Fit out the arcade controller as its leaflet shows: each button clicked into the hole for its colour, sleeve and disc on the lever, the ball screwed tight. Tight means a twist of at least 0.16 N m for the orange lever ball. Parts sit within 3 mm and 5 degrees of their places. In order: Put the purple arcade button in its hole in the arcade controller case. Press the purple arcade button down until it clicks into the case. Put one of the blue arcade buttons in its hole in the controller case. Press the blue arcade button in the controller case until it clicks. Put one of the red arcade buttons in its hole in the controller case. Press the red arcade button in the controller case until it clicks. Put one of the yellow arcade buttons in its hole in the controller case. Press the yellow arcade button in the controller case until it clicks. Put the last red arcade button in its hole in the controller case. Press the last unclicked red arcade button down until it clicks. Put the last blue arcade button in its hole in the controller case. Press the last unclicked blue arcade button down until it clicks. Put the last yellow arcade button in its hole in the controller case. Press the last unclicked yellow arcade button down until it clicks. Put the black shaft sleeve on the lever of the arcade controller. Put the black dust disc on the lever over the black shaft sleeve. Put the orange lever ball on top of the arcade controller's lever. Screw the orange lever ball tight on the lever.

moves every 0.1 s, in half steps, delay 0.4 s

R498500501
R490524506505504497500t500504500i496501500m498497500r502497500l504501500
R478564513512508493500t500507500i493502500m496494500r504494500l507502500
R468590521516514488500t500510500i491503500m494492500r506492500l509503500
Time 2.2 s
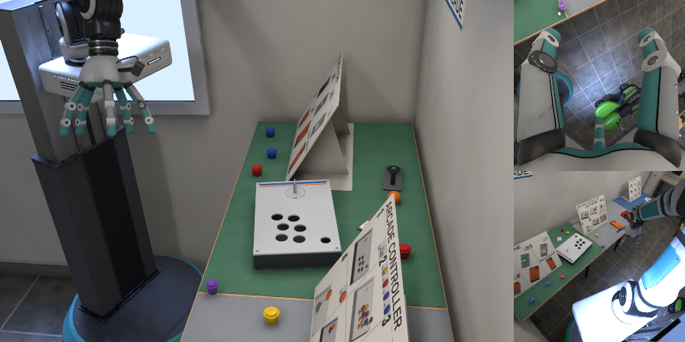C532 R416621493496590457400494496158t500410647i585472647m553573647r447573647l415472647e382505594

R464594526516516488500t500510500i490503500m494492500r506492500l510503500
R461590528516518488500t500509500i490503500m494492500r506492500l510503500
R458588535514518489500t500506500i490504500m494491500r506491500l510504500
R454586537513520490500t500505500i490504500m494491500r506491500l510504500
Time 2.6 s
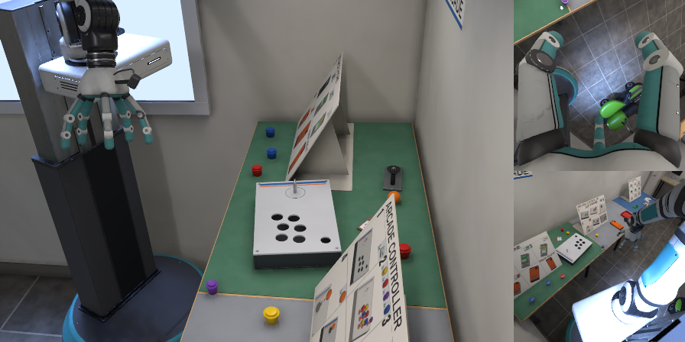C532 R413631495498593462400497500153t500416647i580474647m550568647r450568647l420474647e384506591

R452584541513522490500t500505500i490504500m493491500r506491500l510504500
R451580543511524491500t500507500i490503500m493491500r507491500l510503500
R450576549510526494500t500507500i489503500m493491500r507491500l511503500
R463554539508520498500t500508500i489503500m493491500r507491500l511503500
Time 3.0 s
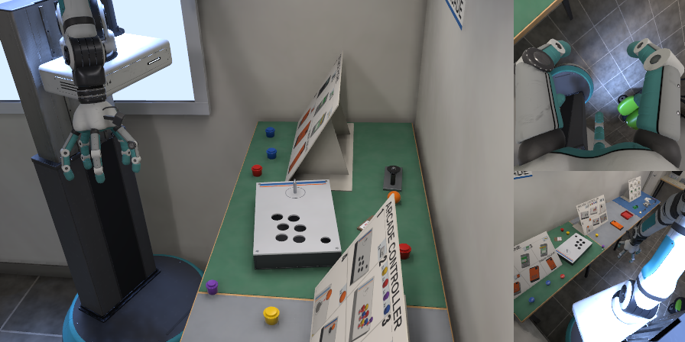C532 R404651502501596474401505514128t500426647i568478647m542558647r458558647l432478647e386509578

R483522518t500508500i489503500m493491500r507491500l511503500
Rt500509500i489504500m493491500r507491500l511504500
Rt500509500i489504500m493490500r507491500l511504500
Rt500509500i489504500m493490500r507490500l511504500
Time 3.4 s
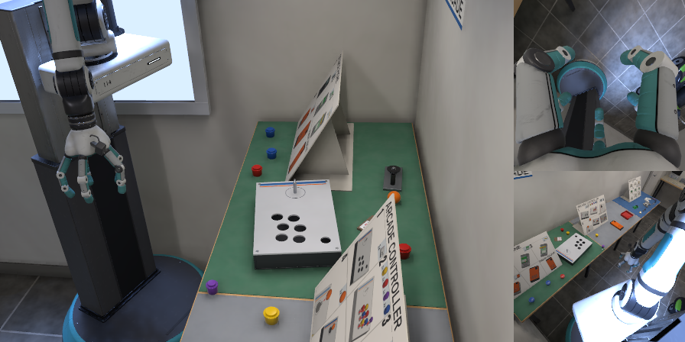C532 R395667511503598481405509531109t500433647i558481647m535548647r464549647l442481647e385514565

Rt500510500i489504500m493491500r507490500l511504500
R500498500t500510500i494502500m497495500r503495500l506502500
Rt500511500i495501500m498496500r503496500l505501500 B501499501
Rt500511500 B506495506
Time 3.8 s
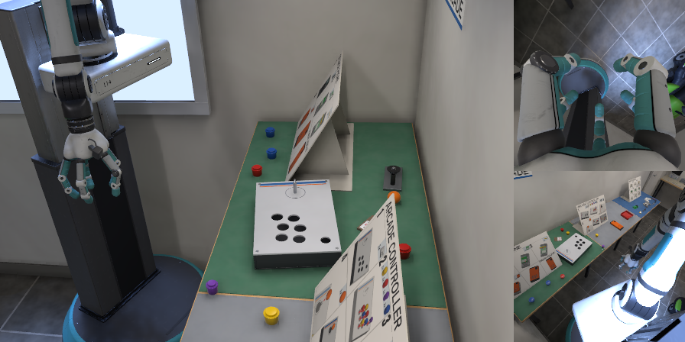C532 R393670513502598482407509535081t500445647i543486647m526536647r473537647l457486647e384515563

Rt500505498i492503497m495493497r505493497l508503497 B514487515
Rt500502500i499500500m499500500r500500499l501500500 B522479524
Rt500503500i501500500m500501500l499500500 B530473532
Rt500509498i491503497m494493497r506493497l509503497 B537468538
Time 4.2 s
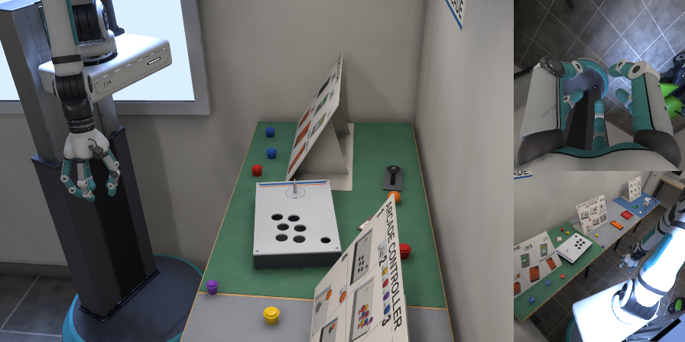C532 R393670513503598482407509534061t500458647i535489647m522529647r478530647l465489647e385515563

Rt500502500i502499500m501502500r499502501l498499500 B542463544
Rr499502501 B546460548
Rt500497501i506498502m504505502l494498502 B548458551
B549458552
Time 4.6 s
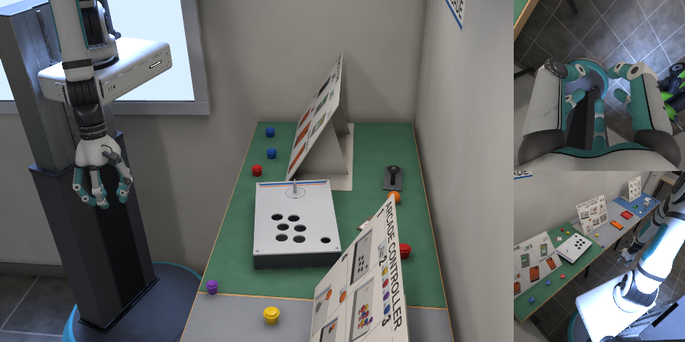C532 R405670501504598482404509527054t500463647i532489646m520528646r480528646l468489646e391515552

B548459550
B545461547
B540465542
B534470536
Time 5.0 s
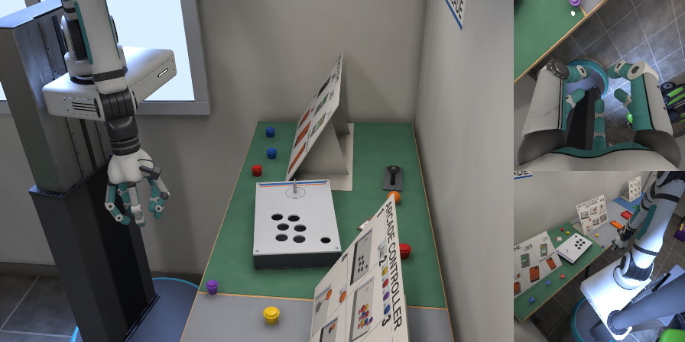C532 R429670482507598483401509512054t500465646i533489646m520528646r480528646l467489646e407515532

B527476529
R497496505500500498500 B519483521
B510491511
hold
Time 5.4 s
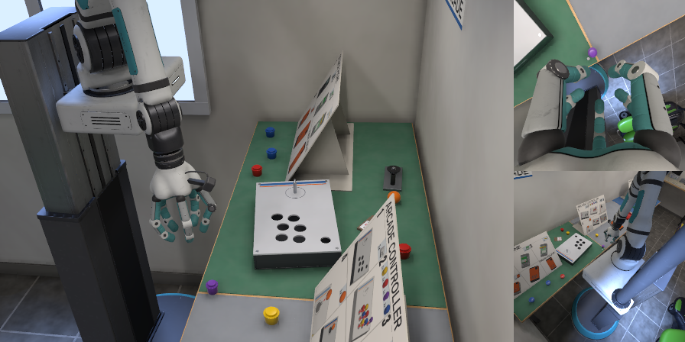C532 R455670468509598485400508498055t500464646i533489647m521529647r480529646l467489647e427515514

hold
hold
hold
hold
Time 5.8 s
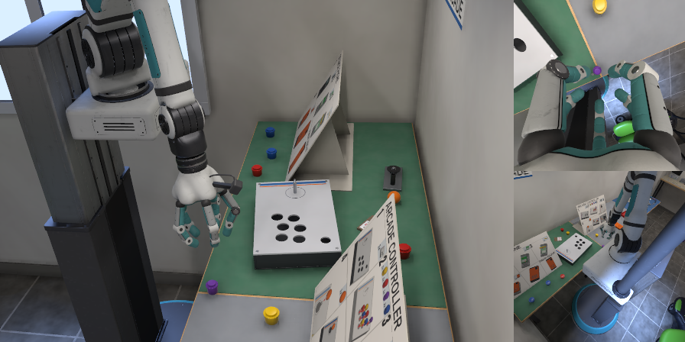C532 R465670464510598485401509493055t500464646i533489647m521529647r480529646l467489647e436515507

hold
hold
hold
R496494502502500502500
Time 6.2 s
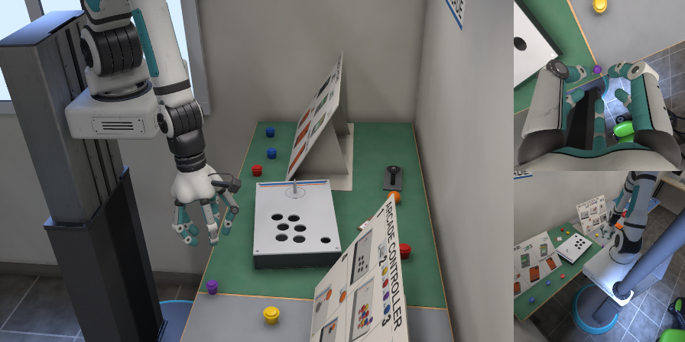C532 R464670464510598485401509493055t500464646i533489647m521529647r480529646l467489647e436515507

R495490505506500503500
R491498505509500505500
R489514507511500509500
R491538505513500509500
R494558503511500507500
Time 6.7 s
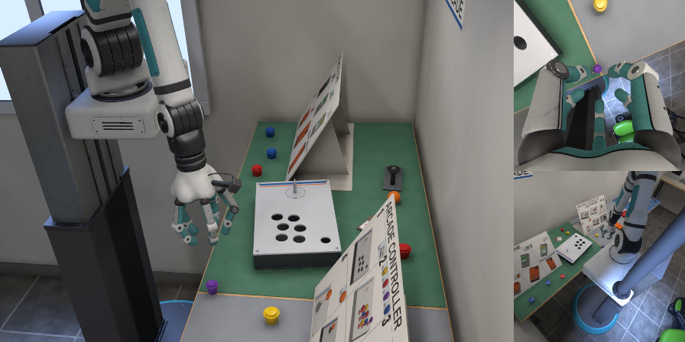C532 R464669465509599486401508493055t500464646i533489647m521529647r480529646l467489647e436514507

R496568502509500505500
R496566502507500505500
R496552502504500504500
R498534502
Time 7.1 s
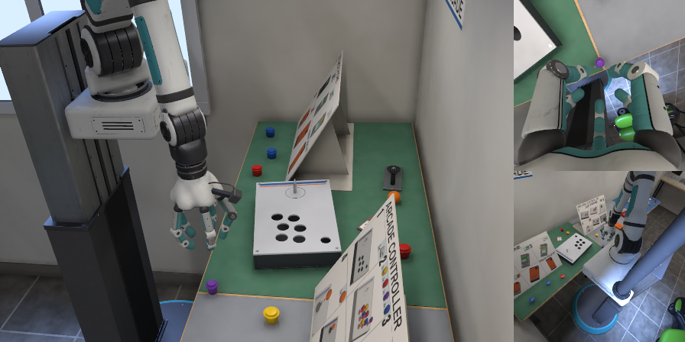C532 R462673466504600494400504494055t500464646i534489647m521529647r480529646l467489647e438517503

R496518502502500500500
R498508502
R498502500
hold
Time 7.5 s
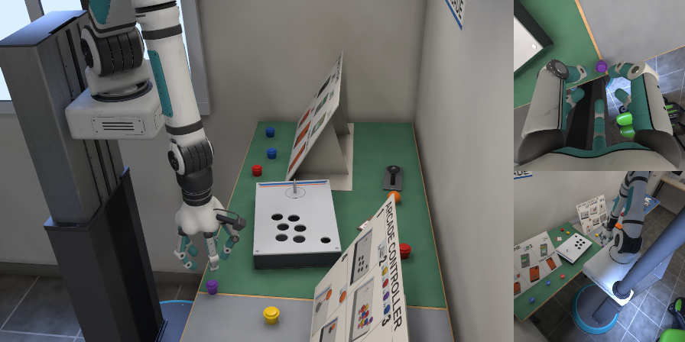C532 R461688466500600500400500494055t500464646i534489647m521529647r480529646l467489647e445527491

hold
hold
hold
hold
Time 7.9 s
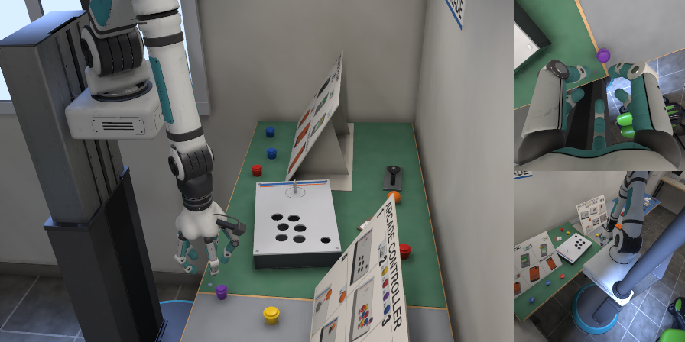C532 R461690466500600500400500494055t500464646i534489647m521529647r480529646l467489647e446529489

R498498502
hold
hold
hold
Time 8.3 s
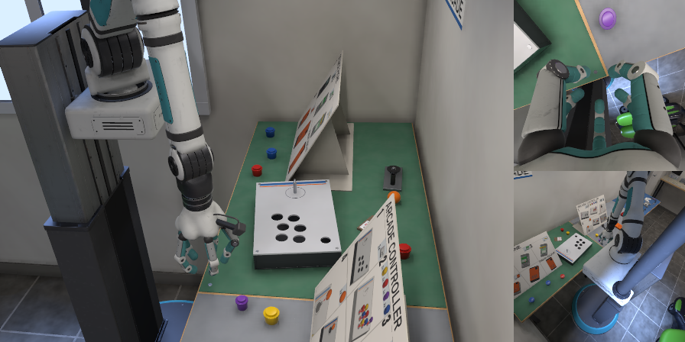C532 R461690466500600500400500494055t500464646i534489647m521529647r480529646l467489647e446529489

R531510472
R562524442498500500500
R575532433
R571534439
R544544461
R516550484
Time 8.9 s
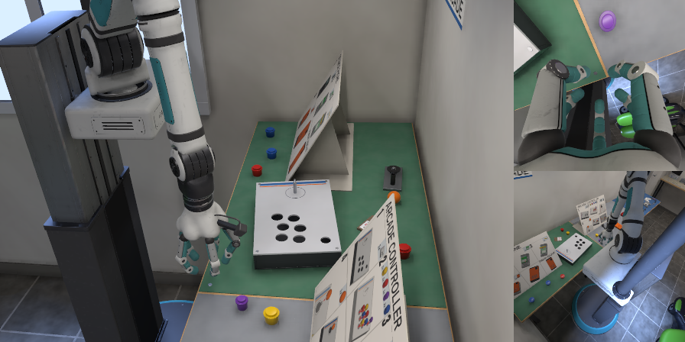C532 R464691464500600500400500494055t500464646i534489647m521529647r479529646l466489647e448531488

R502538498
R498518502
R498506502
hold
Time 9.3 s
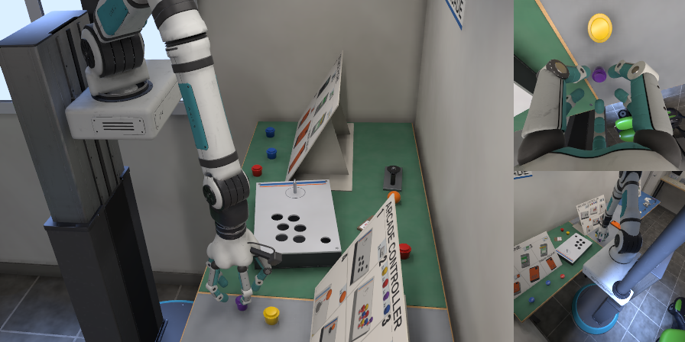C532 R478700452499600500400499494055t500464646i534489647m521529647r479529646l466489647e456542482

hold
hold
R496500500t500503500i496501500m498497500r502497500l504501500
Rt500507500i493502500m496494500r504495500l507502500
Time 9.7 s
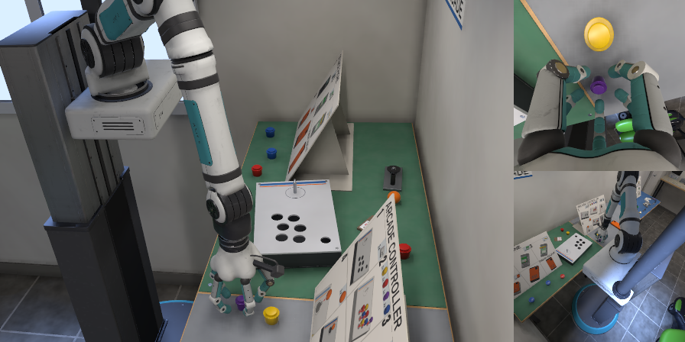C532 R479705451500600500400500494055t500464646i534489647m521529647r479529646l466489647e458547480

Rt500510500i490503500m494492500r505492500l510503500
R498498502t500511500i489504500m493490500r506491500l511504500
Rt500511500i489504500m493490500r507490500l511504500
Rt500502499i495502498m497496498r503497498l505502498
Rt500504498i493503496m495494496r504494497l508503496
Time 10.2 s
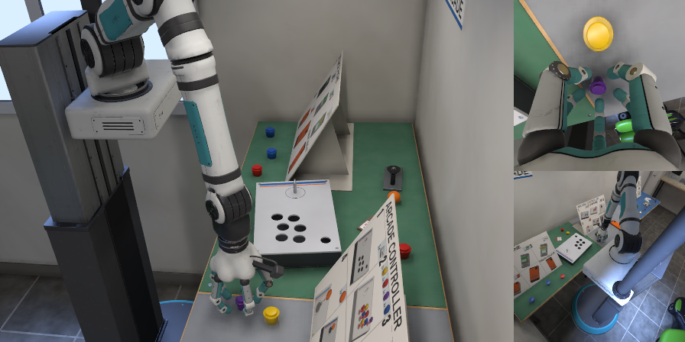C532 R478706451500600500400500494047t500469646i529490647m519525647r482526647l471490647e458547480

Rt500502500i499500500m499499500r500499500l501500500
Rt500501500i497501499m498498499r501498500l503501499
R498494502t500502499i494502498m496495498r503496498l506502497
R498478502
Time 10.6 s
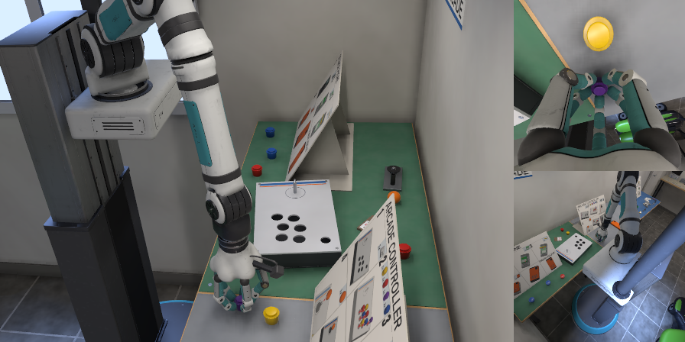C532 R478706451500600500400500494026t500478646i520494646m512517646r488517646l480494646e458547480

R498460502
R496452502t500502499
R496454502
R498464502
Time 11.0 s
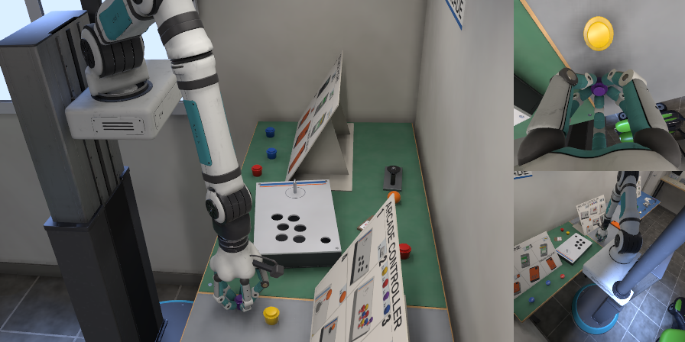C532 R478705451500600500400500494024t500480646i519494646m512516646r488516646l481494646e457547480

R500476502
R500486500l505503498
hold
hold
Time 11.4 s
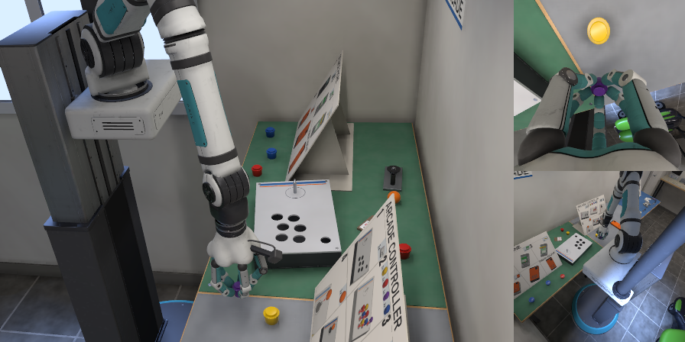C532 R478695451500600499400500494024t500480645i518494646m511516646r488516646l481493646e454540484

Rr503497498
Rl506502497
hold
R498498502500498500500
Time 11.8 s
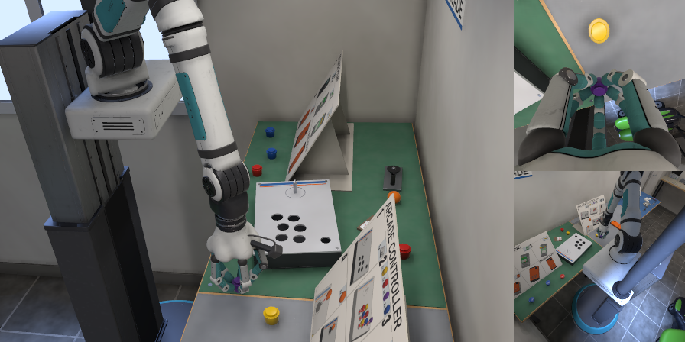C532 R478693451500600500400500494024t500480645i518494646m511516646r488516646l481494646e453537485

R502494504500494500500
R505488505500488498500
R509482509498482498500
R512478515496476498500
R516474518496470496500m497495497
R520472518496466496500
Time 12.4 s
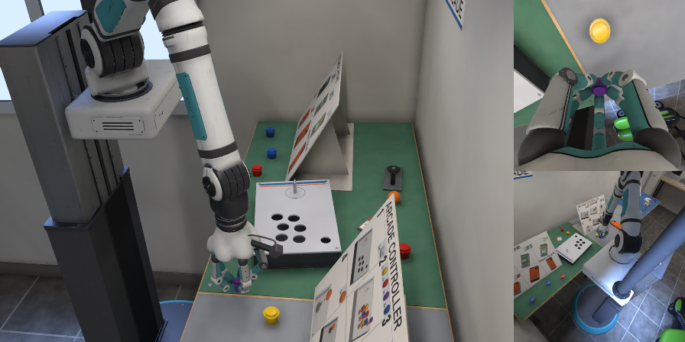C532 R478693452500600500400500492024t500480645i518494646m511516646r488516646l481494646e454537486

R520474518496464496500
R520476518494464497500
R522478520494464497500
R523480522496466498500
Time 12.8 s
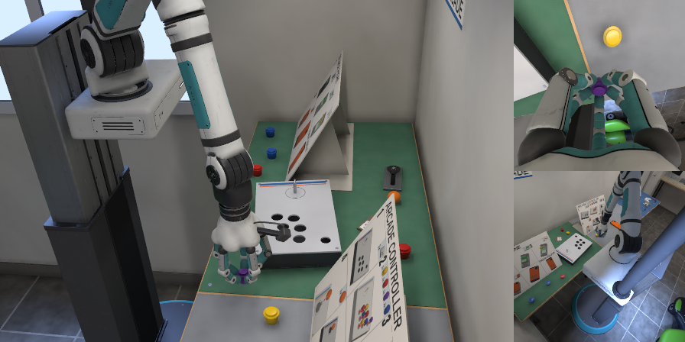C532 R481689454501600498403501477024t500480645i518494646m511516646r488516646l481494646e453533490

R525482521496466498500
R525484521494464499500
R525488523494464497500
R527490525496466496500
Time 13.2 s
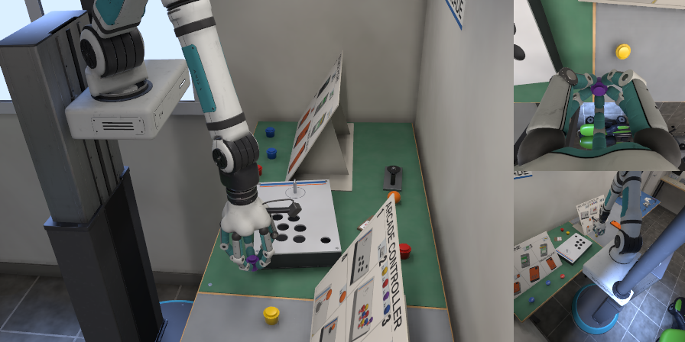C532 R487683458505600494415501448024t500480645i518494646m512515646r488516646l481494646e454529495

R527492525496466498500
R529492523494464499500
R529494525496464500500
R529496525496466500500
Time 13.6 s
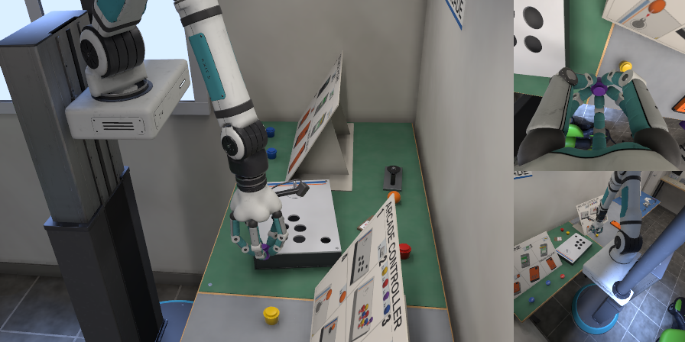C532 R493680463509599491432500427024t500480645i518494646m512515646r488516646l481494646e455527500

R529498525496466500500
R531498525498464502500
R531500525498464502500
R529500525498466502500
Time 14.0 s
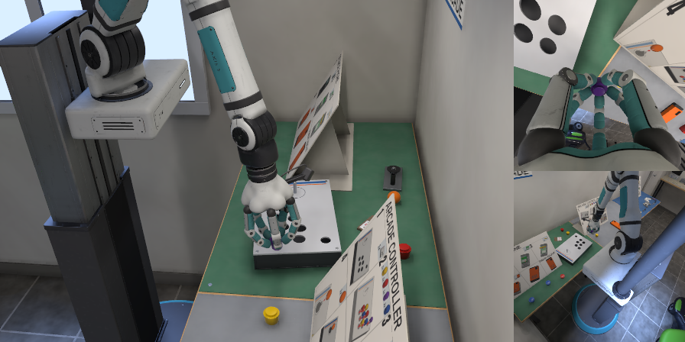C532 R500679468511599491454497411024t500480645i518494646m512515646r488516646l481494646e457526504

R529502525498466504500i494503497m496496498l505503498
R529502525498464504500
R529504525501464506500
R529504523501466506500m496496497
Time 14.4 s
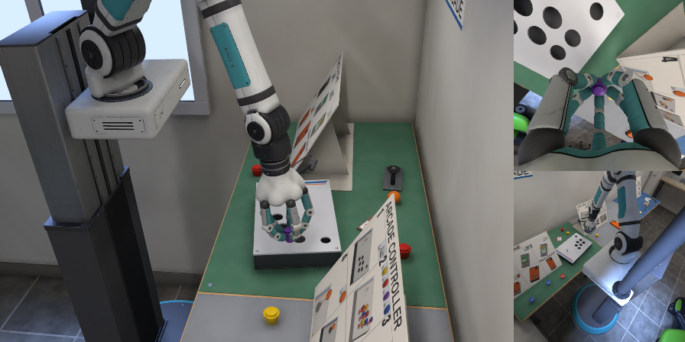C532 R507679473512599491480494402024t500480645i518494646m512515646r488516646l481494646e460527507

R529508523501466506500i494502497
R529510521501464506500
R527512521503464506500
R524514519503466506500l506502497
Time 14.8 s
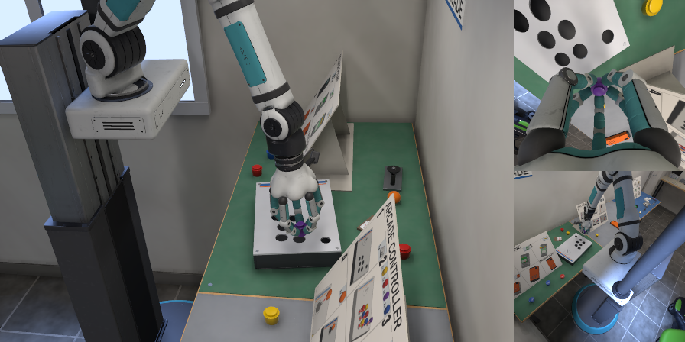C532 R514680479510599494507493400024t500480645i518494646m511516646r488516646l481494646e465529509

R522518518501466506500t500501500
R520520516501466506500
R516520514503468506500l506503497
R513518511503474506500t500502499i495502497r502496498
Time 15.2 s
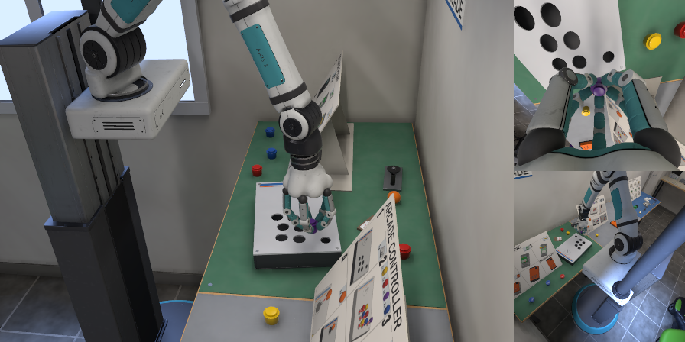C532 R520682484507600497534495406024t500480645i518494646m511516646r488516646l481494647e470532511

R509514509502480504500
R505510505502486502500
R502504502500492500500r503497498
R500502502500496500500
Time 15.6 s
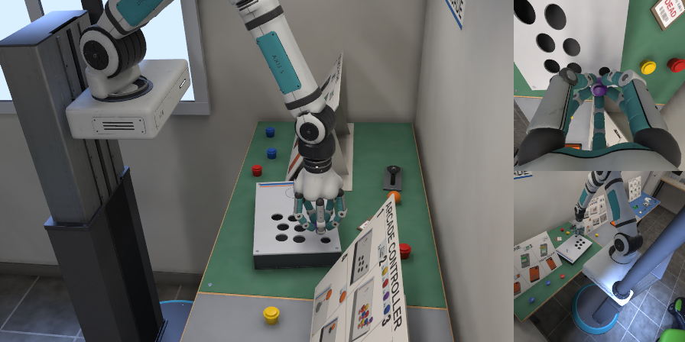C532 R525687488502600499557498418024t500479646i518494646m511516646r488516646l481494646e475537511

hold
hold
R498498500500500500500
Rm497496498
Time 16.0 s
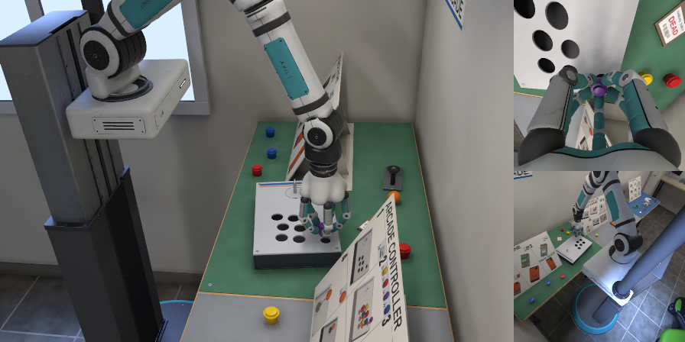C532 R527689489500600500566500425024t500480646i518494646m511516646r487516646l481494646e477540511

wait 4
R498498498
hold
Ri495502498
hold
hold
R502508496t500504499i491503496m494493496r505494497l510504495
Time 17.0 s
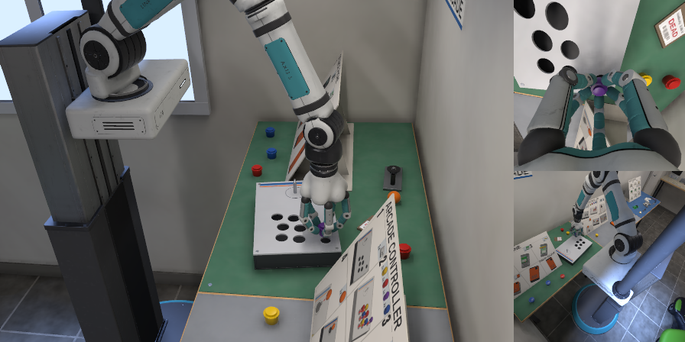C532 R527690489500600500567500425024t500480646i518494646m511516646r488516646l481494646e478540512

R505516491t500505498i490504495m494492495r506493496l511504494
R503514494
R500508498
R498506500
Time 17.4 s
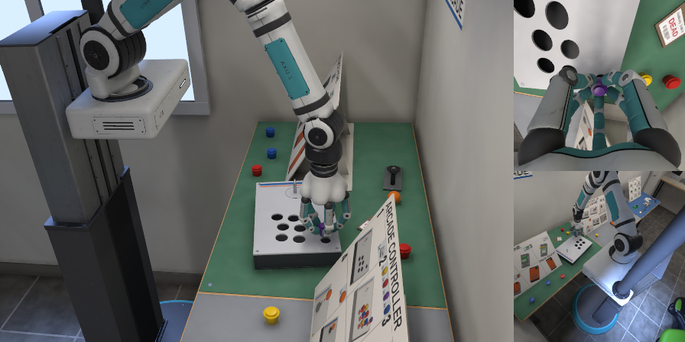C532 R527690489500600500567500425024t500480646i518494646m511516646r488516646l481494646e478540511

R498506500
R498508500
R498510500
R498508500498500500500
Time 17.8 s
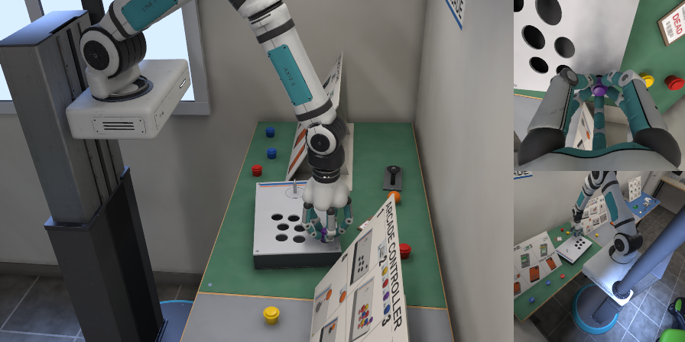C532 R528693488500600500567501425023t500480646i518494646m511516646r488516646l481494646e479543510

R498502498
R498500498
hold
hold
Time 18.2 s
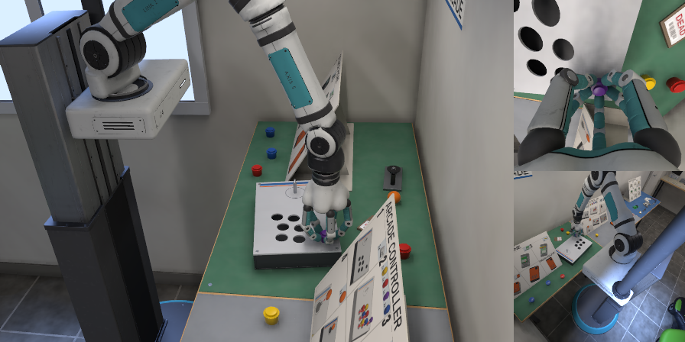C532 R528695488500600500567500425023t500480646i518494646m511515646r488516645l482494646e480545510

R498500500t500502499i495502498m497496498r503497498l505502498
Rt500501500i499500500m500499500r500499500l501500500
R498500498t500499500i501500500m500501500r500501500l499500500
Rm500501500r500501500
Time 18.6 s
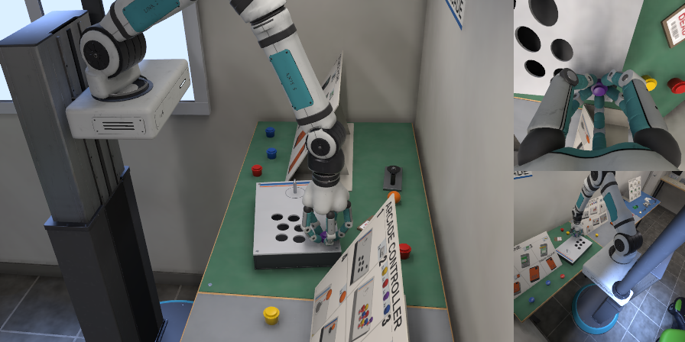C532 R528695488500600500567500425023t500480646i518494646m511515646r488516645l482494646e481545510

R498496500t500499499i501500499m500501499r499501499l499500499
R498492500t500499500m501501500r499501500
R498480500t500497500i503499500m502502500r498502500l497499500
R498470498i502499500
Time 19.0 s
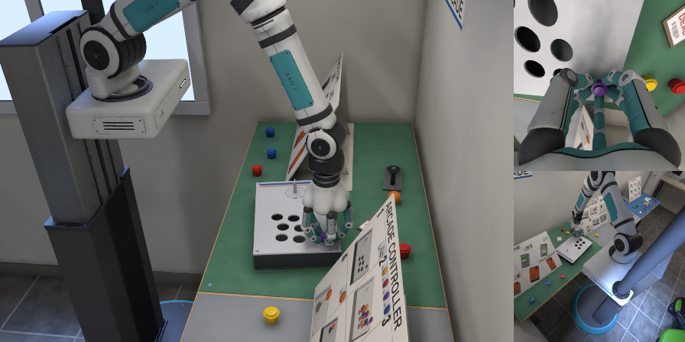C532 R528696488500600500567500425025t500479646i519494647m512516646r488517646l481493647e481545510

R498478500i503499500m501502500r499501500
R496492500t500499500i502499500m501502500r499501500l498500500
Rt500499500
Ri501500501r499501501
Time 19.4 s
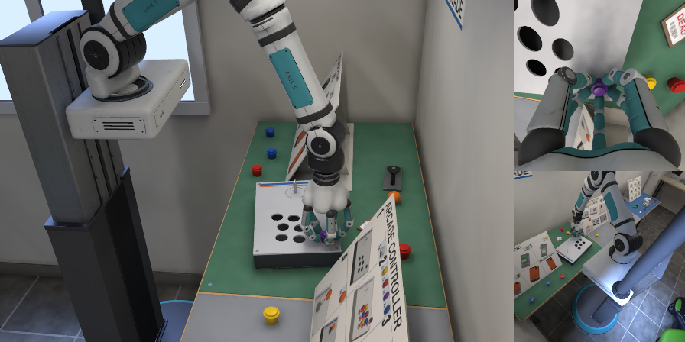C532 R528694488500600500567500425028t500478646i520493646m513518646r487518646l479493646e480544511

Rt500500501i500500501m499499501r500500501l501500501
R500500500t500504501i496501501m498497501r502497501l504501501
R500502500i495502500m497497500r503496500l504501500
Rt500505500i494502500m496495500r503496500l506502500
Rt500506500i494502500m496495500r504496500l506502500
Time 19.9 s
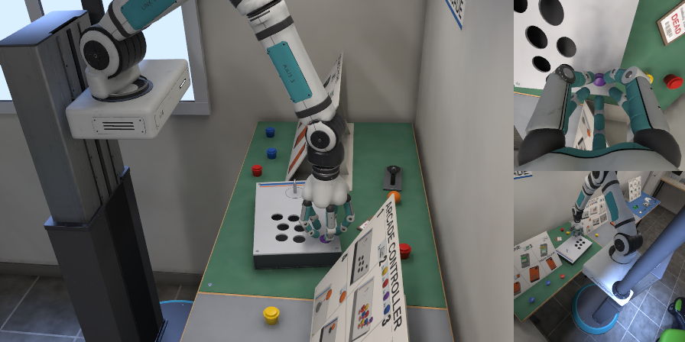C532 R528691488500600500567500425033t500475646i523492646m515520646r486519646l476492646e479542511

Rt500506500i494502500r503496500l505502500
Rt500506500i494502500m497495500r503496500l506502500
Rt500506499i494502499m496495499r503495499l506502499
R500500498t500506499i494502499m496495499r503495499l506502499
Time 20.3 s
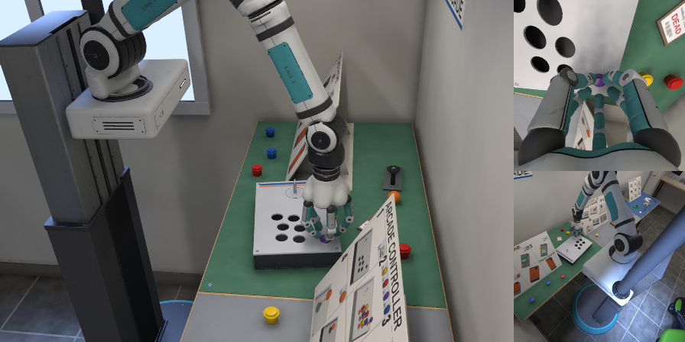C532 R528692488500600500567500425026t500479647i520494647m512517647r488517647l480493647e479542511

R500502498t500505500i494502500m496495500r503496500l506502500
R498504500t500505500i494502500m497495500r503496500l505502500
R496508500t500505500i492502502m496494501r503496500l507502501
R498512500t500507499m495493501r505494500l508502501
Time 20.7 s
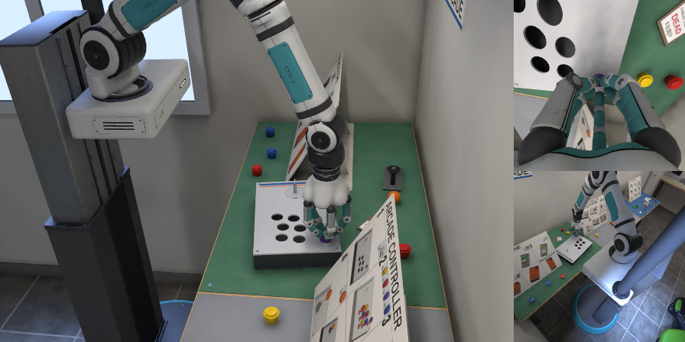C532 R528692488500600500567500425014t500486647i514495647m509513647r491513647l485495647e479542511

R498514500r506492501
R498522500t500509495i488504494m493488495r507491495l513504495
R498524500t500516491i478507488m486479488r512483486l522507488
Rt500521486i470510481m481473480r516477478l530509481
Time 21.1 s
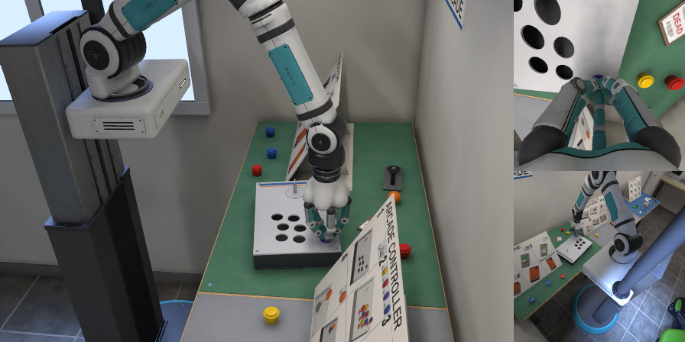C532 R528693488500600500567500425007t500490648i510497650m506509649r493510648l489497649e480543511

Rt500517490i477507487m486479486r513482485l522507487
Rt500516491i478507488m487479487r512483487
R498522500t500517490i477507486m486478486r513482486l523507487
Rt500518490i475508486m485477485r514481485l524507486
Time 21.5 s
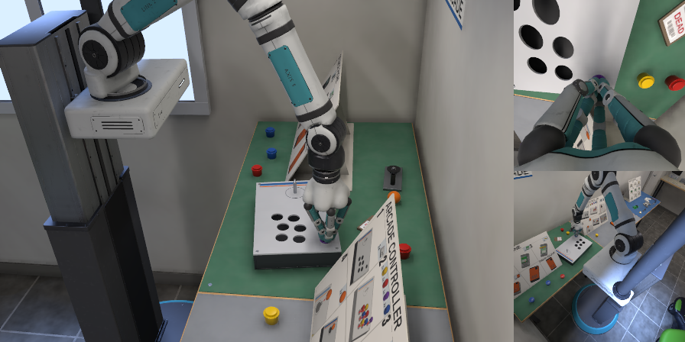C532 R528693488500600499567500425005t500490649i507498651m505509652r493509650l493498651e480544510

R496520502r514481485
R493510511500496500500t500508493i487504492m492487491r508490490l513504492
R491496525500492498500t500489498i509497498m506506497r495507496l490496498
R483476546500486496500t500478499i525491498m516518498r487518498l476491498
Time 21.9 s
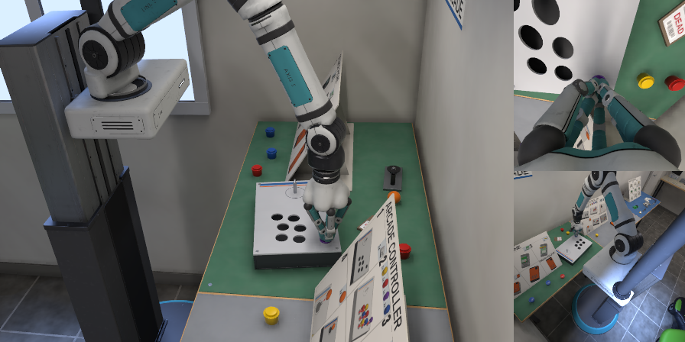C532 R528693488500600499567500425004t500490649i507498650m504508651r493509649l493498650e480544510

R477454563497482494500t500479500i526491497m518520496r488518499l473489497
R469444576497478494500t500483500i521493498m514518497l478492497
R462450585499474494500m507509498l489496498
R458462589499474494500
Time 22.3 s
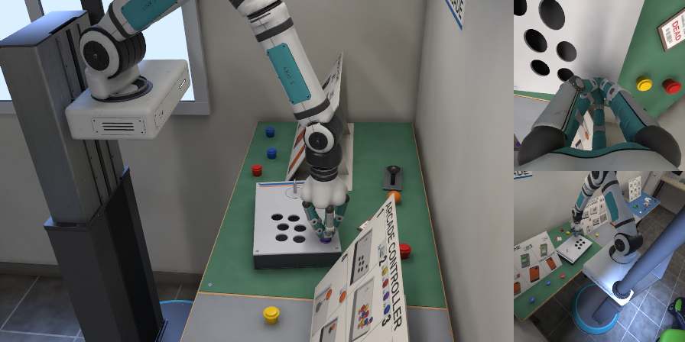C532 R527692491501600499570499428011t500486647i509497649m505510650r491512646l490497650e479542512

R456470592500474496500
R455480594500474498500
R453486596500476498500
R453492598502476498500
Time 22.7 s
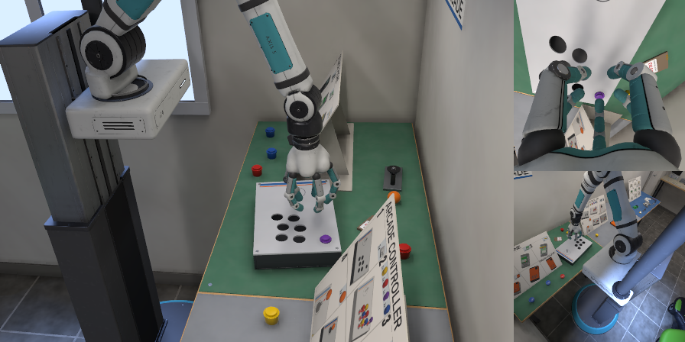C532 R520682509506600498581494442053t500465647i532489647m520528646r480528647l467489646e472530522

R457494600502474498500
R464494601502474498500
R468494602502476500500
R474498604502476502500
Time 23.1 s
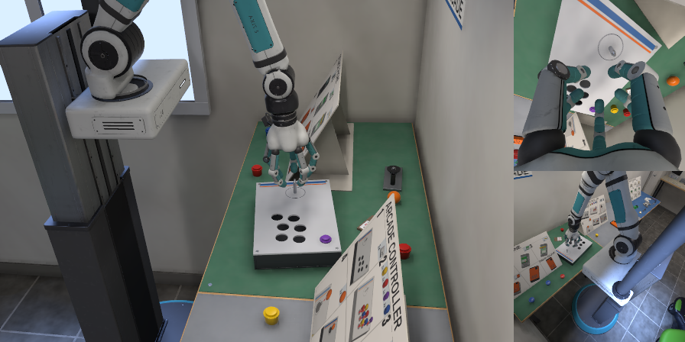C532 R510678530509600498591491458054t500465647i533489647m521529646r480529647l466489646e466522534

R480502605502474502500
R484504607502474502500
R491506608502476504500
R495508609502476504500
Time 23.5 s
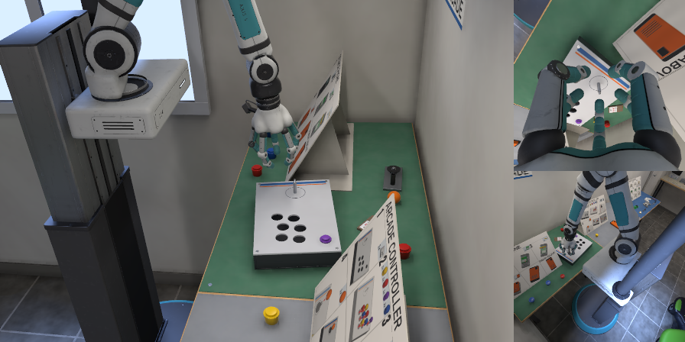C532 R502677553510600500597490477054t500465647i533489647m521529646r479529647l466489646e461519546

R496512607500474504500
R496520605499474506500
R496530601499476506500
R496536587499478506500
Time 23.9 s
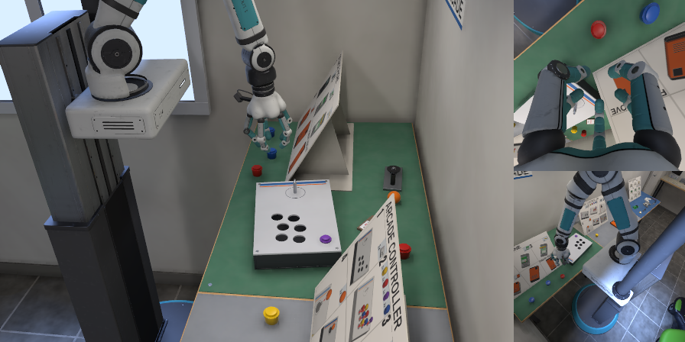C532 R499678576508600502600492496054t500465647i533489647m521529646r479529647l466489646e460520559

R494536571499480506500
R494532549498484504500
R494524531500490502500
R496514517500494502500
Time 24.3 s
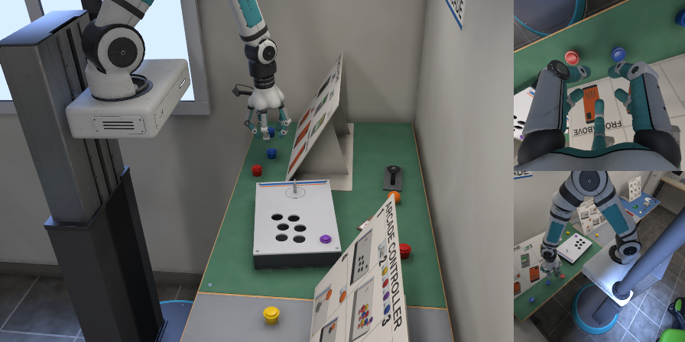C532 R498684599503600501599496515054t500465647i533489647m521529646r479529647l466489646e462526573

R499506506
hold
hold
hold
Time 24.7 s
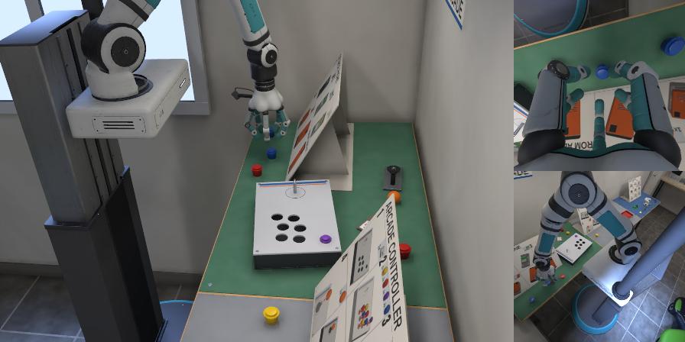C532 R497690610500600500597500525054t500465647i533489647m521529646r480529647l466489646e464534583

hold
R504532500
R510562501502500500500
R508564501
R504546500
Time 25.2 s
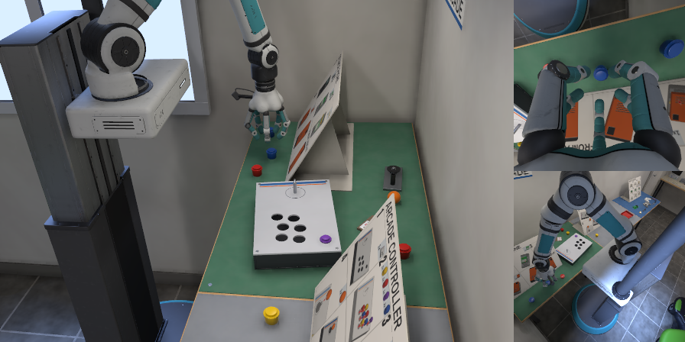C532 R497691610500600499597500526054t500465647i533489647m521529646r479529647l466489646e465535584

R498526498
R498512498
R498504498
R498500498
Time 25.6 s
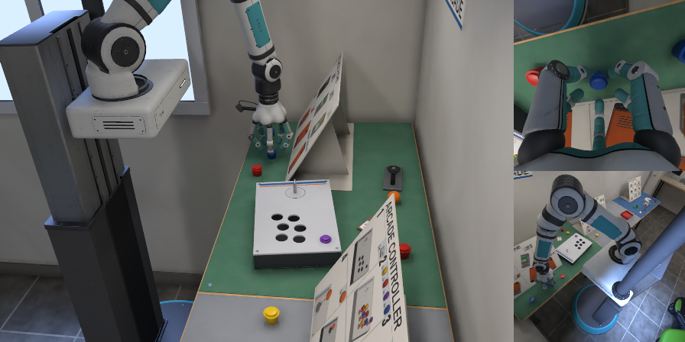C532 R499703611499600500597501526054t500465647i533489647m521529646r480529647l466489646e470543587

hold
hold
Rt500504500i496501500m498498500r502496500l503501500
R500496496500500498500t500508500i493502500m496495500r504494500l506502500
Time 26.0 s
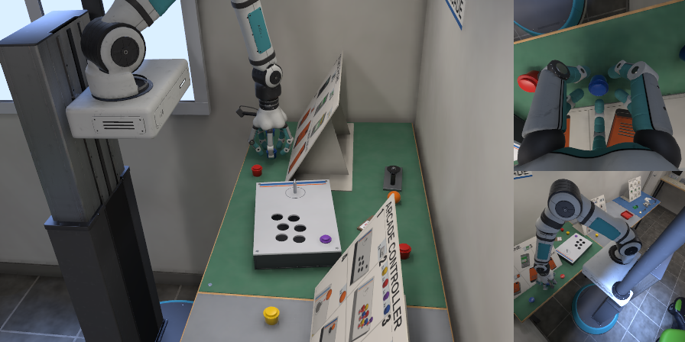C532 R499705610500600500597500526054t500465647i533489647m521529646r480529647l466489646e472547588

Rt500511500i490503500m494492500r506491500l509503500
Ri489504500m494491500r507491500l511504500
Rt500506500i495502500m497496500r504495500l509503500
Rt500504500i495502500m497496500r503496500l505502500
Rt500502499i497501498m499498499r502497498l501500499
Rt500505497i492502496m496495497r505493496l505502497
hold
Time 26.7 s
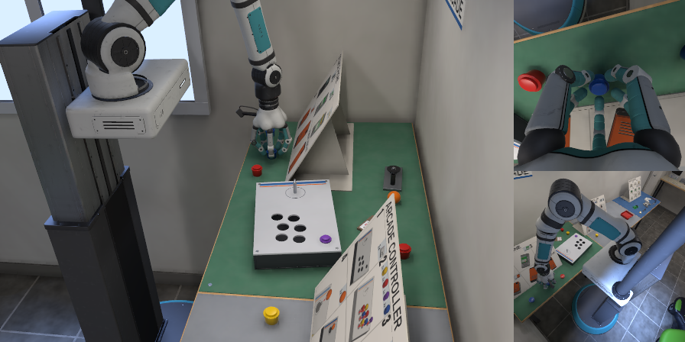C532 R499705610501600500597499526036t500475647i525492647m516522647r485521647l474491647e472547588

R498496498m498496498
R498478498
R498460498l504501498
R498452498
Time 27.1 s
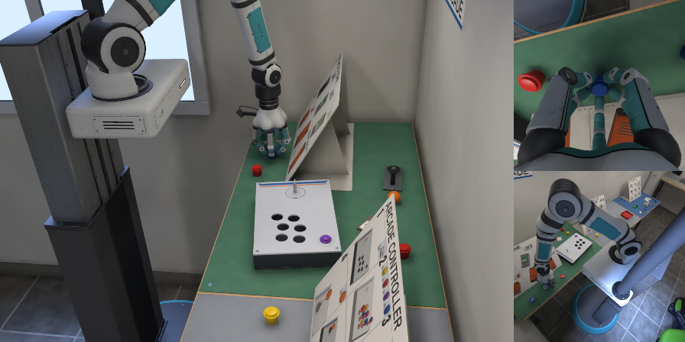C532 R499705610501600500597499526031t500477647i522493647m514519647r486519647l478493647e472547588

R498454500
R498464498
R498474498
hold
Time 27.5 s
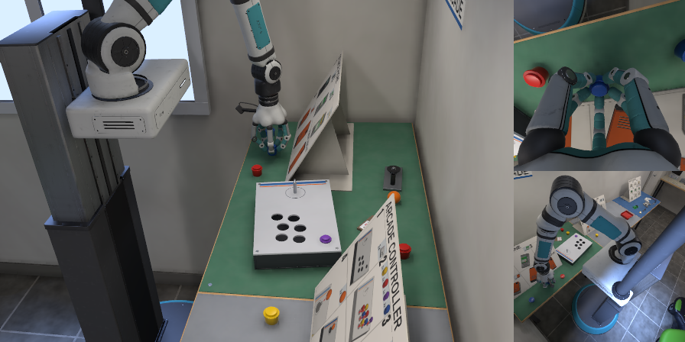C532 R499701610501600500597499526029t500478646i521493646m513519646r487518647l478493646e470543587

R498494498
R498498498
hold
hold
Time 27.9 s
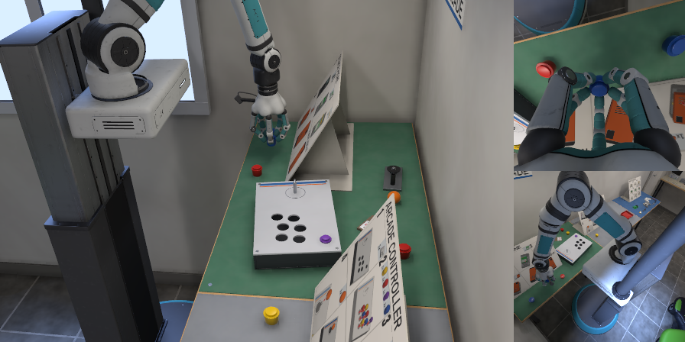C532 R499693610501600500597499526029t500478646i521493646m513519646r487518647l478493646e467537584

hold
R499488488502504500500
R499476474502508498500
R499464454504514496500
R499458438504520496500
R499458422503526494500i494502498m497497499
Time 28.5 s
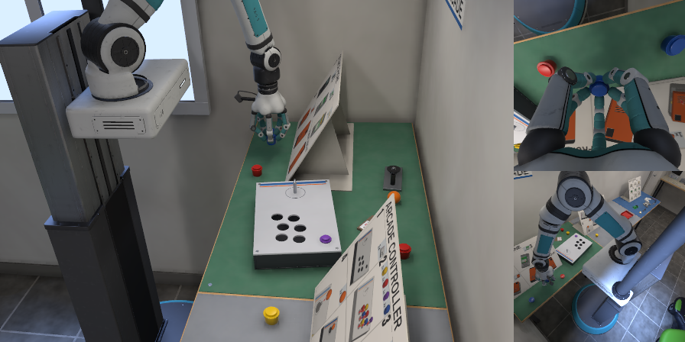C532 R499693610501600500597499525029t500478646i521493646m513519646r487518647l478493646e467537584

R499464409503528494500
R501472405504526496500
R501478403502526496500
R500484401500528496500
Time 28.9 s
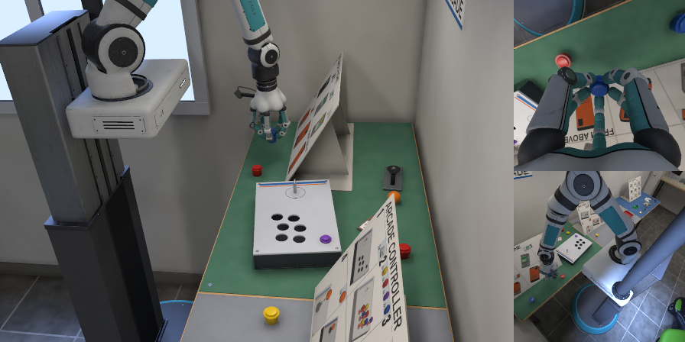C532 R500685599504600503599496513029t500478646i521493646m513519646r487518647l478493646e464530576

R500488399500528496500
R500492399500526498500
R500496399500526498500
R502500399498526500500
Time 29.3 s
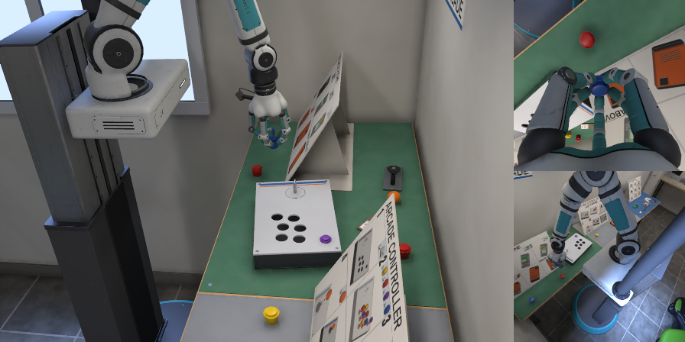C532 R501679578508600504599492492029t500478646i522493647m513519646r487518647l478493646e462522563

R504502401498526500500
R502504399498526500500
R500504397498528502500
R500508397498528504500
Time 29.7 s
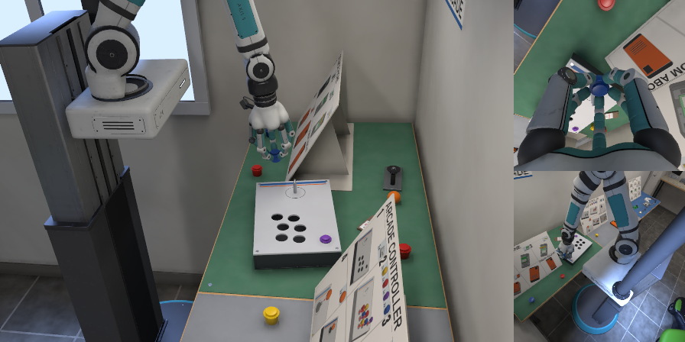C532 R501678556510599502595491471029t500478646i522493647m513519646r487518647l478493646e462520551

R502512399498526504500
R502520401499526506500
R501526405501526506500
R500530417501526506500
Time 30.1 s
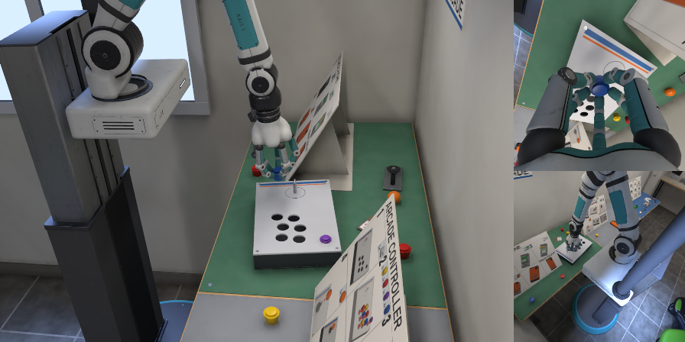C532 R502679534509600500588492452029t500478646i522493647m513519646r487518647l478493646e463520538

R502530431501522506500i493502497m498496498l503501499
R502526449501516506500
R500520468500512504500
R498512484500506502500
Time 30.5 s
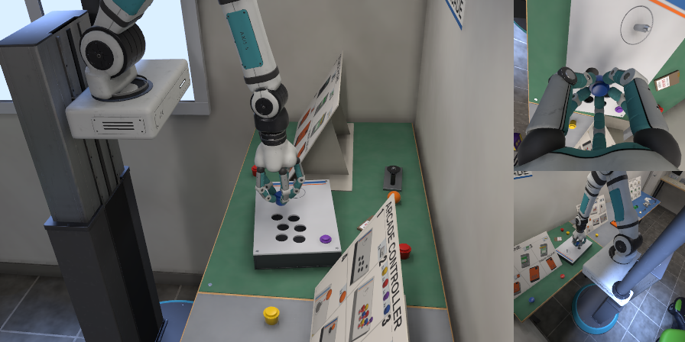C532 R503684513504600500577496436029t500478646i522493647m513519646r487518647l478493646e467525525

R499506492
R500502496498502500500
hold
R498500500500500500500
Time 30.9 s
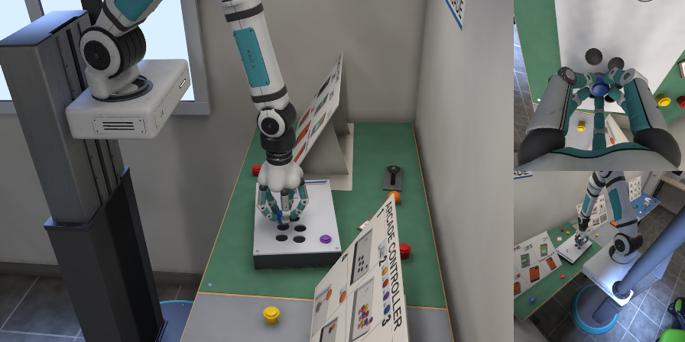C532 R504690504501600500569500427029t500478646i521493647m513519646r486518647l478493646e471531517

hold
hold
hold
R496502500t500506498i489503495m495493496r507491495l507502498
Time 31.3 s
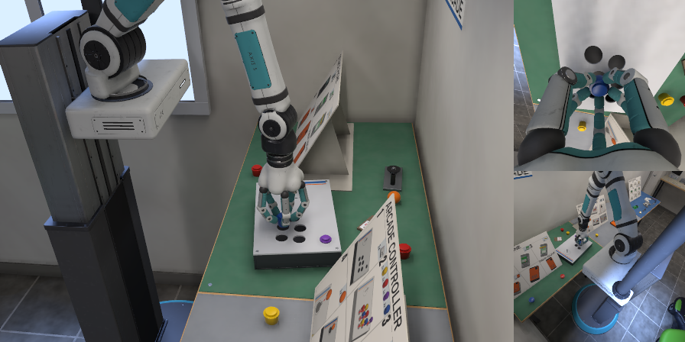C532 R504690503500600500568500427029t500478646i521493647m513519646r486518647l478493646e472532516

R496506502t500506497i488503494m495492495r507490494l507502497
R496506502t500507497
R498506500l507503496
R498506498
R500508498m496494497
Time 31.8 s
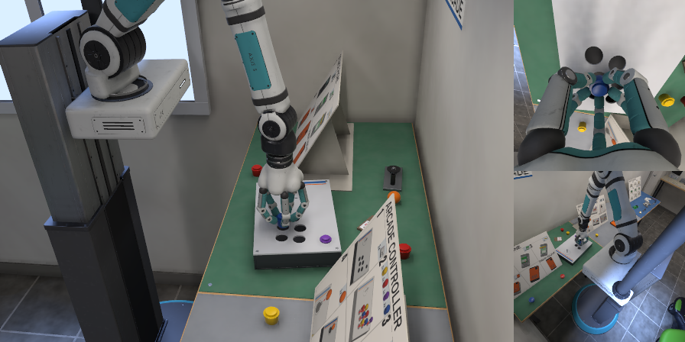C532 R504691503500600500568500427029t500478646i521493647m513519646r487518647l478493646e472532516

R500508500
R498508500
R498506500
R498504500
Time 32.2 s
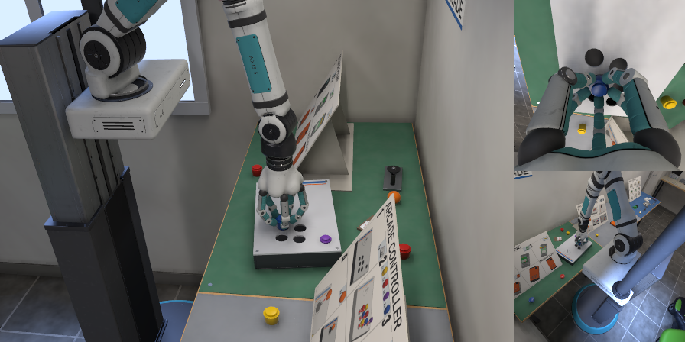C532 R504693503500600500568500427028t500478646i521492646m513518645r486517646l478493646e473534516

hold
hold
hold
Rt500504498i494502497m498497498r504496497l504501498
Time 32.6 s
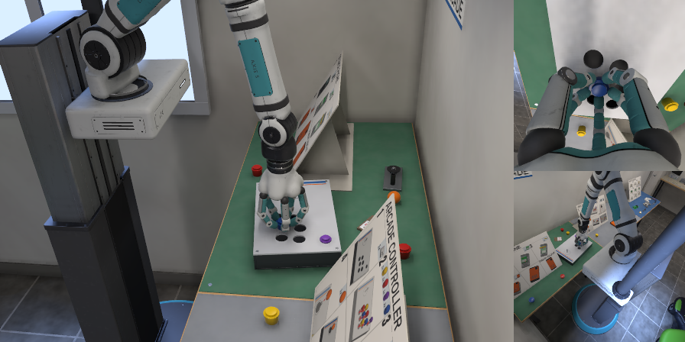C532 R504695503500600500568500427028t500478646i521492646m513518646r486517646l478493646e475535515

R498500498t500499500i499500500m500499500r500499500l501500500
Ri501500500m500501500r500501500l499500500
Rt500499500m500501500l499500500
R498496500i501500500m501501500r500501500l499500500
R498492500t500499500r499501500l499500500
R496480498t500496500i504499500m502503500r497503500l496499500
R496472498l497499500
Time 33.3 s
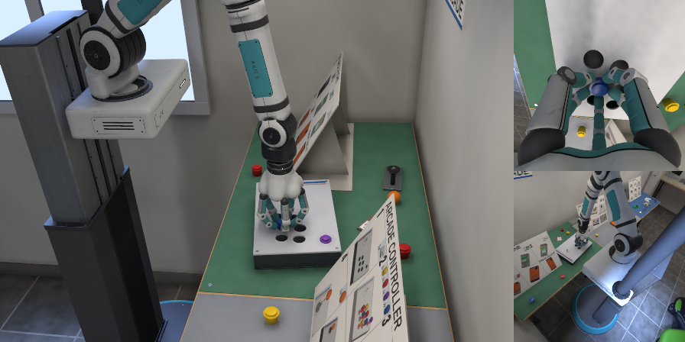C532 R504695503500600500568500427031t500476647i522492647m513519646r486518647l478492646e475535515

R498480500r498503500
R500492500
Ri501500500m501501501
Rl499500501
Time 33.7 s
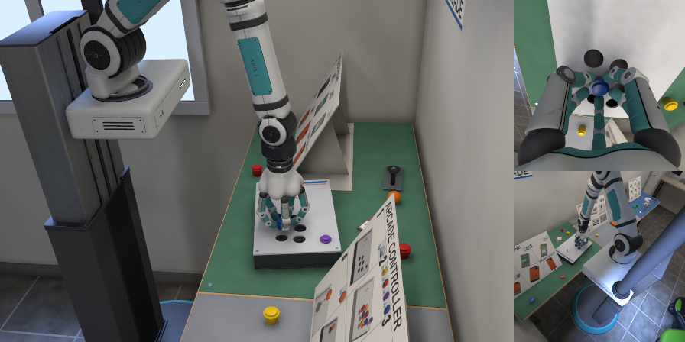C532 R504694503500600500568500427033t500475647i523492647m514520646r485520647l476492646e474534516

Rt500502500i498501500m500499501r502499500l501500501
R496500498t500505500i494502500m498496500r504496500l504502501
R498502498t500505500m497495500l505502500
R498502498t500505500i494502500m497495500r503495500l506502500
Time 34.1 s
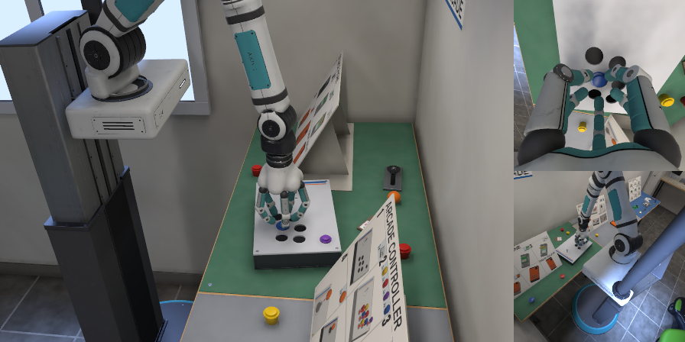C532 R504691503500600500568500427040t500472647i526491647m516523646r483523647l474491646e472532516

Rt500505500i494502500m497495500r503495500l506502500
R498500500t500505500i494502500m496495500r503495500l506502500
Rt500505499i494502499m496495499r504495499l506502499
Rt500505500i494502499m496495499r504495499l507502499
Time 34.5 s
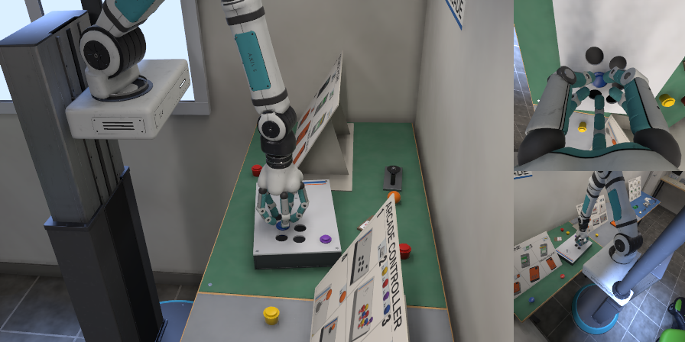C532 R504691503500600500568500427032t500476647i522493647m514520647r486520647l477493647e472532516

R498500500t500505500i494502500m496495500r504496500
R498502500t500504500i495502500m497496500r503496500l505502500
R498504498t500505500i495502500m497496500r503496500l505502500
R500508498t500505500i494502500m497495500r503495500l505502500
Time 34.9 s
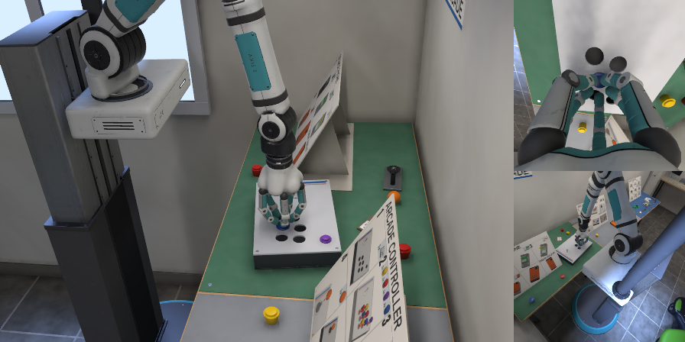C532 R504691503500600500568500427019t500482646i515495647m510514647r490514647l484495647e473533516

R500512498t500505500i493502502m497495500r503495500l506502500
R498514500t500506499i493502501m495493501r504494500l508502501
R496520500t500507499r505493501
R496524498t500507496i492503496m493490495r507490496l511504495
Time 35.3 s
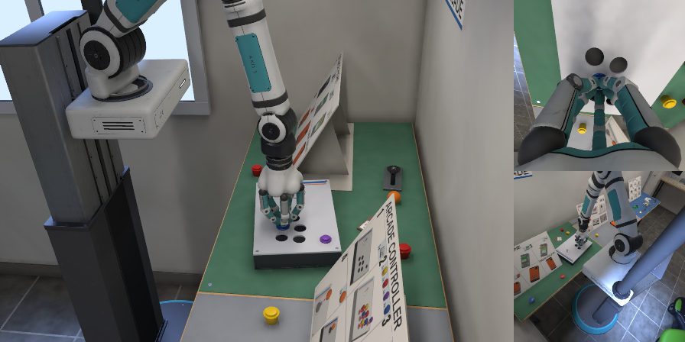C532 R503692503500600500568500427009t500487647i511497648m507510647r493510647l489496647e473533516

R498528498t500518489i476508485m484477483r514480483l524508485
R496528500t500529479i460514469m473465468r523468468l539514470
Rt500536472i452517455m469458455r528462456l548517456
Rt500534473r527462457
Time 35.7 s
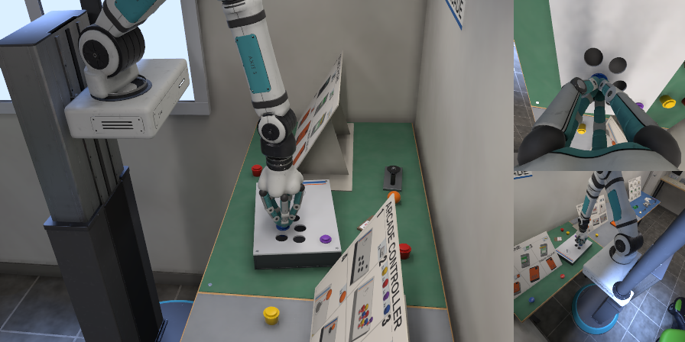C532 R504693503501600500568499427006t500488650i507497651m507509652r495508651l492496650e474534516

Ri452516455m469459454
R498524498t500533474i453516456m469459455r525462458l545515457
R508516497500496496500t500520484i467511473m478471472r517474473l531511473
R519504494497492492500t500493497i493503490m495495489r499499492l504502490
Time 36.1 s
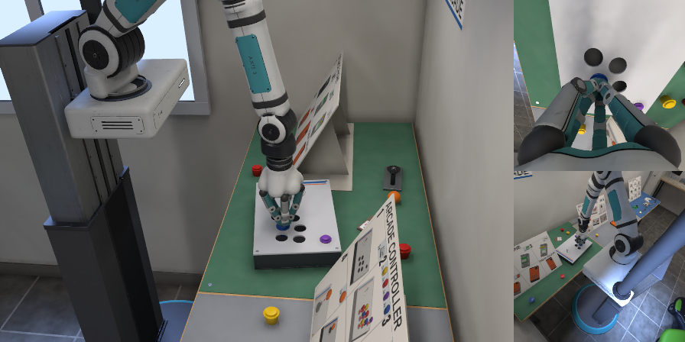C532 R504693503501600500568500427002t500490648i505498650m507507651r497507649l495498650e474534516

R541486487494488487500t500476500i523493496m513520497r483521499l476493497
R554468484492486483500t500481500i529492498m514522497r482524500l472492499
R566458480490484481500t500482500i528493500m513519499r486519501l475493500
R576462477490480481500
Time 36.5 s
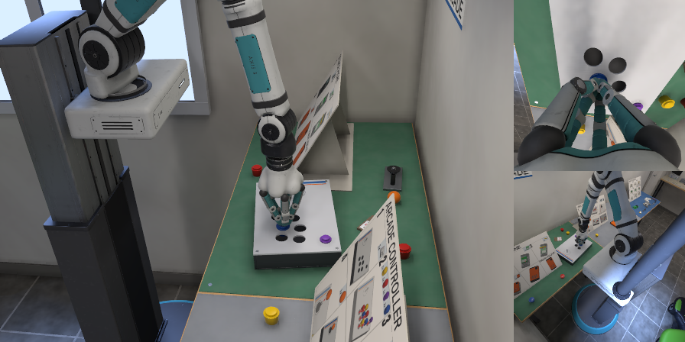C532 R504693503502600499569498428002t500489648i505497650m506507651r496506649l494496650e474534516

R586472474490480483500t500496500
R590482473492482487500i502499500r499501500
R592490475493482493500
R592494475496480498500
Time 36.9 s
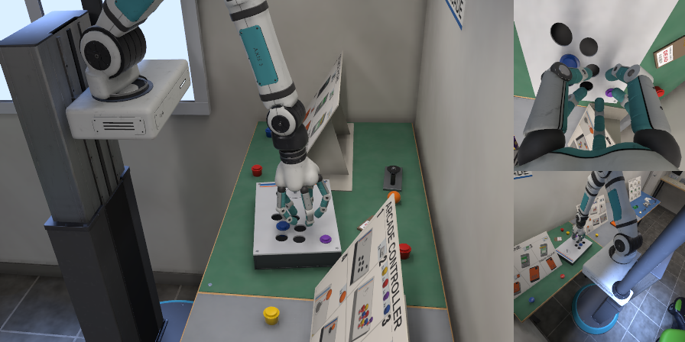C532 R519687499514599494576485437049t500467647i530490647m519526647r481527647l470490647e472531517

R591498473498480504500
R591504471499482510500
R590512473502482514500
R588516476504482518500
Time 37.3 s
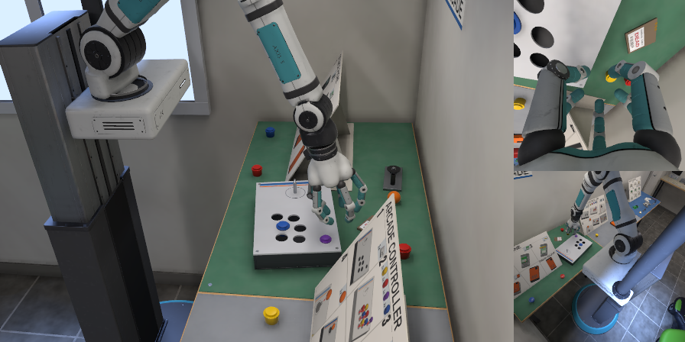C532 R539683494523597491583476450054t500464647i534489647m520529647r480528647l467489646e475534518

R578518479504484520500
R564520482504486518500
R545516489506490513500
R527510493503494508500
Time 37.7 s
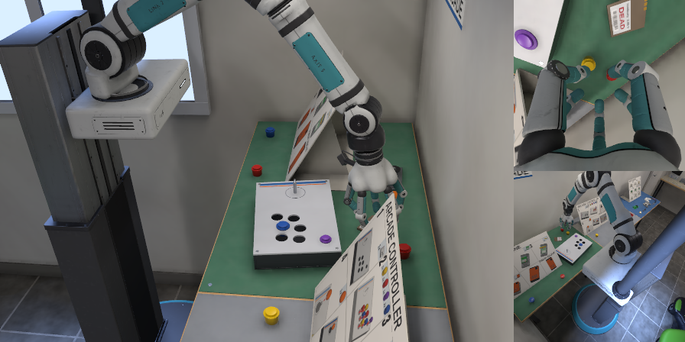C532 R560685488515599495591485462054t500465647i533489647m520529647r479528647l467489646e484546515

R513506494502496504500
R506502497
R502500500500500500500
hold
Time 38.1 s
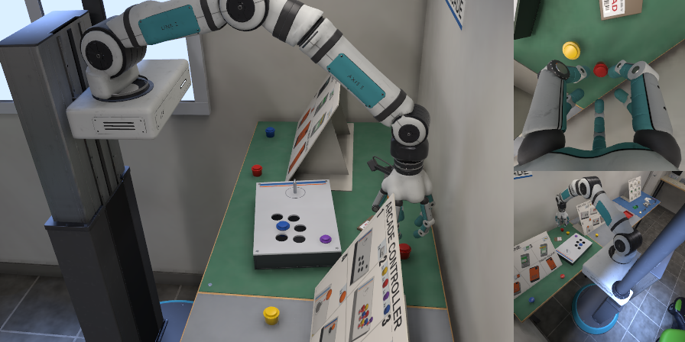C532 R572689485501600500596498471054t500465647i534489647m520529647r479528647l467489646e492566513

hold
hold
R494532503
R493564505
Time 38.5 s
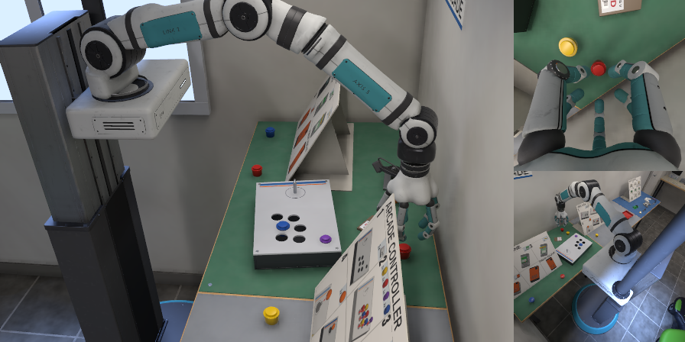C532 R574690485500600500596500472054t500465647i533489647m520529647r479528647l467489646e494570513

R495566505
R498546500
R496530498
R496516498
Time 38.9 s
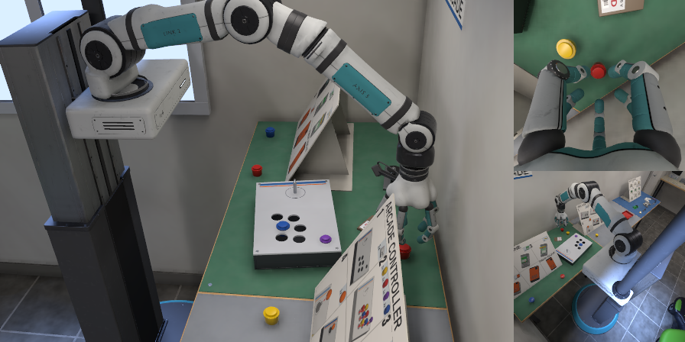C532 R573695485500600500596500472054t500465647i533489647m520529647r479528647l467489646e494572513

R498504500
hold
R498500500
hold
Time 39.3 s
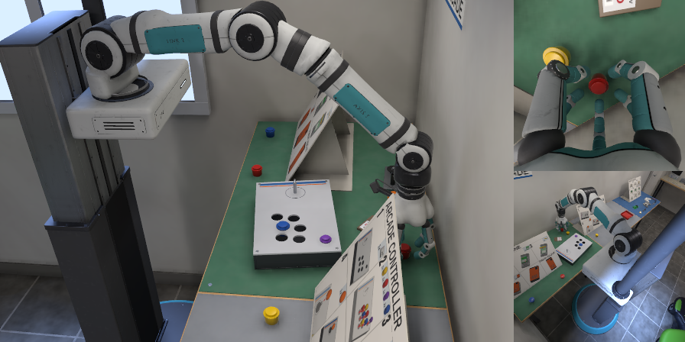C532 R573705485500600500596500472054t500465647i533489647m520529647r479528647l467489646e496581512

hold
hold
R496496502t500504500i497501500m498497500r502497500l503501500
R495496505t500508500i494502500m496494500r504494500l506502500
Rt500511500i491503500m494492500r506492500l509503500
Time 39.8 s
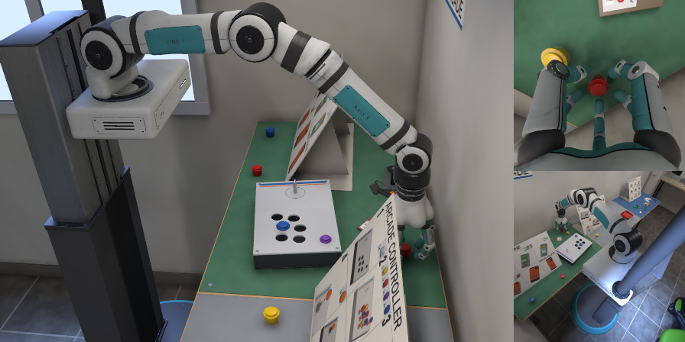C532 R573706486500600500596500472054t500465647i533489647m520529647r479528647l467489646e496582512

Rt500511500i489504500m494491500r507491500l511504500
Rt500506500i495502500m497496500r503496500l505502500
Rt500504500i495502500m497495500r503496500l505502500
R498498500t500503499i497501499m499498499r502496499l502501499
Rt500505498i495501498m497496498r504494497l505502498
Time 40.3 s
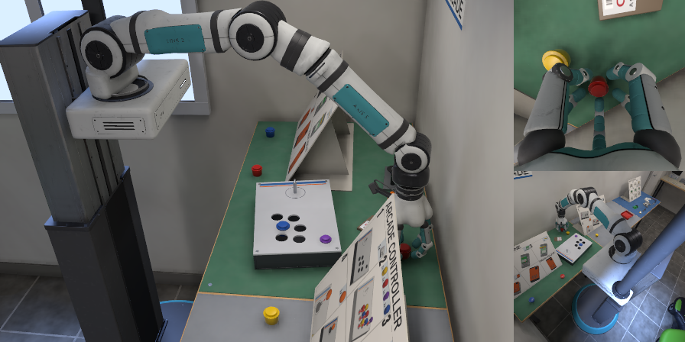C532 R573706486500600500596500472042t500472647i529491647m517524647r483524647l471490647e496581513

Rt500504498i497501498r503495497l504501498
R498494500
R498478500m498498498
R498460500
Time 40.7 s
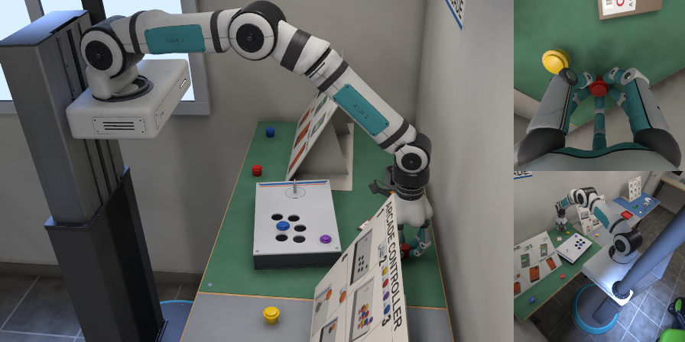C532 R573705486500600500596500472031t500477647i522493647m514519647r486520648l477492647e496581513

R496452500
R496454500500502500500
R498464500
R498476500
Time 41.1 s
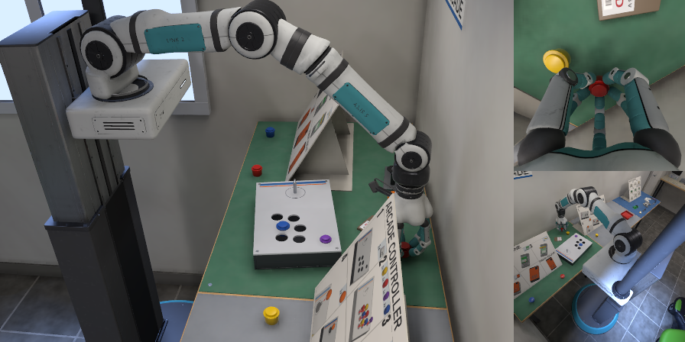C532 R573704486500600500596500472030t500478647i521493646m513518646r487519647l477492647e496579513

R498486498
hold
hold
Ri498501499m498498499r501495497l503502498
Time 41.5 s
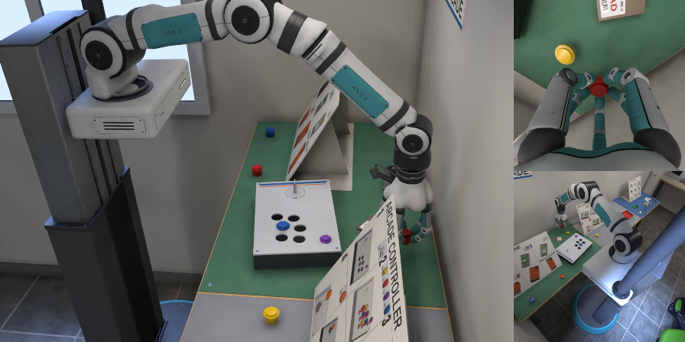C532 R573694486500600500596500471030t500478647i521493646m513519646r487519647l478492647e494572513

hold
hold
R484490502498502498500
R470480505497506494500
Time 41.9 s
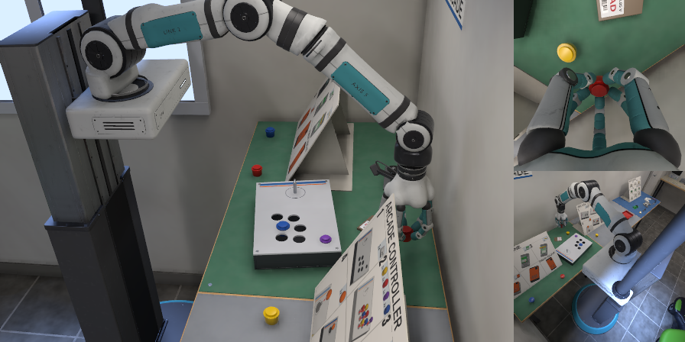C532 R573693486500600500596500471030t500478647i521493646m513519646r487519647l478492647e494571513

R455468509497510490500
R439460511497514488500
R423458515496516486500
R414462520496518484500
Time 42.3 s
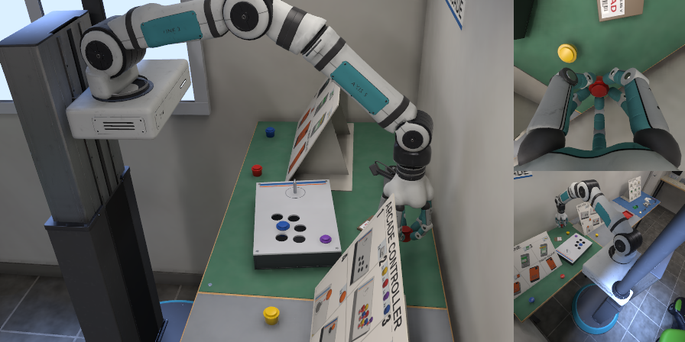C532 R573693486500600500596500471030t500478647i521494646m513519646r486519646l477493646e493569513

R410470523498518484500
R408480523499518488500
R406490525502518496500
R407498527504518502500t500504498i498500500m499498500r503495499
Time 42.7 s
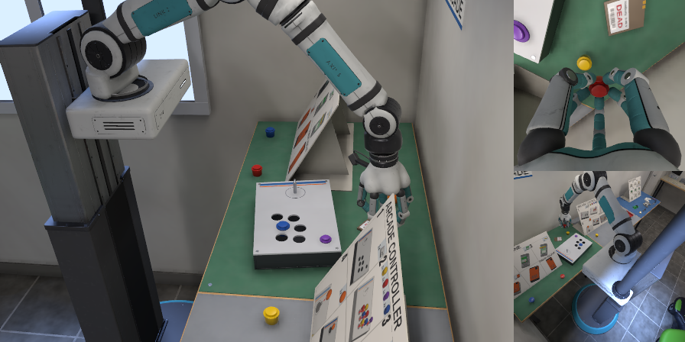C532 R562686488508600497592491463030t500478647i521494646m513519646r486519646l477493646e486550515

R410510527505518507500
R414520524508518513500
R426528521510516517500
R440532517508514517500
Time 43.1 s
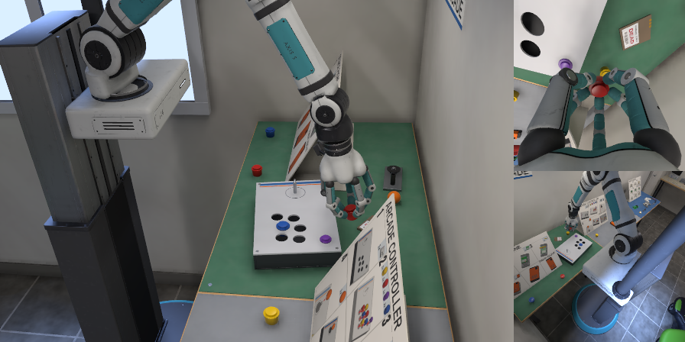C532 R540680494518598493584481449030t500478647i521494646m513519646r486519646l477493646e475534518

R457530511506512515500
R471524507505508511500
R482514504503504506500
R490506501
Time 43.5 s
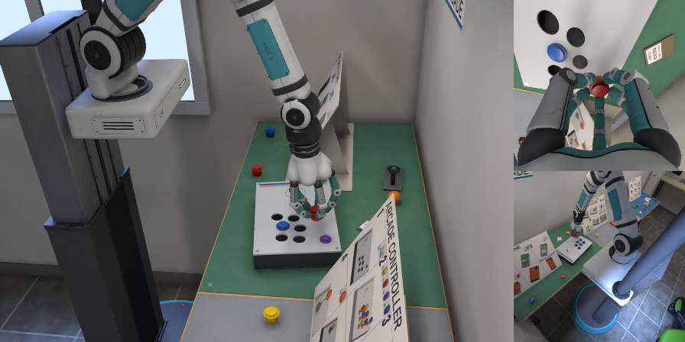C532 R523684499511599496578489439030t500478647i521493647m514519647r486520647l477493646e472531518

R494502501
hold
hold
hold
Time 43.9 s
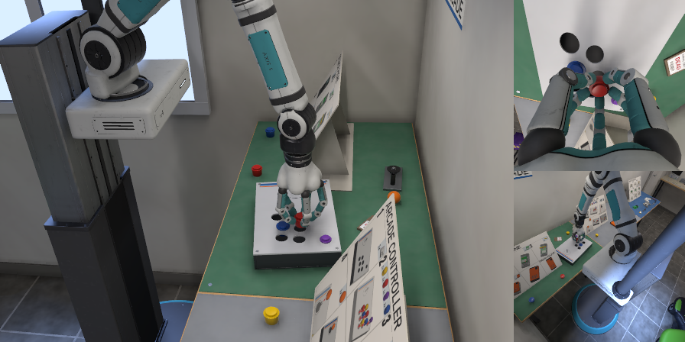C532 R514690501501600500574499432030t500478647i521493647m514519647r486520647l477493646e475534517

Ri498501498m497498498r502495497l503501499
hold
hold
R498504500502502502500t500505497i496501498m497496498r504493496l505502498
R498508500t500506497l506502498
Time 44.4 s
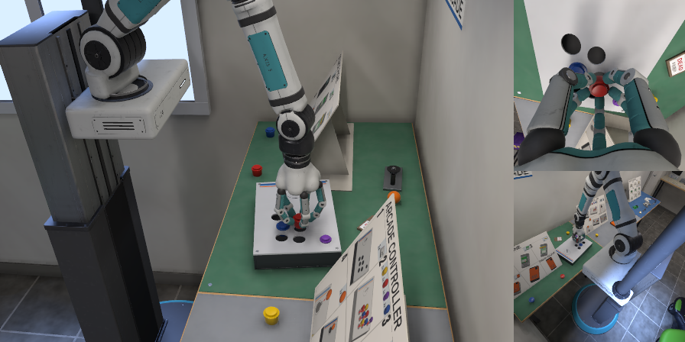C532 R514691501501600500574499432030t500478647i521493647m514519647r486520647l477493646e475535517

R500508500m497495498r505492497
R500506498
R498506498
R498508500r504492496l505502497
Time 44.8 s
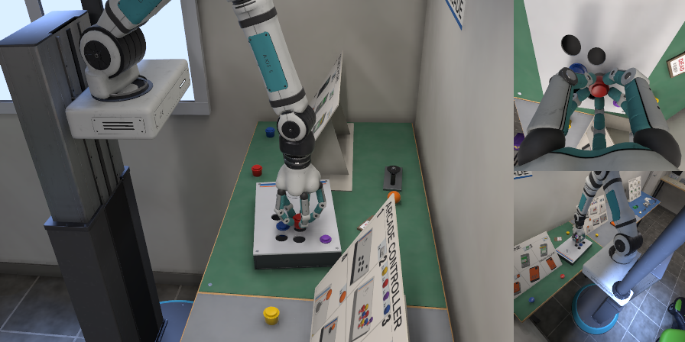C532 R514691501499600500573501432029t500478646i521494645m513519646r486519646l478493646e475535516

R498510500
R498510500
hold
R498502500
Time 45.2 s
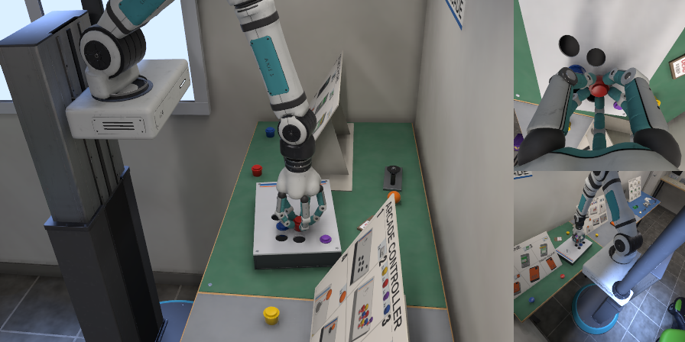C532 R514693501500600500573501432029t500478646i521494645m513518646r487519647l478493646e476537516

hold
hold
hold
Rt500503499i498501499m498498499r502496498l503501499
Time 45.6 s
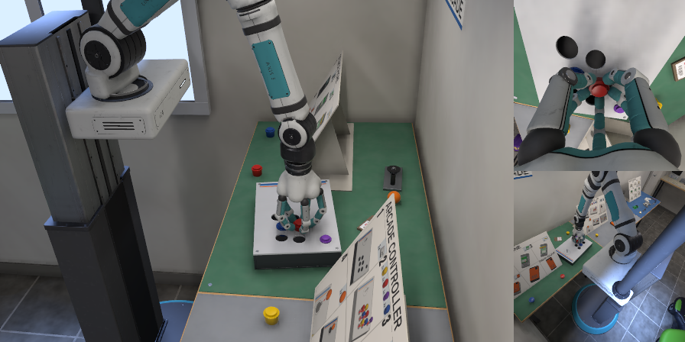C532 R514695501500600500573501432029t500478646i521493645m513518646r487519647l478493646e478538515

R498500500t500501500i499500500m500499500r500499500l501500500
Rt500499500i501500500m500501500r500501500l499500500
R498498498m501501500r500501500
R498496498t500499500i501500500r499501500l499500500
R496492498t500499500i502499500m501501500l499500500
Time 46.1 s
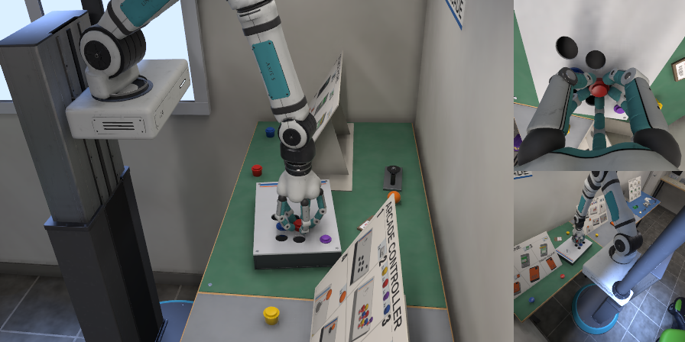C532 R514695501500600500573501432030t500478647i521493646m513519646r486519647l478492646e478538515

R498480500t500496500i504499500m502503500r497503500l496499500
R498470500i503499500
R498478500t500496500
Ri502499501r499501500l499500500
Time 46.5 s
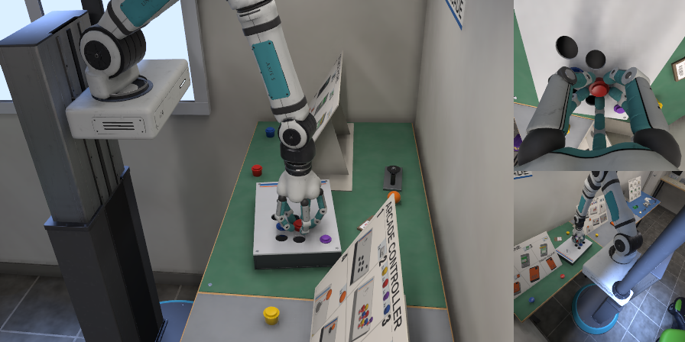C532 R514695501500600500573501432033t500477647i522493646m514520646r486521647l476492646e478538515

Rm501501500
hold
Rt500502500i499500500m499499500r502498499
R498500498t500505500i495501500m497496500r503495500l504501501
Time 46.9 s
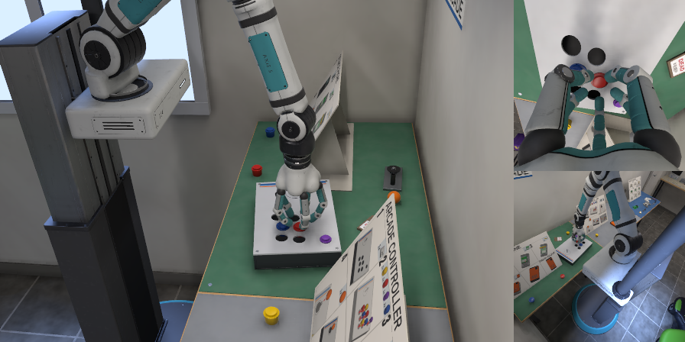C532 R514691501500600500573501432040t500472647i525492646m516522647r483524647l473491646e475535516

R498502496t500505500
Rt500505500i495501500m497496500r503496500l504501500
R498500498t500505500i495502500m497496500r504495500l506502500
R498500500t500505500i495502500m497496500r504495500l506502500
Rt500505500i495502500m497496500r503495500
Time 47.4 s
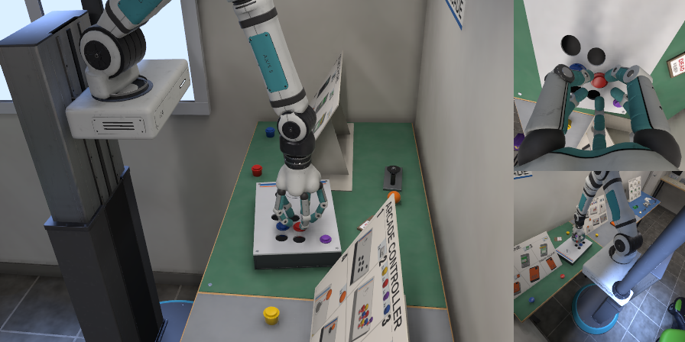C532 R514691501500600500573501432038t500474647i525492647m516522647r484522647l473492646e475535516

Rt500505500i495502500m497496500r504495500l506502500
R498500500t500505500i495502500m497496500r504495500l506502500
R498502500t500505500i495502500m497495500r504495500l506502500
R500504498t500506500i494502500m497495500r504494499l506502499
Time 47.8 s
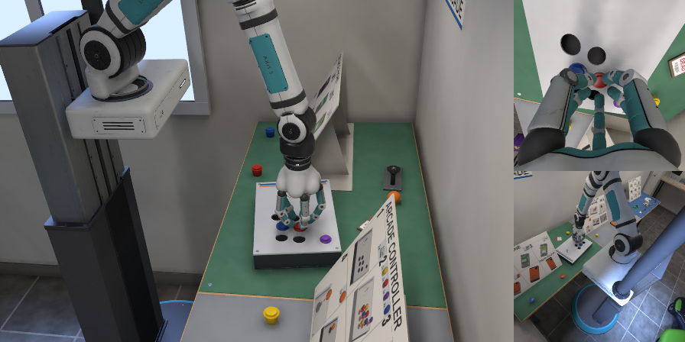C532 R514692501500600500573501432025t500480647i519494647m512517647r488517647l479493647e476536516

R500508498t500506500i494502500m497495500r504494499l506502499
R498512500t500506500i494502500m496495500r504494501l506502500
R496514500t500507499i492502501m496495499r504494501l506502499
R494520501i492503501m494493501l509503501
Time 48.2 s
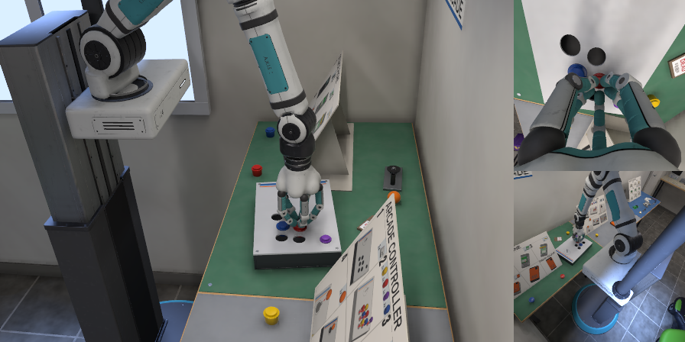C532 R514692501500600500573501432013t500486647i514496647m509513647r492511648l486495647e476536516

R494524503t500511494i486505492m491488493r509488494l514505493
R494528501t500523485i470510478m481474477r520473480l530510477
Rt500532476i457513461m474464458r527461463l540513460
Rt500534472i455514456m472462453r529459456l542515455
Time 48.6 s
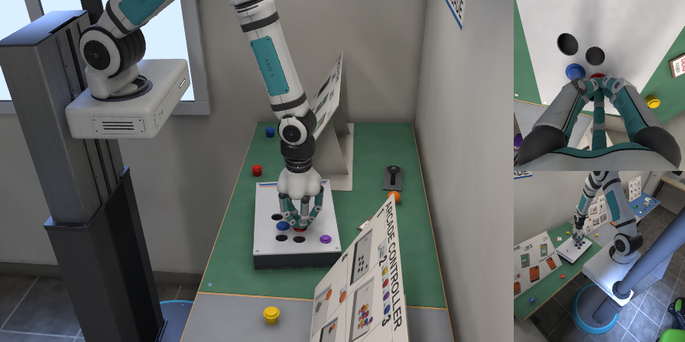C532 R514693501500600500573500432004t500490649i510496649m507509649r495506649l489496649e477537516

Rt500534473i455514457m473463455r529460455
R494526503i456514457l542514456
R496524500t500532474i457514459m474464458r528461457l541514458
R504514498500500500500t500520484i470509474m482475473r519473474l528510473
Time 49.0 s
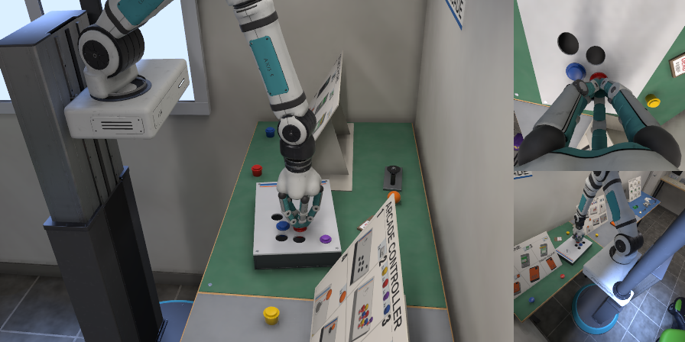C532 R514693501500600500573500432000t500492648i507498649m506508650r497504650l491496649e477537516

R517502494498500496500t500494496i499500492m501501493r503495491l498500493
R541484485497500492500t500476499i524492498m515521499r485521497l476493499
R556464477497500490500t500478500i529491500m514520499r481526498l476493499
R569456470495500491500t500479502i523493501r482525501
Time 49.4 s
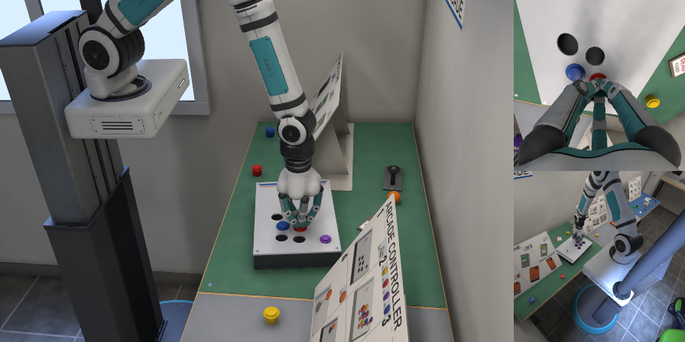C532 R514693501500600500573500432000t500492648i507498649m506508649r498503649l491497649e477537515

R579466467497500492500
R589484465
R592498463500500502500
R583510466503498506500
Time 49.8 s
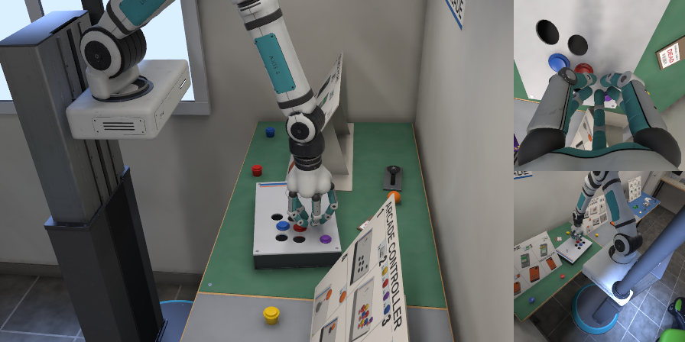C532 R523690498505600499573495432030t500474646i522493646m515521647r489514646l476492646e476536516

R567518474503500508500
R548520480503500508500
R531516486503500506500
R515510492502500504500
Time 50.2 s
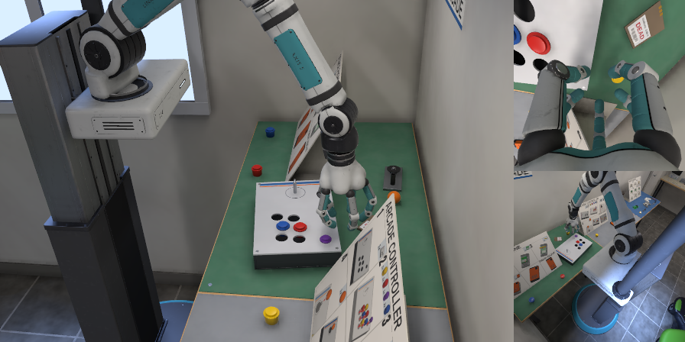C532 R542685490507600497573493432054t500465647i533489647m521529647r479528646l466489646e480542515

R506506497
hold
hold
hold
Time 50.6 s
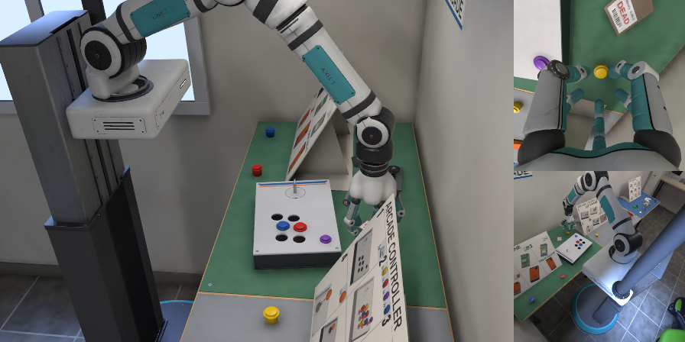C532 R554690486500600500573500432055t500465647i534489647m521529647r479529647l466489646e487554512

R500532500
R500564500498500500500
R500564500
R500544500
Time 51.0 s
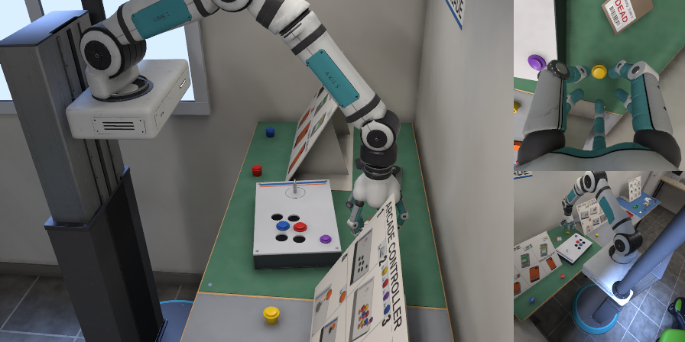C532 R555691486500600501573501432055t500465647i534489647m521529647r479529647l466489646e488556512

R498528500
R498514500
R498506500
hold
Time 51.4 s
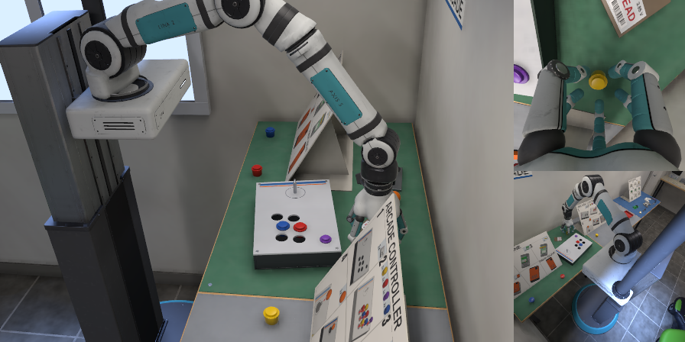C532 R555702485499600500573500432055t500464647i534489647m521529647r479529647l466489646e491564511

hold
hold
R496498500500498498500t500504500i497501500m498497500r502497500l502501501
Rt500508500i493502500m496494500r504495500l506502501
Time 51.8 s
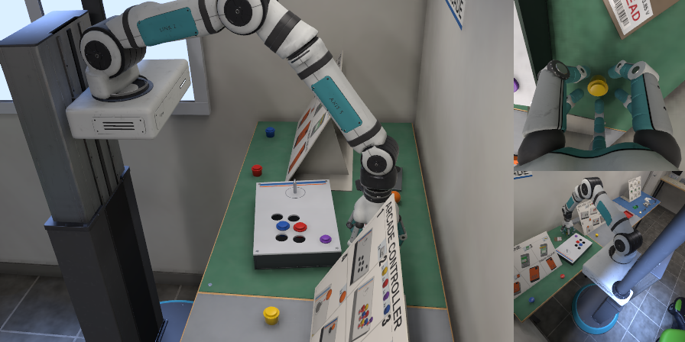C532 R555706486500600500573500432055t500464647i534489647m521529647r479529647l466489646e492567510

Rt500511500i490503500m494492500r506492500l509503500
Rt500509500i489503500m493491500r507491500l511504500
Ri495502500m497495500r503496500l506502500
Rt500504500i495502500m497495500r503496500l505502500
Rt500503499i497501499m498497499r502497499l503501499
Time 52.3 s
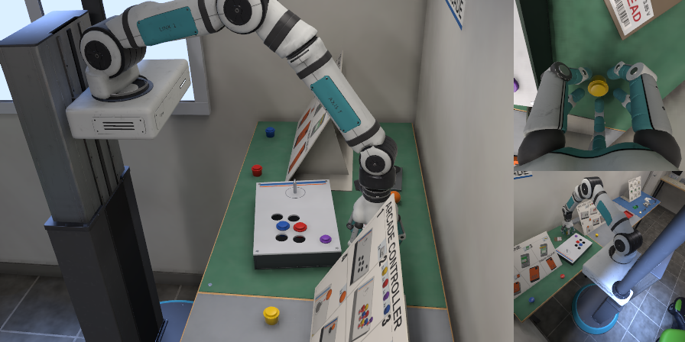C532 R555706486500600500574499433049t500468647i531490647m519527647r481527647l468489647e492566510

Rt500504498i495501498m497496498r503495498l505502498
Rm497497497l504502497
R498494500i497501498
R496478498l504501498
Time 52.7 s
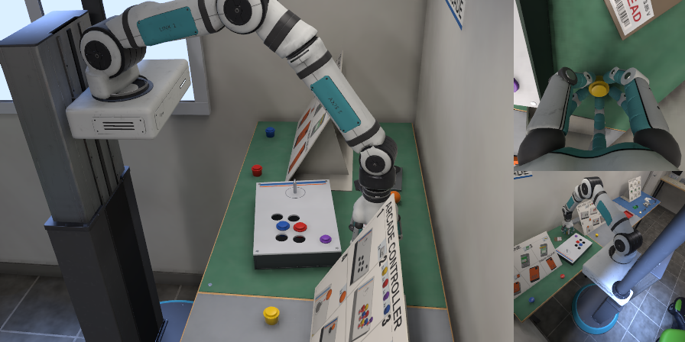C532 R555706486500600500574499433032t500477647i523493647m514519647r486520647l476492647e492566510

R496460498
R498452500
R498452500
R498462500
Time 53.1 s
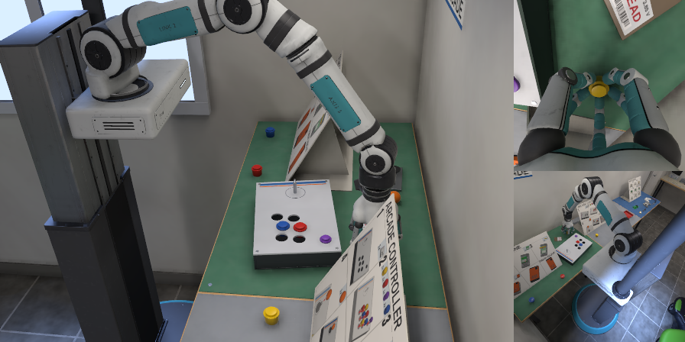C532 R555705486500600500574500433030t500478647i521493646m513518646r486519647l477493646e491566511

R498476500
R498488500
hold
hold
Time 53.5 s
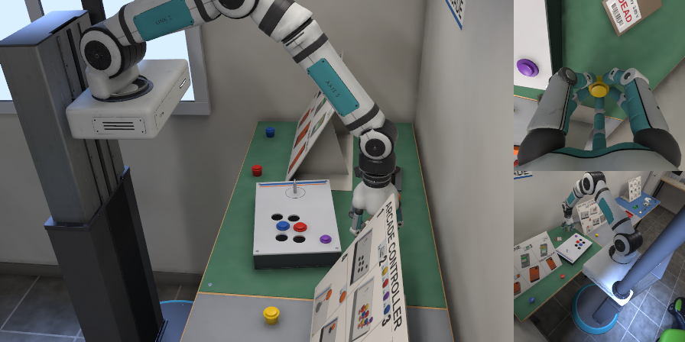C532 R555695486501600500574499433030t500478647i521493646m513518646r486519647l477492646e489559511

R491488505500494498500
R481476510500488496500
R470466518497482494500
R458460523495476493500i498501499m499498499r503495497l503502498
R447458528495470491500
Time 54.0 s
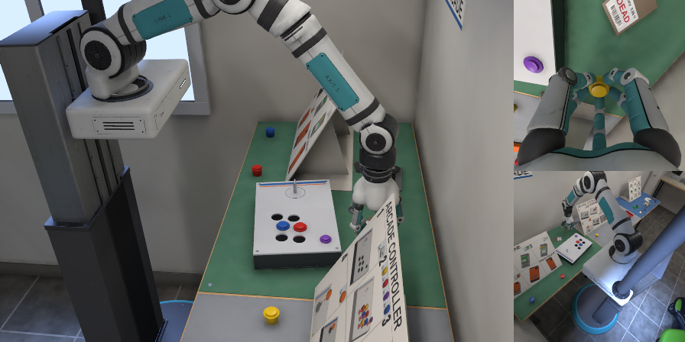C532 R555693486500600500574500433030t500478647i521493646m513518646r486519647l477492646e488557512

R437464534495466491500
R430472540495464493500
R426482543496464496500i497501499m498497499l504502499
R426492543496466500500t500504498
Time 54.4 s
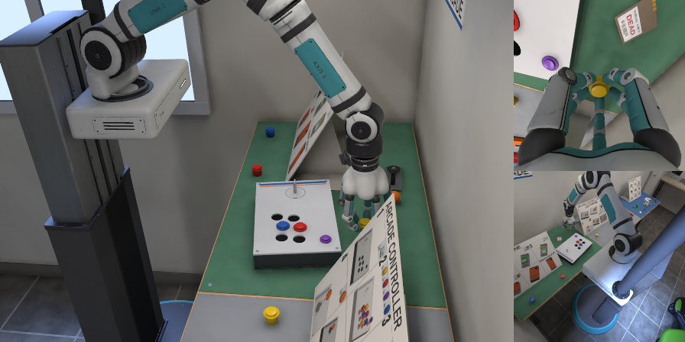C532 R549687489505600498582495443030t500478647i521493646m513518646r486519647l477492646e483547514

R426502543498466504500
R428514543499464508500m497497498
R434522538501466512500
R445528531503470512500
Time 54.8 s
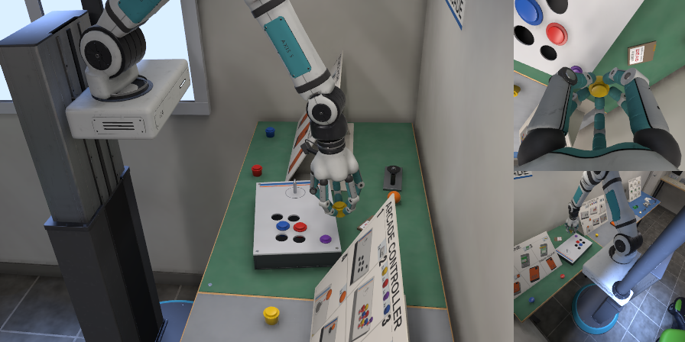C532 R536681496511599496593488464030t500478647i521493646m514518646r487519646l477493646e474533519

R455530525503474512500
R468526518503480510500t500503499m498498499r502495498l503501499
R477520511503486506500
R486512504500492502500l503501498
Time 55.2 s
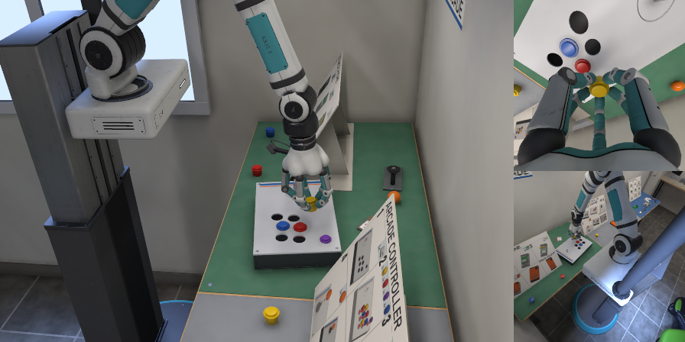C532 R519683507507600498600492494029t500478646i521493646m514518646r487519646l478493646e471529522

R492508501i498501499
hold
R498500500500500502500
hold
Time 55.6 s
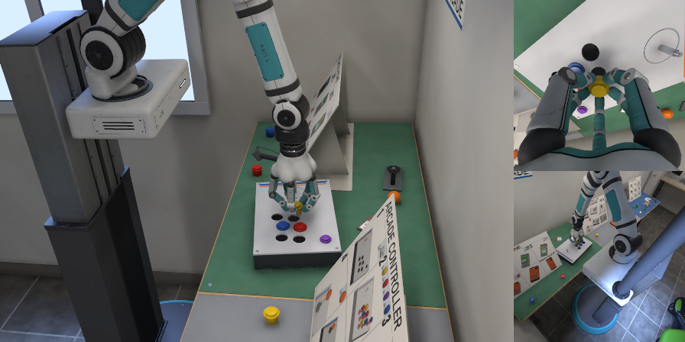C532 R512689511501600500600499509030t500478647i521493646m514518646r487519646l477493647e474532522

hold
hold
R498502500500500498500t500505498i495502498m497496498r504494497l505502498
R496508500m496496498
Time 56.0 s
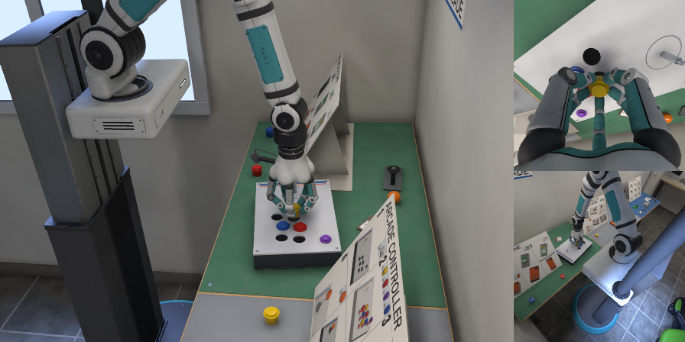C532 R511690511500600500599500511030t500477647i521493646m514518646r486519646l477492646e475533522

R496508500r504493497l506502498
R498506498t500505497r504493496
R498506498
R498508500
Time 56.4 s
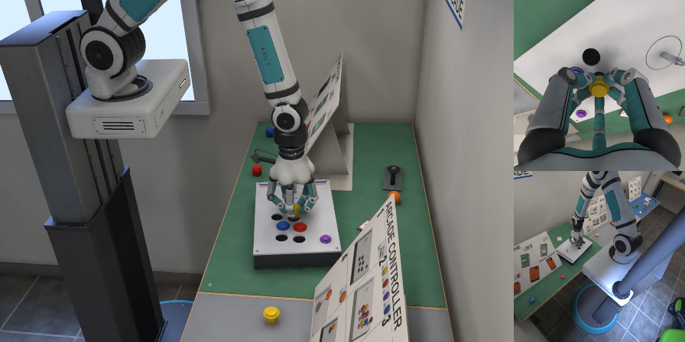C532 R511691512500600500599500511029t500478647i521494646m514518646r487519646l478493646e475533522

R498510500
R498510498
R500506498t500506498i494501498m497495498l505503498
hold
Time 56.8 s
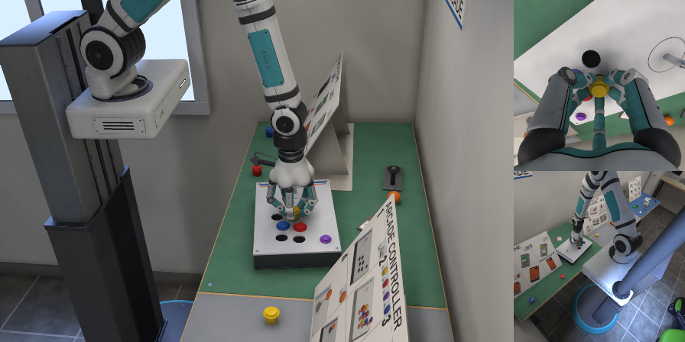C532 R511693512500600500599500511029t500478646i521494646m513518646r487519646l478492646e476534522

R498500500
hold
hold
hold
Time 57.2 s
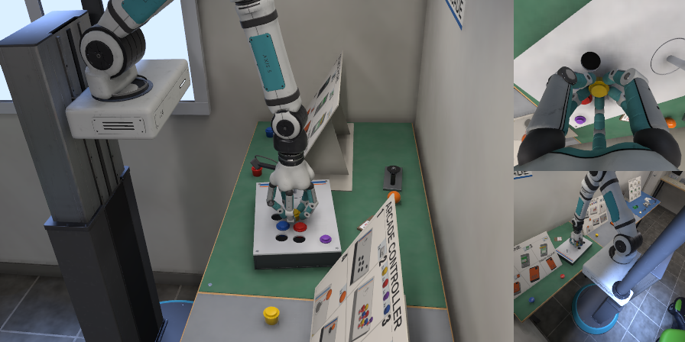C532 R511695512500600500599500511029t500478646i521493646m513518646r487519646l478492646e478536521

R498500498t500503499i498501499m498498499r502497499l503501499
Rt500501500i500501500m500500501r500499500l501500500
Rt500499500i501500500m500501500r500501500l499500500
Rm500501500r499501500
R498496498t500499499i501499499m501501499l499500499
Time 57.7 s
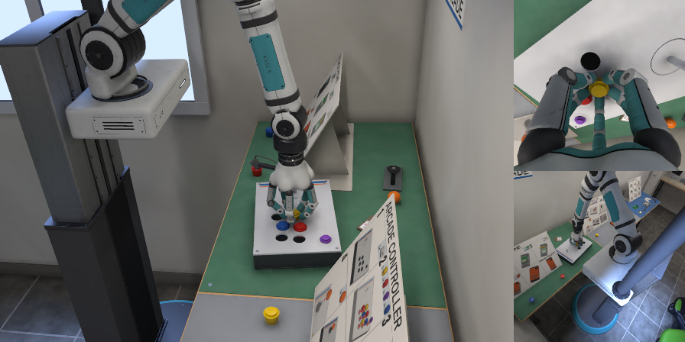C532 R511695512500600500599500511029t500478647i521493646m514518646r487519646l478492646e478536521

R498492498t500499500i501499500l498500500
R498480500t500496500i504498500m503503500r498503500l496499500
R498472500m502503500
R498478498500498500500t500496500i504499500m502503500l498499500
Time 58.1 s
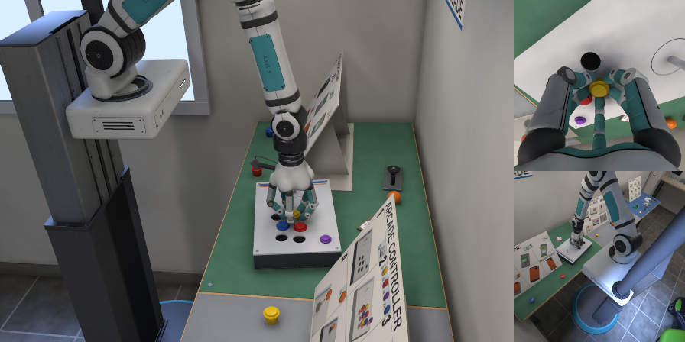C532 R511695512500600500599500511032t500476647i522493647m514519647r486520646l476492647e478536521

Rt500498500r499501500
hold
Rm500501500
Rt500502500i499501500m499499500r500499500l501501500
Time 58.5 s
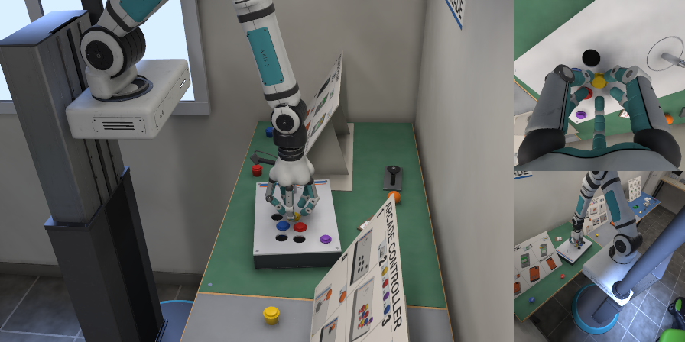C532 R511691512500600500599500512038t500473647i525491646m516521646r484523646l473491646e476534522

R498500500t500505500i496502500m497497500r502496500l504502500
R496502500t500505500
Rt500505500i496501500m497497500r503496500l505501500
Rt500505500i495501500m497496500r503496500l505501500
Rt500505500l505501500
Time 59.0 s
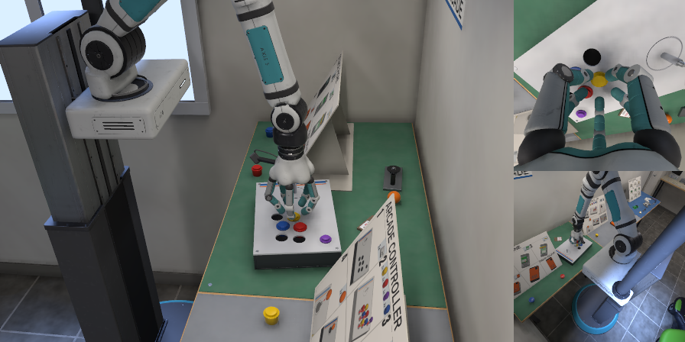C532 R511691511500600500599500512040t500472647i527491646m517523646r484523646l473491646e475533522

Rt500505500i495501500m497496500r503496500l505502500
Rt500505500i495502500m497496500r503496500l505502500
R500500498t500505500i495502500m497496500r503496500l505502500
R500502498t500505500i495502500m497496500r503496500l505502500
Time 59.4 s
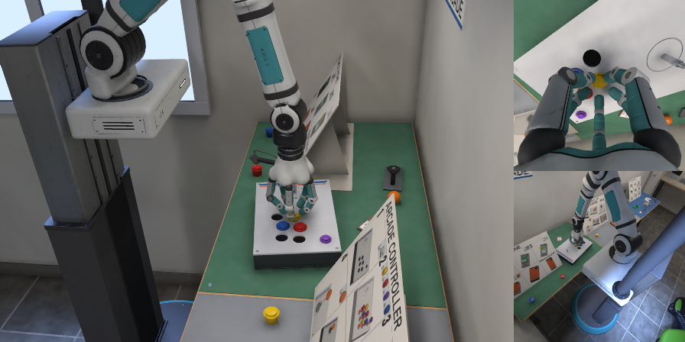C532 R510691512500600500599500512030t500478647i522493647m514519646r486519646l478493647e475533522

R498504500t500505500i495502500m497496500r503496500l505502500
R498508500t500505500i495502500m497496500r503496500l506502500
R498512500t500506500i495502500m497496500r503496500l506502500
R496514498t500506500i494502500m497495500r504496500l506502500
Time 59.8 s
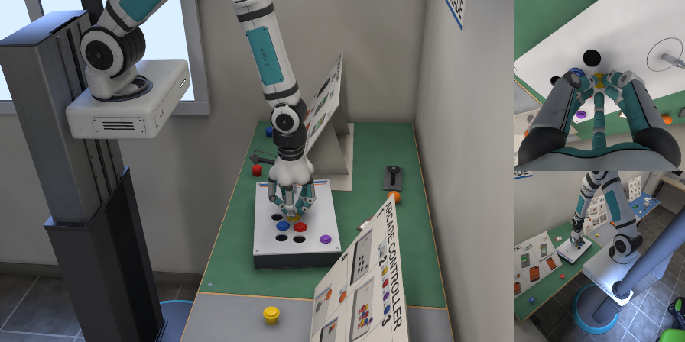C532 R511691511500600500599500512018t500484647i517494647m511515647r489514647l484495647e476533522

R496516498t500506499i494502499m497495499r504495499l508502501
R498518500t500505499i492502501m495494501r505493501l508502501
R498522500t500504498i491502500m495492500r505492500
Rt500518490i479506486m487482486r512481486l521506487
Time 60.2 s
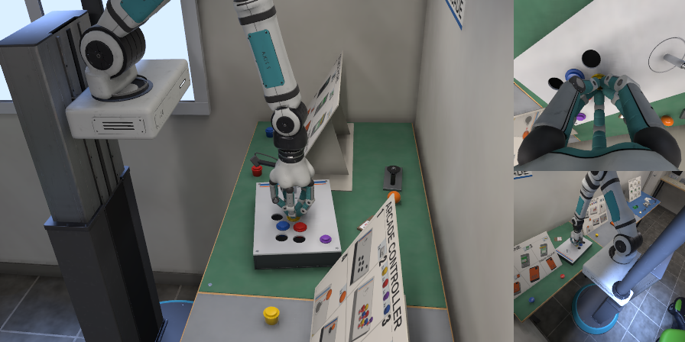C532 R511693511500600500599500512008t500490647i512497647m508511647r492511647l488497648e477535522

Rt500527482i469510472m481473472r520471470l535511474
Rt500535474i461513459m477467459r526465457l545515460
R496524504t500535472i460513458m476466459r526464457l546515458
R497522508m477467460l545514457
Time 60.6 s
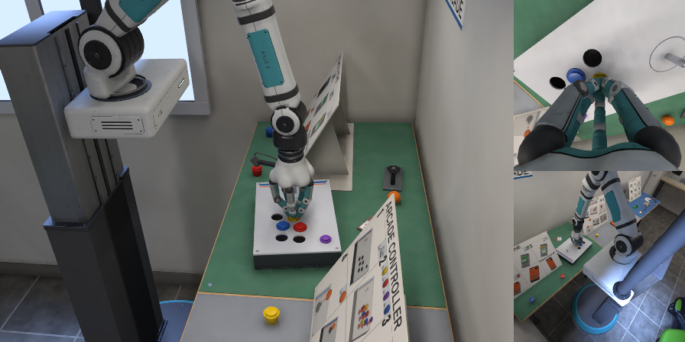C532 R511693511501600499599499512006t500490649i509497650m505509650r493510652l493498651e477535522

R494512517502496500500t500521483i473509474m484477475r518475473l531509474
R487500530502490500500t500496495i502499494m502501494r500500493l504500491
R478482549502484500500t500478500i525492500m516520500r486519499l475491498
R469462562502478500500t500475500i525492500m517522501r485519499l472490499
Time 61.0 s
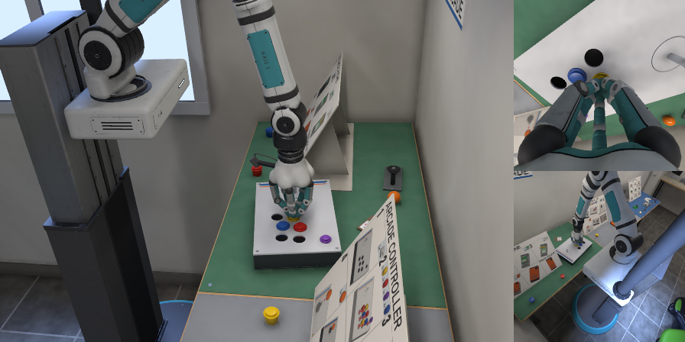C532 R511693510500600499599500512001t500492649i507498648m504506647r495508649l495499650e477535521

R458456571502474500500t500479501m514519503l474491500
R451462578502470500500
R449472584500470500500
R450482590500470500500
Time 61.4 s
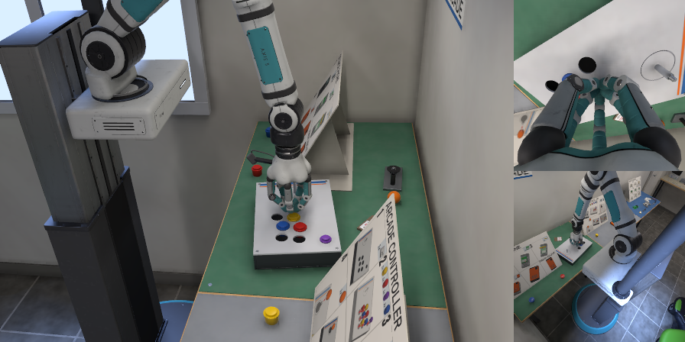C532 R509693515500600499599500517006t500489646i510497645m505508644r493510646l494499648e476533525

R455490594502470500500
R461496595502470502500
R473502598502470502500
R484506603502472500500
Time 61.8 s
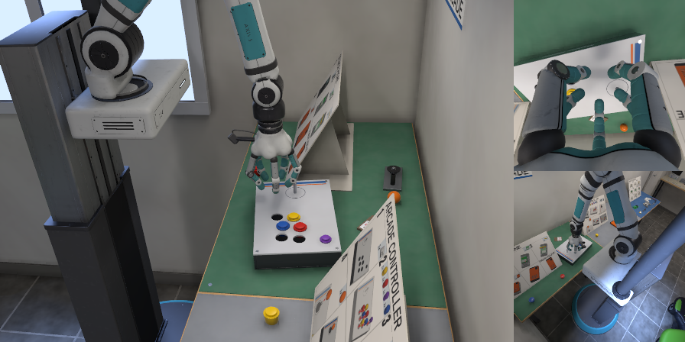C532 R499683534501600499592500540054t500465647i533489646m520528647r479528646l467489646e468524537

R494510603500472500500
R500514601500470500500
R503518590502472500500
R503522576502478500500
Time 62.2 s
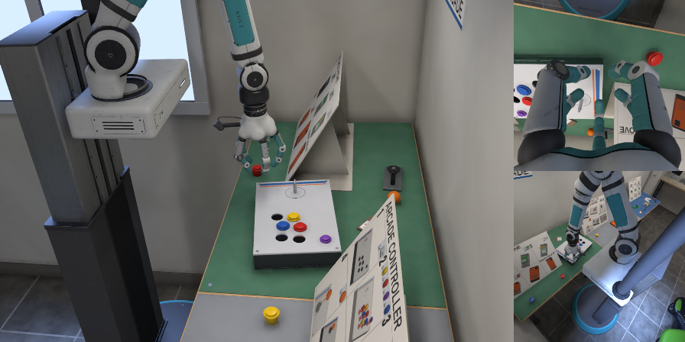C532 R490683555500600500580500560055t500465647i533489646m521529647r479529646l466489646e464521551

R503520556502484502500
R500516536502488500500
R498512518502492500500
R497506506
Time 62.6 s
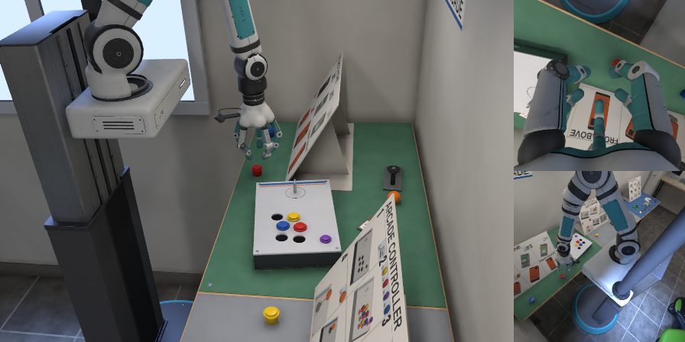C532 R490686577501600499565500576055t500465647i533489646m521529647r479529646l466489646e464525566

hold
hold
hold
R488536497
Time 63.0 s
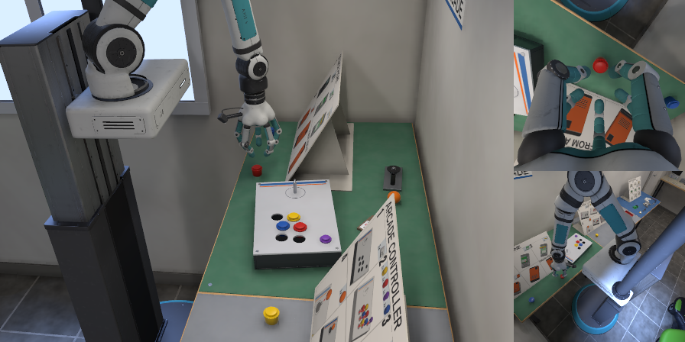C532 R490690586500600499558500582055t500465647i533489646m521529647r479529646l466489646e466529572

R479568496
R483568496
R494550497
R496530498
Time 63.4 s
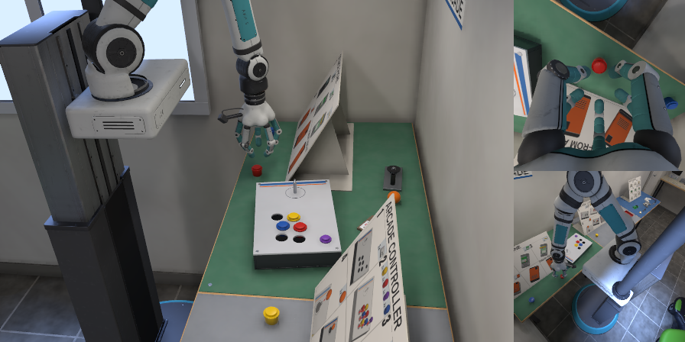C532 R490690587500600500557500582055t500465647i533489646m521529647r479529646l466489646e466529573

R496514498
R498504498
hold
hold
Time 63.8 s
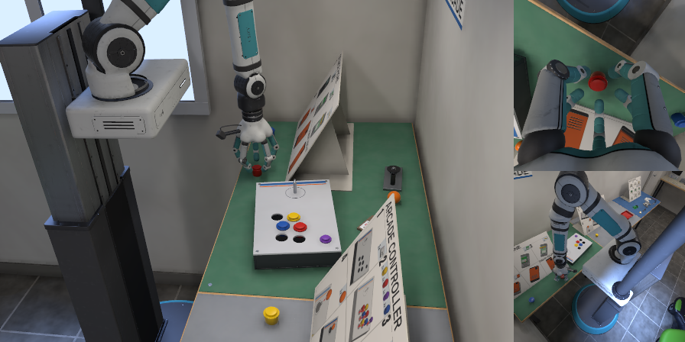C532 R487704586500600500557500582055t500465647i533489646m521529647r479529646l466489646e474540578

hold
Rt500502500i499500500m499498500r501499500l501501500
R496496498t500505500i496501500m497496500r503496500l504502500
R496496498502500502500t500508500i493502500m495493500r505493500l508503500
Rt500510500i490503500m494491500r507492500l510503500
Ri490503500m495494500r507492500l511503500
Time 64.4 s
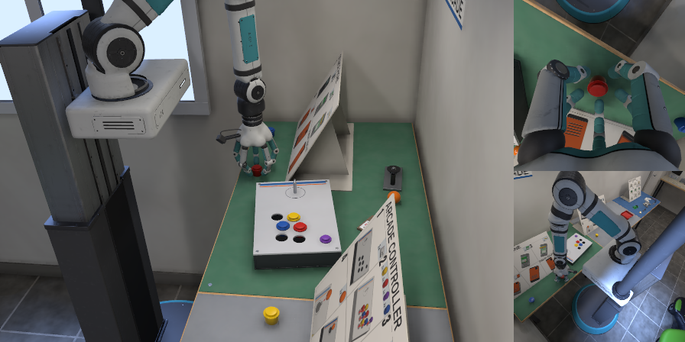C532 R487706586500600500557500582055t500465647i533489646m521529647r479529646l466489646e475542579

Rt500503499i496501499m497496498r503496498l504501498
Rt500501500i500500501m499499500r500499500l501500500
Rt500503500i501500500m498497500r500499500
Rt500503499i496502499m498496499r503496499l505502499
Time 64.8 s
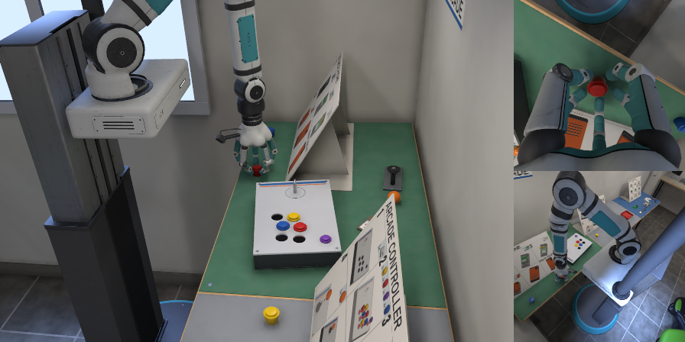C532 R487706586500600500557500582040t500473647i528491646m517523647r483523647l472491647e475542579

R500496498t500504498i493502497m496495497r504494497l507502497
R500478498t500502498i495502498m498497498r503496498l505502498
R498460498i497501499l503501499
R496452498500500500500
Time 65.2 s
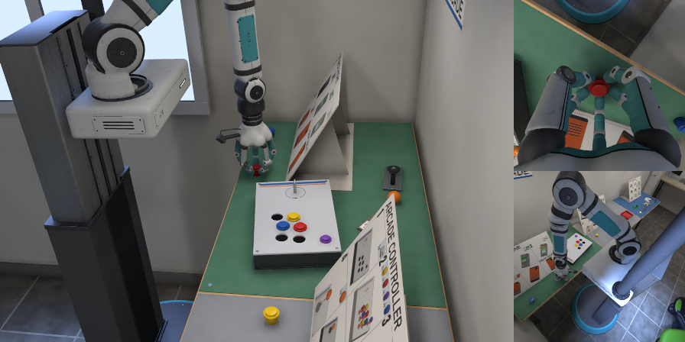C532 R487706586500600500557500582032t500476647i524492647m514519647r486520646l476492646e475542579

R496454498
R498464498
R498476498
R498488498
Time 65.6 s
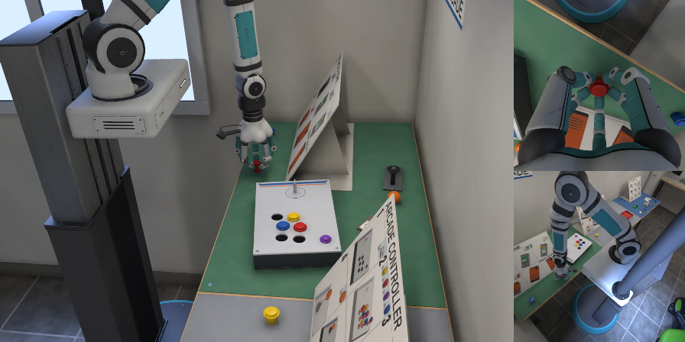C532 R487701586500600501558500582030t500477646i522493646m514518646r487519646l478492646e473538577

hold
hold
R501488490500506498500
R503478477500512498500
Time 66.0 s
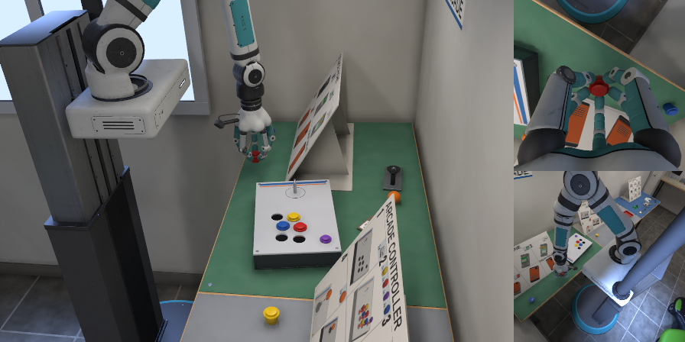C532 R487693586500600500558500582030t500477646i522493646m514518646r487519646l478492646e468531574

R504468461502518498500
R506462449502524498500
R509460437502530498500
R511464426502534496500
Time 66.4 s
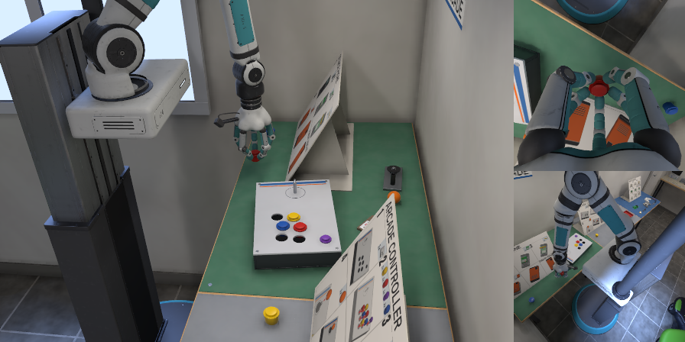C532 R487692586500600500559500581030t500477646i522493646m514518646r487519646l478492646e467530573

R511472418500534496500
R512478414500534498500m497498498r502496498l504502498
R514486414500536500500t500503499i496501498m497497498l505502498
R514492412500536500500
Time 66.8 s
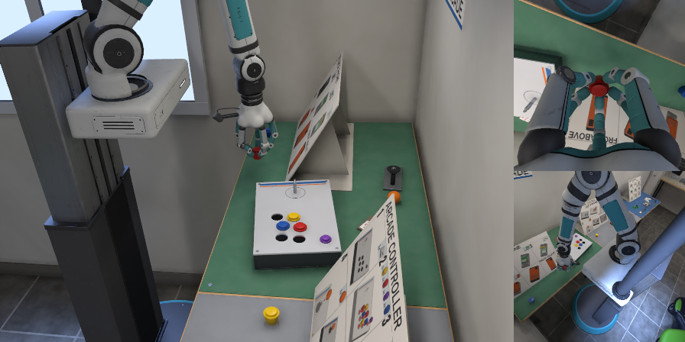C532 R489685575502600501572498569030t500477646i522493646m514518646r487519646l478492646e463524563

R514496410498534500500r503496498
R514500410498534500500m497497498
R512506412498534500500
R512510412498534500500
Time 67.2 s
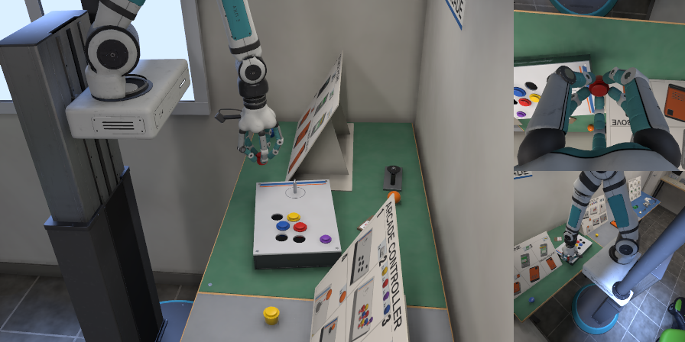C532 R493680557504600502588496547030t500477646i522493646m513518646r487518646l478492646e462520550

R514516414500534502500
R513524418500534504500
R510530428500532504500
R507530443498526502500
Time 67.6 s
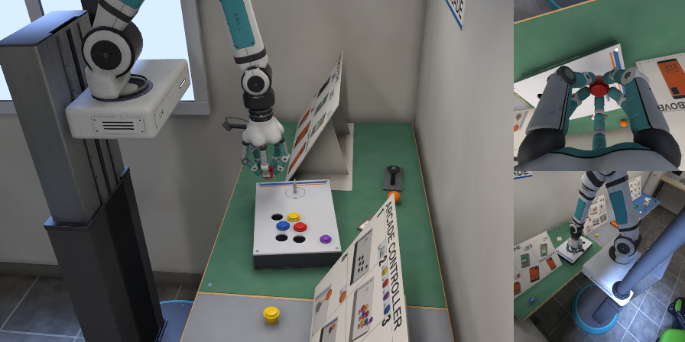C532 R496680538504600500597496522030t500477646i521493646m513518646r487519646l478492646e463520539

R505526459498520500500
R501520474500514500500
R498512486500508500500t500502499i498501499m498498499r502497498l504501498
R499504494500504500500
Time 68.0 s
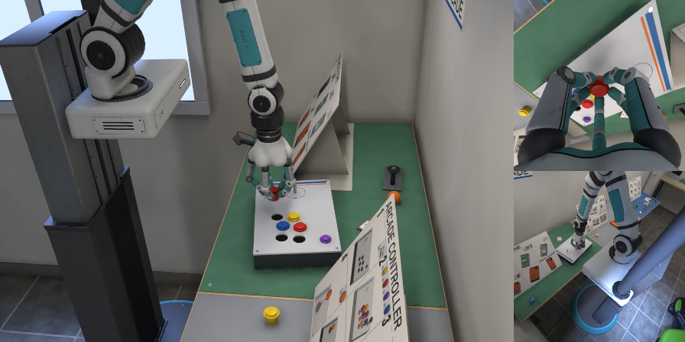C532 R499685520501600501600499497030t500477646i521493646m513518646r487519646l478492646e469526527

R500502498
Ri497501499r502497499
hold
hold
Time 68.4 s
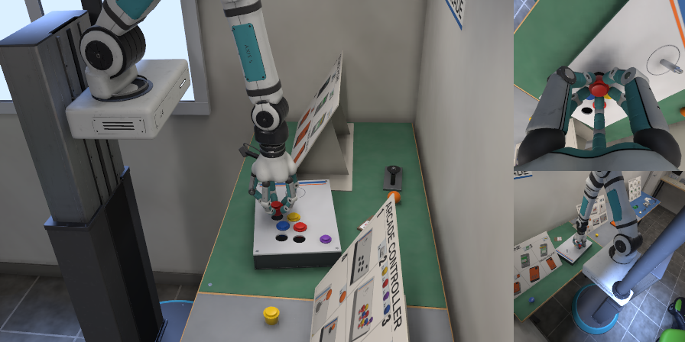C532 R500690514500600500599500485030t500477646i522493646m513518646r487519646l478492646e472530522

hold
R496502500498502500500t500503499i495502498m497496498r504495497l505503498
R496506502t500504499i494502497m496496498r504494497l506503497
R496506502
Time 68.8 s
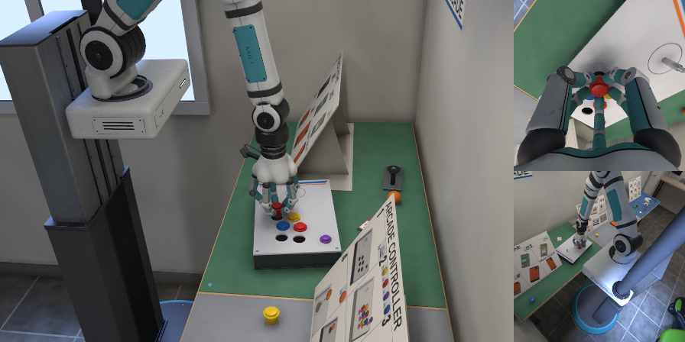C532 R501691513500600500599500485030t500477646i522493646m513518646r486519646l478492646e473530522

R498506498
R498506498
R498508498
R498508500
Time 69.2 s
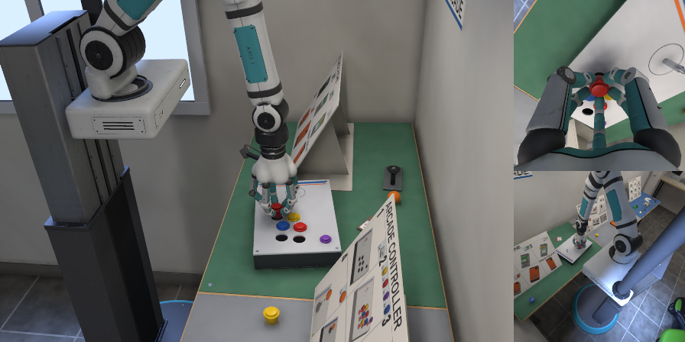C532 R500691514500600500599500484030t500477646i522493646m513518646r487518646l478493646e473531522

R498510500
hold
R498502500
hold
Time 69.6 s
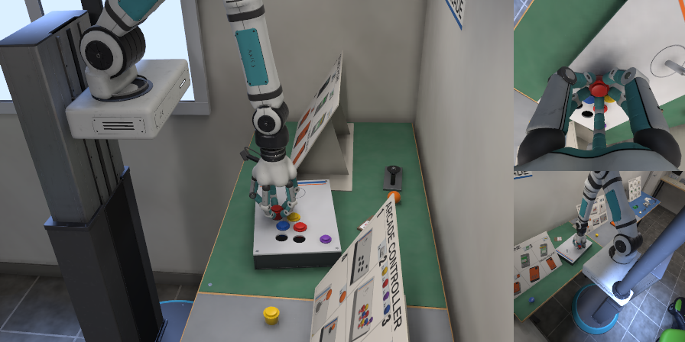C532 R500693514500600500599500484029t500477646i521493646m513518646r487518646l478493646e474532522

hold
R498500498t500503499i496501499m498497498r503496498l505502498
Rt500501499i499500499m499499499r501498499l502501499
Rt500499500i501500500m500501500r500501500l499500500
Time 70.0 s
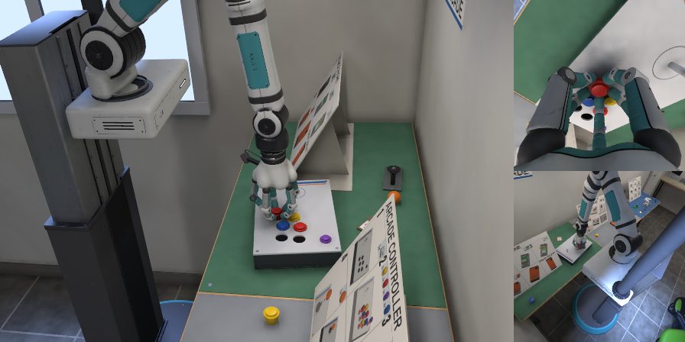C532 R500695514500600500599500484029t500477646i521493645m513518646r486518646l478493646e476534522

Rr499501500
Rt500499500i501500500m500501500l499500500
R498494500t500499500m501501500r499501500l499500500
R498482500t500497500i503499500m502503500r498502500l497499500
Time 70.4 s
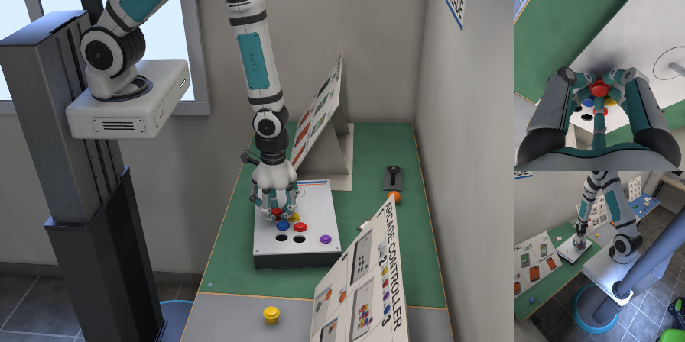C532 R500695514500600500599500484030t500477646i522493646m514519646r486519646l478493646e476534522

R498472498t500497500
R498480498t500497500m502502500r499502500
Ri502499500r499502500
Rm501501500l499500500
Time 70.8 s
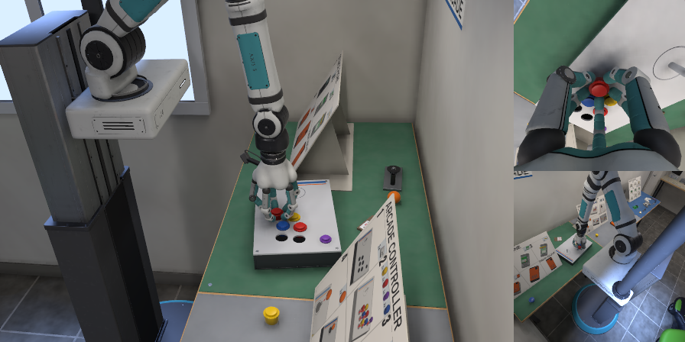C532 R500695514500600500599500484033t500476646i523493646m514520646r485520646l477492646e476533522

Rt500499500i502499500
Rt500501500i500500501m500499500r501499500l501500500
R498500500t500504500i497501501m498497500r503496500l504501500
hold
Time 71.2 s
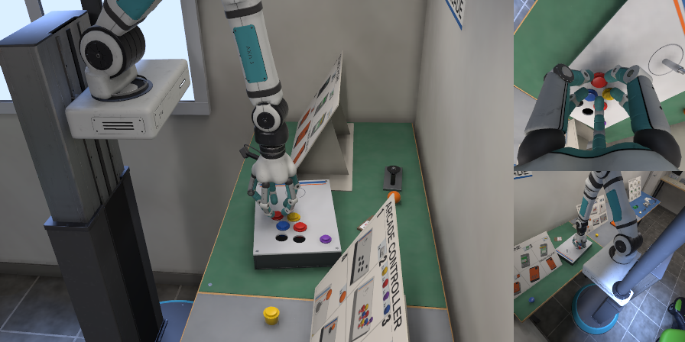C532 R500691514500600500599500484039t500472646i526492646m516522646r484522646l474491646e473531522

R498500500t500504500i495502500m497497500r503496500l504501500
Rt500504500i495502500m497497500r503496500l504502500
Rt500504500i495502500m497497500r503496500l504502500
Rt500504500i495502500m498496500r503496500l504502500
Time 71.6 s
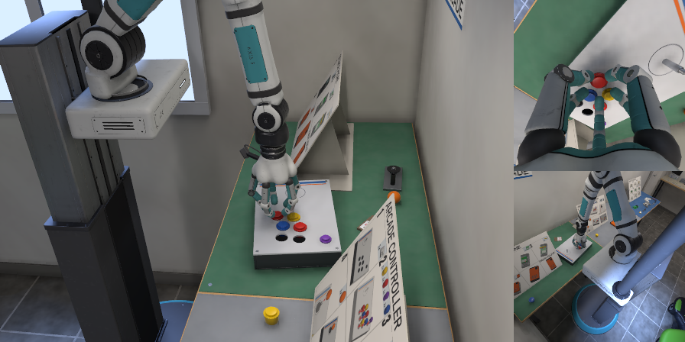C532 R500691514500600500599500484036t500474646i526492647m516521646r485521646l475492646e473531522

Rt500504500i495502500m498496500r503496500l504501500
R498500498t500504500i494502500m498496500r503496500l504501500
R498502498t500504500i494502500m497496500r503496500l504501500
R498504498t500504500i494502499m497496500r503496500l505501500
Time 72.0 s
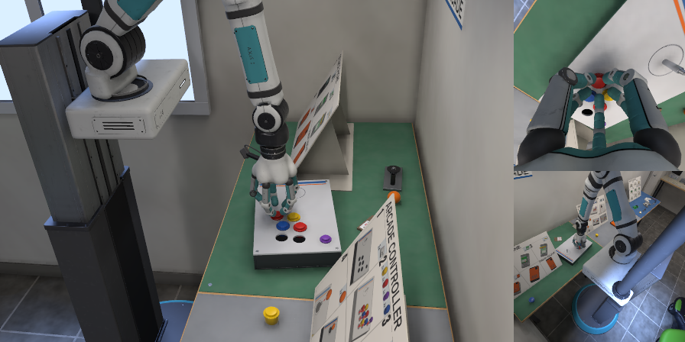C532 R500691514500600500599500484026t500479646i520494647m513518646r488517647l480494646e473531523

R498508498t500504500i494502499m497496500r503496500l505501500
R498512498t500504500i494502500m497496500r503495500l505502500
R498514500t500505500i495501500m497496500r503495500l505502500
R498516500t500505500i494502502m497495500r503495500l505502500
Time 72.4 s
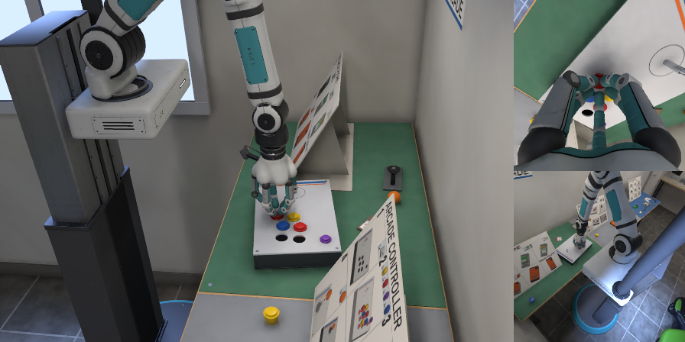C532 R500692514500600500599500484016t500484646i514496647m510514647r491512647l484495647e473531522

R496518500t500506499i494502501m496495499r505494501l506502499
R496520500t500507499m495493501l508503501
Rt500508498i496502500m495492500r505495500l508504500
R496524498t500512494i485506493m491487491r510487493l514506491
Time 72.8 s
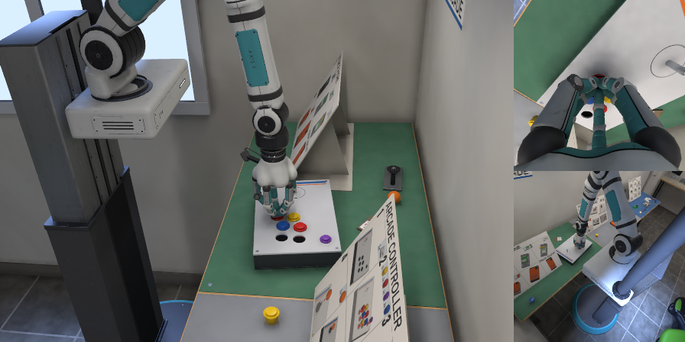C532 R501693514500600500599500484008t500487647i509497647m508511647r493509647l488496647e475532522

R498526500t500523485i469510480m480473475r519473480l528511477
Rt500533475i455514462m472461458r527461462l541515461
R496524500t500534473i453515457m471461455r529460456l544516457
R497514510500496500500t500521483i469510475m480472471r520474476l531512473
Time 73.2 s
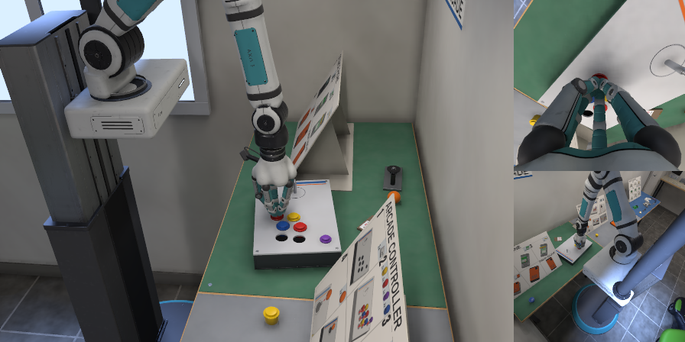C532 R500693514501600499599499484005t500488649i507498650m508510652r496506651l492496650e474532522

R495502525500492500500t500495496i495502491m498498491r504495490l500502493
R491486547500486498500t500482498i524492497m516520499r487520497l473493500
R492470567500480496500t500479500i529491498m515521499r483524498l475494499
R487460582500476496500t500481501i527492500m513517501r484523500l479495500
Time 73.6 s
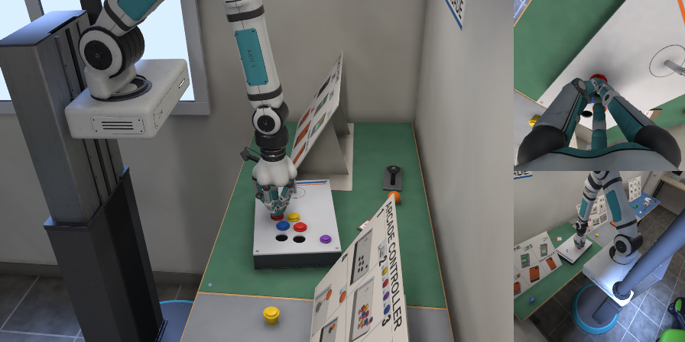C532 R501693514501600499599499484001t500490648i504498650m506508650r496504650l492496649e475532522

R484462590500476496500
R483472597502474496500t500495500
R483482599502474496500
R483488599502476498500l499500500
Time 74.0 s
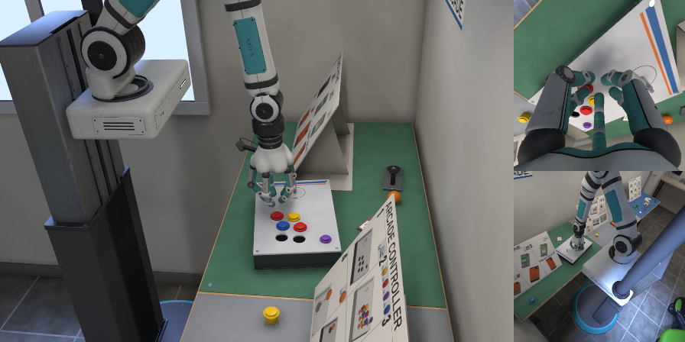C532 R500689526503600499600497497038t500472646i523492646m517524647r485520647l472491647e473529529

R482490601502476498500
R484492603504474498500
R486492604504474500500
R488494604502476500500
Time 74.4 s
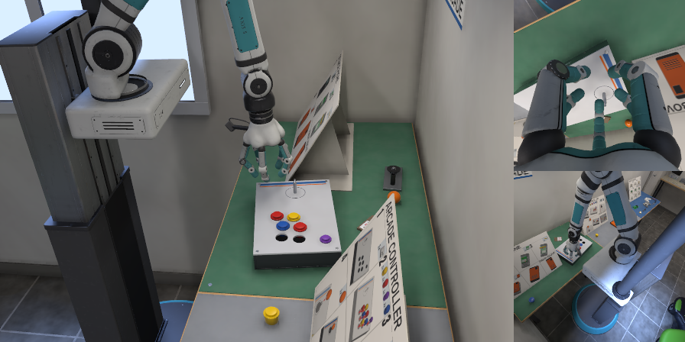C532 R497684544506600499599494514054t500465647i533489647m521528647r479528647l467489646e467523544

R494496603502476500500
R498500603502474500500
R502502602502474502500
R506502604502474502500
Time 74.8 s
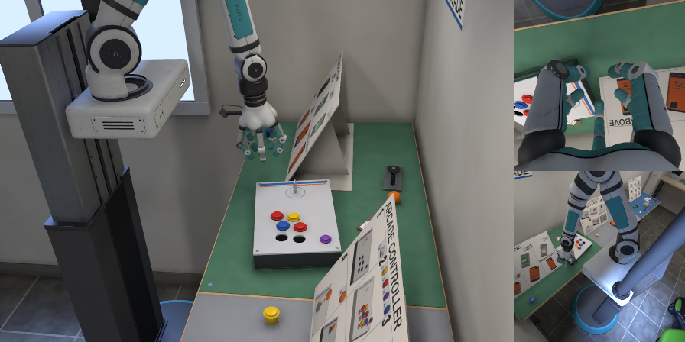C532 R493682570507600502594493534055t500464647i533489647m521528647r479529647l467489646e463521557

R510504604502476502500
R514504603500476502500
R516504603500474500500
R520506600500474500500
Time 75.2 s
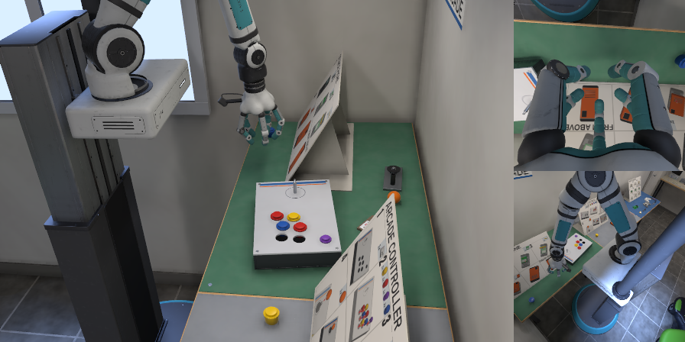C532 R493682593506600503585494552055t500464647i533489647m521528647r479529647l467489646e459523570

R522508598500476502500
R522512598498476502500
R521514594498476502500
R518516584498478502500
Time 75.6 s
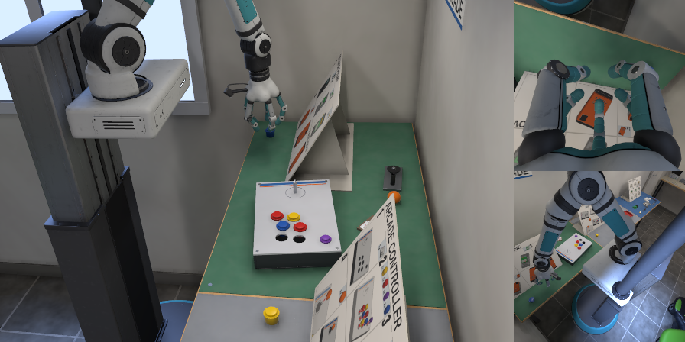C532 R496683616505600503574495568055t500464647i533489647m521528647r479529647l467489646e459529582

R515518573498480502500
R510516551498484502500
R508514531498490502500
R504508516
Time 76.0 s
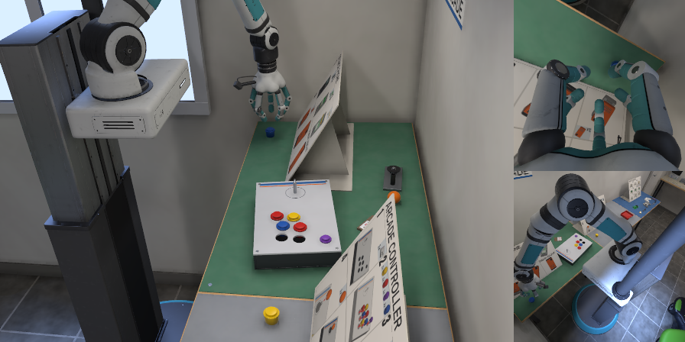C532 R501686638502600502560498580055t500464647i533489647m521528647r479529647l467489646e460538592

R501502508502498500500
R498500500
hold
R498498498500500500500
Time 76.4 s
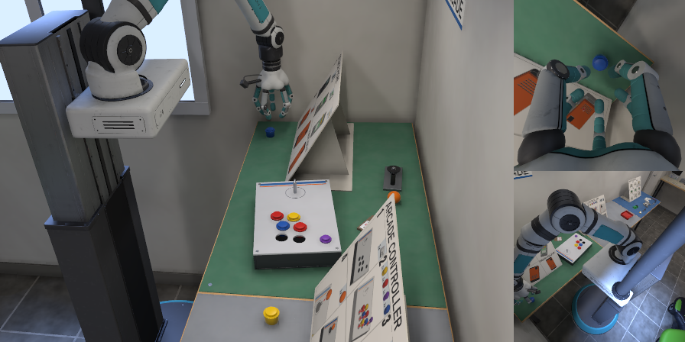C532 R503690648500600499552501586055t500464647i533489647m521528647r479529647l467489646e462547599

hold
R496504496
R480530488
R468556482
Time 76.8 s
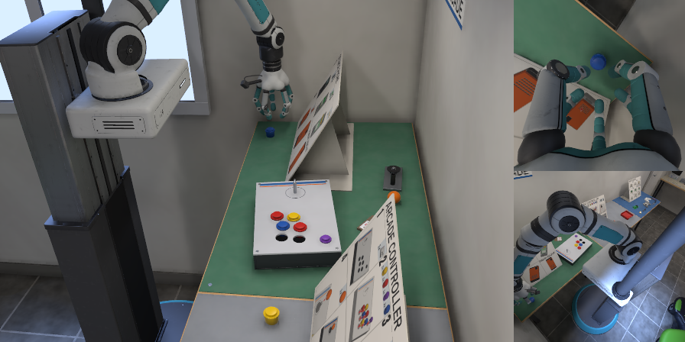C532 R503691649500600500551500586055t500464647i533489647m521528647r479529647l467489646e462548600

R472558485500498500500
R487548493
R496530498
R498516498
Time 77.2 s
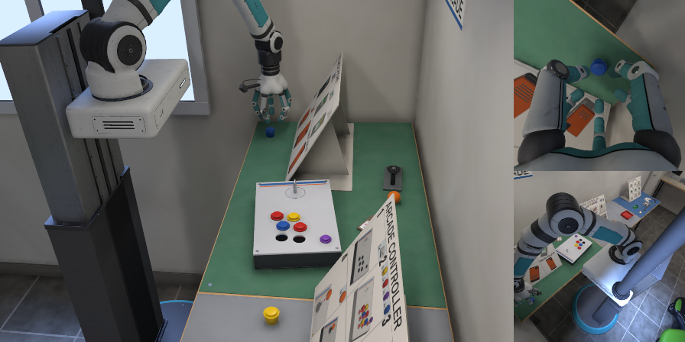C532 R502694648500600500551500586055t500464647i533489647m521528647r479529647l467489646e462549601

hold
hold
hold
R498498498
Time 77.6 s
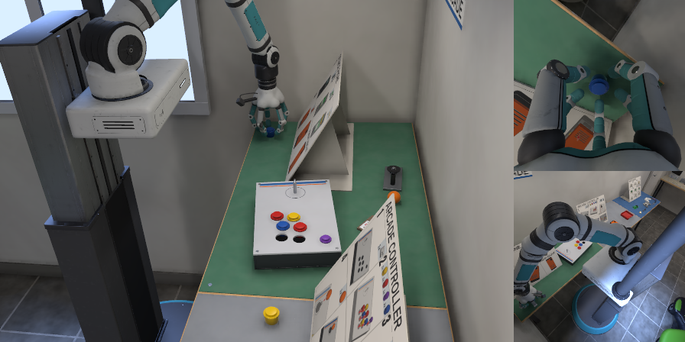C532 R499705647500600500550501586055t500464647i533489647m521528647r479529647l467489646e464556604

Rt500502500i499501500m498498500r501498500l501500500
Rt500505500i495502500m496495500r504495500l504501500
R498498498500500498500t500509500i492503500m494492500r505493500l508503500
Rt500510500i490503500m493491499r507491500l510503500
Rt500505500m496495499r504495500l510503500
Rt500505500i495502500m497495500r504495500l505502500
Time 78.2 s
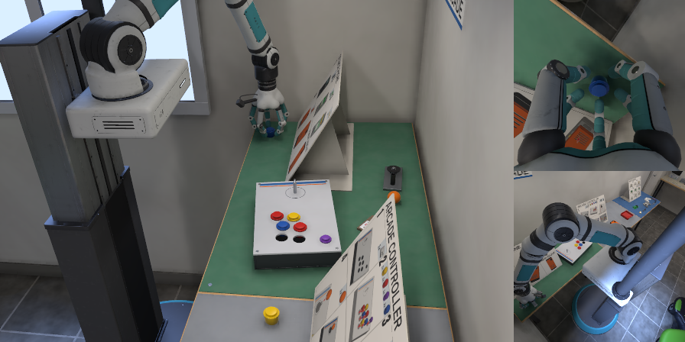C532 R499705646500600500550500586053t500465647i533489647m520528647r479528647l467489646e464556604

Ri498501500m500499500r501498500
Rt500504499i496501498m497496498r503495498l503501498
Rt500503498i495502497m496495497r504495497l505502497
Rm496495497
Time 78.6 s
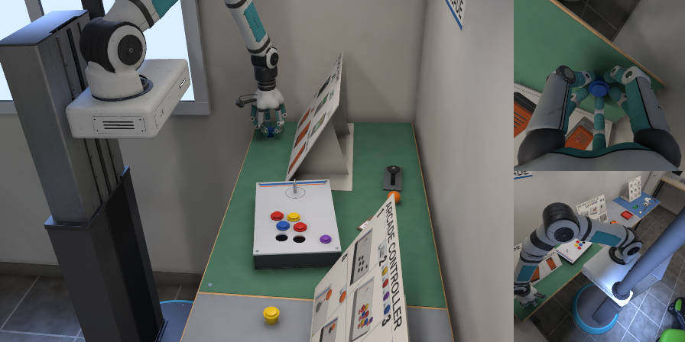C532 R498705646500600500550500586034t500475647i524492647m514520647r485520647l476492647e464556604

R498494498t500503498
R498478498i496501498
R498458498
R498452498
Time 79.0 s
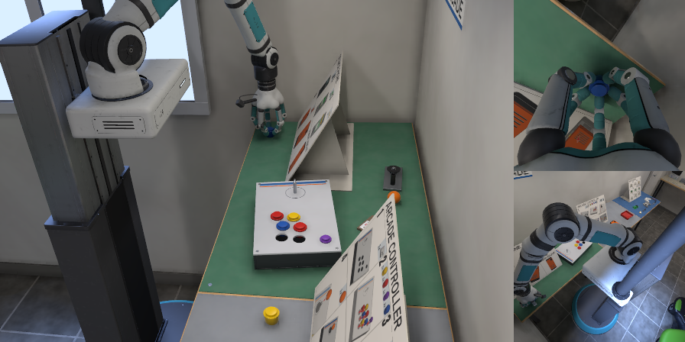C532 R498705646500600500550500586030t500477646i522493646m513518646r487518647l478493646e464556604

R498454498
R498464498
R498474498
hold
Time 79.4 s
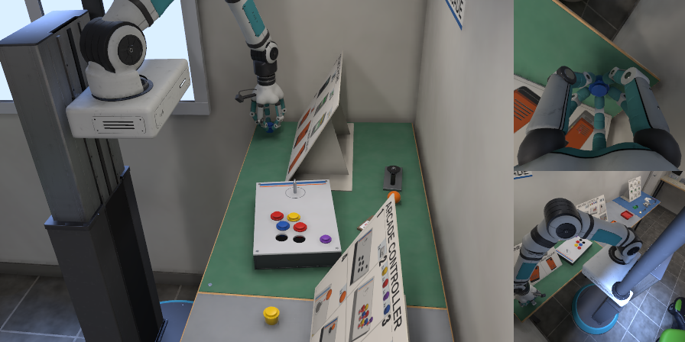C532 R498700646501600500550500586029t500477646i522493646m513518646r487518647l478493646e463553603

R498496498
hold
hold
R499486488502504500500
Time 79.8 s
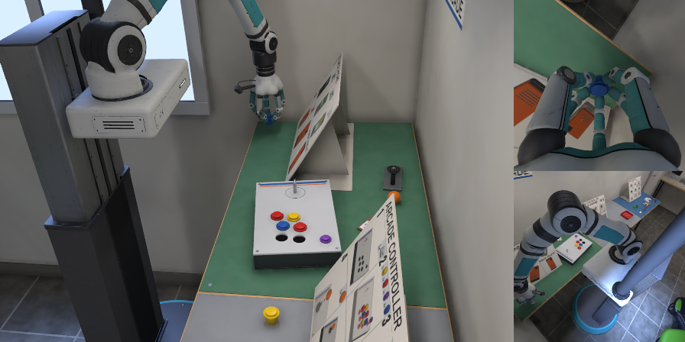C532 R498693646501600500550500586029t500477646i522493646m513518646r487518647l478493646e461547600

R499476474504506498500
R499464454506510497500
R497458436504514498500
R495460420504516498500
R491466408504516498500i497502499m497496498r503495497l504501498
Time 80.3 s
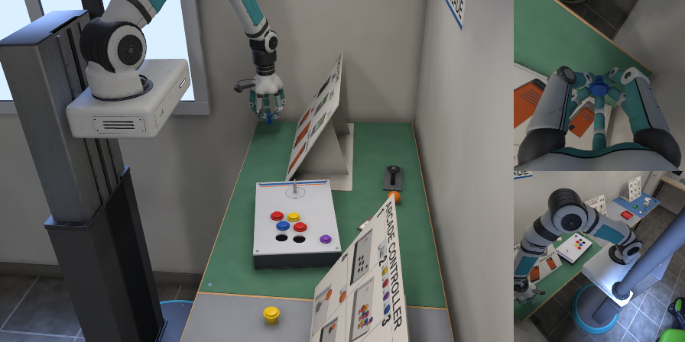C532 R498691645501600500552499585029t500477646i522493646m513518646r487518647l478493646e460546599

R490474400504516498500
R490482396502518498500
R490488394500518498500
R488490397500516498500
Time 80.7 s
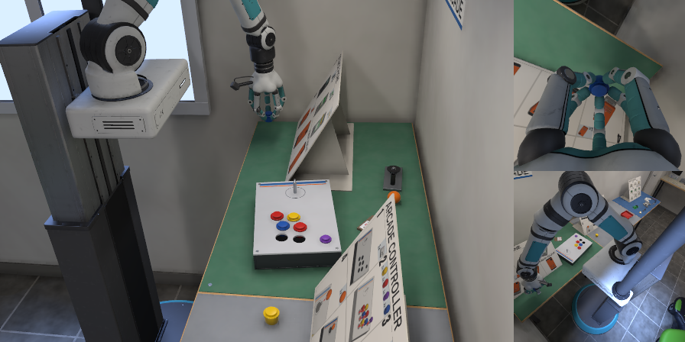C532 R498683630503600504561495579029t500477646i522493646m513518646r487518647l478493646e459535590

R488492397500516498500
R490492396500516498500
R494494396500516498500
R496496396498518498500
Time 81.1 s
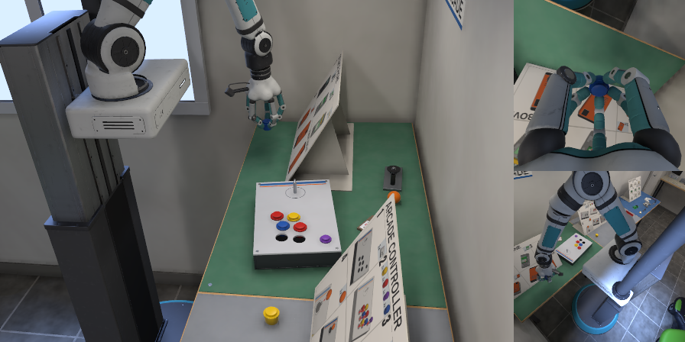C532 R497680610505600505569493572029t500477646i522493646m514518646r487518646l478492646e458526578

R498496396498518498500
R500496397498516498500
R504498397498516498500
R508500394498518500500
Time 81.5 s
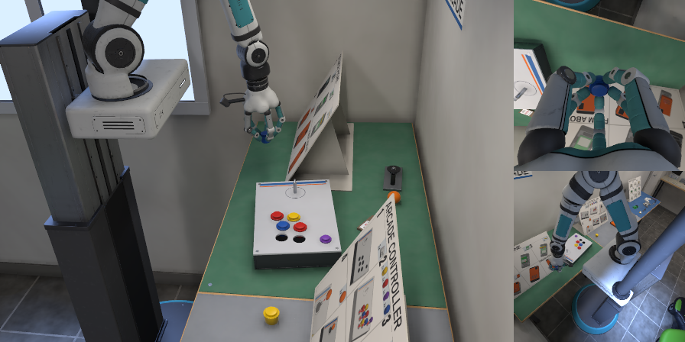C532 R495679585507600505579491561029t500477646i522493646m514518646r487518646l478492646e459521566

R512502394498518500500
R512504396496516500500i496501498r502496498l503502499
R516506397496516502500
R520506397498518502500
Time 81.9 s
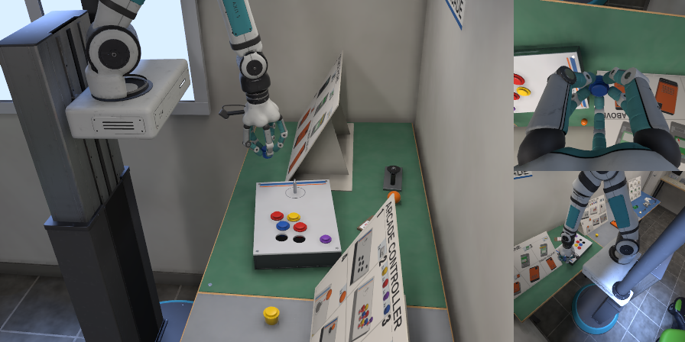C532 R496678565509600503585491552029t500477646i522493646m514518646r487518646l478492646e460519554

R524506396498518502500
R522506397496516502500
R522508397498516502500
R524510398498516502500
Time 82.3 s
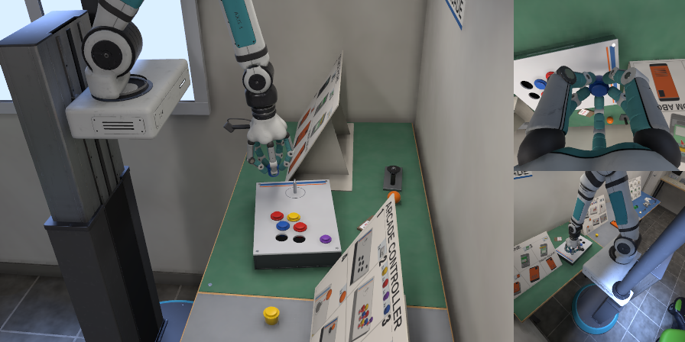C532 R500679540508600501592493539029t500477646i521493646m513518646r486518646l478492646e463520541

R524516398498518504500
R521524403500518504500
R518528415500516504500
R514530430500514504500
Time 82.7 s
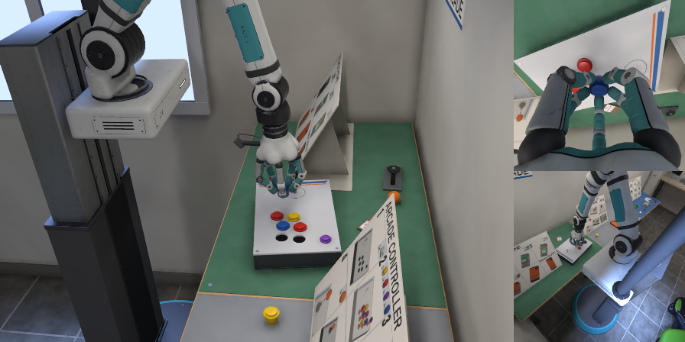C532 R506681517506600500596494527029t500477646i521493646m513518646r486518646l478492646e466523528

R510526448500510504500
R504520467500506504500
R500512484
R499506494498502500500
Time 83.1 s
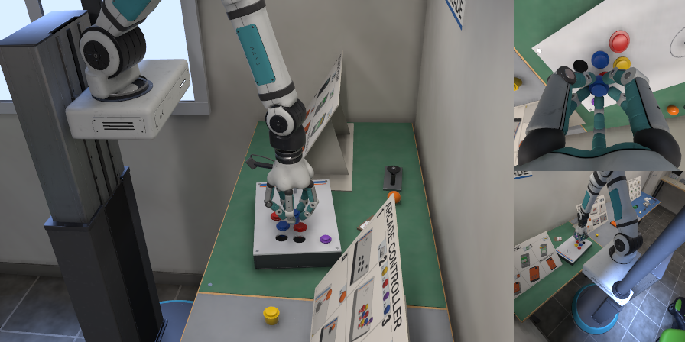C532 R511687497502600500599498514029t500477646i521493646m513518646r486518646l478492646e470530516

R500502498
hold
hold
hold
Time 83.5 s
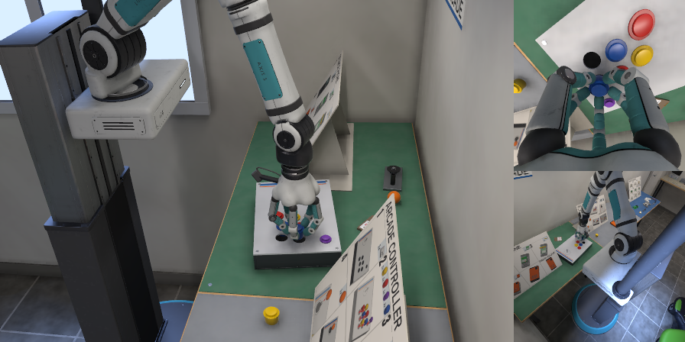C532 R512691491500600501599500510029t500477646i521493646m513518646r486518646l478492646e473536510

Ri497501499m496497498l504503498
R498498498
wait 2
R500500502t500505498i495501498m496495497r504494497l506503497
R502502502t500506497i493502497m494493496r505492496l508503496
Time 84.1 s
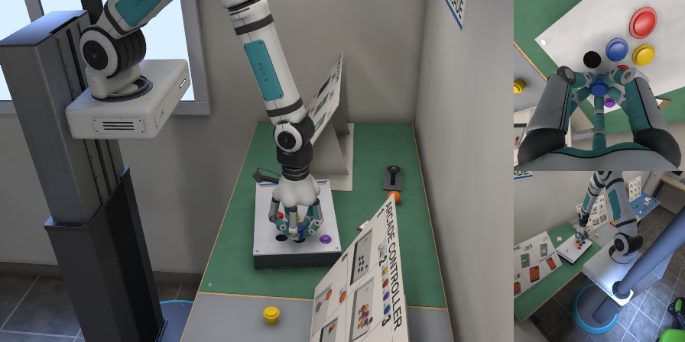C532 R512692491500600500600500510029t500477646i521493646m513518646r486518646l478492646e474536510

Ri492502496r506492495
R498502500t500506497
R498504500
R498506500m494493496
R500508498i493503497r505492496l508504496
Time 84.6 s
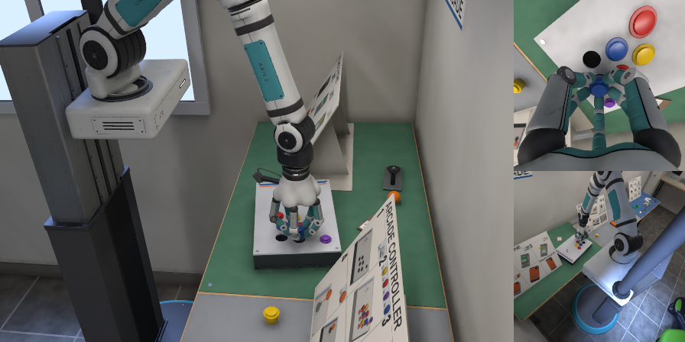C532 R512692491500600500600500510029t500477646i521493646m513518646r486518646l478493646e474537510

R498510498
R496508500
R498504500
hold
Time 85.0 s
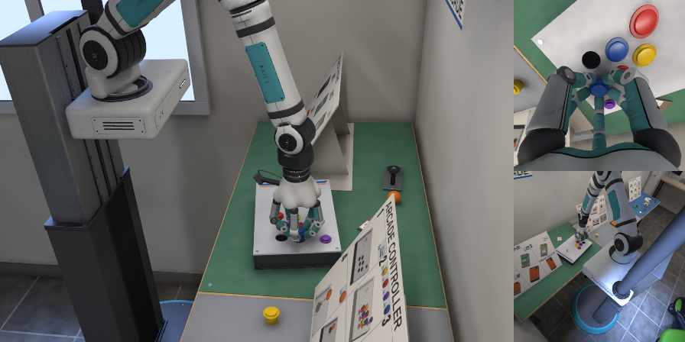C532 R512693491500600500600500510028t500477646i521493645m513518646r487518646l478493646e475538510

hold
hold
Rt500503499i496501498m497496498r503496498l504502498
R498500500t500501500i499500500m500499500r500499500l501500500
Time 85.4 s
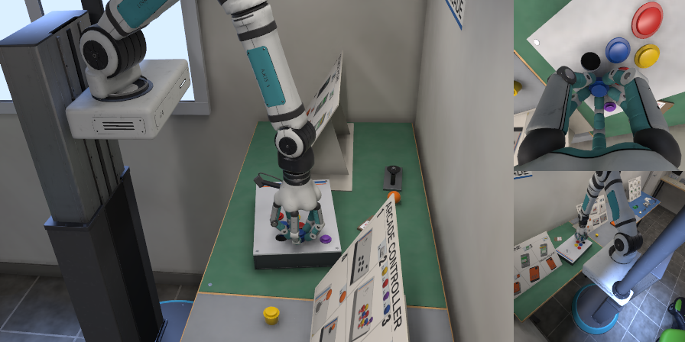C532 R512695491500600500600500510028t500477646i521493646m513518646r486518646l478493646e475539509

Rt500499500i501500500m500501500r500501500l499500500
R498498498i501500500m500501500r500501500
R498496498t500499500i501500500m500501500r500501500l499500500
R498492500t500499500i501500500m501501500r499501500l499500500
R498482500t500497500i503499500m502502500r498502500l498499500
R498472500i502499500
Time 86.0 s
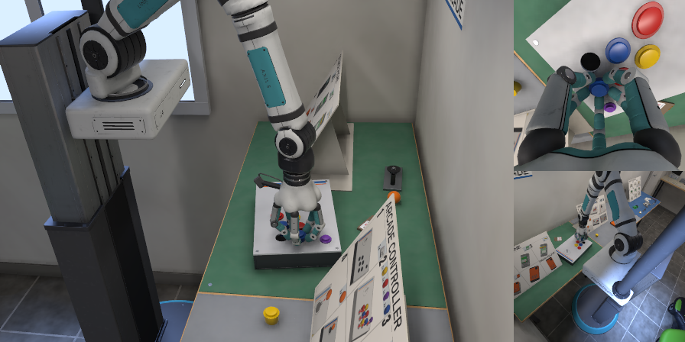C532 R512695491500600500600500510031t500476646i522493646m514519647r486519647l477492646e476539509

R498480500i503499500m502503500r498502500l498499500
Rt500498500
Ri502499501r499501500l498500501
Rt500499501m501501500
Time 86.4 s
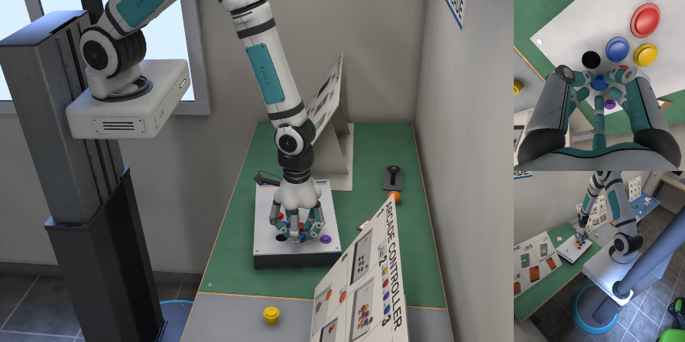C532 R512693491500600500600500510035t500474646i524492646m515520647r485521647l475492646e475538510

Rt500501501i499500501m499498500r501499500l500500501
Rt500504501i495502500m497496500r503496500l505501500
R498500500t500505500
Rt500506500i494502500m497496500r503496500l506502500
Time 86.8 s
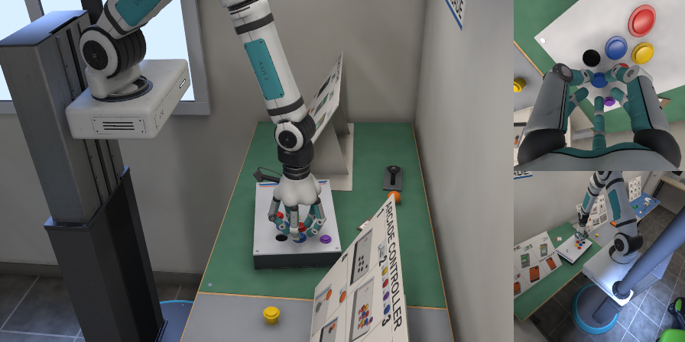C532 R512691491500600500600500510040t500472646i526492646m516523647r483522647l474491646e473536510

R498498500t500506500i494502500m497496500r503496500l505502500
R498496500t500506500i494502500m497496500r503496500l505502500
Rt500506500i494502500m497496500r504496500l506502500
Rt500506500i494502500m497495500r504496500l506502500
R498500498t500506500i494502500m497495500r504495500l506502500
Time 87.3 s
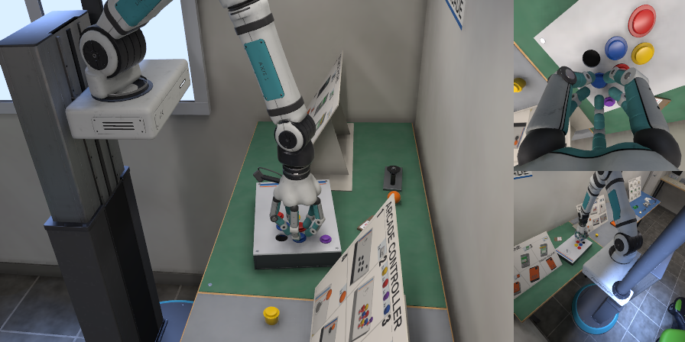C532 R512691491500600500600500510031t500477647i522493647m514519647r486519647l478493647e474536510

R498502498t500506499i494502499m497495499r503495499l506502499
R498504500t500506499i493502499m496495499r503495499l506502499
R498508500t500506499i494502499m496496499r503495499l506502499
R498512500t500505500i493502501m497496500r503496500l506502500
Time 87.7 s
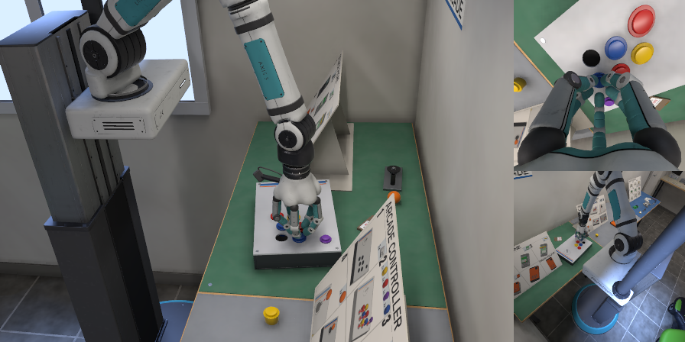C532 R512691491500600500600500510018t500484647i515495647m511515647r490515647l484495647e473536510

R500514500t500506500i492502501m497495500r503495500l507502501
R500514500t500506499m496494500r504494501l508502501
R500520498t500505498m495492501r505492501
R498522498t500514493i484505492m491487491r509487491l518506493
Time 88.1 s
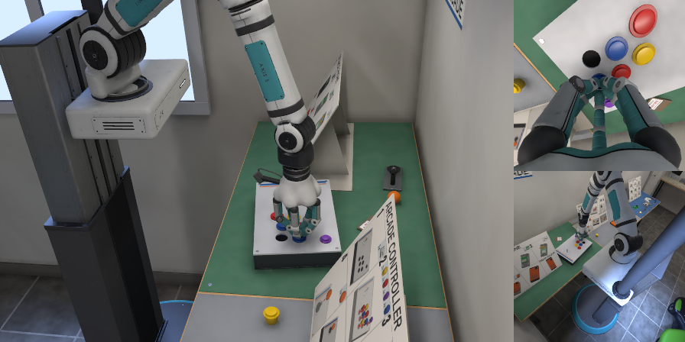C532 R512692491500600500600500510008t500490647i511497648m507510647r493510647l489497647e474537510

Rt500521487i473509484m485478481r515479481l526509484
Rt500535473i453515459m475464457r525465457l546515460
Rt500537470i451515454m472462453r526463454l548516455
Rt500536471m472462454r522466460l548516455
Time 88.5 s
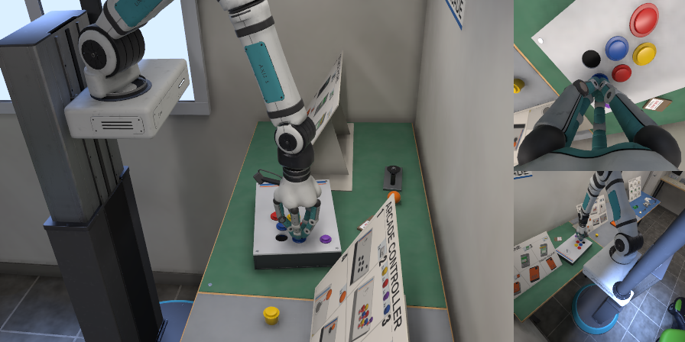C532 R512693491500600500600500510007t500489650i508498651m507510651r494510651l493497651e475538510

Rr521467461
hold
hold
R493510491502502498500t500535472i453514456m473463456r521467462l547515456
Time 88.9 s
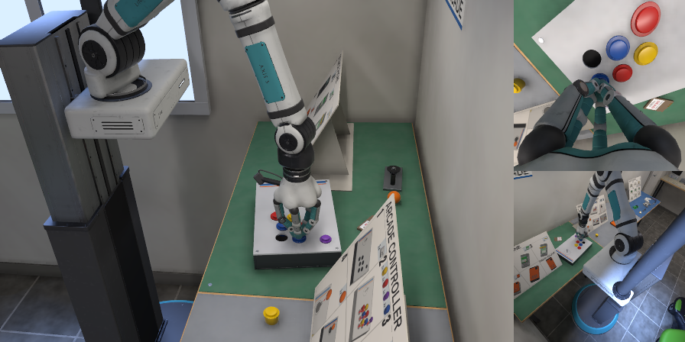C532 R513693491500600499600500510002t500491649i506499650m508510650r499506646l494498650e475538510

R489498477500506496500t500522483i467510473m481473472r513478476l533511473
R481480456497510492500t500496495i493501490m498498492r495501494l507501490
R472462435495516491500t500477500i522491497m509518497r481520501l477490497
R467456421493518489500t500475500i528490498m510520498r480522503l473489498
R468462415493520491500t500479501i527491500r483519504l475491499
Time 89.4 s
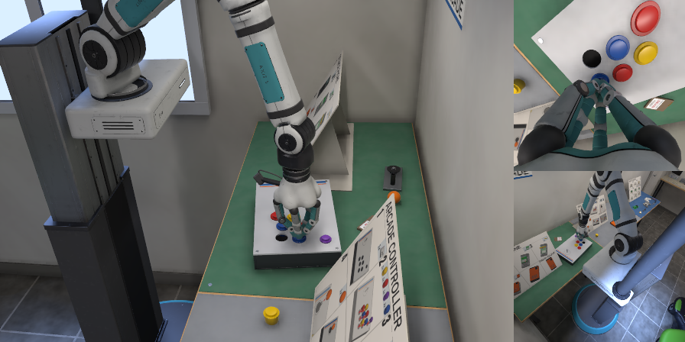C532 R513693490501600500600499508003t500492648i506500650m509510650r500507646l494500650e474538510

R469476409495520495500r492509501
R468490403496520498500m502503500
R466502401500520502500l497499500
R467512405505520505500
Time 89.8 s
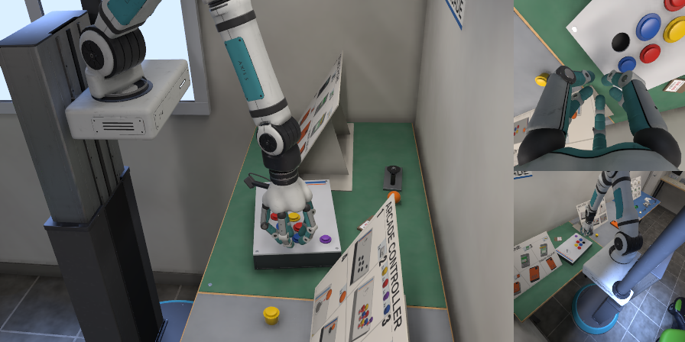C532 R507685475508600495600492497041t500471647i523493647m517524647r485523646l477492647e466532505

R470518417507518507500
R476522430507516509500
R484520450507512507500
R490516467507508505500
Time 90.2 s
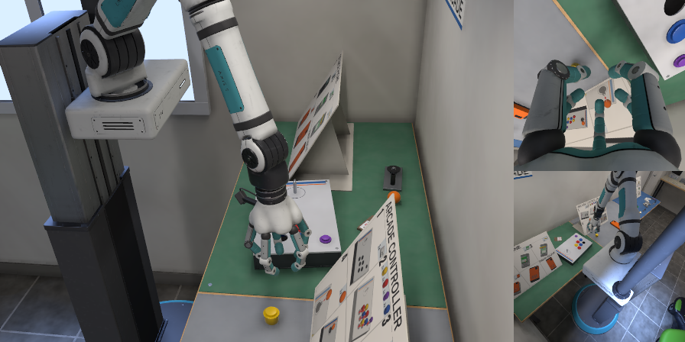C532 R501684454508600494598491481054t500465647i534490647m521529647r480528646l467489646e460533496

R494510483502504504500
R497504494500502502500
R498500500
hold
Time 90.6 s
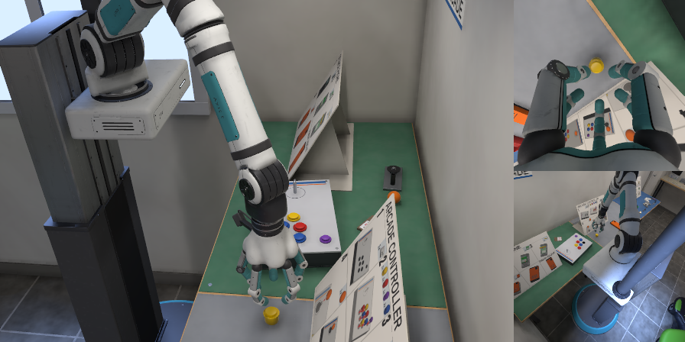C532 R497689440502600500596498470054t500465647i534489647m521529647r480528646l466489646e459542486

hold
hold
hold
hold
R500498502
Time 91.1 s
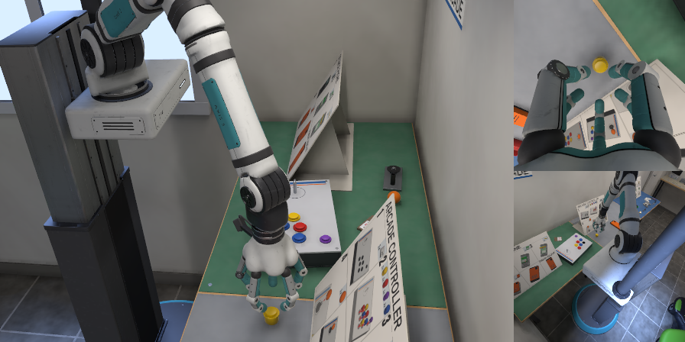C532 R496690438500600501595500469054t500465647i534489647m521529647r480528646l466489646e459544484

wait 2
R498498502
hold
R496504504
R491532513
R488560521
R490562519
R495548511
R498528504
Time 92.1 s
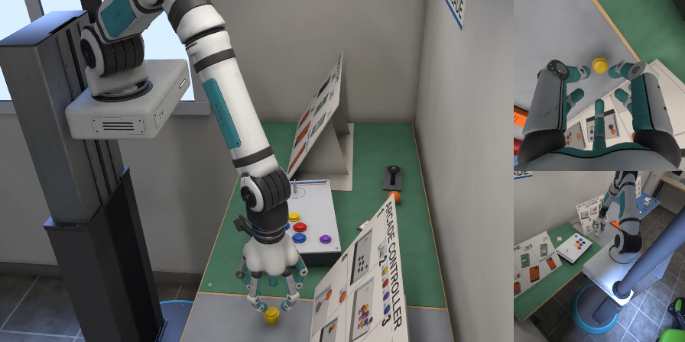C532 R496691438500600500595500469054t500465647i534489647m521529647r480528646l466489646e459544484

R498514502
hold
R498500502
hold
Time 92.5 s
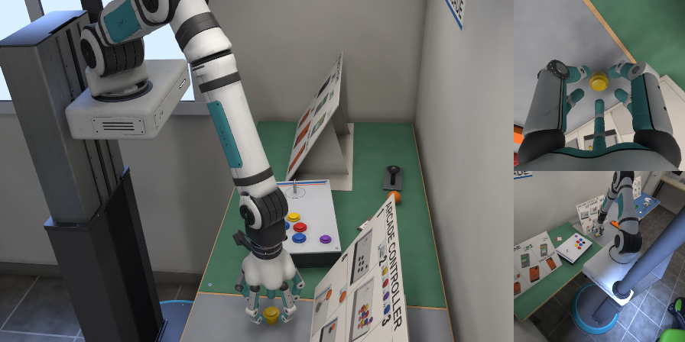C532 R495703442500600501595500469054t500465647i534489647m521529647r480528646l466489646e462552480

hold
R498500500t500504500i497501500m498497500r501498500l503501500
R498502500498500500500t500507500i493502500m496494500r503495500l506502500
R498500500t500510500i490503500m494492500r505492500l509503500
Rt500511500i489503500m493491500r507491500l510504500
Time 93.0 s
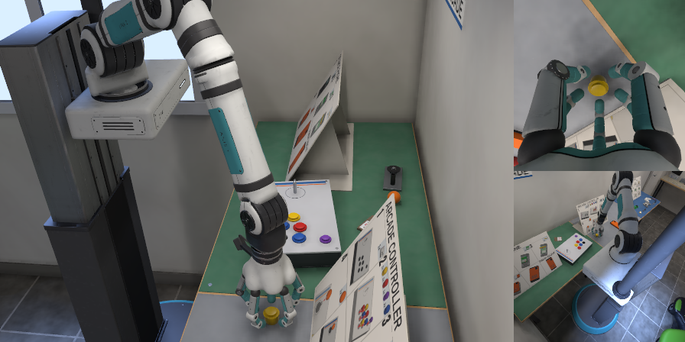C532 R495705442500600500595500469054t500465647i534489647m521529647r480528646l466489646e463553480

Rt500505500i495501500m497496500r504495500l506502500
Rt500504500i495501500m497495500r503496500l505502500
Rt500502499i498501499m499498499r501498499l502500499
Rt500505498i495502498m497495498r503496498l504501498
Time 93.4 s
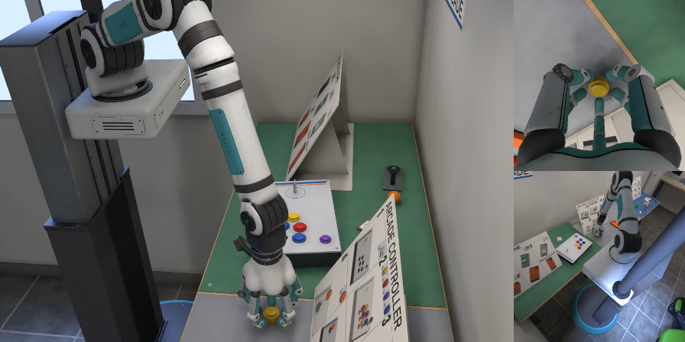C532 R495706441500600500595500469040t500473647i527492647m516523647r483523646l473491646e463554480

Rt500504498m497496497
R498496502i496501498
R498478502i497501498m497497498r502497498
R498460500
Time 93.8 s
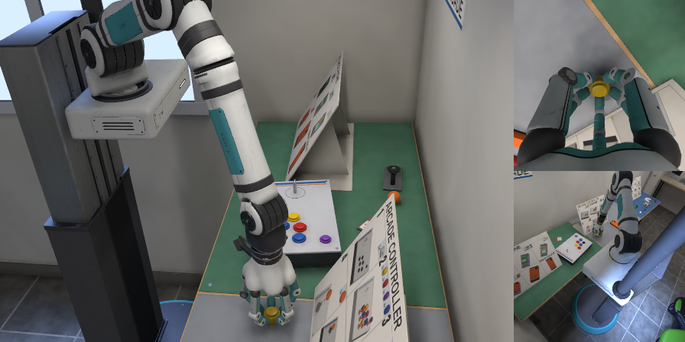C532 R495706441500600500595500469031t500477647i522493647m514519647r486520647l477493647e463554480

R498452500
R498452500
R498462502
R500476502
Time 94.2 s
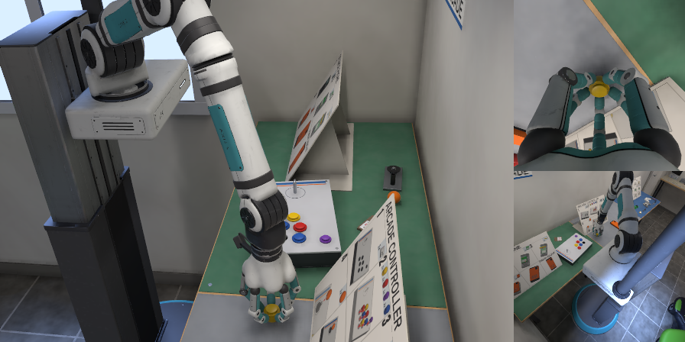C532 R495703441500600500595500469030t500478647i521493646m513519646r486519646l478493646e463552480

R500488502
hold
Ri498500500
hold
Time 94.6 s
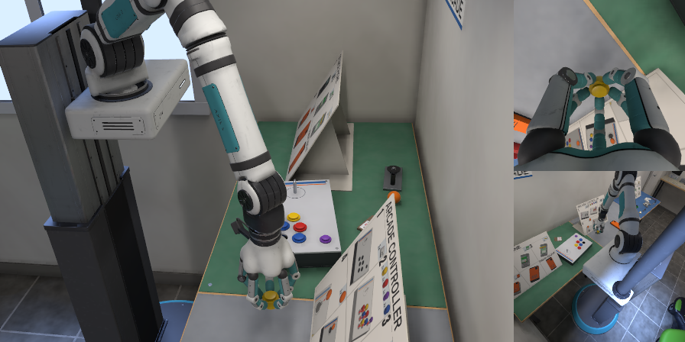C532 R495694441500600499595500469030t500478647i521493646m513519646r486520646l478493646e460545483

hold
R499486512500496500500
R501474526498494498500
R503462544495492495500
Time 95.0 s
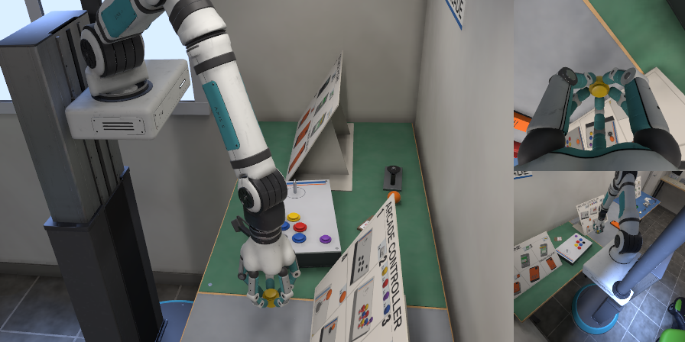C532 R495693441500600500595500469030t500478647i521493646m513519646r486519646l478493646e460544484

R505454560493490493500
R509454575493488493500
R510462587495486495500
R511476595498486496500
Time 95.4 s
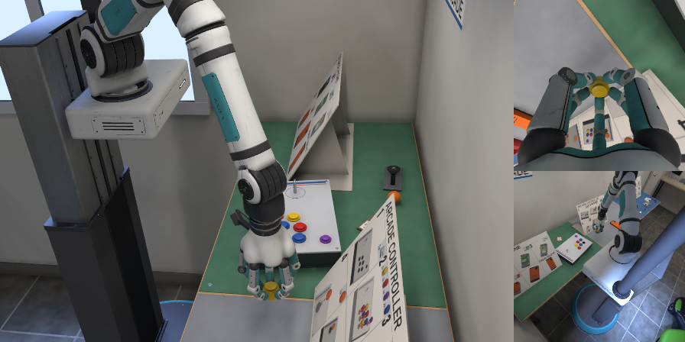C532 R495690445501600499596499472030t500478647i521493646m513519646r486519646l478493646e459542486

R514490599500486498500
R513506597502486502500
R513518591504486504500t500504498i496501498r502496498l504502498
R509526579507488507500m497496498r502495498
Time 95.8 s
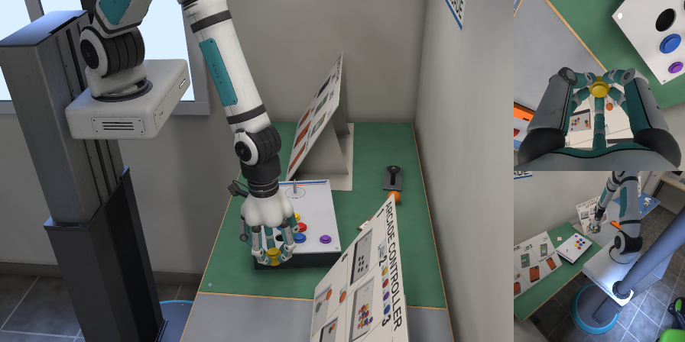C532 R497681462506600494598493482030t500478647i521493646m513519646r486519646l478493646e458530498

R508530566507490507500
R508528547507492505500
R504522530504494504500
R500516516502496504500
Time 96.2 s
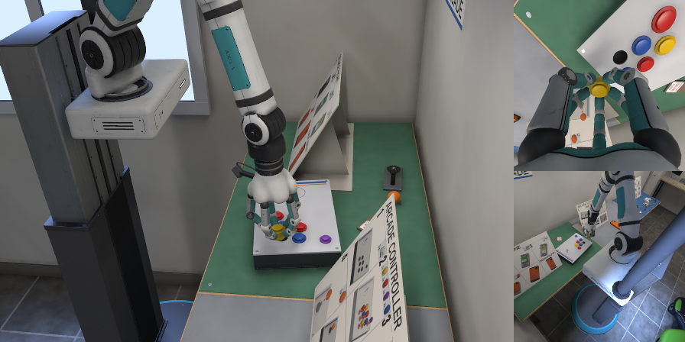C532 R500683483505600496600495492030t500478646i521493646m513519646r486519646l478493646e462527507

R499508508502498502500
R498504504
hold
hold
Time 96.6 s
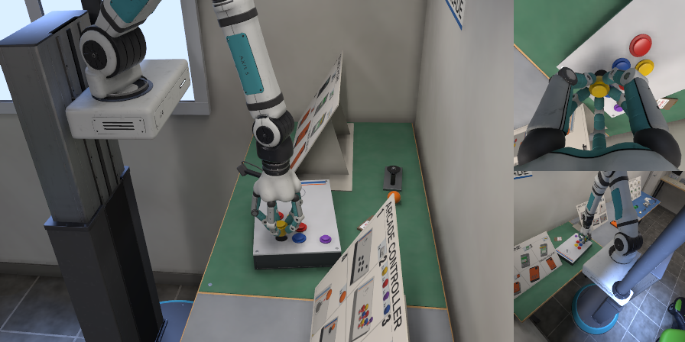C532 R502689493500600500600500498030t500478646i521493646m513519646r486519646l478493646e468531510

hold
hold
hold
hold
R498498498
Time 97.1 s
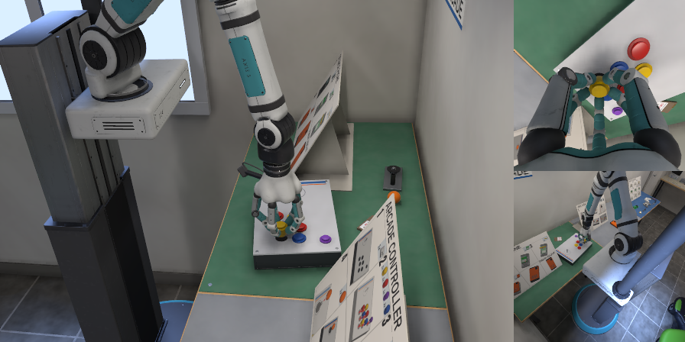C532 R502690493500600501600500498030t500478646i521493646m513519646r486519646l478493646e470532510

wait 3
R500506498t500507497i493502497m494493496r505493497l508503497
R500512498i492502496m493492495r505492496l508503496
R500512500498500498500l509503496
R500508500r505492496
R498506500
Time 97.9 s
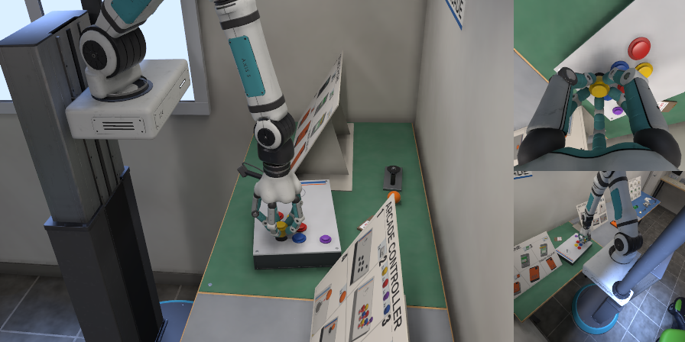C532 R502690493500600501600500498030t500478646i521493646m513519646r486519646l478493646e470532510

R498506500t500505497i496501498m496495497r504495497l505503497
R498508500
R500508500
R500506500t500505498r503494497
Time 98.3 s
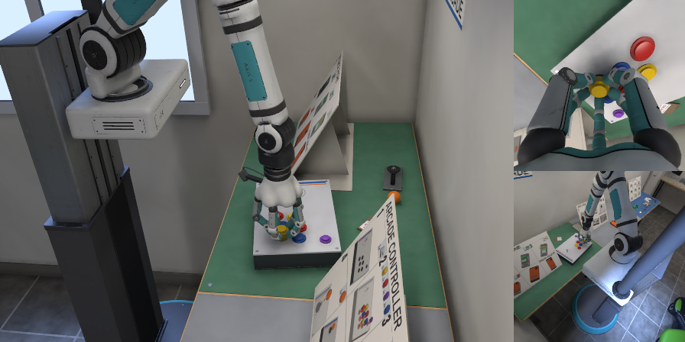C532 R502693493500600500600500498029t500479646i520493646m513518646r486519646l478493646e471534510

hold
hold
R498500498
hold
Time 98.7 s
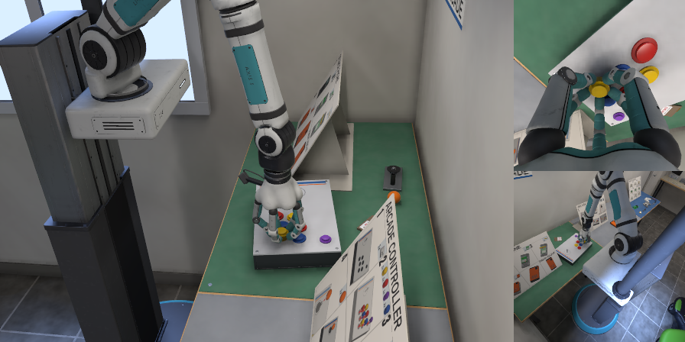C532 R502695493500600500600500498029t500478646i521493646m513518646r486519646l478493645e472536509

hold
R498500500t500504498i497501499m497497498r503496498l504501498
Rt500501499i499500499m499499499r501499499l502500499
Rt500499500i501500500m500501500r500501500l499500500
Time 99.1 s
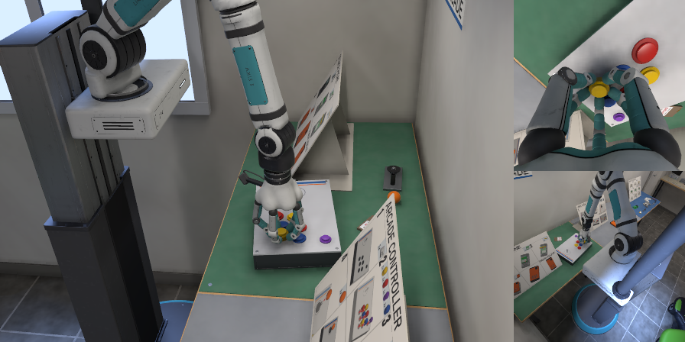C532 R502695493500600500600500498029t500478646i521493646m513518646r486519646l478493646e473536509

hold
R498496500t500499500i501500500m500501500r499501500l499500500
R498492500t500499500m501501500l499500500
R498480500t500497500i503499500m502503500r498502500l497499500
R498472500r498502500
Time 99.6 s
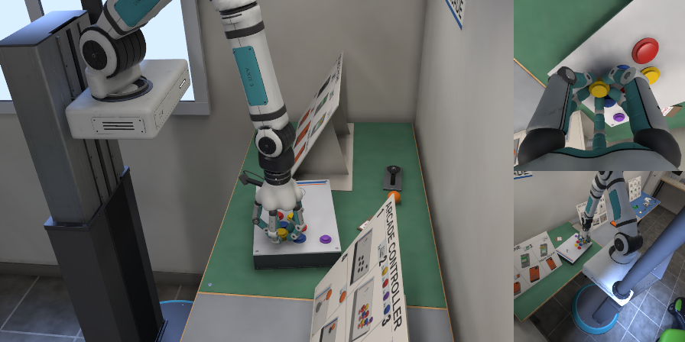C532 R502695493500600500600500498031t500477646i522492646m514519646r486520646l477493646e473536509

R500480500t500497500i503499500
R498492500t500498500i503499500m501501500
Rt500498500
Ri502500501r500501501l499500501
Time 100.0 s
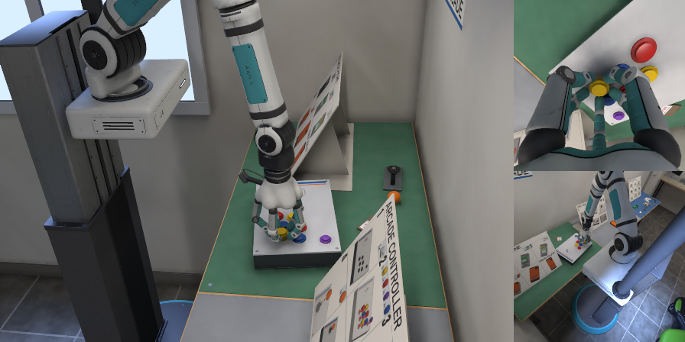C532 R502694493500600500600500498033t500476646i523492646m514520646r485521646l476492646e472535510

Rt500501501i500501501m500499501r500500501l500500501
R500500498t500504501i497501501m498497501r502497501l503501501
R500502498t500505500i495502500r503496500l505501500
Rt500506500i495502500m497495500r503495500l505501500
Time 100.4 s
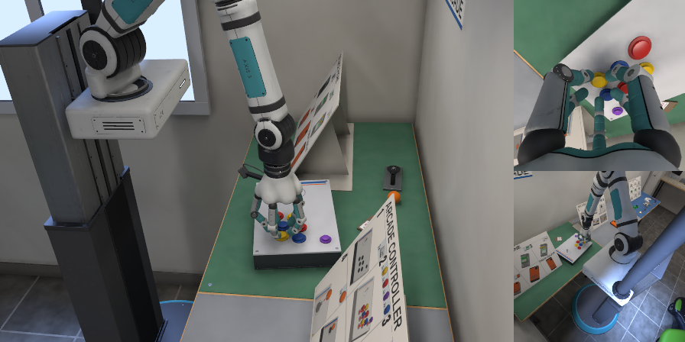C532 R502691493500600500600500498040t500472646i527491646m516522646r483523646l473492646e470533510

Rt500506500i494502500m496495500r504495500l506502500
Rt500505500i495502500m496495500r503495500l505502500
Rt500506500i494502500m496495500r504495500l505502500
Rt500506499i494502499m496495499r504495499l506502499
R498500500t500506499i494502499m496495499r504495499l506502499
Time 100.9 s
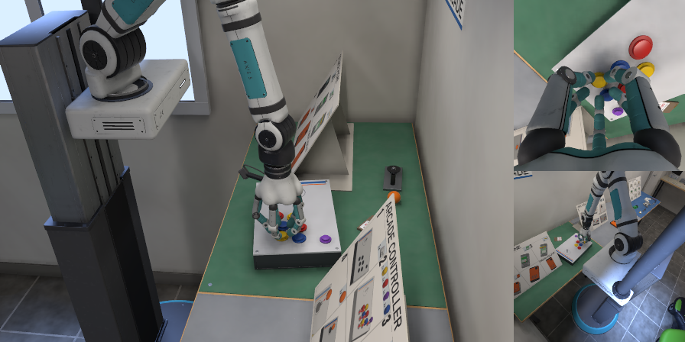C532 R502691493500600500600500498032t500477647i523493647m514520647r486520647l477492647e471533510

R498502500t500506500i494502500m496495500r504495500l505502500
R498504500i495501500m497496500r503496500l505501500
R498508500t500504500i495501500m497495500r503496500l505501500
R498512500t500506500i494502500m496494500r504495500l505502500
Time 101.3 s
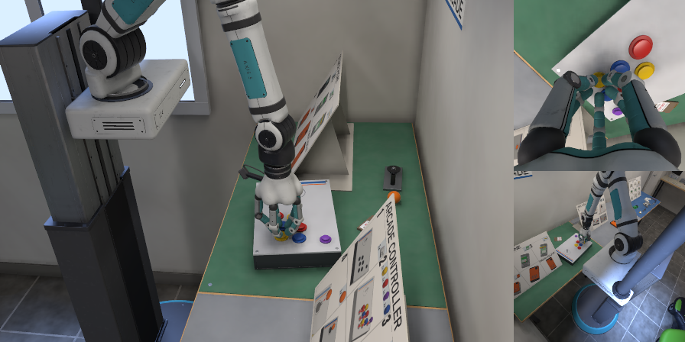C532 R502691493500600500600500498018t500484647i517495647m510514647r490514647l483494647e471533510

R498516500i494502499m495493501r504494500l506502499
R496518500t500506499i492503501r505493501l507502501
R494522499t500505498i492504500m496495500l509503500
R492524499t500517490i479508486m486482488r516480486l521507486
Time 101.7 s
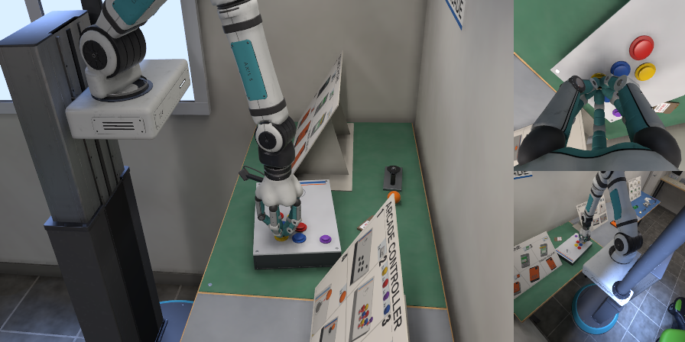C532 R502693493500600500600500498007t500489647i512496647m507510648r493510647l488496647e471534510

Rt500527481i467511469m477467472r526465469l534510470
Rt500527481i465511468m476466470r526464468l534509469
Rt500523485i470510476m480472477r522470475l528508477
R492524499t500523485i469511476m479471476r522470475l528508477
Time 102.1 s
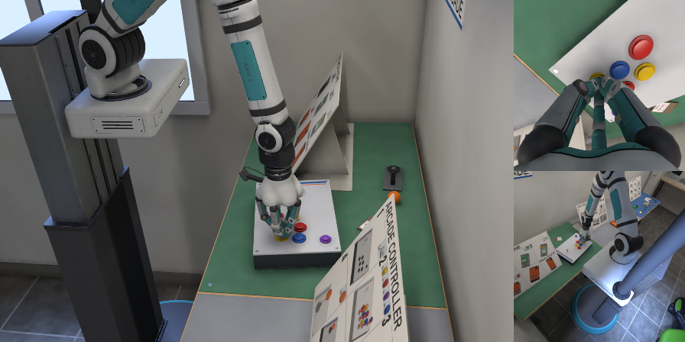C532 R503693493501600500600499498003t500490649i510496650m504506650r492509652l489497650e472535510

R494522499r522470474
R498508498t500511491i481507485m487483486r514481484l517505485
R504492500500498500500t500490497i505499495m503505496r497505496l494498495
R520470500498494496500t500477500i524493499m516522498r490515495l477492499
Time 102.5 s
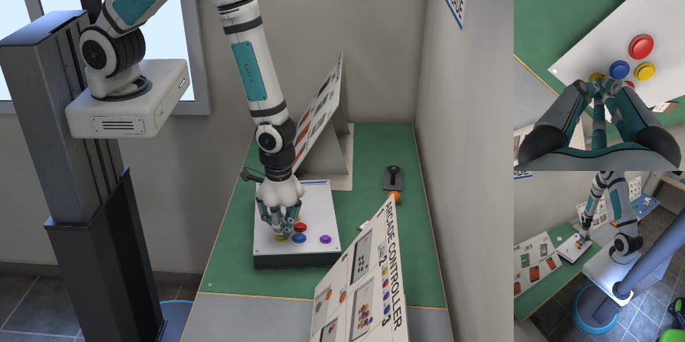C532 R503693493501600500600499498000t500493648i509497649m504505650r494507651l492498648e472535510

R538450502495492493500t500475500i523493499m518524499r485523498l476492500
R559446503495492489500t500481501m515521500r488518499
R577454505494492487500
R591468505492492483500
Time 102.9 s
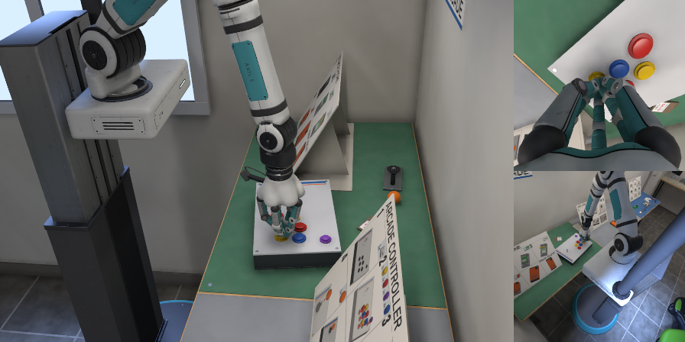C532 R504692493501600500600499499001t500491646i510496648m503504649r493507650l490497646e471534510

R599478504492492481500t500499500
R600488508494492481500i501500500
R600492512494492481500
R599494523494492483500
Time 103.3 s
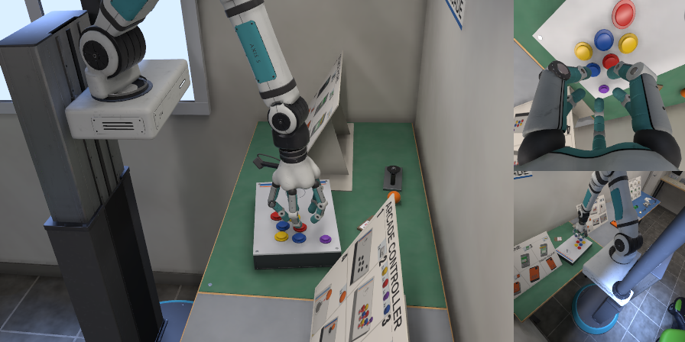C532 R514683494508600496600492504049t500467647i531489647m519526647r481526647l469490646e469529516

R596494531496490486500
R590494544499490490500
R581496557501490494500
R573500570504490500500
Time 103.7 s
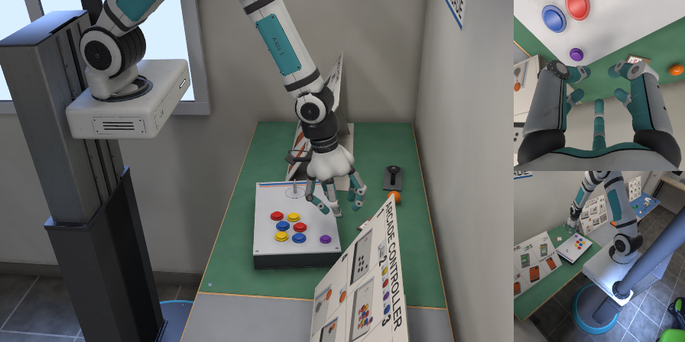C532 R540679496523597491597478512054t500465647i534489647m521528647r479528647l466489646e474532519

R564500579505490505500
R551502589505490509500
R541502594505492511500
R534504597504492516500
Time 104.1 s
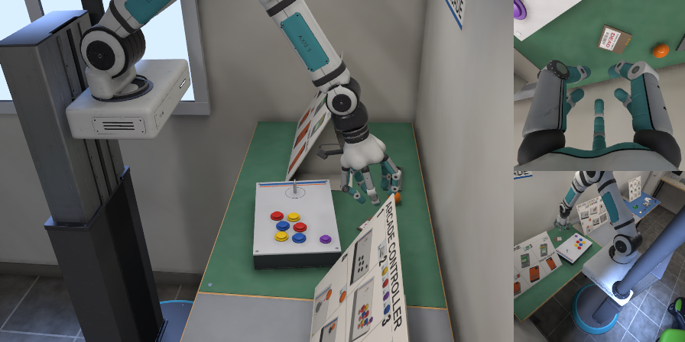C532 R561678506530595492594471519054t500465647i534489647m521528647r479528647l466489646e480538525

R528506599504492518500
R526512600504492520500
R525514596502490520500
R524516584500490518500
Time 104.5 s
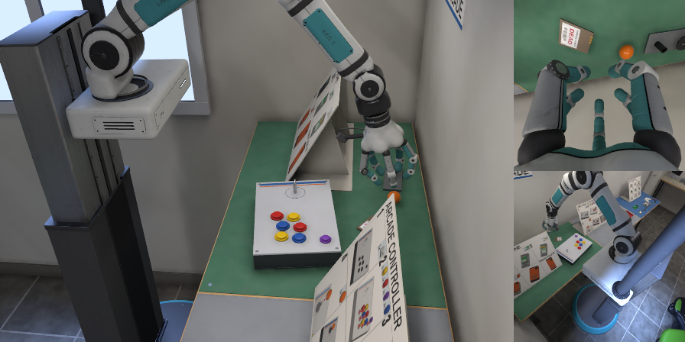C532 R572679523525597497594476524054t500465647i534489647m521528647r479528647l466489646e487545534

R520518566500494514500
R515518543501496510500
R511516523501496506500
R505510509
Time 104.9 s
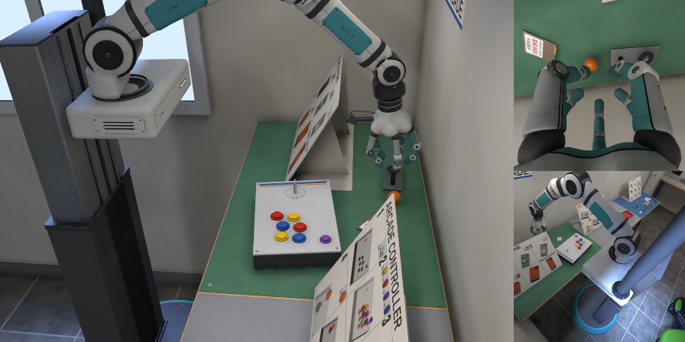C532 R579682548509600500595491531054t500465647i534489647m521528647r479528647l466489646e493555544

R500506500502498500500
hold
hold
hold
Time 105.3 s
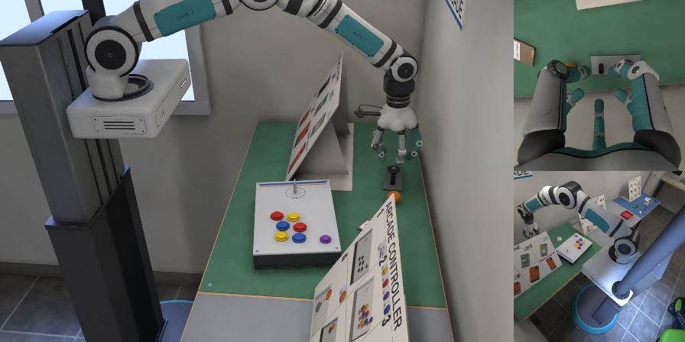C532 R582686559500600499594500535054t500465647i534489647m521528647r479528647l466489646e497567550

R496534500t500504500i496501500m497497500r503496500l503501501
R496568500t500507500i493502500m495494500r504495500l506502501
R496568500t500510500i490503500m497495500l509503500
R498546500t500505500i495502500m497495500r504495500l506502500
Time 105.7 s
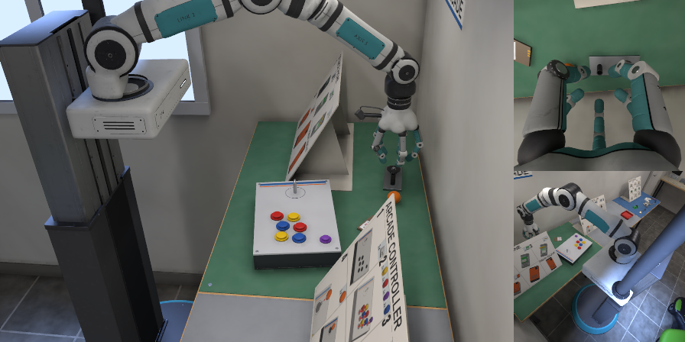C532 R583687559500600500593500536054t500465647i534489647m521528647r479528647l466489646e497568550

R498528500t500505500i495502500m497495500r504495500l506502500
R498514498t500507497i490504495m492490495r508490495l511504495
R498504498t500501500i498501500m499498500r502498500l502501500
R498500498t500500501m500500501l501500500
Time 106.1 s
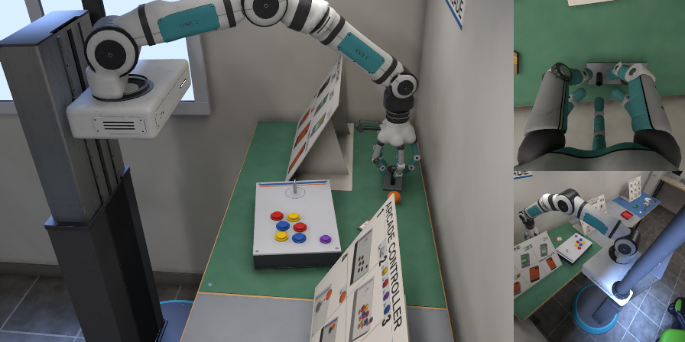C532 R582697559500600500593500536045t500470647i530490647m518525647r482525647l469490647e499576550

Ri503499502m502503502r498503502l497499502
hold
hold
hold
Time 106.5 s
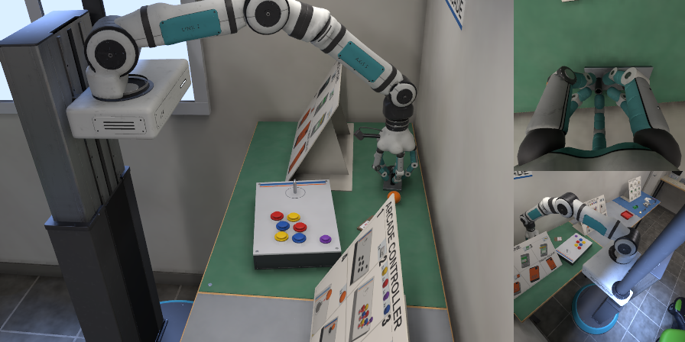C532 R583703559500600500593500536026t500478645i520494645m512517645r488517645l480494645e500580550

hold
hold
R498496496
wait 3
R492452501500516500500t500497500i503499500m502502500r498502500l497499500
R488410503500530500500t500494500i506498500m504505500r496505500l494498500
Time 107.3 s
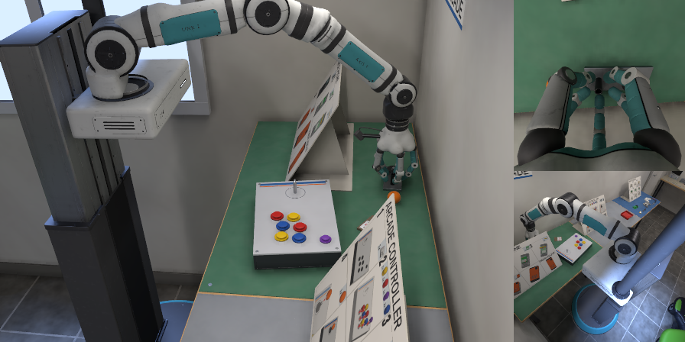C532 R583703559500600500593500536032t500476647i523493646m514519647r486519647l477493647e500580550

R482418504500528500500t500491499i509497500m506507500r494507500l491497500
R474454503500518500500t500491499i509497500m505508500r494508500l491497500
R482478502500508500500
Rt500497500m502503500
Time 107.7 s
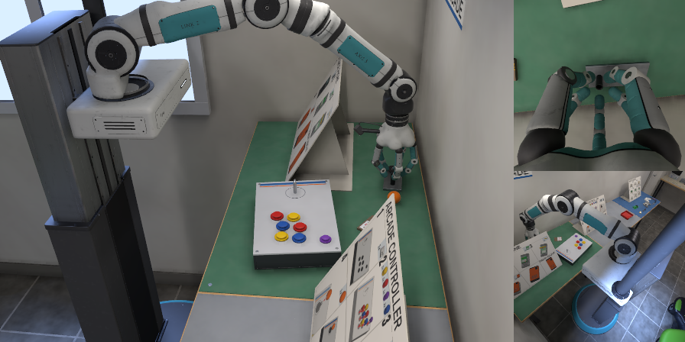C532 R582699559500600500595500531032t500476647i523493646m514520647r486520647l477493647e499576550

R498498498
hold
hold
R509532493500502500500t500503500i497501500m498497500r503497500l503501500
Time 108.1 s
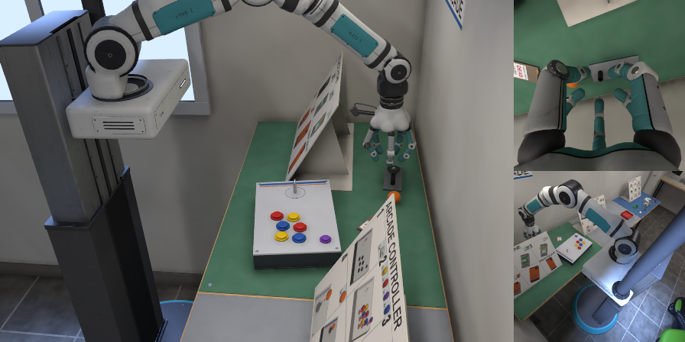C532 R578687560501600500599499516053t500465646i533489646m520528647r479528647l467489646e496564551

R521566489t500506500i494502500m496494500r505494500l507502500
R517570492500500502500t500509500i491503500m494492500r506491500l510503500
R508550497t500504500i495501500m497496500r503495500l505502500
R498528498t500505500i495501500m497495500r503495500l505502500
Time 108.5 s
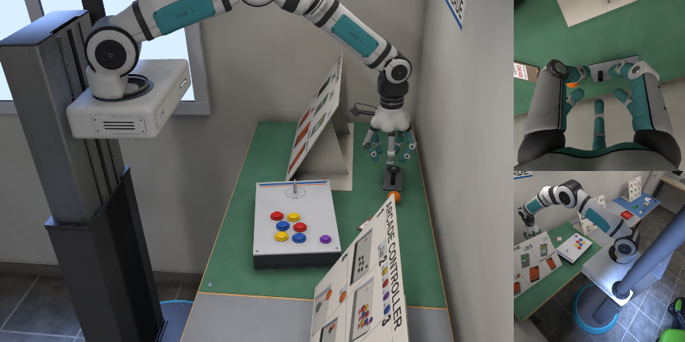C532 R579688560501600500599500516055t500465646i534489646m521528647r479529647l466489647e496564551

R496514498t500502499i496501498m497496498r503496498l504501498
R498506498t500512495i483506492m489485491r511485491l517505492
Rt500502500i498501500m499499500r501499500l501500500
Rt500506498i492503497m495493496r505493496l508503496
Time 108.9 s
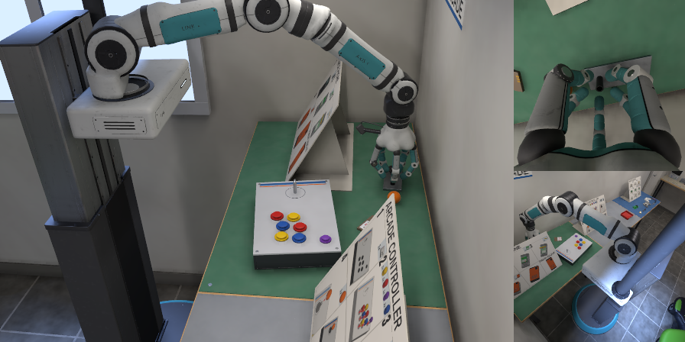C532 R582702559499600500599501516038t500472646i527491647m516522647r484522647l474492647e500578550

Rt500512493i484505490m490486490r510486490l517506490
Rt500499501i501499501m501502501r499502501l499500501
Rt500493504i509497505m506509505r493510505l490497505
Rt500489506i512496507m509513508r491513508l487496507
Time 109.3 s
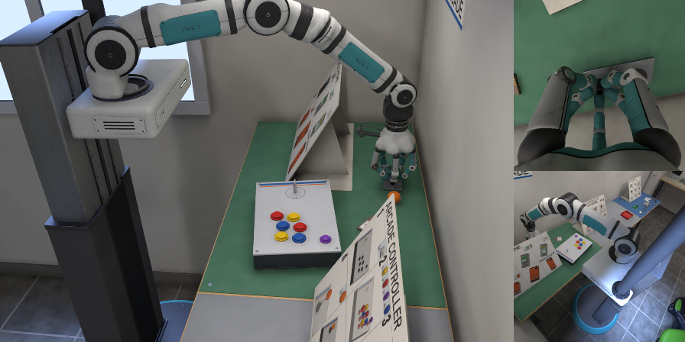C532 R582703559499600500599501516021t500479644i518494644m510514643r490514644l483494644e500580550

Rt500495502i508498504m506508504r494508504l491497504
Ri503499501m502502501r498502501l497499501
R498486498500504500500t500499500i501500500m501501500r500501500l499500500
R500448498500516498500t500496500i504499499m502503499r498503499l496499499
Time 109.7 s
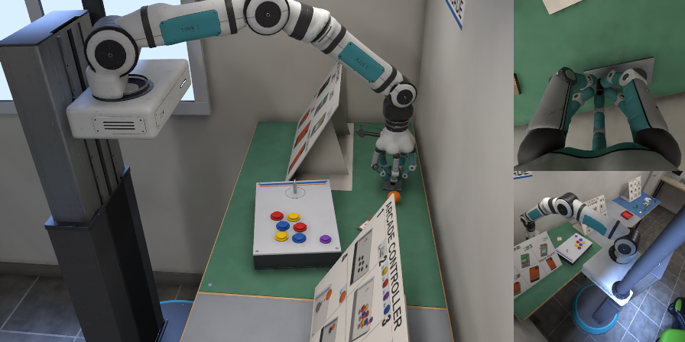C532 R582703559499600500599501516018t500480644i516494643m509513643r491513643l484495643e500580550

R502416496500524498500t500492500i507498500m504506500r496506500l493498500
R505424491500522498500t500490500i510497500m506508500r494508500l491497500
R507454489500516500500t500493500
R505478493
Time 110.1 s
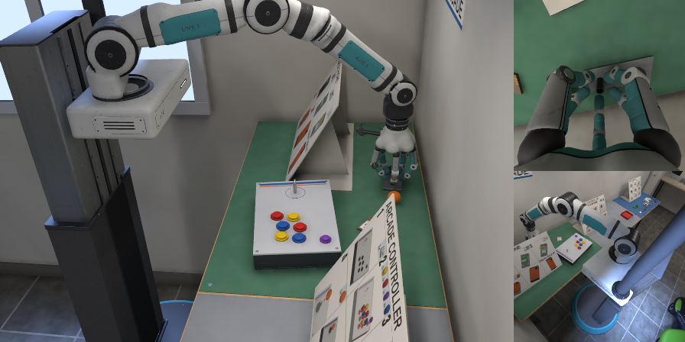C532 R582701559499600500599501513034t500475647i524492647m515520647r485520647l476492647e500579550

Ri502499500l498499500
hold
R498498498
hold
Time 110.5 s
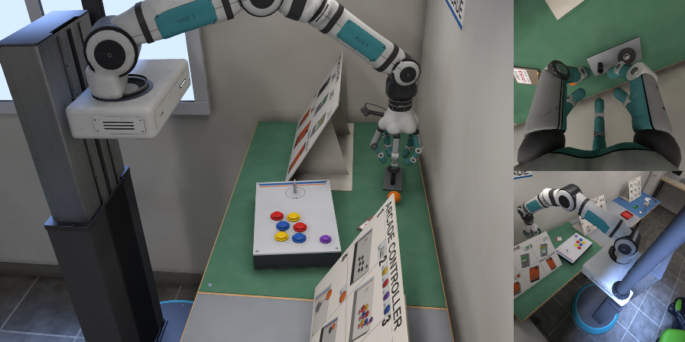C532 R584687558501600500600499499053t500465647i533490647m520528647r480528647l468490647e498569549

hold
R493534505502500500500t500502500i497501500m498498500r502498500l502501500
R487566512t500506500i494502500m496495500r504495500l506502500
R489568509t500509500i491503500m494493500r506492500l509503500
R494548503t500505500i494502500m497495500r503495500l505502500
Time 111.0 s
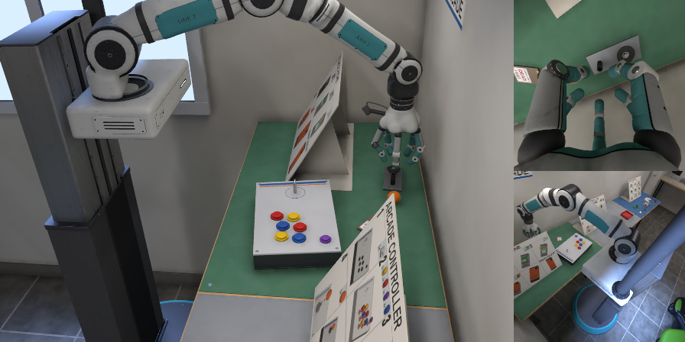C532 R584687558500600500600500499055t500465647i534489647m521529647r479529647l467489647e498570549

R496530498t500505500i494502500m497495500r503495500l506502500
R498514498t500504499i494502498m497495498r503495498l506502498
Rt500514494i482506491m489484491r512484491l519506491
Rt500502500i499500500m499499500r501499500l501500500
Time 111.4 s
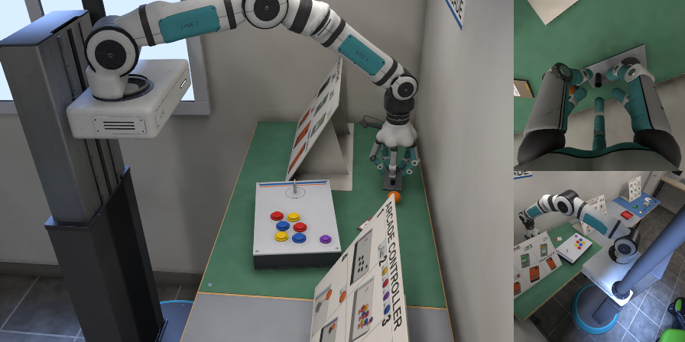C532 R583698560500600500600500499045t500470647i529490647m518525647r482525647l471491647e499576550

Rt500506498i490503496m494492496r506492496l509503496
Rt500494503i508498504m504507504r495507504l492497504
hold
hold
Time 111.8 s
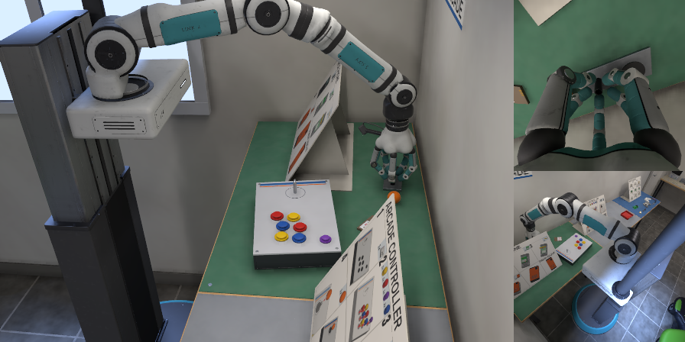C532 R583703560500600500600500499027t500478645i520494645m513517645r488517645l480494645e500580550

R498498496t500502501i499500502m500499502r501499502l501500502
R497498494t500504501m498497501r502497501l503501501
R497498494500500502500t500505500i495501500m498496500r503496500l504502500
Rt500506500i494502500m497495500r504495500l506502500
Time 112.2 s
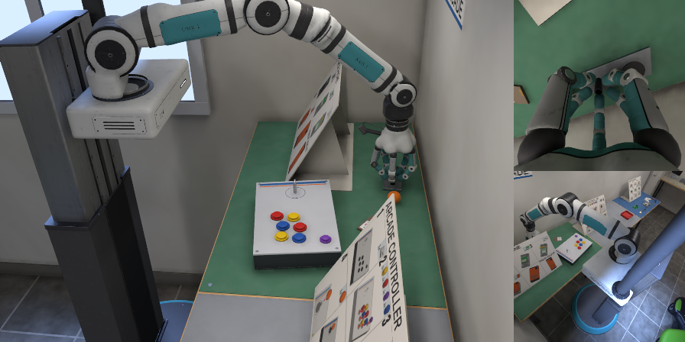C532 R583703560500600500600500499028t500477646i521494646m513518646r487517646l479493646e500580550

Rt500506500i494502500m497495500r504495500l505502500
R498498500t500505500i495502500m497496500r503495500l505502500
Rt500506499i494502499m496495499r504494499l506502499
Rt500506499i494502499m496495499r504495499l506502499
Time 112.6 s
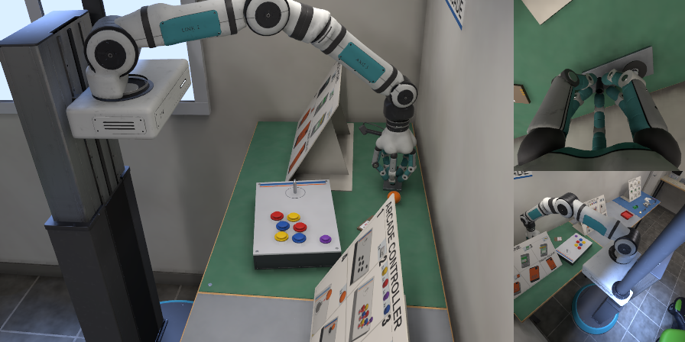C532 R583703559499600500600501499022t500481647i518494647m511516647r489515647l481494647e500580550

Rt500501499i499500499r501499499l506502499
R498494498t500502499i495501498m498497498r503496497l504501498
R498476498t500505497i492502495m496494495r505493495l506502496
R498456498
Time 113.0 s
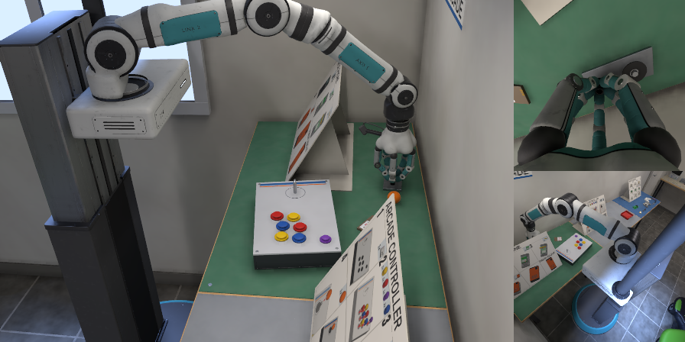C532 R583703559499600500600501499011t500486647i513496647m509511647r492511647l487496647e500581550

R498446498
R498448498i494502496m497495497
R496460498
R496474498
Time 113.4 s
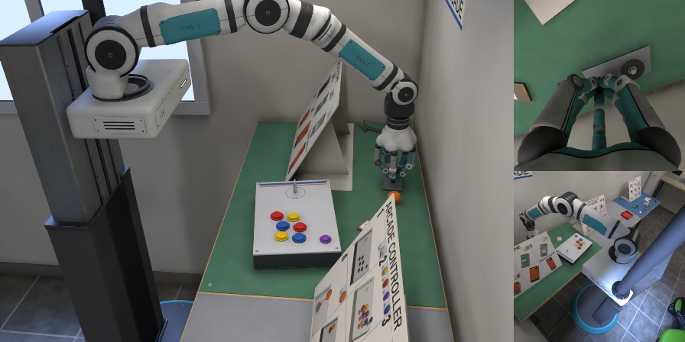C532 R583701559499600500600501499009t500487647i512496647m507510647r492510647l488496647e500579550

R498486498
hold
R498496498
hold
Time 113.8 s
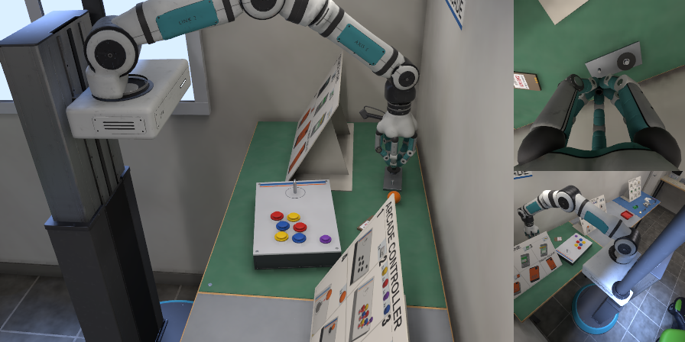C532 R583691559500600500600500499009t500488647i512496646m507510646r492510647l488496647e498571550

hold
hold
R494482499500500498500
R488462501500500496500
R482438504499502494500
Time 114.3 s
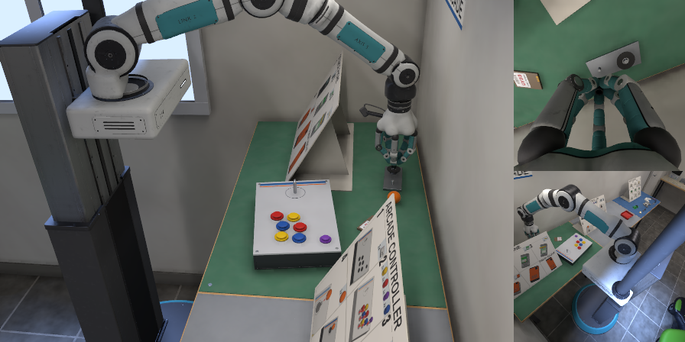C532 R583689559499600500600501499009t500488647i512496646m507510646r492510647l488496647e498570550

R478420503501502494500
R480406498501502490500
R480400488501502488500
R489406475502502482500
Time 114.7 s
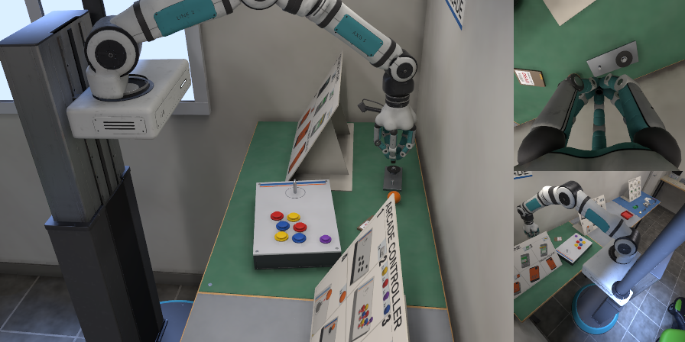C532 R581684559501600500600499499009t500488647i512496646m507510646r492510647l488496647e497565550

R497416460501502476500i494501497m498495497r505495496l506503496
R497434444501504474500
R494448432499504472500
R478464430497504474500
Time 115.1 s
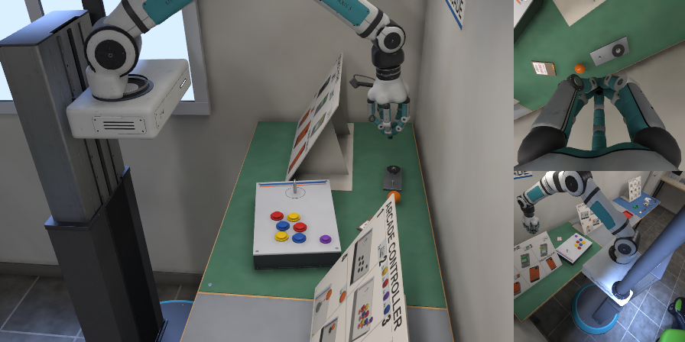C532 R578664558511599501599489497008t500488647i512496646m507510646r492510647l488496647e488547549

R456472435498502480500
R432480450499502488500
R411484466497504494500
R401488477498504502500
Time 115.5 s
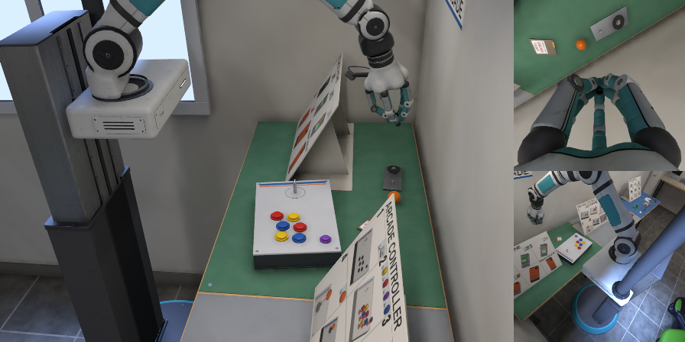C532 R578650546531595500595469494009t500488647i512496647m508510646r493510647l489497646e477532544

R396490486499502508500
R394494492501502510500
R393496496501502510500
R397506498501502512500
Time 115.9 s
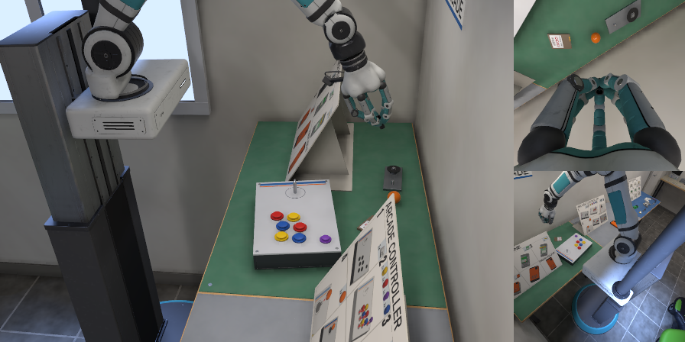C532 R562646536538592498592461493009t500488647i512496647m508510646r493510647l489497646e464521540

R403520501502502516500
R418542504502502520500t500505497i494502498m496496498r504494497l505502497
R432560508502502520500
R447578510503504522500
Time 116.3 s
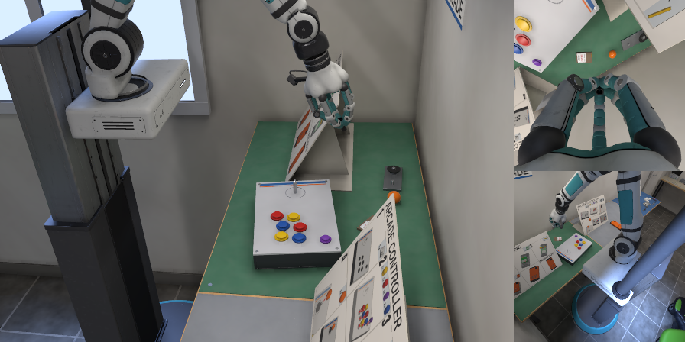C532 R539646534532595498594467491009t500488647i512496647m508510646r493510647l489497646e450513539

R457588513501504524500
R467584514501502522500
R475574511502500518500
R481558508501500512500
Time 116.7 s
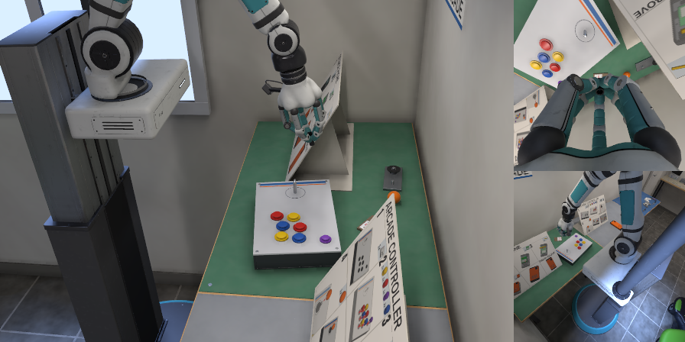C532 R522657536519598499598481489009t500488646i512496647m508510647r493510647l489497646e449512539

R485540506501502508500
R490522503i494502496m496494496
R496510498500500502500
R498502498
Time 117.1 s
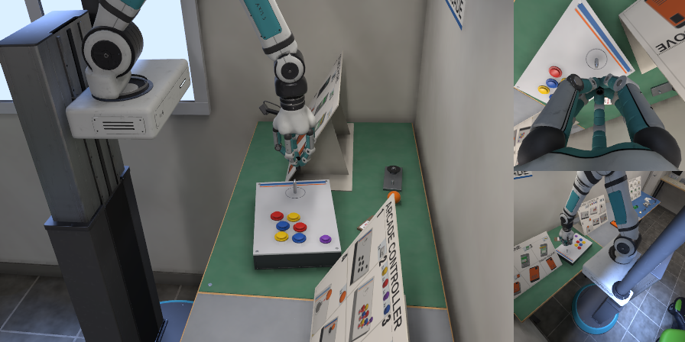C532 R516673538505600499599495488009t500488646i512496647m508510647r493510647l488496646e464521540

R498500498
hold
hold
hold
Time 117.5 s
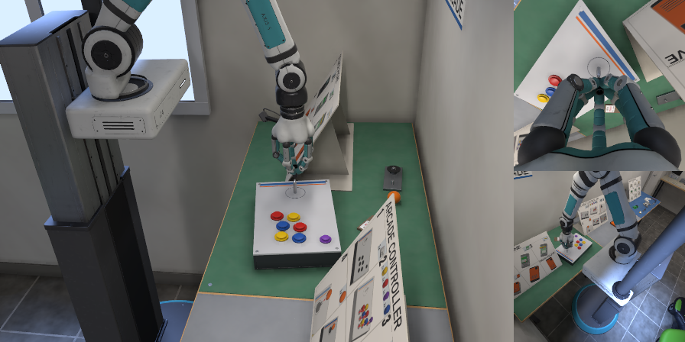C532 R514680539500600499599499487008t500488646i512496647m507510647r493510647l488496646e469525540

R496502498502500500500
R494506499
R494512499
R498516498
R500518498
R498518498
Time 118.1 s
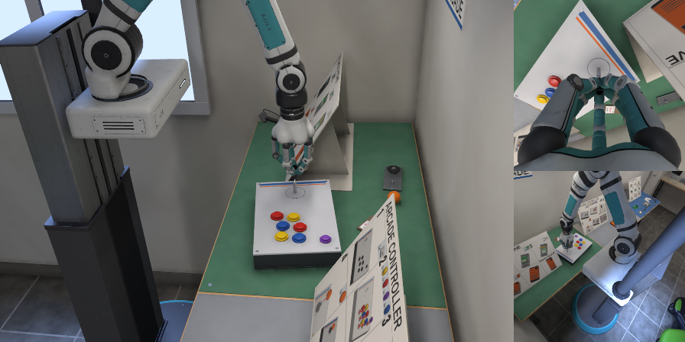C532 R513680539500600500599500487008t500488646i512496647m507510647r493510647l488496646e470525540

R498518498
R498518498
R498518498
R498516498
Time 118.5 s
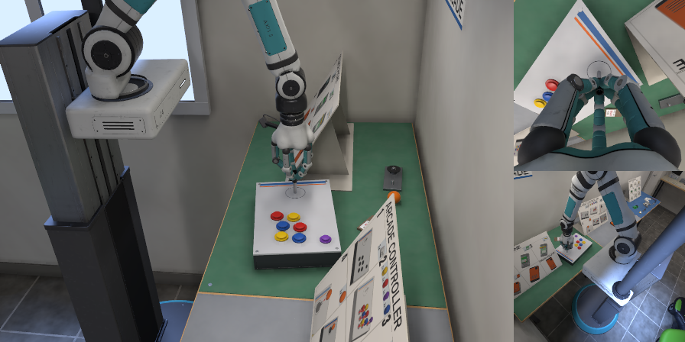C532 R513684539500600500599500487008t500488646i512496647m507510647r493510647l488496646e472527540

R496516498
R498516500
R498512500
hold
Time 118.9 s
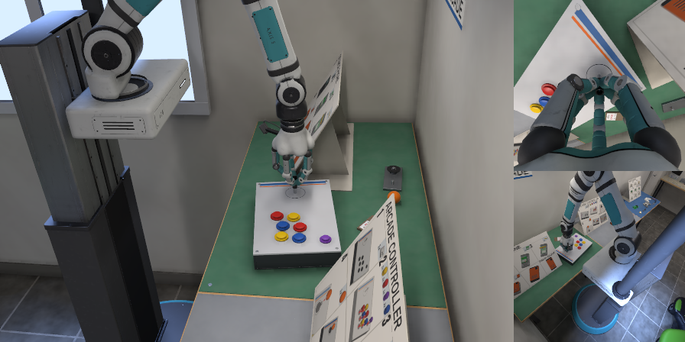C532 R513688539500600500599500487008t500488646i512496647m507510647r493510647l488496646e476530540

hold
Rm497495497r506494496
hold
hold
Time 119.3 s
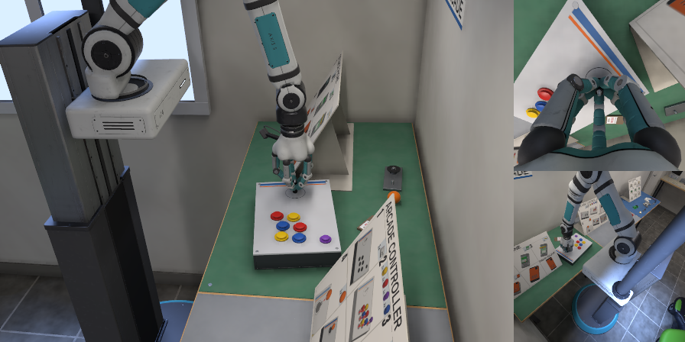C532 R513692539500600500599500487008t500488646i512496646m507510646r492510647l488496646e478533540

R498500498t500502499i497501499m499497499r503497498l503501499
R498502498t500499500i499500500m499500500r499500500l501500500
R498498498i501500500m500501500l499500500
R498494498r499501500
R496486498t500499499i501500499m501501499l499500499
R496476498t500499500i501499500r500501500l499500500
R498462498t500495500i505498500m504504500r497505500l495498500
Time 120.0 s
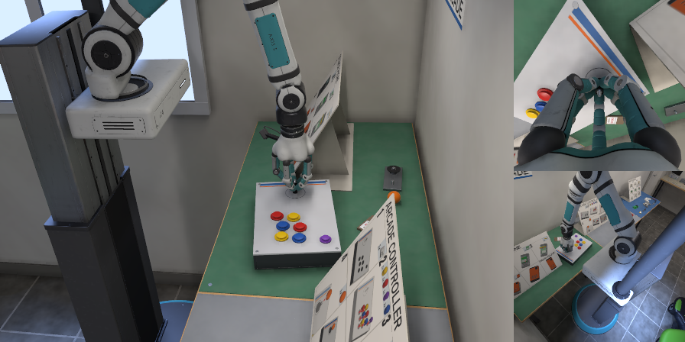C532 R513692539500600500599500487010t500487647i512496647m508510647r492510648l488496647e478533540

R502452500t500492500i508497500m505506500r494509498l492497500
R515452506t500489500i510497500m506509500r493510499l489496500
R528458513t500488500i511496500m507509500r493510499l488496500
R523474509t500488500i512496500m507510500r494509500l488496500
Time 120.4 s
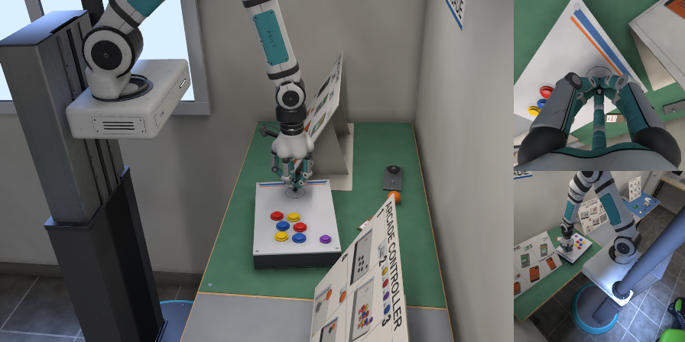C532 R513689539500600500599500487013t500486646i513496647m508512646r491511648l486496646e476531540

Rt500490500i511496500m507509500r494508500l489497500
R498498498l493498500
hold
Ri503499500m501502501l498499501
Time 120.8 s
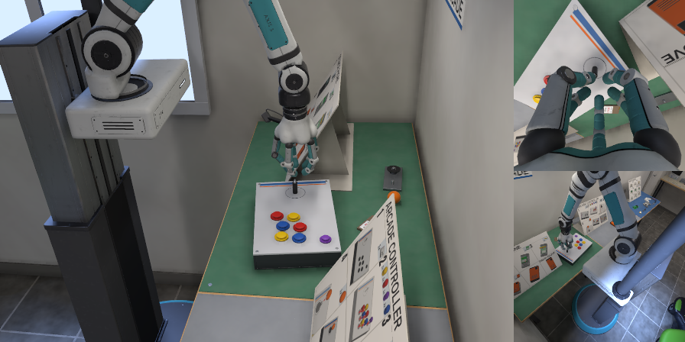C532 R516679541501600500599499487034t500475646i522493646m514519646r485521646l477492646e470526541

Rt500492503i512496503m505507503r495507503l488496504
Rt500476505i537488504m515521505r485521505l469490505
Rt500458503i560481495m525535502r476533503l444482496
Rt500458499i564479482m527537498r476534499l441481486
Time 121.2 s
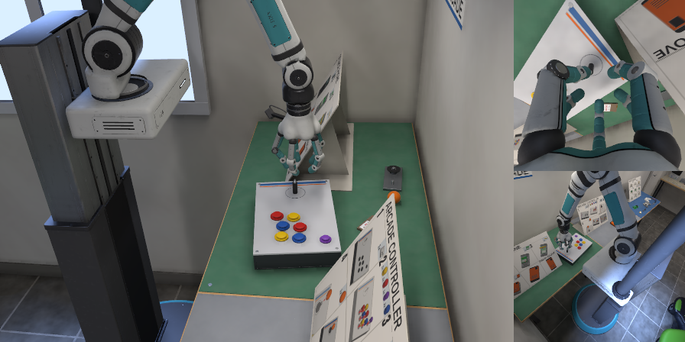C532 R518678542500600500599500487053t500465646i533489646m520528646r479528646l467489646e470525541

Rt500467495i546485479m519526495r481527495l457486484
Rt500484496
Ri510497492l488496491
Rl490497491
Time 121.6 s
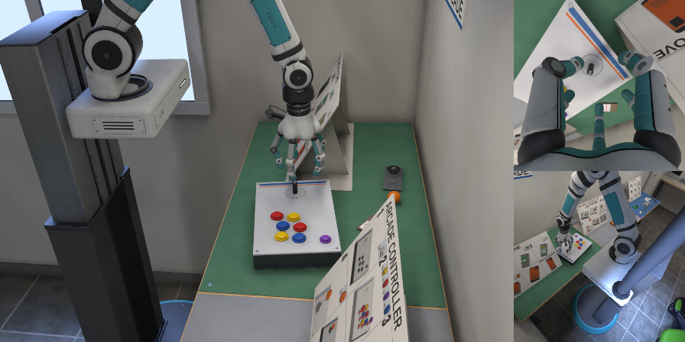C532 R518678542500600500599500487099t500442651i566478651m534546651r466546651l438480652e470525541

Rm501501500l492497493
R498496498t500505500i501500499m499499500r501499500
R501484494t500508500m497495500r503496500
R506466485500500496500t500511500m495492500r505493500
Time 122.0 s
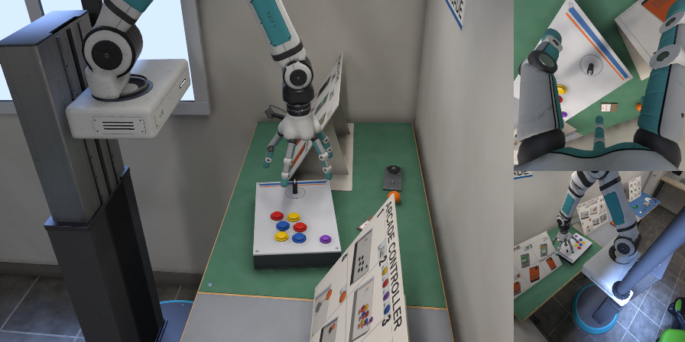C532 R518678542500600500599500487158t500411647i611464631m552572647r448572647l395466636e470525541

R513446476501500494500t500510500m494492500r506492500
R517428470501500492500t500508500m494492500r506492500
R520414463499500490500t500506500m494492500r506492500
R522406461499500488500t500504500m493491500r506491500
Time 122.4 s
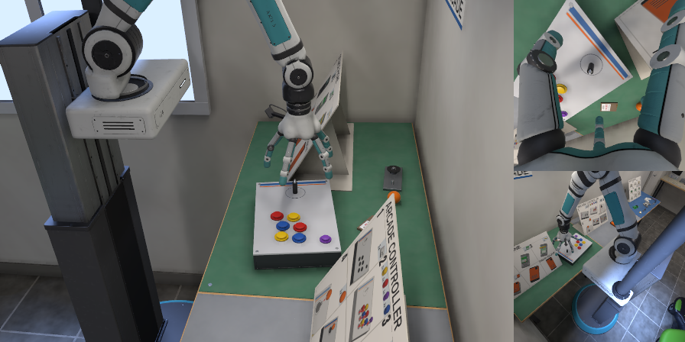C532 R518677541500600500599500487157t500415647i612464630m551571647r449571647l387463629e469525541

R526404463497500488500t500504500m493491500r506491500
R530404466497498488500t500505500m493491500r506491500
R535408476498498486500t500507500m494491500r506491500
R541418487498500484500t500508500m494491500r507491500
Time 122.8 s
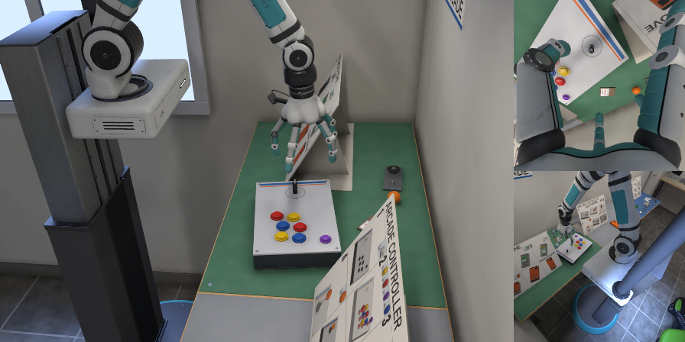C532 R522662535507600500599493487133t500426647i611464631m544560647r456561647l387463629e458517538

R548438511498500484500t500508500m493491500r507491500
R554458532500500484500t500508500m493491500r507491500
R561474553502500486500t500508500m493490499r507491500
R561486569503498490500t500508500m493490495r507490496
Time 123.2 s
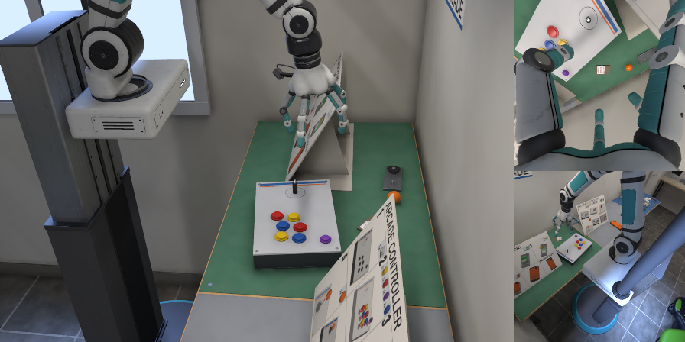C532 R528644529515599499598485488114t500431647i611464631m537551647r462552647l387463629e445510538

R561488577504498498500t500509500m493490491r507490492
R562484579506498503500t500510499m494491488r507491488
R563476577505498509500t500510497m497497494r503496494
R563470575504498516500t500511493m498497494r502497494
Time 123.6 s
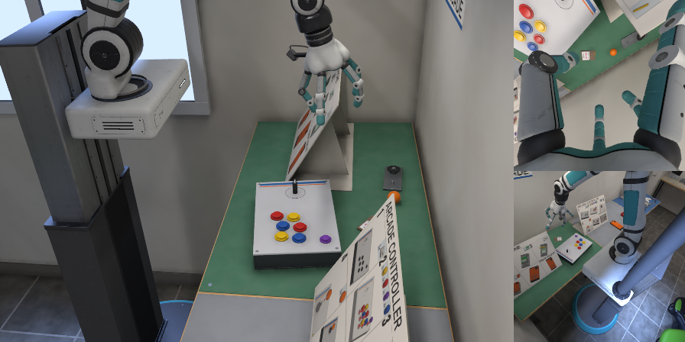C532 R542631535528596499595472488087t500442647i611464631m528539647r471540647l387463629e443510540

R563476571502500520500t500511490r502497496
R562490563501500522500t500510489
R557518554498498520500t500510496i501500499m497495497r503495497l502501502
R551544542498498516500t500499501i502499498m499500500r500500499l500501500
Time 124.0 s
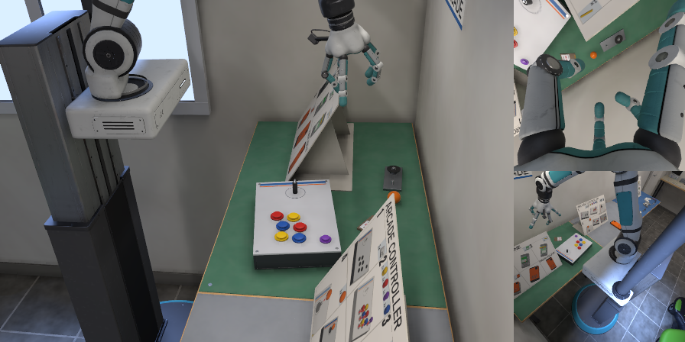C532 R556628553525597502596475489061t500454646i611464631m520528636r479528637l387463629e453514545

R542568529499500512500t500500499
R532586516501500506500t500503497i502499498m499498499r501498499l500500501
R523596507500498502500t500510494i498501502m495493496r505493496l504501503
R519600504500498502500t500500498i501500499m501501500r500501500l500499500
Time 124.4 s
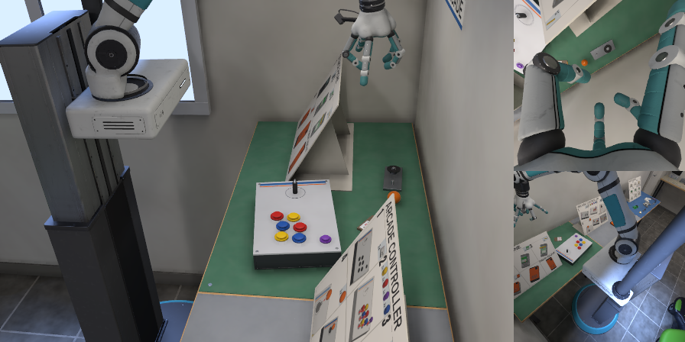C532 R570627568509600502599491489048t500468635i611464631m519526632r482525633l387463629e470526551

R518602502
R516604500
R516604498l499500499
R514602498500500500500r499501501
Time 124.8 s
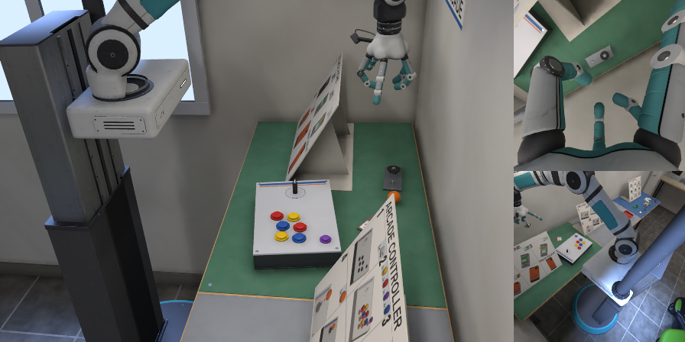C532 R578645573502600501599498490041t500471633i612464630m517523631r483523631l388464630e484542555

R514592500
R512578501
R508558499
R504538500
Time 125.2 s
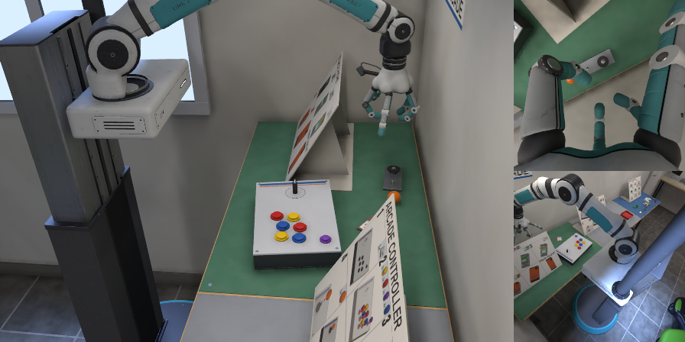C532 R582666573501600501600500490047t500468633i611464631m518525632r482525632l388463629e493558556

R502518498
R498508498500500500500
hold
R498500498
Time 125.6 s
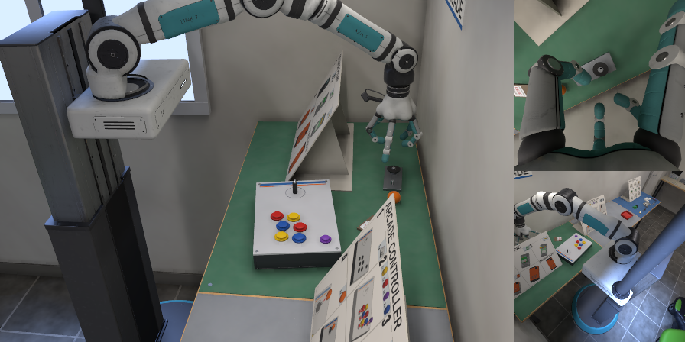C532 R585687574500600500600500490048t500468633i611464631m519526632r481526633l387463629e498573557

R498498498
hold
R498502498
R498532500
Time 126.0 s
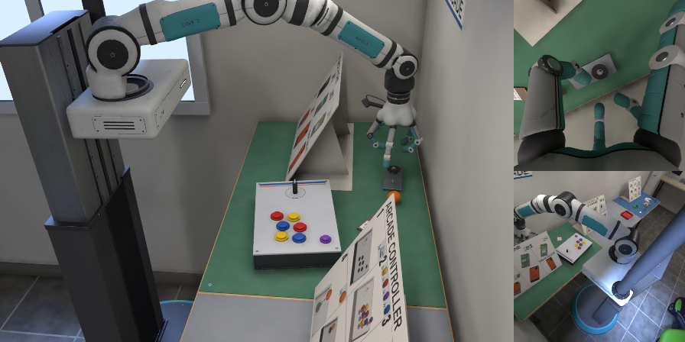C532 R586690574500600500600500490048t500468633i611464631m519526632r481526633l387463629e498576557

R498562500
R500564500
R500550498
R498534498
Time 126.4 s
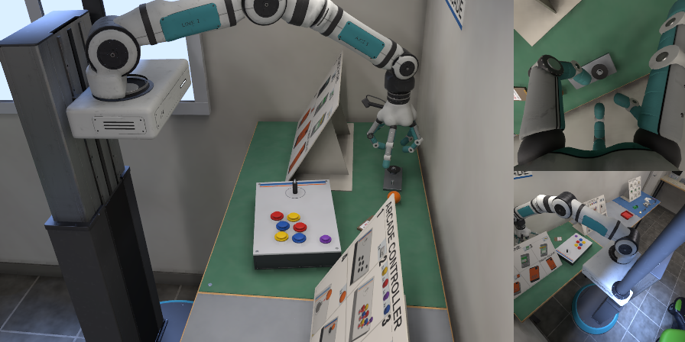C532 R586690574500600500600500490048t500468633i611464631m519526632r481526633l387463629e498577557

R496524498
R496514498
R498508498
hold
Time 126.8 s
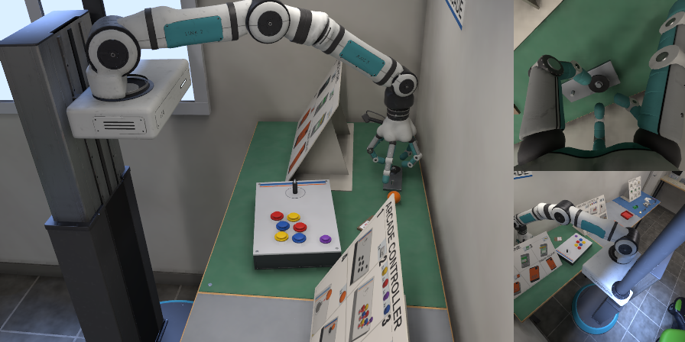C532 R586702574500600500600500490048t500468633i611464631m519526632r481526633l387463629e500588557

hold
hold
R496498498t500503500m498497501r502497500
Rt500507500m496494501r504494500
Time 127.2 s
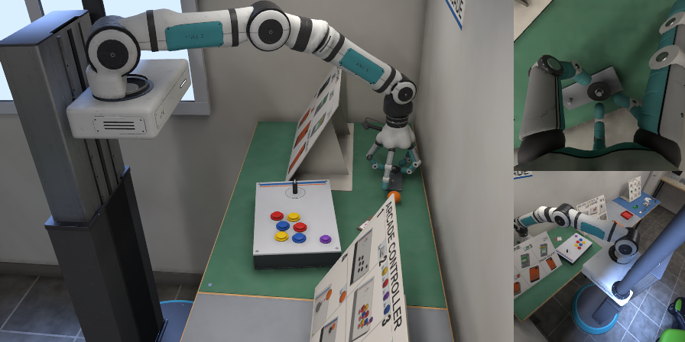C532 R586708574500600500600500490048t500468633i611464631m519526632r481526633l387463629e500592557

Rt500510500m494492500r506492500
Rt500509500m497496500r504494500
Rm497495500r503496500
Rt500501499m499499499r501499499
Rt500503497i499500500m498497497r502497497l503501503
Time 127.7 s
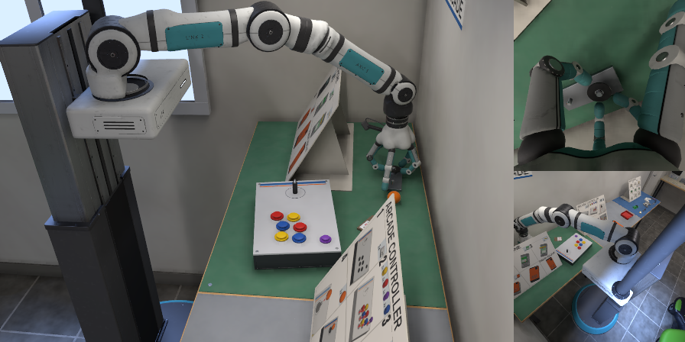C532 R586708574500600500600500490045t500469633i611464631m518525633r482525633l387463629e500592557

Ri496501503l505502505
R496494498t500504498i494502505m498497498r502497498l506502505
R496486498i496501503l506502505
R498480498500498498500i498501501l506502505
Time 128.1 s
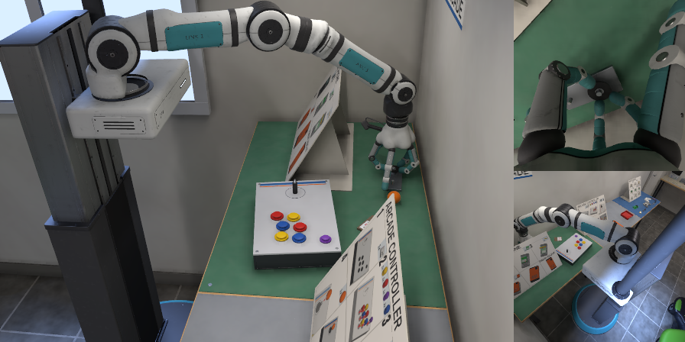C532 R586708574500600500600500490032t500477634i611464631m514520634r486520634l387463629e500592557

R498478498l506502505
R498476498i501500499l506502504
R500470498l506502504
R498468498
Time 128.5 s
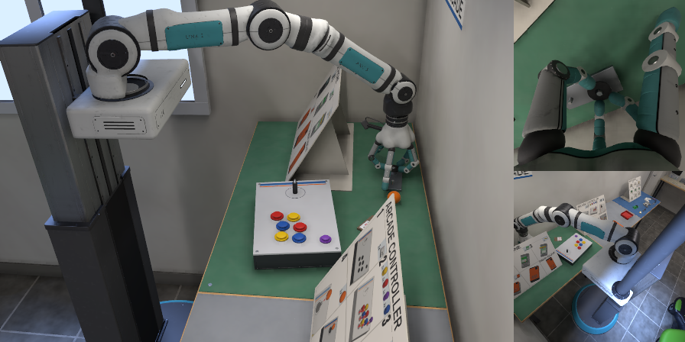C532 R586707574500600500600500490031t500477633i604466637m514519632r486519632l392465634e500591557

R496468498l505501503
R496476500
R498484500
hold
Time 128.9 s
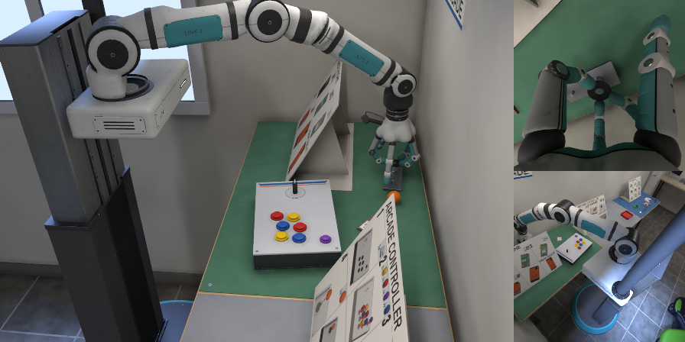C532 R586702574501600500600499491031t500477633i598468641m514519632r486520632l400468640e500586557

Rl502501501
hold
hold
R492482503
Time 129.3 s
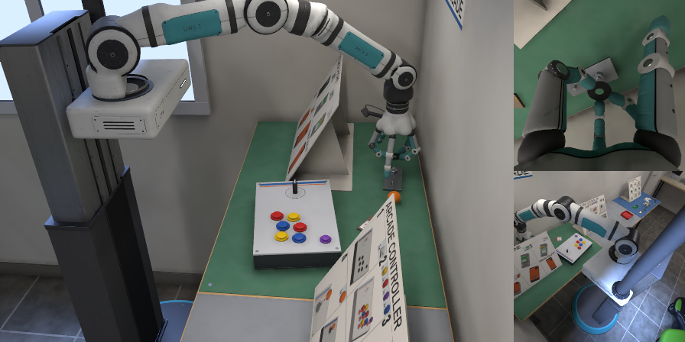C532 R586697574501600500600499491031t500477633i597469642m514519632r486520632l404469642e499582557

R489466505500498500500
R482450500500494500500
R477442489500492502500
R476440465500490502500
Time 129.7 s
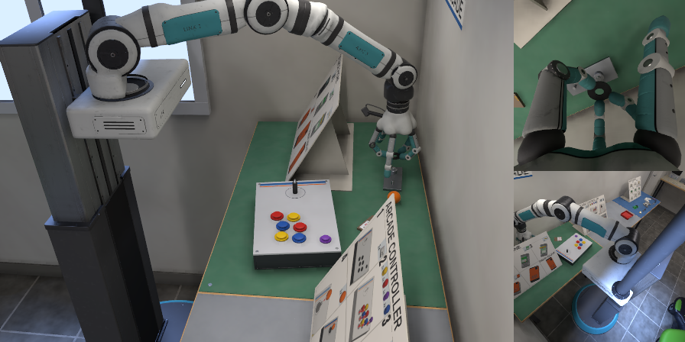C532 R586697574500600500600500491031t500477633i597469642m514519632r486520632l406469643e499582557

R475448443500490502500
R477462422500490500500
R479476410498490500500
R482484399498490502500
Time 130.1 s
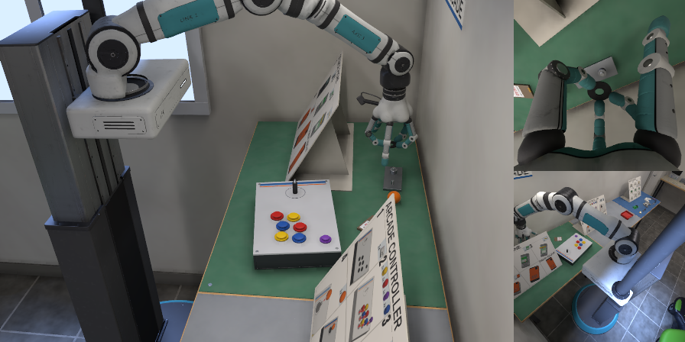C532 R582686573500600500600500496031t500477633i597469642m514519632r486519632l406469643e497571557

R482490397500492502500
R480492398500492500500
R476492398500490502500
R466492403500490504500
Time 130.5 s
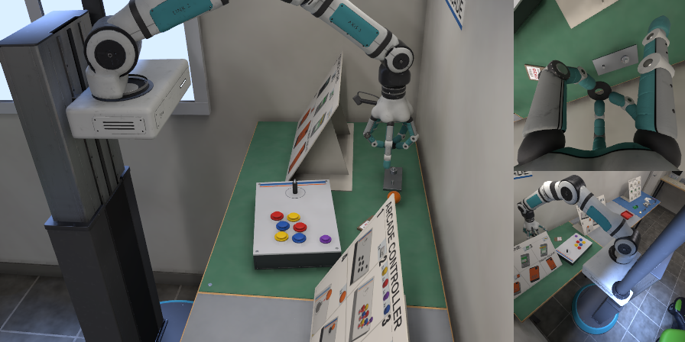C532 R578679555500600500600500504031t500477633i597469642m514519632r486519632l406469643e494559549

R455494411501490506500
R439496425501488510500
R427498442502488514500
R418498467504488518500
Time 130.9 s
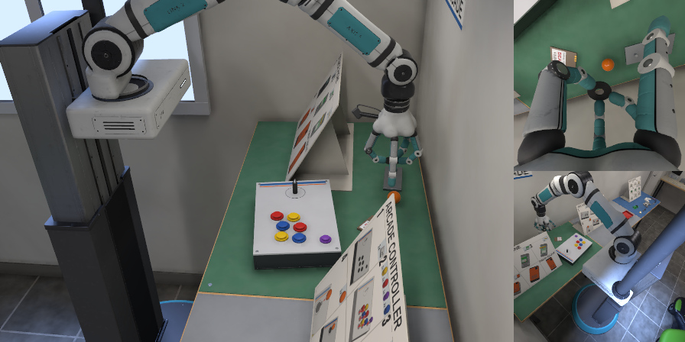C532 R575678536499600500599501510031t500477633i597469642m514519632r486519632l406469643e493555538

R408502491504488520500
R405502513505490522500
R405502527505490522500
R406504537505490522500
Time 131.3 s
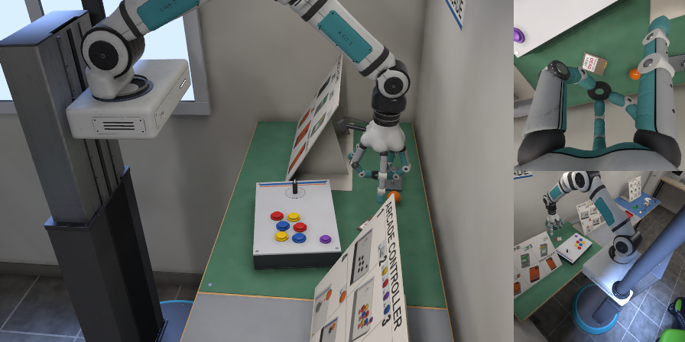C532 R560677518491600502598509520031t500477633i597469642m514519632r486519632l406469643e489549530

R406506543505492524500
R409508549503492522500
R415512550503492522500
R429518549502492520500
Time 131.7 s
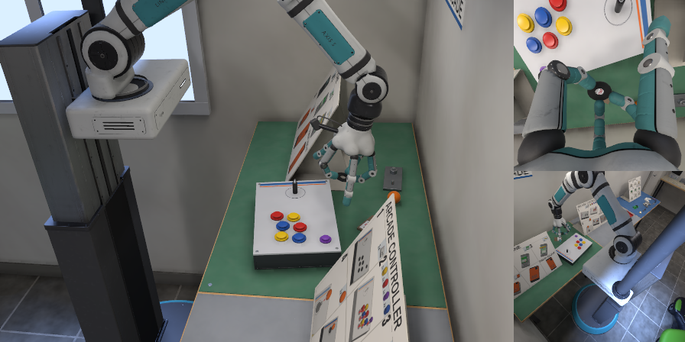C532 R539678522475597504593523528031t500477633i597469642m514519632r486519632l406469643e486544530

R445524543500492516500
R463522530499494510500
R480518520501496506500
R489512511
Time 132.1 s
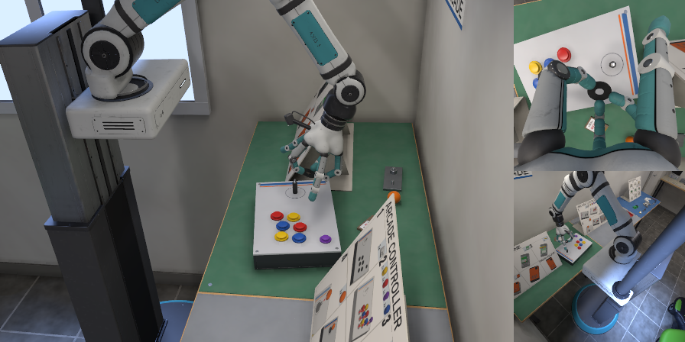C532 R519680532459591503586537535031t500477633i597469642m514519632r486519632l406469643e484541534

R497508506
Rt500504497m499498499r501497499
R500500500
hold
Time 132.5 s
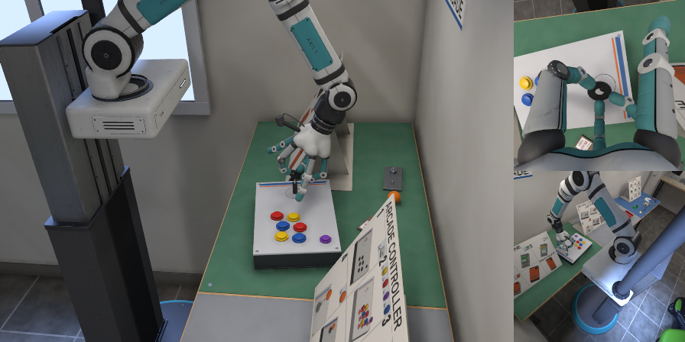C532 R513685539453588501582543538031t500477633i597469642m514519632r486519632l406469643e486544539

hold
hold
R500506498500498500500
R500516498
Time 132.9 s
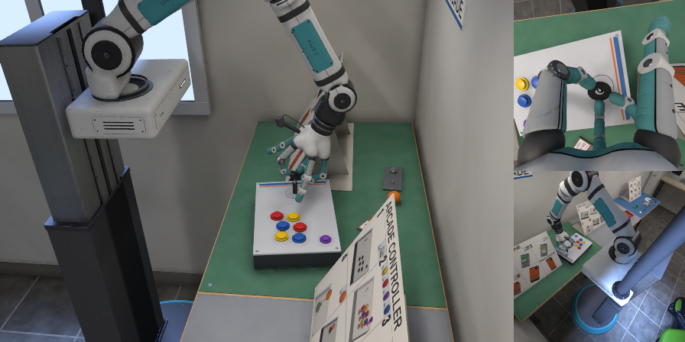C532 R513686539453588501582543538031t500478632i597469642m514519633r486520633l406469643e487545540

R500518500
R500516500
R498512498
R498512498
R498510498
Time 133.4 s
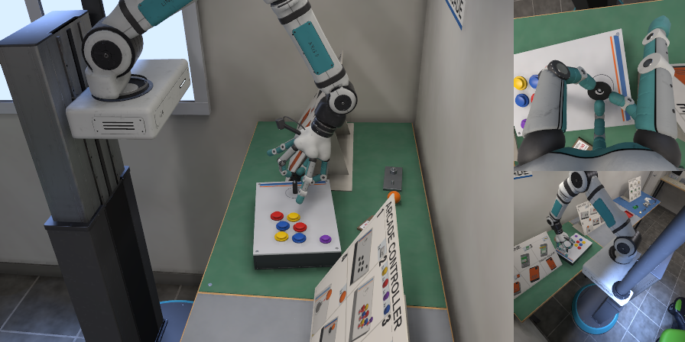C532 R513688539453588501581543539031t500478632i597469642m514519633r486520633l406469643e488546540

R496506498500500496500
R494504499500500486500
R494502499501500474500
R492502499500500466500
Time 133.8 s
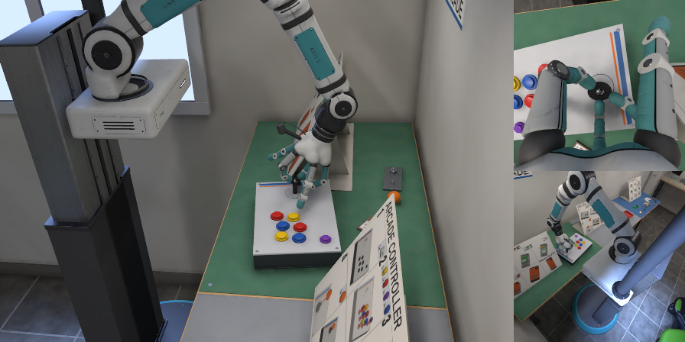C532 R513691540453588501581543539031t500478632i597469642m514519633r486520633l406469643e490549540

R490504499500500464500
R490504499500500464500
R492506499498500464500
R492508499498500468500
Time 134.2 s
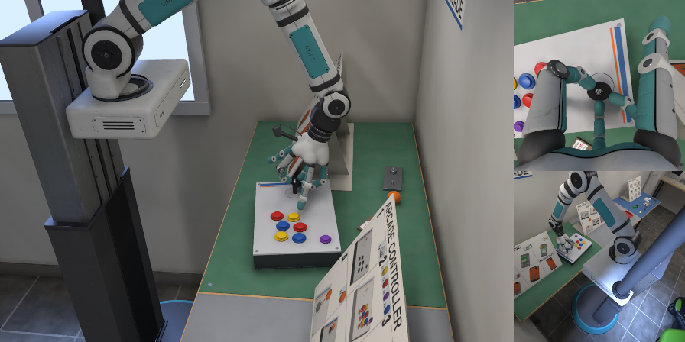C532 R513692539462593501585535539031t500477631i597469642m514519632r486519632l406470643e487545540

R494512501499500476500
R496516500501500488500
R496522500t500503501m498496499r502496498
R496526500
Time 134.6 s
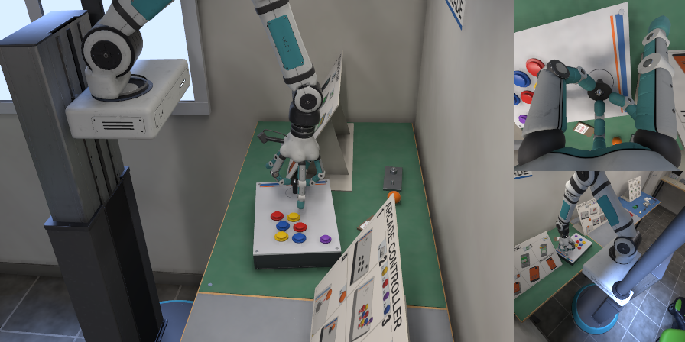C532 R513692539489599500592511539031t500478631i597469642m514520632r486520632l406470643e481536540

R498528500500500500500
R498530500
hold
Rr501499500
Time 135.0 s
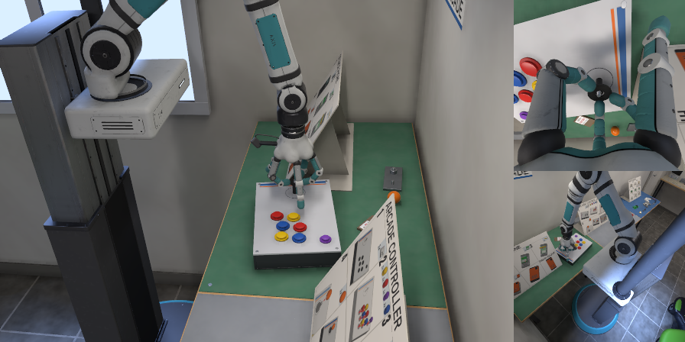C532 R513692539500600500592500539031t500478628i597469642m513521632r486520632l406470643e479534540

Rr501499500
R494496497t500501500
Rm499498500
Ri504498497m499498499
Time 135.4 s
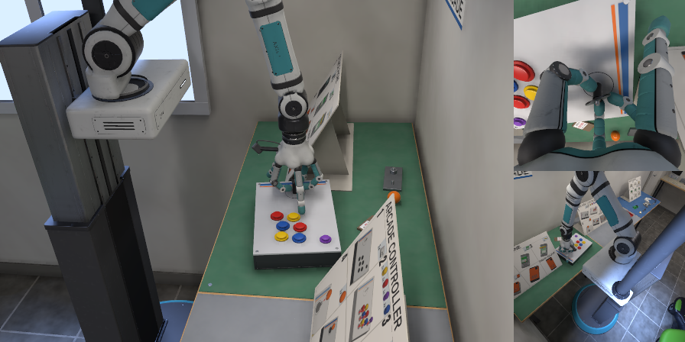C532 R514697540499600500592501539025t500481631i597469642m512517631r487517631l406470643e482537540

R496500498t500497501m501500500r499500500l495499497
R498500498t500491502i509497493m504505500r496505501l487496492
R498500498t500487502i515495488m506508501r494508501l482494487
Ri513496489m506508501l488496491
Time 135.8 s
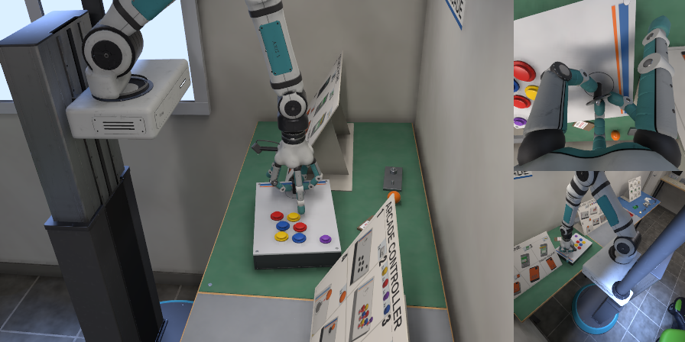C532 R514697540500600500592500539025t500481631i597469642m512518632r488518632l406470643e482537540

R498496498i510497491l494498495
R498490498m502502500l496499496
R498476498i503499497
R498462500
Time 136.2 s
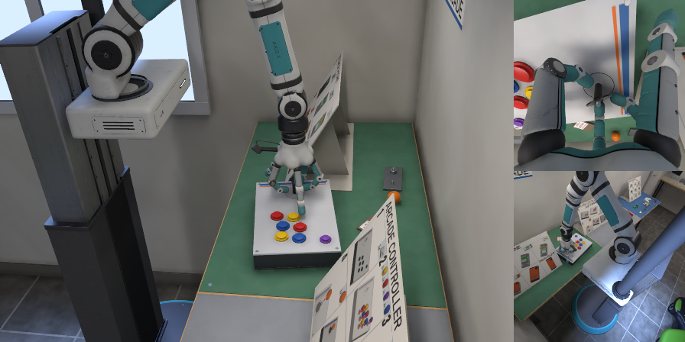C532 R513697540500600500592500539040t500471633i605466636m516523632r484523632l392465634e482537540

R500454500l496499496
R498454498l496499496
R498454496
R498456498l496498496
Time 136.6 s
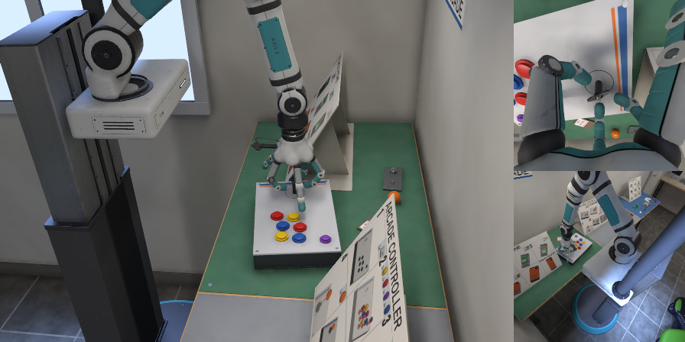C532 R513693540500600500592500539047t500468633i612464629m519526633r482526633l390465632e480535540

R498468498
R498482498
R500492498l499500498
hold
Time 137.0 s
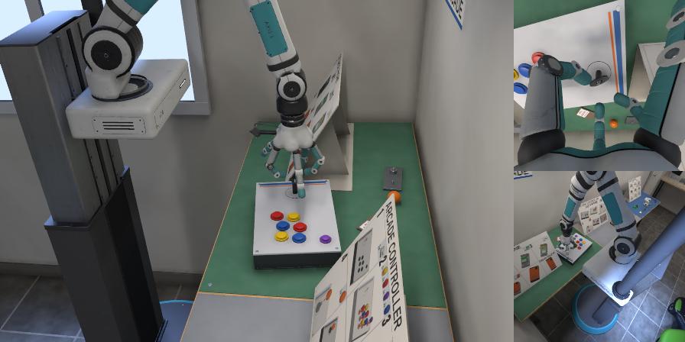C532 R514683540500600500592500539047t500468633i613463629m519526633r482526633l390465632e473528540

R498498498l499500499
Rl498499498
Rl498499498
Rl497499497
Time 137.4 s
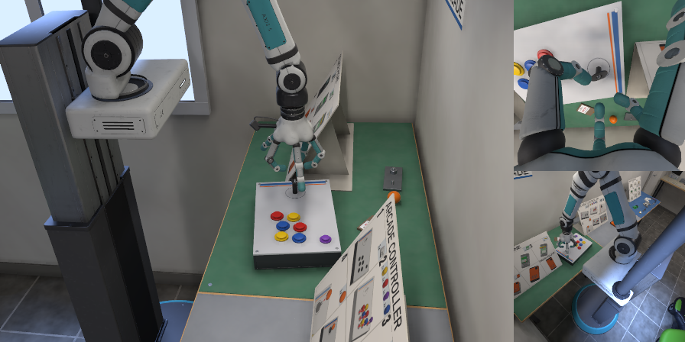C532 R514680540500600500592500539047t500468633i613463629m519526633r482526633l388464630e470525540

R497498494
R493498471
R488498449
R489498461
R494498485500500498500
R498498498
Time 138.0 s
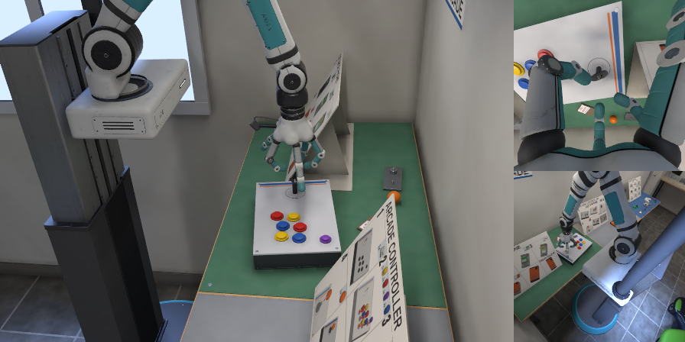C532 R514680539500600500592500539047t500468633i613463629m519526633r482526633l389464631e470525540

hold
hold
hold
hold
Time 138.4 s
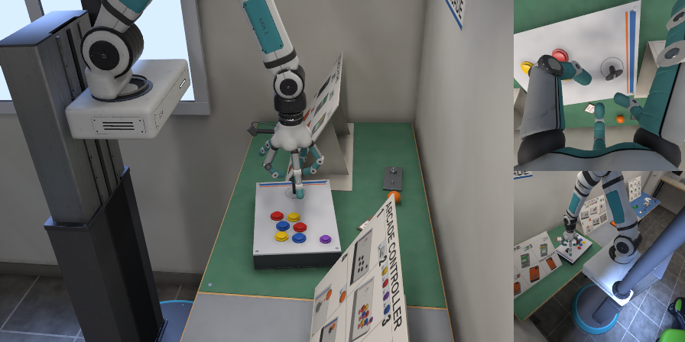C532 R512680532500600500592500539047t500468633i613463629m519526633r482526633l389464631e469525536

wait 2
Rt500498502i499500501m501502502r498502502l499499498
R498500498t500485510i493502506m508512510r491512510l505502504
Rt500465516i483506513m521529516r479529516l515505511
Rt500452512i477508516m529540512r471540512l520507513
Rt500461505i479507513m526536504r474535504l517506509
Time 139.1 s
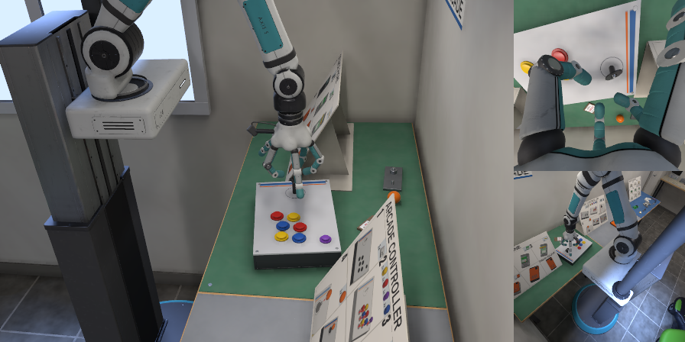C532 R512680532500600500592500539048t500468633i613463629m519526633r481526633l389464631e469525536

Rt500474498i487504507l509503503
hold
Rr498503499
hold
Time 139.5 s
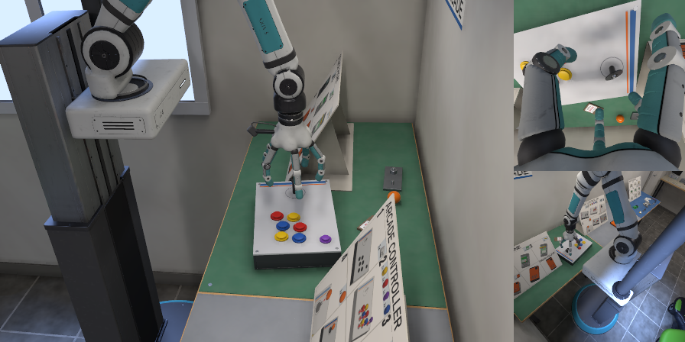C532 R512680532500600500592500539128t500428649i595469642m542558649r458558649l409471646e469525536

Ri499500500
Rt500507500i496501500m498497500r502498500l503501500
Rt500510500i493502500m496494500r504495500l506502500
Rt500511500i491503500m495492500r506492500l509503500
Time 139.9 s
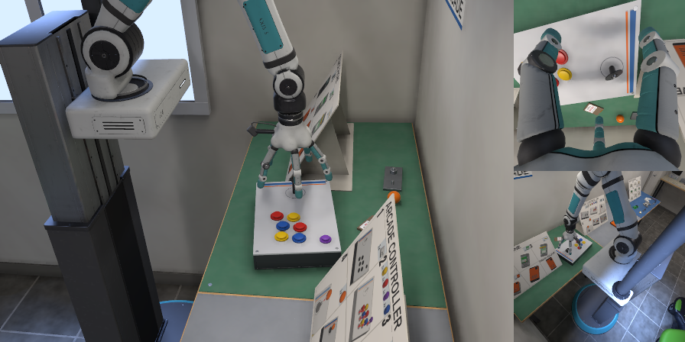C532 R512680532500600500592500539158t500410647i586472647m553573647r447572647l415473647e469525536

Rt500509499i490503499m494492499r506492499l510503499
Rt500507499i490503499m494492499r506492499l510503499
Rt500505500i490503500m494492500r506492500l510503500
Rt500505500i490504500m494492500r506492500l510503500
Rt500505500i489504500m494492500r506491500l511503500
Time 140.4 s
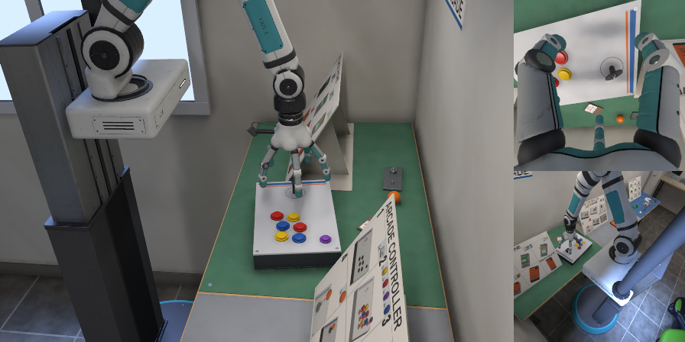C532 R512680532500600500592500539148t500419647i579474647m549567648r451567647l421475647e469525536

Rt500506500i489504500m494491500r507491500l511504500
Rt500507500i489503500m494491500r507491500l511504500
Rt500508500i489503500m493491500r507491500l511504500
Rt500508500i489504500m493491500r507490500l511504500
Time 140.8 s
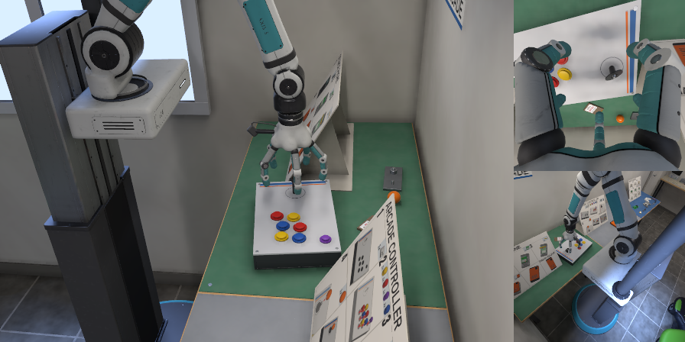C532 R512680532500600500592500539126t500427647i567478647m541557647r459557647l433478646e469525536

Rt500509500i489504500m493491500r507490500l512503500
Rt500509500i489504500m493491500r507490500l511503500
Rt500509500i489504500m493490500r507490500l511503500
Rt500510500i488504500m493490500r507490500l511504500
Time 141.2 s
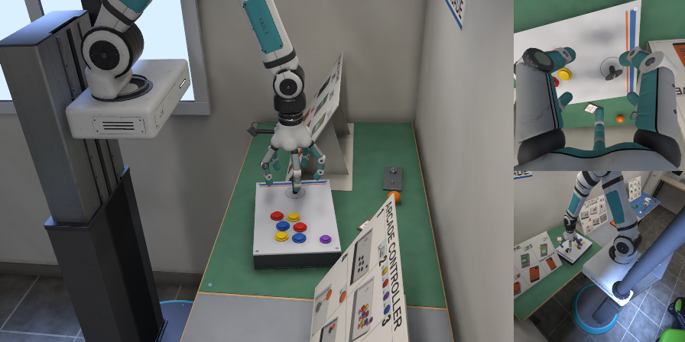C532 R512680532500600500592500539103t500436647i554482647m534547647r466547647l446483646e469525536

Rt500510500i495501500m497495500r503496500l504502500
Rt500511500i495501500m497495500r503496500l504502500
Rt500511500m498497500l503501500
Rt500503499i495502498m496495498r503495498l505501498
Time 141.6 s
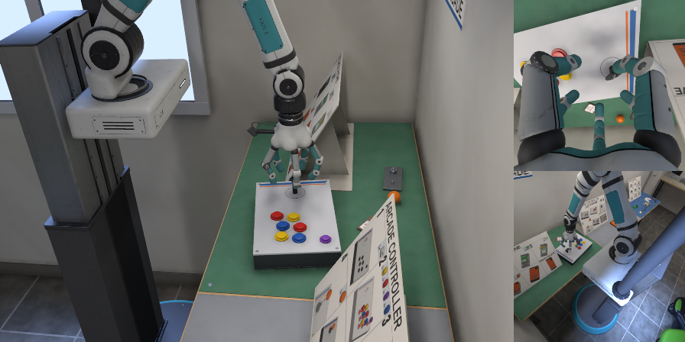C532 R512680532500600500592500539078t500447647i541487647m526536647r475535647l459487646e469525536

Rt500512496i481506492m488483492r512483492l520506493
Rt500502500i500501500m499500500r500499500l501500500
Rt500502501i504499502r498504502l496499502
Rt500498502
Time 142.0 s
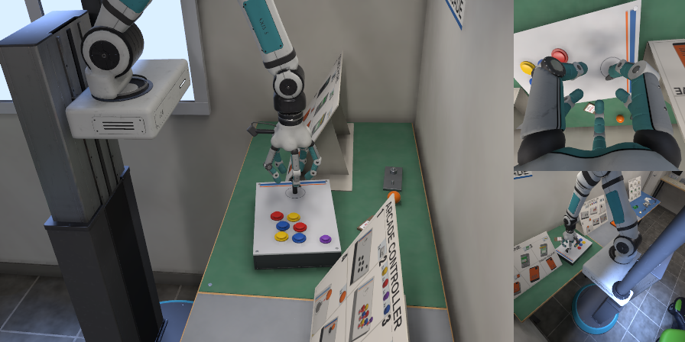C532 R512680532500600500592500539059t500460647i534489647m522529647r479529647l465489646e469525536

R498498500t500500501
R500500500
R500500502
R498500502m501500500r499500500
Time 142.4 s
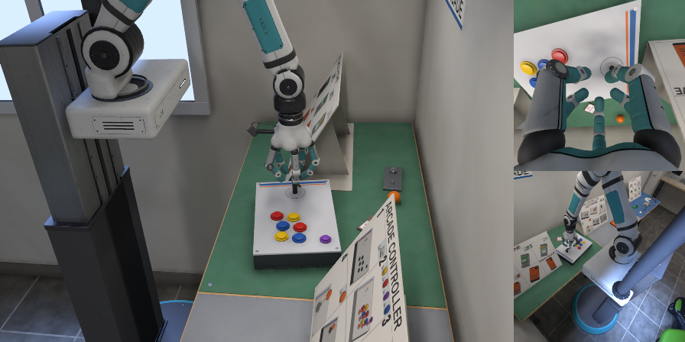C532 R512680532500600500592500539046t500465646i528491645m517524645r483524645l472491645e469525536

R498500504
R499502506
R499504508
R499504508
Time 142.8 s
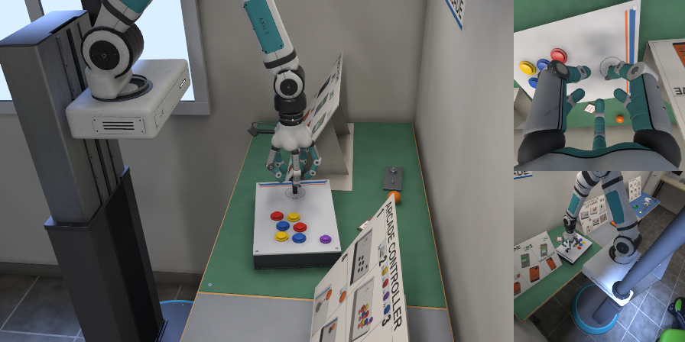C532 R512680533500600500592500539052t500465647i532490646m520528647r480528647l467490646e469525536

R499504508
R499504510
R499504510
R501504508
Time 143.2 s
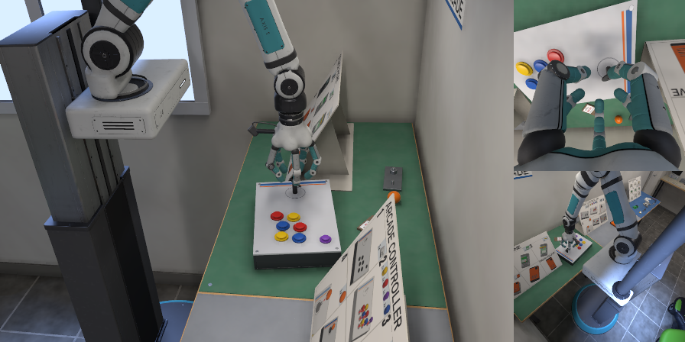C532 R513681534500600500592500539053t500465647i532490646m520528647r480528647l467490646e470525537

R499504508
R499502508
R499502506
R499502506
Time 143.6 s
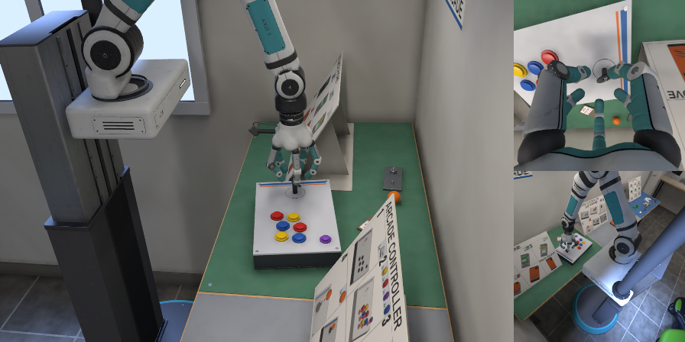C532 R513682536500600500592500539053t500465647i532490646m520528647r480528647l467490646e471526539

R498508504
R498520500
R498528498
R498530498
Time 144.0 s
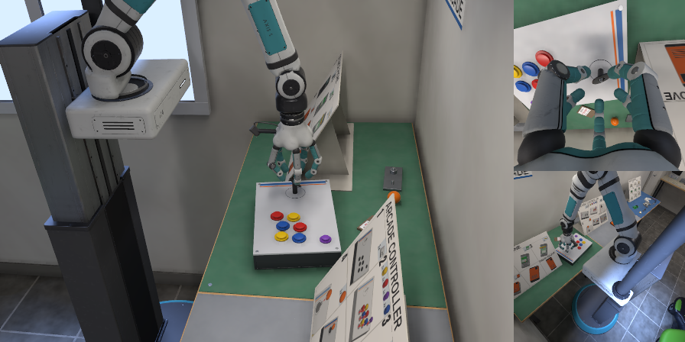C532 R513683539500600500592500539053t500465647i532490646m520528647r480528647l467490646e472527540

R498528498
R498528498
R496524498
R498518498
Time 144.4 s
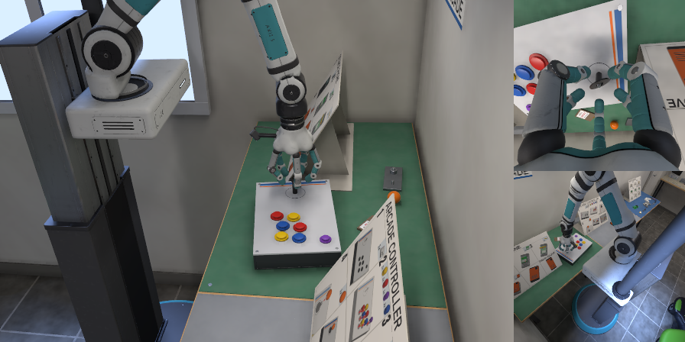C532 R513687539500600500592500539053t500465647i532490646m520528647r480528647l467490646e475530540

R498510498
hold
hold
hold
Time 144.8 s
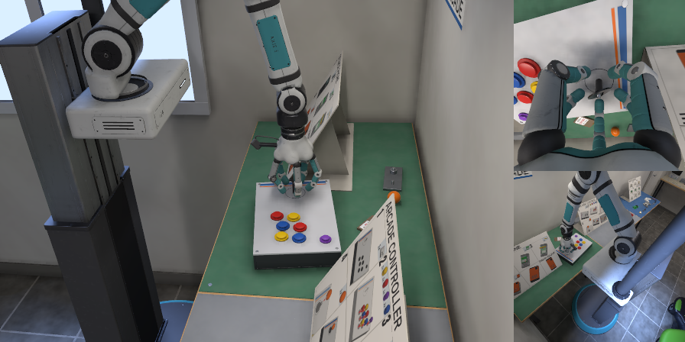C532 R513694539500600500592500539053t500465647i532490646m520528647r480528647l467490646e480535540

R500500500t500502500i499500500m499498500r501499500l501500500
R500502500t500506500i495501500m497496500r503496500l505501500
Rt500509500i492502500m495493500r505493500l508502500
Rt500510500i490503500m493492500r507491500l510503500
Rt500505500i495502500m497496500r503496500l505502500
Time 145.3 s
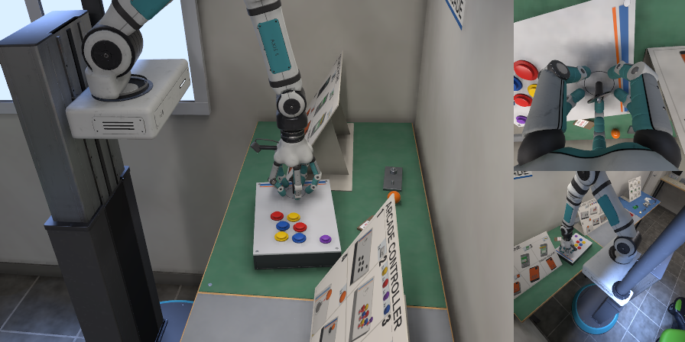C532 R513695539500600500592500539053t500465647i532490646m520528647r480528647l467490646e481536540

Rt500504500i495502500m497496500r503496500l505502500
Rt500503499i497501499m498497499r502497499l503501499
R498498498
R498496498t500503499i497501499m498497499r502497499l503501499
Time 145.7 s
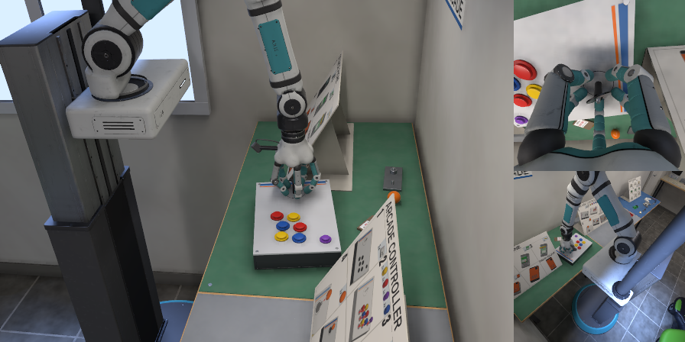C532 R514696540500600500592500539038t500474647i526491647m516522647r484522647l474491647e481536540

R498494498t500500501i500500501m500500501r500500501l501500500
R496492498t500499501i500500501m500500501r500500501l500500501
R498490498
R498490498
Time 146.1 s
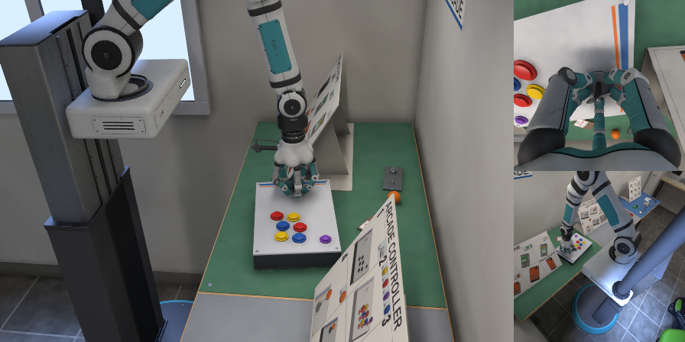C532 R514696540500600500592500539028t500478646i521493646m513518646r487518646l478493646e481536540

R498490498
R498492498
R500494498
R502496498
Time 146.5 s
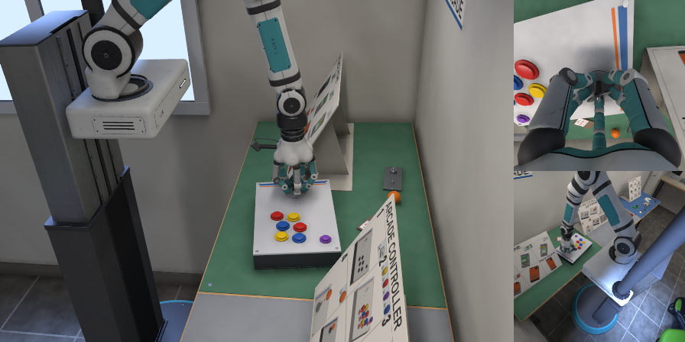C532 R513694540500600500592500539028t500478647i521493647m513518647r487518647l479493647e480535540

hold
R498498500
R496500502
R494500503
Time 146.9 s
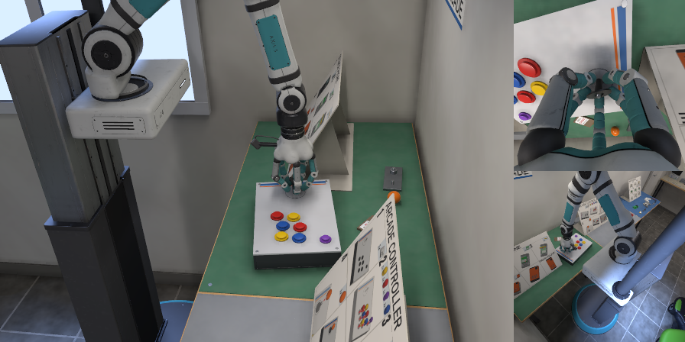C532 R513693539500600500592500539028t500478647i521493647m513518647r487518647l479493647e479534540

R492500499
R493500495
R497500492
R499500492
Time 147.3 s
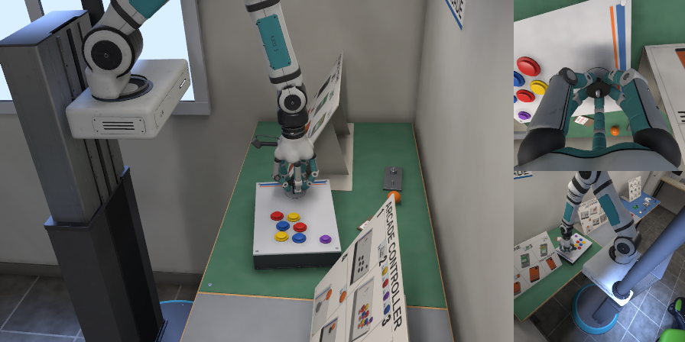C532 R514693540500600500592500539028t500478647i521493647m513518647r487518647l479493647e479534540

R504500496
R504500500
R502500502
R498504502
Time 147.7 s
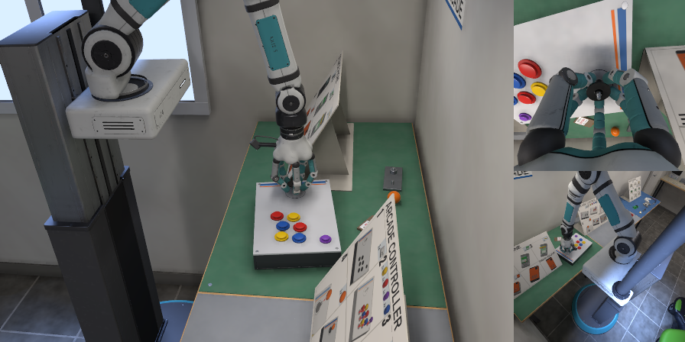C532 R513693540500600500592500539028t500478647i521493647m513518647r487518647l479493647e479534540

R494506501
R494506499
R496504496
R498502498
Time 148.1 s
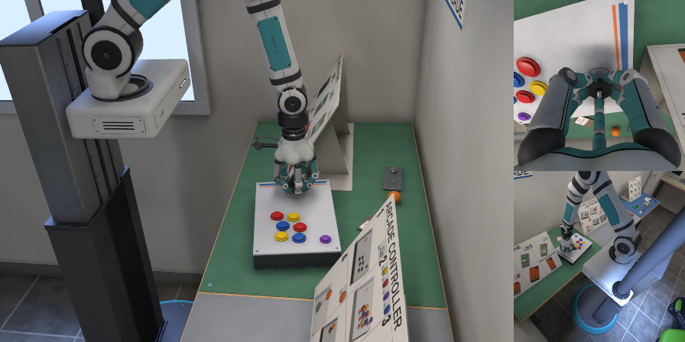C532 R514694539500600500592500539028t500478647i521493647m513518647r487518647l479493647e480535540

hold
hold
hold
hold
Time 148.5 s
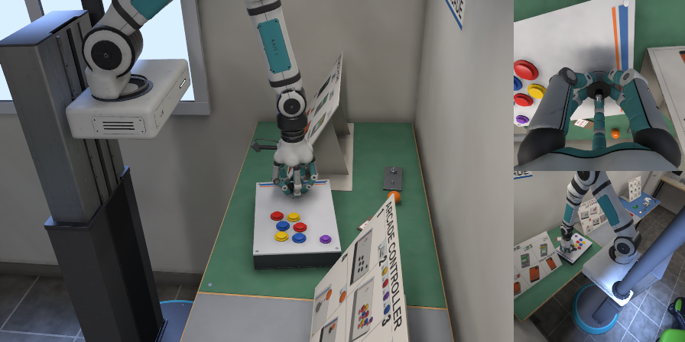C532 R513695539500600500592500539028t500478647i521493647m513518647r487518647l479493647e481536540

R498500498t500497500i503499500m502503500r498503500l498499500
R498502498t500494500i506498500m504505500r496505500l494498500
Rt500491500i509497500m506508500r494508500l491497500
Rt500487500i511496500m508511500r492511500l489497500
R498498498t500488500i509497500m508511500r492511500
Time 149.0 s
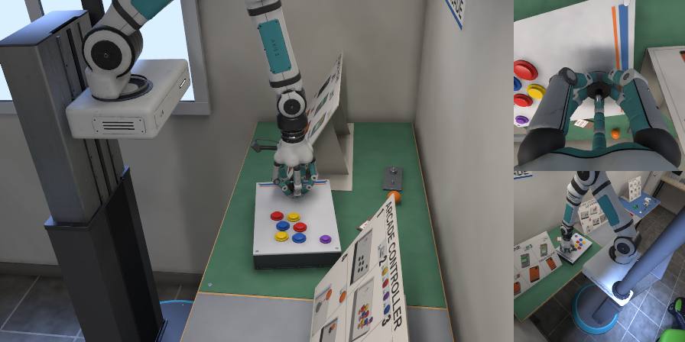C532 R513695539500600500592500539028t500478647i521493647m513518647r487518647l479493647e481536540

R498492498t500490499i508498500m506509499r494509499
R498472498t500497500i503499500m502503500r498503500
R498452496t500502500m499499500r501499500
R498442498i499500500m498497500r502497500
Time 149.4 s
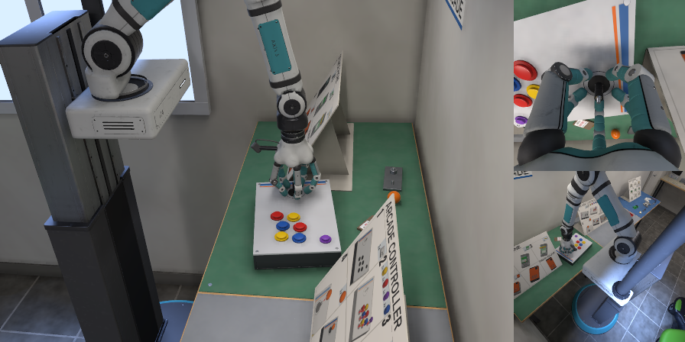C532 R513696539500600500592500539044t500469647i528491647m518524647r482524647l471490647e481536540

R496444498t500503500
R498460500
R498476498
hold
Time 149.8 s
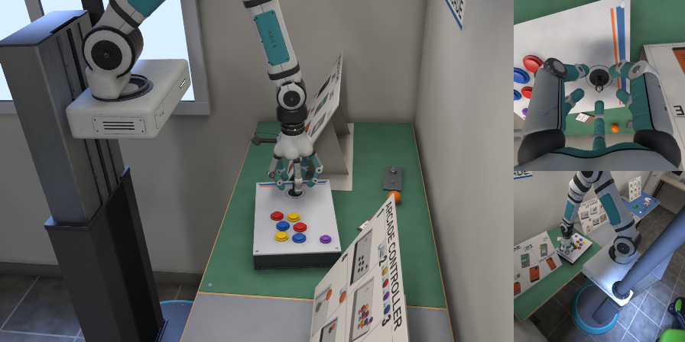C532 R514690539501600500592499539061t500462646i535489647m523531646r477531647l466489647e477532540

R500496498
hold
hold
hold
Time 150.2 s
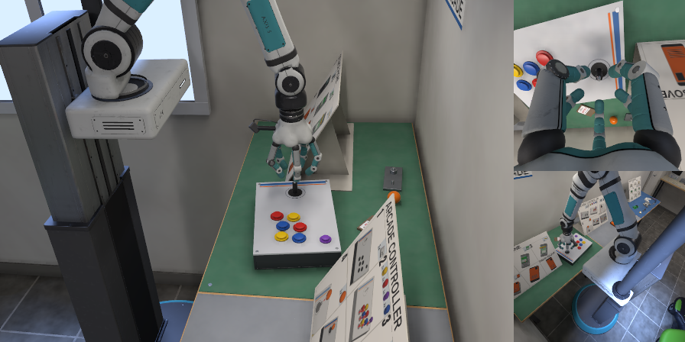C532 R513681539501600500592499539055t500464646i534489647m521529646r479529646l466489647e471526540

R503486494500498498500
R511472489500494496500
R524460479501492490500
R539456471500490486500
R558462465498488482500
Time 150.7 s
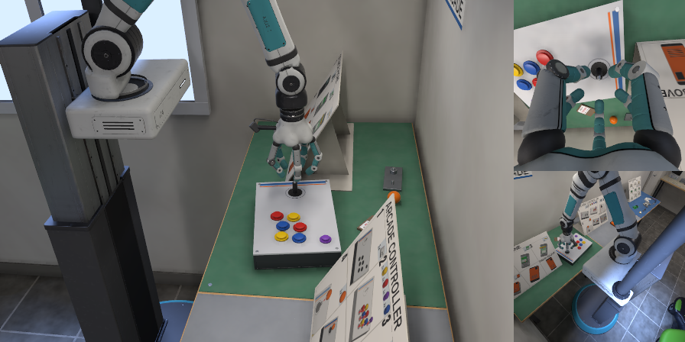C532 R514681539501600500592500539055t500464646i534489647m521529646r479529646l466489647e471526540

R574470463496488480500
R587482468494488485500
R594490477495486491500
R600498490498486498500
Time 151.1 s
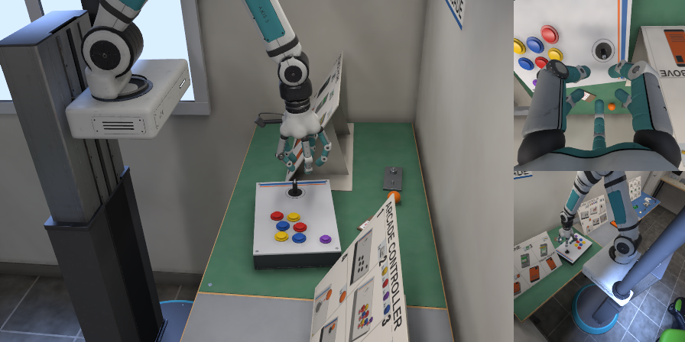C532 R521672535509600500589492545055t500464646i534489647m521529646r479529646l466489647e466522538

R601504500498488504500
R598514513499488512500
R593524523502488516500
R586538528502488516500
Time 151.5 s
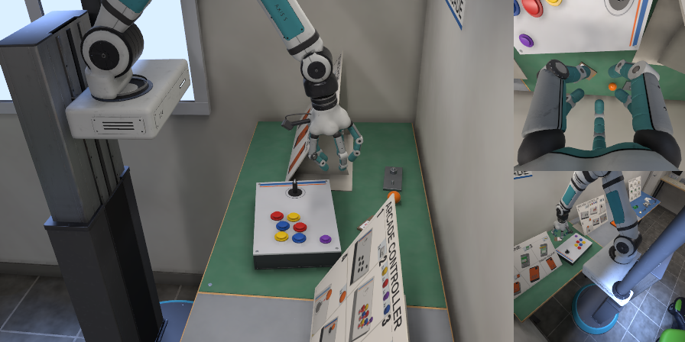C532 R542669529518598498583486554055t500464646i534489647m521529646r479529646l466489647e469524536

R578550529500486514500
R561556525501488510500
R547554521501490506500
R532542514500492502500
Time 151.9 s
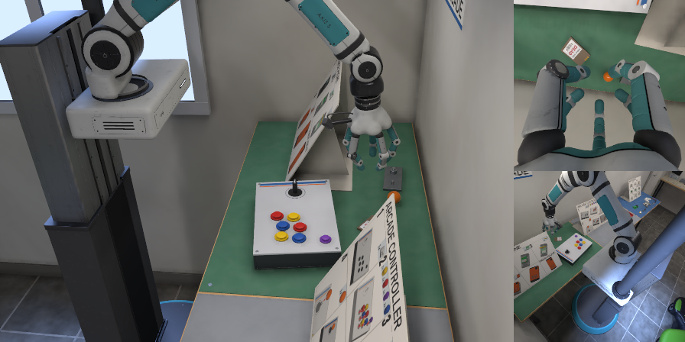C532 R563674533508600500578494562055t500464646i534489647m521529646r479529646l466489647e483538537

R519532508
R508518503500498498500
R502508502
hold
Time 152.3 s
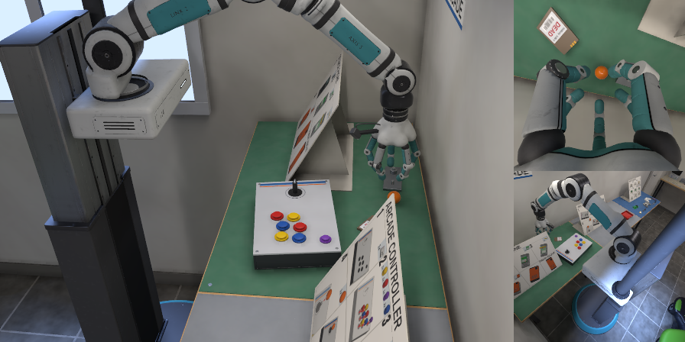C532 R576686539499600500573501569055t500465646i534489647m521529646r479529646l466489647e495559539

hold
hold
R502536500
R506572501502500498500
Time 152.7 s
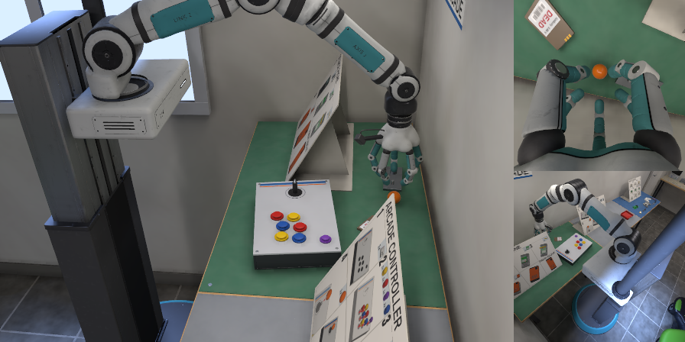C532 R578690540499600500572500570055t500465646i534489647m521529646r479529646l466489647e497565540

R504574502
R500552500
R498532500
R496516498
R498504498
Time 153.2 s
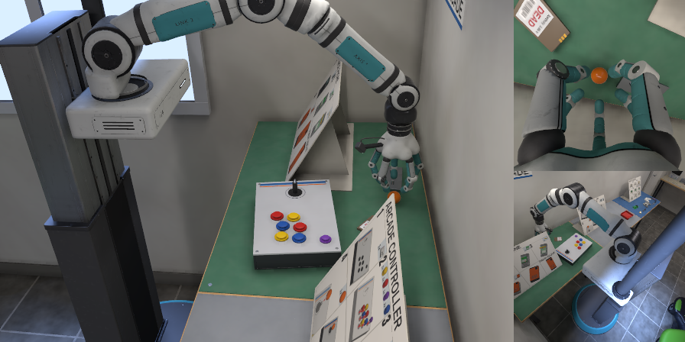C532 R579698540500600500572500570055t500465646i534489647m521529646r479529646l466489647e499572540

hold
hold
hold
R496498498t500503500i497501500m498498500r502498500l504501500
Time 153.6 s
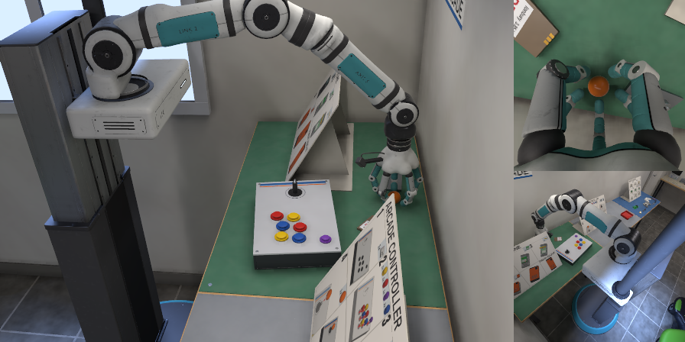C532 R580707540500600501572499570055t500465646i534489647m521529646r479529646l466489647e500579541

R494498499500500502500t500506500i494502500m496495500r504495500l507502500
R496498498t500509500i491503500m495492500r506492500l510503500
Rt500511500i489504500m494491500r507491500l511503500
Rt500511500i489504500m493491500r507490500l508502500
Rt500504500i495502500m497496500r503496500l506502500
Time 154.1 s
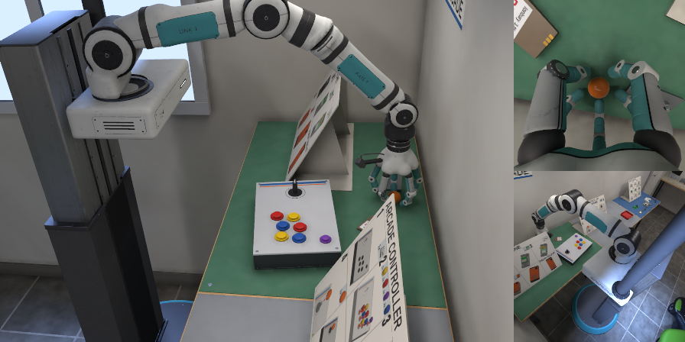C532 R579707540500600501572499570053t500466646i533489647m520528646r480528646l468490647e500579540

Rm499499500r500499500l502501499
Rt500503498i494502497m497496497r503495497l507502497
Rt500507496i489503494m494492495r506491494l511504494
R498494498
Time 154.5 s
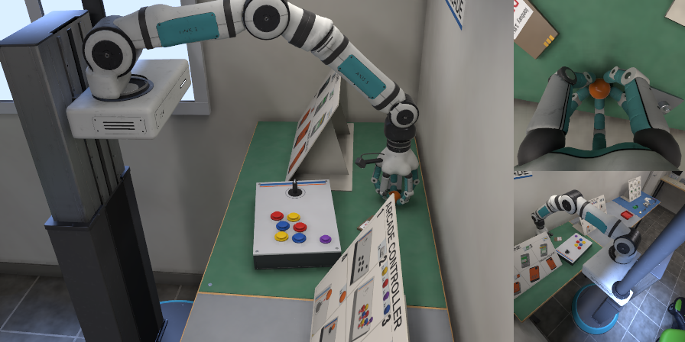C532 R579707540499600501572500570031t500477647i523493648m514520647r486520647l478493647e500580540

R498478498t500506497
R498458498r506492496
R500450498m495493496
R498452498l509503496
R498462498
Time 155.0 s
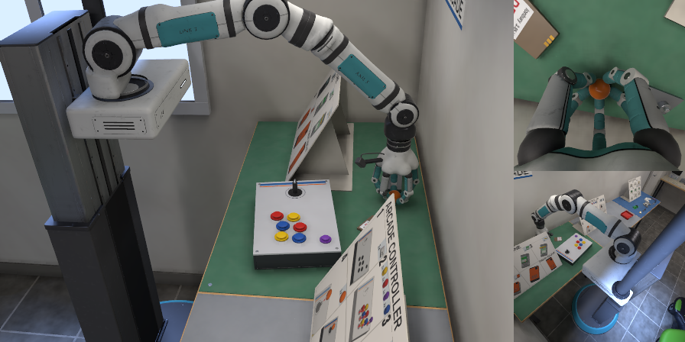C532 R579706540499600501572500570030t500478646i522493647m514519646r486519646l479493647e500579540

R498474498
R498488498
R498494498
hold
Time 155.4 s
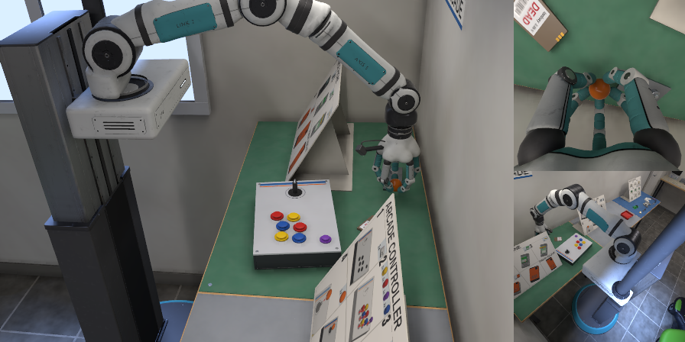C532 R579698540500600501572500570030t500478646i522493647m514519646r487519646l479493647e499572540

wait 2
R488484497500494498500
R477468497500488498500
R463450492500480498500
R448440488500474496500
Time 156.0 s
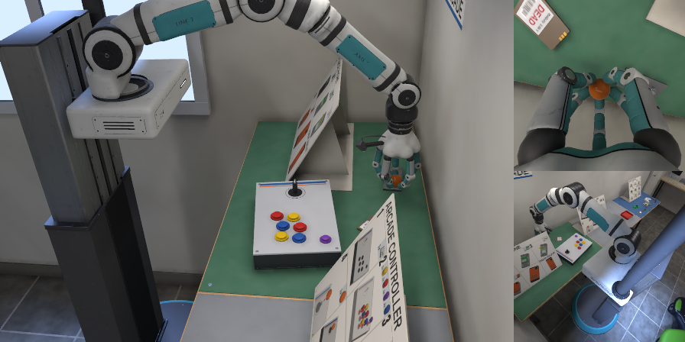C532 R579695540499600501572500570030t500478646i522493647m514519646r487519646l479493647e498570540

R437438477497470492500
R432444466497468488500
R427454458496466486500i491504496m496492496r505492496l509504495
R422466453494466485500
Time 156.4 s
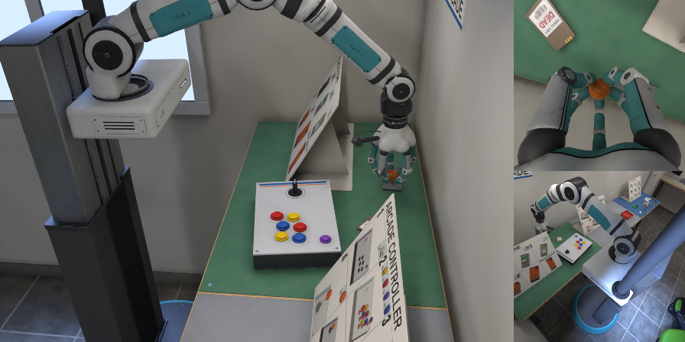C532 R575689540501600500565499576030t500478646i522493647m514519646r487519646l479493647e495561540

R420478451492468485500
R416486455493468489500
R414494472491466493500
R412498488492466499500
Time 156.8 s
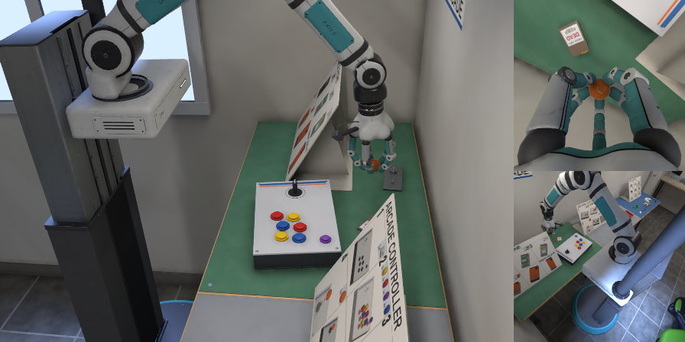C532 R561677533510600499544496590030t500478646i522493647m514519646r487519646l479493647e484540537

R415500510495466507500
R417504528495466513500
R422510541498468516500
R429516549500468518500
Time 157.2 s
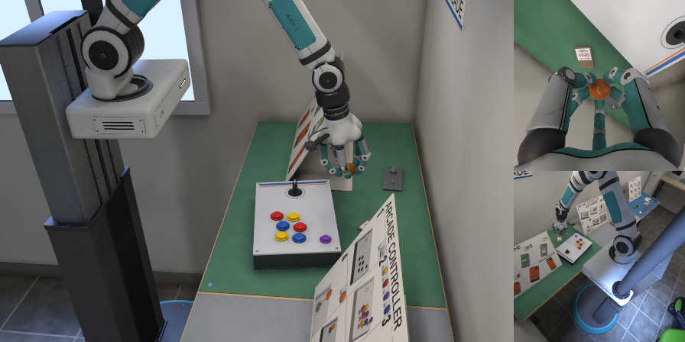C532 R543674524520598497520498598030t500478646i522493647m514519646r487519646l479493646e473528533

R441520547500472518500
R452522540500476516500
R467520528501480510500
R480518516501486506500
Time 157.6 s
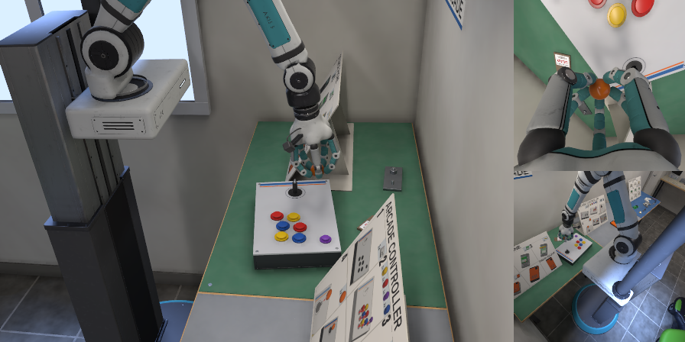C532 R525675529513599498494502600030t500478646i522493647m514519646r487519646l479493646e468524535

R489512505500492504500
R496506500
R498502498
hold
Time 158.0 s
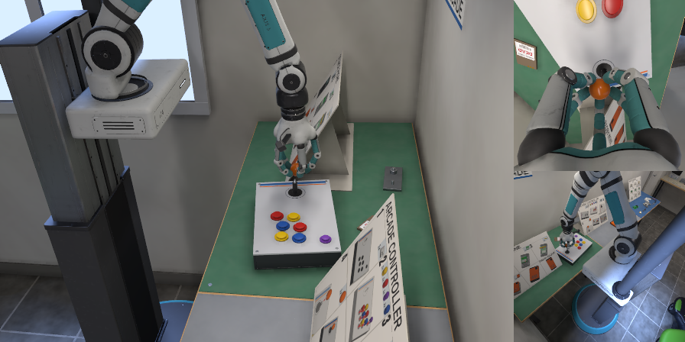C532 R514680538502600500475501597030t500478646i522493647m514519646r487519646l479493646e470525539

hold
hold
hold
R498504498
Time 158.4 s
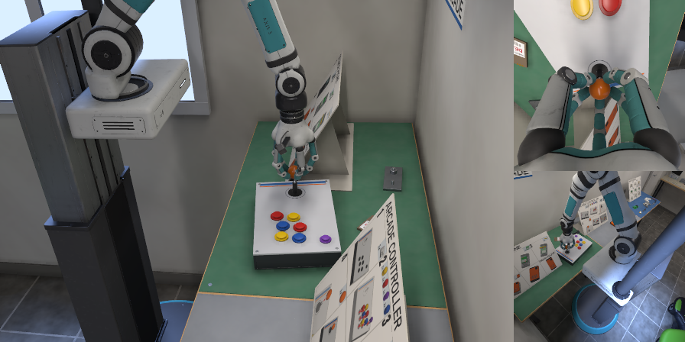C532 R513682539500600500471500596030t500478646i522493647m514519646r487519646l479493646e471526540

R498508500502498500500
R498508500
R498508498500500500500
R498506498
R498506498
R498504498
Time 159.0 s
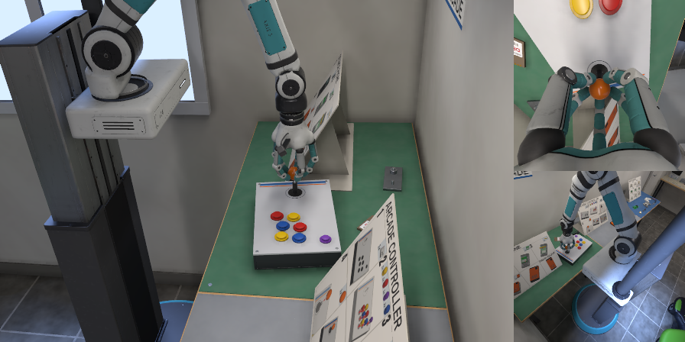C532 R513683539500600500471500596030t500478646i522493647m514519646r487519646l479493646e472527540

hold
hold
R498502498500524500500i489504495m495492496r506490495l510504496
R498502498500550500500
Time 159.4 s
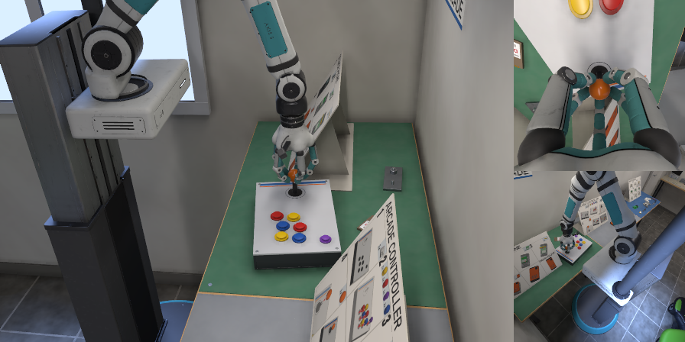C532 R513685539500600500471500596029t500478646i522493647m514519646r487519646l479493646e474528540

R498502498500572500500m494492496
R498502498500590500500
R498502498500598500500
R498502498502598500500
R498502498502598500500
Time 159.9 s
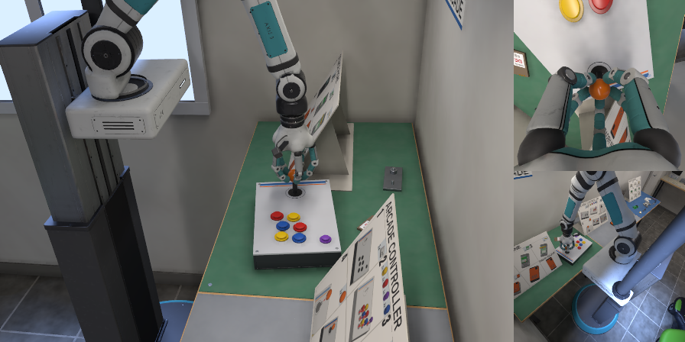C532 R513685539500600500488500599029t500478646i522493647m514518646r487519646l479493647e474528540

R498502498500598500500
R498502498500598500500
R498502498500598500500
R498502498500598500500
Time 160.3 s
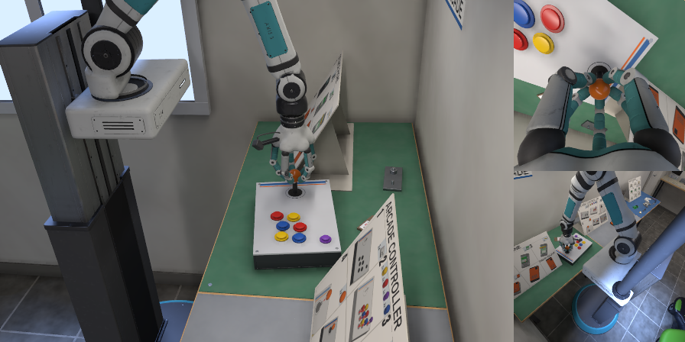C532 R513685539500600500555500583029t500478646i522493647m514518646r487519646l479493647e474529540

R498502498500598500500
R498502498500600500500
R498502498500600500500i489506494
R498502498500598500500
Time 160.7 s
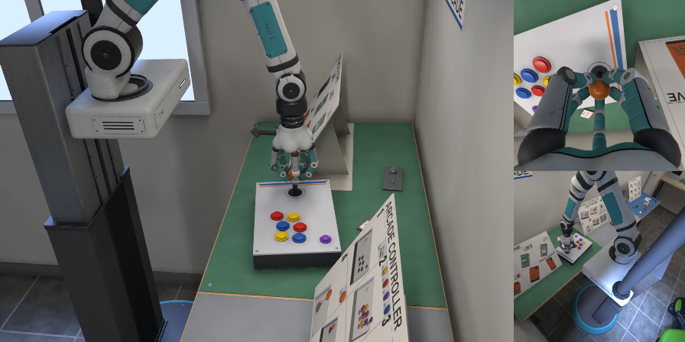C532 R513685539500600500597500524029t500478646i522493647m514518646r487519646l479493647e474529540

R498502498500598500500
R498502496500598500500
R498502496500592500500
R498502496500558500500
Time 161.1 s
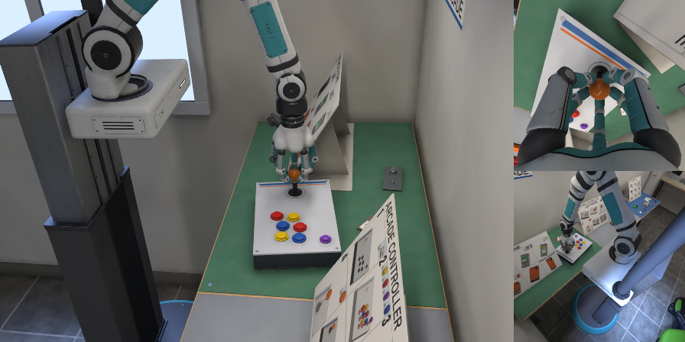C532 R513685539500600500588500452029t500478646i522493647m514518646r487519646l479493647e474529540

hold
R498502496500504498500
hold
hold
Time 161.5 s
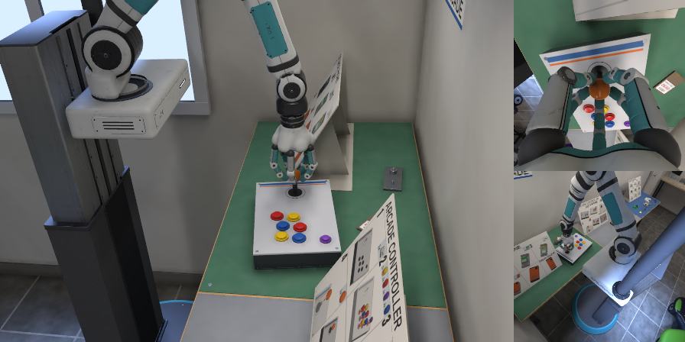C532 R513685539500600500534500406029t500478646i522493646m514518646r487519646l479493647e474529540

R498502498500496500500t500505498i492504496m496494497r504493496l508503496
R498502498500486500500t500502499i497501499m498498499r501497499l503501499
R498502498500452500500t500499500i501500500m501500500r500501500l499500500
R498502498500416500500m501500500r500501500
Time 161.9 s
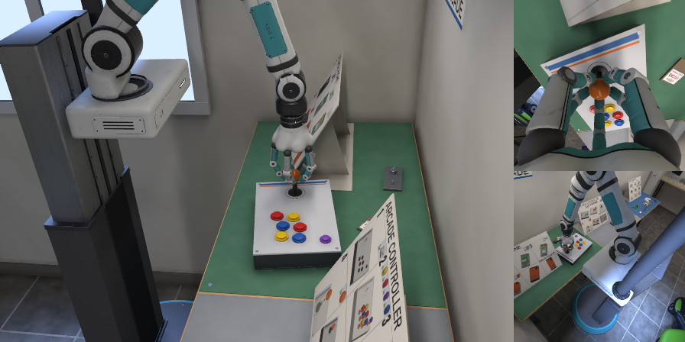C532 R513685539500600500526500403029t500478646i522493646m514518646r487518646l479493647e474529540

R498500498500400500500t500499500i501500500m501500500r500501500
R498498498500396500500t500499500i501499500m501500500r500501500l499500500
R498498498500396500500t500497500i503499500m502502500r498503500l497499500
R498498498500396500500t500496500i504498500m503503500r498504500l495499500
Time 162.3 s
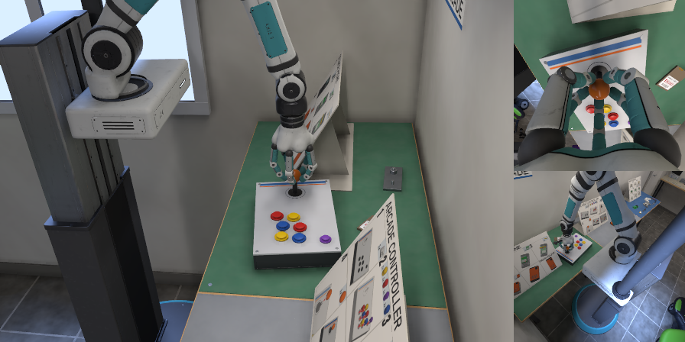C532 R513685539500600500535500406030t500477646i522493647m513519646r486518646l479492647e474529540

R498498498500398500500t500497500m502503500r498503500l496499500
R498498498500398500500t500498500l496499500
R498498498500396500500r499501500
R498498498500396500500t500499500m500501500l499500500
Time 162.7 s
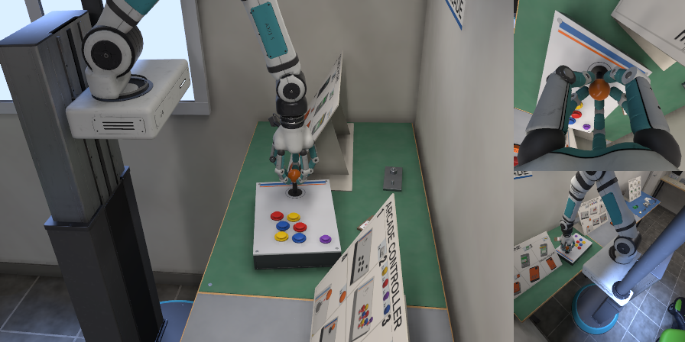C532 R513686539500600500590500456033t500475646i524492647m515520646r486520647l477492647e474529540

R498498498500398500500
R498498498500398500500
R498498498500396500500
R498498498500396500500
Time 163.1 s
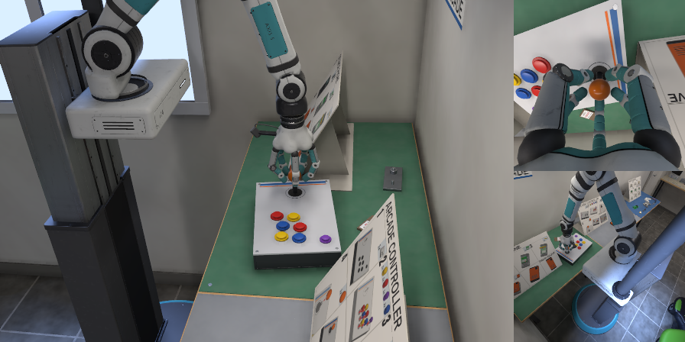C532 R513685539500600500591500542041t500472646i527491647m517523646r483523647l472490647e474529540

R498498498500396500500
R498498498502398500500
R498498498502398500500
R498498498500396498500
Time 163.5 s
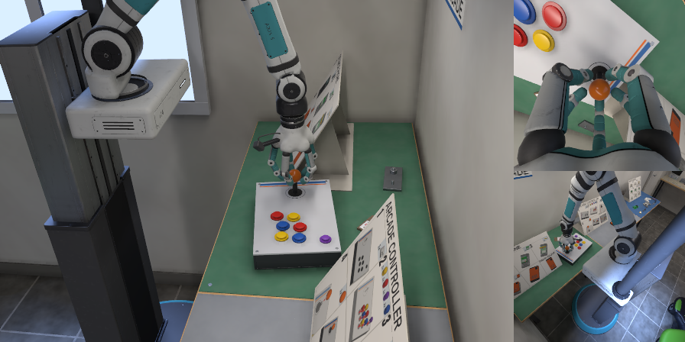C532 R513685539500600500534500594042t500471646i528491647m517523646r483524647l472490647e474529540

R498498498500396498500
R498498498500396500500
R498498498500404500500
R498498498500442500500
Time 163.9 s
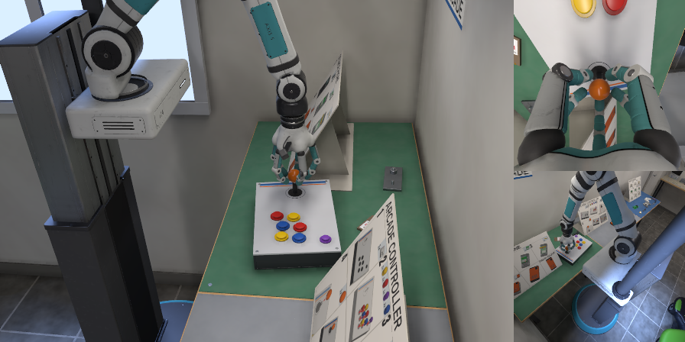C532 R513685539500600501457499590042t500471646i528491647m517523646r483524647l472490647e474529540

R498498498500480500500
hold
hold
R498500498500506500500t500501500i498501500m499499500r501499500l503501500
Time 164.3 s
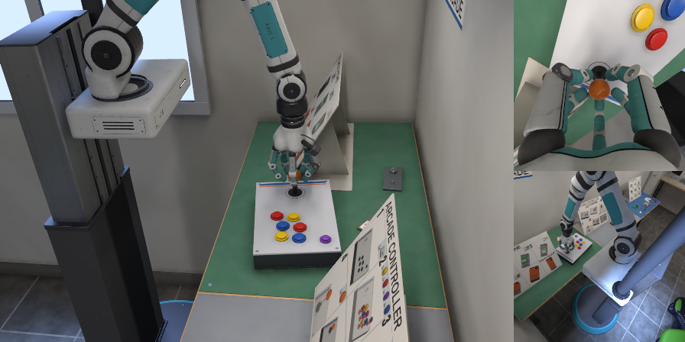C532 R513685539500600500406500535042t500471646i528491647m517523646r483524647l472490647e474529540

R498500498500510500500t500505500i495502500m497496500r503496500l506502500
R498498498500512498500t500508500m495493500r505493500
R498498498500522498500t500504500i495502500m497496500r503496500l506502499
R498498498500554500500t500504500i495502500m497496500r503496500l506502499
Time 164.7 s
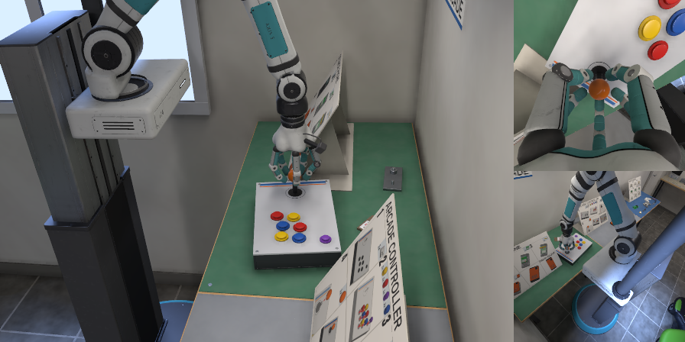C532 R513685539500600500403500526042t500471646i528491647m517523646r483524647l472490647e474529540

R498500498502586500500t500501500i498501499m498498499r501497499l503501499
R498500498500598500500t500505498i494502497m495494497r504493497l507502497
R498498498500600500500t500508496i490503494m492491494r506489494l511503494
R498498498500602500500m492491494l512503494
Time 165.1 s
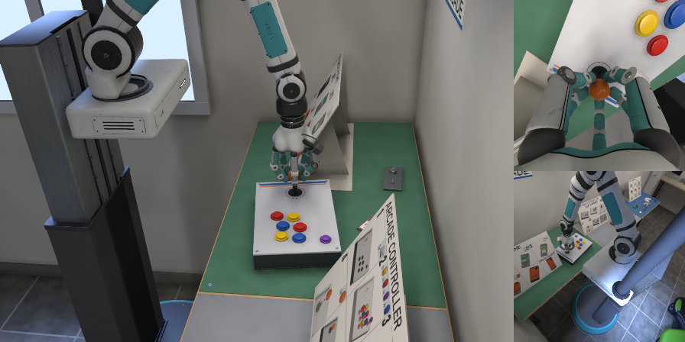C532 R513685539500600500407500537031t500477647i523493647m514519647r486520647l477492647e474529540

R498498498500602500500
R498498498500602500500l511502495
R498496498500602500500
R500496498500602500500i492503496m492492495
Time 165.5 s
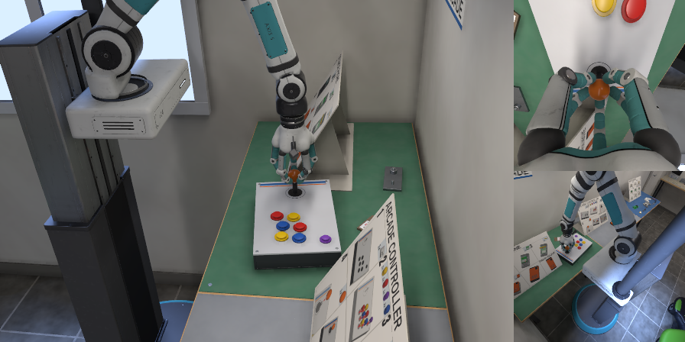C532 R513685539500600500453500588029t500478646i521493646m514518647r487519647l478493647e474529540

R500498498500602500500
R498496498500602500500
R498496498500602500500
R498496496500600500500
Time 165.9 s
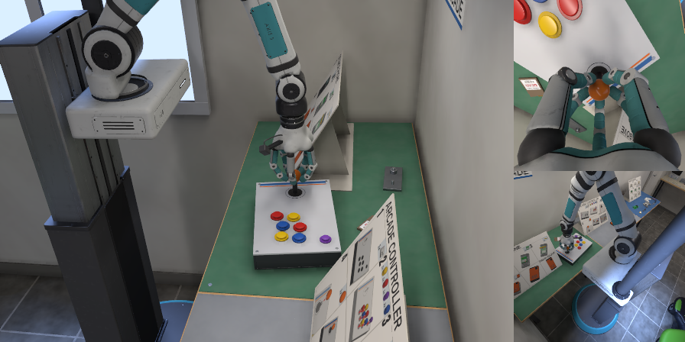C532 R513686539500600500529500596029t500478646i521493646m514518647r487518647l478493647e474529540

R498496496502600500500
R498496496502602500500m491492495l511501495
R498496496500602500500
R498496498500602500500
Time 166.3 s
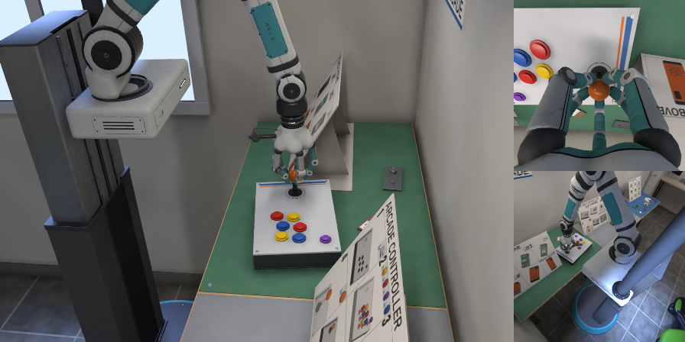C532 R513686539500600500588500548029t500478646i521493646m514518647r487518647l478493647e474529540

R498496498500602500500
R498496496500602500500
R498496496500602500500
R498496498500594500500
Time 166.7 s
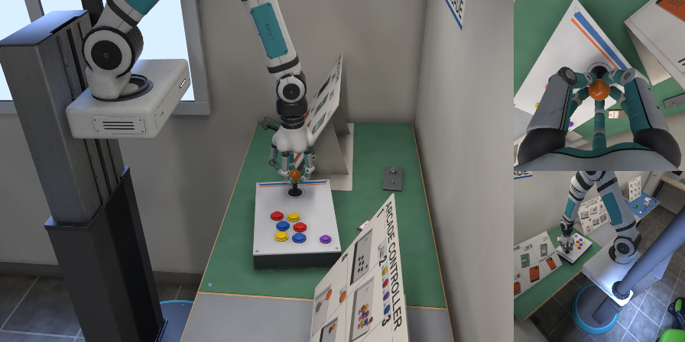C532 R513686539500600500598500483029t500478646i521493646m514518647r487518647l478493647e474529540

R498496498500558500500
R496496498500520500500
hold
hold
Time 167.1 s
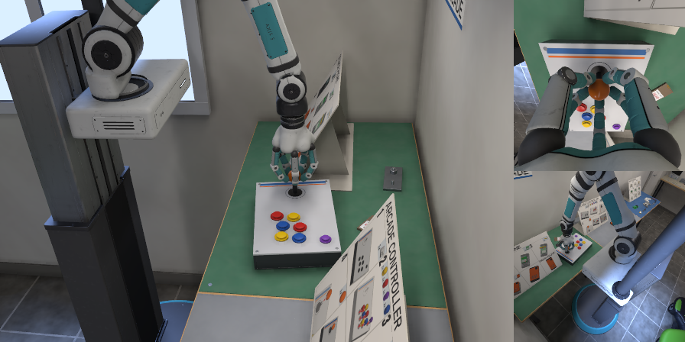C532 R513686539500600500550500413028t500477646i521493646m514518647r487518647l478492647e474529540

R498496498500496500500t500506497i494503497m493494496r505494496l508501496
R498496498500486500500t500502499i498501499m498498499r502498499l503500499
R496496498500452500500t500499500i500499500m501500500r500501500l499500500
R496496498500420500500i501499500m501500500
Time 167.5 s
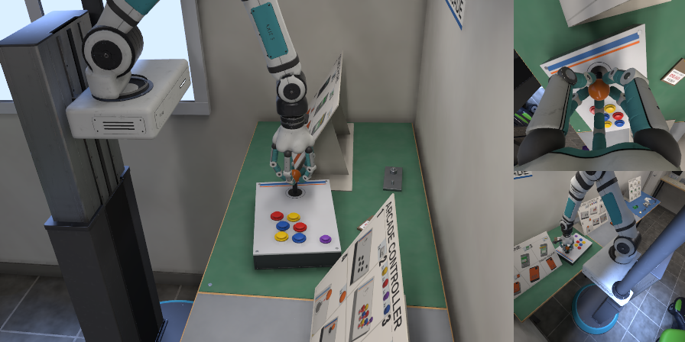C532 R513686539500600500526500403028t500477646i521493646m513518647r487518647l478492647e474529540

R498498498500404500500t500499500m501501500r500501500l499500500
R498498498500402500500i501499500r500501500l499500500
R498498498502402500500t500497500i502499500m502502500r498502500l497499500
R498498498502402500500t500495500i505498500m503504500r497504500l495499500
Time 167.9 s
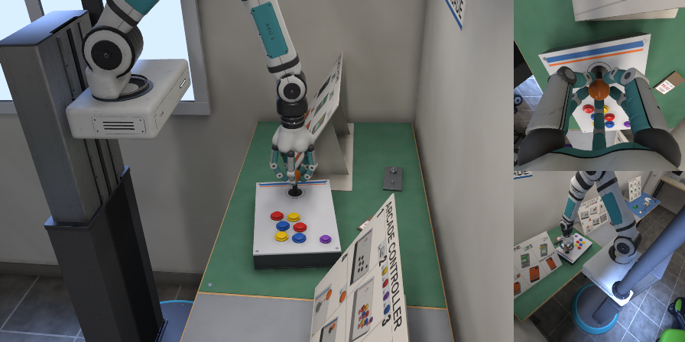C532 R513686539500600500549500413031t500476647i522493646m514519647r486519647l477492647e474529540

R498498498500400498500i504499500
R498498498500400498500
R498498498500402500500
R498498496500402500500
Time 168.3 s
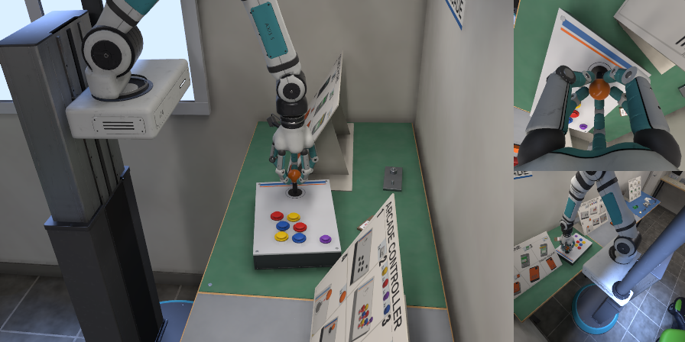C532 R513685539500600500595500470035t500474647i524492646m516520647r485520647l476491647e474529540

R498498498500402500500
R498498498500402500500
R498500498500400500500
R498500498500402498500
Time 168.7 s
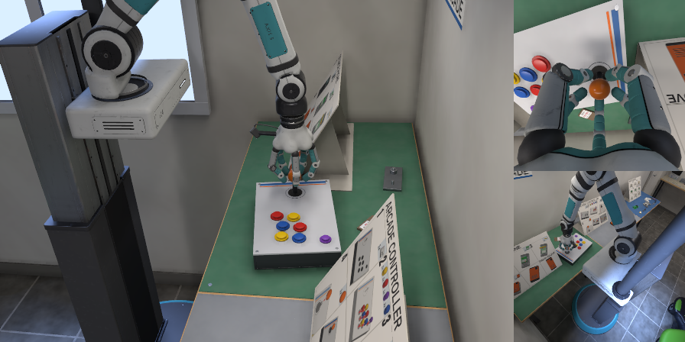C532 R513685539500600500590500544042t500471647i527491647m518523647r483523647l472491647e474529540

R498498500500402498500
R498498500500402500500
R498498498500402500500
R498498498500402500500
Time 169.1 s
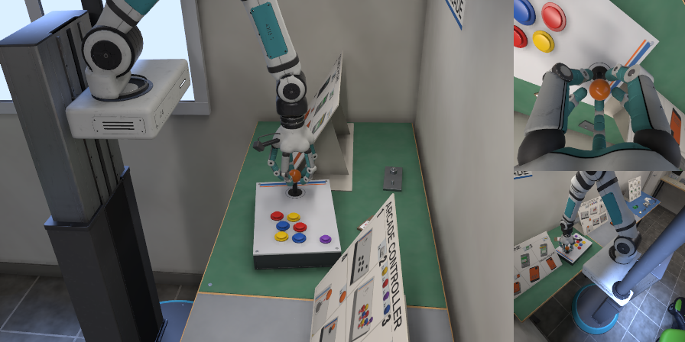C532 R513686539500600500535500594042t500471647i527491647m518523647r483523647l472491647e474529540

R498498498500402500500
R498498498500400498500
R498498498500400498500
R498498498500408500500
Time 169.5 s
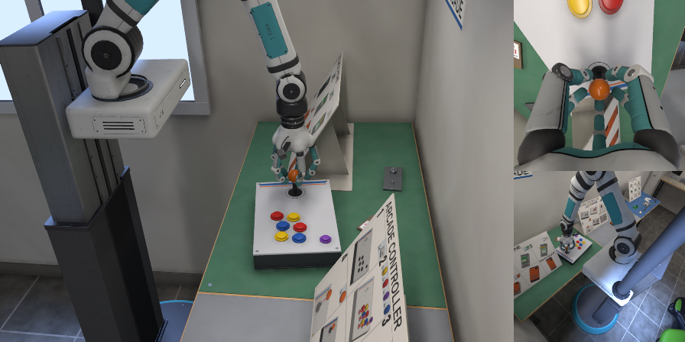C532 R513685539500600500462500593042t500471647i527491647m518523647r483523647l472491647e474529540

R498498498500444500500
hold
hold
hold
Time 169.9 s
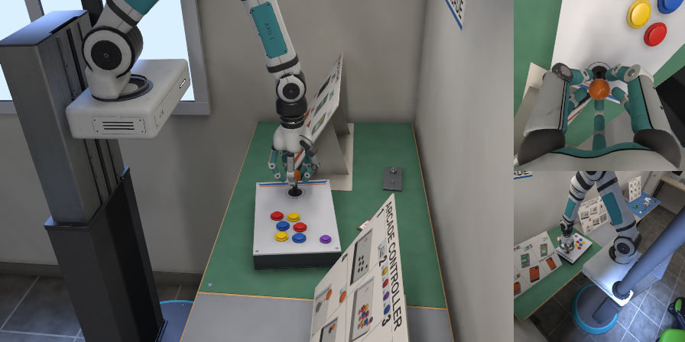C532 R513685539500600500409500541042t500471647i527491647m518523647r483523647l472491647e474529540

R498498498500504500500t500504500i497501500m497496499r503496499l504502499
R498498498500508500500t500507500i493502500m496495499r504495499l506502499
R498498498500512500500t500505500i495502500
R498498498500522500500t500505500i495502500m496496500r503496500l505501500
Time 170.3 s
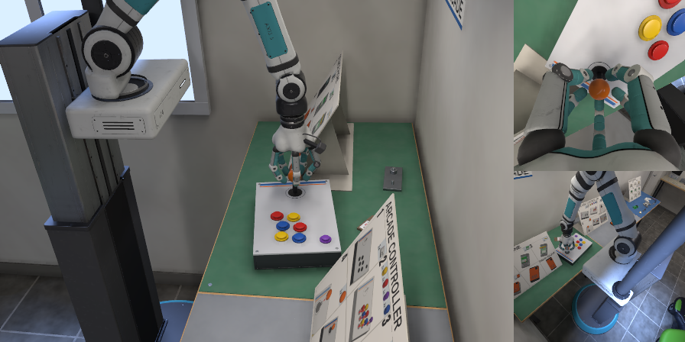C532 R513685539500600500403500526042t500471647i527491647m518523647r483523647l472491647e474529540

R498498498502554500500t500501500i495502500m497497500r499500500l504501500
R498500498502586500500t500502499i498501499m499499499r501498499l501500499
R498500498500598500500t500505497i494502496m496495496r504494496l505502497
R498500500500602500500t500508496i490503494m493492494r507490494l510503495
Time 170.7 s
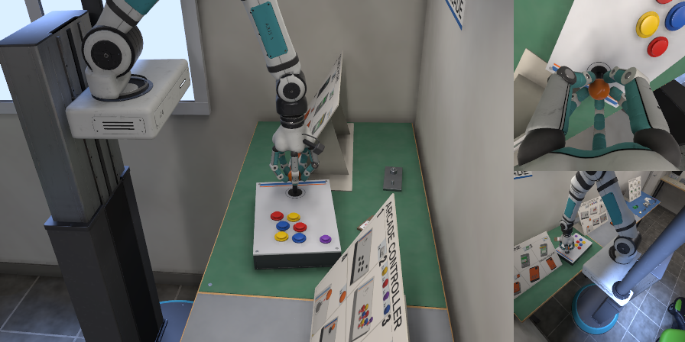C532 R513685539500600500406500534032t500476647i523493647m515519646r486520647l477492646e474529540

R498498500500602500500
R498498498500602500500i491504496r506491496l510502496
R498498498500602500500
R498496498500602500500l509501496
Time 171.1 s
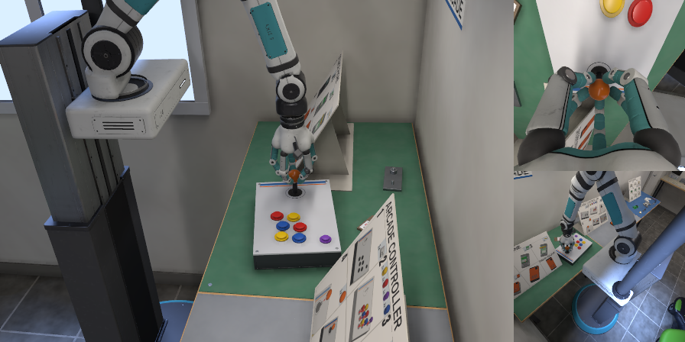C532 R513686539500600500444500583030t500477646i521493646m514518646r486519646l477493646e474529540

R498498498500602500500
R498498498500602500500
R498498498500602500500
R498498498502602500500
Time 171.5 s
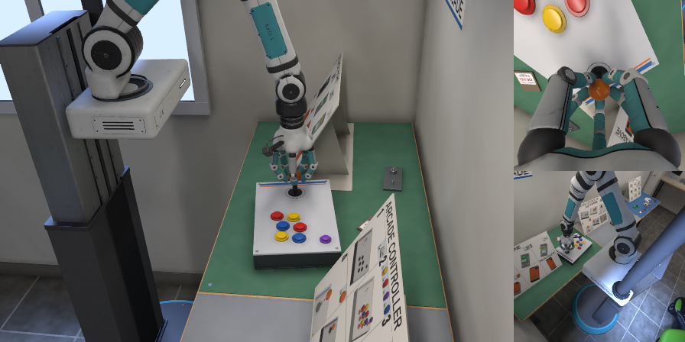C532 R513686539500600500509500600029t500477646i521493646m514517646r487519646l478494646e474529540

R498498498502600500500
R498498498500600500500i491505495m492494496
R498498498500602500500
R498498496500602500500
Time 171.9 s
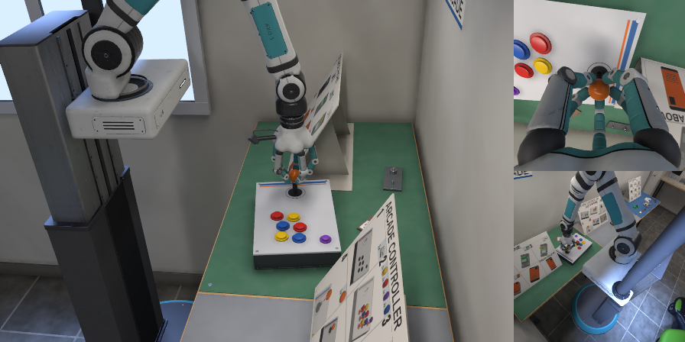C532 R513686539500600500583500556029t500477646i521493646m514517646r487519646l478494646e474529540

R498498496502602500500
R498498496502602500500
R498498496500602500500
R498498498500602500500
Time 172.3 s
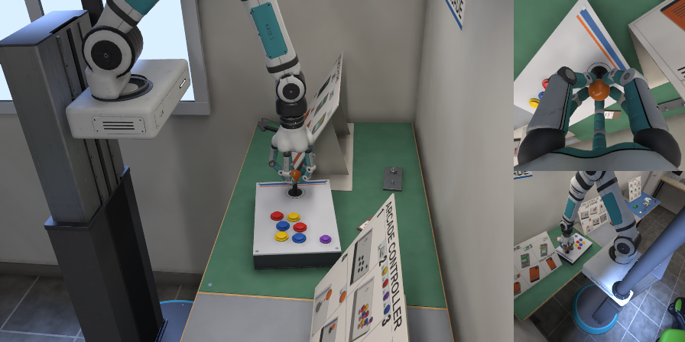C532 R513686539500600500598500483029t500477646i521493646m514518646r487519646l478493646e474529540

R498498498500594500500
R498496496500558500500
R496496496500520500500
hold
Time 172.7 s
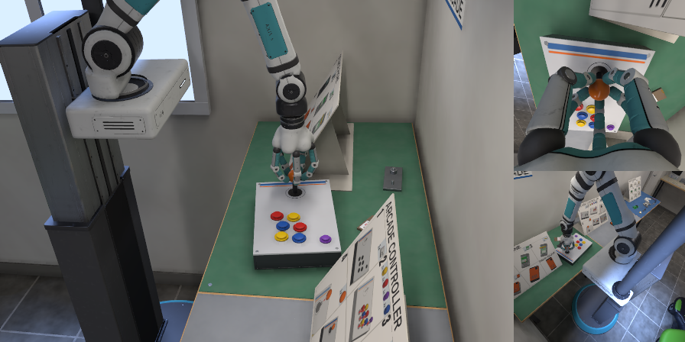C532 R513686539500600500558500419029t500477646i521493646m514518646r487519646l478493646e474529540

hold
R496498498502496500500t500505498i493503497m494495497r504494497l507501497
R496498498502486500500t500502499i498501499m498498499r501498499l502500499
R496496496500450500500t500499500i500499500m501500500r500501500l499500500
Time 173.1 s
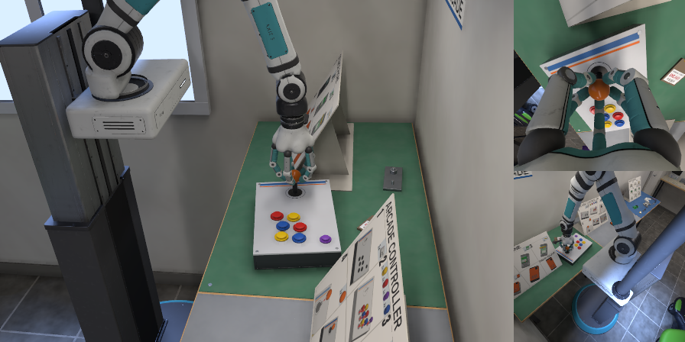C532 R513686539500600500525500403029t500477646i521493646m514518646r487518646l478493646e474529540

R496498498500414500500i501500500m501501500r500501500
R498498498500398500500t500499500r500501500l499500500
R498498498500394500500i500499500m500501500r500501500l499500500
R498498498500394500500t500497500i502498499m502502500r498503500l497499500
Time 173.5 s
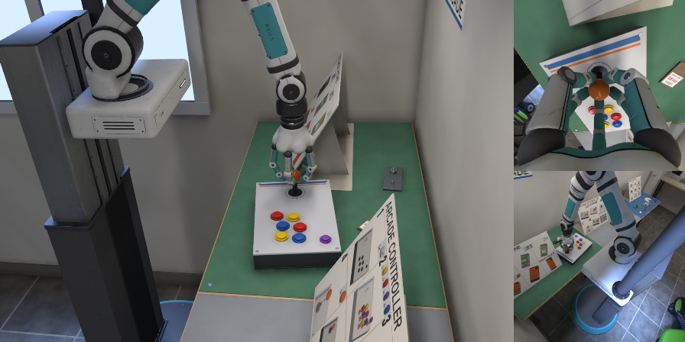C532 R513686539500600501534500406030t500476647i522493646m514518646r486518646l478492646e474529540

R498498498500396500500t500496500i503498499m503503500l496499500
R498498498500398498500i504498499r498503500l497499500
R498498498500398498500i503499500m501502500
R498498498500396500500l499500500
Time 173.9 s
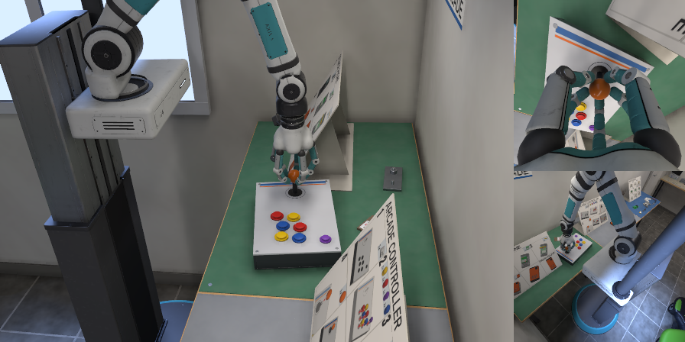C532 R513686539500600500590500456033t500475647i524493647m515520646r486520647l477492646e474529540

R498500500500396500500m500501500r499501500
R500500500500398500500l499500501
R498498498500398500500m500501500
R498496498500396500500t500499500
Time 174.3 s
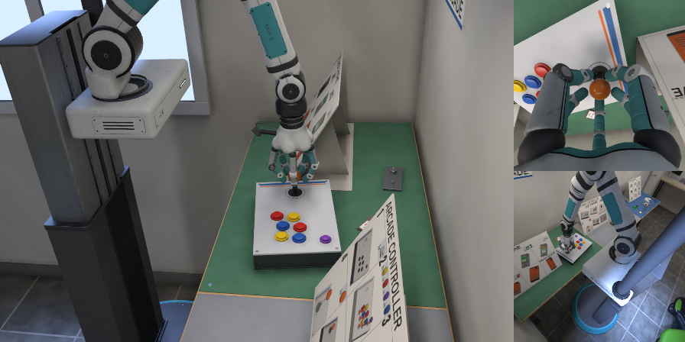C532 R513686539500600500594500533041t500471647i527491646m517522646r484523647l474491646e474529540

R498498498500396500500
R498498498500396500500
R498498498500398498500
R498498498500398498500
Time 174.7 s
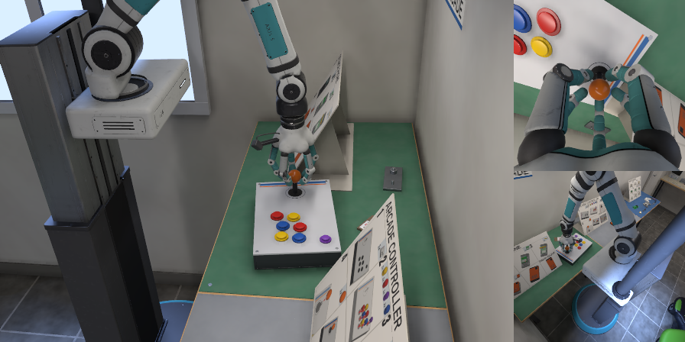C532 R513686539500600500543500590042t500471647i527491646m517523646r483524647l472491647e474529540

R498498498500396500500
R498498498500396500500
R498500498500398500500
R498500498500406500500
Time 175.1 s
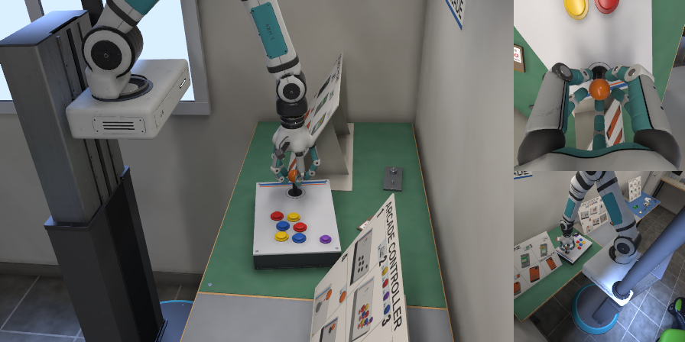C532 R513686539500600500466500594043t500470647i527491646m517524646r483524647l472491647e474529540

R498498498500440500500
hold
hold
hold
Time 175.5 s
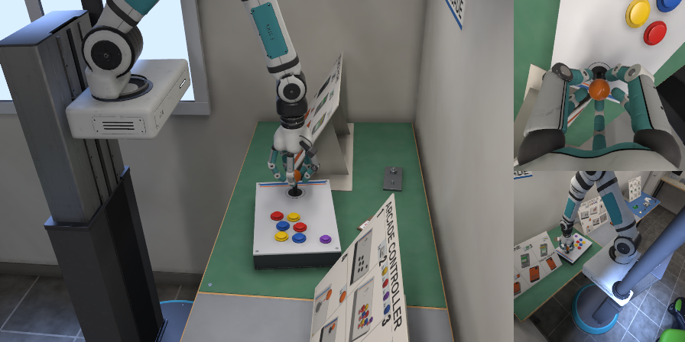C532 R513686539500600500414500551043t500470647i527491646m517524646r483524647l472491647e474529540

R498498498502504500500t500504500i498501501m498498500r502497500l504501500
R498498498502508500500t500507500i495502501m496495500r504494500l506502500
R498498498500514500500t500505500i491503500m494492500r503496500
R498498498500522500500t500505500i495502500m497496500r503496500l506502499
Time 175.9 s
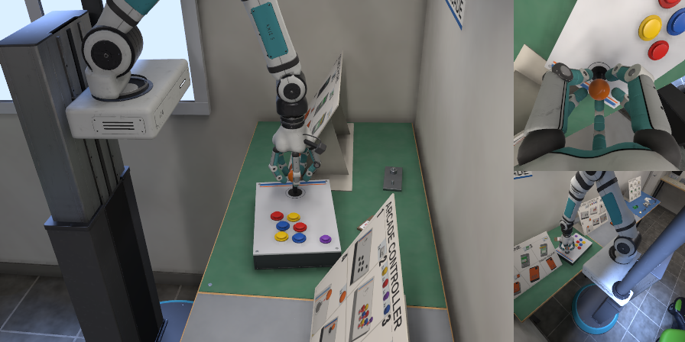C532 R513686539500600500404500526043t500470647i527491646m517524646r483524647l472491647e474529540

R498498498500552500500t500505500i494502500m497496500r501499500l503501500
R498498498500586500500t500503499i496501498m498497498r503496498l505501498
R498500498500600500500t500506497i491503495m494493495r505491495l510502495
R498500498500602500500t500507495i489504493m493491493r507489493l513503493
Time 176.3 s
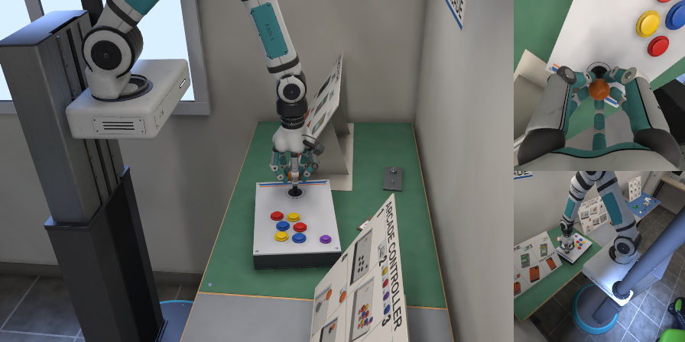C532 R513686539500600500406500534032t500476647i522493647m514519647r486520647l477493647e474529540

R498498498500602500500t500507496i490504494m493492494r506490494l512503494
R498498498500600500500m493492495l511503495
R498496498500600500500r505491495
R498496498500602500500
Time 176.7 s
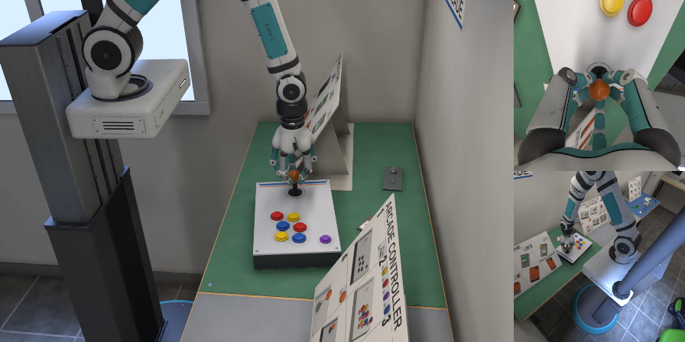C532 R513686539500600500445499584029t500478647i521493647m513518646r487519646l478494647e474529540

R498496498500602500500
R498496498500602500500
R498496498500602500500
R498496498500602500500
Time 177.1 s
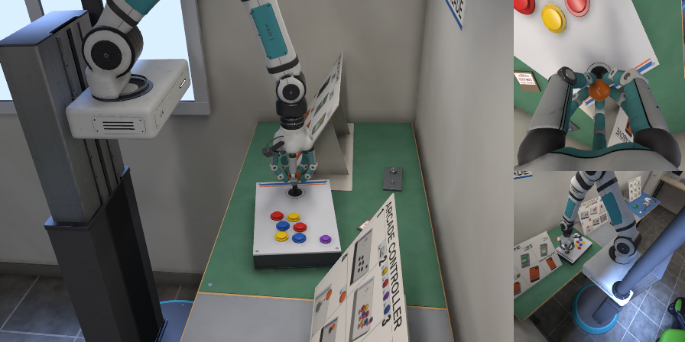C532 R513686539500600500519500598029t500478646i521493646m513518646r487519646l479494647e474529540

R498496498500602500500
R498496498502602500500
R498496498502602500500
R498496496500602500500
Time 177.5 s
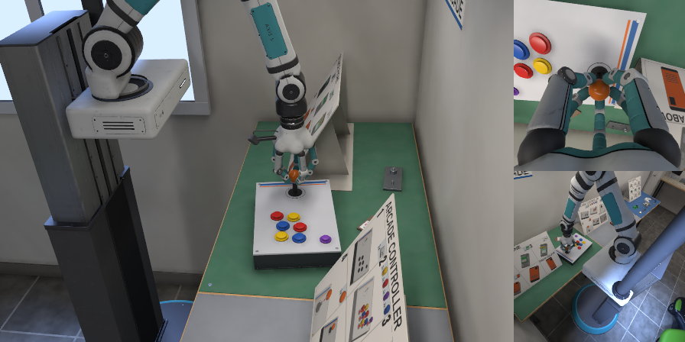C532 R513686539500600500577500564029t500478646i521493646m513518646r487519646l479494647e474529540

R498496496500602500500
R498496498500602500500
R498496498500602500500
R498496498502602500500
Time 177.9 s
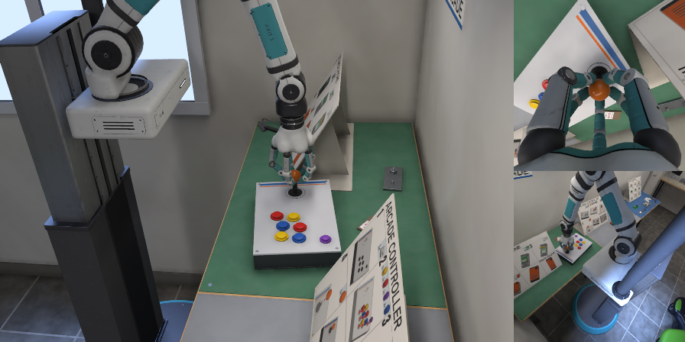C532 R513686539500600500600500492029t500478646i521493646m513518646r487519646l479494647e474529540

R498496496502594500500
R498496496500558500500
hold
Rm493494496r504491496
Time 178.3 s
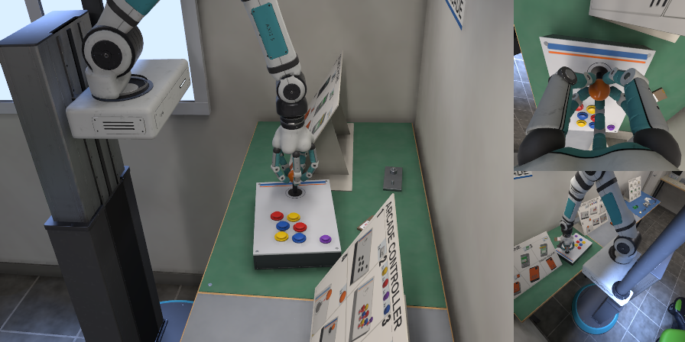C532 R513686539500600500558500418029t500478646i521493646m513518646r487519646l479494647e474529540

R498496498500500500500
hold
hold
R498496498500496500500t500504498i494503497m495496498r502494498l507502497
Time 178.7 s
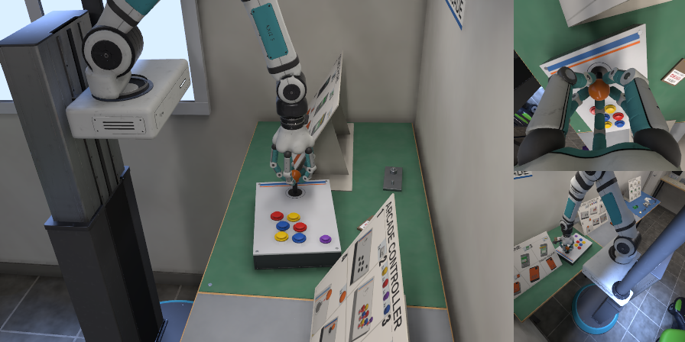C532 R513686539500600500525500403029t500477646i521493646m513517646r487519646l479493647e474529540

R498496498500486500500t500501499i498501499m498499499r501498499l502501499
R496496498500450498500t500499500i500499500m501500500r500501500l499500500
R496498498500414498500i500499500m501500500
R498498498500400500500t500499500i500499500m501500500r500501500
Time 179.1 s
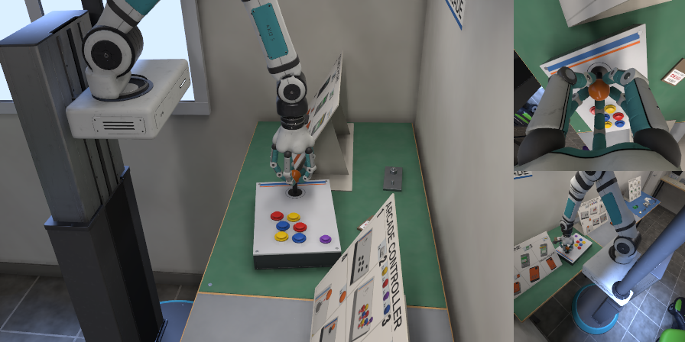C532 R513686539500600500526500403029t500477646i521493646m513518646r487519646l479493647e474529540

R498498498500398500500t500499500i501499500m501500500l499500500
R498498498500396500500t500497500i503499500m502502500r498503500l497500500
R498498498500396500500t500495500i505498500m503504500r497504500l494498500
R498498498500396500500t500496500l495499500
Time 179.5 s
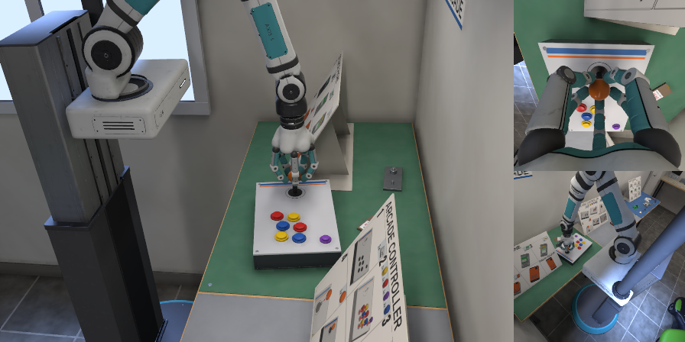C532 R513686539500600500566500425032t500476646i523493647m514519647r486520646l477492647e474529540

R498498498500398500500
R498498498500398500500
R498498498500396500500
R498498498500396500500
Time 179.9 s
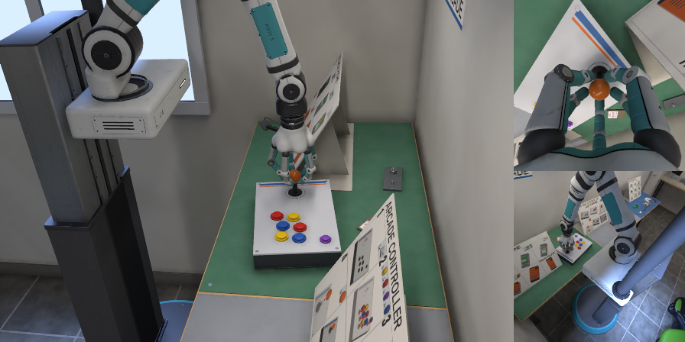C532 R513686539500600500600500494039t500472646i526492647m516522647r484522646l474491647e474529540

R498498498500396500500
R498498498500398500500
R498498498500398500500
R498498498500396500500
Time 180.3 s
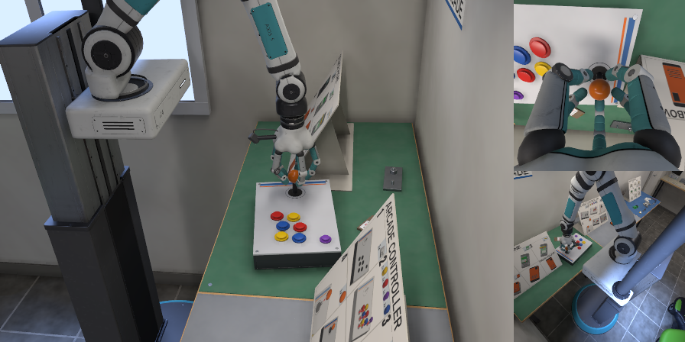C532 R513686539500600500574500567042t500471646i528491647m517523647r483524646l472491647e474529540

R498498498500396498500
R498498498500398498500
R498498498500398500500
R498498498500396500500
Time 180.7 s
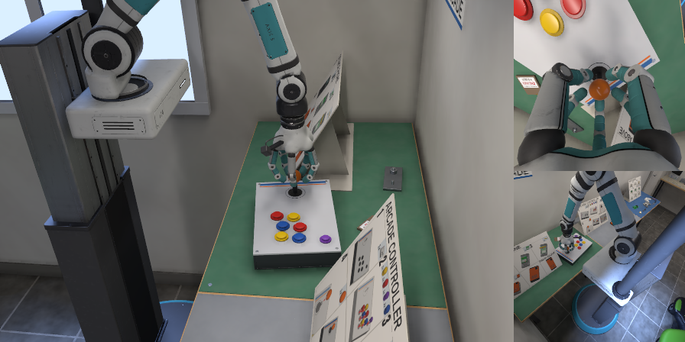C532 R513686539500600500505500600042t500471646i528491647m517523647r483524646l472491647e474529540

R498500498500396500500
R498498498500404500500
R498498500500442500500
R498498500500480500500
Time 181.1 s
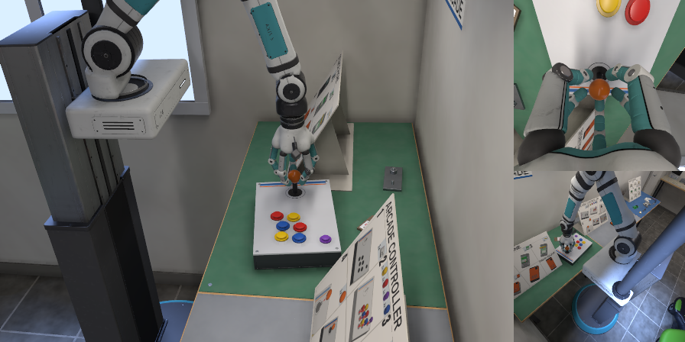C532 R513686539500600500433500574042t500471646i528491647m517523647r483524646l472491647e474529540

hold
hold
R498498496502504500500t500501500i498501500m499499500r500499500l503501500
R498498496502510500500t500505500i495502500m497496500r502496500l506502500
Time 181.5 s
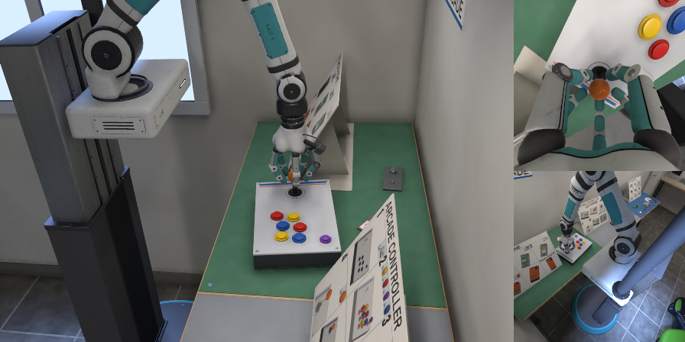C532 R513686539500600500404500527042t500471646i528491647m517523647r483524646l472491647e474529540

R498498498500514500500t500508500i495502500r505493500
R498498500500522500500t500505500i494502500m497496500r503496500l506502499
R498498500500552500500t500505500i494502500m497496500r503496500l506502499
R498498498500586500500t500499500i497501500m497496500r500499500
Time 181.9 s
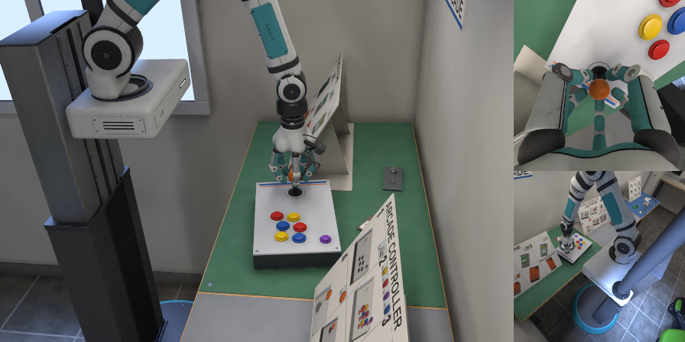C532 R513686539500600500404500528041t500471646i527491647m517523647r483524646l473492647e474529540

R498498498500600500500t500503499i495502498m497497498r502495498l505501498
R496500498500602500500t500507496i491503494m494493495r505491495l509502495
R498500498500600500500t500509496i489504494m493492494r507489494l511502494
R498498498500600500500m494492495
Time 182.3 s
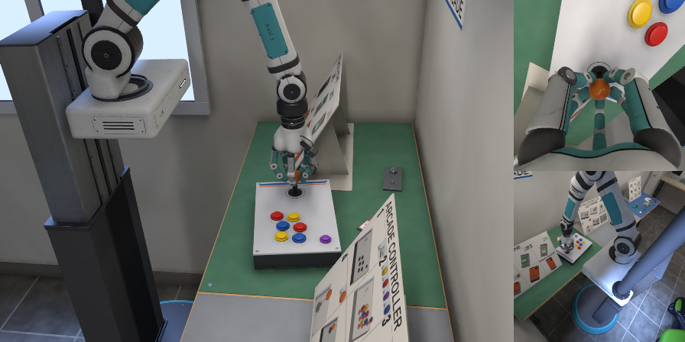C532 R513686539500600500417500556031t500477647i523493648m514519647r487520647l478494647e474529540

R498498498500602500500r506490495
R498498498500602500500
R498498498500602500500
R498498498500602500500
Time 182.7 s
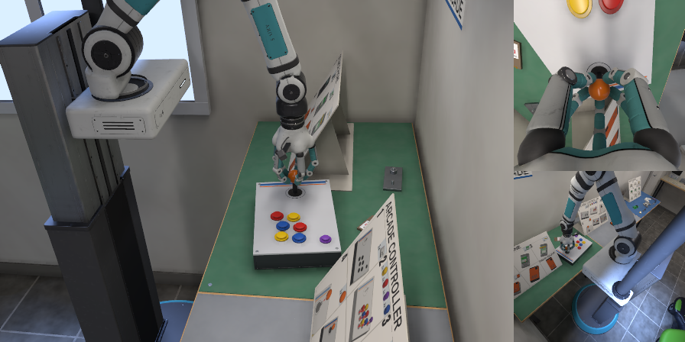C532 R513686539500600500480500598029t500478646i521493647m513518646r487519646l479494647e474529540

R498498498500602500500
R498498498500602500500
R498498498500602500500
R498498498502602500500
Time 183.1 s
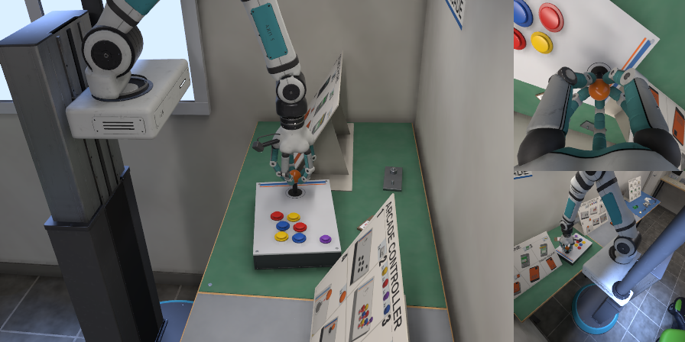C532 R513686539500600500546500589029t500478646i521493647m513518646r487519646l479494646e474529540

R498498498502602500500
R498496498500602500500
R498496498500602500500
R498498498500602500500
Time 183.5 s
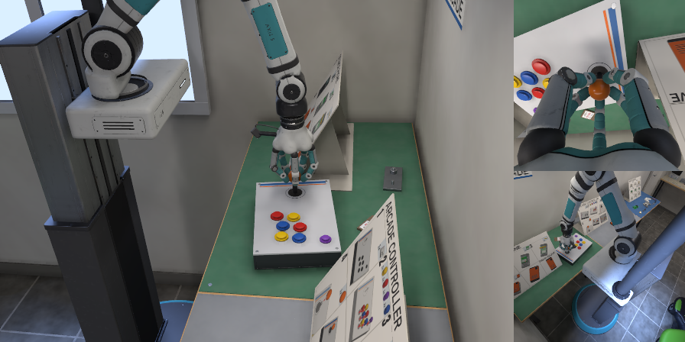C532 R513686539500600500598500521029t500478646i521493647m513518646r487519646l479493646e474529540

R498498498500602500500
R498496498500600500500r504490495
R498496498502594500500
R498498498502560500500
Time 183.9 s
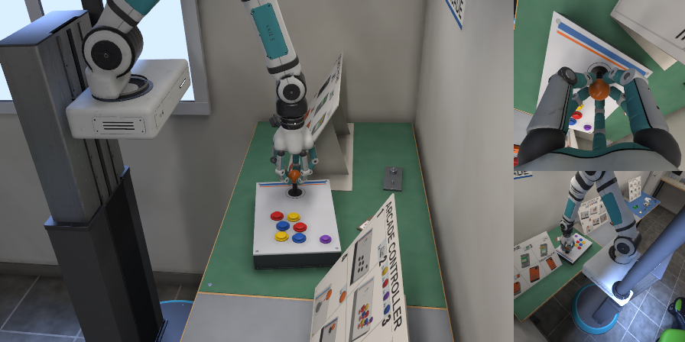C532 R513686539500600500584500446029t500478646i522493647m513518646r487519646l479493646e474529540

hold
hold
hold
R498496498500496500500t500504498i495502498m497497498r502495498l505501498
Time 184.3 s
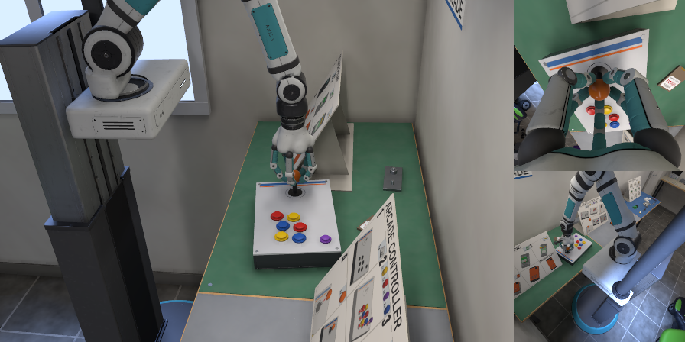C532 R513686539500600501529501404028t500477646i522493647m513518646r487518646l479493646e474529540

R498498498500486498500t500499500i499500500m500499500r501500500l501500500
R498498498500452498500i501500500m501500500r500501500l499500500
R498498498500418500500m501500500r500501500
R498498498500404500500t500499500i501499500m501501500l499500500
R498498498500402500500r499501500
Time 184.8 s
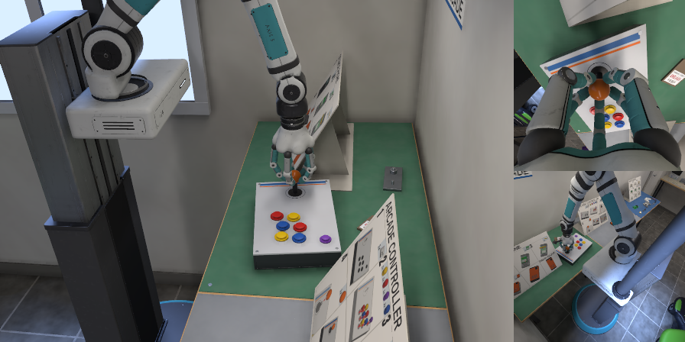C532 R513686539500600501526501404029t500477646i522493647m513518646r487518646l479493647e474529540

R498498498500402500500t500495499i504498499m503504499r497504499l495499499
R498498498500402500500t500495500m503504500r497504500
R498498498500402500500t500496500i504499500l496499500
R498498498500402498500
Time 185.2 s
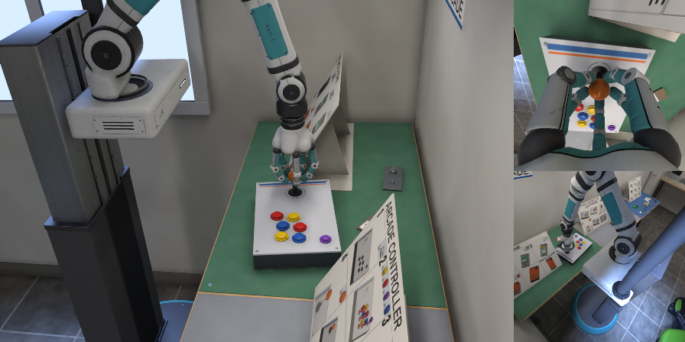C532 R513686539500600500571500430032t500476647i523493647m514519647r486519647l477492647e474529540

R498498498500400498500
R498498498500400500500
R498498498500402500500
R498498498500402500500
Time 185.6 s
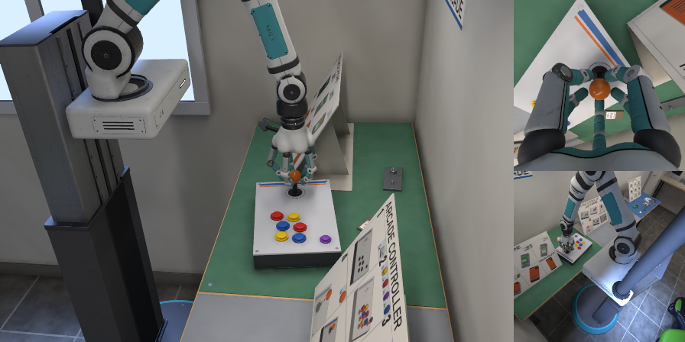C532 R513686539500600500599500488040t500471646i526491646m516522646r484523646l474491646e474529540

R498498500500402500500
R498500500500402500500
R498500498500402500500
R498498498500402498500
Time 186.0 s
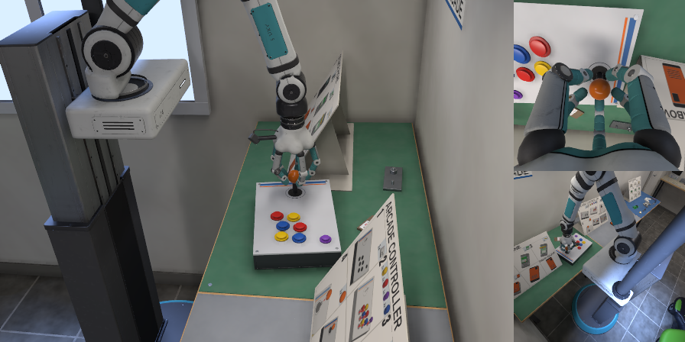C532 R513686539500600500574500567042t500470647i528491647m517523647r483523647l472491647e474529540

R498496498500402498500
R498498498500402500500
R496498498500402500500
R498498498500402500500
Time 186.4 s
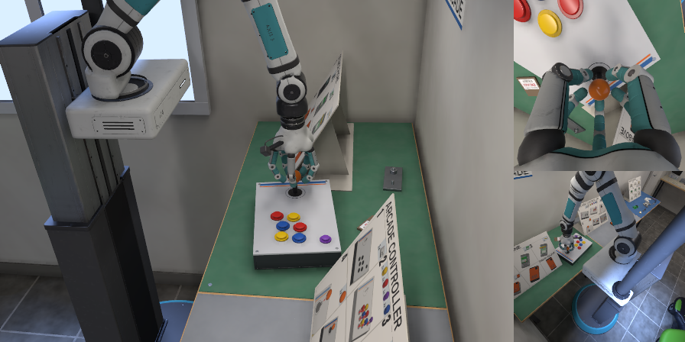C532 R513686539500600500508500600042t500470647i528491647m517523647r483523647l472491647e474529540

R498498498500400500500
R498500498500408500500
R498500498500444500500
R498498498
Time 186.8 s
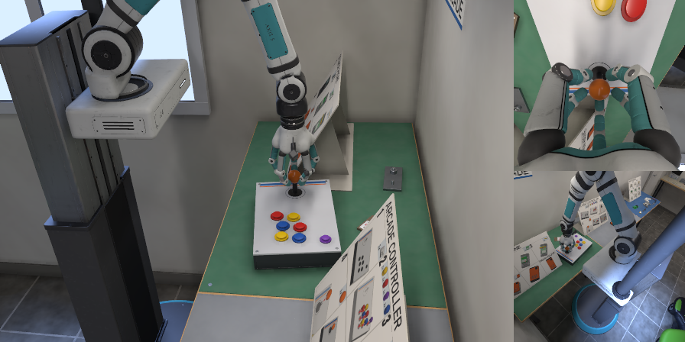C532 R513686539500600500438500578042t500470647i528491647m517523647r483523647l472491647e474529540

hold
R498498498502500498500
hold
R498498496500500500500
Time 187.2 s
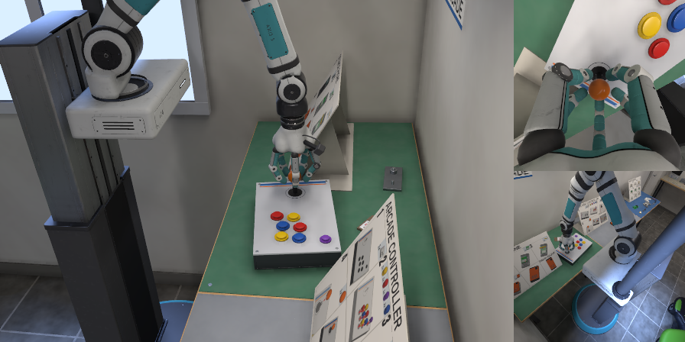C532 R513686539500600500404500527042t500470647i528491647m517523647r483523647l472491647e474529540

hold
hold
R498498500500504500500t500502500i498500500m499499500r501499500l502501500
R498498500500508500500t500505500i495502500m497496500r503496500l505502500
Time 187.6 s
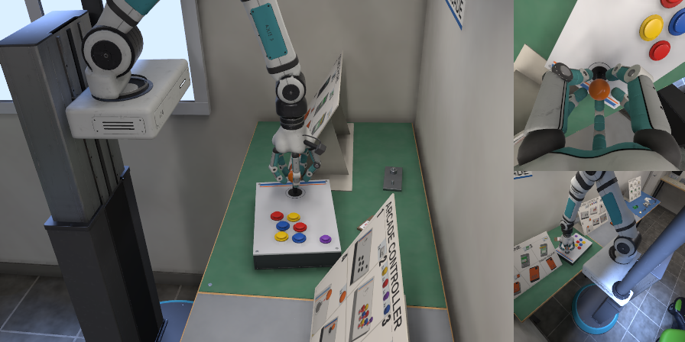C532 R513686539500600500404500526042t500470647i528491647m517523647r483523647l472491647e474529540

R498498498500512500500t500509500i494502500
R498498498500522500500t500505500i494502500m497496500r503496500l505502500
R498498498500554500500t500505500i494502500m497496500r503496500l506501500
R498500498500586500500t500500499m497496500r503495500l501500500
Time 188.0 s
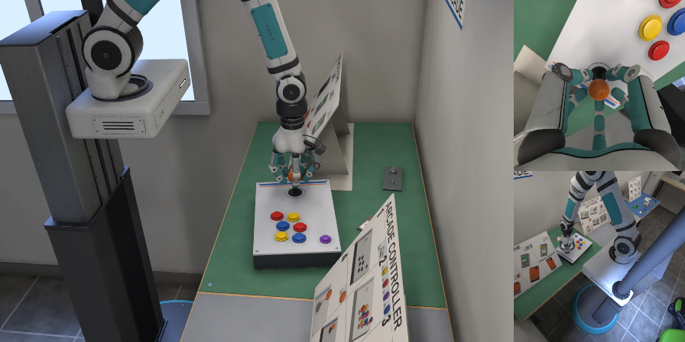C532 R513686539500600500404500527042t500471647i528491647m517523647r483523647l473491647e474529540

R498500498500600500500t500503499i496502498m498497498r502496498l504501498
R498500498500602500500t500506497i491503495m495494496r504493495l508502495
R498498498500602500500t500509496i489505493m494492494r506490494l512504494
R498498498500602500500
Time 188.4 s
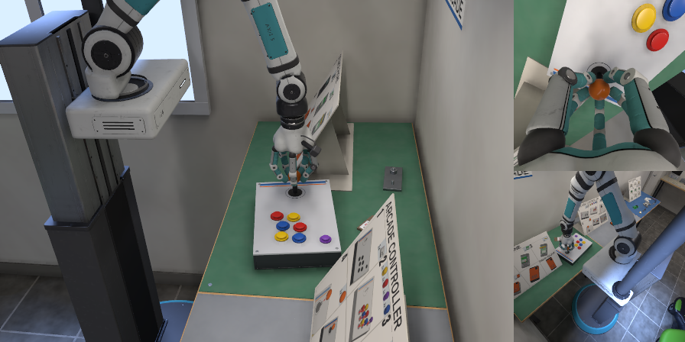C532 R513686539500600500413500549031t500477647i522492648m514519647r486520647l477493647e474529540

R498498498500600500500l511503495
R498496498500600500500
R498496498500602500500t500507497r505490495
R498496498500602500500
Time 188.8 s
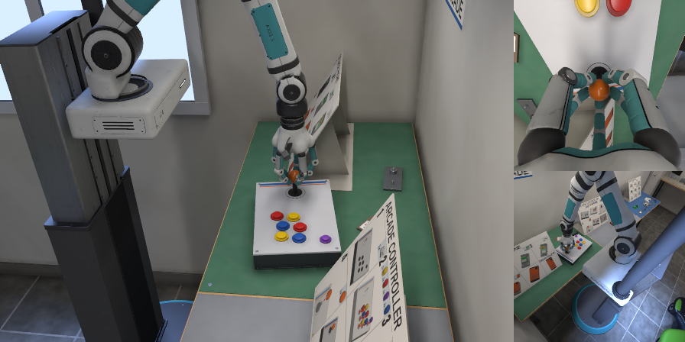C532 R513686539500600500471500596029t500478646i521493647m513518646r487519646l478493647e474529540

R498496498500602500500
R500496498500602500500
R500496498500602500500
R500496498500602500500
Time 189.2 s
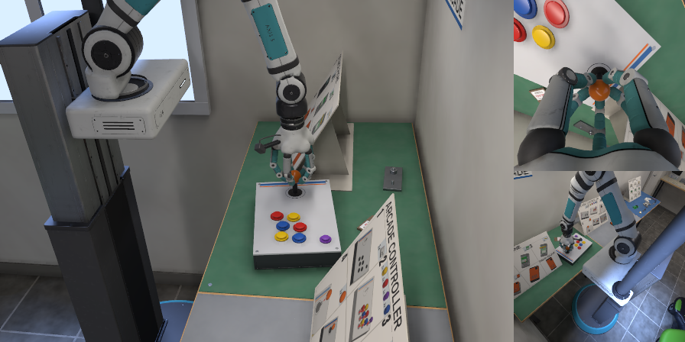C532 R513686539500600500537500593029t500479646i521493647m513518646r487519646l478494646e474529540

R498496498500602500500
R498496498500602498500
R498496496500602498500
R498496496502602500500
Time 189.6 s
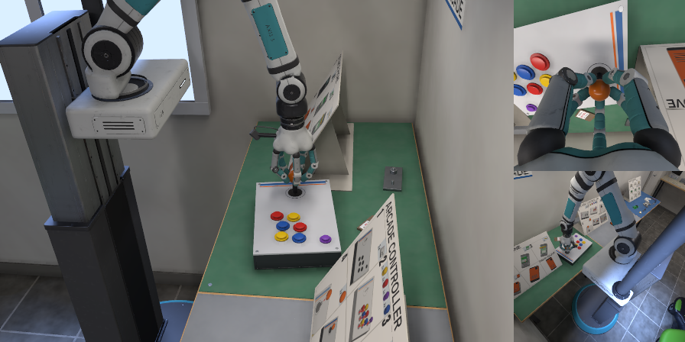C532 R513686539500600500592500540028t500478646i521493647m514518646r487519646l479494646e475529540

R498496496502602500500
R498496496500602500500
R498496498500594500500
R498496498500558500500
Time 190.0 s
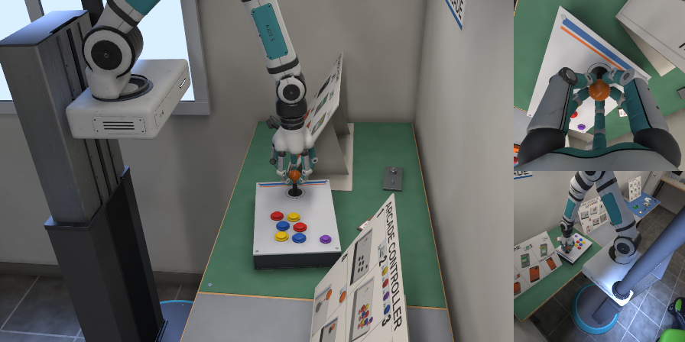C532 R513686539500600500589500455028t500478646i521493647m514518646r487519646l479493646e474529540

R498496496500520500500
hold
hold
R498496496500496500500t500504498i494503497m497496498r502495498l505502498
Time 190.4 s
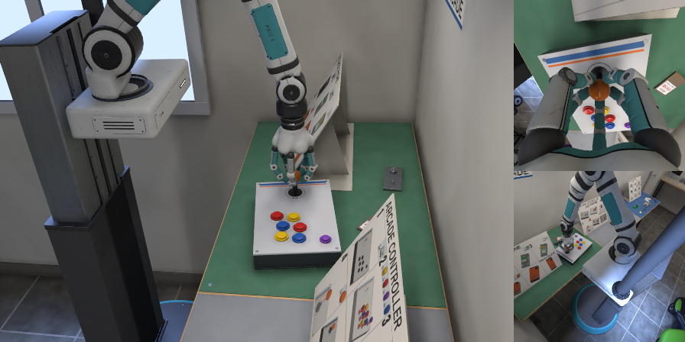C532 R513686539500600500534500406028t500478646i521493647m514518646r487519646l479493646e474529540

R498496496500484500500t500500499i499500500m500499500r501500500l501500500
R498496496500450500500t500499500i501500500m500501500r500501500l499500500
R498496498500414498500m501501500r500501500
R498496498500396498500t500499500i501500500r499501500l499501500
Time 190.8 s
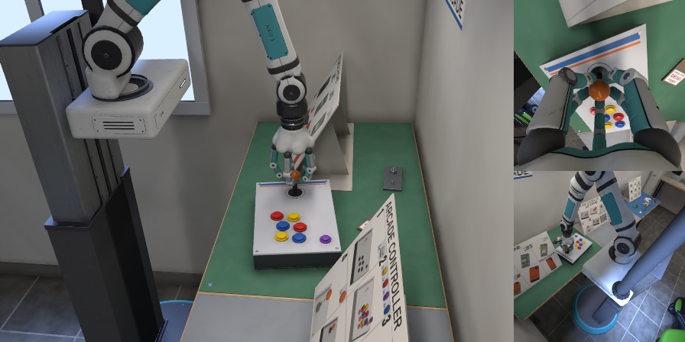C532 R513686539500600500525500403028t500478646i521493647m514518646r487519646l479493646e475529540

R498498498500394500500m501501500r499501500
R498498498500396500500t500496499i505498499m503504499r497504499l496499499
R498498498500396500500t500495500i506498499m503505500r497504500l495498500
R498498498500396500500t500496500i504498499
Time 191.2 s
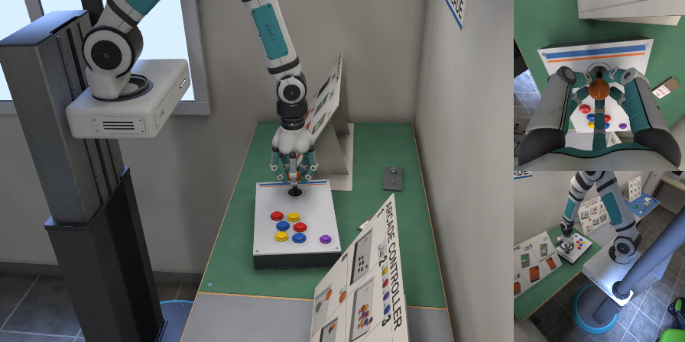C532 R513686539500600500549500413031t500476647i523492647m514519646r487519647l477492647e474529540

R498500498500396500500i502499500m501502501l497499500
R498500498500396500500l499500500
R498498498500396500500r499500500
R496498498500396500500
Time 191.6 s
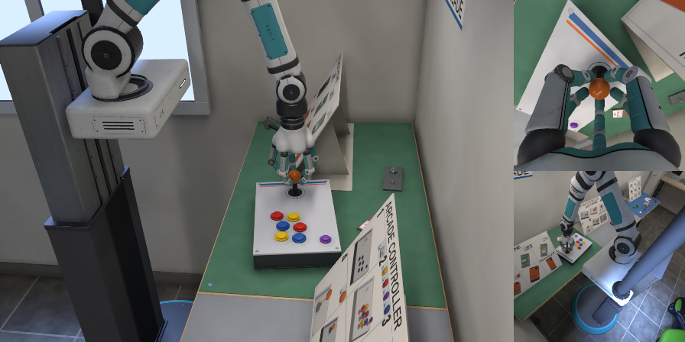C532 R513686539500600500599500485039t500472646i526491646m516522646r485522646l475492646e474529540

R496498498500396498500
R498498498500396498500i500501500
R498498498500396500500
R498498500500396500500
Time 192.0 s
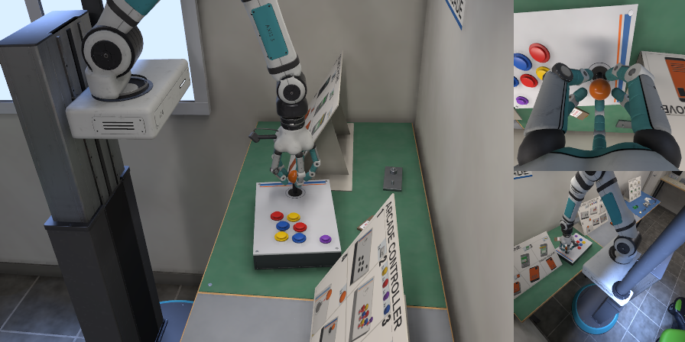C532 R513686539500600500585500552043t500471647i528490646m517524647r483524647l472491647e474529540

R498498500500398500500
R498498498500398500500
R498498498500396500500
R498498498500396498500
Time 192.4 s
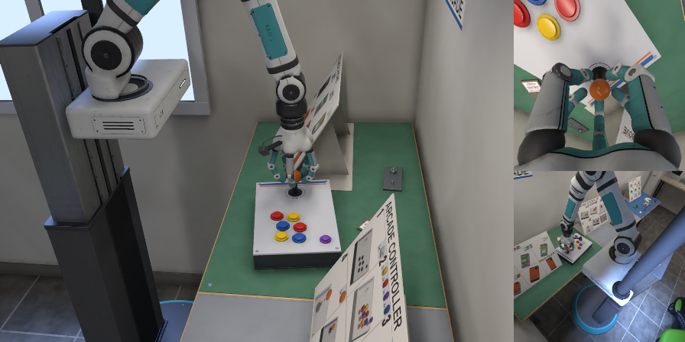C532 R513686539500600500513500599043t500471647i528491646m517524647r483524647l472491647e474529540

R498498498500404498500
R498498498500440500500
hold
hold
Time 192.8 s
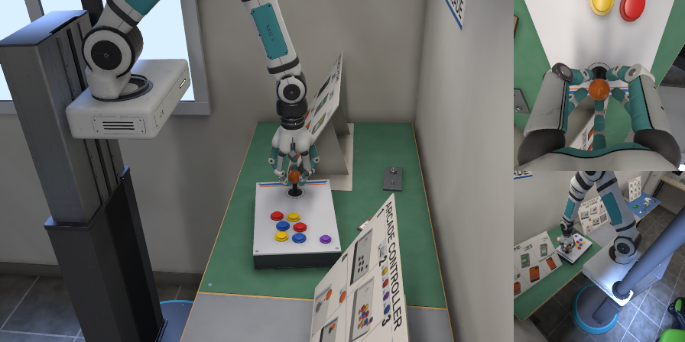C532 R513686539500600500438500579043t500471647i528491646m517524647r483524647l472491647e474529540

R498498498500500500500
hold
Rt500502500i499500500m499498500r501499500l502501500
R498500498502504500500t500505500i496501500m497496500r503496500l505502500
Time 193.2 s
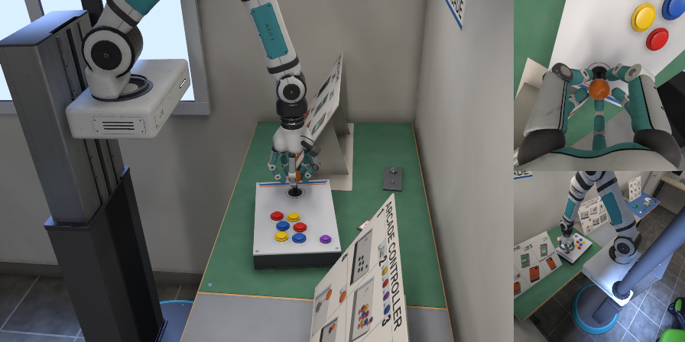C532 R513686539500600500409500543043t500471647i528491646m517524647r483524647l472491647e474529540

R498500498502508500500t500509500i492502500m495493500r505493500
R498498498500514500500t500505500i491503500m497496500r503496500l505501500
R498498498500522500500t500505500i495501500m497495500r503496500l505501500
R498498498500552500500t500500499m499499500r500499500l506501500
R498498498500586500500t500504498i496502498m496496498r503495498l504501498
R498500498500600500500t500507496i491504495m494492495r506491495l509502495
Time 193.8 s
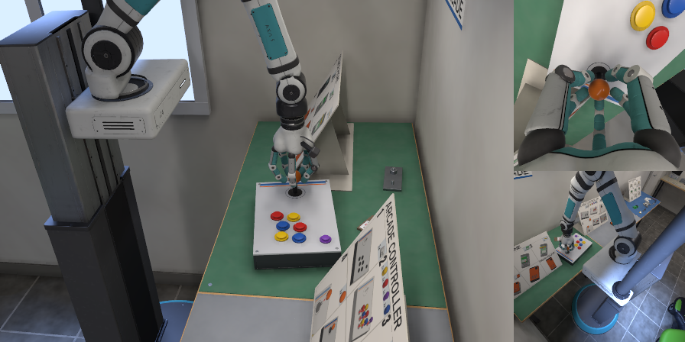C532 R513686539500600501411499545035t500475647i525492646m515521647r485521647l475492647e474529540

R498500498500600500500t500509496i489505494m492490494r507489494l511503494
R498498498500600500500
R498496498500602500500l510503495
R498498498500602500500
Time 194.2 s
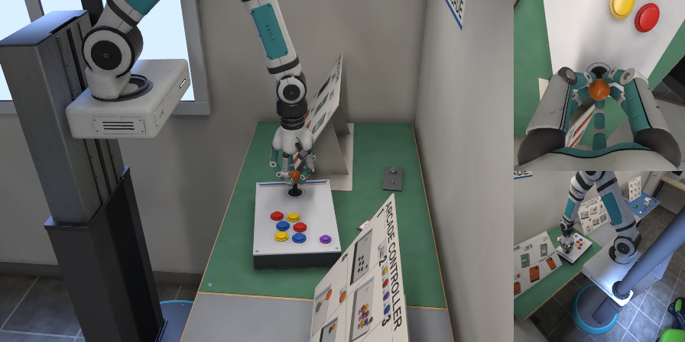C532 R513686539500600500435500576031t500477647i522492647m514519648r486519647l478493648e474529540

R498498498500602500500
R498496498500602500500
R498496498500600500500
R498498498500600500500
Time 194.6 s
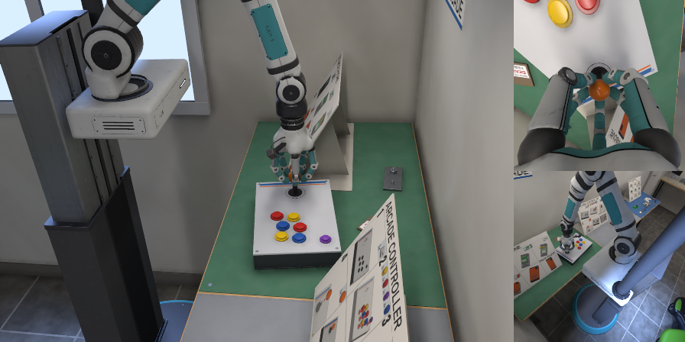C532 R513686539500600500507500600028t500478646i521493646m513518647r487519647l478493647e474529540

R498496498500602500500
R498496498500602500500
R498496496500602500500
R498496496500602500500
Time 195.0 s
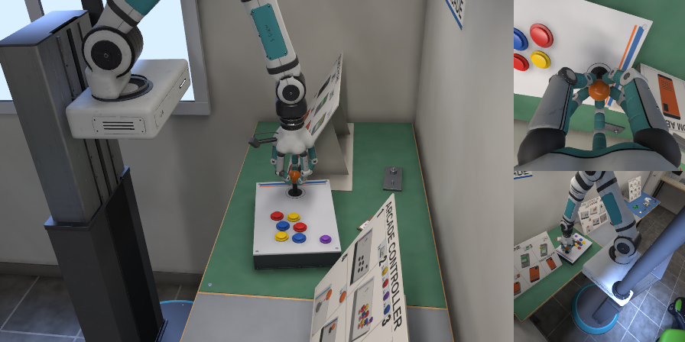C532 R513686539500600500568500573028t500478646i521493646m513518647r487519647l478493647e474529540

R498496498502602500500t500507497r505489494
R498496496502602500500
R498496496500602500500
R498496498500600500500i491508495m490493495r502488495l509501496
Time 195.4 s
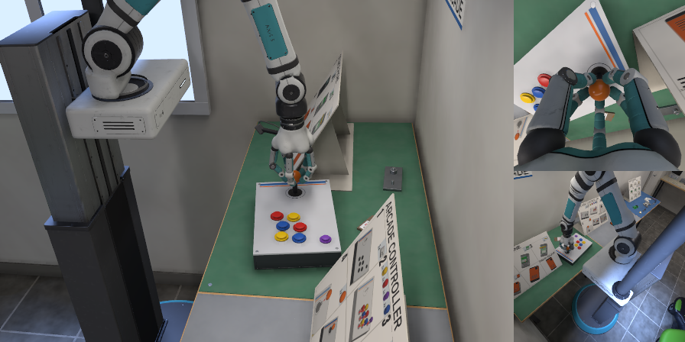C532 R513686539500600500600500505028t500478646i521493646m513518647r487519647l478493647e474529540

R498496498500594500500i491510495l510499496
R498496498500560500500m488496495r499486495l511497496
R496496498500522500500i492509495m487498495l512494495
hold
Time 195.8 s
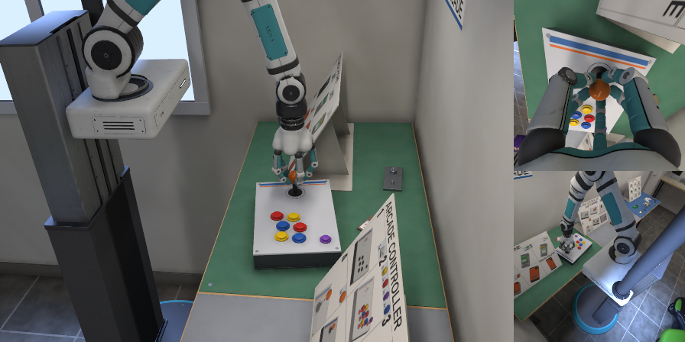C532 R513686539500600500568500427028t500478647i521490646m516516647r490520646l478495646e475529540

Ri493510495m485500495l513492495
Rt500506498i494505497m493497497r502491497l508499497
R496494498t500502499i498503499m496500499r500497499l503498499
R496492498t500499500i501500500m500499500r500501500l499500500
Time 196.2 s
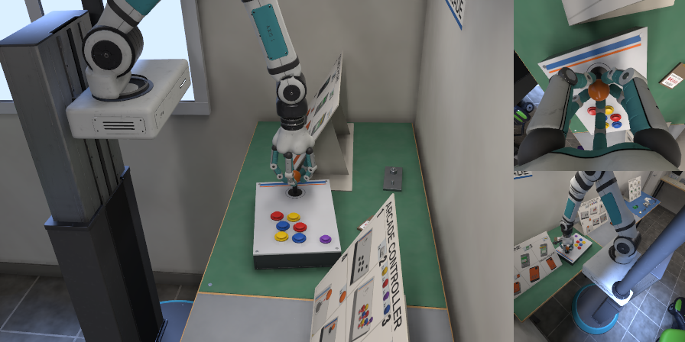C532 R513687539500600500530500405028t500478647i520491646m517513646r489519646l477498646e475529540

R496492496m500501500
R498484496500500500500t500499500r499500500l499500500
R497448494500492496500i500500499m499501499r499500499
R495414489499482492500t500497499i502500499m501502499r498502499l497499499
R492406481498478484500t500494500i506499500m503507500r496505500l494497500
R493416473497480476500t500491499i510498500m503510500r493507500l492494500
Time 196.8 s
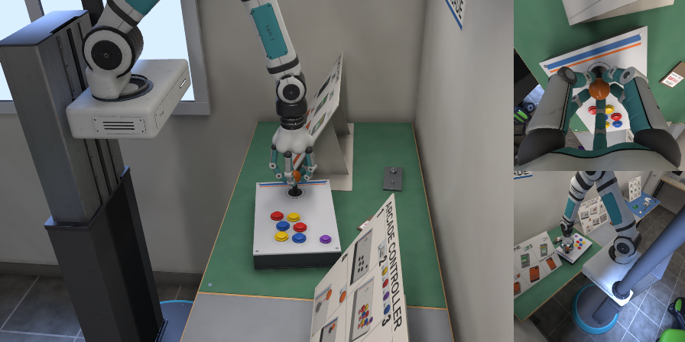C532 R513686539500600500529500404032t500476647i523490647m519515647r488521647l476497647e474529540

R492430467495482470500t500490500i512498501m504512501r492508501l490493501
R490442465493484471500t500489499i512497500m505512500r491509500l489493500
R491458473493490479500t500490500i511498500m505511500r493508500l490495500
R494474483494494485500m503507500r495506500l494497500
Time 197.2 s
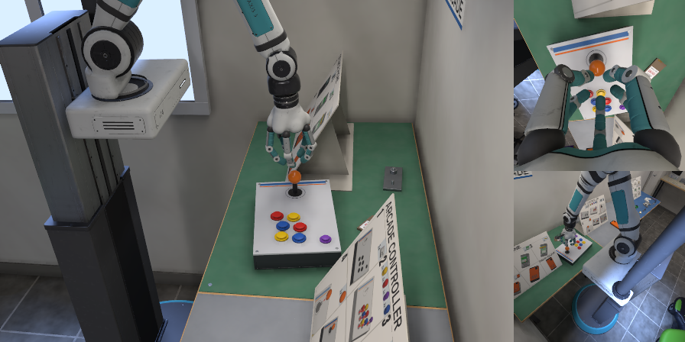C532 R513668536510600500541496409039t500472647i525490646m520519646r486523646l473495646e460518539

R497488490i504499500
R497494494
R498498496500500500500
hold
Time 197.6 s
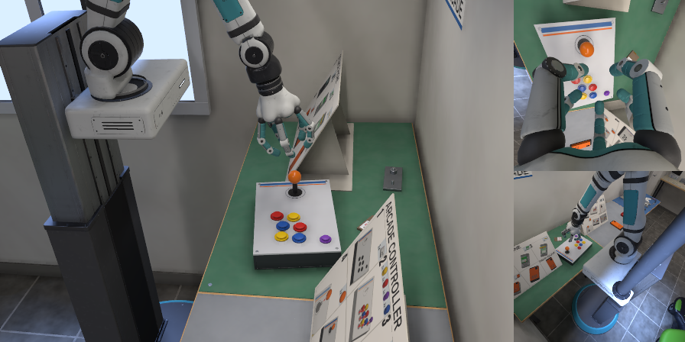C532 R512657530529596497548483414065t500459646i538487646m524532646r477533646l461488646e443510538

hold
hold
hold
hold
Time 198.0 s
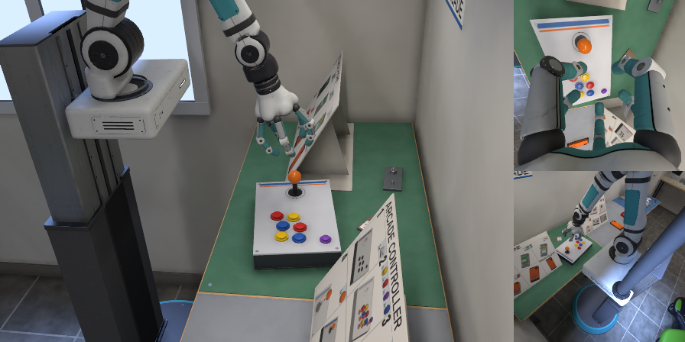C532 R512656529531595496549481415069t500457646i541487646m525534646r475535647l460487647e441509538

hold
hold
hold
hold
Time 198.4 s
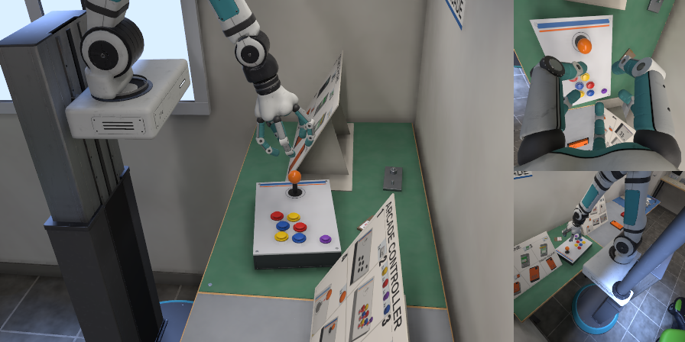C532 R512656529531595496549481415069t500457646i541487646m525534646r475535647l460487647e441509538

hold
hold
hold
hold
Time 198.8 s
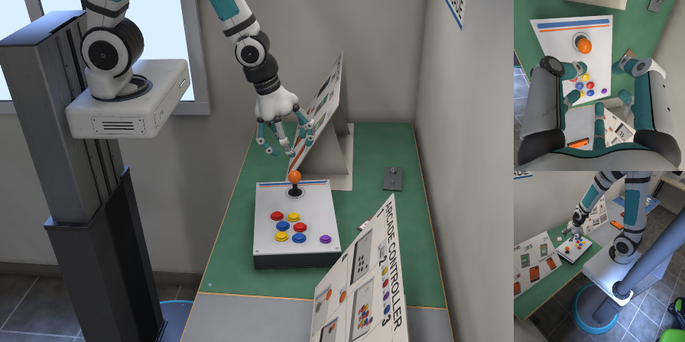C532 R512656529530595496549481415069t500457646i541487646m525534646r475535647l460487647e441509538

done
